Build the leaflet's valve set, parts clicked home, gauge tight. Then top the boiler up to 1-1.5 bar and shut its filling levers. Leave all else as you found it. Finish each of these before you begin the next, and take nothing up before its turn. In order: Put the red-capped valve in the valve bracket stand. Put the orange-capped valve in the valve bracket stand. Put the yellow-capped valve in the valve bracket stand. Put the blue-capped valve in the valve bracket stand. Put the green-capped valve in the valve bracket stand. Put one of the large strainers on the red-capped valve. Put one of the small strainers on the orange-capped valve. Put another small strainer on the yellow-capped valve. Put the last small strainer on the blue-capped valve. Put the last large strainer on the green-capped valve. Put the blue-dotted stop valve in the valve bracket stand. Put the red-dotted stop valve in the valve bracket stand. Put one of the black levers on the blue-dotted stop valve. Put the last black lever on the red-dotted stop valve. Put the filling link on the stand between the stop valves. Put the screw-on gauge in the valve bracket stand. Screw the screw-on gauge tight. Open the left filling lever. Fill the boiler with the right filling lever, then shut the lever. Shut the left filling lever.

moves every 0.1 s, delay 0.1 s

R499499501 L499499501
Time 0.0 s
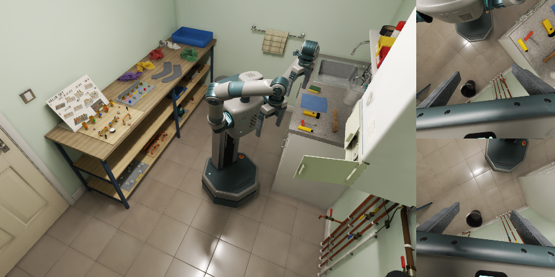C547 R580716464500600500586500552128e513684501 L634707536500600501586500552128e667682602

B500500499
B500499496
B501497492
B501495487
B501493483
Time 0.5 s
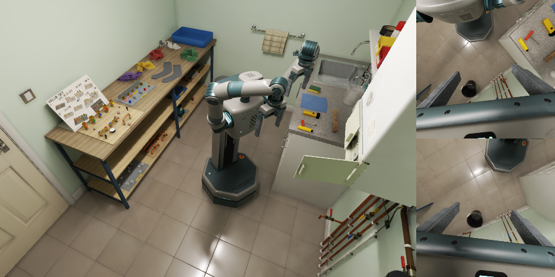C547 R578716463500600500586500550128e510684501 L633707535500600501586500550128e666682599

B502492479
B502491475
B502490470
B502488466
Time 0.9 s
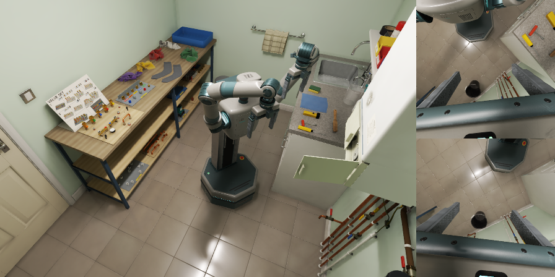C547 R566716460500600500590500544128e500684503 L626707527500600501590500544128e663682588

B503486463
B503485459
B503484455
B503482452
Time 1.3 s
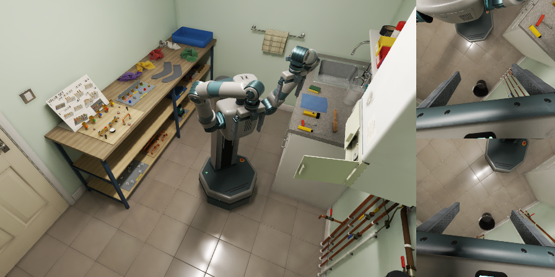C547 R542716456500600500595500532128e485684507 L611707515500600501595500532128e657682572

B503481448
B504480444
B504479441
B504477439
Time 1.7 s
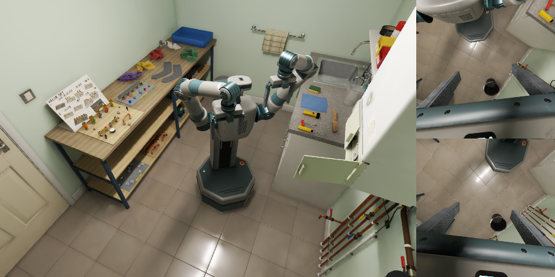C547 R517716456500600500598500518128e465684516 L593707504500600501598500518128e645682551

B504476436
B504475432
B504474429
R500499502 B504473427
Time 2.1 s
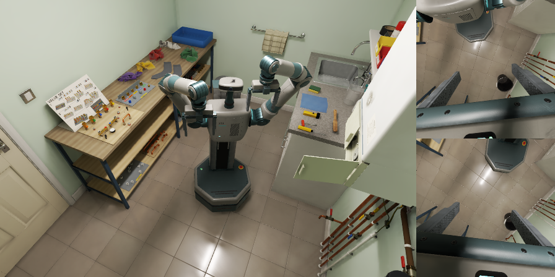C547 R483716461500600500600500498128e443684531 L567707494500600501600500498128e627682529

B504473425
B504472423
B505471421
B505470419
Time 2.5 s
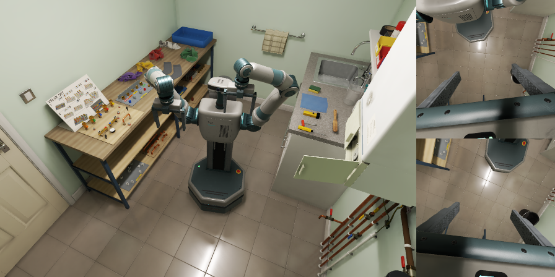C547 R441716478500600500596500473128e422684553 L530707488500600501596500473128e600682509

B504470417
B504470416
B505469415
L502499502 B505468414
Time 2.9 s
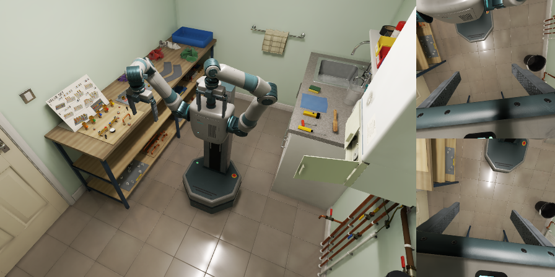C547 R409716501500600500588500452128e406684582 L498707491500600501588500452128e567682494

B504468413
B504468412
B505468412
B505468412
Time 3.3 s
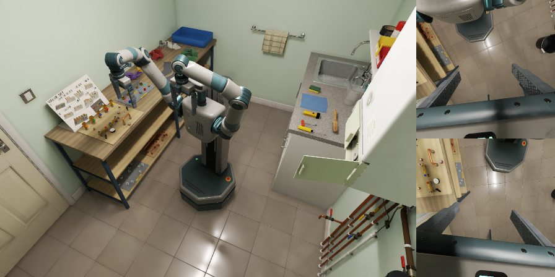C547 R376716541500600500570500428128e397684616 L459707505501600500570500428128e530682489

B505468412
B505468412
B504468413
B504468413
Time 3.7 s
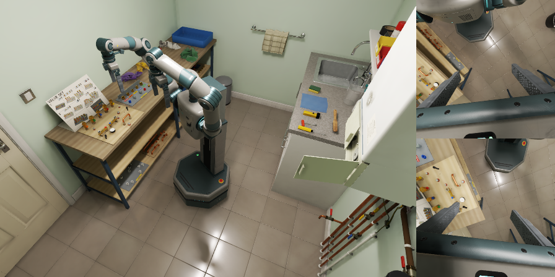C547 R359716578501600500551500414128e397684650 L431707524501600500551500414128e493682493

B505468414
B505469415
L501500500 B504470417
B504470418
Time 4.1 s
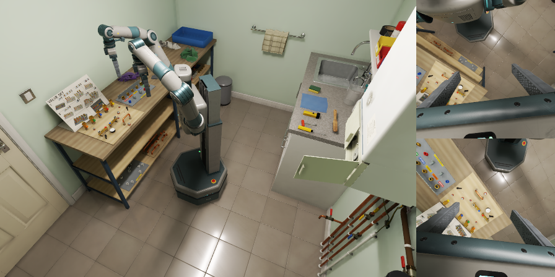C547 R351716623501600500528500404128e406684683 L407707553501600500528500404128e458682506

B505471420
B505471421
B504472423
B504473426
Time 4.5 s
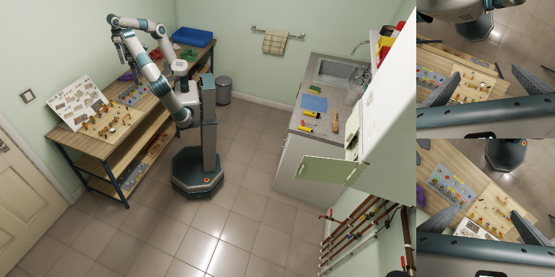C547 R355716671500600500501500400128e422684710 L390708588501600500501500400128e431682526

B504474429
B504475431
B504476433
B504477436
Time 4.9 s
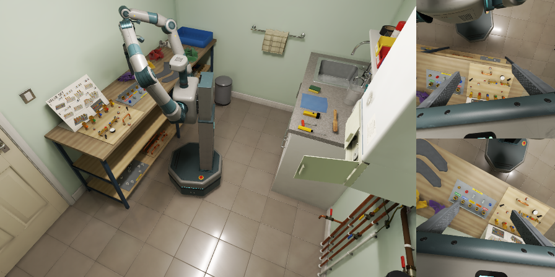C547 R366716702500600500483500402128e441684730 L385707614501600500483500402128e411682548

B504477439
B504479443
B503480446
B503482449
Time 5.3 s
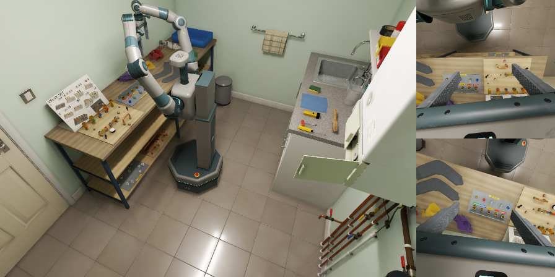C547 R381716730500600500465500406128e459684744 L384707640501600499465500406128e398682570

B503483453
B503484457
B503485460
B503487464
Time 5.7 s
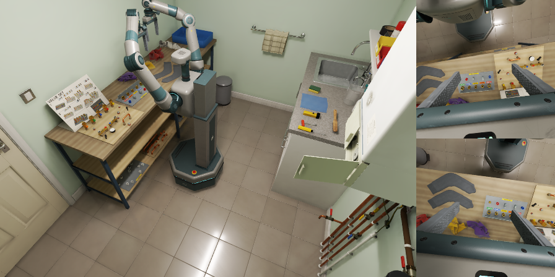C547 R398716751500600500451500413128e475684752 L387707661501600499451500413128e391682588

B502489468
B502490472
B502491476
B502493481
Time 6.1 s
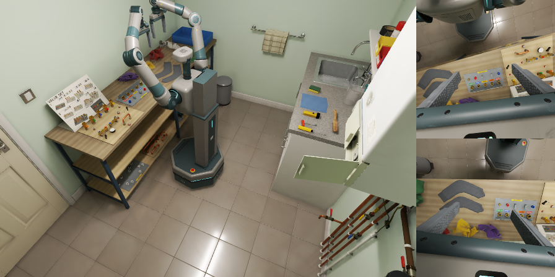C547 R408716761500600500444500417128e485684756 L390707672500600499444500417128e388682600

B501495485
B501496489
B500497493
hold
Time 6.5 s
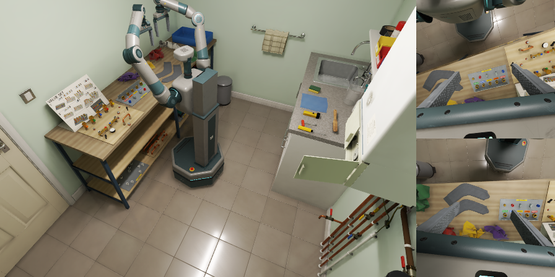C547 R413716766500600500441500419128e490684757 L391707678500600499441500419128e387682605

hold
hold
hold
hold
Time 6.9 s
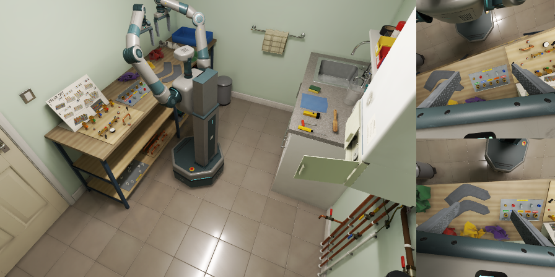C547 R413716766500600500441500419128e490684757 L392707678501600500441500419128e387683605

hold
hold
R501497499 L501497499
R501490499e498491500 L501490499e499491501
R501481499e498482500 L501481499e499482501
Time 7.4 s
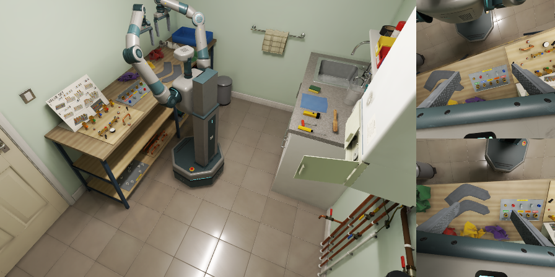C547 R413716766500600500441500419128e490684757 L392707678501600500441500419128e387682605

R501473499e498475501 L501474499e499475501
R502471498e498473501 L502472499e499473501
R501474499e499474501 L501475499e498474500
R501483499e499482501 L501482499e498482500
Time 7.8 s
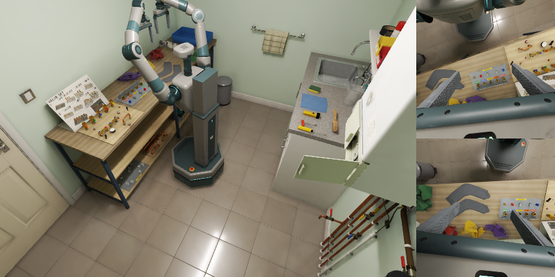C547 R413707766500600500441500419128e490675757 L392699678501600500441500419128e387674605

hold
hold
hold
hold
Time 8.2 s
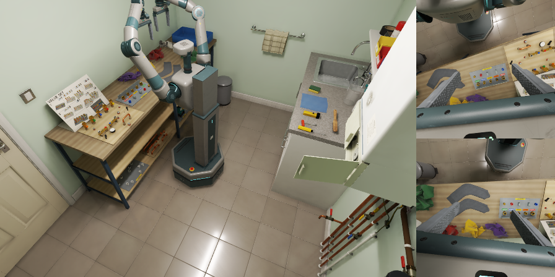C547 R413705766500600500441500419128e490673757 L392696678501600500441500419128e386671605

hold
hold
L502500500501499499500
L503501502502498498500
L505502504503497496500
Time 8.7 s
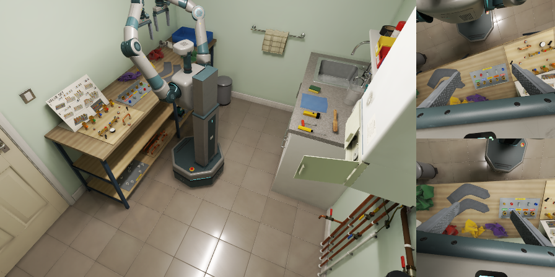C547 R413705766500600500441500419128e490673757 L392696679502600501442502419128e386671605

L507503507505496494500
L509504509506494491500
L511504511508492489500
L513503513509490486500
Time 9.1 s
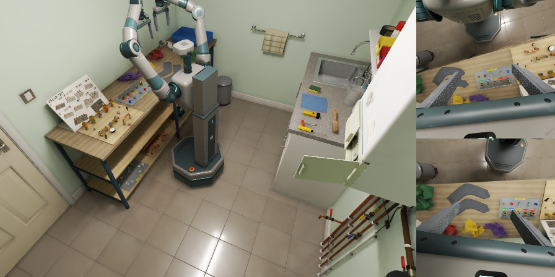C547 R413705766500600500441500419128e490673757 L394698681510599506447511416128e384673603

L515501515510488484500
L517499516510486481500
L519497517510484478500
L520493519510483475500
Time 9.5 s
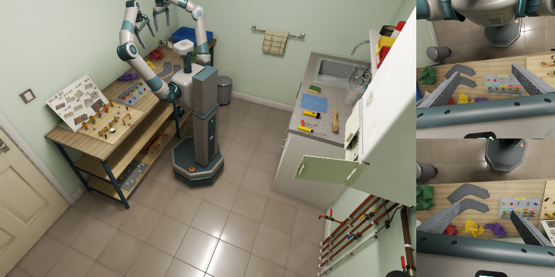C547 R413705766500600500441500419128e490673757 L399698687527594520464529411128e379675599

L521488520509481471500
L520482520509479468500
L518476521507477464500
L515470520506475460500
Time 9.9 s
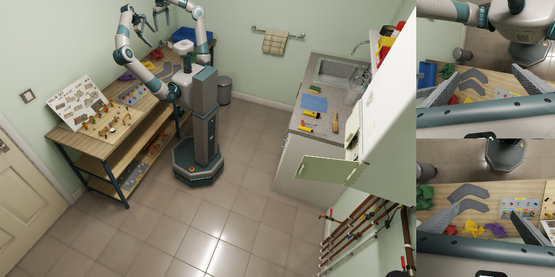C547 R413705766500600500441500419128e490673757 L406693694551578537498543410128e373680593

L510464520504474456500
L503458519502474452500
L494453518499474448500
L483450516497474445500
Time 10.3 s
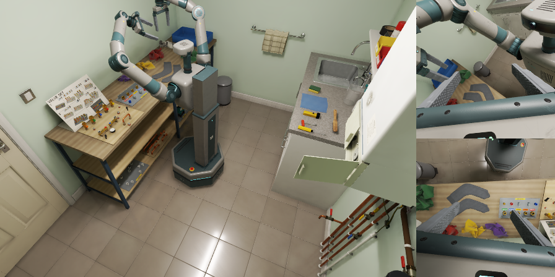C547 R413705766500600500441500419128e490673757 L407679701571541558550529418128e366687586

L471449514494474441500
L458450512493475438500
L445455510491476435500
L432462507490478432500
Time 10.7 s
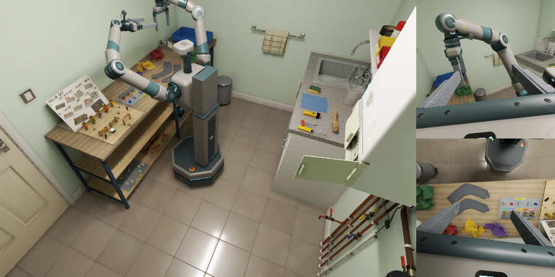C547 R413705766500600500441500419128e490673757 L396665705567504574573483434128e360696577

L420472504489480430500
L410485501488482428500
L402501498488483426500
L398517494488484425500
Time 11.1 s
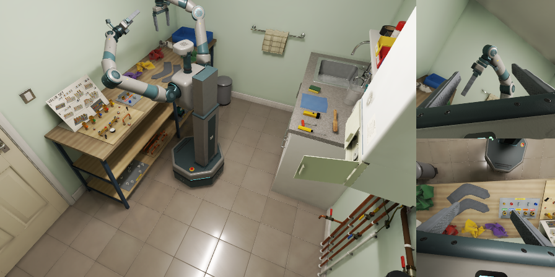C547 R413705766500600500441500419128e490673757 L363659707534470589538417458128e355707569

L397536491488485424500
L400554487489486424500
L406569483490486425500
L413579479490485429500e493536478
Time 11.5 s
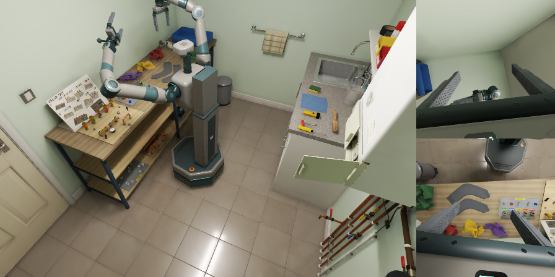C547 R413704765500600500441500419128e490673757 L334673704497470595473408471128e351720560

L420581475491483435500e497530480
L427577471492480443500
L432570466492478452500
L436561461492476460500
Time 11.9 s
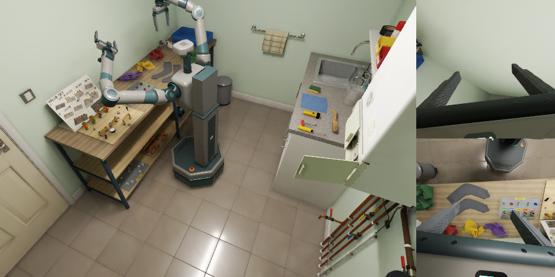C547 R413704765500600500441500419128e490673757 L308698695465494593425442468128e350729554

L439555456492475466500e499514493
L444550452492475470500e498513495
L451548449493475473500e498513495
L458545447493476474500e498510497
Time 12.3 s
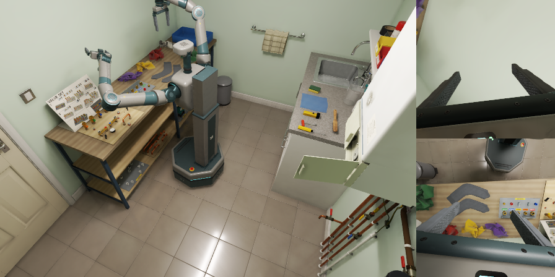C547 R413704765500600500441500419128e490673757 L288716681443519580419467451128e350734551

L466544446493476475500e499509496
L473542446494477477500e499508497
L479540447494478478500e499508497
L484538449495480479500
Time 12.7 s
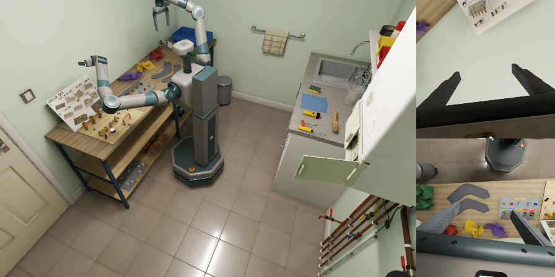C547 R413704765500600500441500419128e490673757 L277731663433541562428484432128e350738549

L489536452495481480500
L493533454495482482500
L497530457495484484500
L500526461496485485500
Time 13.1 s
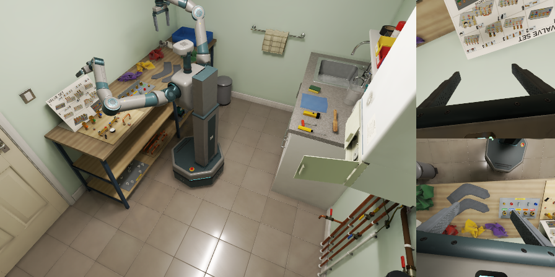C547 R413704765500600500441500419128e490673757 L273743648433559546441495420128e350740547

L502523464496487487500e499506499
L504519469496488488500e498506500
L505516473497490490500
L505513478497491491500
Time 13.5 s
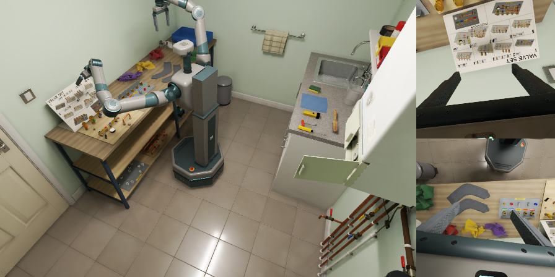C547 R413704765500600500441500419128e490673757 L273750637437569534452499412128e350742547

L504510482498493493500
L504507486498495495500
L503504491499497497500
L503502495
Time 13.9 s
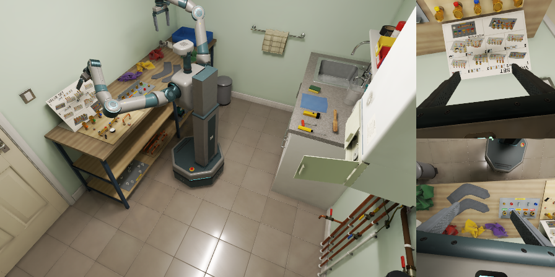C547 R413704765500600500441500419128e490673757 L274753632439574528458500409128e350743546

hold
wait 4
L502497501
L503497501
hold
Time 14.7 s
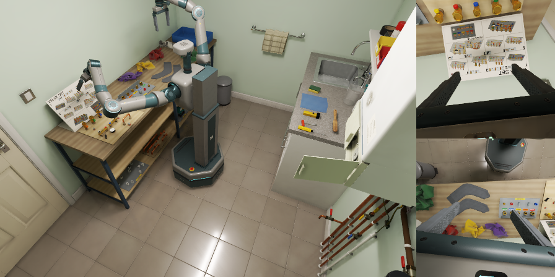C547 R413704765500600500441500419128e490673757 L274754631440575528458500409128e350743546

hold
hold
R507501506e501504510 L503505503499500497460
R513502514e506510521 L505515507497500494460
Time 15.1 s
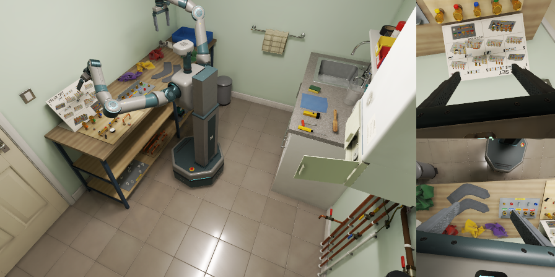C547 R413705766500600500441500419128e490673758 L275754631440575528458500409128e350743546

R525505529e514519538 L507532514494500487460
R536508542e522524545 L510548521491500481500
R543510551e530524540 L513562526489500475500
R544510552e533518528 L515571529487500472460
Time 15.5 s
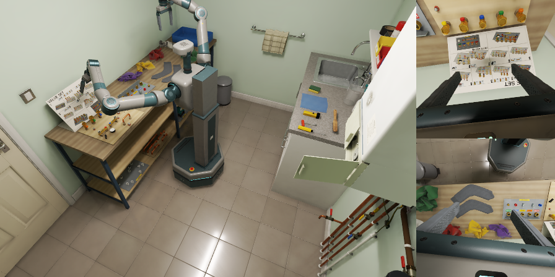C547 R423707777500600500441500419128e498680770 L277768637455587521458500409095e346739553

R537507541e527511516 L516574528486500470460
R527504529e519506508 L516572527486500470466
R516502516 L514565523488500472500
L512559518490500476500
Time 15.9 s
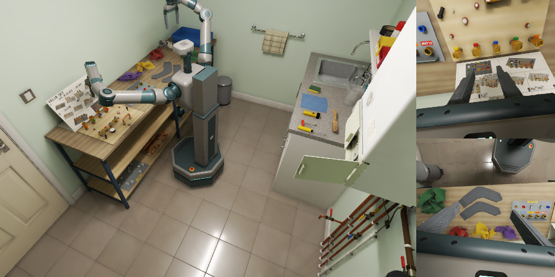C547 R433709788500600499441499419128e506683774 L282792646487599506458499409054e336736571

R504500502 L509556513494500485500
L506554510497500492500
L504546506
L503535503e495512504
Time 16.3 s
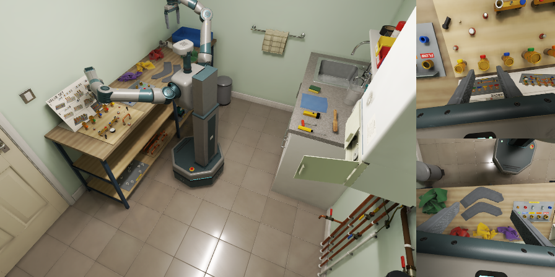C547 R433709789500600500441500419128e507683774 L284810650501600500458500409054e331741579

L502520501
hold
L501502500
hold
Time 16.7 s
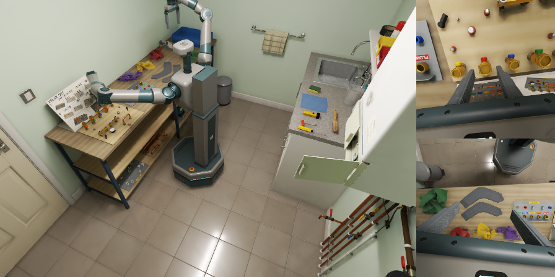C547 R433709789500600500441500419128e507683774 L284815651500600500458500409054e331743579

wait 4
R503499500
L501499499
hold
hold
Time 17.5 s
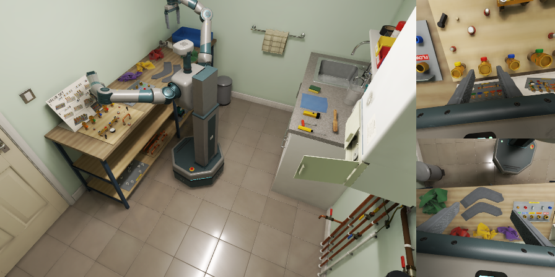C547 R434709789500600500441500419128e507683774 L284815650500600500458500409054e331743579

hold
L500505502500501501500
L499512504500502501500
L500521504
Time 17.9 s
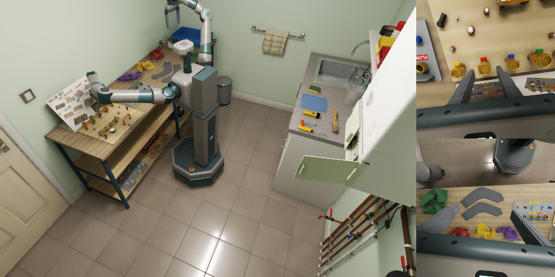C547 R434709789500600500441500419128e507683774 L283818651500600500457500410054e331743579

L500527502
L501528501
L501524499
L501515500
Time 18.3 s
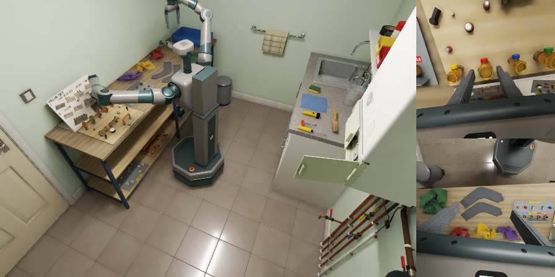C547 R434709789500600500441500419128e507683774 L283826651500600500456500410054e330747580

L501507500500500500460
L501501500500500500460
L501499500500500500460
L502499500500500500490
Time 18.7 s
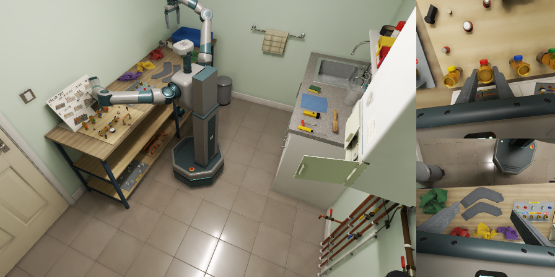C547 R434709789500600500441500419128e507683774 L283828651500600500456500410035e329748580

L502499500500500500490
L502499500500500500490
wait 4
L501488500
L501476500e502488503
L502453502e504478504
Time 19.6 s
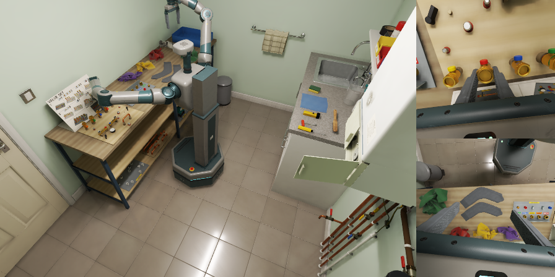C547 R433709789500600500441500419128e507683774 L283824651500600500456500410035e330747580

L506438507
L515438525
L526451544500501500500
L535471560500502500500e494478542
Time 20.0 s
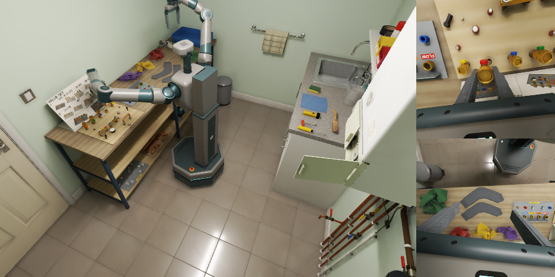C547 R434709789500600500441500419128e507683774 L287808657500600500456500410035e331739584

L541486569500503500500e493481548
L543497573500503500500e493485553
L544504573500503500500e493491556
L541517568e493498555
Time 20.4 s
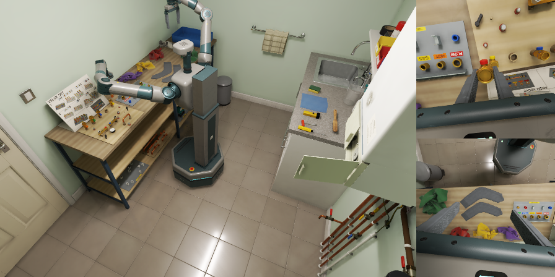C547 R434709789500600500441500419128e507683774 L302806683500600499453499412035e329733600

L536529559501502500500e493506551
L525535540e494511536
L514534522e494514522
L506522508
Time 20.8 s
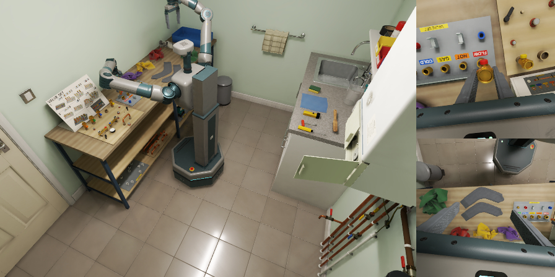C547 R434709789500600500441500419128e507683774 L310815696500600499452499412035e327735613

L502511501
hold
hold
hold
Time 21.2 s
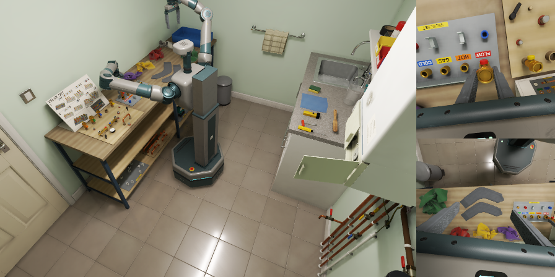C547 R434709789500600500441500419128e507683774 L311818697500600500452500412035e327737614

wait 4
L501499499
hold
hold
L501504501
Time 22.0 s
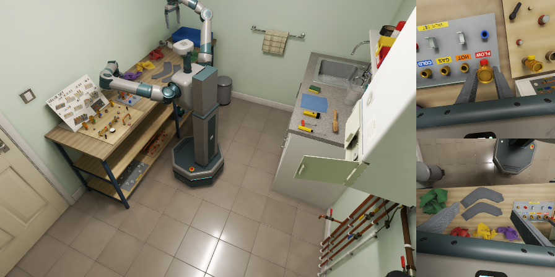C547 R434709789500600500441500419128e507683774 L310819697500600500452500412035e326737614

L501509503
L501515503
L500517502
L500518500500499500500
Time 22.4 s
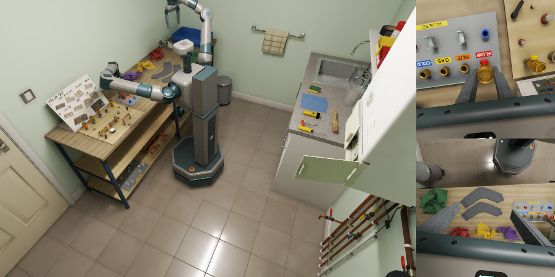C547 R434709789500600500441500419128e507683774 L310822698500600500452500412035e326739615

L501518500
L501519500
L501519500
L501516500
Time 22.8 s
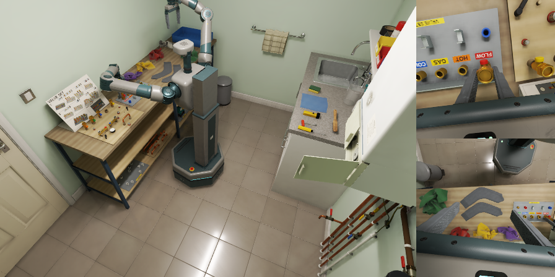C547 R434709789500600500441500419128e507683774 L310827698500600500453500412035e325741616

hold
L501507499
L501503499e500500502
L501500499e501498502
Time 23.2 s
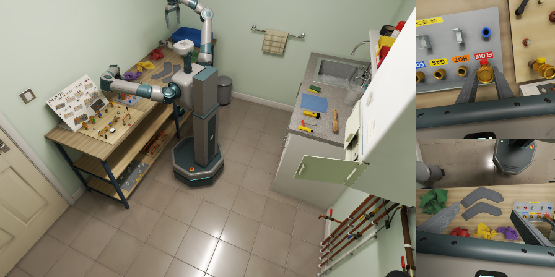C547 R434709789500600500441500419128e507683774 L310828698500600500453500412035e325742616

L501497499
L501496500
hold
hold
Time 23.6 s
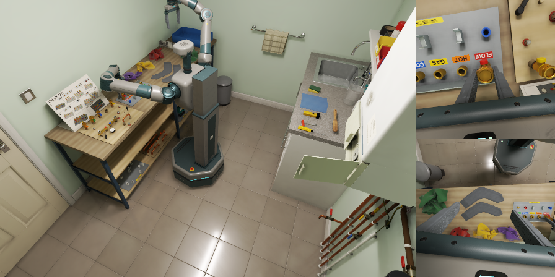C547 R434709789500600500441500419128e507683774 L310828698500600500453500412035e325741616

hold
hold
L501497500500500500515
hold
hold
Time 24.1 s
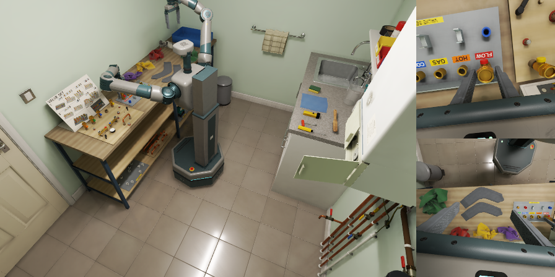C547 R434709789500600500441500419128e507683774 L310827698500600500453500412050e325741616

hold
L501495499
L501485499
L500469496
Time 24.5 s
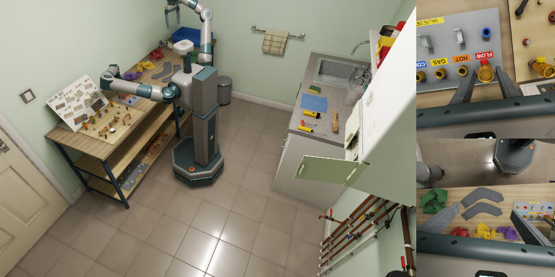C547 R434709789500600500441500419128e507683774 L310826698500600500453500412050e326740616

L497451491e506480492
L490449477e507480480
L480461457e506488464
L472480438e505500450
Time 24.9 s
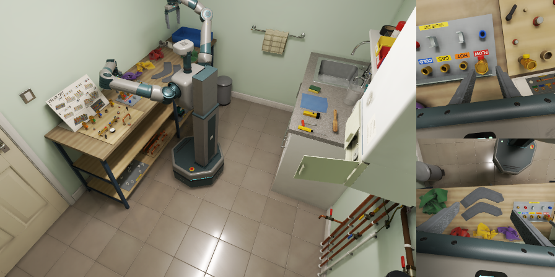C547 R434709789500600500441500419128e507683774 L306811689500600500453500412050e328734609

L466493428500499500500e505509444
L464498424500499500496e507512444
L464500424500498500500e508514447
L465499424e509515451
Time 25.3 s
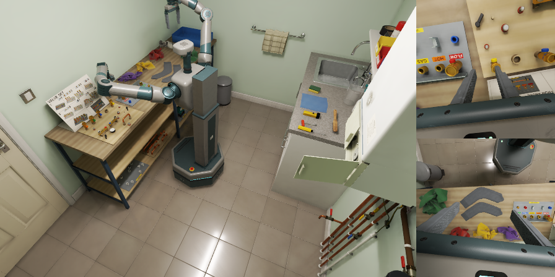C547 R434709789500600500441500419128e507683774 L295810668500600501454501411046e329737590

L465499424499498500500e510514456
L465499424e511515459
L465499424499498500500e511513464
L465499424e511514467
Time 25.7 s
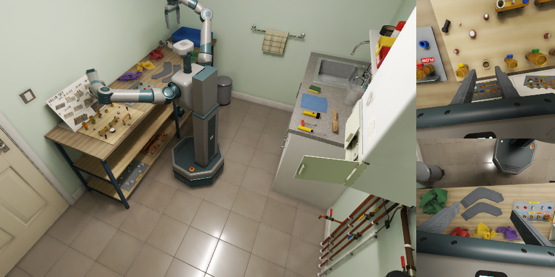C547 R434709789500600500441500419128e507683774 L283810644500600501455501411046e333742574

L465500424e510513472
L465500425499498500500e509510478
L465500424
L465501425
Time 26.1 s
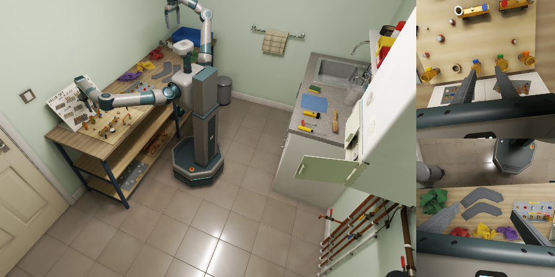C547 R434709789500600500441500419128e507683774 L270810619501600500457501410046e336746565

L466503427499499501500
L471506438
L479510455
L488510474
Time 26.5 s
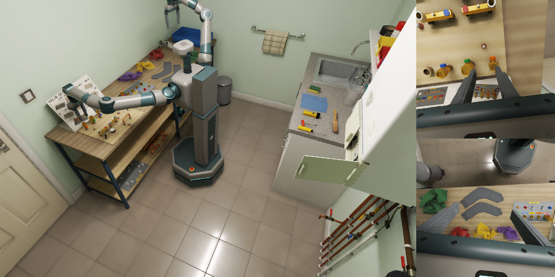C547 R434709789500600500441500419128e507683774 L259813597501600500458501409046e337750563

hold
hold
hold
hold
hold
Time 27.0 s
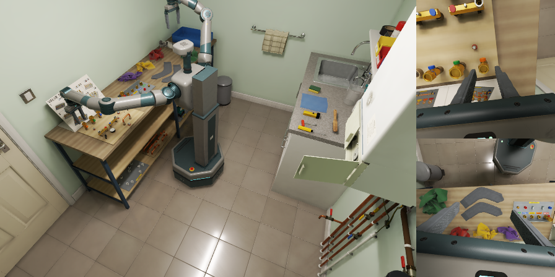C547 R434709789500600500441500419128e507683774 L258814595500600500458500409046e337751562

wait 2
L502498501
hold
L502498501
hold
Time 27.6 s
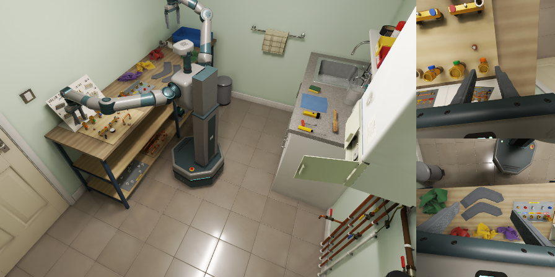C547 R434709789500600500441500419128e507683774 L258814595500600499458500409046e337751562

hold
L502504503501500500500e498498503
L503512504
L503521504
L502526503
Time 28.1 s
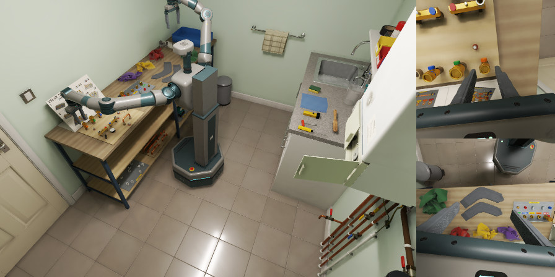C547 R434709789500600500441500419128e507683774 L258818596500600500458500409046e337751562

L502527502
L501522501
L502514501
L502506500500501500460
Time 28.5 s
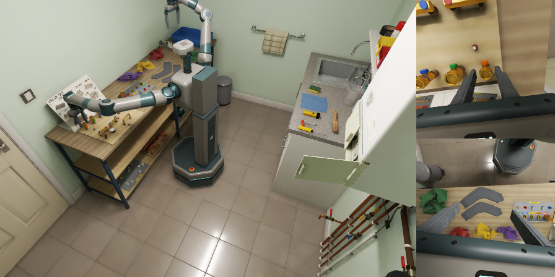C547 R433709789500600500441500419128e507683774 L258826596500600500458500409046e336754562

L502501500500501500460
L501499500500500500460
L501499500500500500490
L501499500500500500490
L501499500500500501490
hold
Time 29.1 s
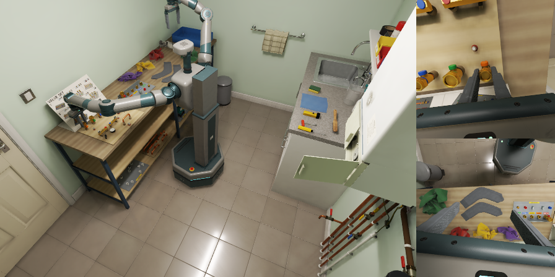C547 R434709789500600500441500419128e507683774 L258826596501600500457501410028e336755562

hold
hold
L501499500500500500500
hold
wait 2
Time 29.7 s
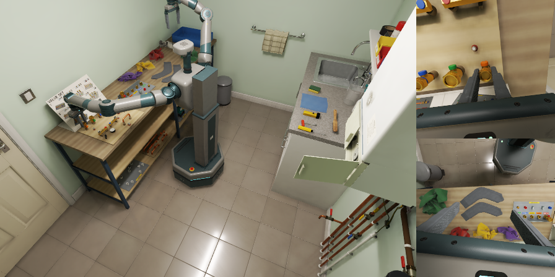C547 R434709789500600500441500419128e507683774 L258826596500600501457501410028e336755562

L501489500
L501477501
L502455504e500482506
L506439509
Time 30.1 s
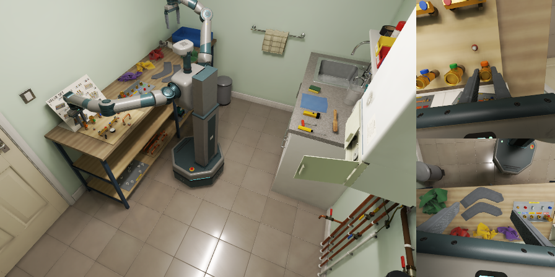C547 R433709789500600500441500419128e507683774 L258821596500600501457501410028e337753562

L514435525
L523444541
L531462558499501500500e498481512
L535479568e496484515
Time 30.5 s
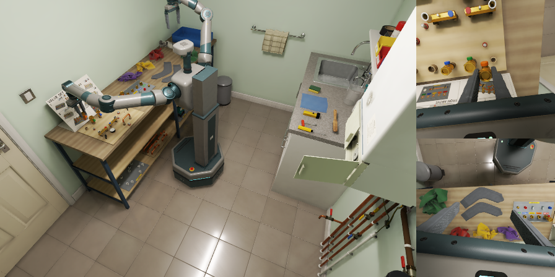C547 R434709789500600500441500419128e507683774 L264803608499600500457500410028e337745564

L538491573e494486518
L539496575e492488522
L540498576501501500500e490489526
L540499576e489488531
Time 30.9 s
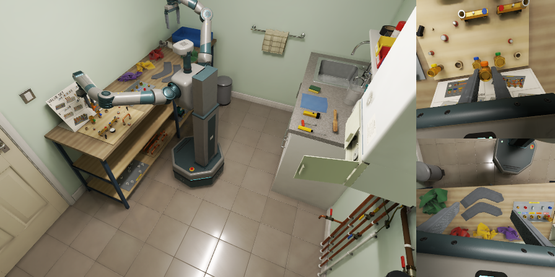C547 R434709789500600500441500419128e507683774 L278801634499600500456499410028e335741570

L540499575501502500500e489486535
L540499576e488485541
L540499576e488485546
L540499577500501499500e489484551
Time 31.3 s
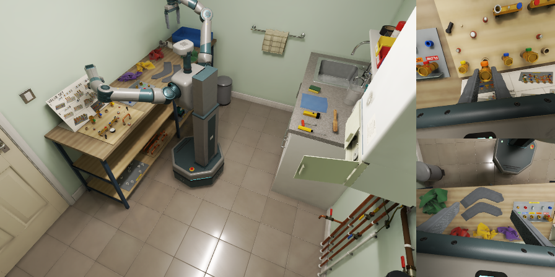C547 R434709789500600500441500419128e507683774 L289801656499600500455499411028e332736582

L540499576
L540499576
L539499575501501500500e493488560
L539499575501502500500e496488562
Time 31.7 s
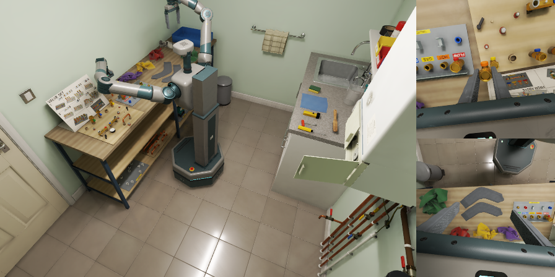C547 R434709789500600500441500419128e507683774 L302801681500600499454499411028e330731600

L539500575e499490565
L538505573e501493566
L533522563
L526538549
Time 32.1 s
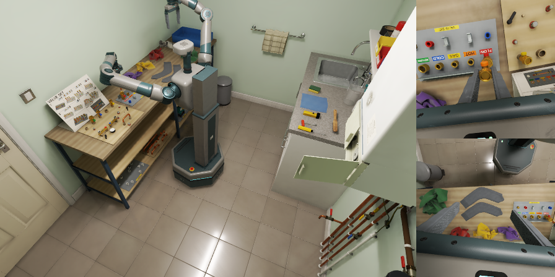C547 R434709789500600500441500419128e507683774 L315803704500600499453499412028e330728621

L516544530501501500500
L508538514
L503524504
hold
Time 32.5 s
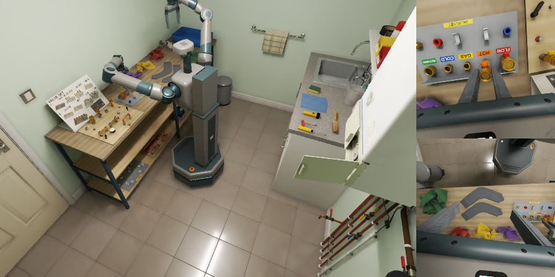C547 R434709789500600500441500419128e507683774 L319816712500600500452500412028e328734628

hold
hold
hold
hold
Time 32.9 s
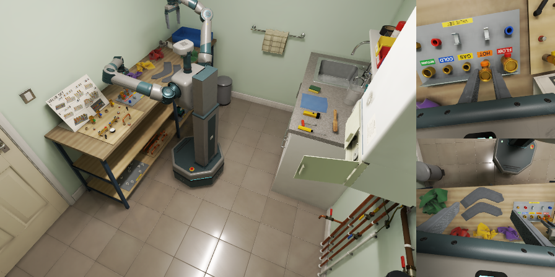C547 R434709789500600500441500419128e507683774 L319817712500600500452500412028e328735628

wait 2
L500499498
hold
L500499498
hold
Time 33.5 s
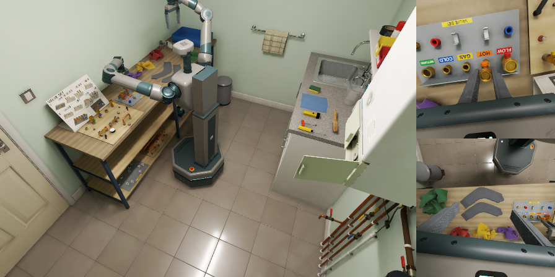C547 R434709789500600500441500419128e507683774 L319817712500600500452500412028e328735628

hold
L502504498
L502510497500499500500
L502515497
L501518498e498507503
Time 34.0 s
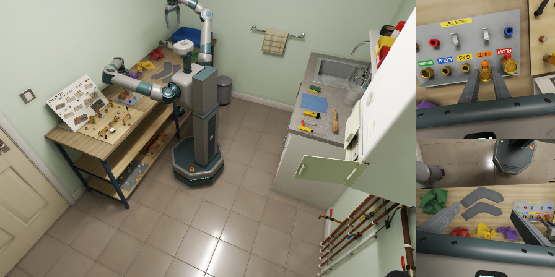C547 R434709789500600500441500419128e507683774 L319820711500600500453500412028e328736628

L501519499
L501519499
L500519498
L500518498
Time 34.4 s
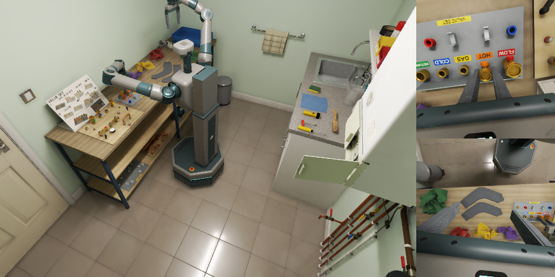C547 R434709789500600500441500419128e507683774 L319825712500600500453500412028e327738628

L500516498500500500500
L500514498
L501506498
L500503498
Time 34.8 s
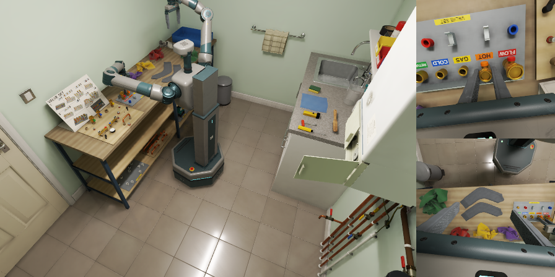C547 R434709789500600500441500419128e507683774 L319827712500600501453500412028e327739628

L500499498
L500497498
L501496498
hold
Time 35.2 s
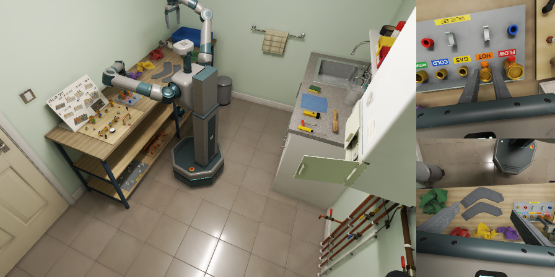C547 R434709789500600500441500419128e507683774 L319827712500600501453501412028e327739628

hold
L501496499500500501515
hold
hold
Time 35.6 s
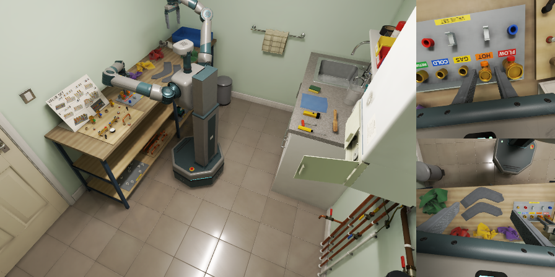C547 R434709789500600500441500419128e507683774 L319826711499600501453500412043e327739628

L500500499
L500499499
L500490499
L500477498
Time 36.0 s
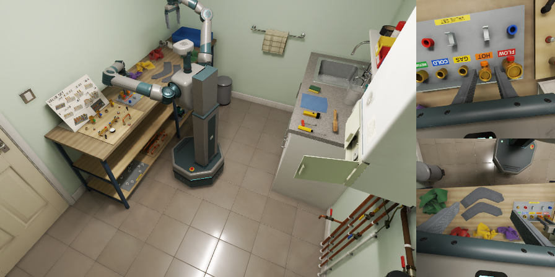C547 R434709789500600500441500419128e507683774 L319824711500600500453500412043e327739628

L496460491500500500500e505482493
L490451480e506478483
L478459462500499500500e503485467
L467476444500498500500e500496453
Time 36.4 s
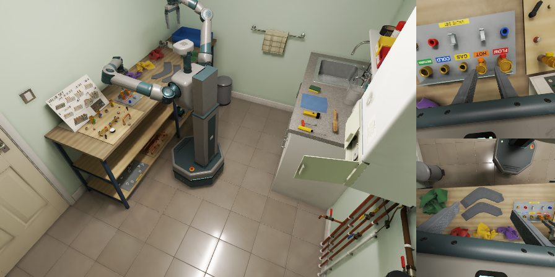C547 R434709789500600500441500419128e507683774 L316812706499600500453500412043e328732622

L460491432500497499500e499505445
L457498427500496499503
L457501427
L460504431499497500500
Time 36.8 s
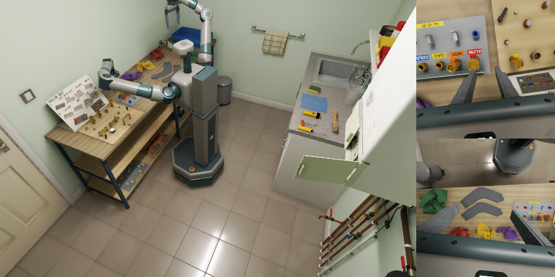C547 R434709789500600500441500419128e507683774 L301810684500600501456501410046e328735603

L469509446
L480513464e501510479
L490511481
hold
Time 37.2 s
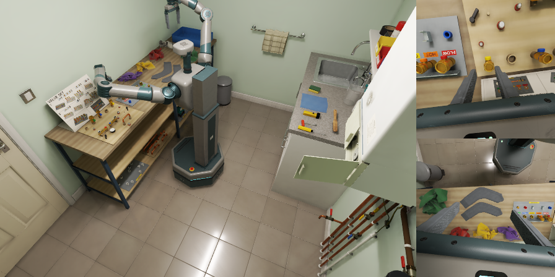C547 R434709789500600500441500419128e507683774 L292814670500600500458500409046e328739592

hold
hold
hold
hold
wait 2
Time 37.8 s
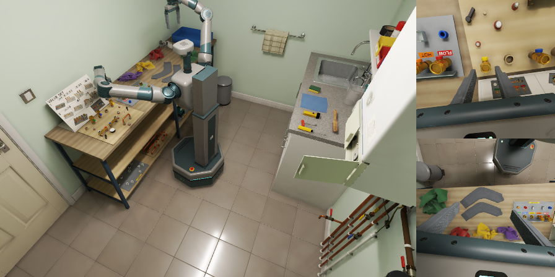C547 R434709789500600500441500419128e507683774 L292814669500600500458500409046e328739592

L501499501
hold
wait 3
L502505499
L503512498
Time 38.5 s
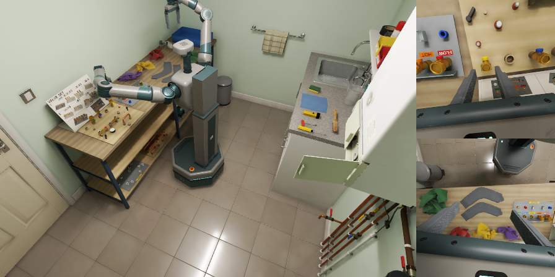C547 R434709789500600500441500419128e507683774 L292814670500600500458500409046e328739592

L503521497
L502527498
L501527499
L501523499
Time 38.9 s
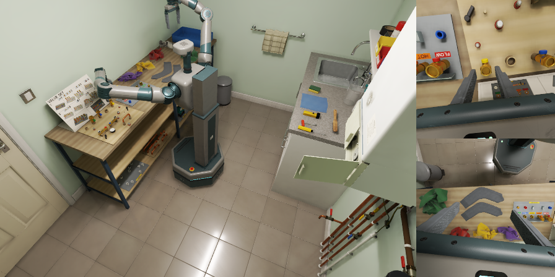C547 R434709789500600500441500419128e507683774 L293821669500600500458500409046e327743592

L501514500
L501507500500500500460
L501502500500500500460
L501500500500500500465
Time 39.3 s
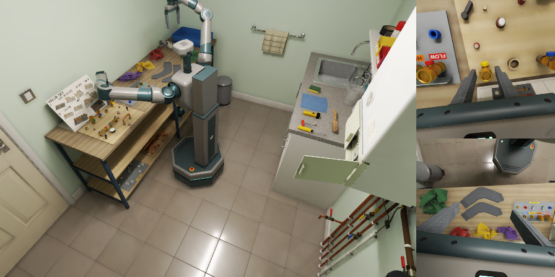C547 R434709789500600500441500419128e507683774 L292826669500600500458500409028e327744592

hold
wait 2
L501489500
L501476500e503489501
L502452502e506478502
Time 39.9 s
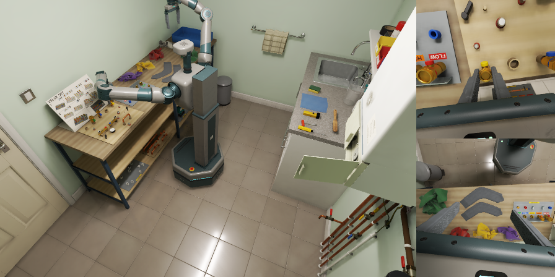C547 R434709789500600500441500419128e507683774 L292824669500600500458500409028e327744592

L506436508e507471507
L517438526e505470521
L528453546500501500500e502473537
L537473563500502500500e499479551
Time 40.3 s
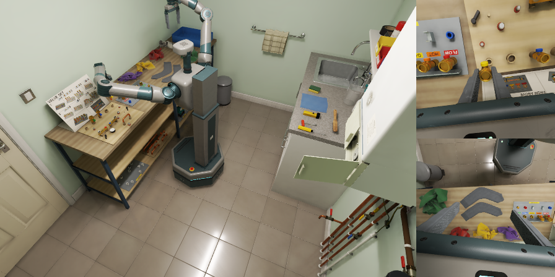C547 R434709789500600500441500419128e507683774 L297806676500600500457500409028e329734597

L542487571500502500500e499483559
L544495575500502500500e500488563
L545498575501502500500e502491566
L546499575501503500500e505493569
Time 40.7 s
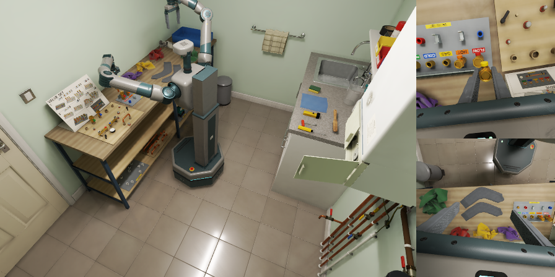C547 R434709789500600500441500419128e507683774 L312803703500600500455500411028e329729616

L544501574e508495569
L539515565501502500500
L532531553501502500500
L521539533
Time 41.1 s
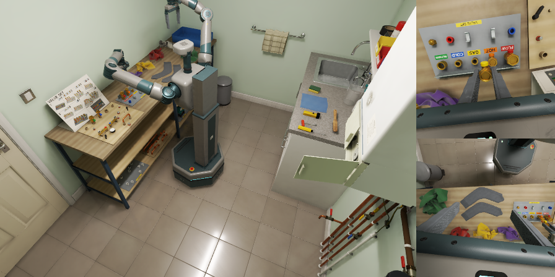C547 R434709789500600500441500419128e507683774 L324807722500600500453500412028e332729637

L511537516
L504524504
hold
hold
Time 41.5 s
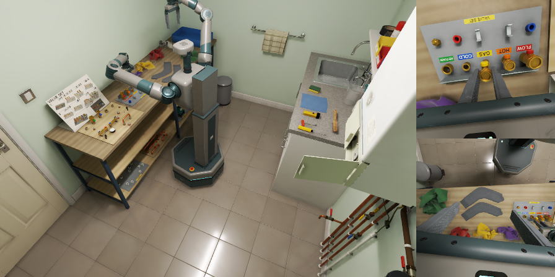C547 R434709789500600500441500419128e507683774 L327817726500600501452501412028e331734641

L500500499
hold
hold
L500505499
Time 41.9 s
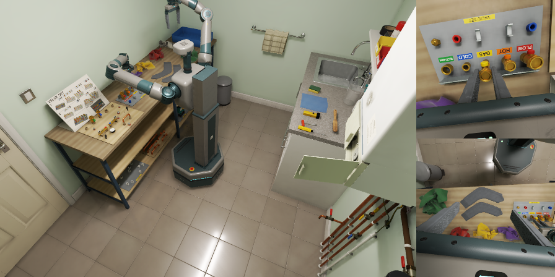C547 R434709789500600500441500419128e507683774 L327817726500600501452501412028e331734641

L500510498499500500500
L500516498e499507506
L500517499
L501518499
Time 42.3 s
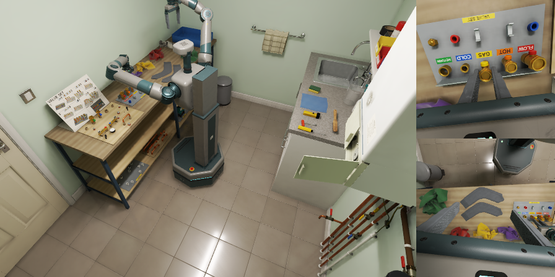C547 R434709789500600500441500419128e507683774 L327821726500600499452500412028e331736642

L500519499
L500519499
L500519499
L500516499
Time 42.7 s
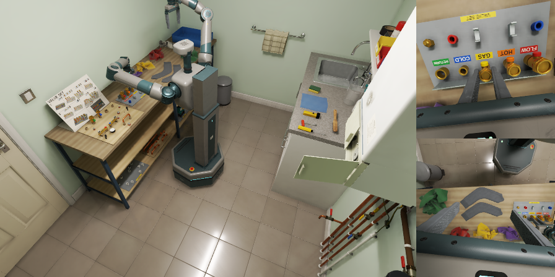C547 R434709789500600500441500419128e507683774 L327826726500600499452500412028e330738643

hold
L500507499
L500504499
L500500499
L500497499
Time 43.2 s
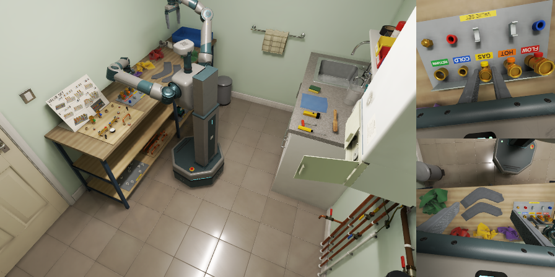C547 R434709789500600500441500419128e507683774 L327826726500600500453500412028e330739643

hold
hold
hold
L500497499501500501515
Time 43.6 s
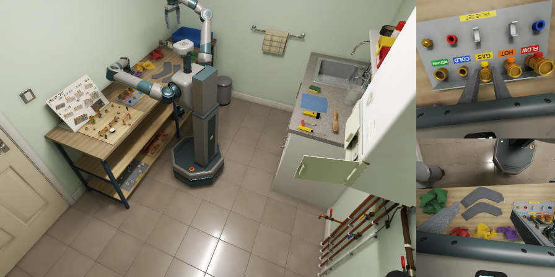C547 R434709789500600500441500419128e507683774 L327826726500600499452500412028e330739643

hold
hold
L500499499500500500500
L500494499
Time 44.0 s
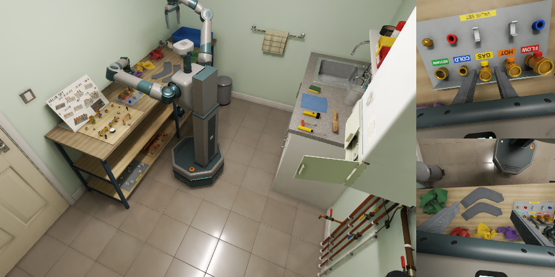C547 R434709789500600500441500419128e507683774 L327826726500600500452500412043e330738642

L501484499
L498469495e504485496
L494454486e505477487
L486454470e502478472
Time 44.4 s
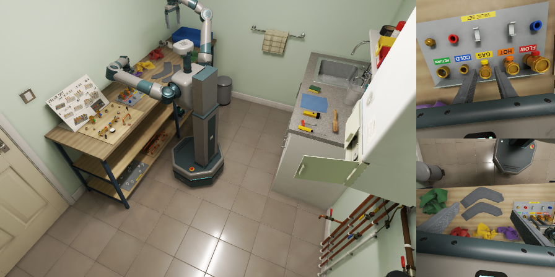C547 R434709789500600500441500419128e507683774 L326820725500600500452500412043e331734641

L476467450500499500500e496487454
L467484434e492498441
L462495425500498499500e492505435
L461499423500498499503e494509434
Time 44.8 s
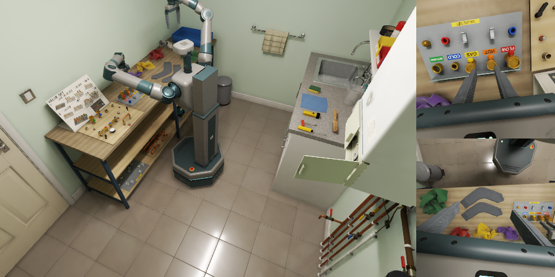C547 R434709789500600500441500419128e507683774 L318810710500600500453500412043e329731623

L461500423e498510435
L461499423499498500500e501510438
L462499423499498500500
L462499423499498500500
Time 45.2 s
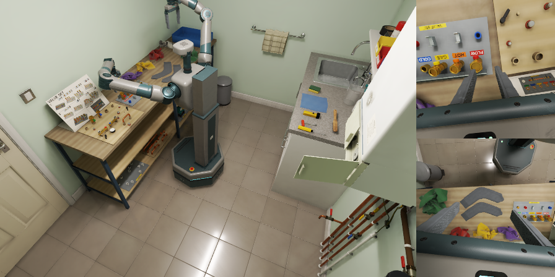C547 R434709789500600500441500419128e507683774 L304810685500600500455501411046e328734601

L462500424499498500500e507514448
L462500423499498500500e509514451
L462501424e510514455
L462502424499498501500e510515459
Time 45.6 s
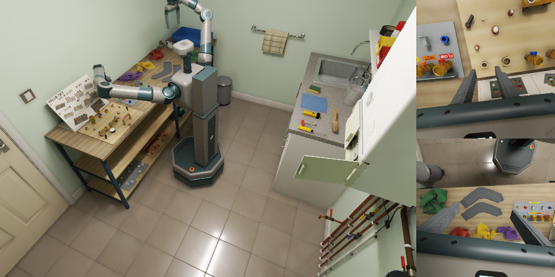C547 R434709789500600500441500419128e507683774 L290810660501600500457501410046e331739583

L462503426e510515464
L468506436e508514472
L477510454500499500500e505512482
L487511473
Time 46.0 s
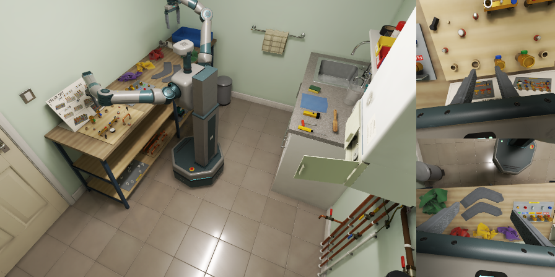C547 R434709789500600500441500419128e507683774 L277812636500600500458500409046e334744572

hold
hold
hold
hold
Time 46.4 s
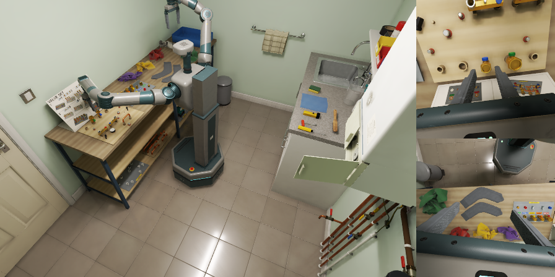C547 R434709789500600500441500419128e507683774 L275814633501600500459501409046e334745571

hold
L502505499499501501500
L502512499
L502522499
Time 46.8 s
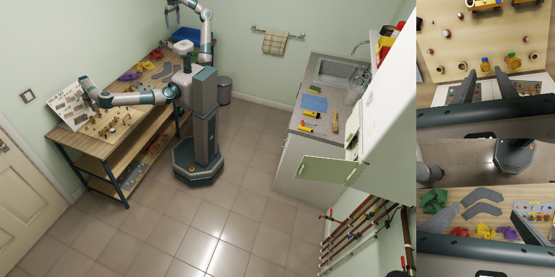C547 R434709789500600500441500419128e507683774 L275816633500600500458499409046e334746570

L502527499
L501527500
L501522500
L501514500
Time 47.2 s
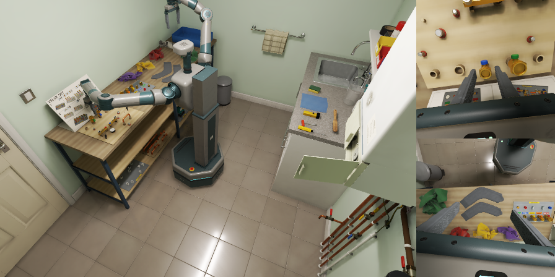C547 R434709789500600500441500419128e507683774 L275825633500600499458499409046e333749570

L501506500500500500460
L502502500500500500460
L502499500500500500460
L502499500500500500490
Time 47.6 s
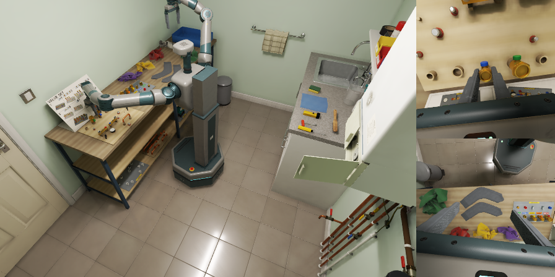C547 R434709789500600500441500419128e507683774 L275827633500600499458499409028e333750570

L501499500500500500490
L501499500500500500490
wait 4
L501489500
L502476501e501489503
L503453503e503481503
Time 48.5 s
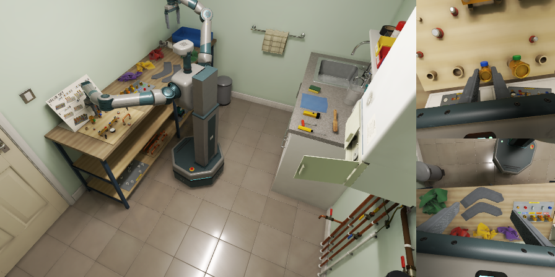C547 R433709789500600500441500419128e507683774 L275824632500600499458499409028e333749570

L506436508e503475507
L515438526e500473516
L526452546500501500500e496475525
L534472564e492479534
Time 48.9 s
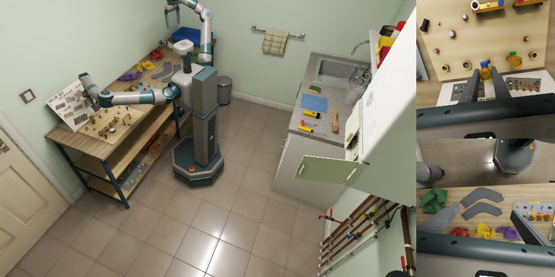C547 R434709789500600500441500419128e507683774 L279806639499600500458499409028e334741573

L539486573e490481541
L541495576501501500500e490483544
L542497577501502500500e490484549
L542498577e491485553
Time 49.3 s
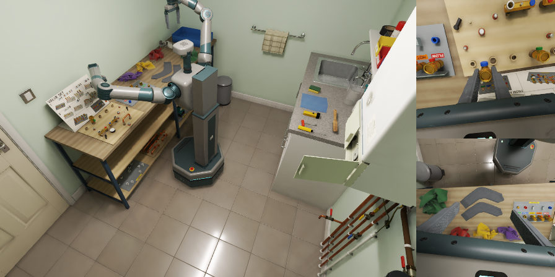C547 R434709789500600500441500419128e507683774 L292803663499600499457499410028e331735587

L543498577e492486558
L543499578501502500500e494488562
L542499578e496489565
L542499578e499490568
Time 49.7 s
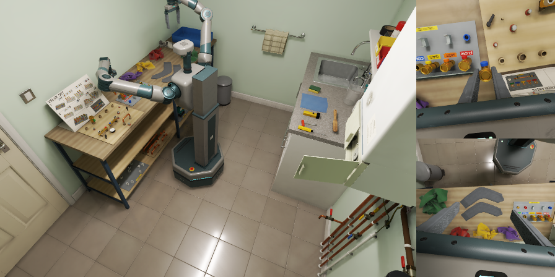C547 R434709789500600500441500419128e507683774 L308803692499600500455499411028e329730606

L542498577501501500500e502492570
L542499577501501499500e506494572
L542498576501502500500e510496573
L541498577e514498575
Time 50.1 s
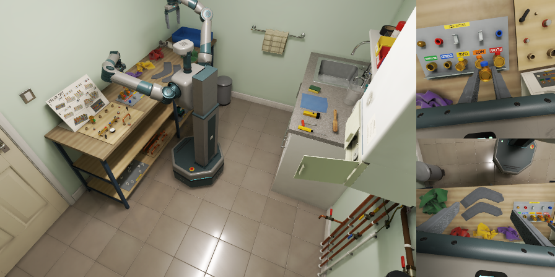C547 R434709789500600500441500419128e507683774 L320803714500600500454500411028e331727629

L541502575e517501574
L536516566501501500500e515509566
L529531553501501500500
L519539532
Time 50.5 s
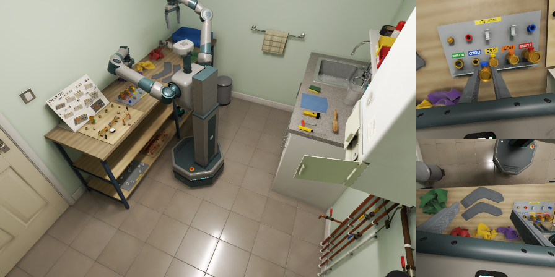C547 R434709789500600500441500419128e507683774 L332807736500600500453500412028e337729651

L509536515
L503524504
hold
hold
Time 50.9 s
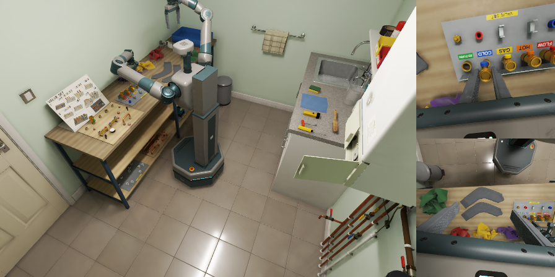C547 R434709789500600500441500419128e507683774 L335817741500600500452500412028e336734656

hold
hold
hold
L500499498
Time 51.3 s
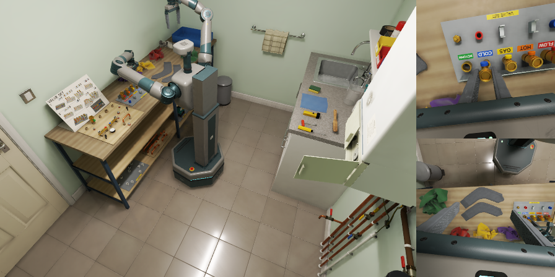C547 R434709789500600500441500419128e507683774 L335817741500600500452500412028e336734656

L500500498
L500504497
L499510496
L499515496
L500518497
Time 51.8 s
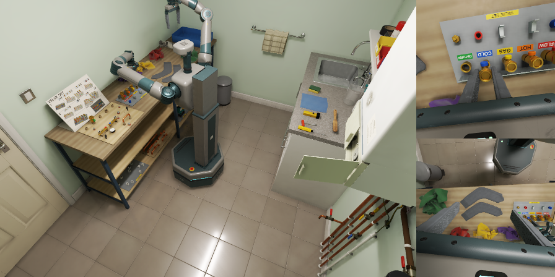C547 R434709789500600500441500419128e507683774 L335819740500600500452500412028e336736656

L501519498
L501519499e499510505
L500519499500500500500e499510505
L500518499e499510505
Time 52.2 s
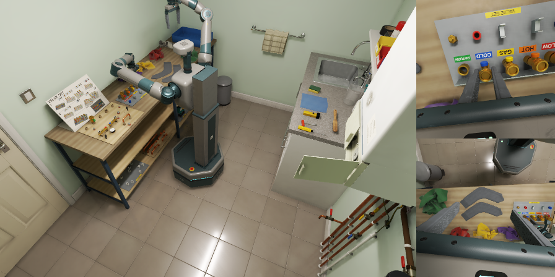C547 R434709789500600500441500419128e507683774 L335825740500600500452500412028e335738656

L500516499e498511504
L500514499e498510503
L500506499e499505502
L500503499e500502501
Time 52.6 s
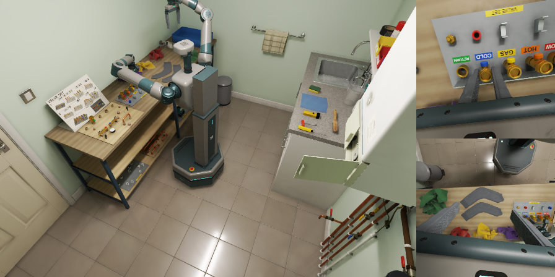C547 R434709789500600500441500419128e507683774 L335827740500600500452500412028e335739657

L500500499
L500497499
L500496499
hold
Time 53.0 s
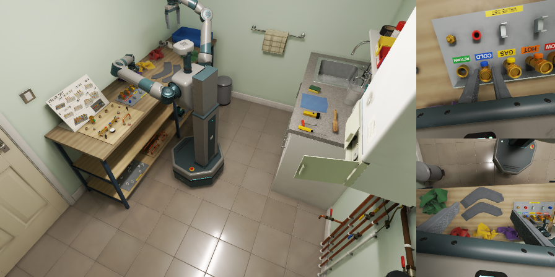C547 R434709789500600500441500419128e507683774 L334827740500600500452500412028e335739657

hold
hold
L500496499501500500515
hold
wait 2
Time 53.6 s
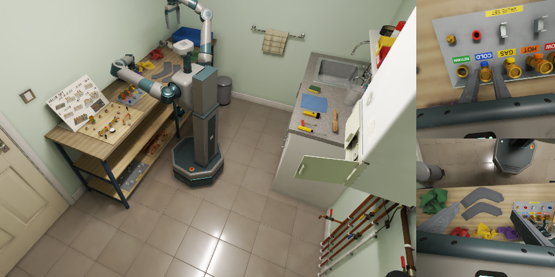C547 R434709789500600500441500419128e507683774 L334827740500600500452500412028e335739656

hold
hold
L501499498
L501492498
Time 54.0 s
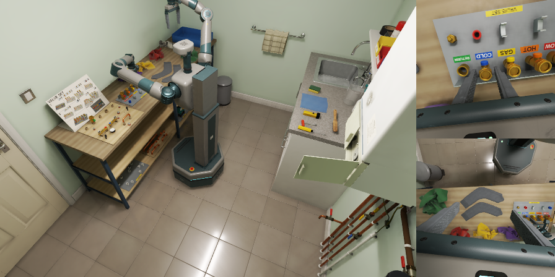C547 R434709789500600500441500419128e507683774 L334826740500600500452500412043e335738656

L500480497
L496463490
L491452480e501476481
L481459460e495478464
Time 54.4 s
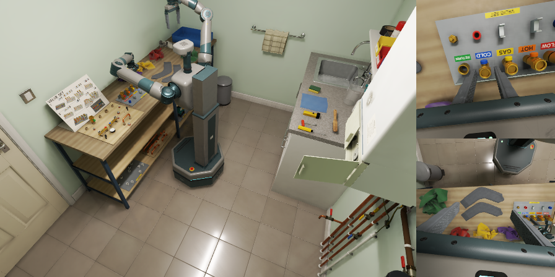C547 R434709789500600500441500419128e507683774 L334819739500600500452500412043e335734653

L472473443500499500500
L466488431
L464496426499499500510e486502434
L463499425499499500500e489504434
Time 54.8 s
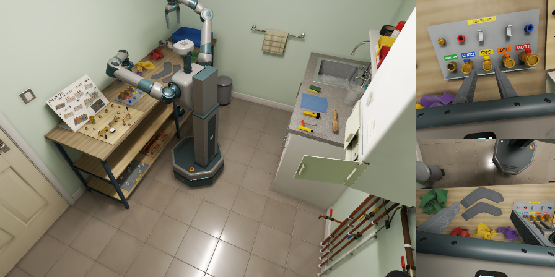C547 R434709789500600500441500419128e507683774 L324810721500600501453501412048e331730633

L463499425499498500500e492505435
L464499425e495508435
L464499425e498509437
L464500425500499500500e501510439
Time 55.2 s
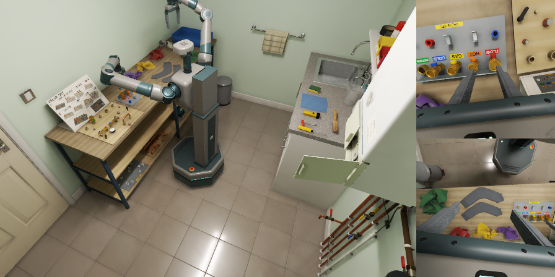C547 R434709789500600500441500419128e507683774 L311810697500600500454500411053e328732611

L464500426500498500500
L464499426
L464499426499498500500
L463499426e508514453
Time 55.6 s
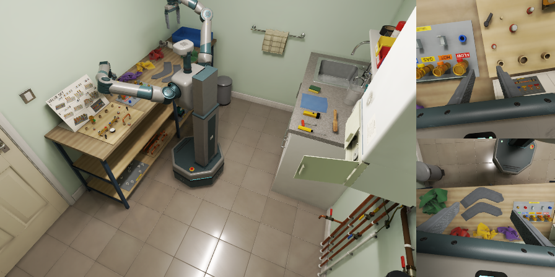C547 R434709789500600500441500419128e507683774 L298810673500600501456501410053e329736591

L463499426499498500500e510513456
L464499426e510513460
L464500426499498500500e511514463
L464500426e510514468
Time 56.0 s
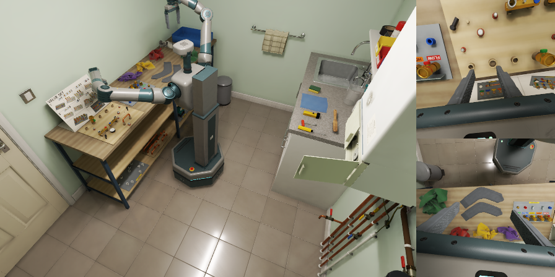C547 R434709789500600500441500419128e507683774 L285810649500600501457501410053e333741576

L464501426e510512472
L465502428499499500500
L467504432
L475508448
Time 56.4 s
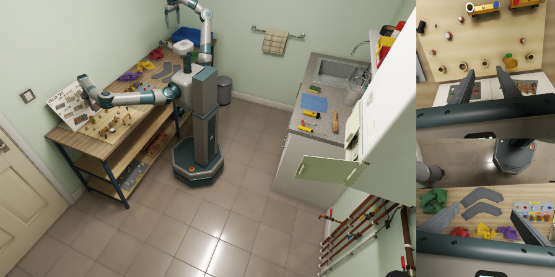C547 R434709789500600500441500419128e507683774 L273811626501600501459501409053e336745567

L483511465
L492509483
hold
hold
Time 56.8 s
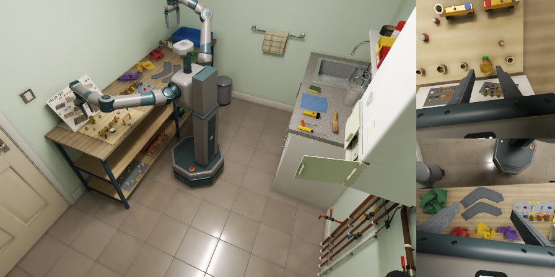C547 R434709789500600500441500419128e507683774 L267814614501600500459500409053e336748565

L501499500500499501500
hold
hold
hold
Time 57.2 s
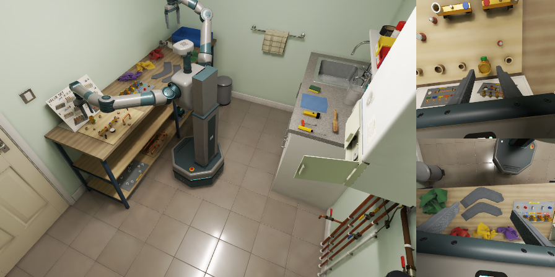C547 R434709789500600500441500419128e507683774 L266814614500600500460500409053e336748564

L502504501500502500500
L502511502500504500500
L502521502
L502527502e497508502
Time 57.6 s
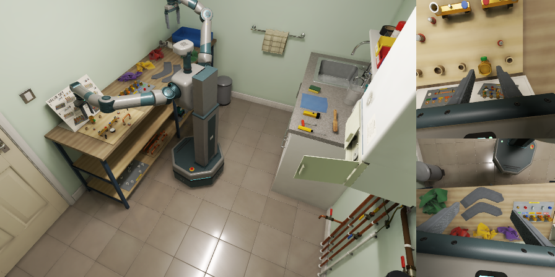C547 R434709789500600500441500419128e507683774 L267819614500600500457500410053e336750564

L502527501e498505502
L501522501e498505502
L501514500
L502506500500500500460
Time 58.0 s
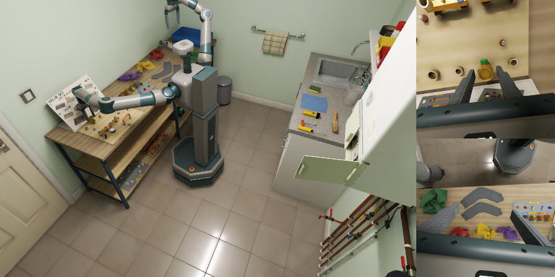C547 R434709789500600500441500419128e507683774 L267826615500600500456500410053e336751564

L501501500500500500460
L501499500500500500460
L501499500500500500490
L501499500500500500490
L501499500500500500490
hold
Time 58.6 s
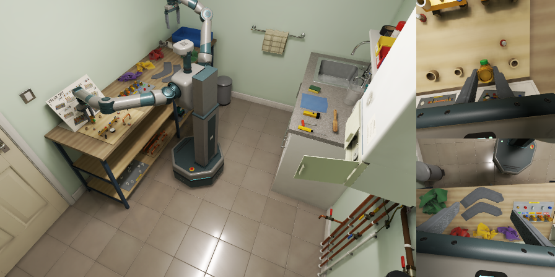C547 R434709789500600500441500419128e507683774 L267826615501600500456500410035e335752565

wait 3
L502489500500500501500
L502477501
L503455503
L506438509e501477508
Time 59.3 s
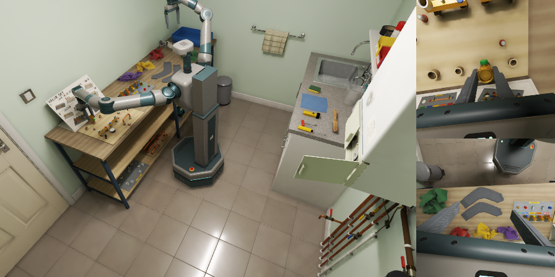C547 R433709789500600500441500419128e507683774 L267821615500600500457500410035e336750564

L514434525e499473514
L523443542e497473519
L532462559e494477524
L537480568500501500500e492481527
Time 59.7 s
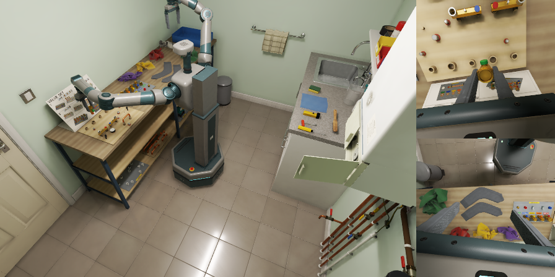C547 R434709789500600500441500419128e507683774 L274802629499600500456500410035e336742568

L539491573e490484531
L540496574e489485535
L541498575500501500500e489484540
L541498576e489485545
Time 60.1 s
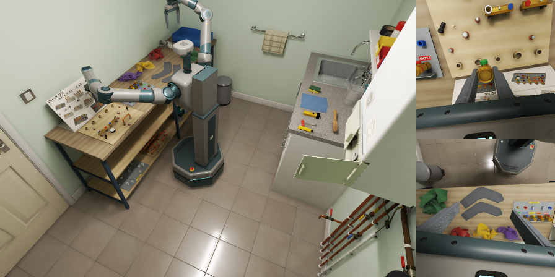C547 R434709789500600500441500419128e507683774 L285801650499600500456499410035e333736578

L541498576e489486549
L540498576501501500500e490487552
L540499575e492486556
L540499575501501500500e494487560
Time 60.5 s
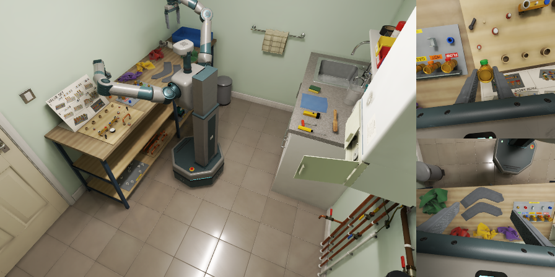C547 R434709789500600500441500419128e507683774 L299801674499600499455499411035e330731595

L541498575e496488563
L540498576501501500500e499488566
L540498576
L540499575501501500500
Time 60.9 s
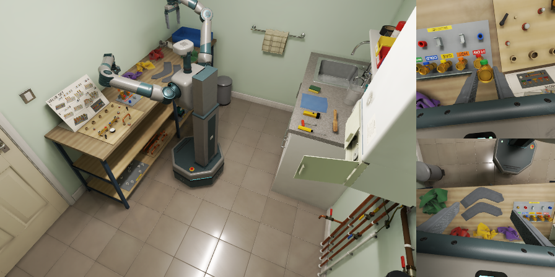C547 R434709789500600500441500419128e507683774 L312801699499600500454499411035e330727616

L540499575e508495571
L540499574501501500500e512496573
L540498574e516498574
L540498574e520500575
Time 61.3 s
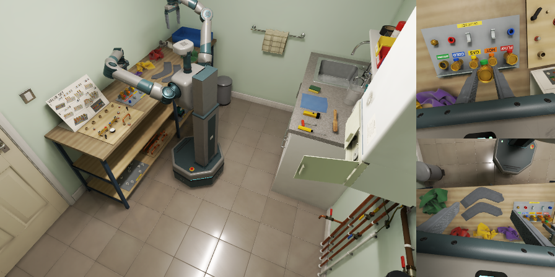C547 R434709789500600500441500419128e507683774 L325801723500600500453500412035e334725639

L540500575501501500500
L539505572
L534521562
L527538548e516525552
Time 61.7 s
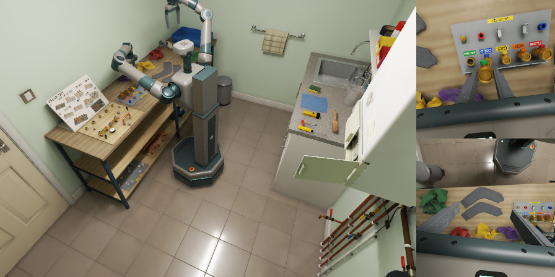C547 R434709789500600500441500419128e507683774 L338803747500600500453500412035e342728662

L516543529
L507538514
L502524503
hold
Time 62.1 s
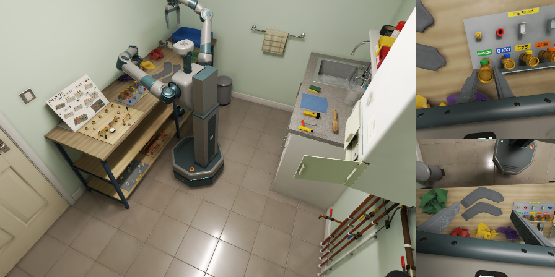C547 R434709789500600500441500419128e507683774 L342816755500600500453500412035e344735670

L501502498500501500500
hold
hold
L500499499
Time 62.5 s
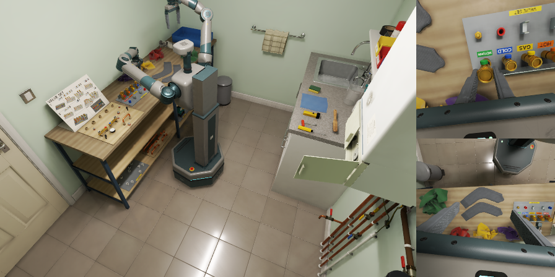C547 R434709789500600500441500419128e507683774 L343817755500600500452500412035e344735670

hold
L500502498
L500507497500499500500
L499512496
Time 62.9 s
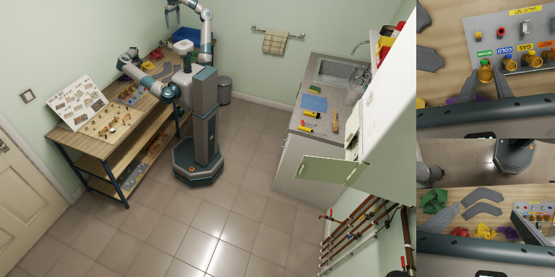C547 R434709789500600500441500419128e507683774 L342818755500600500452500412035e343736670

L499516497
L500518498
L501519498
L500519499
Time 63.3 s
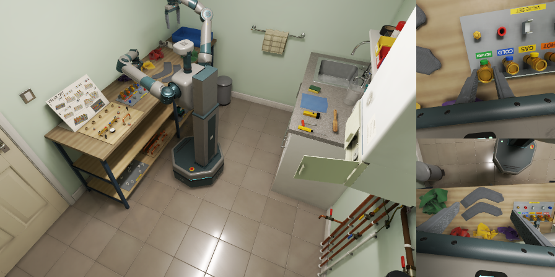C547 R434709789500600500441500419128e507683774 L342824754500600500453500412035e342739670

L500520499e499510504
L500516499
L500515499
L500508499
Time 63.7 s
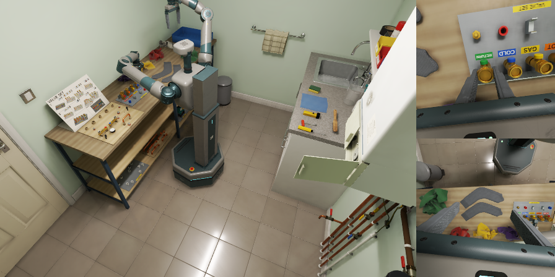C547 R434709789500600500441500419128e507683774 L342827754500600500453500412036e342740671

L500505499
L500501499
L500498499
L500496499
hold
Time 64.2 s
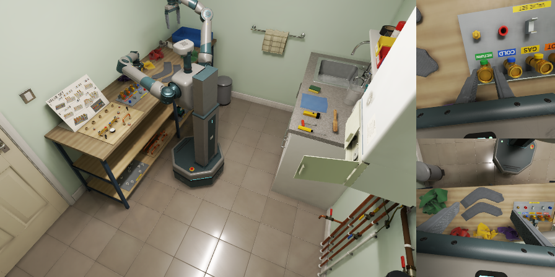C547 R434709789500600500441500419128e507683774 L342827754500600500453500412035e342740671

hold
hold
hold
L500497499500500500515
hold
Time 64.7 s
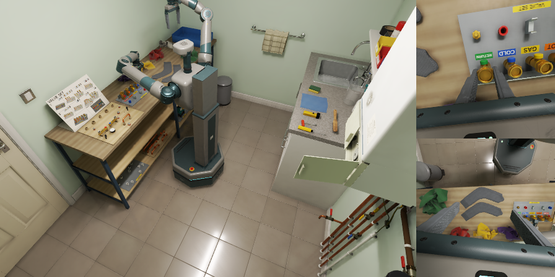C547 R434709789500600500441500419128e507683774 L342827754500600500453500412037e342740671

hold
hold
L500495498
L500485498
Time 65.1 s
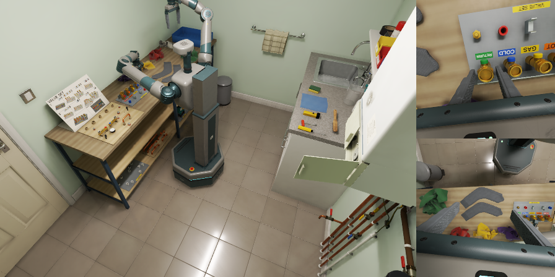C547 R434709789500600500441500419128e507683774 L342826755500600499453500412050e342740671

L499471494
L497458486e501477487
L493458469
L487470447
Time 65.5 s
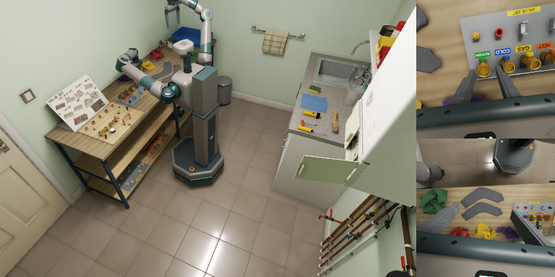C547 R434709789500600500441500419128e507683774 L341815751500600500453500412050e342733666

L483486430500500500500e476485433
L480496421e475490426
L479499418500500500486e479493424
L479500417e482497423
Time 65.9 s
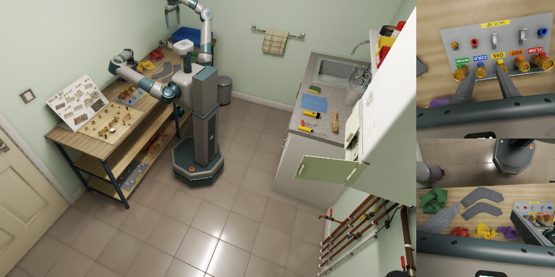C547 R434709789500600500441500419128e507683774 L333812724499600500453500412036e334728643

L480500417e486500422
L480499417e490503422
L480500417e494507422
L479500417e499509422
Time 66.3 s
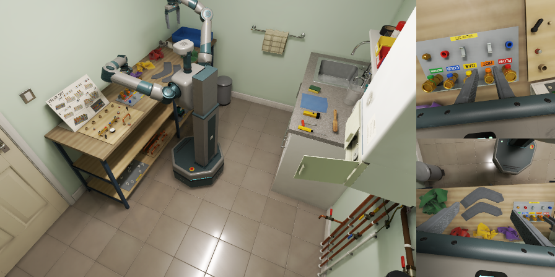C547 R434709789500600500441500419128e507683774 L327811701499600501453500412036e330728617

L479500417e503512423
L480501417e507514424
L480503418e510519426
L480506419e513522428
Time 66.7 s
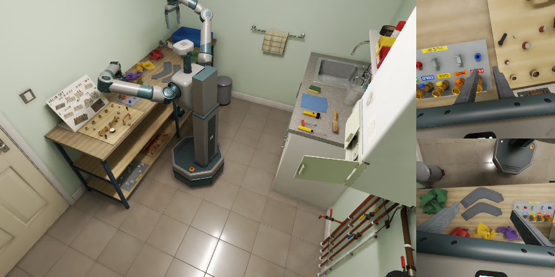C547 R434709789500600500441500419128e507683774 L319812675499600501453500412036e331733590

L480512421e515527432
L481520425e517529437
L486527438
L491529460
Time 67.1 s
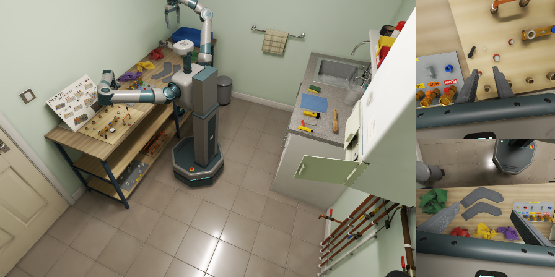C547 R434709789500600500441500419128e507683774 L312817650499600501453500412036e336742568

L496524480
L499514493499500500500
hold
hold
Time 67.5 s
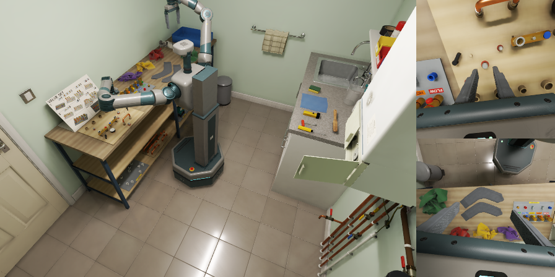C547 R434709789500600500441500419128e507683774 L310824645500600500453500412036e337746565

hold
hold
L502505500
L503511500
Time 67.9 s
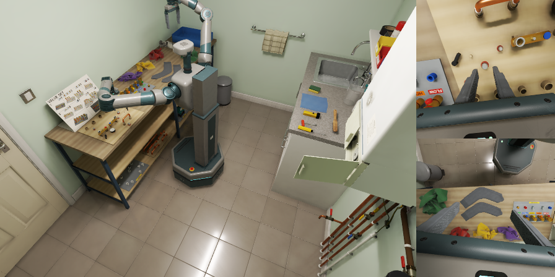C547 R434709789500600500441500419128e507683774 L311825645500600500453500412036e337746564

L503519500
L502524500e496516500
L502524500
L501521500501500500500
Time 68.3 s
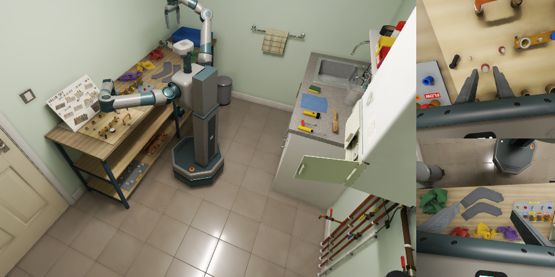C547 R434709789500600500441500419128e507683774 L311831645500600500453499412036e336750565

L501513500
L501506500501500500463
hold
L501499500500500500500
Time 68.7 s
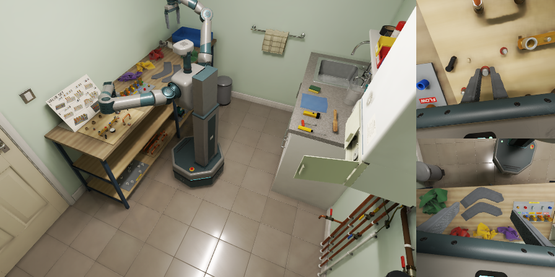C547 R434709789500600500441500419128e507683774 L311835645500600500453500412017e335752564

L501499500
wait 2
L501488500
L501475502
L501455512
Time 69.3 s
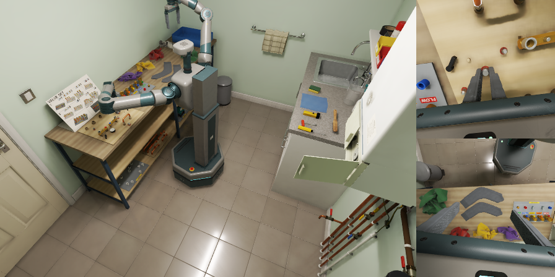C547 R434709789500600500441500419128e507683774 L311832645500600500453500412017e336751564

L501442525
L501443546e487465545
L500453564e483462562
L500470579499500500500
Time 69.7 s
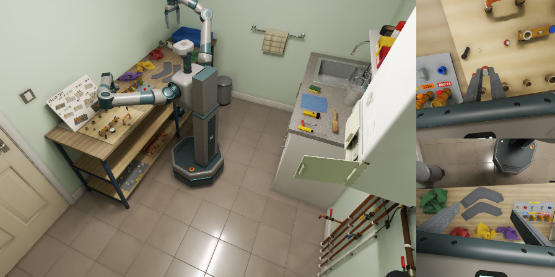C547 R434709789500600500441500419128e507683774 L311815657500600500453500412017e333741575

L500484586
L501494587
L501498584e489491582
L501503566
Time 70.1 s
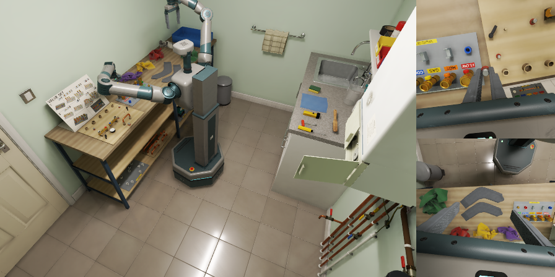C547 R434709789500600500441500419128e507683774 L311811685501600499453499412017e328735603

L501507546
L500506524
hold
hold
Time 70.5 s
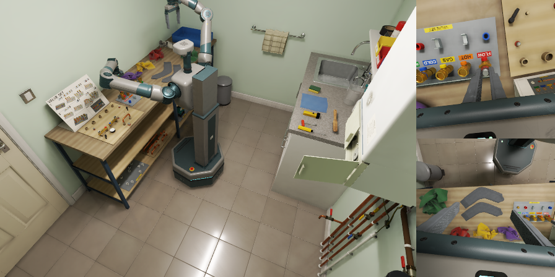C547 R434709789500600500441500419128e507683774 L312813697500600499453500412017e327735614

hold
hold
hold
L500505499
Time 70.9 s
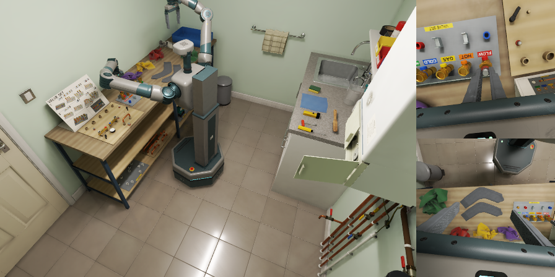C547 R434709789500600500441500419128e507683774 L311813698500600500453500412017e327735614

L499511499
L499515499
L500515499
L501510499
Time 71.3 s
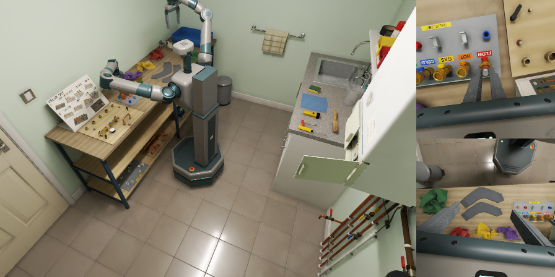C547 R434709789500600500441500419128e507683774 L311818697500600500453500412017e326737614

L501505499
hold
hold
hold
L501501499500500500516
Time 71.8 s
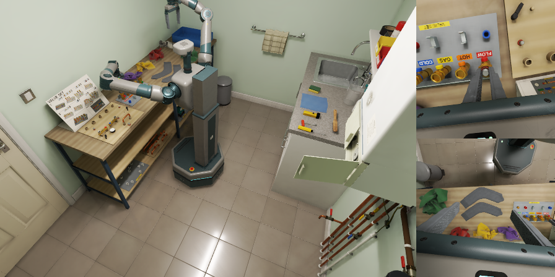C547 R434709789500600500441500419128e507683774 L311819697500600500453500412017e326738614

hold
hold
hold
L501497500
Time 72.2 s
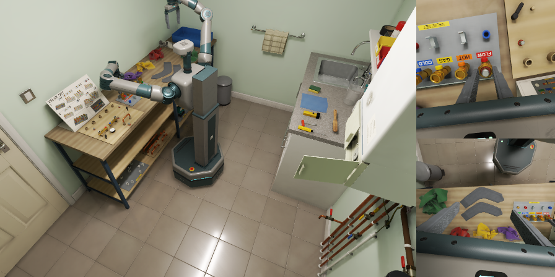C547 R434709789500600500441500419128e507683774 L311819697500600500453500412033e326738614

L501491500
L500483497
L499478480e504490482
L498479459e505492462
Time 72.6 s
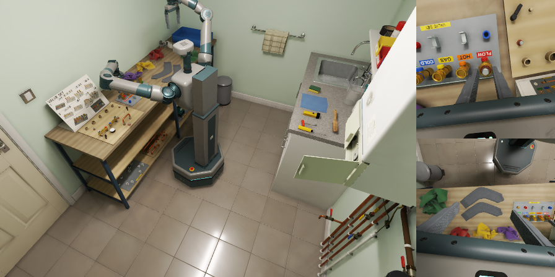C547 R434709789500600500441500419128e507683774 L311814695500600500453500412033e327736613

L497487440e507498444
L496497430500501500496e508506437
L496513433
L497527443
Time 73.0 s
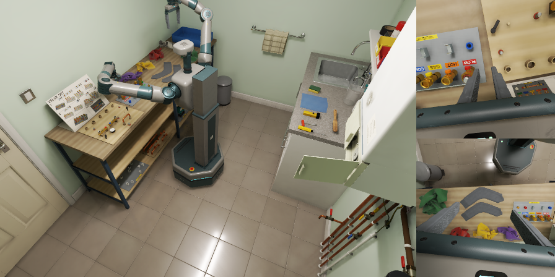C547 R434709789500600500441500419128e507683774 L309813676499600500452500412029e329737593

L499532463
L500529480
L501519492
hold
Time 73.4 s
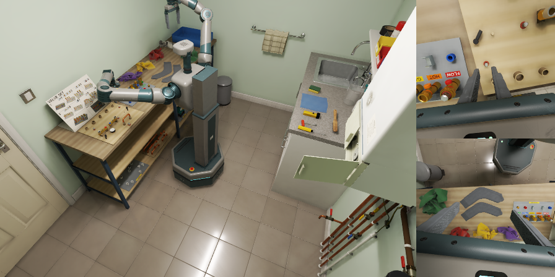C547 R434709789500600500441500419128e507683774 L308823666500600500452500412029e329743584

hold
hold
hold
hold
L500505500
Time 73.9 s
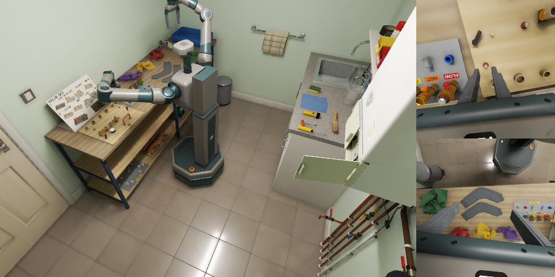C547 R434709789500600500441500419128e507683774 L308824666500600500452500412029e329743584

L500511499
L501520499501500500500
L501525499e497509502
L501524499
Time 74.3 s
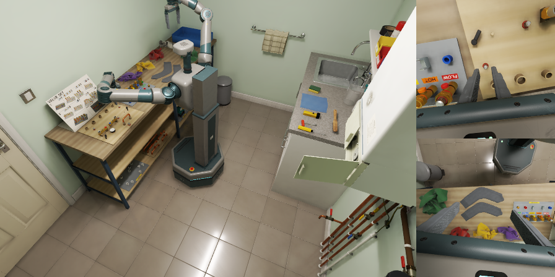C547 R434709789500600500441500419128e507683774 L308828666500600500452500412029e329746584

L501520499
L501513500500500500500
L501506500500500500471
hold
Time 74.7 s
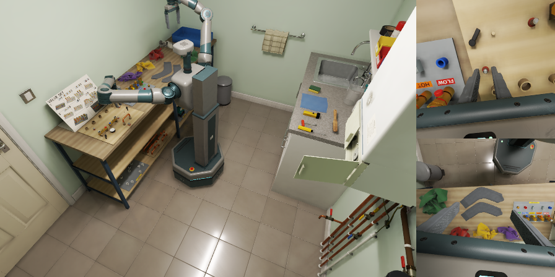C547 R434709789500600500441500419128e507683774 L308835666500600500452500412028e328748585

hold
hold
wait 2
L501489500
L501476501
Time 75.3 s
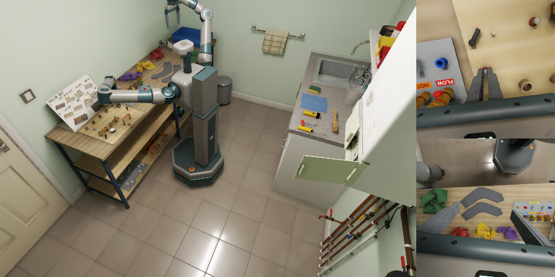C547 R434709789500600500441500419128e507683774 L308835666500600500452500412010e328748585

L503455508
L505441517e503471515
L509439536
L512447554499500500500
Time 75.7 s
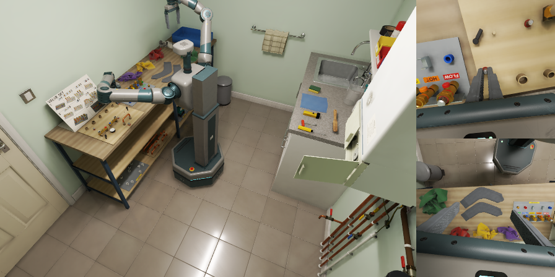C547 R434709789500600500441500419128e507683774 L309821669500600501452501412010e329740588

L515464569
L517480578e495482577
L519493581e497490580
L519501578e500495577
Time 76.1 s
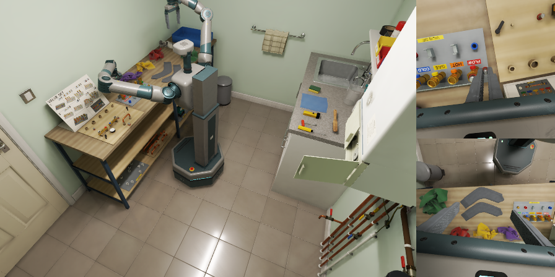C547 R434709789500600500441500419128e507683774 L314810695501600499452499412010e328733611

L515508561
L510512540
L505511520
hold
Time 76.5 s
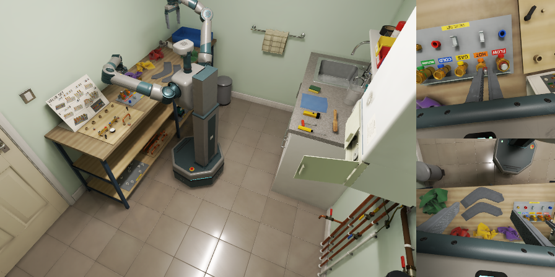C547 R434709789500600500441500419128e507683774 L319812711500600499452499412010e328734627

hold
hold
hold
L501505499
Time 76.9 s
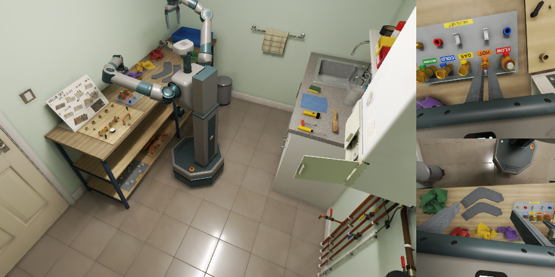C547 R434709789500600500441500419128e507683774 L319813712500600500452500412010e328734628

L500510499
L500514499
L500514499
L501510499
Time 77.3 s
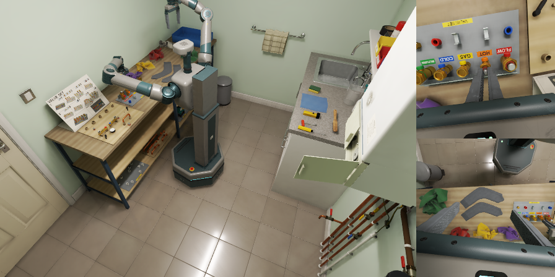C547 R434709789500600500441500419128e507683774 L319817712500600500452500412010e328736628

hold
hold
L501501499500500500516
hold
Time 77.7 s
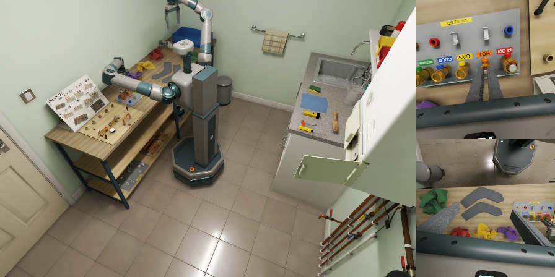C547 R434709789500600500441500419128e507683774 L319818712500600500452500412012e327737628

hold
hold
L501497499
L501489498
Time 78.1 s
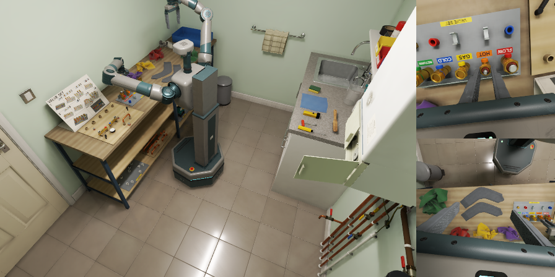C547 R434709789500600500441500419128e507683774 L319819712500600500452500412026e327737628

L500480494
L500477474500504500500e502489476
L499480450500509500500e501491452
L499487429500515500500e501497432
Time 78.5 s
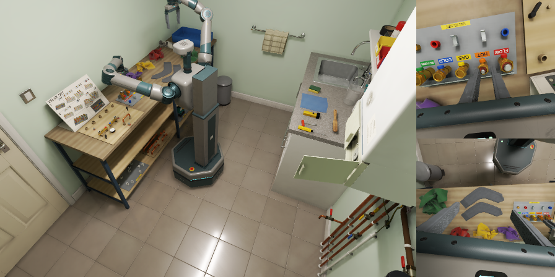C547 R434709790500600500441500419128e507683774 L318812703500600500447500415026e328734621

L498493418500519500503e502505422
L499498415500522500500e506511419
L499499414499523499500e510515419
L499501414499524499500e514521420
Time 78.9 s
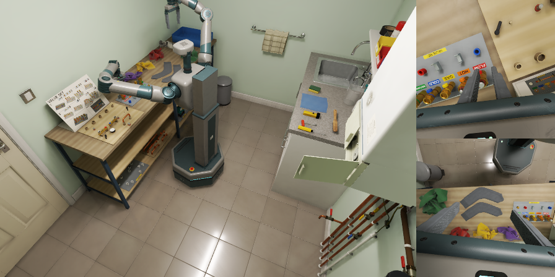C547 R434709789500600500441500419128e507683774 L317811679499600501431500428029e329736594

L499501414499524499500e519523421
L499503414499524500500e524526422
L499505414499523500500e528529426
L500511417499520500500e530534432
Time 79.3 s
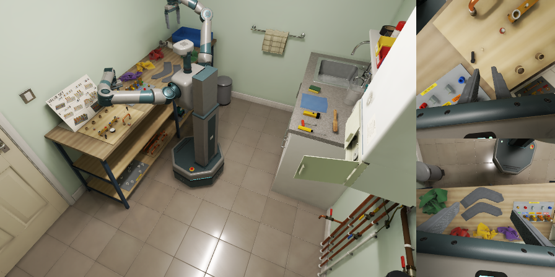C547 R434709789500600500441500419128e507683774 L316812651499600501414500449029e336744567

L500517424499517499500e531535439
L500522443499511499500
L500524465
L500518484
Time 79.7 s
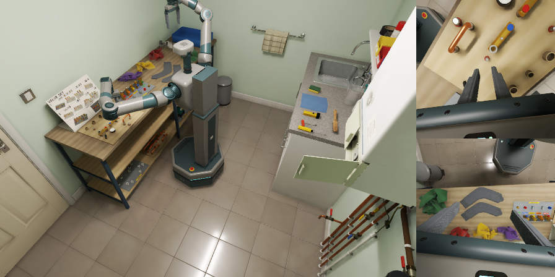C547 R434709789500600500441500419128e507683774 L315820630500600501407501463029e344755550

L501509494
hold
hold
hold
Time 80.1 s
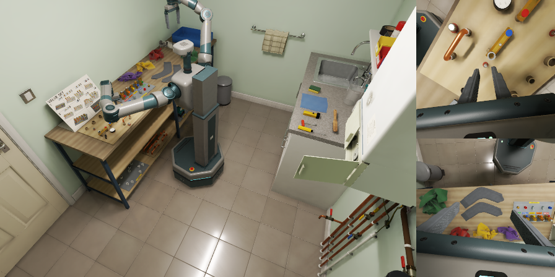C547 R434709789500600500441500419128e507683774 L315821629500600500407500463029e345756549

L501499500
L501503501
L501510502499500501500
L501519502
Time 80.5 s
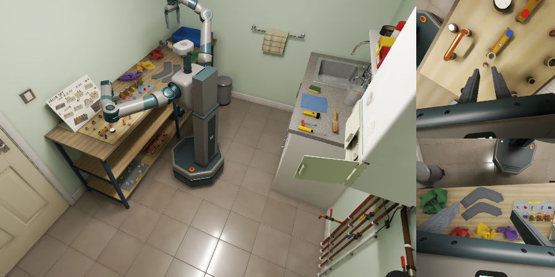C547 R434709789500600500441500419128e507683774 L315823629500600500407500463029e345756549

L501527501
L501530500
L502528500
L502521500
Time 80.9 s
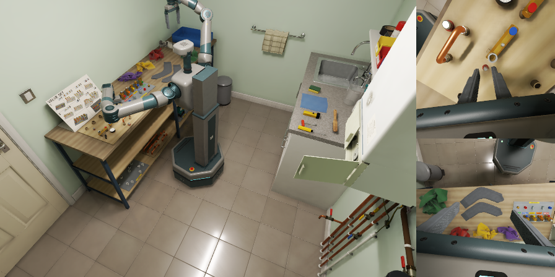C547 R434709789500600500441500419128e507683774 L315832629500600499407499463029e344758550

hold
L501504500500500500470
hold
hold
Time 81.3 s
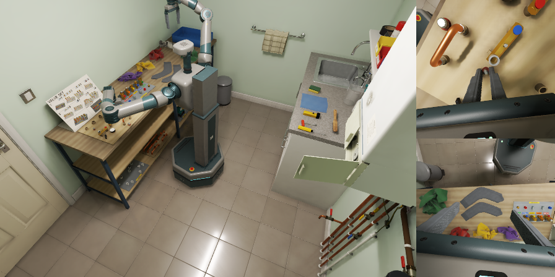C547 R434709789500600500441500419128e507683774 L315835629500600499407500463011e344759550

hold
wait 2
L501488501
L501475503e500489501
L502457515
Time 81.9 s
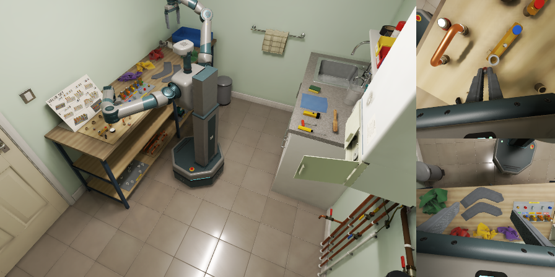C547 R434709789500600500441500419128e507683774 L315831630500600500407500463010e344758550

L504444530
L507444551500498500500
L508453567500497500500
L510466579500496500500e471459569
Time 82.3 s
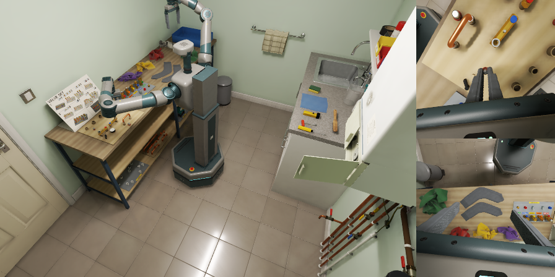C547 R434709789500600500441500419128e507683774 L316815643500600499408499461010e338748561

L510477585501496500500
L511485588501495500500
L511492588501495500500
L511496589501495500500e484481585
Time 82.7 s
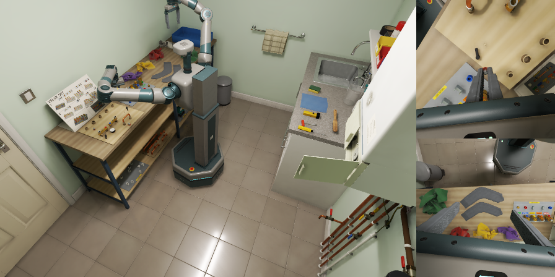C547 R434709789500600500441500419128e507683774 L320809675500600499410500456010e330737587

L511498589502495501500e489485586
L510499589502494501500e494488587
L510501589502495501500e499493588
L510503588501495500500
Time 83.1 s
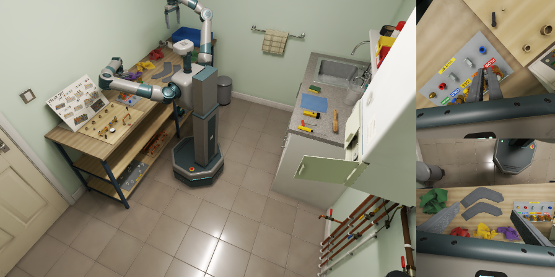C547 R434709789500600500441500419128e507683774 L323809700500600499413500451010e328732616

L509505584501496501500
L508509566
L505512544
L502510522
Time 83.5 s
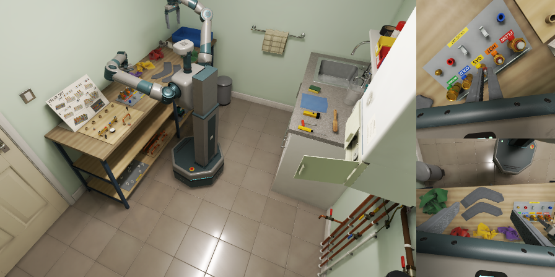C547 R434709790500600500441500419128e507683774 L327812724500600499414499448010e330734639

hold
hold
hold
hold
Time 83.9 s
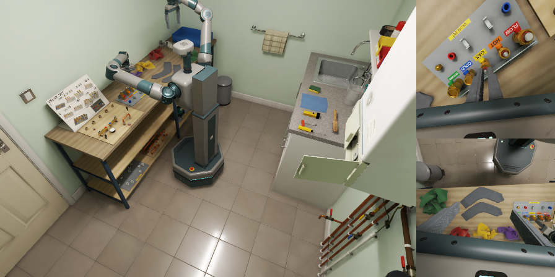C547 R434709789500600500441500419128e507683774 L327813726499600500414500448010e331735641

hold
hold
hold
L499499498
hold
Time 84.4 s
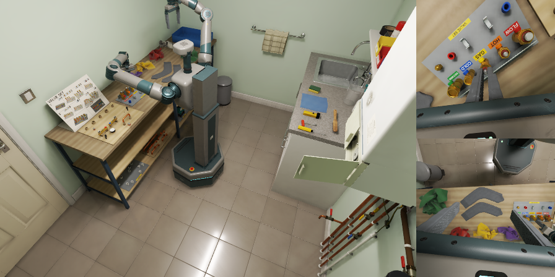C547 R434709789500600500441500419128e507683774 L327813726499600500414500448010e331735641

hold
hold
L501505498
L502510498500500499500
L502515499e498508502
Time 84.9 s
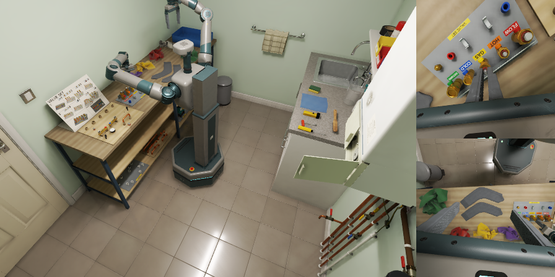C547 R434709789500600500441500419128e507683774 L327815726500600500414500448010e330736641

L501515499e498508502
Le499505503
L501505499
hold
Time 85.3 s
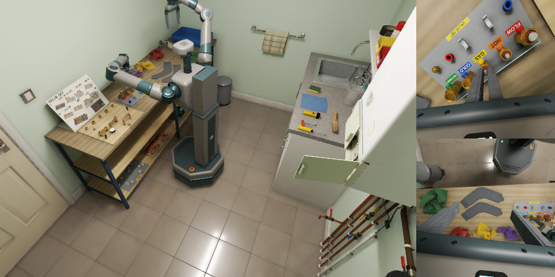C547 R434709789500600500441500419128e507683774 L327818726500600500414500448010e330737641

hold
hold
L501500499500500500516
hold
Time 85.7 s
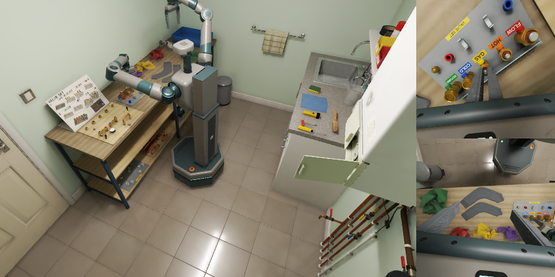C547 R434709789500600500441500419128e507683774 L327819726500600500414500448010e330738641

hold
L500499499
L500494498
L500484498
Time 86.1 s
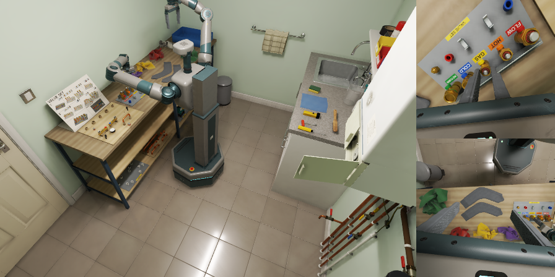C547 R434709789500600500441500419128e507683774 L327819726500600500414500448026e330738641

L495478485501499500500
L487478462501497500500e496490464
L478484440500495500500e493493443
L473490426500493500500e493497432
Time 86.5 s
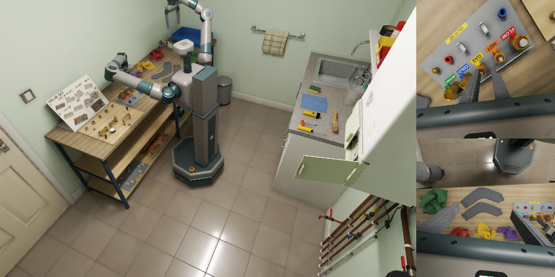C547 R434709790500600500441500419128e507683774 L323812717500600501416500446026e329734631

L471495420500492499503e495503428
L470498418500491499500e498506426
L470500418499490500500e502508428
L470499418499489500500e505510430
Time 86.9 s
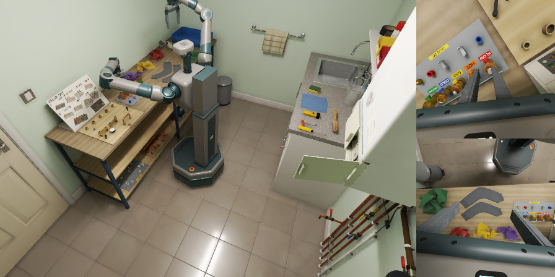C547 R434709789500600500441500419128e507683774 L312811691500600501421501438029e327735606

L471500418499489500500e509511432
L471499418500489500500
L471499418499489500500
L470499418499489500500
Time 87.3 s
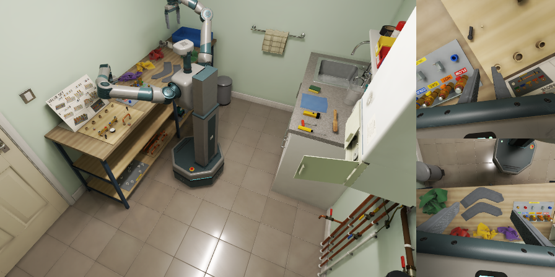C547 R434709789500600500441500419128e507683774 L300811661500600501431501428029e331740583

L470499419499489500500e517517447
L470500419499489500500e519516450
L471500419499489500500e520516454
L471501419499489500500e519516460
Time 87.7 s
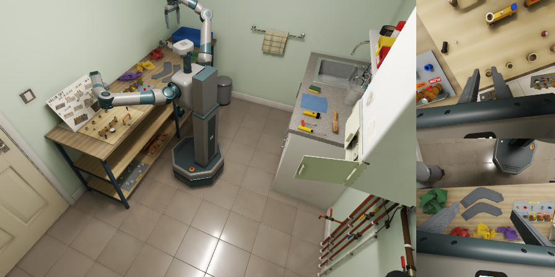C547 R434709789500600500441500419128e507683774 L291811638500600501439501421029e336746565

L471502419500490500500
L471504419499491500500
L471511421499492500500
L473519425499493500500
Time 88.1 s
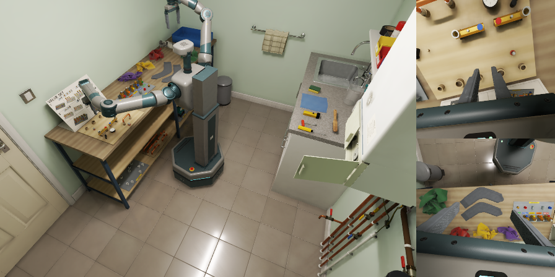C547 R434709789500600500441500419128e507683774 L279814609501600501449502414029e342752553

L478526438499494501500
L486529459
L493523479e502506496
L498514492
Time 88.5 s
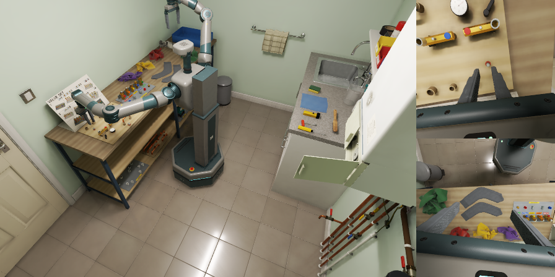C547 R434709789500600500441500419128e507683774 L274822595501600501453501412029e345757548

hold
hold
hold
hold
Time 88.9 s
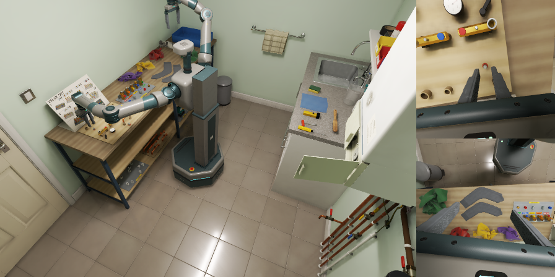C547 R434709789500600500441500419128e507683774 L274824595500600500453500412029e345757548

hold
hold
L502498503
hold
hold
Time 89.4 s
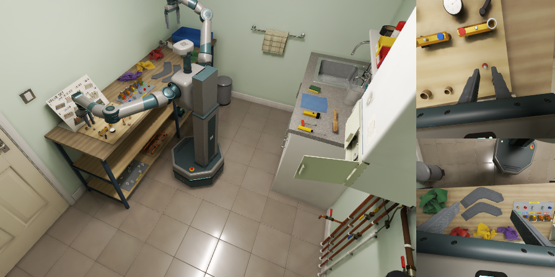C547 R434709789500600500441500419128e507683774 L274824595500600500453500412029e345757548

hold
hold
L501504500
L501511500
L501519500
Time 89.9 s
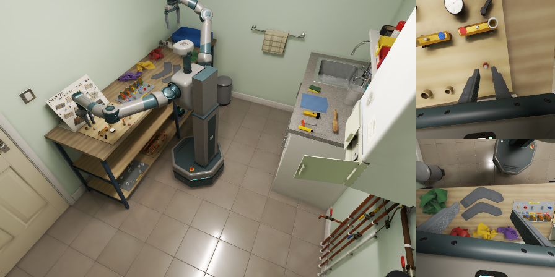C547 R434709789500600500441500419128e507683774 L274825595500600500453500412029e345758548

L501524500
L501524500
L501520500
L501512501
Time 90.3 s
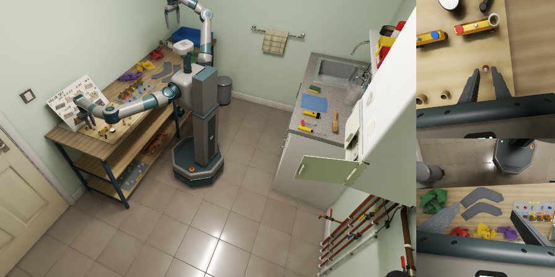C547 R434709789500600500441500419128e507683774 L274832595500600500453500412029e345760548

L501505501500500500471
hold
hold
hold
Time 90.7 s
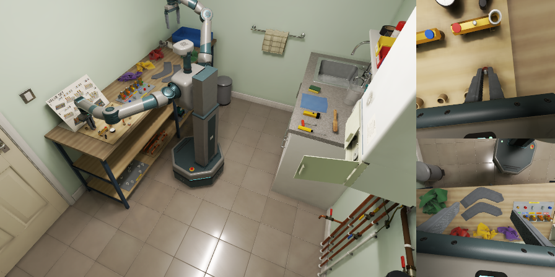C547 R434709789500600500441500419128e507683774 L273835596500600500453500412010e345760549

hold
hold
L502489500
L502477502
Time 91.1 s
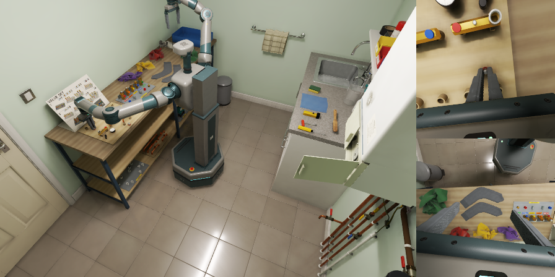C547 R434709789500600500441500419128e507683774 L273835596500600500453500412010e345760549

L506460511
L511447524e495481509
L518446541e493476514
L523452555
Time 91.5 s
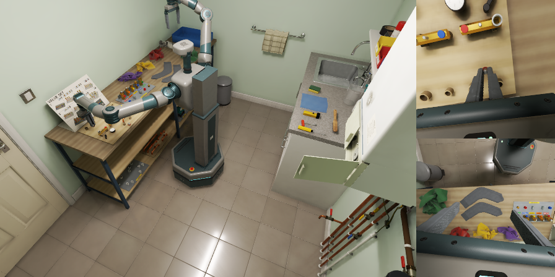C547 R434709789500600500441500419128e507683774 L276820602500600501453500412010e344755550

L528464566
L530474572
L531483575500500500500e482479534
L532489576e481478539
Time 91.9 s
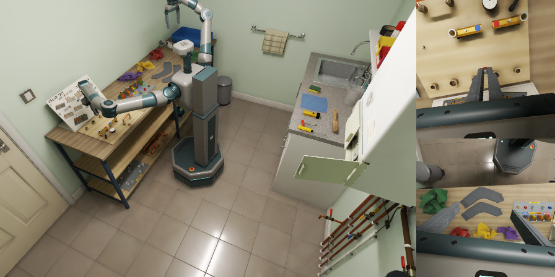C547 R434709789500600500441500419128e507683774 L284811621500600500453500412010e340748559

L533493577e481479542
L533496577e481480546
L533498578e481481551
L532499578e482482555
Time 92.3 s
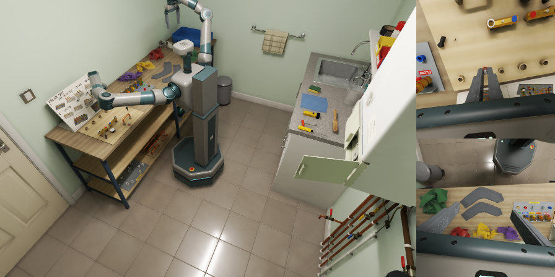C547 R434709789500600500441500419128e507683774 L295809646500600499453499412010e334741573

L532499578e483484559
L532499578e485485562
L533499577e488486565
L532499578e491486568
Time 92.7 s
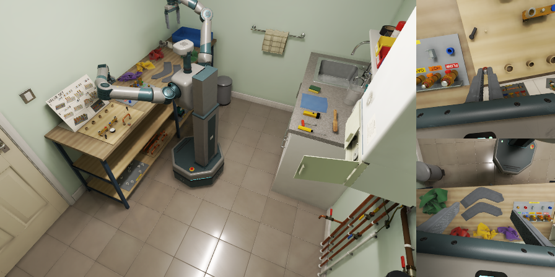C547 R434709789500600500441500419128e507683774 L307809675500600499453499412010e329735593

L532499577
L532499577
L532499577e500493574
L532500577e504495575
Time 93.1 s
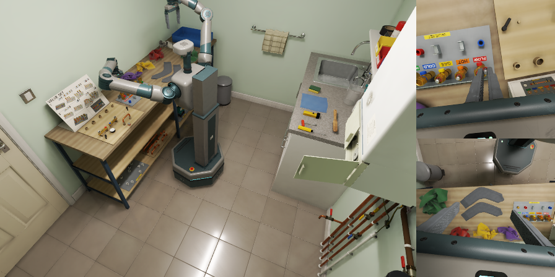C547 R434709789500600500441500419128e507683774 L316809697500600499453499412010e328732616

L532500577e508497576
L532501577e512500576
L532502575501500501500e516502577
L529504571
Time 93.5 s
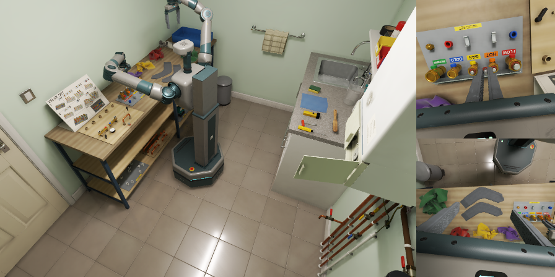C547 R434709789500600500441500419128e507683774 L327809722501600499453500412010e332731641

L523509554
L515512536
L508509517
L503505506
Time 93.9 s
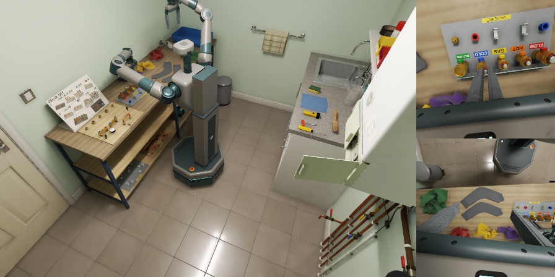C547 R434709790500600500441500419128e507683774 L334812740500600499453499412010e336733655

hold
hold
hold
hold
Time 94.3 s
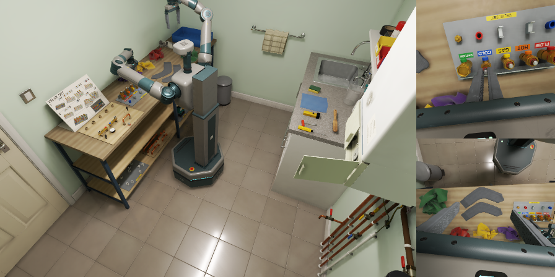C547 R434709789500600500441500419128e507683774 L335813741500600500453500412010e336734656

hold
L500499497
L499499497
L499499497
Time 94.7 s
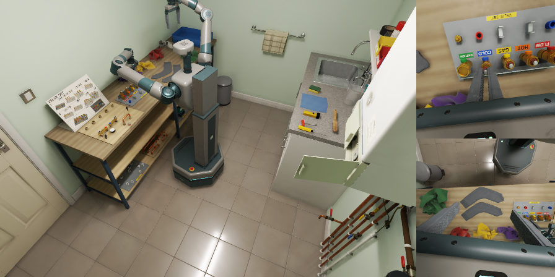C547 R434709789500600500441500419128e507683774 L335813740500600500453500412010e336734656

hold
hold
hold
L501505498
L501510499
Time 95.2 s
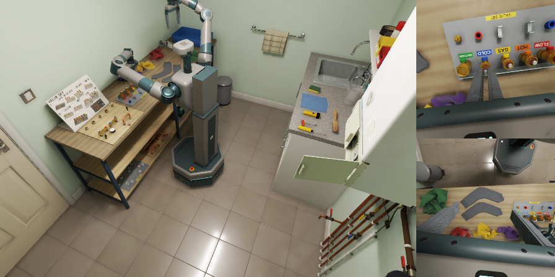C547 R434709789500600500441500419128e507683774 L334814740500600500453500412010e336734655

L501515499
L500515499
hold
hold
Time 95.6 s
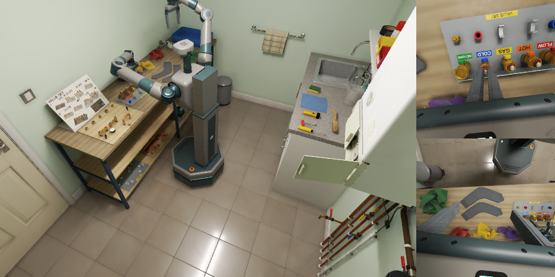C547 R434709789500600500441500419128e507683774 L334819740500600500453500412010e335737656

hold
L501501499500500500516
hold
hold
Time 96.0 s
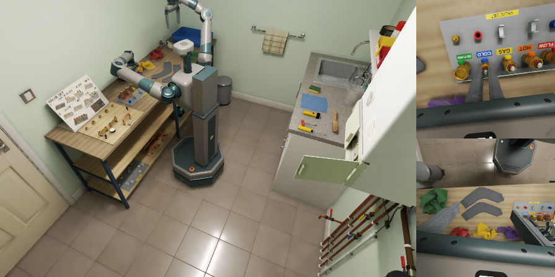C547 R434709789500600500441500419128e507683774 L335819740500600500453500412026e335737656

L500499499
L500497498
L500489498
L501481494e502490496
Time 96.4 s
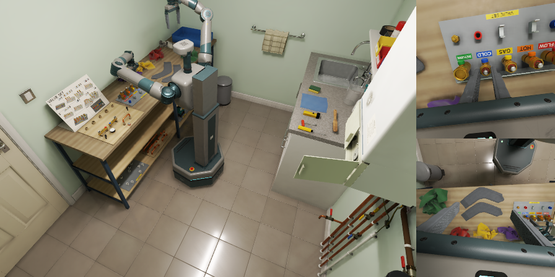C547 R434709789500600500441500419128e507683774 L334818740500600500453500412026e335737656

L502478476e497485478
L504480453e491483456
L506486432e487484437
L507492421500500499510e487488427
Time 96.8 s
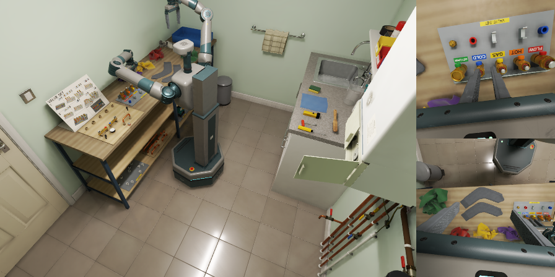C547 R434709790500600500441500419128e507683774 L335812729499600500453500412026e333731644

L507497417e489493423
L508499416e492498422
L508500416e495501421
L508500416e499505420
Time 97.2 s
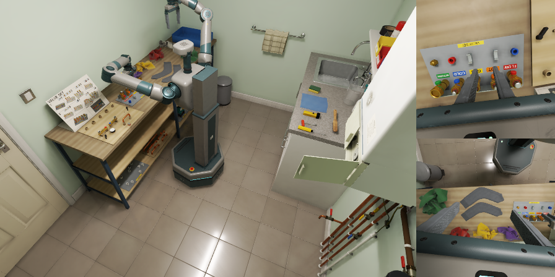C547 R434709789500600500441500419128e507683774 L337811699500600501453501412036e330729618

L508500416e503509420
L508500415e508512419
L508500416e513515418
L509500416e518519418
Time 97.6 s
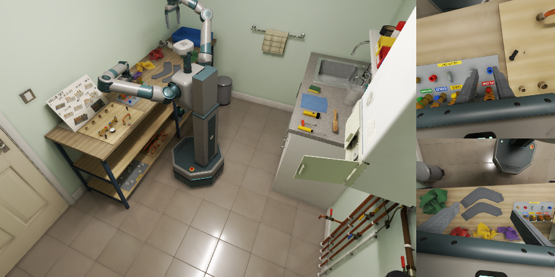C547 R434709789500600500441500419128e507683774 L338811672500600501453501412036e331732590

L508500416e523524417
L508500417
L508501417
L509503416
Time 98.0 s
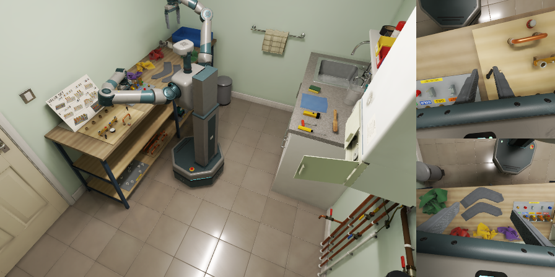C547 R434709789500600500441500419128e507683774 L340811648500600501453501412036e339741562

L509505417
L508509418
L508517422
L508524429
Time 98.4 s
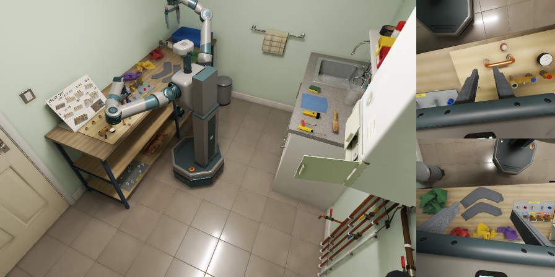C547 R434709789500600500441500419128e507683774 L341814621500600501453501412036e354761538

L506528449
L504527469
L502519486
L502510495499501500500
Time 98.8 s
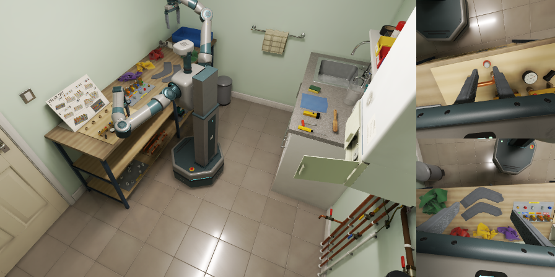C547 R434709789500600500441500419128e507683774 L342823608500600500453501412036e365773528

hold
hold
hold
L501499500
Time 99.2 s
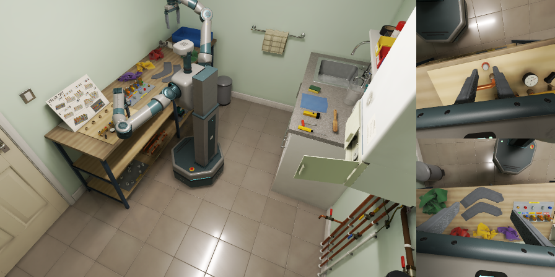C547 R434709789500600500441500419128e507683774 L342824608500600500452500412036e365774528

hold
hold
L501499502
hold
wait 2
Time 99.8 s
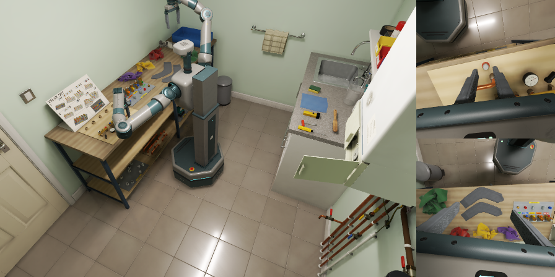C547 R434709789500600500441500419128e507683774 L342824608500600500452500412036e365773528

hold
L501505500
L500511500
L500519500
L500524500
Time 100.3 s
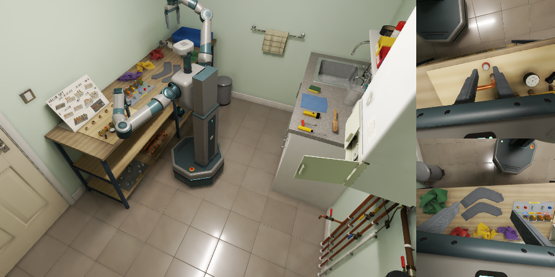C547 R434709789500600500441500419128e507683774 L342826608500600500452500412036e365774528

L501524500
L501520500
L502513500
L502506500500500501463
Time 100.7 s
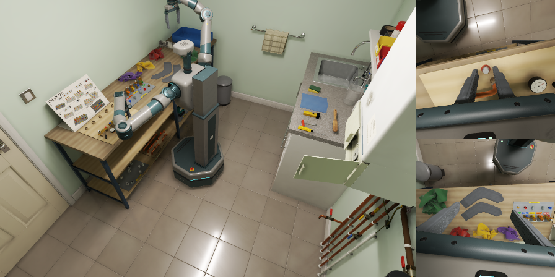C547 R434709789500600500441500419128e507683774 L342834608501600500452500412036e366775527

hold
hold
hold
hold
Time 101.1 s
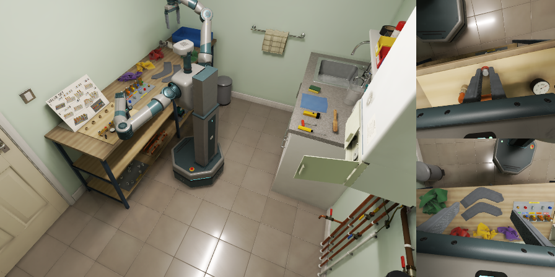C547 R434709789500600500441500419128e507683774 L342835608500600500452500412017e366775527

hold
L501489500
L501476501
L500454504
L501438510
L500437530
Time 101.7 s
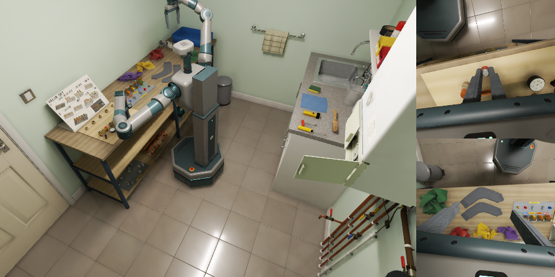C547 R434709789500600500441500419128e507683774 L342826609499600500452500412017e364772529

L500447550
L500465570e446435557
L500481581
L501492586
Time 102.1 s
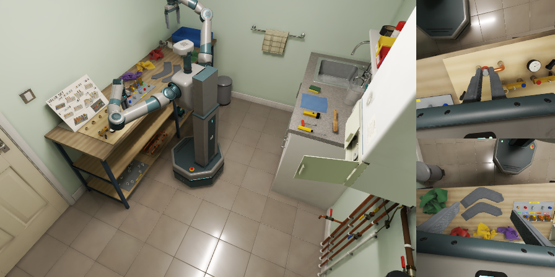C547 R434709789500600500441500419128e507683774 L342810625500600499452499412017e348753546

L501497587
L501499588e461458585
L500500588e467465587
L500500589e473470589
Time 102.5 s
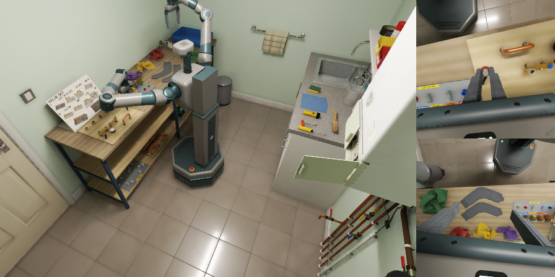C547 R434709789500600500441500419128e507683774 L342809654500600498452499412017e335738573

L500500589e479476590
L500500589e485480590
L499500588
L499500588
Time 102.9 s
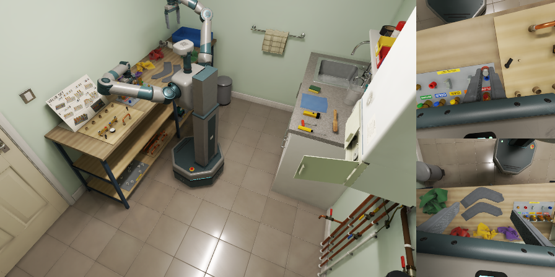C547 R434709789500600500441500419128e507683774 L342809683500600499452499412017e330730603

L499500588
L499500588e504500586
L499500588e509503585
L499500588e514506584
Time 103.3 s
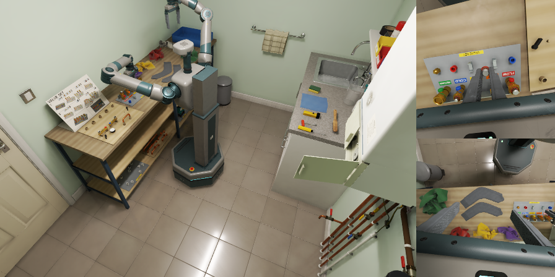C547 R434709789500600500441500419128e507683774 L342809711501600499452499412017e331729632

L499501588e518512584
L498502586e523515582
L498505581e526518578
L498509563e523518561
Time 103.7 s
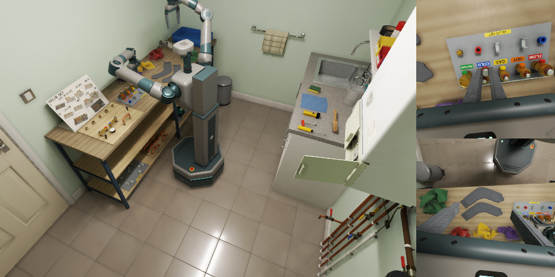C547 R434709789500600500441500419128e507683774 L343810740501600499452499412017e338733659

L499512543
L498510521
hold
L498501501
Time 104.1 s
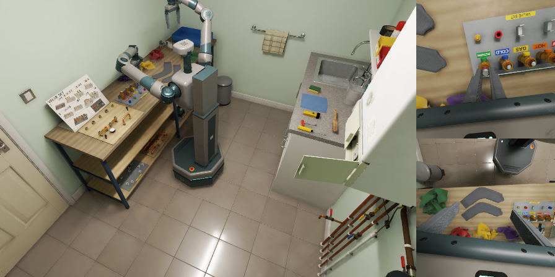C547 R434709790500600500441500419128e507683774 L343813754500600499452500412017e342737669

hold
hold
hold
hold
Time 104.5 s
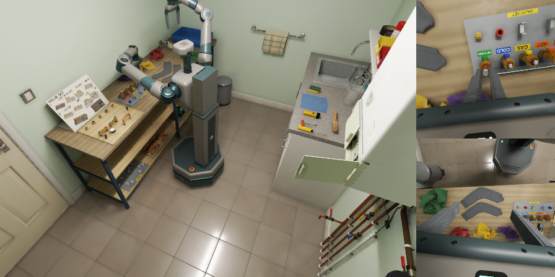C547 R434709789500600500441500419128e507683774 L343813755500600500452500412017e343737669

hold
L500499496
hold
hold
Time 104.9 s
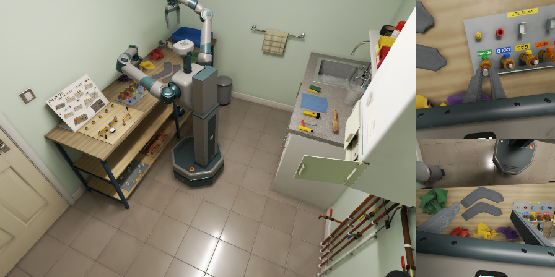C547 R434709789500600500441500419128e507683774 L343813755500600500452500412017e342737669

L500499498
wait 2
L500505498
L500510499
L500515499
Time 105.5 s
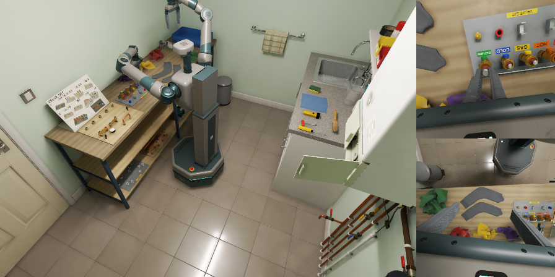C547 R434709789500600500441500419128e507683774 L342814754500600500452500412017e342738669

L500515499
L500511498
hold
hold
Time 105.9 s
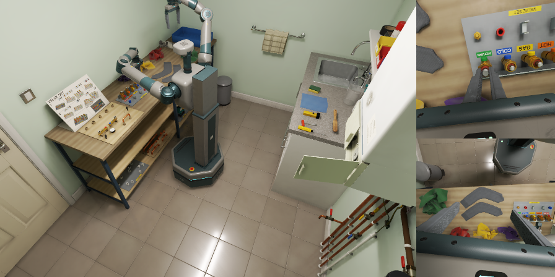C547 R434709789500600500441500419128e507683774 L342819754500600500452500412017e341740669

L500501499500500500516
hold
hold
L501498498
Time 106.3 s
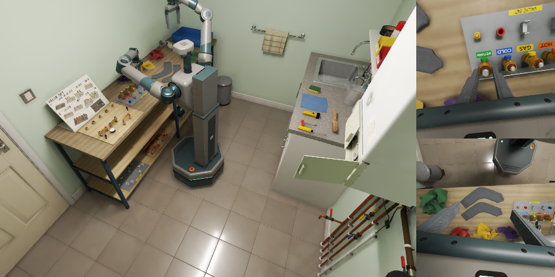C547 R434709789500600500441500419128e507683774 L342819754500600500452500412033e341740670

L501496498
L501488498
L499480495
L495477475501504500500e492485477
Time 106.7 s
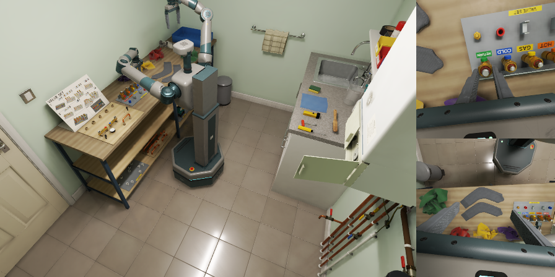C547 R434709789500600500441500419128e507683774 L342817754500600500452500412033e342739669

L490480451500509500500e482484454
L485487430500515500500e474487434
L483493419500518499504e472494425
L482498415500521499500e475498420
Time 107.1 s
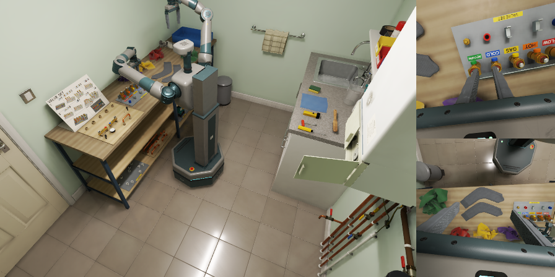C547 R434709789500600500441500419128e507683774 L338812736500600501441500420037e334734650

L482499414499523499500
L483500414499525499500
L483500413499526499500
L483499413499527499500e493513417
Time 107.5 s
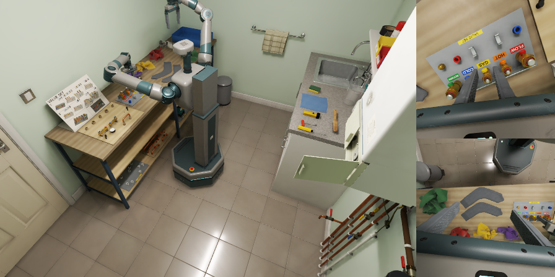C547 R434709789500600500441500419128e507683774 L331811709500600501421501438037e327735623

L482499413499528500500e499512418
L482499414499529500500e504514419
L483500414499530500500e509517419
L483500414499530499500e514520421
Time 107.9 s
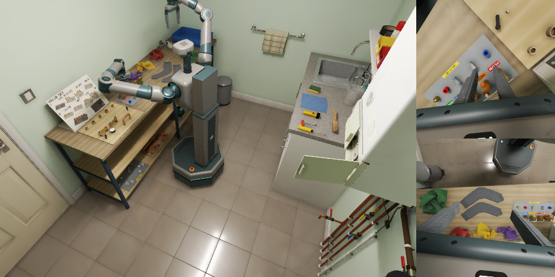C547 R434709789500600500441500419128e507683774 L325811684500600501407500462037e327740595

L483500414499529500500e519521423
L483500414499528500500e523523426
L483500414499528500500e527525429
L482500414499527500500e530526434
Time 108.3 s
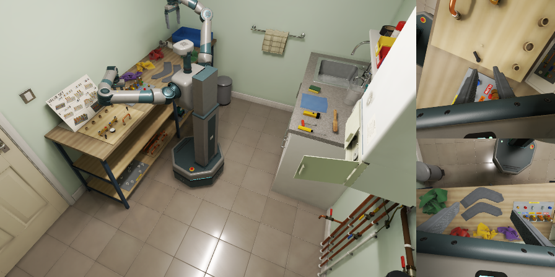C547 R434709789500600500441500419128e507683774 L318811653500600501400500498037e334747569

L483501414499526500500
L483502415498524500500
L483504415498522500500
L483509417499520500500
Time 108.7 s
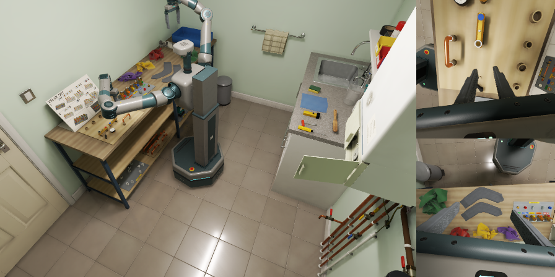C547 R434709789500600500441500419128e507683774 L312812629500600501403500523037e345757548

L484515423499517500500
L489521442499512500500
L494523463
L497517482
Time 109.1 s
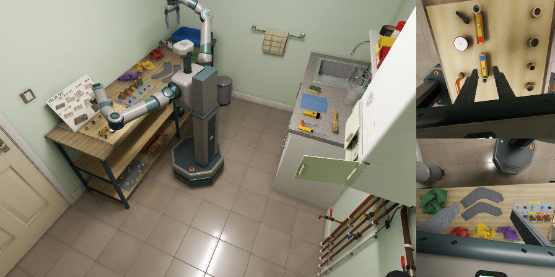C547 R434709788500600500441500419128e507683774 L306818605500600501409500541037e355765537

hold
hold
hold
hold
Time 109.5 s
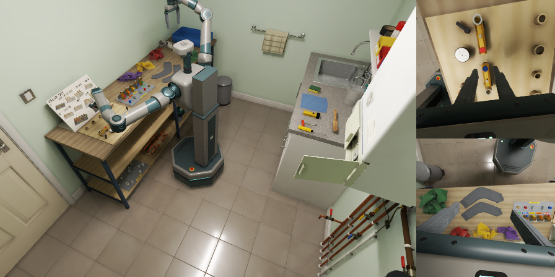C547 R434709789500600500441500419128e507683774 L306821603500600500409500542037e356766536

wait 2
L502499501
L503499502
hold
L502498502
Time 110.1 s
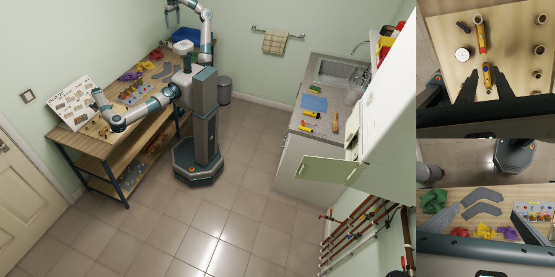C547 R434709789500600500441500419128e507683774 L306821603500600500409500541037e356766536

hold
hold
hold
L501504500500501500500
L501511500500502500500
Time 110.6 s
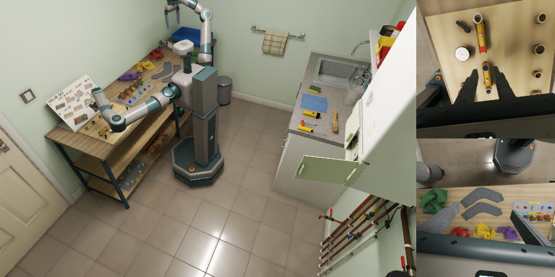C547 R434709789500600500441500419128e507683774 L306821604500600500409500542037e356766536

L501520500500503500500
L501525500
L501524500
L501520500
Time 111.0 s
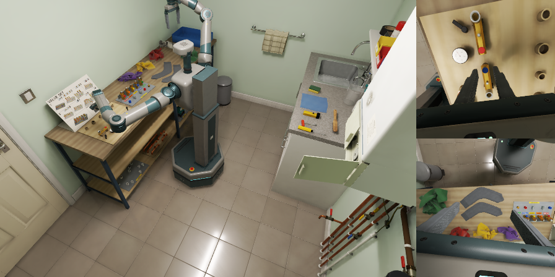C547 R434709789500600500441500419128e507683774 L306829604501600500410501544037e356767535

L501512500
L501506501500500500463
hold
hold
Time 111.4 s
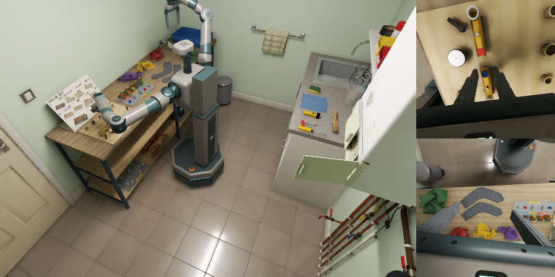C547 R434709789500600500441500419128e507683774 L306832604501600500410501544021e356768535

L502499500
hold
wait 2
L501490500
L501480501
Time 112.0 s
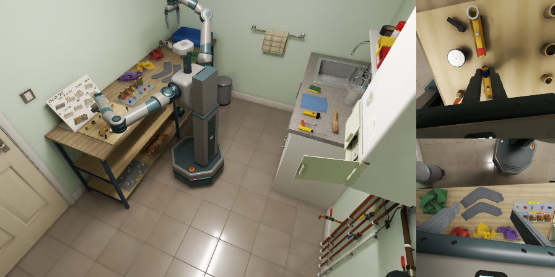C547 R434709789500600500441500419128e507683774 L306832604500600500410500544020e356768535

L502463507
L505453516
L511461536500500501500e481481520
L517476556e473476529
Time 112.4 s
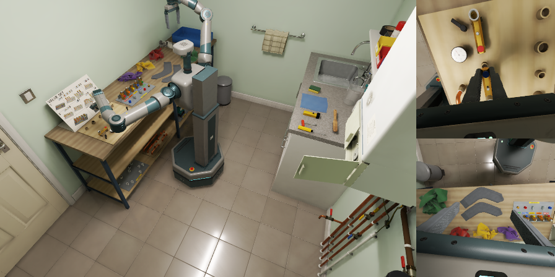C547 R434709789500600500441500419128e507683774 L306821606500600500410500544020e354765538

L520490570500501500500e467472538
L522496576
L522498577501501500500
L523498578501501500500
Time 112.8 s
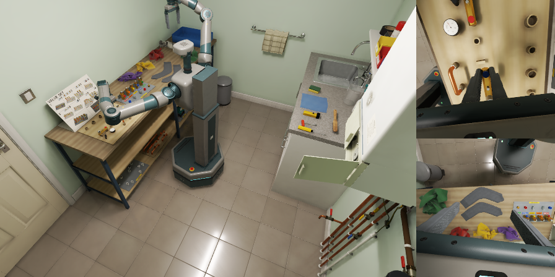C547 R434709789500600500441500419128e507683774 L313817628500600499411500545020e343756552

L523499578501502500500
L523499578e468477565
L523501578501502500500e471479568
L523502578e474482572
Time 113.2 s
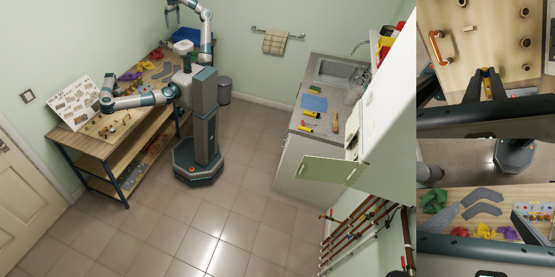C547 R434709789500600500441500419128e507683774 L320817653500600499411500546020e332748573

L522505576e478486573
L521509571e482491570
L516513554
L511516534
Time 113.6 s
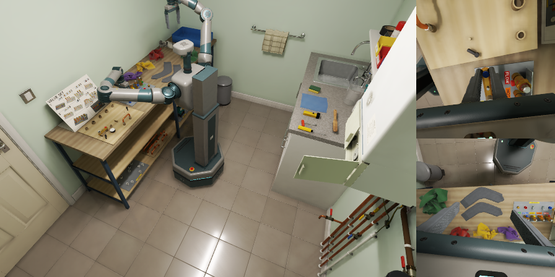C547 R434709789500600500441500419128e507683774 L328820680500600499412500547020e326744595

L505512517502501500500
L502506506
hold
hold
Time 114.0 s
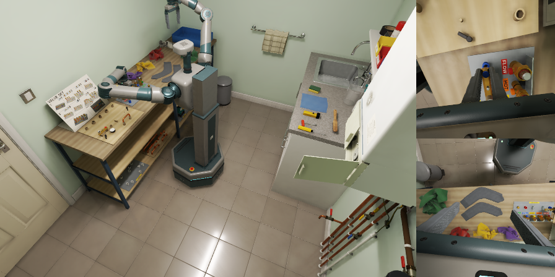C547 R434709789500600500441500419128e507683774 L329823684500600500412500548020e325746599

L501499500
hold
L501501499
L500505499500499500500
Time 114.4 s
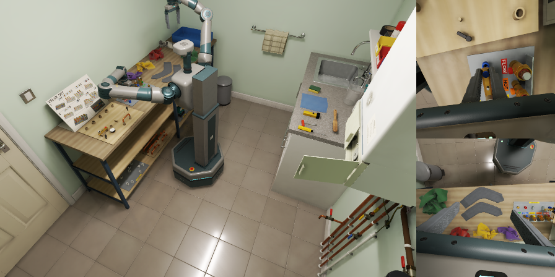C547 R434709789500600500441500419128e507683774 L329824684500600500412500548020e325746599

L500510499
L500513500
L501515500
L501516500
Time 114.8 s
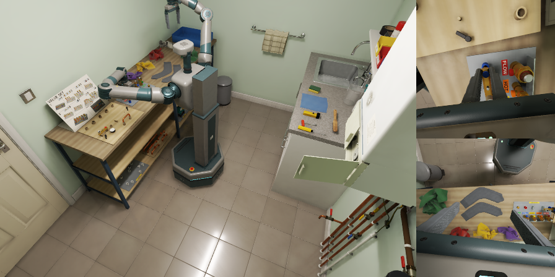C547 R434709789500600500441500419128e507683774 L329827684500600500412500547020e325748600

L501515499
L502515500
L502509500
L502502500
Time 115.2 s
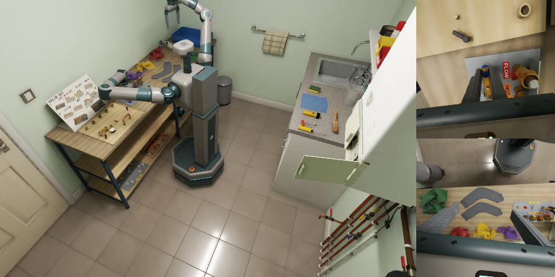C547 R434709789500600500441500419128e507683774 L329832684499600500412499547020e324750600

L502499500
hold
hold
hold
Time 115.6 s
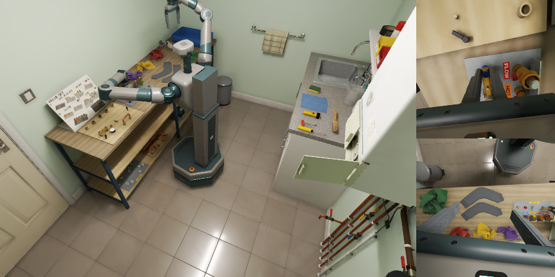C547 R434709789500600500441500419128e507683774 L329832684499600500412499547020e324750600

hold
L502499500500500500517
hold
hold
hold
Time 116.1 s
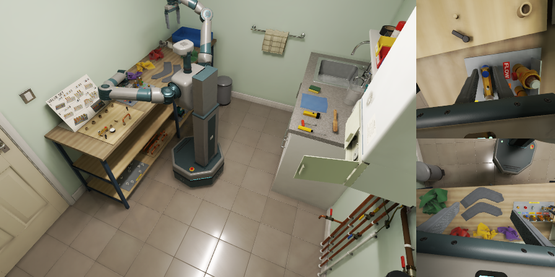C547 R434709789500600500441500419128e507683774 L329832684499600500412499547037e324750600

L501493500
L501484499e502490501
L498472490
L493462472
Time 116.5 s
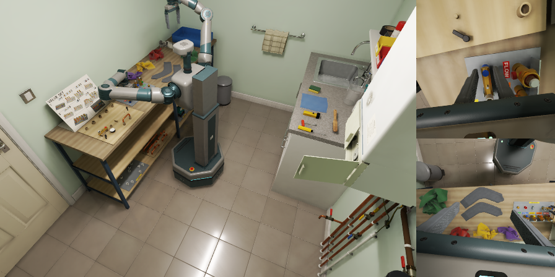C547 R434709789500600500441500419128e507683774 L329829684499600500412500547037e325748599

L487463452500499500500
L482474433
L479487423500498499500e522510428
L478495418e526515428
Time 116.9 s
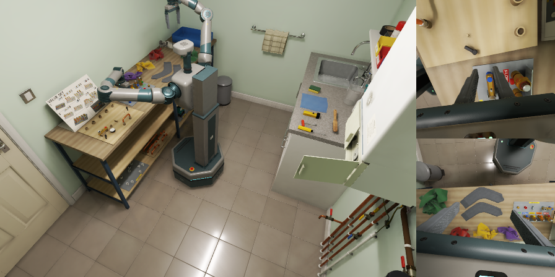C547 R434709789500600500441500419128e507683774 L324819668499600500412499547037e330747580

L478499417e530519429
L478500416499498500500e533522433
L478500417
L477499417499498500500
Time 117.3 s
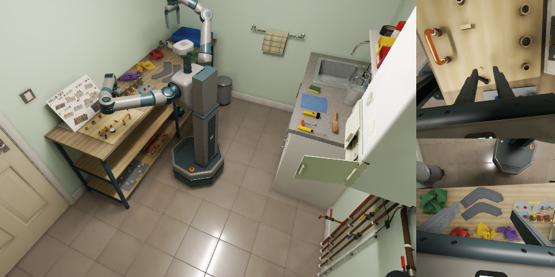C547 R434709789500600500441500419128e507683774 L316819641500600501411500545037e340754556

L478499416499498500500
L477499416
L477500417499498500500
L478500418
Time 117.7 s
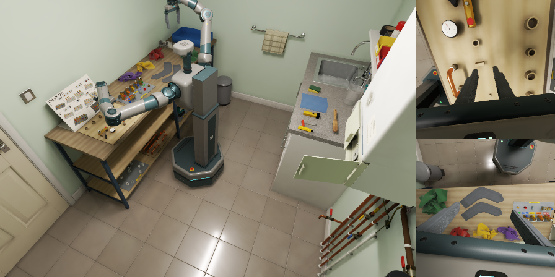C547 R434709789500600500441500419128e507683774 L307819614500600501410500543037e352763540

L481502429
L486505448
L492506469
L496504485
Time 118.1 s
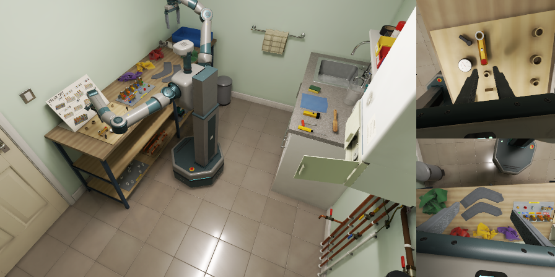C547 R434709789500600500441500419128e507683774 L301820593501600501409500542037e360768532

hold
hold
hold
hold
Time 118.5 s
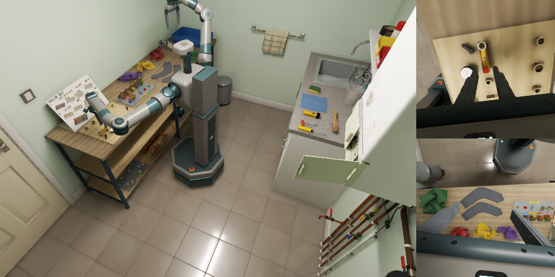C547 R434709789500600500441500419128e507683774 L300821590500600500409500542037e360769532

L502504503
L503510505
L503519505
L503524504500499500500
L502524502
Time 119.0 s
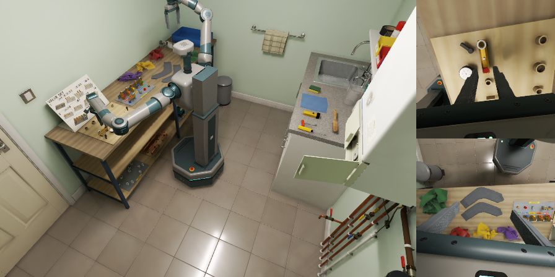C547 R434709789500600500441500419128e507683774 L300825591500600500409500542037e360769532

L502521501
L501513500500500501500
L501506500500500501463
hold
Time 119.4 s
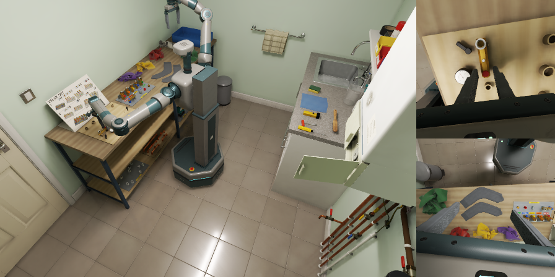C547 R434709789500600500441500419128e507683774 L300832592500600500409500541037e361770531

hold
hold
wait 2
L501488500
L502476502
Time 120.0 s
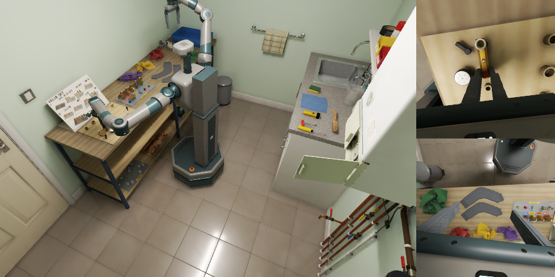C547 R434709789500600500441500419128e507683774 L300832592500600500409500541020e361770531

L504458510
L509448521
L516456542
L524473562499501500500e473478526
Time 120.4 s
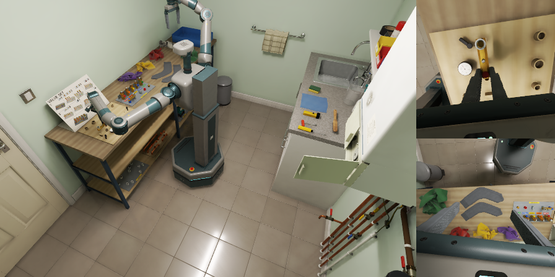C547 R434709789500600500441500419128e507683774 L303818597499600500409499541020e358767534

L529489575e468475532
L531496580e465473538
L532498582501501499500e464472544
L532498582501502499500e463471550
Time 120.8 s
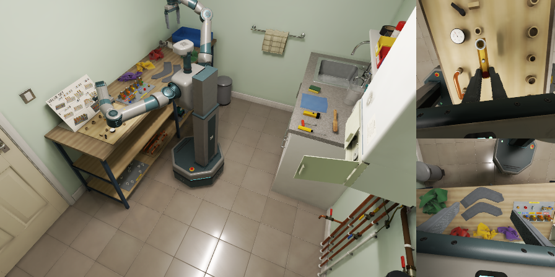C547 R434709789500600500441500419128e507683774 L312815623499600499409500542020e347759546

L532499582e463471557
L532499583e464471562
L532499583501501500500
L532499583501502500500
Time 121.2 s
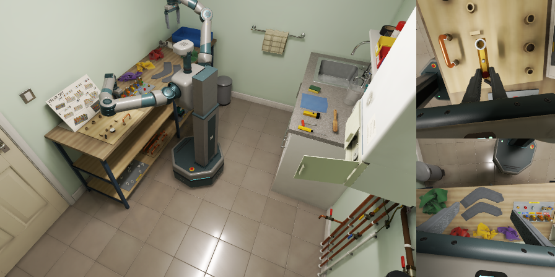C547 R434709789500600500441500419128e507683774 L323815649500600499410500544020e335749565

L532499583
L532499583e476480583
L532499584501501500500e481481586
L532499584501501500500e487482589
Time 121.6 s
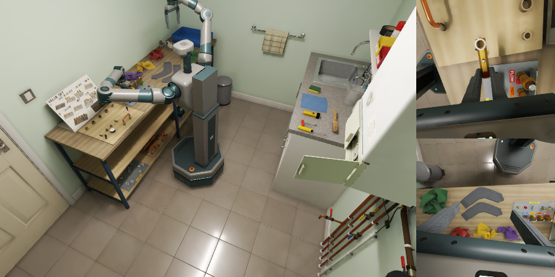C547 R434709789500600500441500419128e507683774 L333815676500600499411500545020e328742592

L532500584501502500500e492487589
L531500584e497491589
L531501583e502495589
L531503583501501500500e507498588
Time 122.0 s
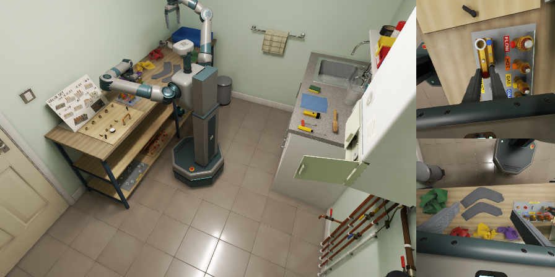C547 R434709789500600500441500419128e507683774 L345816706500600499412501547020e326738621

L531508582e512502586
L529513577e515507580
L522518558
L514520537
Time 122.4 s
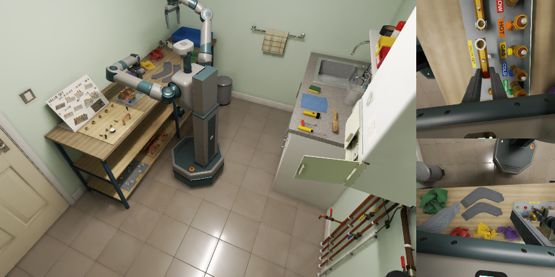C547 R434709789500600500441500419128e507683774 L354819728501600499412501547020e331739647

L506516517
L502509506
hold
hold
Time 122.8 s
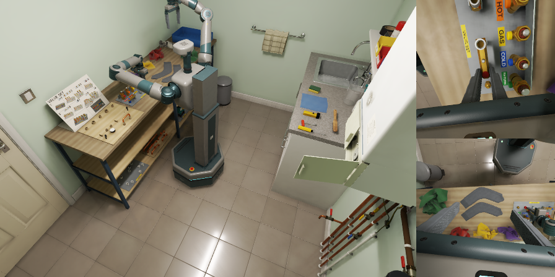C547 R434709789500600500441500419128e507683774 L355823732500600500412501547020e332742651

hold
hold
hold
L499499498
L499499497
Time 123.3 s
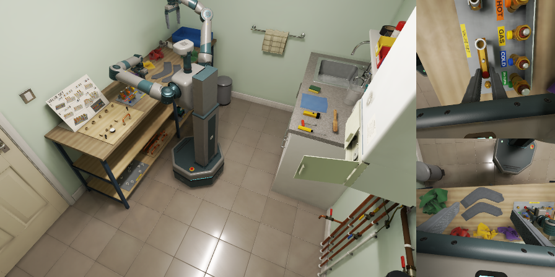C547 R434709789500600500441500419128e507683774 L355824732500600500412501547020e332742651

hold
hold
hold
hold
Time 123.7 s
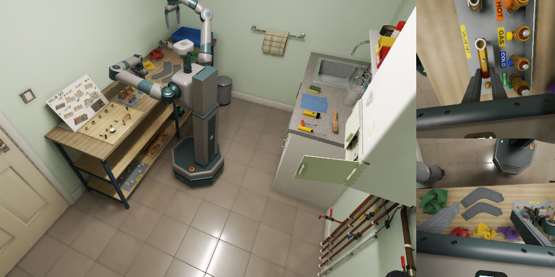C547 R434709789500600500441500419128e507683774 L355824732500600500412501547020e332742651

L501503498500501501500
L501508497
L501513497
L501514498
L501515499
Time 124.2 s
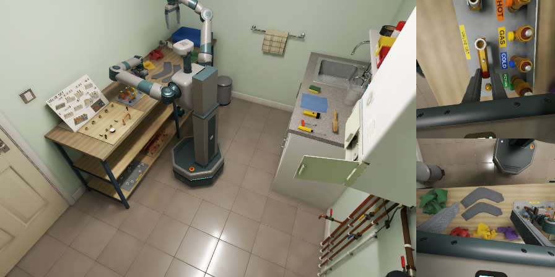C547 R434709789500600500441500419128e507683774 L355828731500600500412500548020e331744651

L501515499
L501514499
L500512499
L500505499e500502501
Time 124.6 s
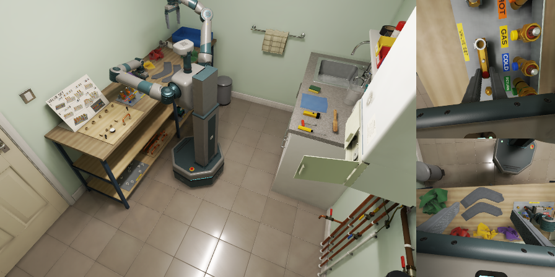C547 R434709789500600500441500419128e507683774 L355832731500600500412500548020e331747652

L500499499e501498501
hold
hold
hold
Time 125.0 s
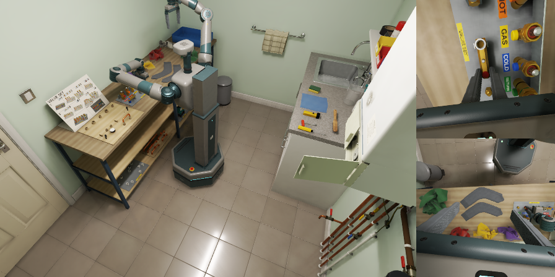C547 R434709789500600500441500419128e507683774 L355832731500600500412500548020e331746652

hold
L500499499501500500517
hold
hold
hold
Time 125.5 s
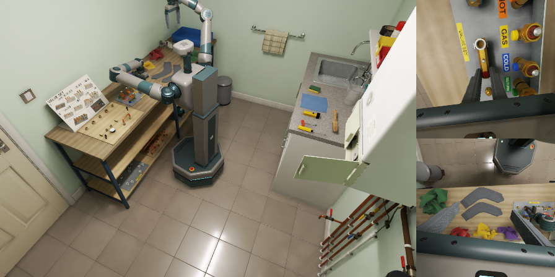C547 R434709789500600500441500419128e507683774 L355832731500600500412500548020e331746652

hold
hold
L501497498
L501489498
L500479497
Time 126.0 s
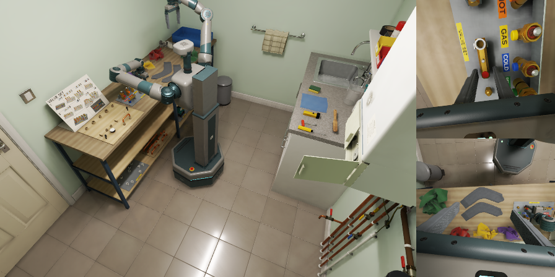C547 R434709789500600500441500419128e507683774 L355832731500600500412500548037e331746651

L496466488500497500500
L491459475500493500500
L483466454500486500500e493479454
L477480437500479500496e490485438
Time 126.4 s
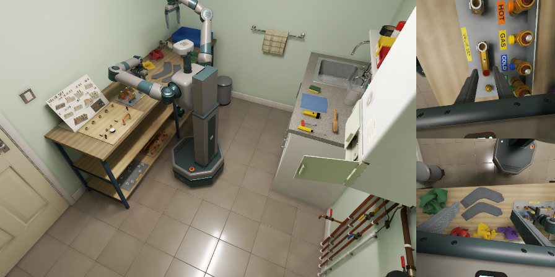C547 R434709790500600500441500419128e507683774 L353822727500600501410500544037e330740643

L472492426500472500500e489493426
L471498422500468500500e492498423
L471500421499465500500e495503421
L471500421499464500500e500504421
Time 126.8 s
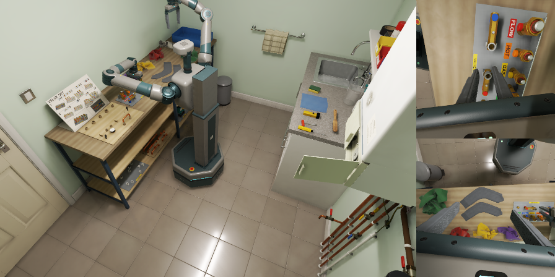C547 R434709789500600500441500419128e507683774 L342818701499600501400499509033e326737618

L471501421499465500500e504508421
L471502422499467500500e508511422
L472505424499470500500e512513425
L474509429500475500500e514518432
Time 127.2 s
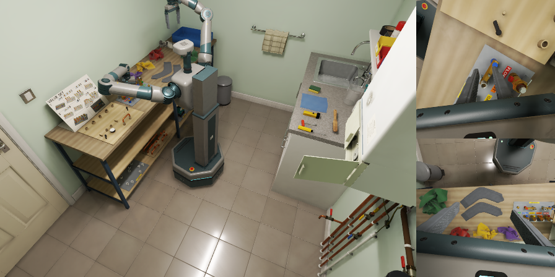C547 R434709789500600500441500419128e507683774 L333819679499600500403499475033e328741591

L481514446500483500500e512517450
L488516465
L495513483499496500500
L498507493499499500500
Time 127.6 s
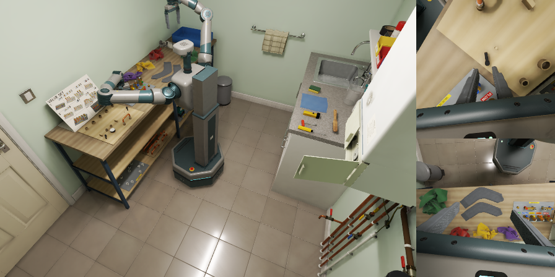C547 R434709789500600500441500419128e507683774 L326824662500600501409500458033e331746577

L500502498
hold
hold
hold
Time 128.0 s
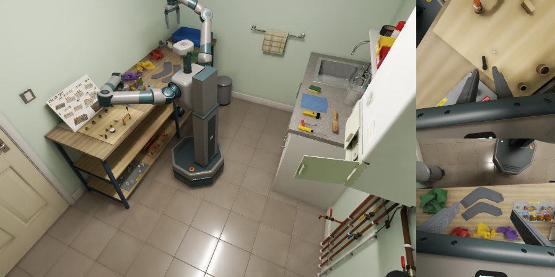C547 R434709789500600500441500419128e507683774 L326825661500600500410500457033e331746577

hold
L501499501
L502499501
hold
hold
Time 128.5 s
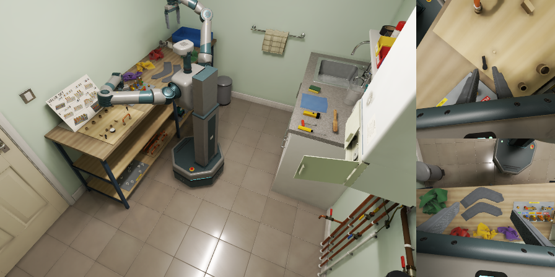C547 R434709789500600500441500419128e507683774 L326825661500600500410500457033e331746577

hold
L501505500
L501511500500501500500
L501520500
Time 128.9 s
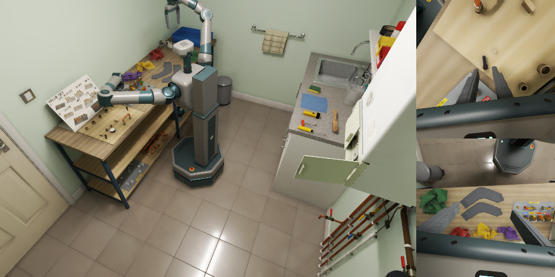C547 R434709789500600500441500419128e507683774 L326826662500600500410500457033e331746577

L501525500
L501525499
L501521499
L501513500
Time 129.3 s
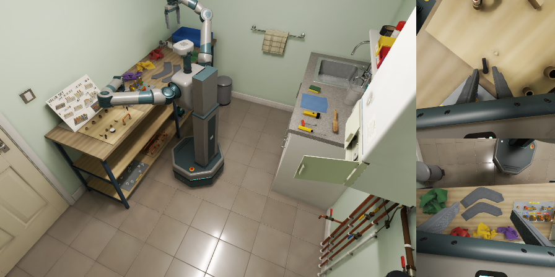C547 R434709789500600500441500419128e507683774 L326834661500600500409500458033e330750578

L501506500500500500467
hold
hold
hold
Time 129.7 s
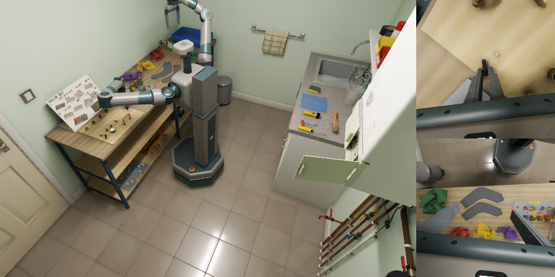C547 R434709789500600500441500419128e507683774 L326836662500600500409500458014e329751578

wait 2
L501491500
L502481501501499500500
L503464509501494500500e502480506
L505453520501488500500
L509455538500475500500
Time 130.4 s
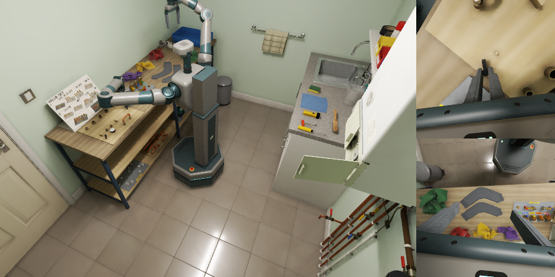C547 R434709789500600500441500419128e507683774 L327829663500600501411500455014e330746579

L513466554500463500500
L515481564500457500500
L515492565500459500500e492479568
L512501550501470500500
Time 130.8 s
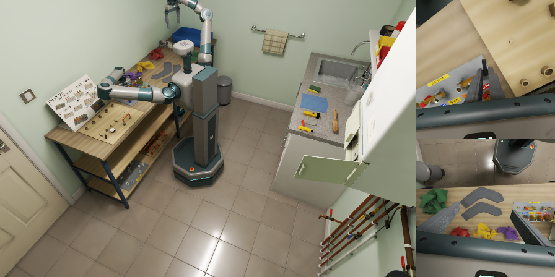C547 R434709789500600500441500419128e507683774 L331819680500600500435500424014e328738599

L508506532501482501500
L505506516
hold
hold
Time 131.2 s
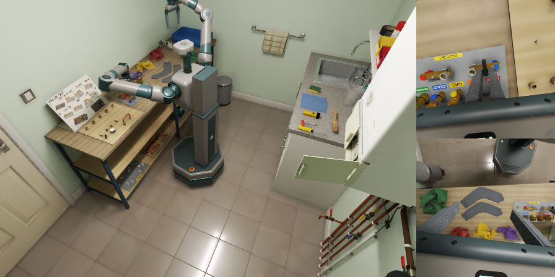C547 R434709789500600500441500419128e507683774 L333820691499600500452500412014e327736607

hold
hold
L500505499500500499500
L499511499
L498516499
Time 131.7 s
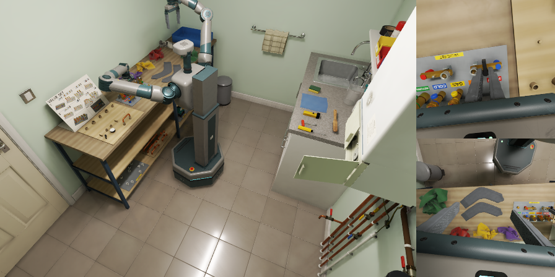C547 R434709789500600500441500419128e507683774 L333821691500600500452500412014e327737608

L499518499
L500518499
L501518499
L501513500
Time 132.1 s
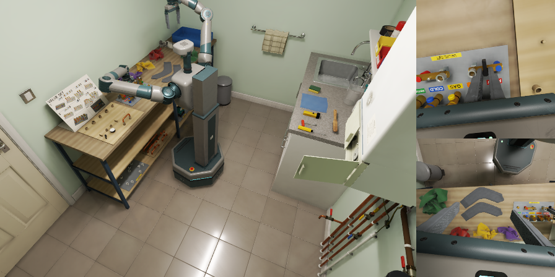C547 R434709789500600500441500419128e507683774 L333827691500600500453500412014e326740608

hold
L501507500
L501503500
L501499500
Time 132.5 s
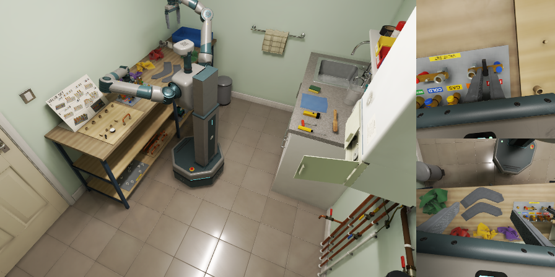C547 R434709789500600500441500419128e507683774 L333827691500600500453500412014e326740608

L501496499
L501495499
hold
hold
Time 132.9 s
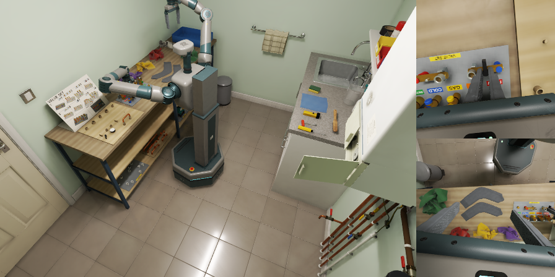C547 R434709789500600500441500419128e507683774 L333827691500600500453500412014e326740608

L501497500
hold
hold
L501501500
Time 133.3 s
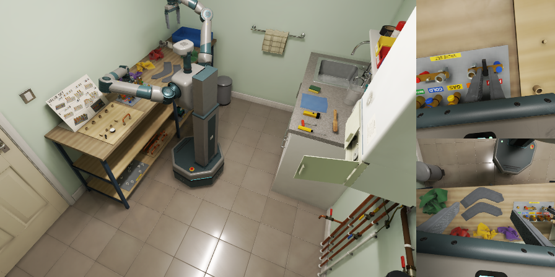C547 R434709789500600500441500419128e507683774 L333826691500600500453500412014e326740608

L501502500
hold
L501501500500501500510
L501500500500501500508
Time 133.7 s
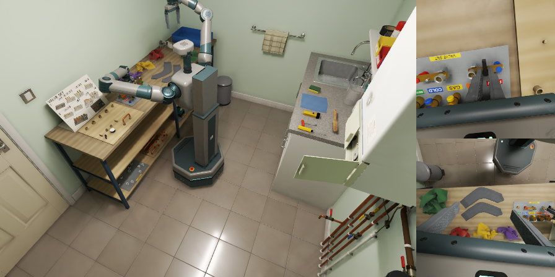C547 R434709789500600500441500419128e507683774 L333827691500600500452500412022e326740608

hold
hold
L501498499
L501490498e502493500
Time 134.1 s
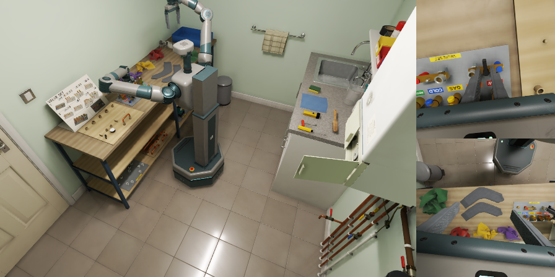C547 R434709789500600500441500419128e507683774 L333827691500600500452500412022e326740608

L500481494
L495476476500502500500
L490477455500505500500
L485483436500508500500
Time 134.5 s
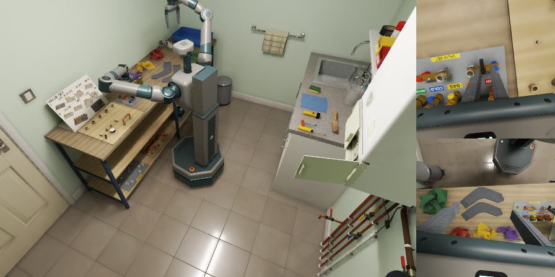C547 R434709789500600500441500419128e507683774 L331821686500600500450500413022e327738601

L483490425500511500511e514513428
L482496421500513500500e519516424
L482499420499514500500
L483500420499515499500
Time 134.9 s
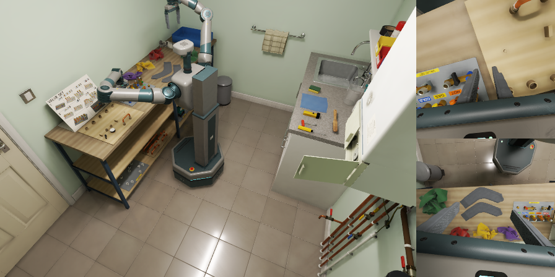C547 R434709789500600500441500419128e507683774 L324818661500600501439501421033e332742576

L483500420499516499500
L482500420499517500500
L482499420499518500500
L483500420499517500500
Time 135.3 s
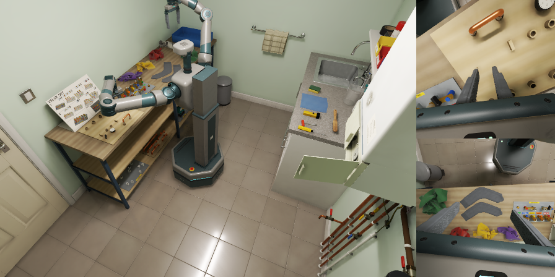C547 R434709789500600500441500419128e507683774 L317818632501600501423501436033e342753553

L482500420499517500500
L482500420499517500500
L482500420499516500500
L482501420499515500500
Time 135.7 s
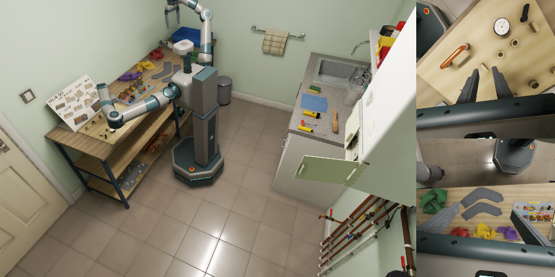C547 R434709789500600500441500419128e507683774 L311819609501600501414501449033e355764537

L482502420498514500500
L483505422498513501500e530526478
L484508427498511501500e526526483
L488512444499507501500e520521487
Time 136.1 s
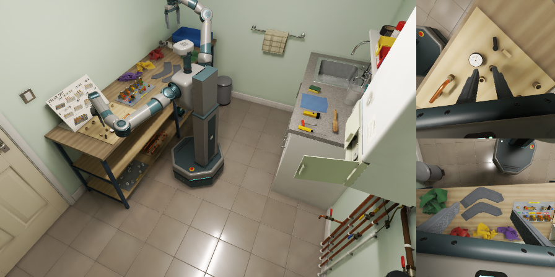C547 R434709789500600500441500419128e506683774 L305820584501600501407501463033e366773528

L492515464
L496513482
hold
hold
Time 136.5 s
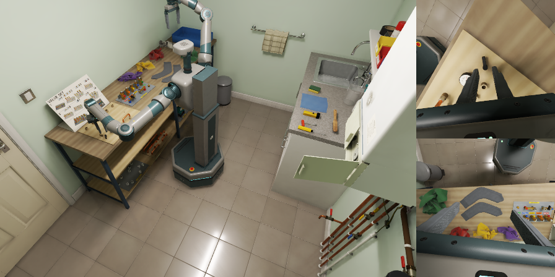C547 R434709789500600500441500419128e507683774 L302825575500600500406501466033e369777526

L501499500
hold
hold
L504504500500499500491
L506511501
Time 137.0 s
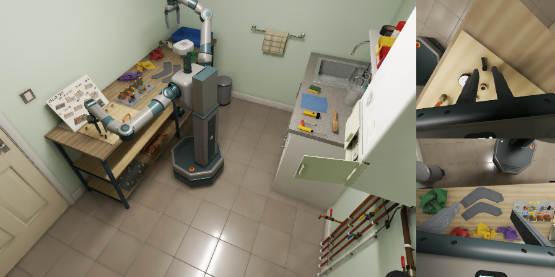C547 R434709789500600500441500419128e507683774 L302826574500600500406500465024e369777526

L507519501
L505523500
L503523500
L502521500
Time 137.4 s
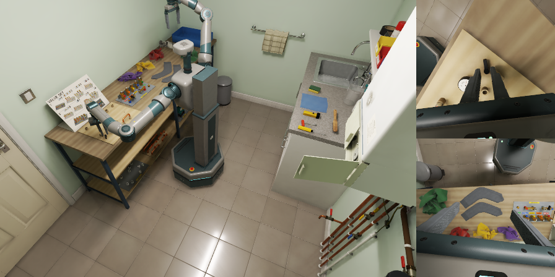C547 R434709789500600500441500419128e507683774 L304833574500600500406500465024e371778524

L501513501
L501507501500500501476
L500501500
hold
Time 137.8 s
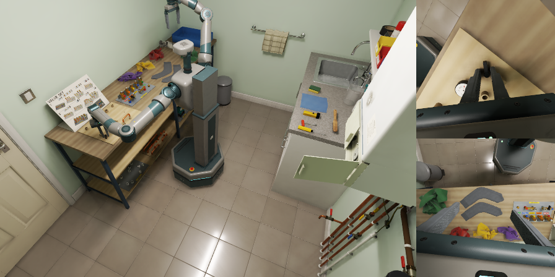C547 R434709789500600500441500419128e507683774 L303836575500600500406500465014e371778524

L499499499
hold
hold
hold
L501488500
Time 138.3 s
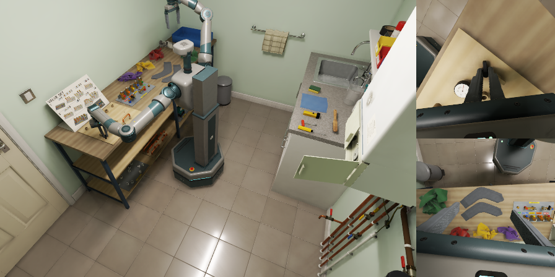C547 R434709789500600500441500419128e507683774 L303836574500600500406500465014e371778524

L502476503500499500500
L507461518500498500500
L512452535500497500500
L518457555499495500500
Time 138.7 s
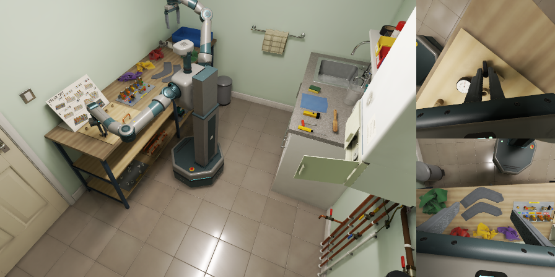C547 R434709789500600500441500419128e507683774 L304828577500600500407500464014e369776526

L523469570500493499500
L526483579500491499500
L527492583501490499500
L528496584501489500500e462464536
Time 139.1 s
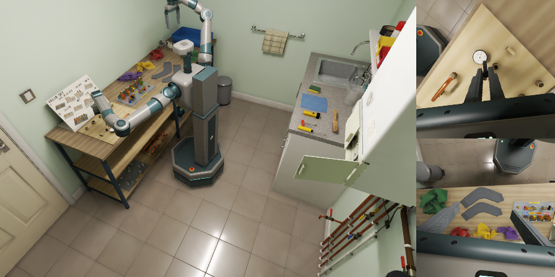C547 R434709789500600500441500419128e507683774 L312818603499600499411499455014e358767533

L528498584501488500500e459462543
L528498584501487500500e458461550
L528499585501486500500e458460557
L528500586502486500500e459462564
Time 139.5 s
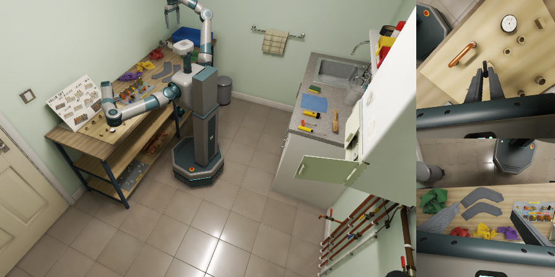C547 R434709789500600500441500419128e507683774 L321818630499600498418499443014e345754549

L528499586502486500500e462462570
L528499585502486500500
L528499585502486499500
L528499586502486499500
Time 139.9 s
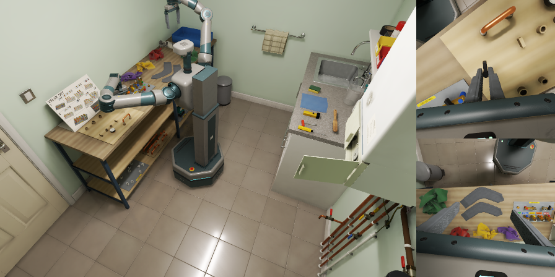C547 R434709789500600500441500419128e507683774 L329818654499600499427499432014e333742573

L528500586501486500500e478475589
L527500586501486500500e484477592
L527499586501487500500e491479592
L527499586502488500500
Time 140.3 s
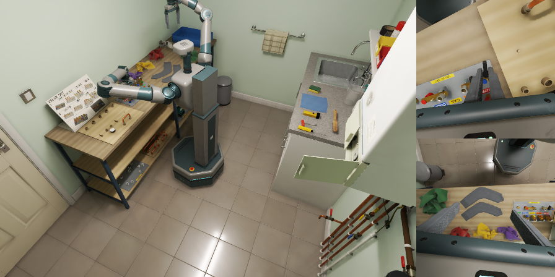C547 R434709789500600500441500419128e507683774 L338818681500600499438499421014e328734603

L527500586502489500500
L527500584502490500500
L525501580501491500500e511497584
L520504564501493501500
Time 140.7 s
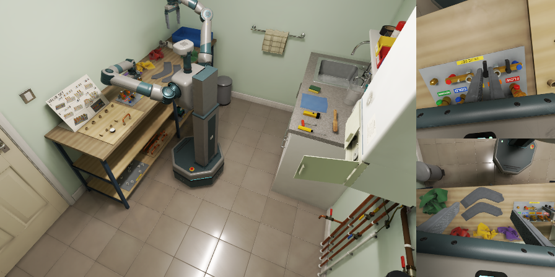C547 R434709789500600500441500419128e507683774 L348818709500600499448499414014e330732632

L514507544
L507506524
hold
hold
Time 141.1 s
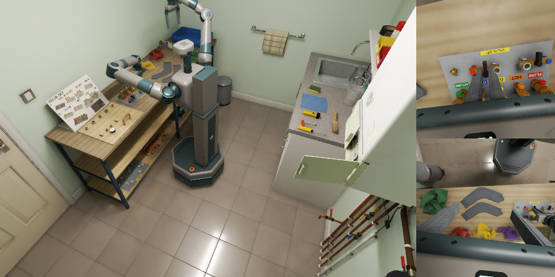C547 R434709790500600500441500419128e507683774 L352820723500600499453499412014e332732643

hold
hold
hold
hold
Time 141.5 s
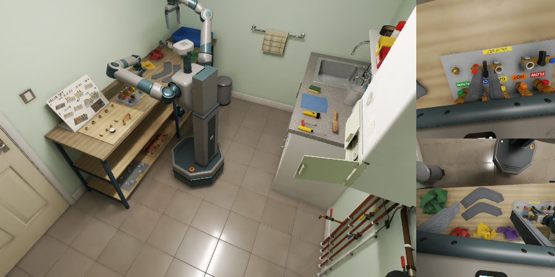C547 R434709789500600500441500419128e507683774 L352820724500600500453500412014e332732643

hold
L500499497
hold
hold
hold
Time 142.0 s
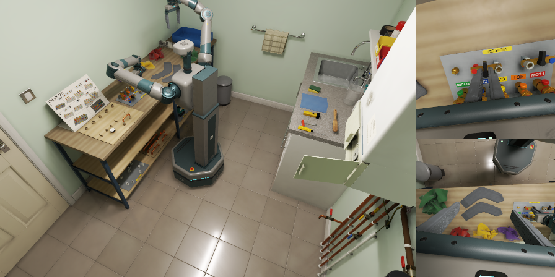C547 R434709789500600500441500419128e507683774 L352820723500600500453500412014e332732643

hold
L501505499500498499500
L501511499501497499500
L501517499
L500519499501498500500
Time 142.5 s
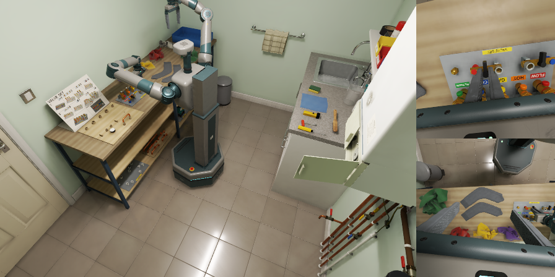C547 R434709789500600500441500419128e507683774 L352823723500600500454500411014e332734643

L500519499
L501518499
L501517499
hold
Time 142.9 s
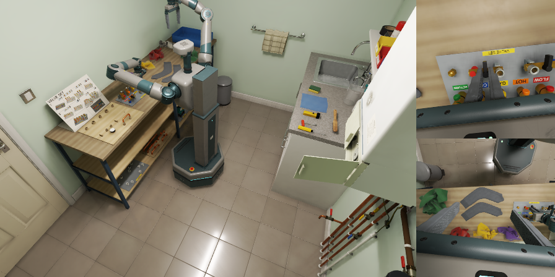C547 R434709789500600500441500419128e507683774 L352827723500600501456501410014e331736644

L501505499
L501501499
L501498499e502497502
L500494499
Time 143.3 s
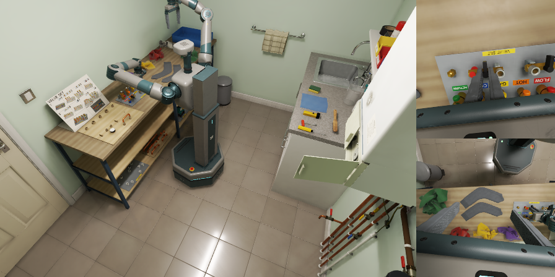C547 R434709789500600500441500419128e507683774 L352827723500600501456501410014e331736644

hold
hold
hold
hold
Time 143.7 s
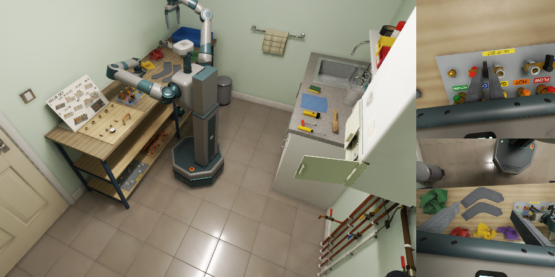C547 R434709789500600500441500419128e507683774 L352827723501600500455500410014e331735644

hold
hold
L500496499
L500495499
hold
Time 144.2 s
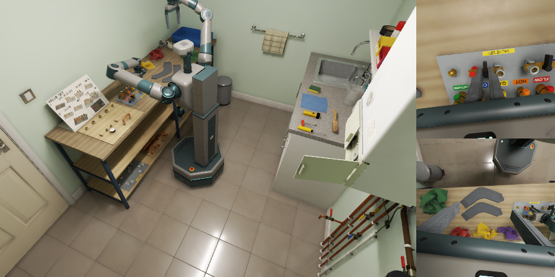C547 R434709789500600500441500419128e507683774 L352826723501600500455501410014e331735643

L501496499
hold
hold
L500499499
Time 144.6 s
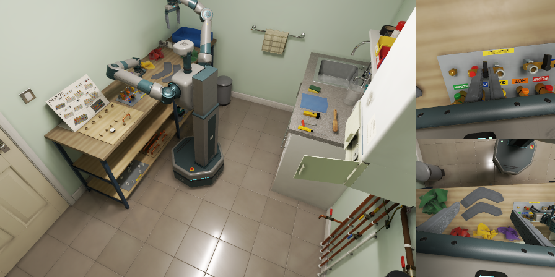C547 R434709789500600500441500419128e507683774 L352825723501600500455501410014e332734643

hold
L500500499
L501502499
L501504499
L501506499
L501505500
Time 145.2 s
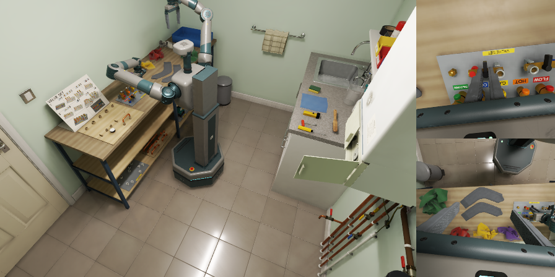C547 R434709789500600500441500419128e507683774 L352826723500600500456501410014e331735644

hold
L501501500500500500510
L501500500500500500508
hold
hold
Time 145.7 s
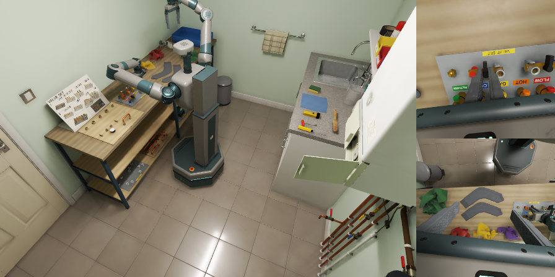C547 R434709789500600500441500419128e507683774 L352827723501600500456500410014e331736644

hold
hold
hold
hold
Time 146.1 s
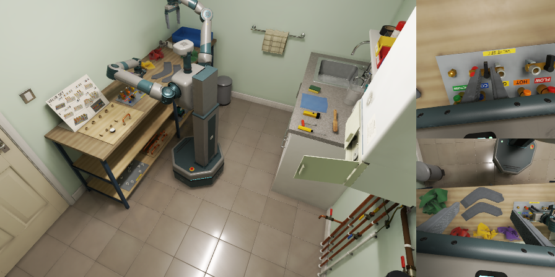C547 R434709789500600500441500419128e507683774 L353827724501600500456500410022e331736644

L500494498
L500485498
L499473489500502500500
L497462473500506500500
L494462452500513500500e497481451
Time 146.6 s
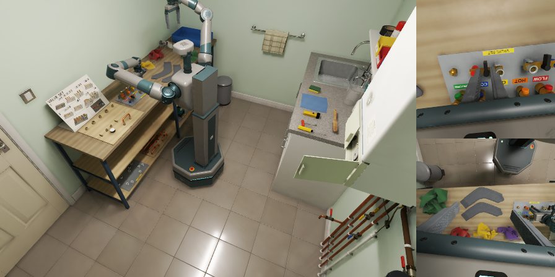C547 R434709789500600500441500419128e507683774 L352822722500600500455500411022e331732640

L492469435500521500500
L491481424500528500508
L490490418499533500500
L490496417499537500500
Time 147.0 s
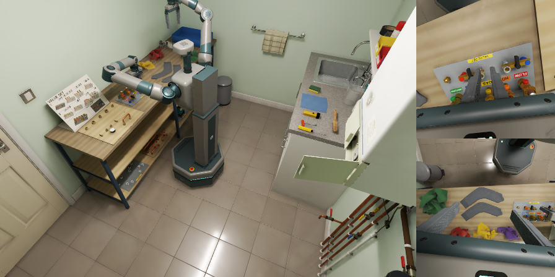C547 R434709789500600500441500419128e507683774 L349812702500600501435501424030e329730616

L490499416499540500500e502519415
L490500416499541500500e508522414
L490499416499542500500e514525414
L491500416498543500500e519529415
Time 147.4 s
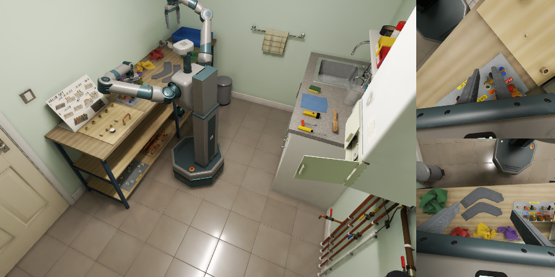C547 R434709789500600500441500419128e507683774 L345812675500600501409500459030e330737587

L491500416498542500500e525532417
L490500416498541500500e531535419
L490500417499538500500e538538420
L491501418499535500500
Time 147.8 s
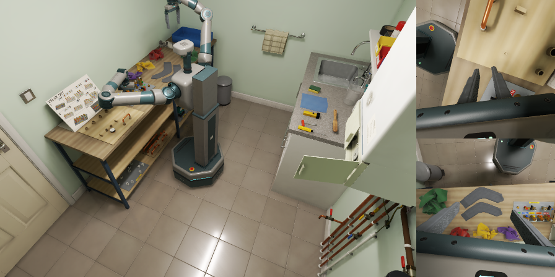C547 R434709789500600500441500419128e507683774 L340812645500600501401500510030e339748559

L491501420499531500500
L493503431498524500500
L495506449498515500500
L497507469
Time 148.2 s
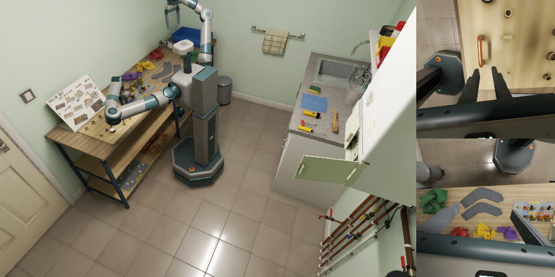C547 R434709789500600500441500419128e507683774 L337813622500600502408499539030e353761539

hold
L500502494499501500500
hold
hold
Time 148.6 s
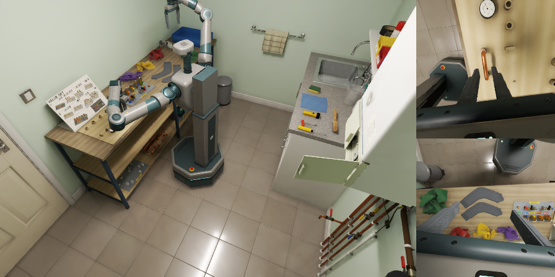C547 R434709789500600500441500419128e507683774 L336814618500600501409500541030e355764536

hold
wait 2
L502499501
L502499502
hold
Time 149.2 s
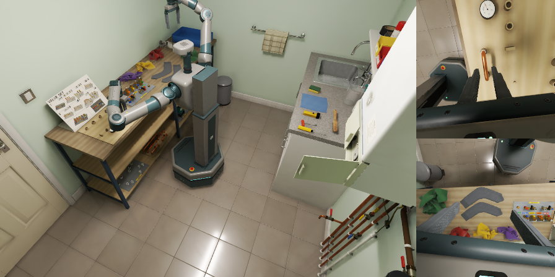C547 R434709789500600500441500419128e507683774 L336814618500600500409500541030e355763537

hold
hold
hold
L502505500500501500500
L503511501499502500500
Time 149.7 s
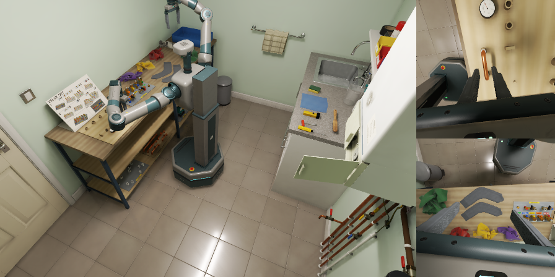C547 R434709789500600500441500419128e507683774 L336815618500600500409500541030e355763537

L503520501
L502525501500502500500
L502525500
L501521499
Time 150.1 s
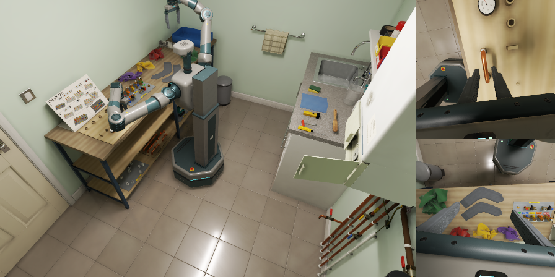C547 R434709789500600500441500419128e507683774 L337822619500600500410500543030e355765536

L501513500
L501506500500500500470
hold
hold
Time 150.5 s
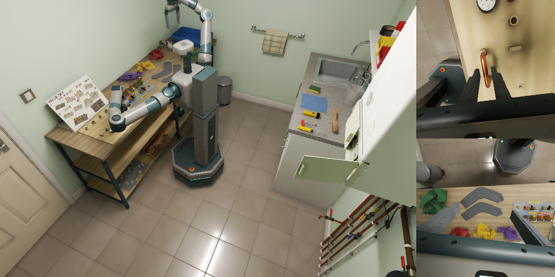C547 R434709789500600500441500419128e507683774 L337826619501600500410501544011e356766536

hold
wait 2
L501490500500500501500
L501478501
L502460509
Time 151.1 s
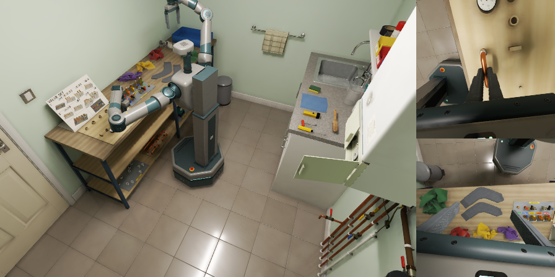C547 R434709789500600500441500419128e507683774 L337824619500600500410500543011e355765536

L502448521e480472523
L503451542e468461538
L503464561e459454555
L504480575500501500500e456453567
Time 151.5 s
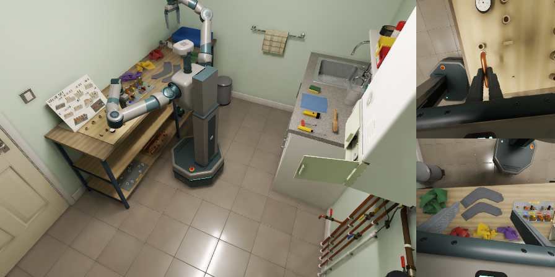C547 R434709789500600500441500419128e507683774 L337810627500600500410500543011e347755547

L505491581500502500500e458456574
L506496583
L506499584
L505499585501501501500
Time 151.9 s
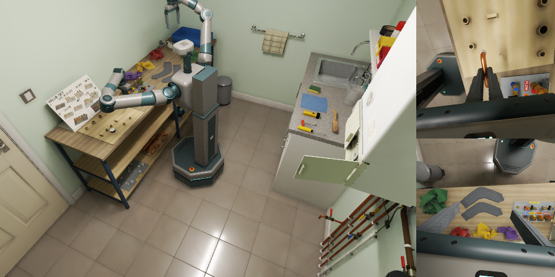C547 R434709789500600500441500419128e507683774 L339807653500600499411501545011e334741572

L505500585501502501500e477478586
L505500585e483482586
L505500584e488487585
L505500583502501500500e493491583
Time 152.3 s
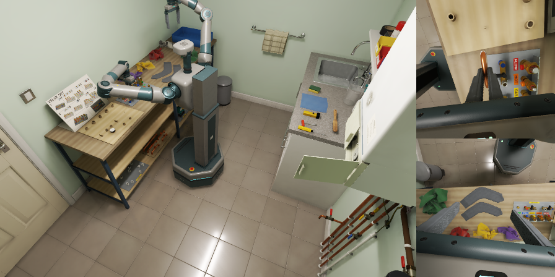C547 R434709789500600500441500419128e507683774 L341807684500600498411500546011e328734601

L504501578502501500500e497495577
L503504561e500498561
L502507541
L501506521
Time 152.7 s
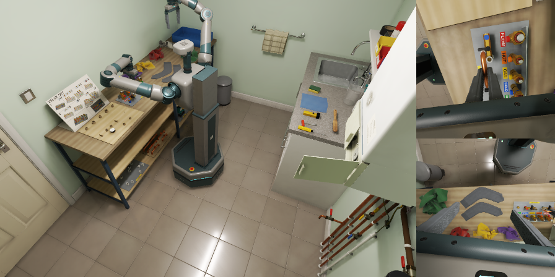C547 R434709789500600500441500419128e507683774 L342808704500600499412501547011e328733622

hold
hold
hold
hold
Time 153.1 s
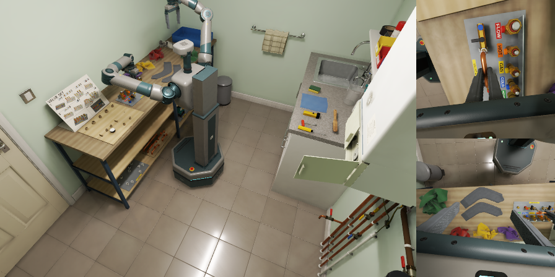C547 R434709789500600500441500419128e507683774 L342809708500600500412500547011e328733624

hold
hold
hold
L500499498
hold
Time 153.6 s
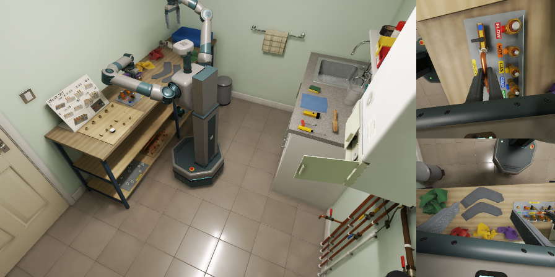C547 R434709789500600500441500419128e507683774 L342809708500600500412500547011e328733624

hold
hold
L501505499
L501511499500501500500
L501516499
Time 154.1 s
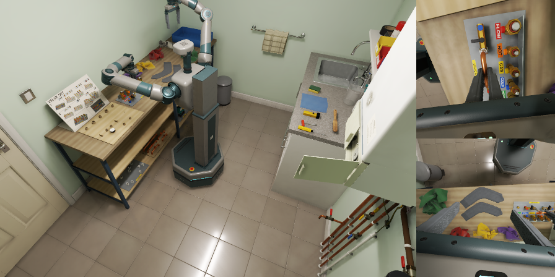C547 R434709789500600500441500419128e507683774 L342810708500600500412500547011e328734624

L500518500
L501517500
L501515499
L501507499
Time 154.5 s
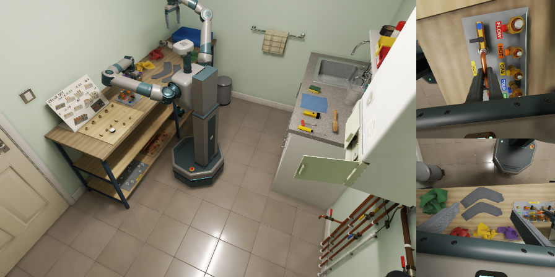C547 R434709789500600500441500419128e507683774 L342816708500600500412500548011e327738625

L500500499
L500499499
hold
hold
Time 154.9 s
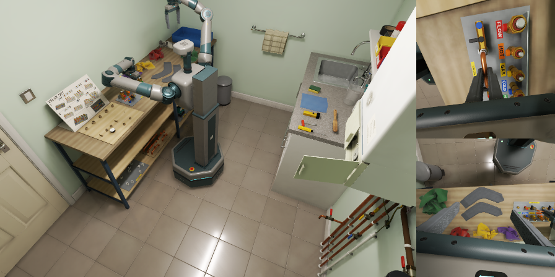C547 R434709789500600500441500419128e507683774 L342817708500600500412500548011e327738625

L501499499500500500515
hold
hold
hold
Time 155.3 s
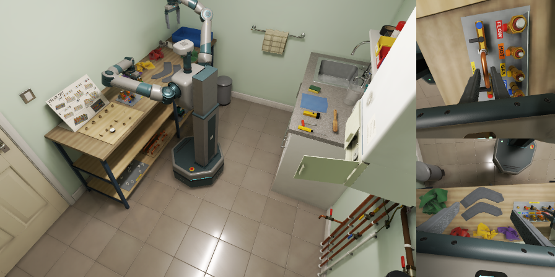C547 R434709789500600500441500419128e507683774 L342817708500600500412500548026e327738625

L500493499
L500483499
L497475487500496500500e503487486
L493472465500488500500e503486464
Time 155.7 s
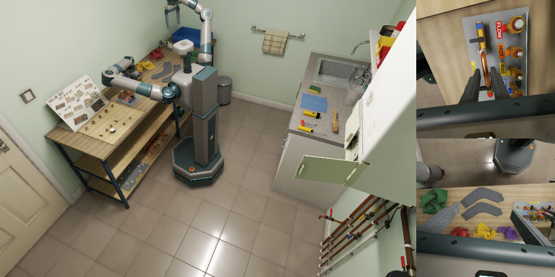C547 R434709789500600500441500419128e507683774 L342813707500600500412500547026e327736624

L489477441500478500500e504489442
L485486425500469500500e505497425
L483494417500463500535e508504418
L483498414500458500500e512510416
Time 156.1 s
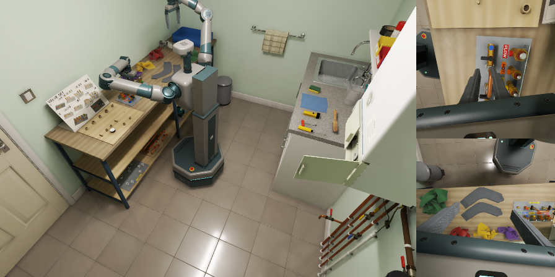C547 R434709789500600500441500419128e507683774 L337807686500600500402500519037e328733601

L483499414500454500500e517514416
L483500414500451500500e522518417
L483500414499449500500
L483500413499447500500
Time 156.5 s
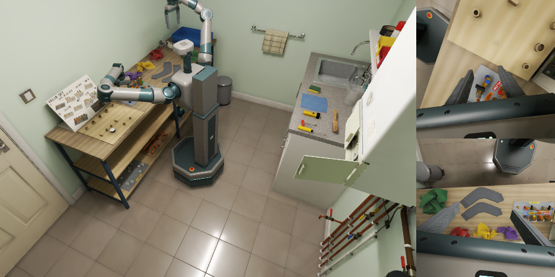C547 R434709789500600500441500419128e507683774 L330807659500600501406500466061e335739573

L483500413499447499500
L483500413499447500500
L483501414499448500500
L483502414499450500500
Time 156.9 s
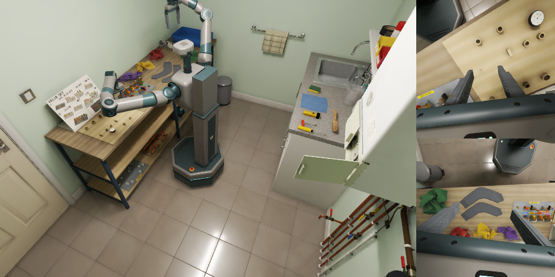C547 R434709789500600500441500419128e507683774 L324807631500600501441501419061e346751549

L483504414499452500500
L483507414499455500500
L483514417499460500500
L485525422499466500500e537543471
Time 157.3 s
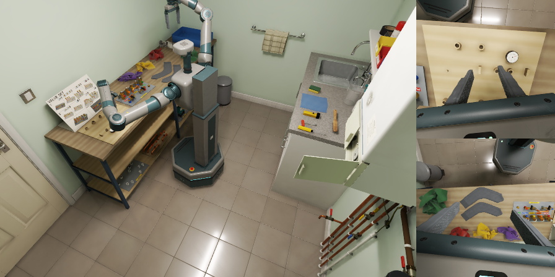C547 R434709789500600500441500419128e507683774 L317809603500600501488501401061e359766533

L488532437498475500500e531537478
L493534458498485500500
L496527479
L499517492
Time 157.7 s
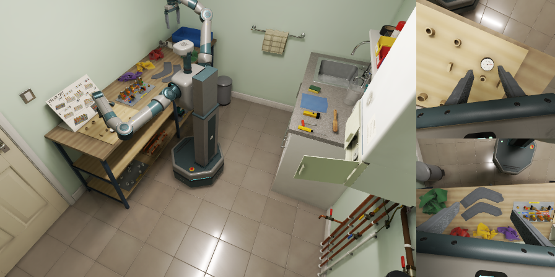C547 R434709789500600500441500419128e506683774 L313820587501600501511501401061e368777526

hold
hold
hold
hold
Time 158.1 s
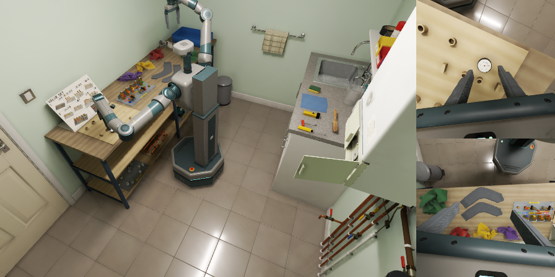C547 R434709789500600500441500419128e507683774 L313822586500600500511500401061e368777526

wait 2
L502498501
hold
L502498501
hold
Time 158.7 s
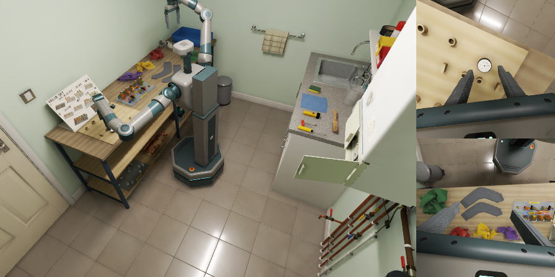C547 R434709789500600500441500419128e507683774 L313822586500600500511500401061e368777526

L501498501
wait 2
L503505501
L505512502
L505522502
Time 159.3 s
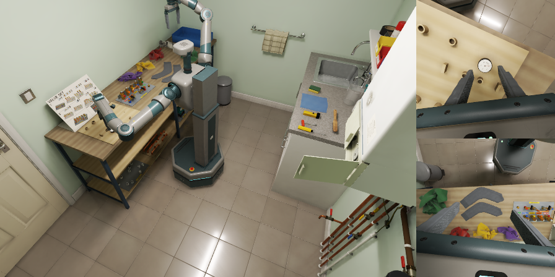C547 R434709789500600500441500419128e507683774 L313823587500600500511500401061e369777526

L504527501
L502527501
L502523500
L502514500
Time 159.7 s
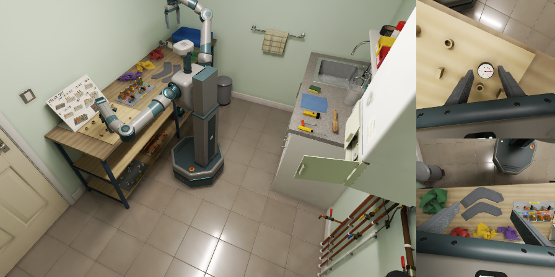C547 R434709789500600500441500419128e507683774 L314832587501600499511499401061e370779525

L501506501501500501460
L501501501501500501460
L501500500501500500460
L501499500500500500490
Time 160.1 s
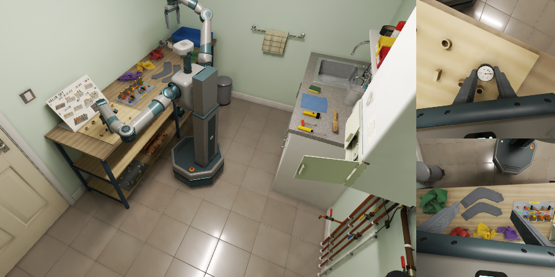C547 R434709789500600500441500419128e506683774 L314834587500600500511500401041e371779525

L501499500500500500490
L501499500500500500490
hold
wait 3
L502489501
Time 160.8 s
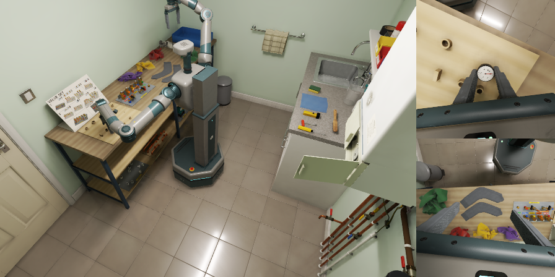C547 R434709789500600500441500419128e506683774 L314834587500600501511500401041e371779525

L502476502
L504456510
L507442521499499500500
L512439539499498500500
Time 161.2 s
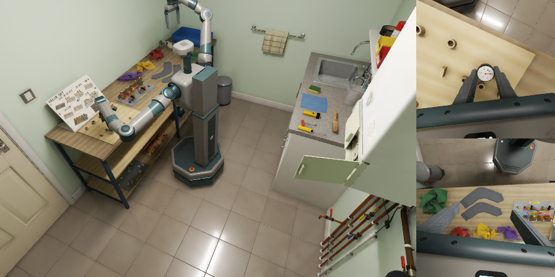C547 R434709789500600500441500419128e506683774 L315823589500600501511501401041e368776526

L517445554499496500500
L521458567500495500500
L523469575500494500500
L524479579500494500500e459453543
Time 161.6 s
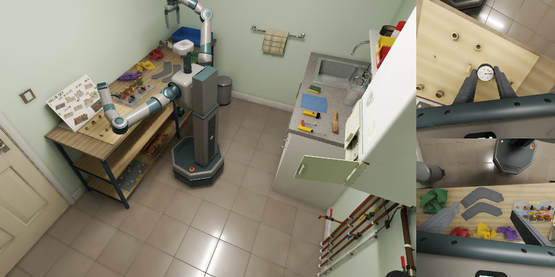C547 R434709789500600500441500419128e506683774 L321808609499600499516499401041e356764536

L525486582501493500500e460451549
L525492582501492500500e461453555
L526495583501492500500e462455561
L526498583501492499500e464458568
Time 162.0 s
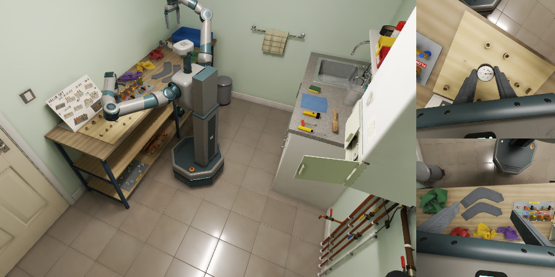C547 R434709789500600500441500419128e507683774 L330804639499600499525499403041e343748553

L526499584501491499500e467460574
L525500584502491500500e471465579
L525500584502491500500e476467582
L525500584502491500500e481470585
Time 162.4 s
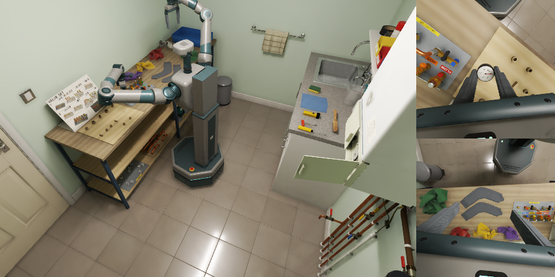C547 R434709789500600500441500419128e507683774 L337804663500600499534499406041e334735578

L525500584501491500500
L525499584501491500500
L524499584501491500500
L524500584502492500500e501487587
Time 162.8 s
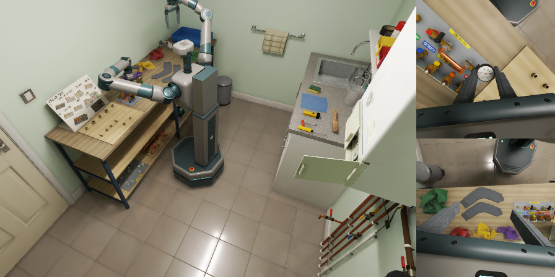C547 R434709789500600500441500419128e507683774 L346804690500600498543498410041e330727607

L525501584502492500500e507489588
L525503584502492501500
L524505584501492501500
L523511583501493501500
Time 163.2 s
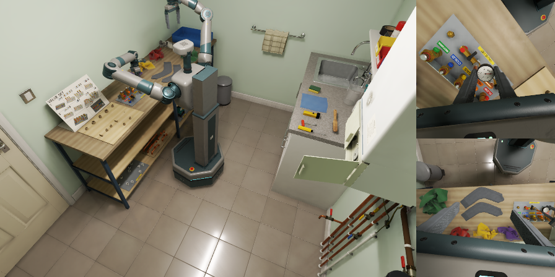C547 R434709789500600500441500419128e507683774 L355805720500600498552498415041e334724636

L522519580501494500500e520513581
L520533571502495500500
L517544559502496501500
L511546539502497501500
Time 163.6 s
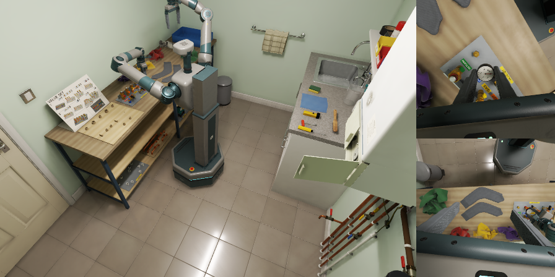C547 R434709790500600500441500419128e507683774 L362814741500600498556498417041e341729661

L505539521
L501525509
hold
hold
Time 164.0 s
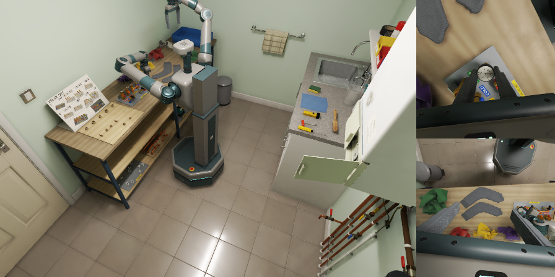C547 R434709789500600500441500419128e507683774 L363824747500600499557500418041e342735667

hold
hold
hold
hold
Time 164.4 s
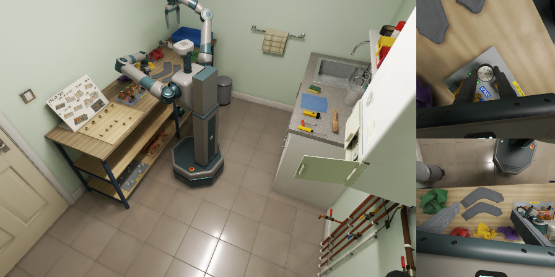C547 R434709789500600500441500419128e507683774 L363824747500600499557500418041e342736667

L500499498
L499499497
L499500496
hold
hold
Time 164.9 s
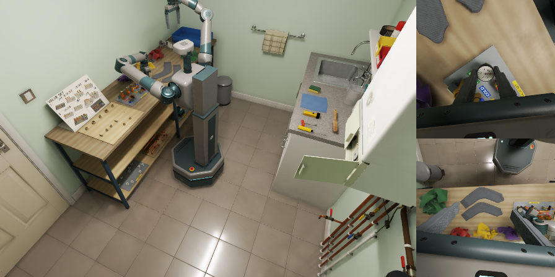C547 R434709789500600500441500419128e507683774 L363825746500600499557500418041e341736666

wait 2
L500503498
L500507498
L500511498501500499500
L500511498501502499500
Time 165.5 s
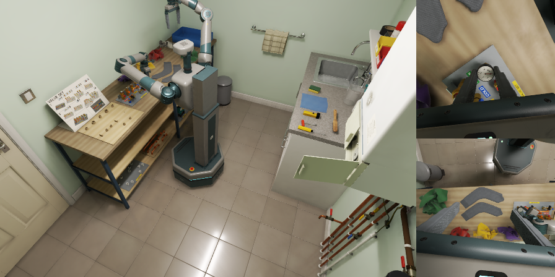C547 R434709789500600500441500419128e507683774 L363826746500600499557500418041e341737667

L500507499501512500500e498507501
L500503499500526500500e498507501
L500500499500544500500
L500500499500559500500e496513500
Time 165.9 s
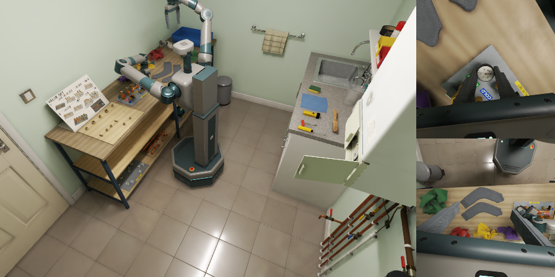C547 R434709789500600500441500419128e507683774 L363829746500600500543500410041e340739666

L500500499500568500500
L500500499500571500500
L500500499500572500500e496516502
L500500499499573500500
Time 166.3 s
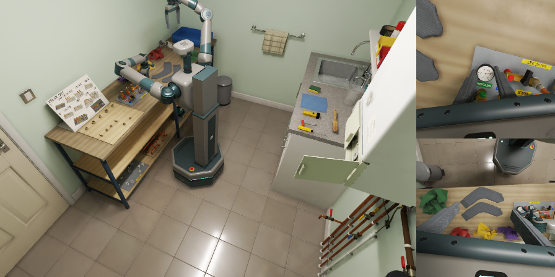C547 R434709789500600500441500419128e507683774 L363829746500600500470500405041e338744666

L500500499499573500500e497513501
L500500498499573500500
L500500498499573500500
L500500498499573500500e498512501
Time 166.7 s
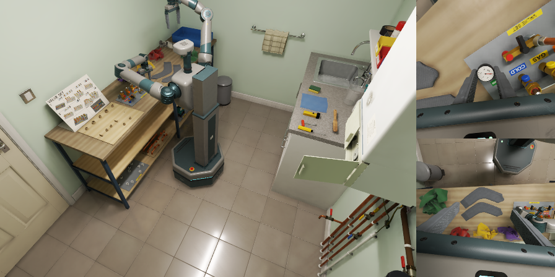C547 R434709789500600500441500419128e507683774 L363829746500600501409500457041e337748665

L500500498499573500500
L499500498499572500500
L499500498499572500500e499510502
L499500498499573500500
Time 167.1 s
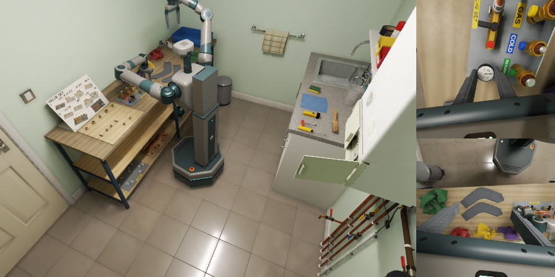C547 R434709789500600500441500419128e507683774 L363829746500600501407500538041e336752665

L499500498499573500500
L498500498499573501500e500508503
L498500498499573501500
L498500499499573501500
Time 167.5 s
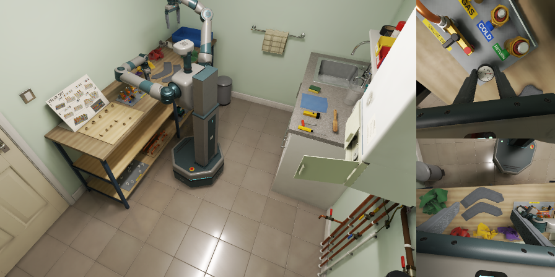C547 R434709789500600500441500419128e507683774 L363829746500600501475499597041e335754665

L498500499499572501500e500507502
L498500499499572501500
L498500499499573501500
L498500499499573501500e501506504
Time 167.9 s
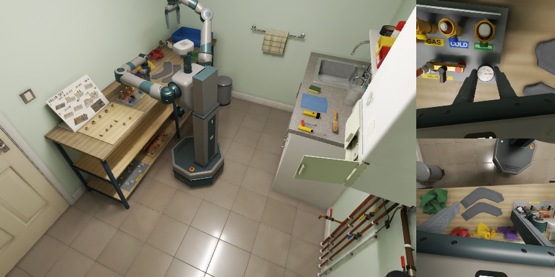C547 R434709789500600500441500419128e507683774 L363829746501600501544499590041e335757665

L498500500499573501500
L498500500499571501500
L498500500499562501500e501505503
L499500500500550501500
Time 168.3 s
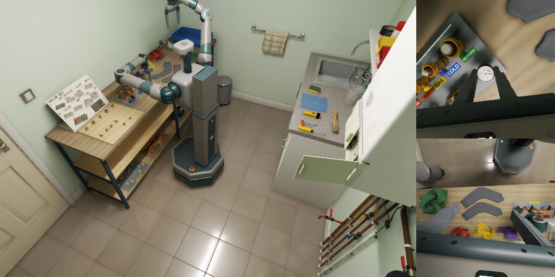C547 R434709789500600500441500419128e507683774 L363829745501600500596499529041e335759665

L499500500500532501500
L499500500500517501500
hold
hold
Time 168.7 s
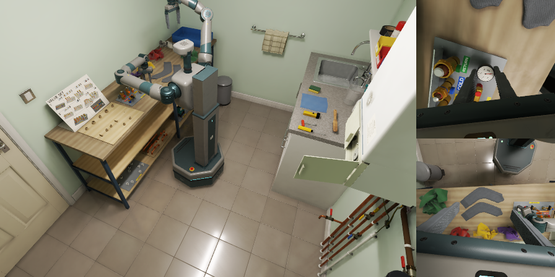C547 R434709789500600500441500419128e507683774 L363829745501600500600499492041e335759665

hold
hold
L499500500500500501512
hold
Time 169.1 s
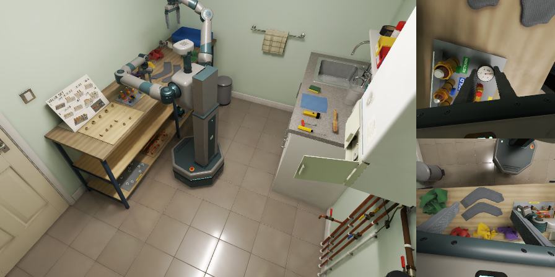C547 R434709789500600500441500419128e507683774 L363829746501600500600499492046e335759665

hold
hold
L501499498500492500500
L501499499500480500500
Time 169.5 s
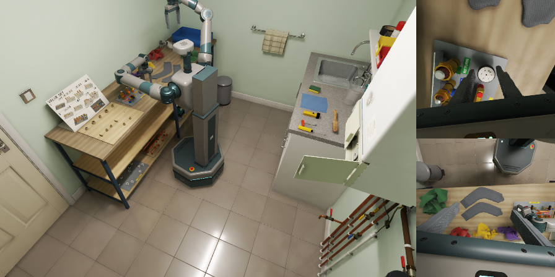C547 R434709789500600500441500419128e507683774 L363829746500600500600500492053e335759665

L500499499501463500500e501495501
L500499499501446501500
L500498499501434501500
L501499498501427500500e501495501
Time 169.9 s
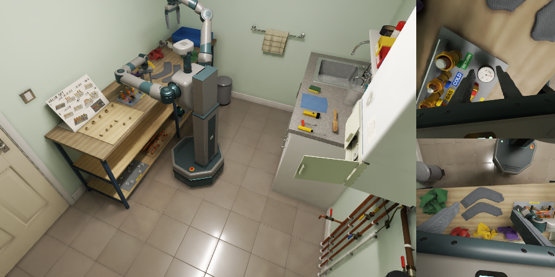C547 R434709789500600500441500419128e507683774 L363829746500600500594500535053e335758665

L500499498501425500500
L500499498501424500500
L500498499500424500500e502493502
L500499499500424500500
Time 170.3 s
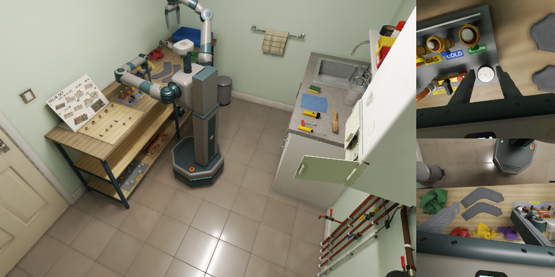C547 R434709789500600500441500419128e507683774 L363829746500600500536500593053e335756665

L500499499500424501500
L501499498500424501500e502493501
L501498499501425501500
L500498499501425500500e502490500
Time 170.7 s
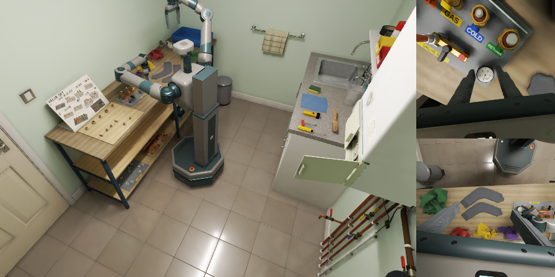C547 R434709789500600500441500419128e507683774 L363829746500600500453500588053e336753665

L500499499501424500500
L500499498500424500500
L501499498500424500500e503491502
L500498499500424500500
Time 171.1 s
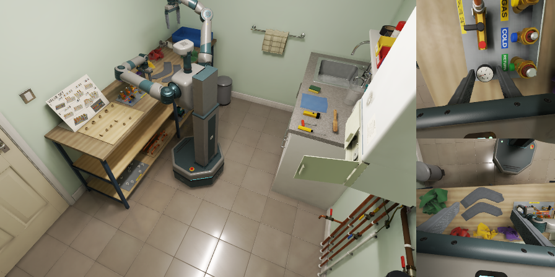C547 R434709789500600500441500419128e507683774 L363829746500600500402500522053e336750666

L500498499501424501500
L500499499501424501500e504489503
L501499499501425501500
L501499498501425500500e504487502
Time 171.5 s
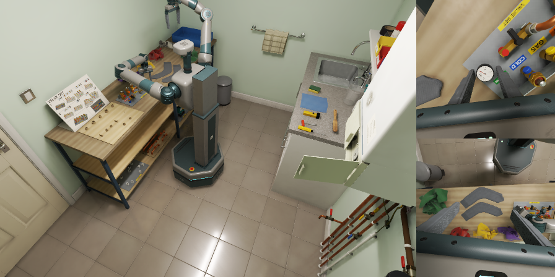C547 R434709789500600500441500419128e507683774 L363829746500600500427499432053e338746666

L501498498501424500500
L500498498501424500500e505486502
L501499499501424500500
L500499499501424500500
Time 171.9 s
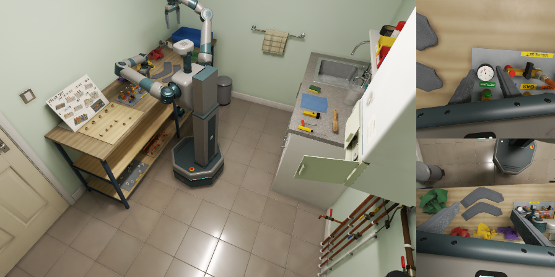C547 R434709789500600500441500419128e507683774 L363829746500600500503500400053e339741666

L500499499501430500500e506487503
L500498498500440500500
L500498498500457500500
L501499498500475500500
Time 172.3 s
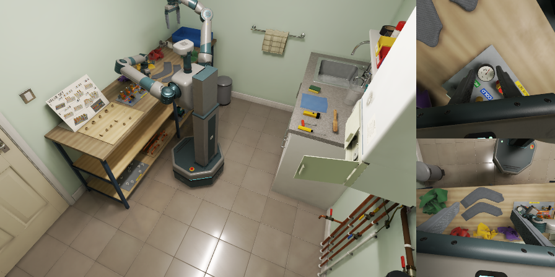C547 R434709789500600500441500419128e507683774 L363829746500600500564500423053e341737667

L500499499501489500460
L500499499501497500460
L500499499500500500460
L500499499500500500490
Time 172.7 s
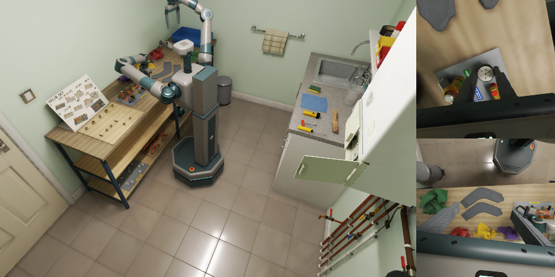C547 R434709789500600500441500419128e507683774 L363829746501600500574500433040e341737667

L500499499500500500490
L500499499500500500490
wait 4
L500499499500513500500
L500499499500528500500
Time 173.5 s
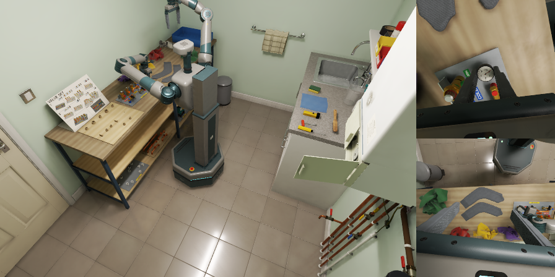C547 R434709789500600500441500419128e507683774 L363829746500600500574500433040e341737667

L500499499500548500500e496511500
L500499499500561500500
L500499499500570500500
L500499499500574500500e495516500
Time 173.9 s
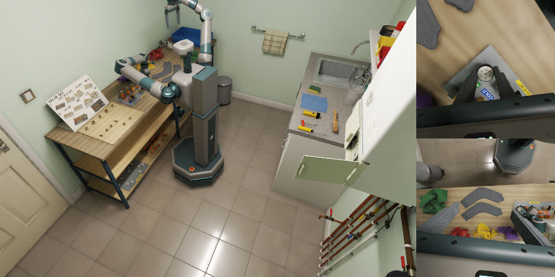C547 R434709789500600500441500419128e507683774 L363829746500600500520500402040e339741666

L500499499499576499500
L500499499499576500500
L500499499499576500500e497514501
L500499499499576500500
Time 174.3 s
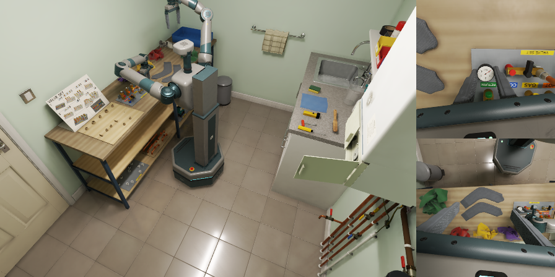C547 R434709789500600500441500419128e507683774 L363829746500600500448500415040e337746665

L500499499499576500500
L499499498499576500500e498512502
L499499498499576500500
L499499498499576500500
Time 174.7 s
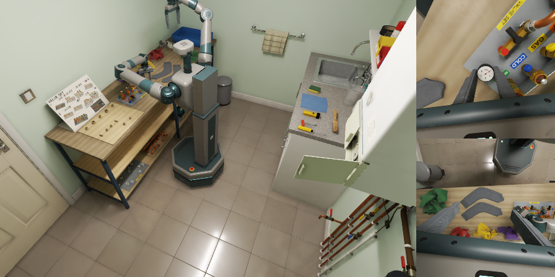C547 R434709789500600500441500419128e507683774 L363829746500600500401500484040e336749665

L499499498499575500500e499510502
L499499499499575500500
L499499499499576500500
L499499499499576500500e500508503
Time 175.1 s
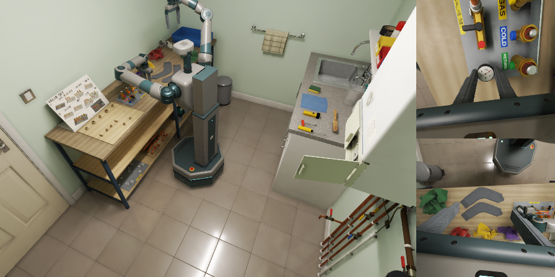C547 R434709789500600500441500419128e507683774 L363829746500600500423500564040e336753665

L499499499499576500500
L499499499499576500500
L499499499499576500500e500507502
L499499499499576500500
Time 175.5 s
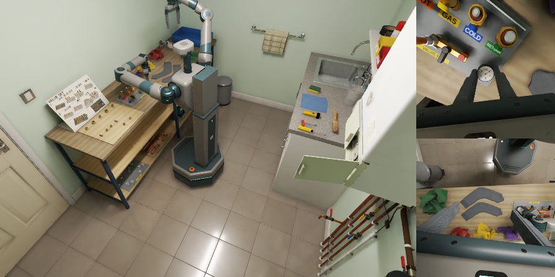C547 R434709789500600500441500419128e507683774 L363829746500600501509499600040e335756665

L499499499499576500500
L499499499499576500500e500505501
L499499499499576501500
L499499499499574501500
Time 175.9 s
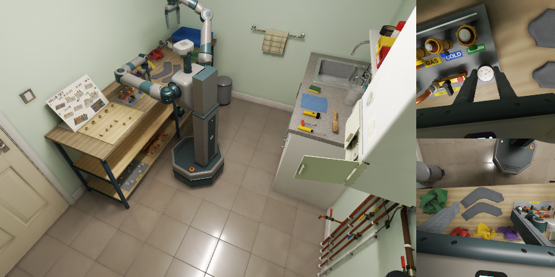C547 R434709789500600500441500419128e507683774 L363829746501600500575499566040e335757665

L499499500499565501500
L499499500500552501500
L499499500500534501500
hold
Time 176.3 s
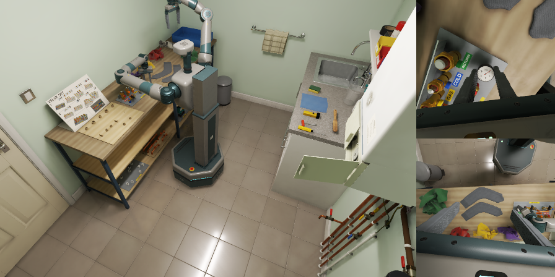C547 R434709789500600500441500419128e507683774 L363829746501600500600499502040e335760665

hold
hold
hold
hold
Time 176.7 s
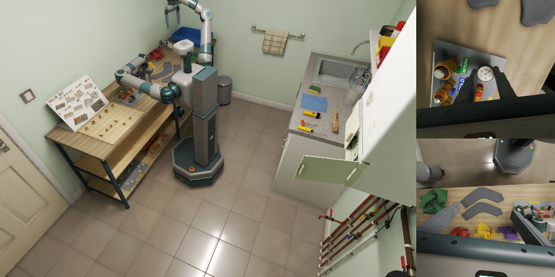C547 R434709789500600500441500419128e507683774 L363829746501600500600499492040e335760665

L499499500500500501512
hold
hold
hold
L501499498500492500500e500497499
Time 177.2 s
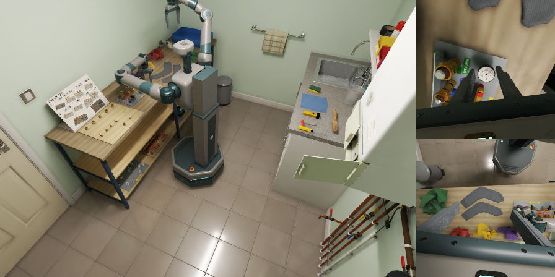C547 R434709790500600500441500419128e507683774 L363829746500600500600500491052e335760665

L501499498501480500500
L500499498501462500500
L500499498501446500500e501495501
L500499499501434500500
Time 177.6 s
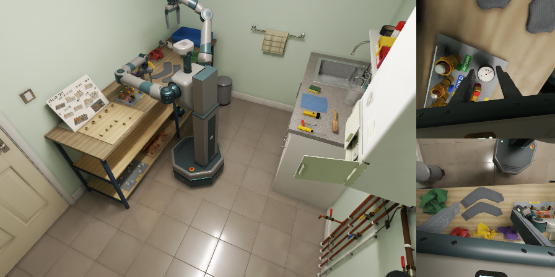C547 R434709789500600500441500419128e507683774 L363829746500600500598500518052e335758665

L501499499500428500500
L501499499500425500500e502496503
L500499498500424501500
L500499498501424501500e501493500
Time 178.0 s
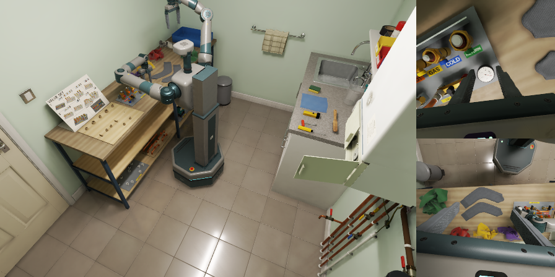C547 R434709789500600500441500419128e507683774 L363829746500600500546500589052e335756665

L500499498501424501500
L500499499501424500500e502492502
L500499499501424500500
L501498499500424500500
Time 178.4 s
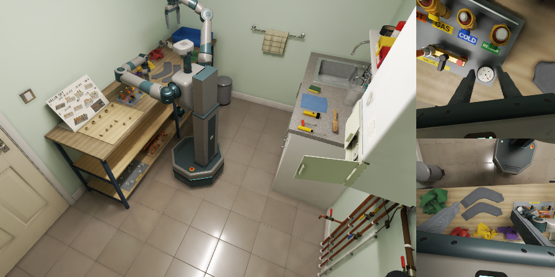C547 R434709789500600500441500419128e507683774 L363829746500600500473500596052e336754665

L501499498500425500500e502492501
L500499498500425500500
L500499499501424501500
L500499499501424501500e503491502
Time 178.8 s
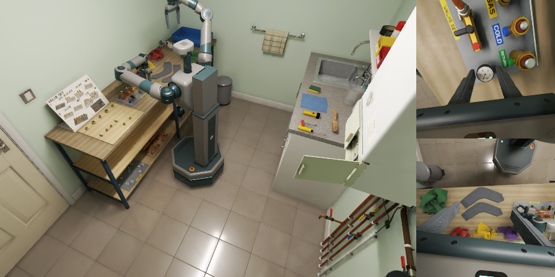C547 R434709789500600500441500419128e507683774 L363829746500600500410500543052e336751665

L501499499501424501500
L501499499501424500500e503489501
L501499498500424500500
L500499499501424500500
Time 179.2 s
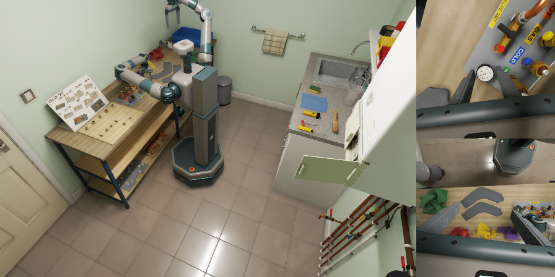C547 R434709789500600500441500419128e507683774 L363829746500600500409500459052e337747666

L500499498500425500500e504489502
L500499499501425500500
L500498499501425500500
L500499499501424500500e505487502
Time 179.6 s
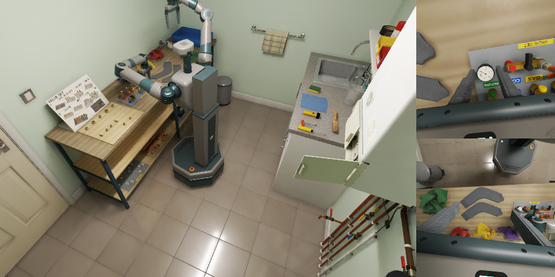C547 R434709789500600500441500419128e507683774 L363829746500600500471500404052e338743666

L501499498501424500500
L500499498501430501500
L501499498500440500500
L500499499500457500500e505490503
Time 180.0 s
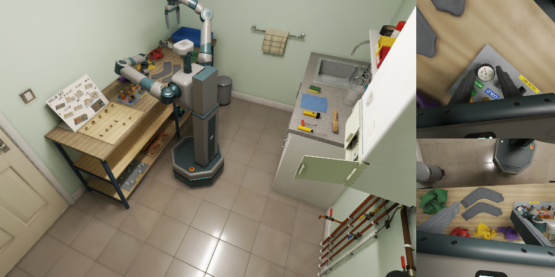C547 R434709789500600500441500419128e507683774 L363829746500600500558500418052e340739666

L500499499500475500500
L500499499500489500460
L500499499500497500460
L500499499501499500460
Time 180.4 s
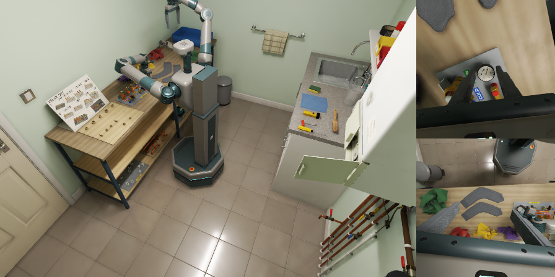C547 R434709789500600500441500419128e507683774 L363829746500600500574499433040e341737667

L500499499501500500490
L500499499501500500490
L500499499500500500490
hold
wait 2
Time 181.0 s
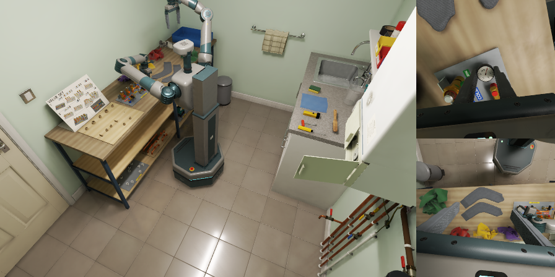C547 R434709789500600500441500419128e507683774 L363829746501600500574499433040e341737667

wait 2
L500499499501513500500
L500499499501528500500
L500499499500548500500
L500499499500561500500
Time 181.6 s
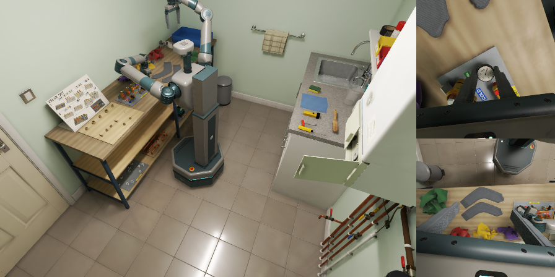C547 R434709789500600500441500419128e507683774 L363829746500600500555500416040e340739666

L500499499500570500500e494516498
L500499499500574499500
L500499499500575499500e496514500
L500499499499576499500
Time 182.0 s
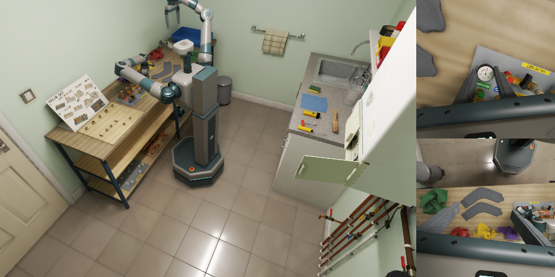C547 R434709789500600500441500419128e507683774 L363829746500600500477500403040e338744666

L500499499499576499500
L500499499499576500500e497514501
L500499499499576500500
L500499499499576500500
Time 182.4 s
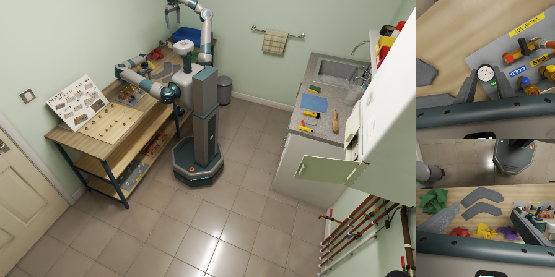C547 R434709789500600500441500419128e507683774 L363829746500600500411500454040e337748666

L499499498499576500500e498511500
L499499498499575500500
L499499498499575500500
L499499498499576500500e499509501
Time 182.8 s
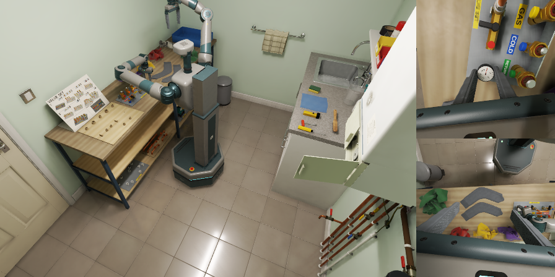C547 R434709789500600500441500419128e507683774 L363829746500600500407500536040e336752665

L499499499500576500500
L499499499500576500500
L499499499499576500500e499507500
L499499499499576500500
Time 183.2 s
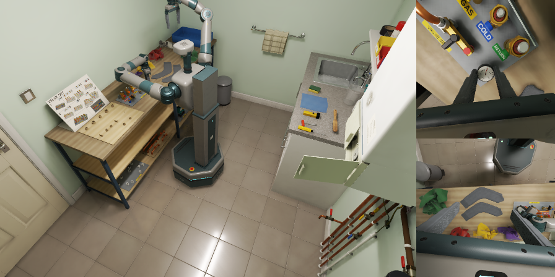C547 R434709789500600500441500419128e507683774 L363829746500600500467500594040e335755665

L499499499499576500500
L499499499499575500500e500507502
L499499499499575500500
L499499499499576500500
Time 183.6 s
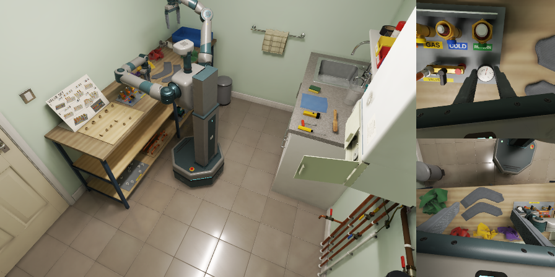C547 R434709789500600500441500419128e507683774 L363829746500600501550499587040e335757665

L499499499499576500500e501506504
L499499499499574500500
L499499499499565501500
L499499500500553501500
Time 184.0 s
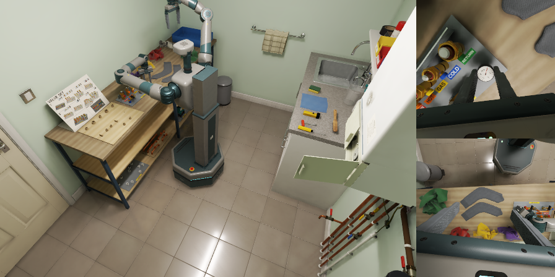C547 R434709789500600500441500419128e507683774 L363829746501600500598499522040e335759665

L499499500500534501500
hold
hold
L499499500500502501500
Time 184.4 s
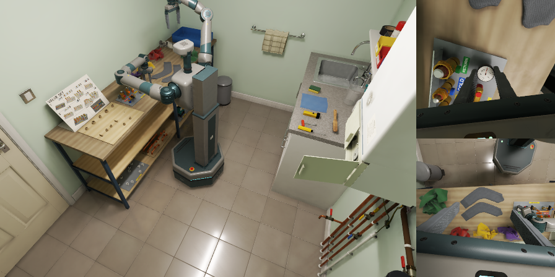C547 R434709789500600500441500419128e507683774 L363829746501600500600499493040e335760665

hold
hold
hold
L499499500500499501512
hold
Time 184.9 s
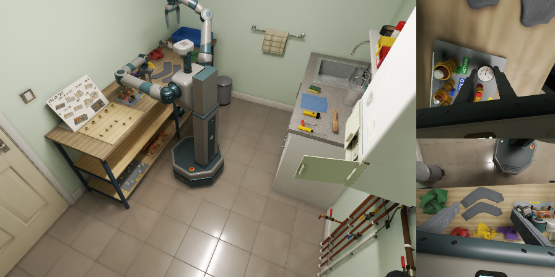C547 R434709789500600500441500419128e507683774 L363829746501600500600499492049e335760665

hold
hold
L501499498500493500500
L501499498501481500500e500496499
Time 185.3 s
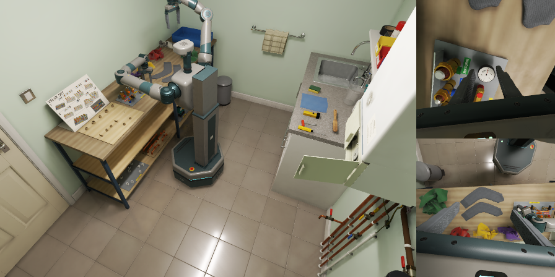C547 R434709789500600500441500419128e507683774 L363829746500600500600500493052e335760665

L500499498501463500500
L500499498501446501500
L501499499500434500500e502495503
L501499499500428500500
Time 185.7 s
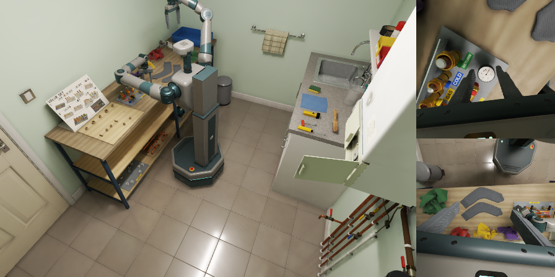C547 R434709789500600500441500419128e507683774 L363829746500600500594500535052e335758665

L500499499501425500500
L500499498501424501500e501493500
L500499498501424501500
L500498499501424501500
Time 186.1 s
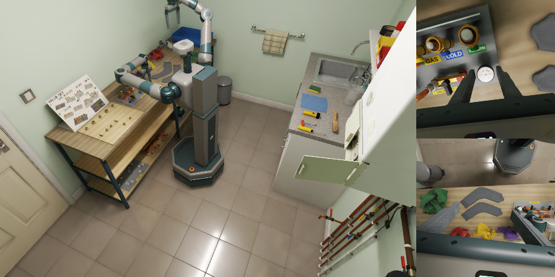C547 R434709789500600500441500419128e507683774 L363829746500600500536500593052e335756665

L501499499500425500500e502494502
L500499499500425500500
L500499498501424500500
L500499498501424500500e502491501
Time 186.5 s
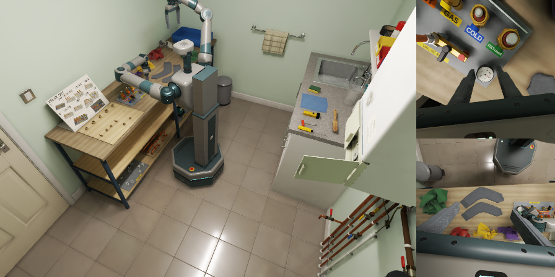C547 R434709789500600500441500419128e507683774 L363829746500600500453500588052e336754665

L500499498501424501500
L500499499500424500500
L501499499500424500500
L501499499501424500500e503491502
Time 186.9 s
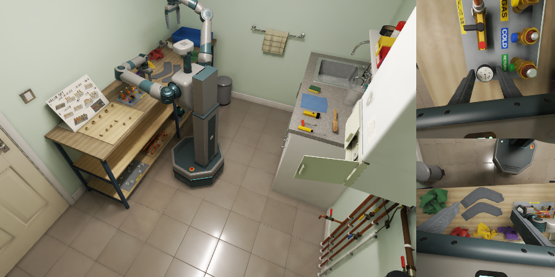C547 R434709789500600500441500419128e507683774 L363829746500600499401500511052e336751666

L501499499501425501500
L500499498501425501500
L501499498501424500500e503490502
L500499499501424500500
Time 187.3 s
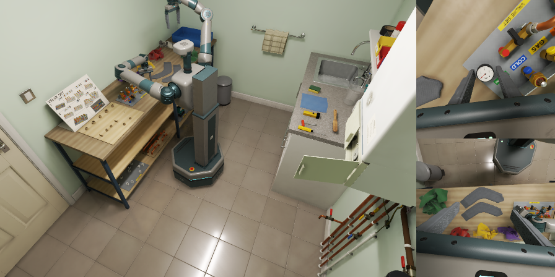C547 R434709789500600500441500419128e507683774 L363829746500600500419500441052e337747666

L500499499501424500500e504488502
L501499499501424500500
L500498498501424500500e505486502
L501499498501425500500
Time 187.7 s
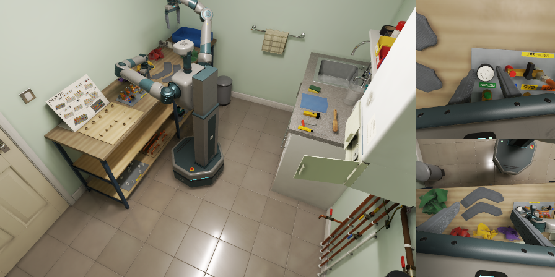C547 R434709789500600500441500419128e507683774 L363829746500600500493500400052e338743666

L500499498500430500500
L500499499500440500500e505490503
L500499499500457500500
L500498499501475500500
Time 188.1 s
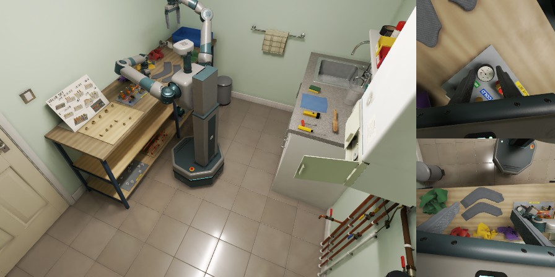C547 R434709789500600500441500419128e507683774 L363829746500600500563499423052e340739667

L501499499501489500460
L500499498500497500460
L499499499500500500460
hold
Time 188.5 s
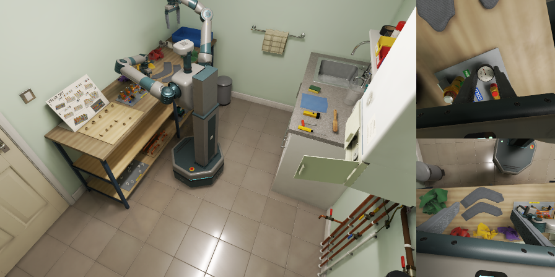C547 R434709789500600500441500419128e507683774 L363829746501600500574499433041e340738667

hold
hold
L499499499500513500500
L500499499500528500500
L500499499500547500500e496511499
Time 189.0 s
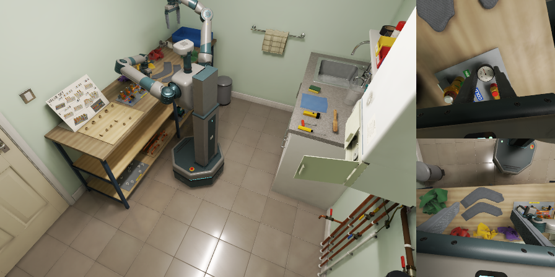C547 R434709789500600500441500419128e507683774 L363829746501600500570499428041e340739666

L500499499500562500500
L500499499500571500500e496513500
L499499499500574500500
L499499499500575500500
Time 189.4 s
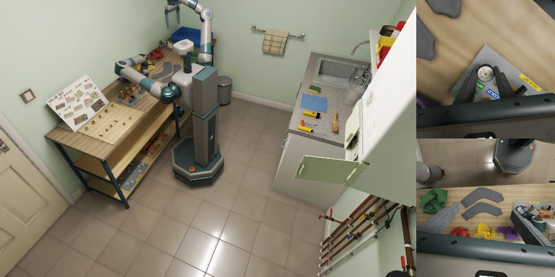C547 R434709789500600500441500419128e507683774 L363829746500600500509500400041e338743666

L499499499499576500500e497515502
L499499499499576500500
L499499499499576500500
L499499499499576500500e498512502
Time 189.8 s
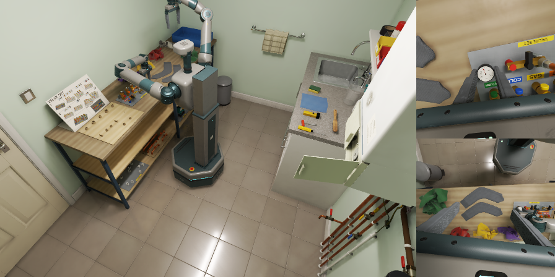C547 R434709789500600500441500419128e507683774 L363829746500600500423500436041e337748665

L499499499499576500500
L499499499499576500500
L499499499499575500500e499511502
L499499499499576500500
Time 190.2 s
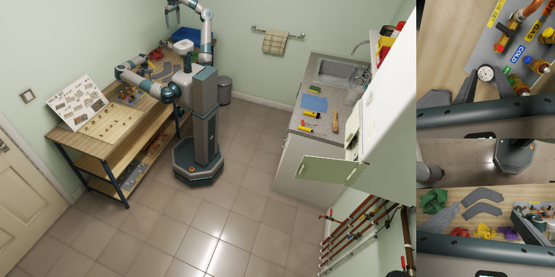C547 R434709789500600500441500419128e507683774 L363829746500600500400500506041e336751665

L499499499499576500500e499508500
L499499499499576500500
L499499499499576500500
L499499499499576500500e499508500
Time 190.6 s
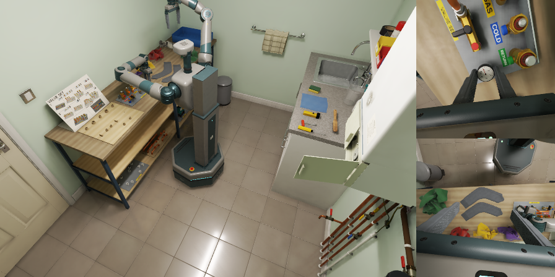C547 R434709789500600500441500419128e507683774 L363829746500600500439500579041e335754665

L499499499499576500500
L499499499499576500500
L499499499499575500500e500507502
L499499499499575500500
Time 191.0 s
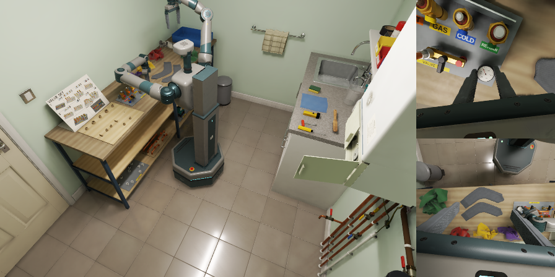C547 R434709789500600500441500419128e507683774 L363829746500600501521499598041e335757665

L499499499499576500500
L499499499499576500500e501504503
L499499499499574500500
L499499499499565501500
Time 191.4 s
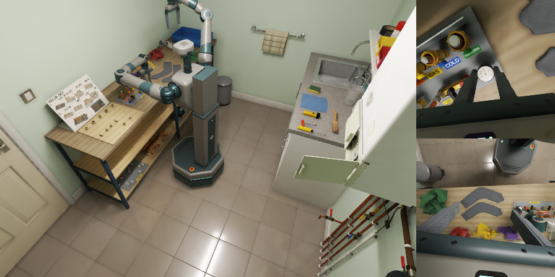C547 R434709789500600500441500419128e507683774 L363829746501600501587499549041e335759665

L499499499499553501500
L499499499500534501500
hold
hold
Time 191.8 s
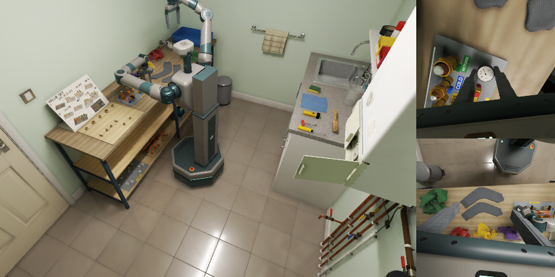C547 R434709789500600500441500419128e507683774 L363829746501600500600499493041e334760665

L499499499500502501500
hold
hold
hold
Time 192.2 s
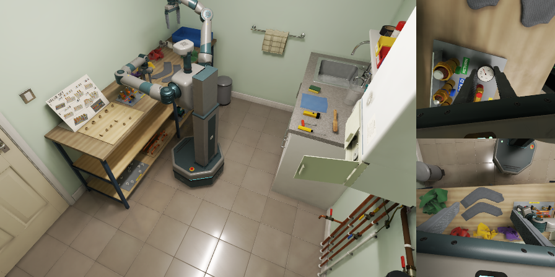C547 R434709789500600500441500419128e507683774 L363829746501600500600499491041e334760665

L499499500500499501512
hold
hold
hold
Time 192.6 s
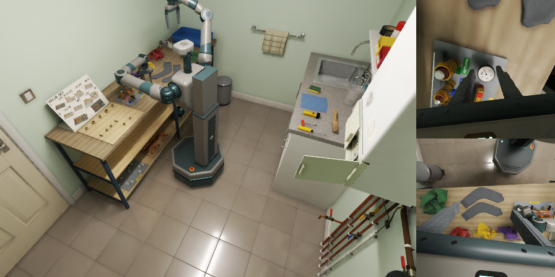C547 R434709789500600500441500419128e507683774 L363830746500600500600500492053e335760665

L501499498500494500500
L501499498500482500500
L500499498500465500500e501498502
L500499498500449500500
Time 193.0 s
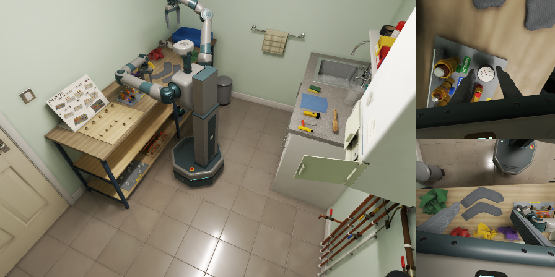C547 R434709789500600500441500419128e507683774 L363830746500600500600500509053e335760665

L500499499501438501500e501494501
L501499499501432501500
L501499499501430501500e501494500
L500499498501429500500
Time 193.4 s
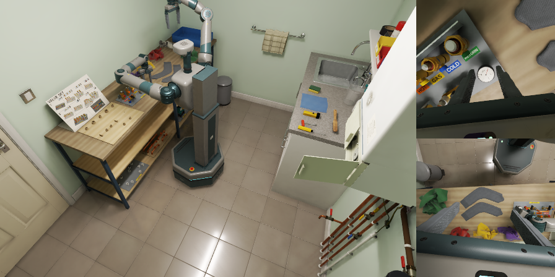C547 R434709789500600500441500419128e507683774 L363829746500600500569500573053e335758665

L500499498501429500500e501493500
L500499498501428500500
L500499499500428500500
L501500499500429500500e502494502
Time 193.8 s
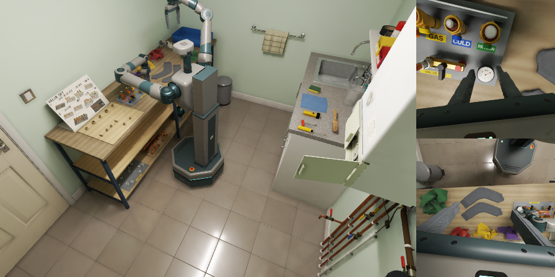C547 R434709789500600500441500419128e507683774 L363830746500600500494500600053e335756665

L500499499500429500500
L500499499500429501500
L500499498501429501500e502493502
L500499498501429501500
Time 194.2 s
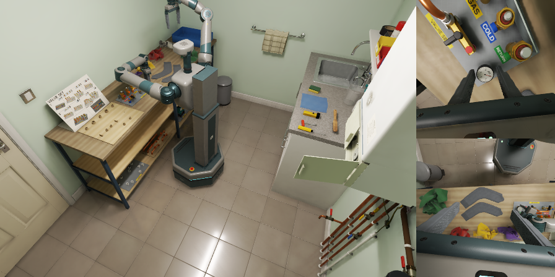C547 R434709789500600500441500419128e507683774 L363830746500600500424500565053e336753666

L501499498501434500500
L501499498500443500500e502494501
L500499499500459500500
L500499499500477500500
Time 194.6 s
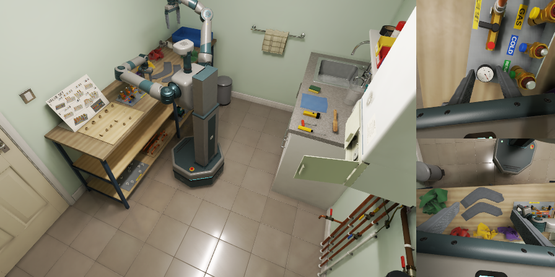C547 R434709789500600500441500419128e507683774 L363830746500600499400500504053e336751666

L500498499500490500460
L501499499500497500460
L499499499500499500460
hold
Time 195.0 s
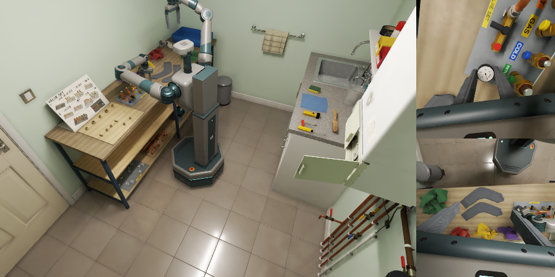C547 R434709789500600500441500419128e507683774 L363830746500600499400500495040e336751666

hold
hold
L499499499500513500500
L499499499500527500500
L499499499500545500500e499506500
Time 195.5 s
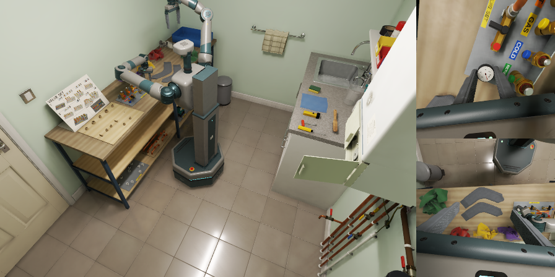C547 R434709789500600500441500419128e507683774 L363830746500600499400500506040e336751666

L499499499500559500500
L499499499500568500500
L499499499500571500500e499507501
L499499499499572499500
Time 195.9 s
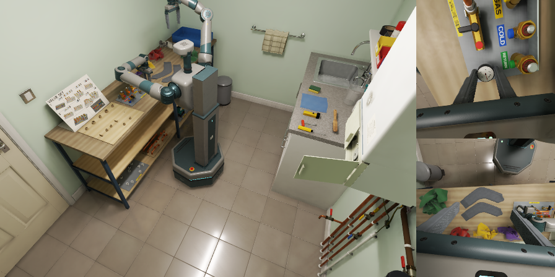C547 R434709789500600500441500419128e507683774 L363830746500600500427500569040e336754665

L499499499499573499500
L499499499499573500500
L499499499499573500500e499508500
L499499499499573500500
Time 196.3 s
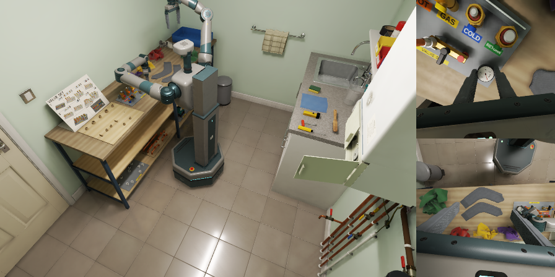C547 R434709789500600500441500419128e507683774 L363830746500600501500499600040e335756665

L499499499499574500500
L499499499499574500500e500505501
L499499499499574500500
L499499499499573500500
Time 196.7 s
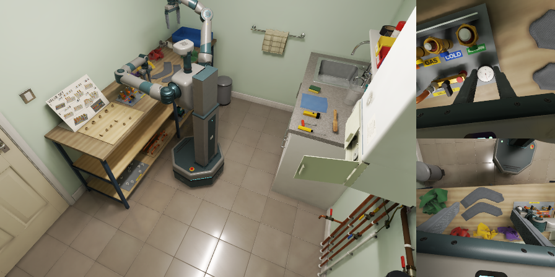C547 R434709789500600500441500419128e507683774 L363830746501600501573499568040e335758665

L499499499499571501500
L499499499499563501500e501505503
L499499499500552501500
L499499499500535500500
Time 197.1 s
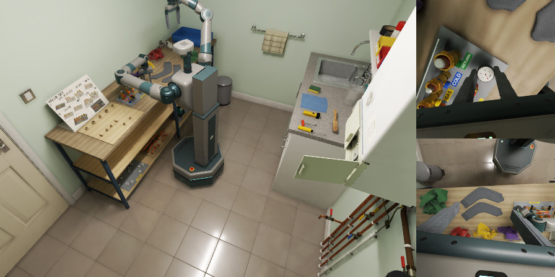C547 R434709789500600500441500419128e507683774 L363830746500600500600500504041e335760665

L499499498500520500500
hold
hold
L499499498
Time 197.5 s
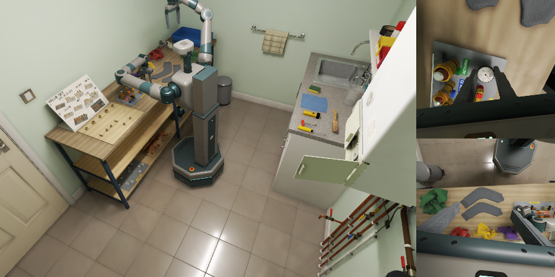C547 R434709789500600500441500419128e507683774 L363830746501600500600499490040e335760665

hold
L499499498500503501512
hold
hold
hold
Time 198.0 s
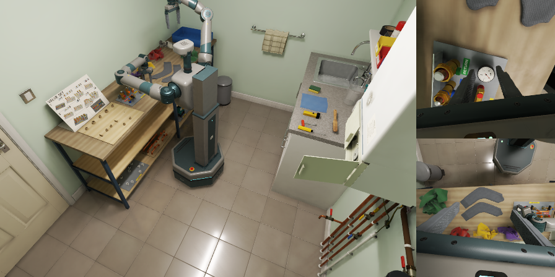C547 R434709789500600500441500419128e507683774 L363830746500600500599500489052e335760665

R500498496501500501500 L501495499
R498496492502500502500 L501489499500501500500
R494493486503500504500e498501500 L501476499
R491490481504500505500e497503502 L500460498e503476500
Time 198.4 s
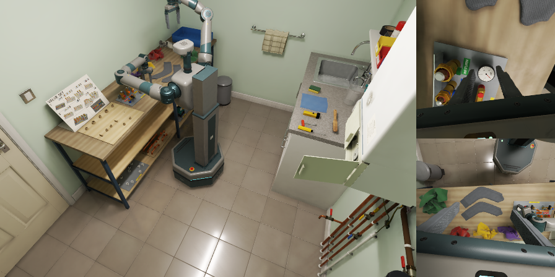C547 R433709788499600501441500419128e508682774 L363828746500600500599500488052e335759665

R487488476505500508500e497503504 L493444498501499503500e504465497
R484485471506500510500e499499498 L482433498504496507500e504457492
R482482465508500512500e501494491 L465438495509492515500e500458480
R480479459509500513500e500492489 L446455492515487525500e494465468
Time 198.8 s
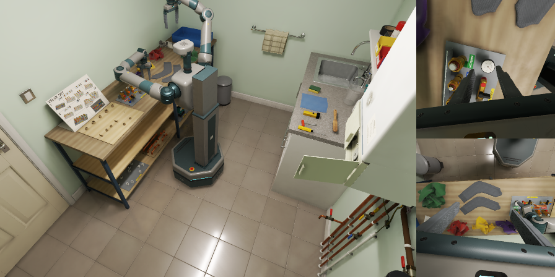C547 R429705781490599507441500419128e508682773 L359811746496600503599505490052e335746662

R478477456510500514500e498491488 L434472488522483532500
R476477455510500514500e498489485 L430484486527481536500
R476477456510500514500e499487480 L433484486531482536474
R476476456510500515500e496489482 L440479486535484534500
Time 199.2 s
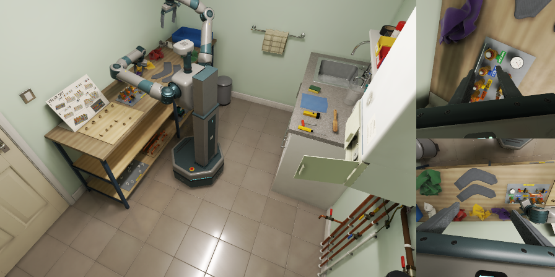C547 R420697766474594520441501420128e508678768 L335801742455586524589542518034e331740648

R477476455510500515500e490492487 L446470486538486533500
R477476455510499515500e486493490 L451462484540488531500
R476476455510499515500e483492488 L457455483541491530500
R476476456510500515500e482492486 L463450480543494529500
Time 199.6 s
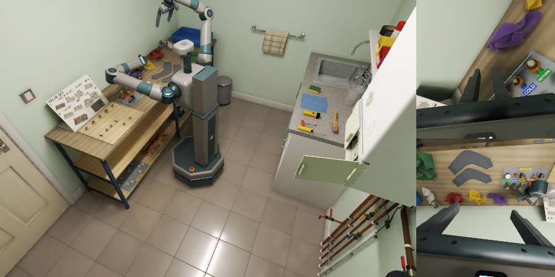C547 R413690754461587530441501420128e505675763 L320792739428554543569554548026e327743635

R477475455510500515500e481491483 L472446476544497528500
R478475455510500515500e479491482 L481443471545499527500
R478474455510499515500 L493442464545502526500
R479475456510499515500e480490478 L505443457545505526500
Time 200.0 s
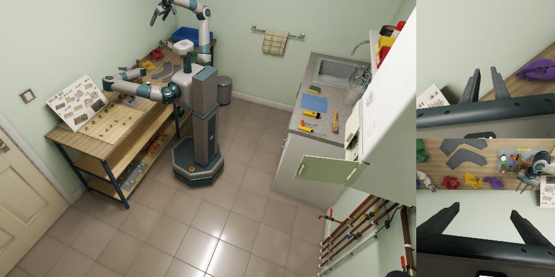C547 R405682740448575540440501420128e499672756 L310775731417505555552541575026e323754622

R479475458509499514500e480491476 L519447450544508526500
R481477459509500513500e480491476 L533451443543510526500
R483479464508500512500e478494479 L541460441539511524500e500543465
R486482469507500511500e480495482 L543468445533511521500e503549467
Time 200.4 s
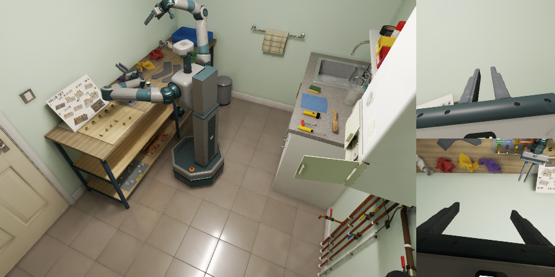C547 R397675726437562547440501420128e493669748 L315758715427457552552515584026e322766609

R489485476506500509500 L538478455525509517500e504548470
R491488481505500507500 L529486467517506513500e505538479
R495491487 L519492479510503509500e504524487
hold
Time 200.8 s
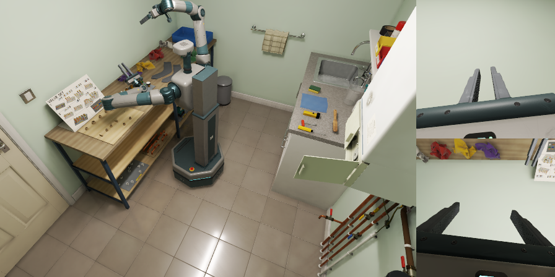C547 R393670718432552551440501420128e489667743 L326751701441432544559501581026e323779601

hold
R502499500500499501500 L503498500501500501500
hold
hold
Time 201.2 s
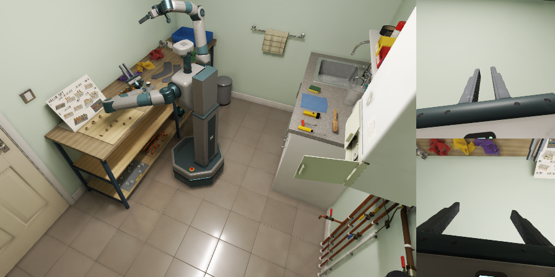C547 R392669717431551551440500420128e489667743 L328751699443429542559500580026e323780600

L501499500
hold
B499500498
B497500494
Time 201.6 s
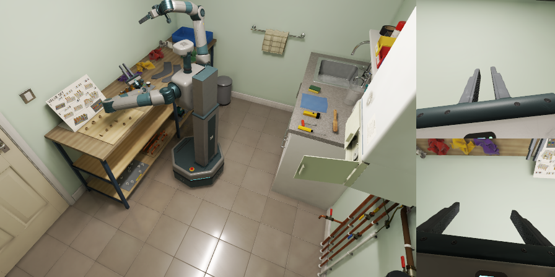C547 R392669717431551551441500420128e489667743 L328751699443429542560500580026e323780600

B494501487
B490502479
B487502472
B484502466
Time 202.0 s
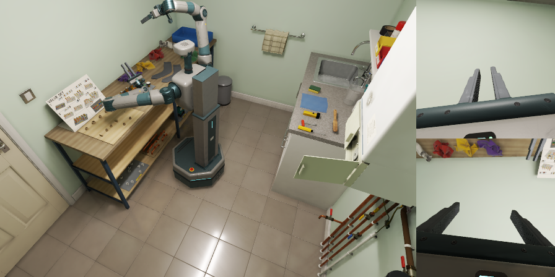C547 R401669719435551556435500424128e497667739 L335751706446429546565500576026e323780607

B481503460
B478503453
B475504447
B472505441
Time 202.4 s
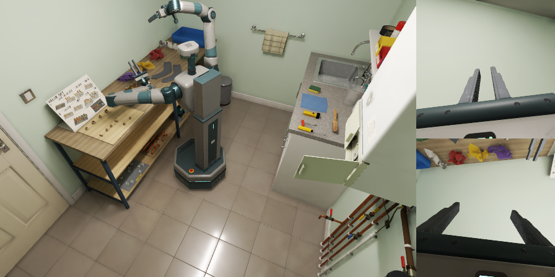C547 R415669722442551564426500433128e515667729 L349751718452429552574500567026e325780622

B470505436
B469505432
B467506428
B465507425
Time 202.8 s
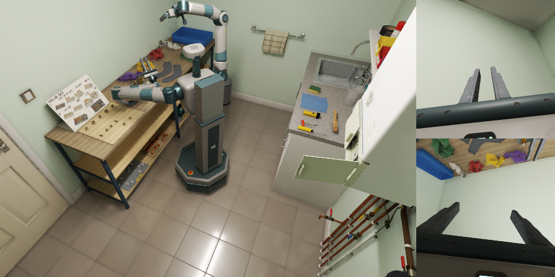C547 R440669723456551574414500449128e539667710 L374751732464429561586500551026e331780643

B463507422
B462507419
B461507417
B461508416
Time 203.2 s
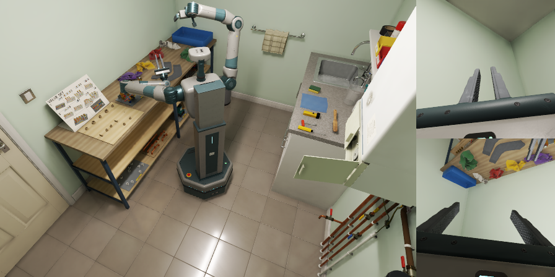C547 R469669718475551582404500471128e562667681 L407751742480429568596500529026e343780666

B461508415
B461508415
B461507416
B461507417
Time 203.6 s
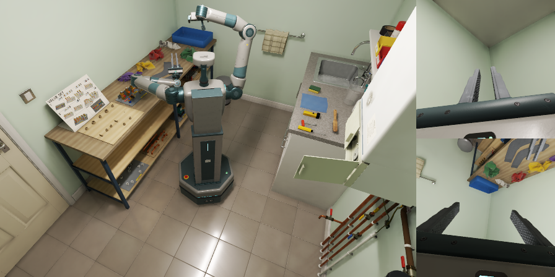C547 R500669703500551586400500499128e577667645 L447751744500429571600500500026e362780687

B462507419
B463507422
B465507425
B467506428
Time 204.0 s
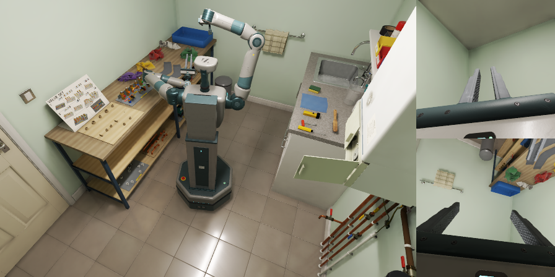C547 R519669686517551584402500520128e583667610 L476751738514429569598500480026e384780701

B469506432
B470505437
B473505442
B476504447
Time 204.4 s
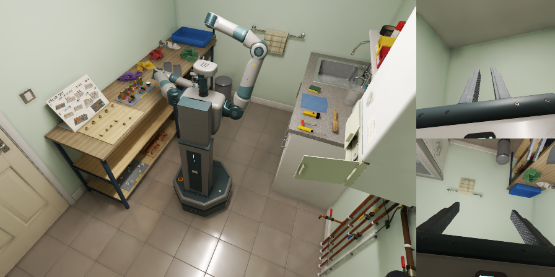C547 R534669668533551579408500538128e582667581 L501751727527429565592500461026e404780708

B478503453
B481503460
B484503466
B487502473
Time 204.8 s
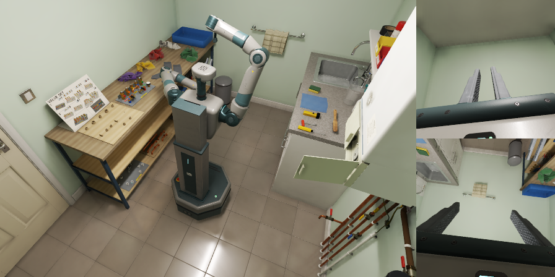C547 R541669655543551575413500550128e578667562 L516751717535429561587500450026e418780711

B490501480
B494501487
B498500494
B500498496
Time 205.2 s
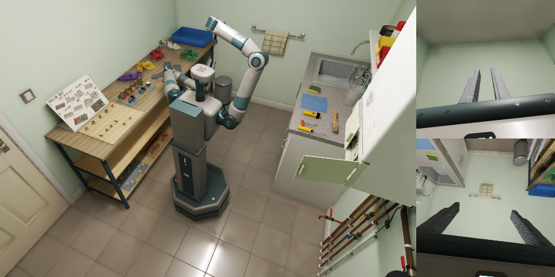C547 R543669650546551573416500554128e576667556 L521751713538429560584500446026e422780711

B501495492
B502492484
B503488477
B503483470
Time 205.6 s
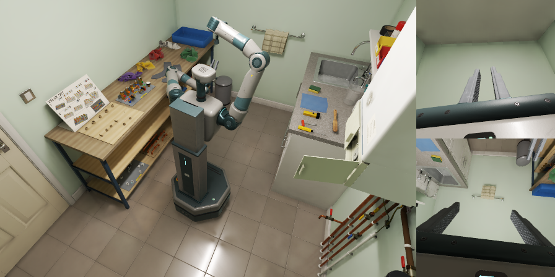C547 R550669647550551570418500557128e579667550 L531751711541429558582500443026e432780713

B504479464
B505476457
B505473450
B505470444
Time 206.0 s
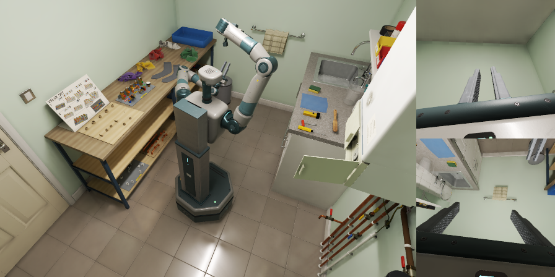C547 R570669634558551564426500567128e587667535 L559751700548429552574500433026e462780714

B506467440
B506465435
B506462430
B507460426
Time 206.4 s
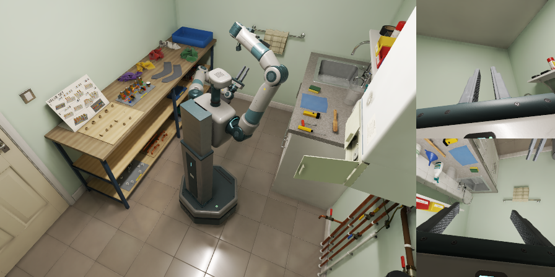C547 R597669609569551551440500580128e594667509 L599751676557429542559500420026e506780710

B507458423
B507456420
B507455418
B507455416
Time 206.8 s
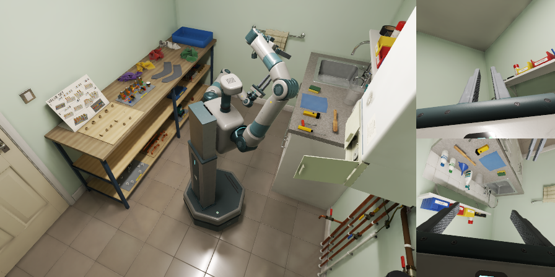C547 R623669573579551533461500592128e596667476 L640751638565429527539500408026e558780692

B507454415
B507454416
B507454416
B507454417
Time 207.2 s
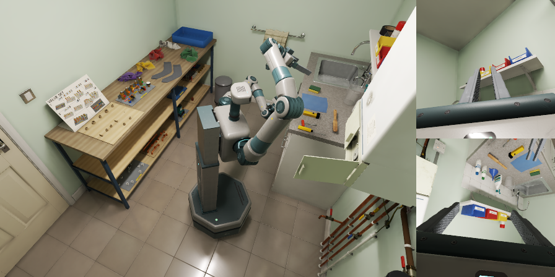C547 R639669529585551512486500599128e589667442 L673751587570429510514500401026e607780661

B507455419
B506457421
B506459424
B507461427
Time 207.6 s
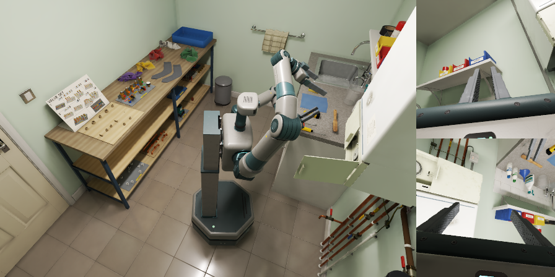C547 R644669485586551492510500600128e575667413 L691751533570429493490500400026e644780620

R498499500 L498499500 B507463431
B506465436
B505468442
B505471447
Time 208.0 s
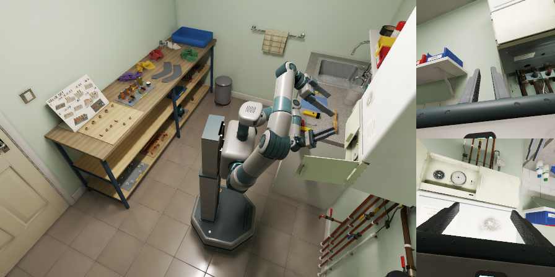C547 R641669448582551475529500596128e559667392 L696751487568429480471500404026e667780582

B505474453
B504478459
B504482465
B503485472
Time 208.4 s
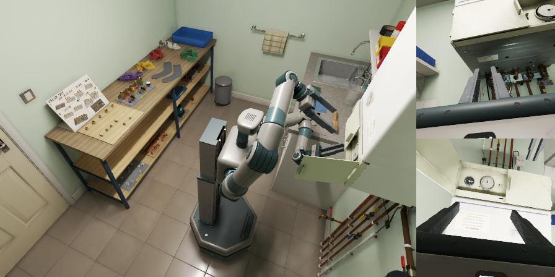C547 R635669425579551465541500591128e546667380 L694751457565429471459500409026e678780555

B502489480
B501493487
B501497493
hold
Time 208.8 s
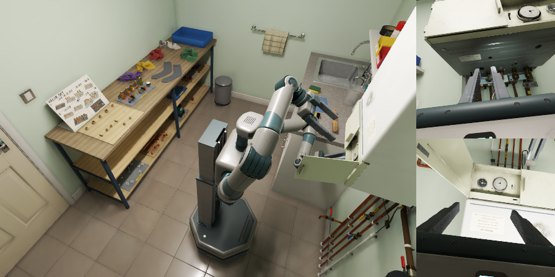C547 R631669418577551461545500589128e541667376 L692751446563429468455500411026e681780545

hold
hold
hold
hold
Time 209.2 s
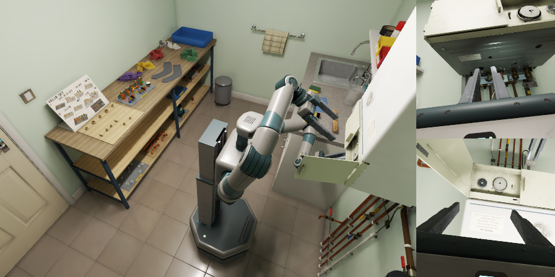C547 R632669418577551461545500589128e541667376 L693751447563429468455500411026e681780545

L506501497500500499500
L516503494499500497500
L534507488498499495500
L549511482496499492500e505504484
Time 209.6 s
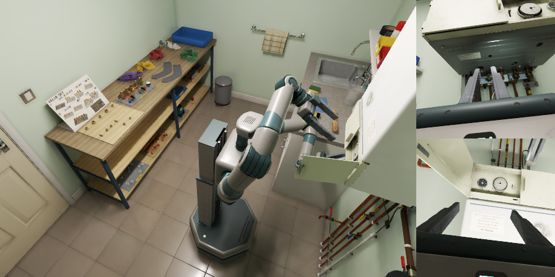C547 R632669418577551461545500589128e541667376 L697752445562427469455500411026e681781544

L562515477496499490500e507506474
L570517475496499489500e508509466
L573517474496499489500e508514459
L573516475496499490500e507516454
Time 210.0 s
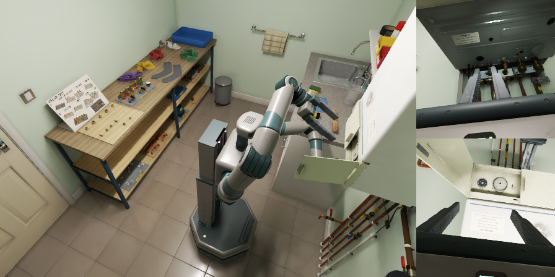C547 R632669418577551461545500589128e541667376 L719757437552419474457500410026e683783535

L565508477496499492500e506513453
L555499480497499494500e505505457
L540488484498499496500
L526482489
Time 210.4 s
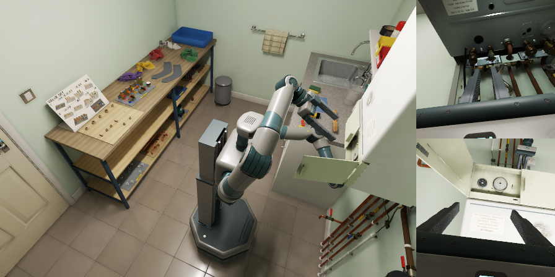C547 R632669418577551461545500589128e541667376 L739759430545413478458501409026e684786521

L513485493
L505491497
hold
hold
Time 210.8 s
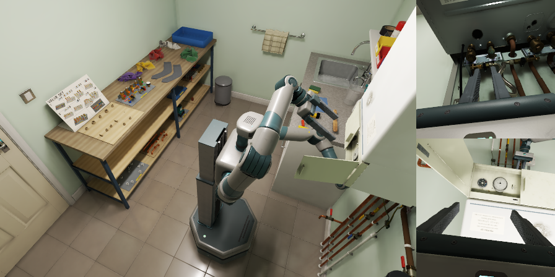C547 R632669418577551461545500589128e541667376 L743755429545413479458500409026e685785518

hold
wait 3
L497498498
hold
L497498498
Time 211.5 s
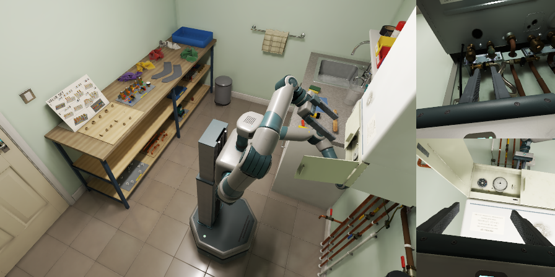C547 R632669418577551461545500589128e541667376 L743755428545413479458500409026e685784518

hold
hold
L499498499
L501494499
L504489498
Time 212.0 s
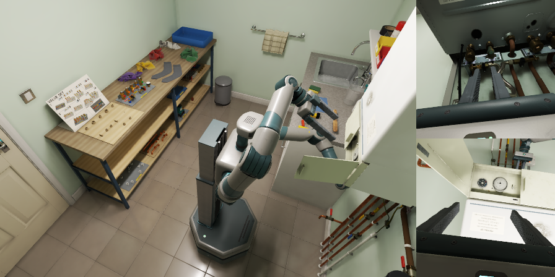C547 R632669418577551461545500589128e541667376 L743755428545413479458500409026e685784518

L507484498
L509480497
L509480497
L508482497
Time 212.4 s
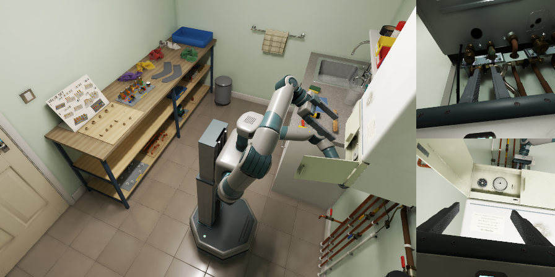C547 R632669418577551461545500589128e541667376 L746749427545413479458500409026e685782517

hold
L502493499500500501474
hold
L499498500500500500500
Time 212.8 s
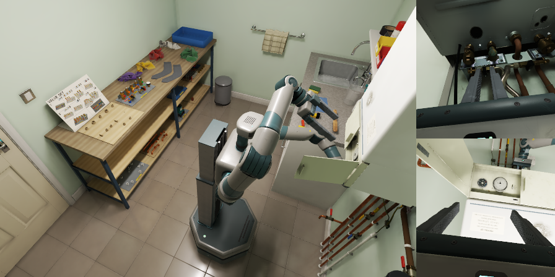C547 R632669418577551461545500589128e541667376 L747747427546414479458500409008e685781517

hold
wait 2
L498498498507487497500
L498498497514473494500e501494494
L498498496524456490500
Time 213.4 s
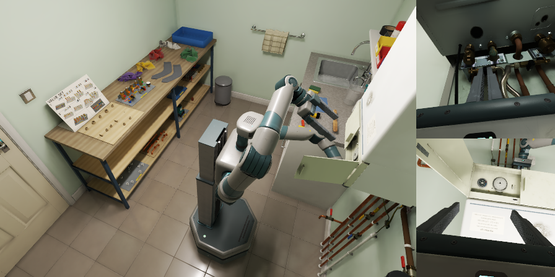C547 R632669418577551461545500589128e541667376 L747747427546414480464503407009e685781516

L498498494531445487500e501486493
L499497494534440486500e501485493
L499497493535440486500e502485490
L500497494534441486500e501486492
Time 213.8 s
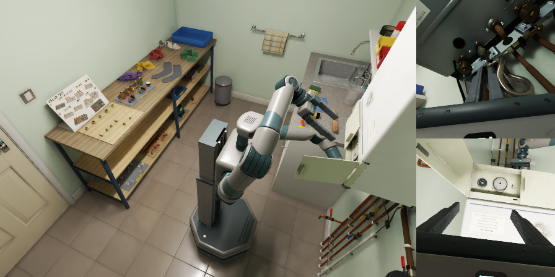C547 R632669418577551461545500589128e541667376 L747747426546413481524532408012e686777513

L501498494532445487500e501487491
L501498495528452489500
L501499496523461491500
L500500497515474495500
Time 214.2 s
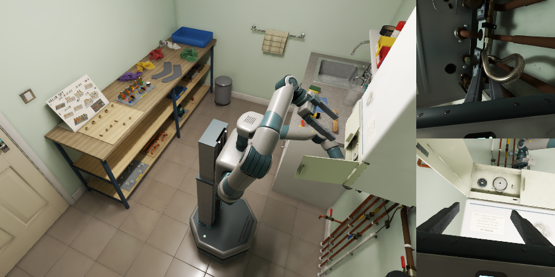C547 R632669418577551461545500589128e541667376 L748746424545413480573549452014e686773510

L499500498
L498500498505495499500
hold
hold
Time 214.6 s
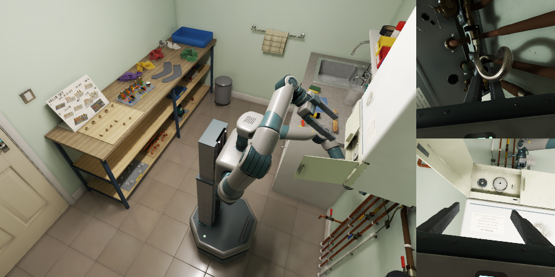C547 R632669418577551461545500589128e541667376 L749746424546413481581550469015e686773510

hold
L498500498502500499511
hold
hold
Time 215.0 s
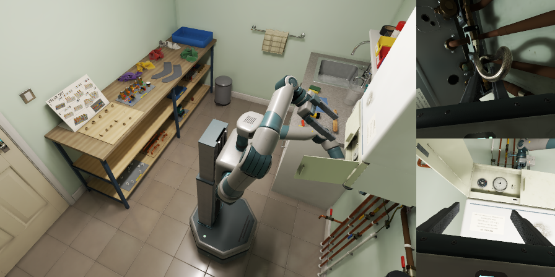C547 R632669418577551461545500589128e541667376 L748747424546413480581550470025e686773510

hold
L496502502501500500500
L493509503
L486517504499503501500
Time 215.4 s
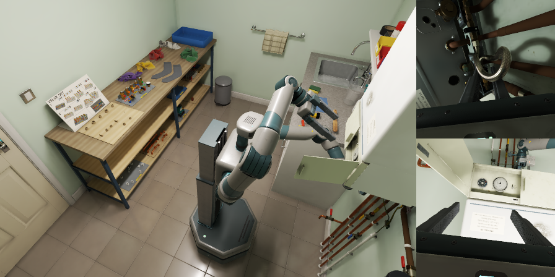C547 R632669418577551461545500589128e541667376 L748748424546413479581550470025e686773511

L479522504496508502500
L471520500491518504500
L463515495484530507500e499513503
L460509490478540509500e499513499
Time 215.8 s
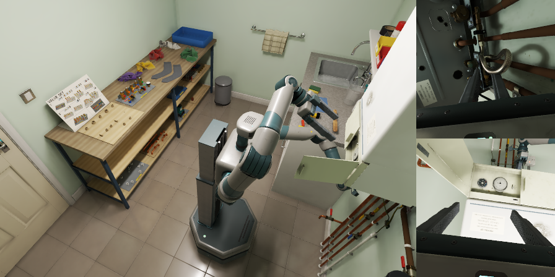C547 R632669418577551461545500589128e541667376 L740755425546414479572551453025e686777513

L462504484475546510500e499513493
L470502479474548510500e499514486
L480500474474549510500
L490498471474549510500
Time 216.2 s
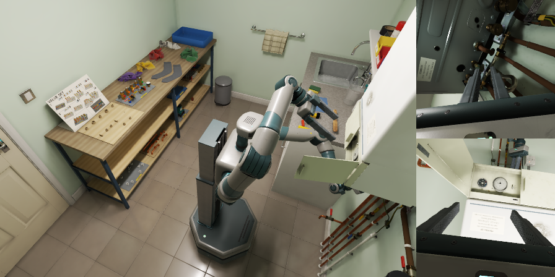C547 R632669418577551461545500589128e541667376 L729756417546414479523534409025e685781510

L499497467474550510500
L505495467475548510500e496513470
L507495469477544510500e496509471
L509490475483534508500
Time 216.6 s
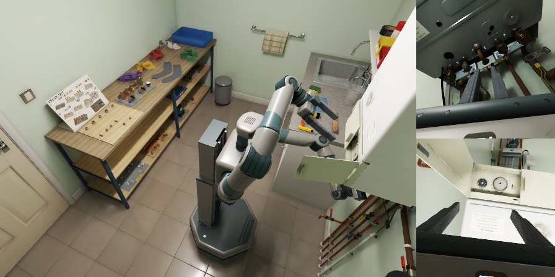C547 R632669418577551461545500589128e541667376 L731755407545413479470507405025e684786501

L511484481490521505500
L512478487
L511477492
L508481495
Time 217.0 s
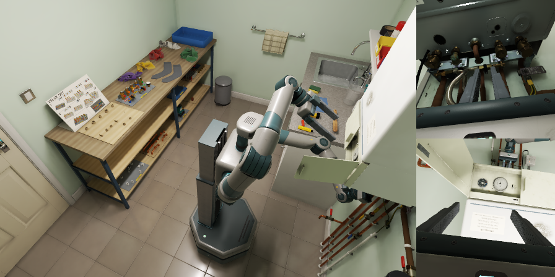C547 R632669418577551461545500589128e541667376 L734750403545413479458500409025e684784497

L504488497
L501494498500500500474
hold
hold
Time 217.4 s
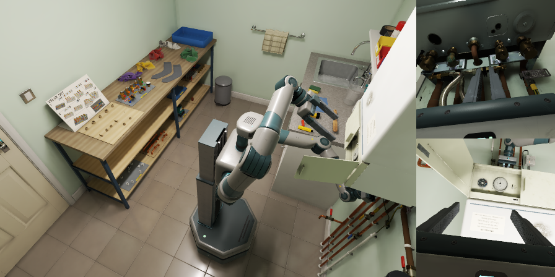C547 R632669418577551461545500589128e541667376 L736747402545413479458500409008e684783496

hold
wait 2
L499498500497507501500
L499498500493514503500
L499498500488523505500
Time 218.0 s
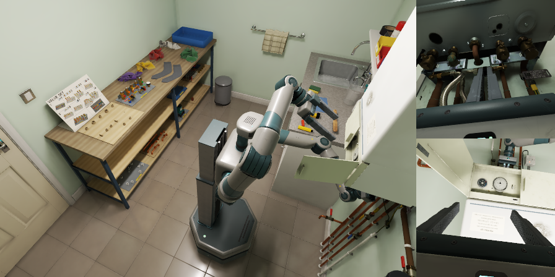C547 R632669418577551461545500589128e541667376 L736747402545413478453498412009e684783497

L500498501484529507500e499505498
L500498501482532508500
L500498501481533509500
L500498501481533509500
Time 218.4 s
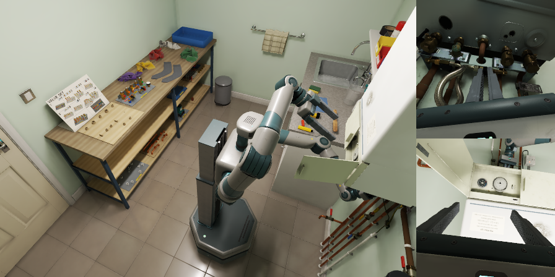C547 R632669418577551461545500589128e541667376 L736747403545413478428480433011e684784497

L500498501482533509500
L501498501482532508500
L501498500483531508500e499505497
L501498500483530508500
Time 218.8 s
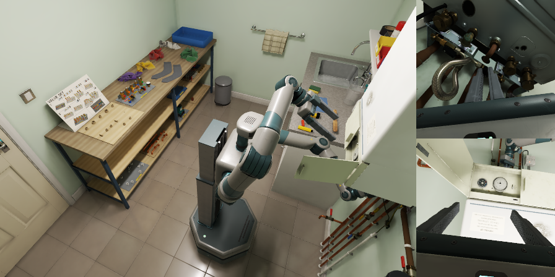C547 R632669418577551461545500589128e541667376 L737747403544413478412462472013e684787498

L501498500484529508500
L501498500484529508500
L501498500485528508500
L501498500485527507500
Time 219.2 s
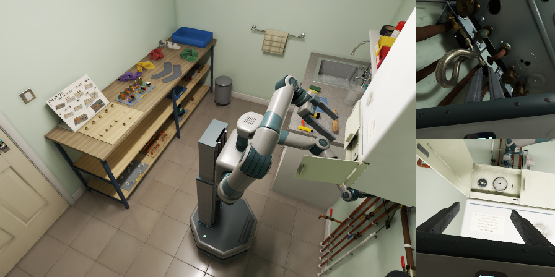C547 R632669418577551461545500589128e541667376 L738747403545413478412453508014e683788498

L501499500486526507500e499503496
L501499500487523506500
L501499500490519506500
L500499500493513504500
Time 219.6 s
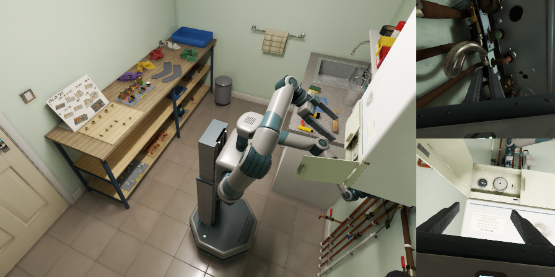C547 R632669418577551461545500589128e541667376 L738747403544413478419451533014e683789497

hold
hold
hold
hold
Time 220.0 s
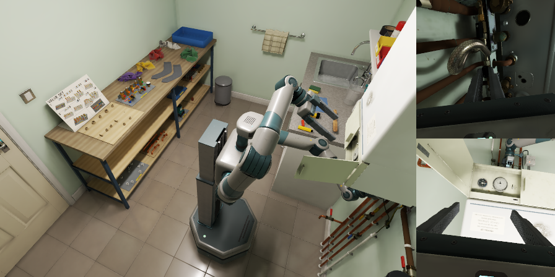C547 R632669418577551461545500589128e541667376 L739747403544413478422451538014e683789498

hold
hold
hold
hold
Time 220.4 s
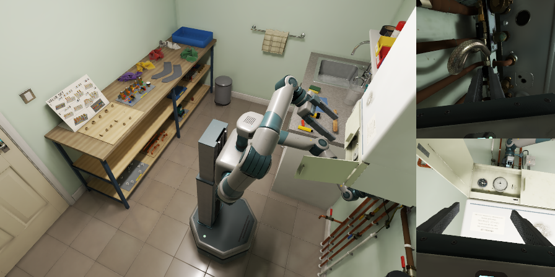C547 R632669418577551461545500589128e541667376 L739747403544413478422451538014e683789498

hold
hold
hold
hold
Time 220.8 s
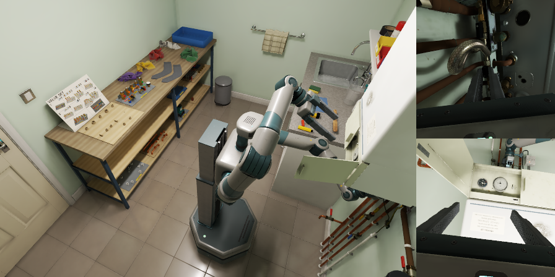C547 R632669418577551461545500589128e541667376 L739747403544413478422451539014e683789498

hold
hold
hold
hold
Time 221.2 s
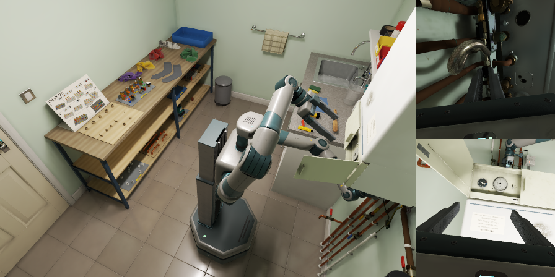C547 R632669418577551461545500589128e541667376 L739747403544413478422451539014e683789498

hold
hold
hold
hold
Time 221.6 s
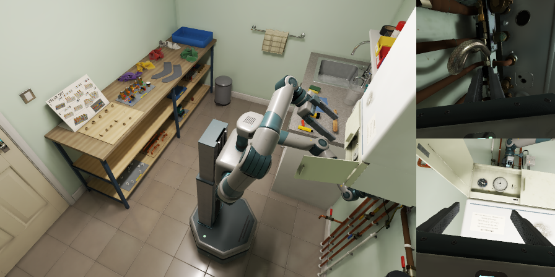C547 R632669418577551461545500589128e541667376 L739747403544413478422451539014e683789498

hold
hold
hold
hold
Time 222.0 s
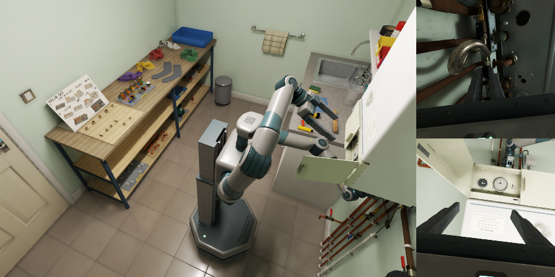C547 R632669418577551461545500589128e541667376 L739747403544413478422451539014e683789498

hold
hold
hold
hold
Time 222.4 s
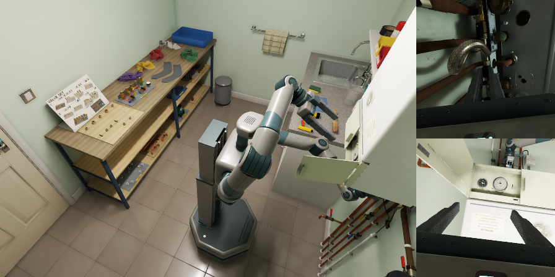C547 R632669418577551461545500589128e541667376 L739747403544413478422451539014e683789498

hold
hold
hold
hold
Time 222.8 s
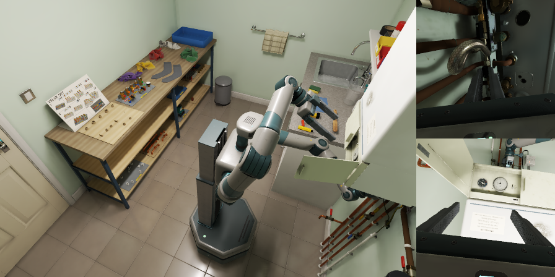C547 R632669418577551461545500589128e541667376 L739747403544413478422451539014e683789498

hold
hold
hold
hold
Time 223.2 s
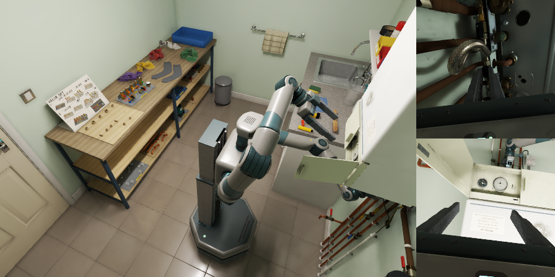C547 R632669418577551461545500589128e541667376 L739747403544413478422451539014e683789498

hold
hold
hold
hold
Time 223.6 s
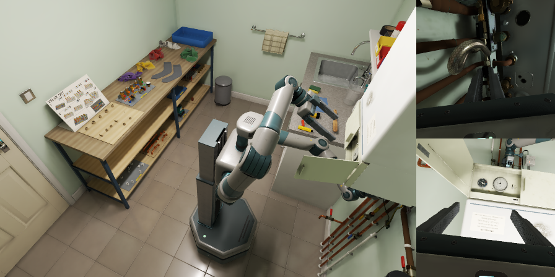C547 R632669418577551461545500589128e541667376 L739747403544413478422451539014e683789498

hold
hold
hold
hold
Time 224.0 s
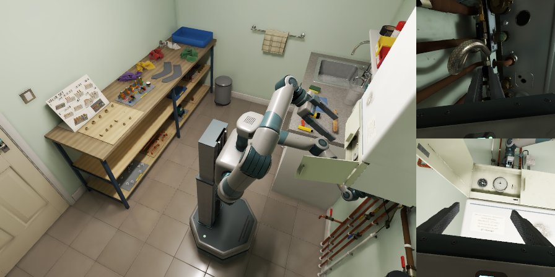C547 R632669418577551461545500589128e541667376 L739747403544413478422451539014e683789498

hold
hold
hold
hold
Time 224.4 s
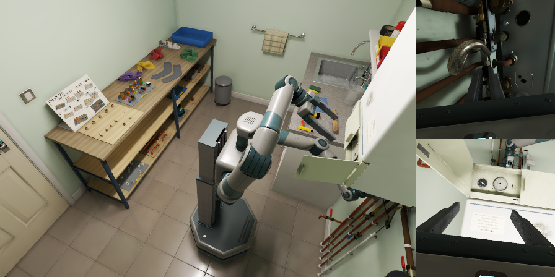C547 R632669418577551461545500589128e541667376 L739747403544413478422451539014e683789498

hold
hold
hold
hold
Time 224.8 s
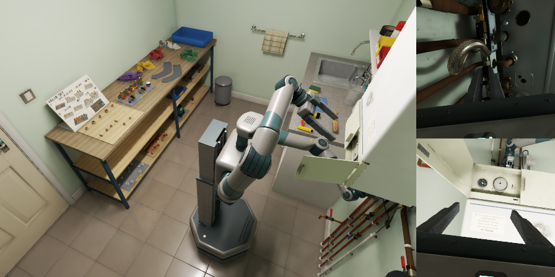C547 R632669418577551461545500589128e541667376 L739747403544413478422451539014e683789498

hold
hold
hold
hold
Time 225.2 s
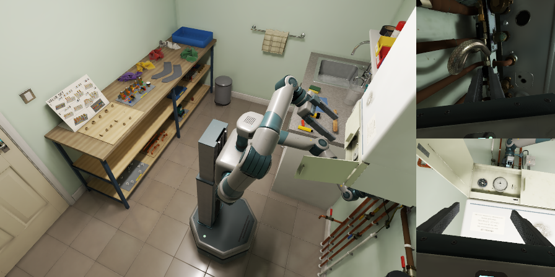C547 R632669418577551461545500589128e541667376 L739747403544413478422451539014e683789498

hold
hold
hold
hold
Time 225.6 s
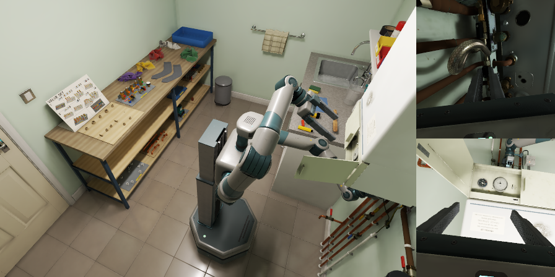C547 R632669418577551461545500589128e541667376 L739747403544413478422451539014e683789498

hold
hold
hold
hold
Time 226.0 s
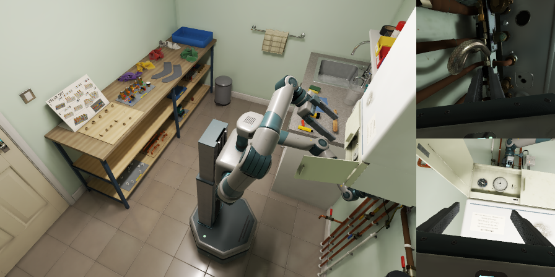C547 R632669418577551461545500589128e541667376 L739747403544413478422451539014e683789498

hold
hold
hold
hold
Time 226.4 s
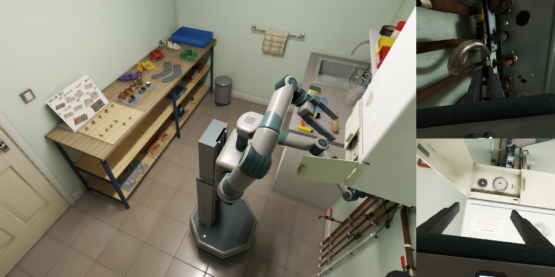C547 R632669418577551461545500589128e541667376 L739747403544413478422451539014e683789498

hold
hold
hold
hold
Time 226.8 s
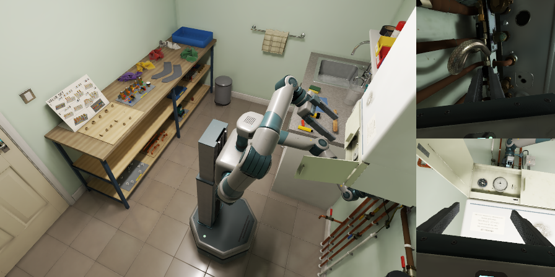C547 R632669418577551461545500589128e541667376 L739747403544413478422451539014e683789498

hold
hold
hold
hold
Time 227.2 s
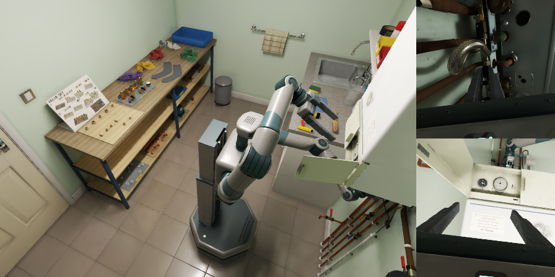C547 R632669418577551461545500589128e541667376 L739747403544413478422451539014e683789498

hold
hold
hold
hold
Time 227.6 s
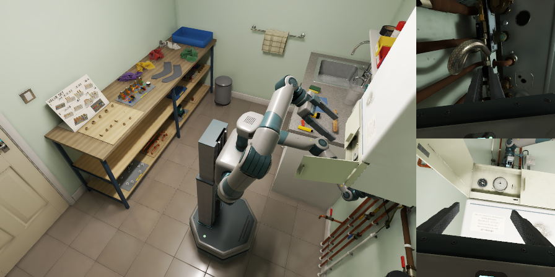C547 R632669418577551461545500589128e541667376 L739747403544413478422451539014e683789498

hold
hold
hold
hold
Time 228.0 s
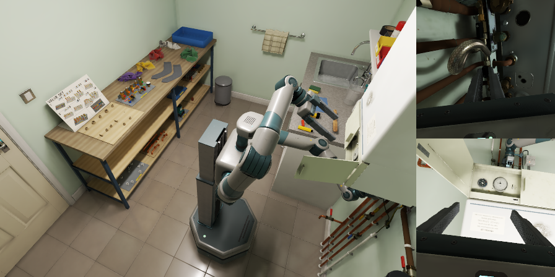C547 R632669418577551461545500589128e541667376 L739747403544413478422451539014e683789498

hold
hold
hold
hold
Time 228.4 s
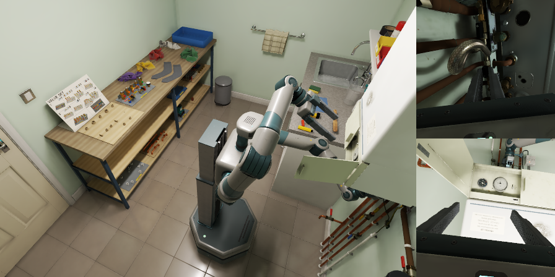C547 R632669418577551461545500589128e541667376 L739747403544413478422451539014e683789498

hold
hold
hold
hold
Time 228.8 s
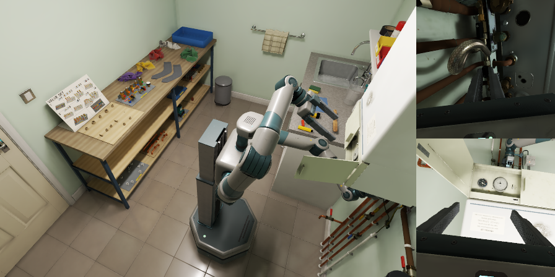C547 R632669418577551461545500589128e541667376 L739747403544413478422451539014e683789498

hold
hold
hold
hold
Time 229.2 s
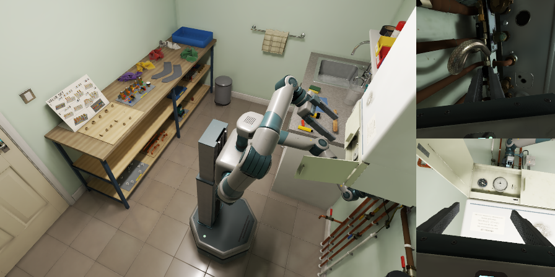C547 R632669418577551461545500589128e541667376 L739747403544413478422451539014e683789498

hold
hold
hold
hold
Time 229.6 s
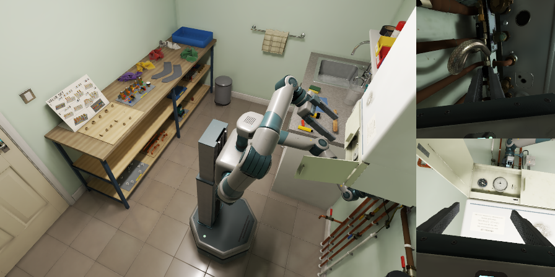C547 R632669418577551461545500589128e541667376 L739747403544413478422451539014e683789498

hold
hold
hold
hold
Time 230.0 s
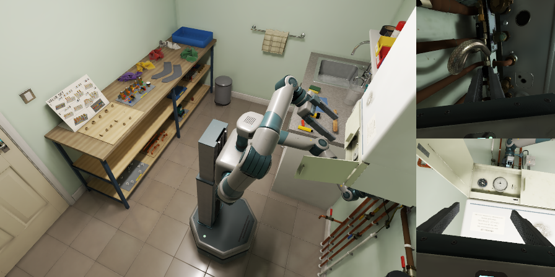C547 R632669418577551461545500589128e541667376 L739747403544413478422451539014e683789498

hold
hold
hold
hold
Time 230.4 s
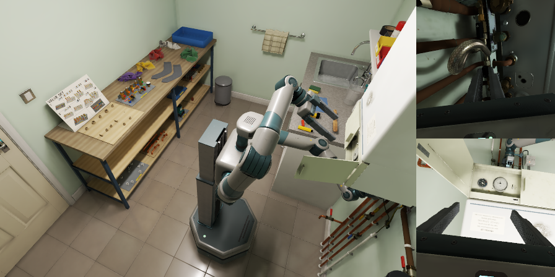C547 R632669418577551461545500589128e541667376 L739747403544413478422451539014e683789498

hold
hold
hold
hold
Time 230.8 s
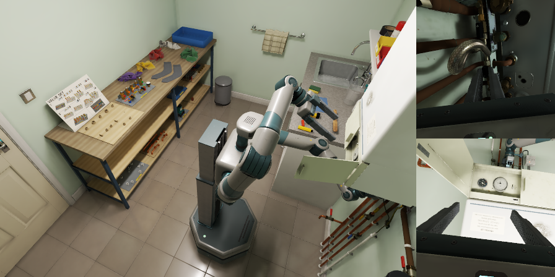C547 R632669418577551461545500589128e541667376 L739747403544413478422451539014e683789498

hold
hold
hold
hold
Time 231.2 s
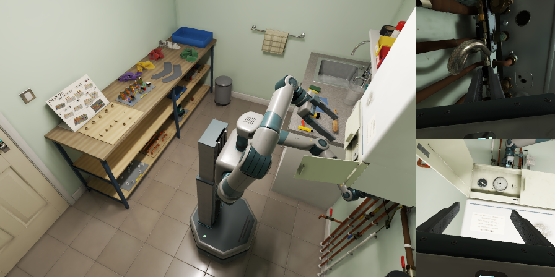C547 R632669418577551461545500589128e541667376 L739747403544413478422451539014e683789498

hold
hold
hold
hold
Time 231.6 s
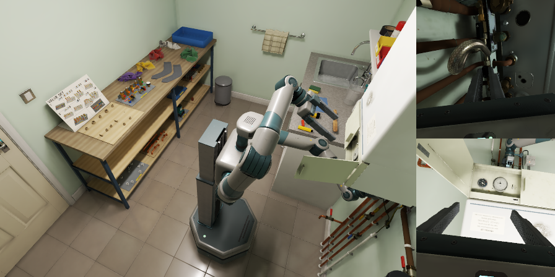C547 R632669418577551461545500589128e541667376 L739747403544413478422451539014e683789498

hold
hold
hold
hold
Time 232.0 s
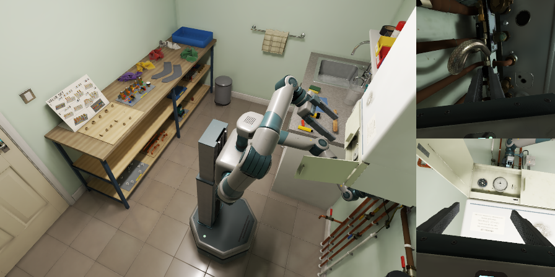C547 R632669418577551461545500589128e541667376 L739747403544413478422451539014e683789498

hold
hold
hold
hold
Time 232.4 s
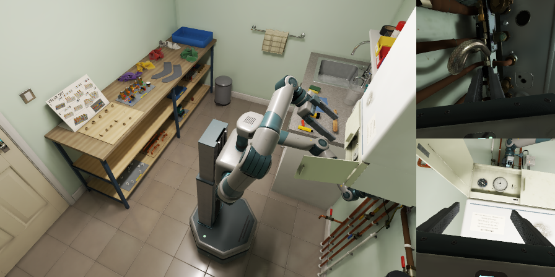C547 R632669418577551461545500589128e541667376 L739747403544413478422451539014e683789498

hold
hold
hold
hold
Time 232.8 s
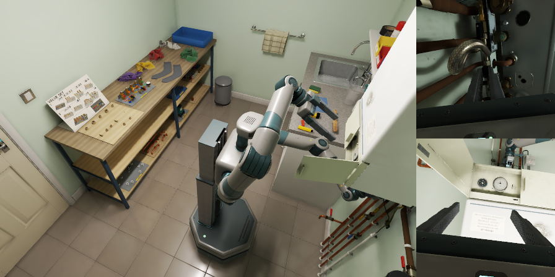C547 R632669418577551461545500589128e541667376 L739747403544413478422451539014e683789498

hold
hold
hold
hold
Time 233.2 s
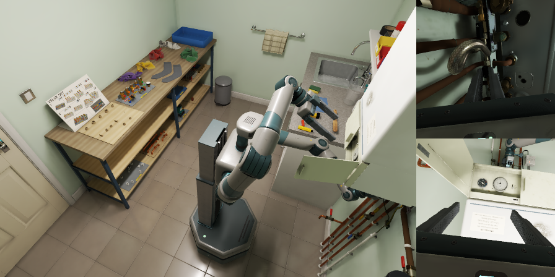C547 R632669418577551461545500589128e541667376 L739747403544413478422451539014e683789498

hold
hold
hold
hold
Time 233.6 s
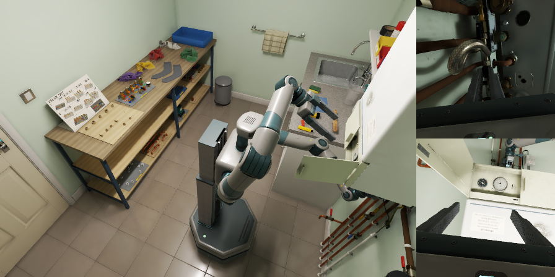C547 R632669418577551461545500589128e541667376 L739747403544413478422451539014e683789498

hold
hold
hold
hold
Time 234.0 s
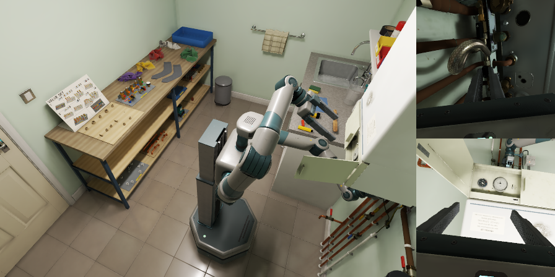C547 R632669418577551461545500589128e541667376 L739747403544413478422451539014e683789498

hold
hold
hold
hold
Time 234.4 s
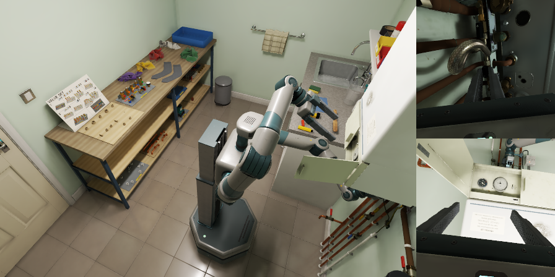C547 R632669418577551461545500589128e541667376 L739747403544413478422451539014e683789498

hold
hold
hold
hold
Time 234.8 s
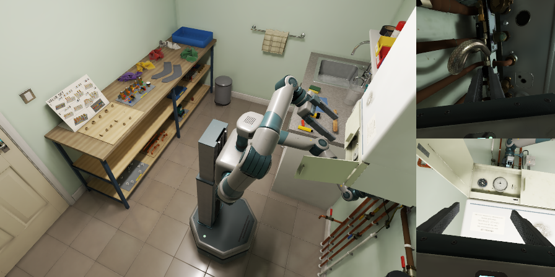C547 R632669418577551461545500589128e541667376 L739747403544413478422451539014e683789498

hold
hold
hold
hold
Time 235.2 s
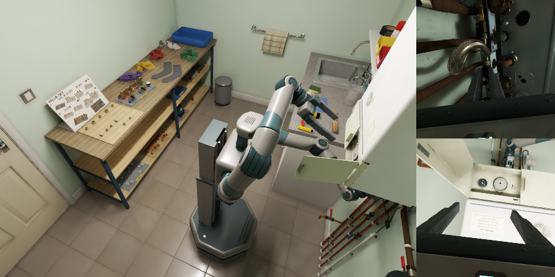C547 R632669418577551461545500589128e541667376 L739747403544413478422451539014e683789498

hold
hold
hold
hold
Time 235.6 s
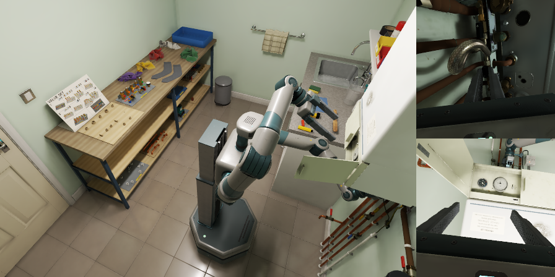C547 R632669418577551461545500589128e541667376 L739747403544413478422451539014e683789498

hold
hold
hold
hold
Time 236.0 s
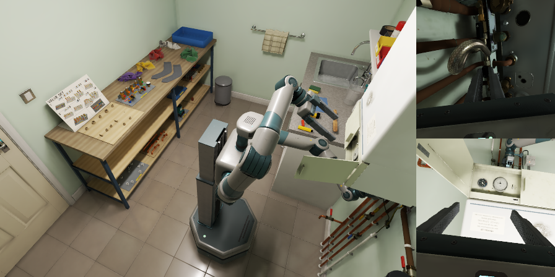C547 R632669418577551461545500589128e541667376 L739747403544413478422451539014e683789498

hold
hold
hold
hold
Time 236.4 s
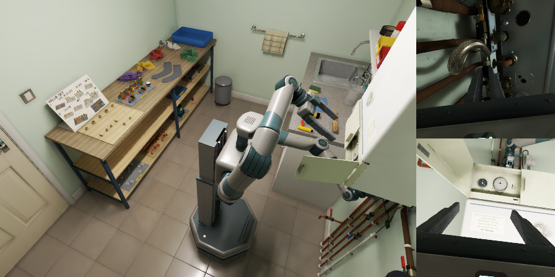C547 R632669418577551461545500589128e541667376 L739747403544413478422451539014e683789498

L498500501504490499500
L496501501509479496500
L495501501518464493500e501497497
L494501500525454490500e501494502
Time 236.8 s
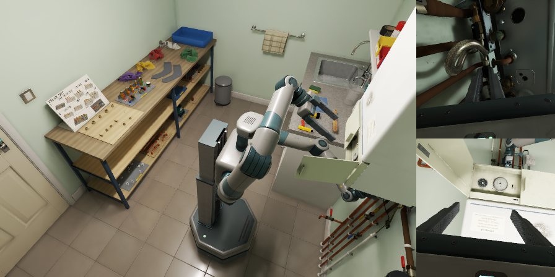C547 R632669418577551461545500589128e541667376 L738747403545413480415451520014e683789496

L493501499529447489500e502490500
L494501499531443487500e501492500
L494500499532439486500e501490497
L495499498533437486500e501489495
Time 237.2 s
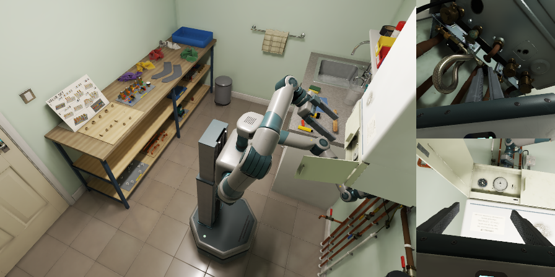C547 R632669418577551461545500589128e541667376 L737748402544413478422474443011e684786497

L495498498529441488500e500490495
L495497499525450490500e500492496
L496496499517468493500e500495497
L496496500509483496500e500497497
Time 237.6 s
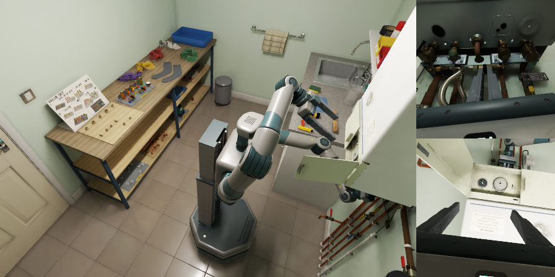C547 R632669418577551461545500589128e541667376 L736748402546414479457499410008e684783496

hold
hold
hold
hold
L496496500500498499517
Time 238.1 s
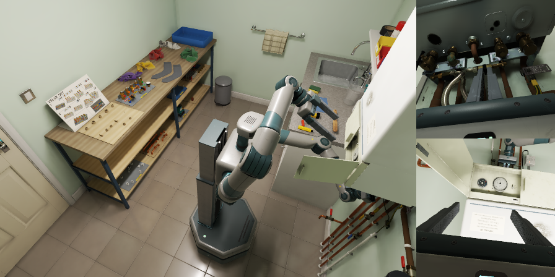C547 R632669418577551461545500589128e541667376 L736748402546414478461502408009e684783496

hold
hold
hold
L498503500500500500500
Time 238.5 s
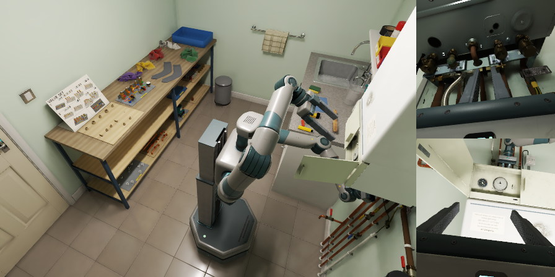C547 R631669418577551461545500589128e541667376 L735747402546414479462503407026e684783496

L494509502499502500500
L489515507500501500500
L485519514502496499500
L483517522507486497500
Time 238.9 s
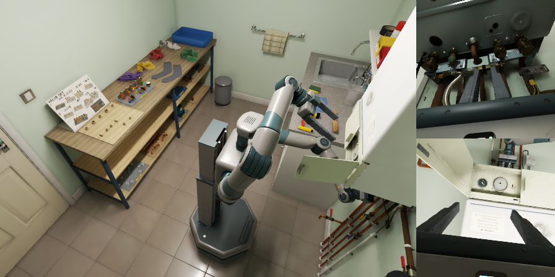C547 R632669418577551461545500589128e541667376 L733752404546414479462503407026e684785498

L484513529514473493500e503498523
L487508533520462491500
L491504534523456489500
L497501533524453489500
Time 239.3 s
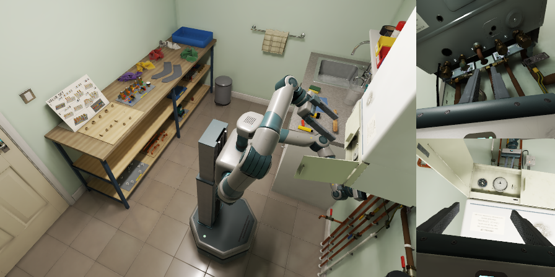C547 R632669418577551461545500589128e541667376 L729756412546414479492520402026e685784507

L506501531525452489500e502488520
L517499527525452489500
L528497522525453489500
L533495517523456489500
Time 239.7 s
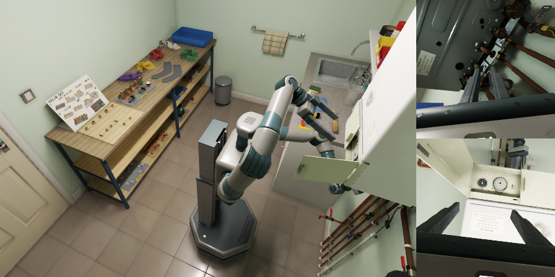C547 R632669418577551461545500589128e541668376 L733756422546414479545543422026e686780513

L532493511520462491500
L528488506515472493500
L522482501508483497500
L517478498e501488491
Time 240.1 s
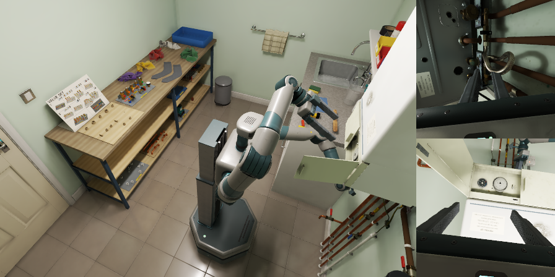C547 R632669418577551461545500589128e541668376 L743754425545413479575550457026e686777513

L512478496501498500500
L509482496
hold
L501494499500500500474
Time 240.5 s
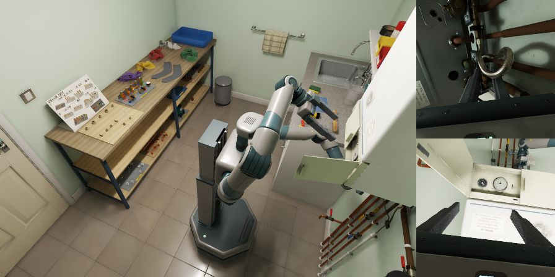C547 R632669418577551461545500589128e541668376 L748748424545413479577550461026e686773511

hold
hold
hold
hold
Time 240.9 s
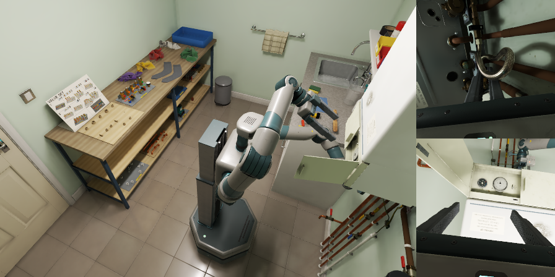C547 R632669418577551461545500589128e541668377 L748747424545413479577550461013e686773511

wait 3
L498496500
hold
hold
L497496501495510503500
L497496501490521505500
L496496502482534508500
L495496504477543510500e499507506
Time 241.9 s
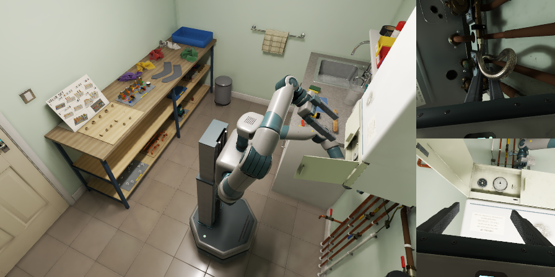C547 R632669418577551461545500589128e541668377 L748748424545413478570549448013e686775513

L495495504472551512500e499509505
L496495505470556513500e499510506
L496494505468559514500e499512505
L497493505468560514500e499511505
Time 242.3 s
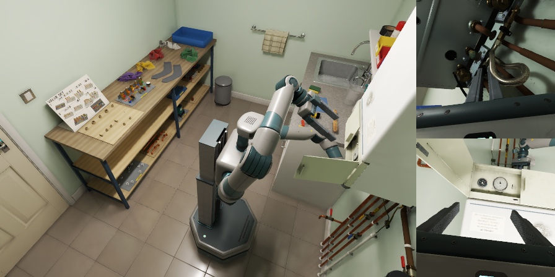C547 R632669418577551461545500589128e541667376 L747749425546414478521534409011e686778515

L498493505470555513500e499510503
L499493504474547510500e499509500
L499493502482531507500
hold
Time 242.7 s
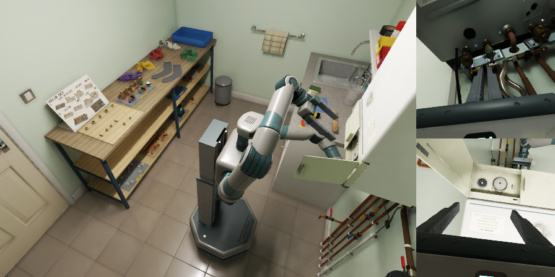C547 R632669418577551461545500589128e541667376 L747749427546414479462502408008e685781517

hold
hold
hold
hold
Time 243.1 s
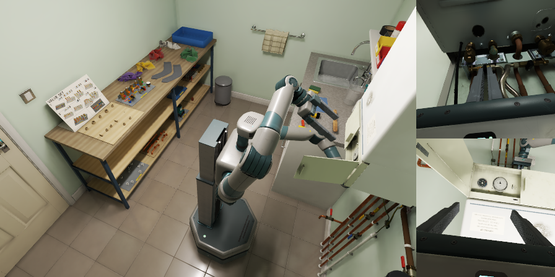C547 R632669418577551461545500589128e541667376 L747749427546414479455498411009e685781517

L498493500499502500517
hold
L499497499500502500500
hold
L499505499
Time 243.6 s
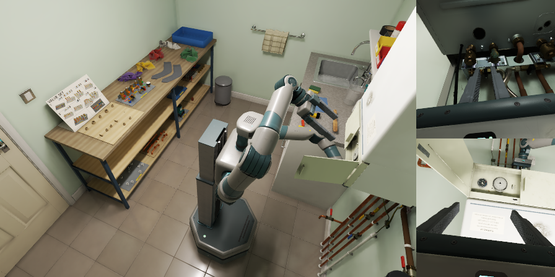C547 R631669419577551461545500589128e541667376 L747747427545413479454497411026e685781517

L495508501
L489514504
L482523507
L474531510500500500518
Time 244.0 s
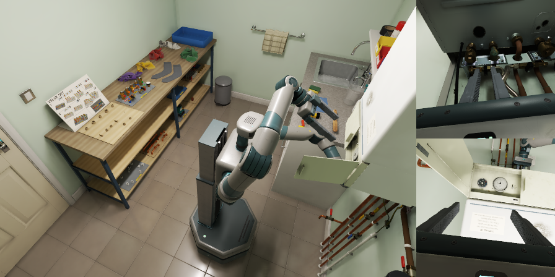C547 R632669418577551461545500589128e541667376 L746750428546414479453497412026e685783518

L466535515501498499500e496518515
L460534517501497499500e495516519
L457531518502496499500e495516519
L461525516e495515517
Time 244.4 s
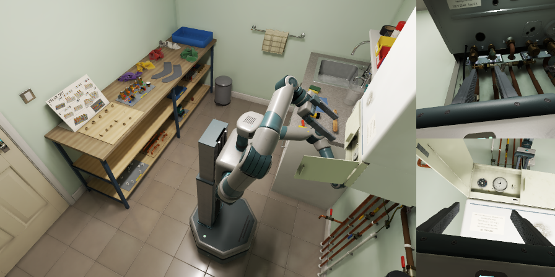C547 R632669418577551461545500589128e541667376 L735762433546414479455498411044e684788525

L470519512501497498500e496512511
L481511508e498507504
hold
L494501501
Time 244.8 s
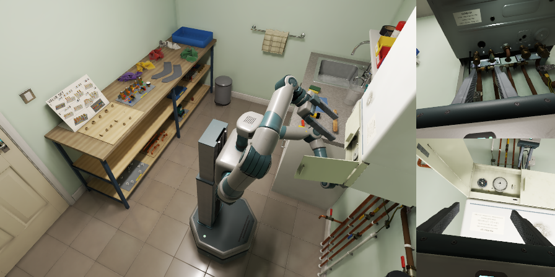C547 R632669418577551461545500589128e541667376 L726768437546414479458500409044e683791528

hold
L498498500500500500500
hold
hold
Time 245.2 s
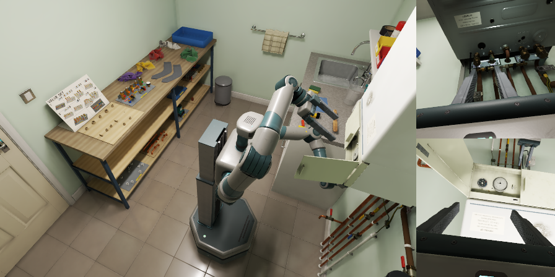C547 R632669418577551461545500589128e541667376 L726768437545413479458500409044e683791528

hold
L498499499
hold
hold
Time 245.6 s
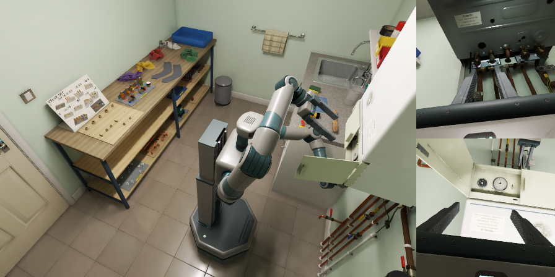C547 R632669418577551461545500589128e541667376 L726768437546414479458500409044e683791528

hold
hold
hold
hold
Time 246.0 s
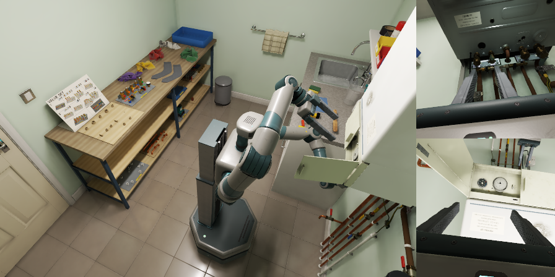C547 R632669418577551461545500589128e541667376 L726768437546413479458500409044e683791528

done
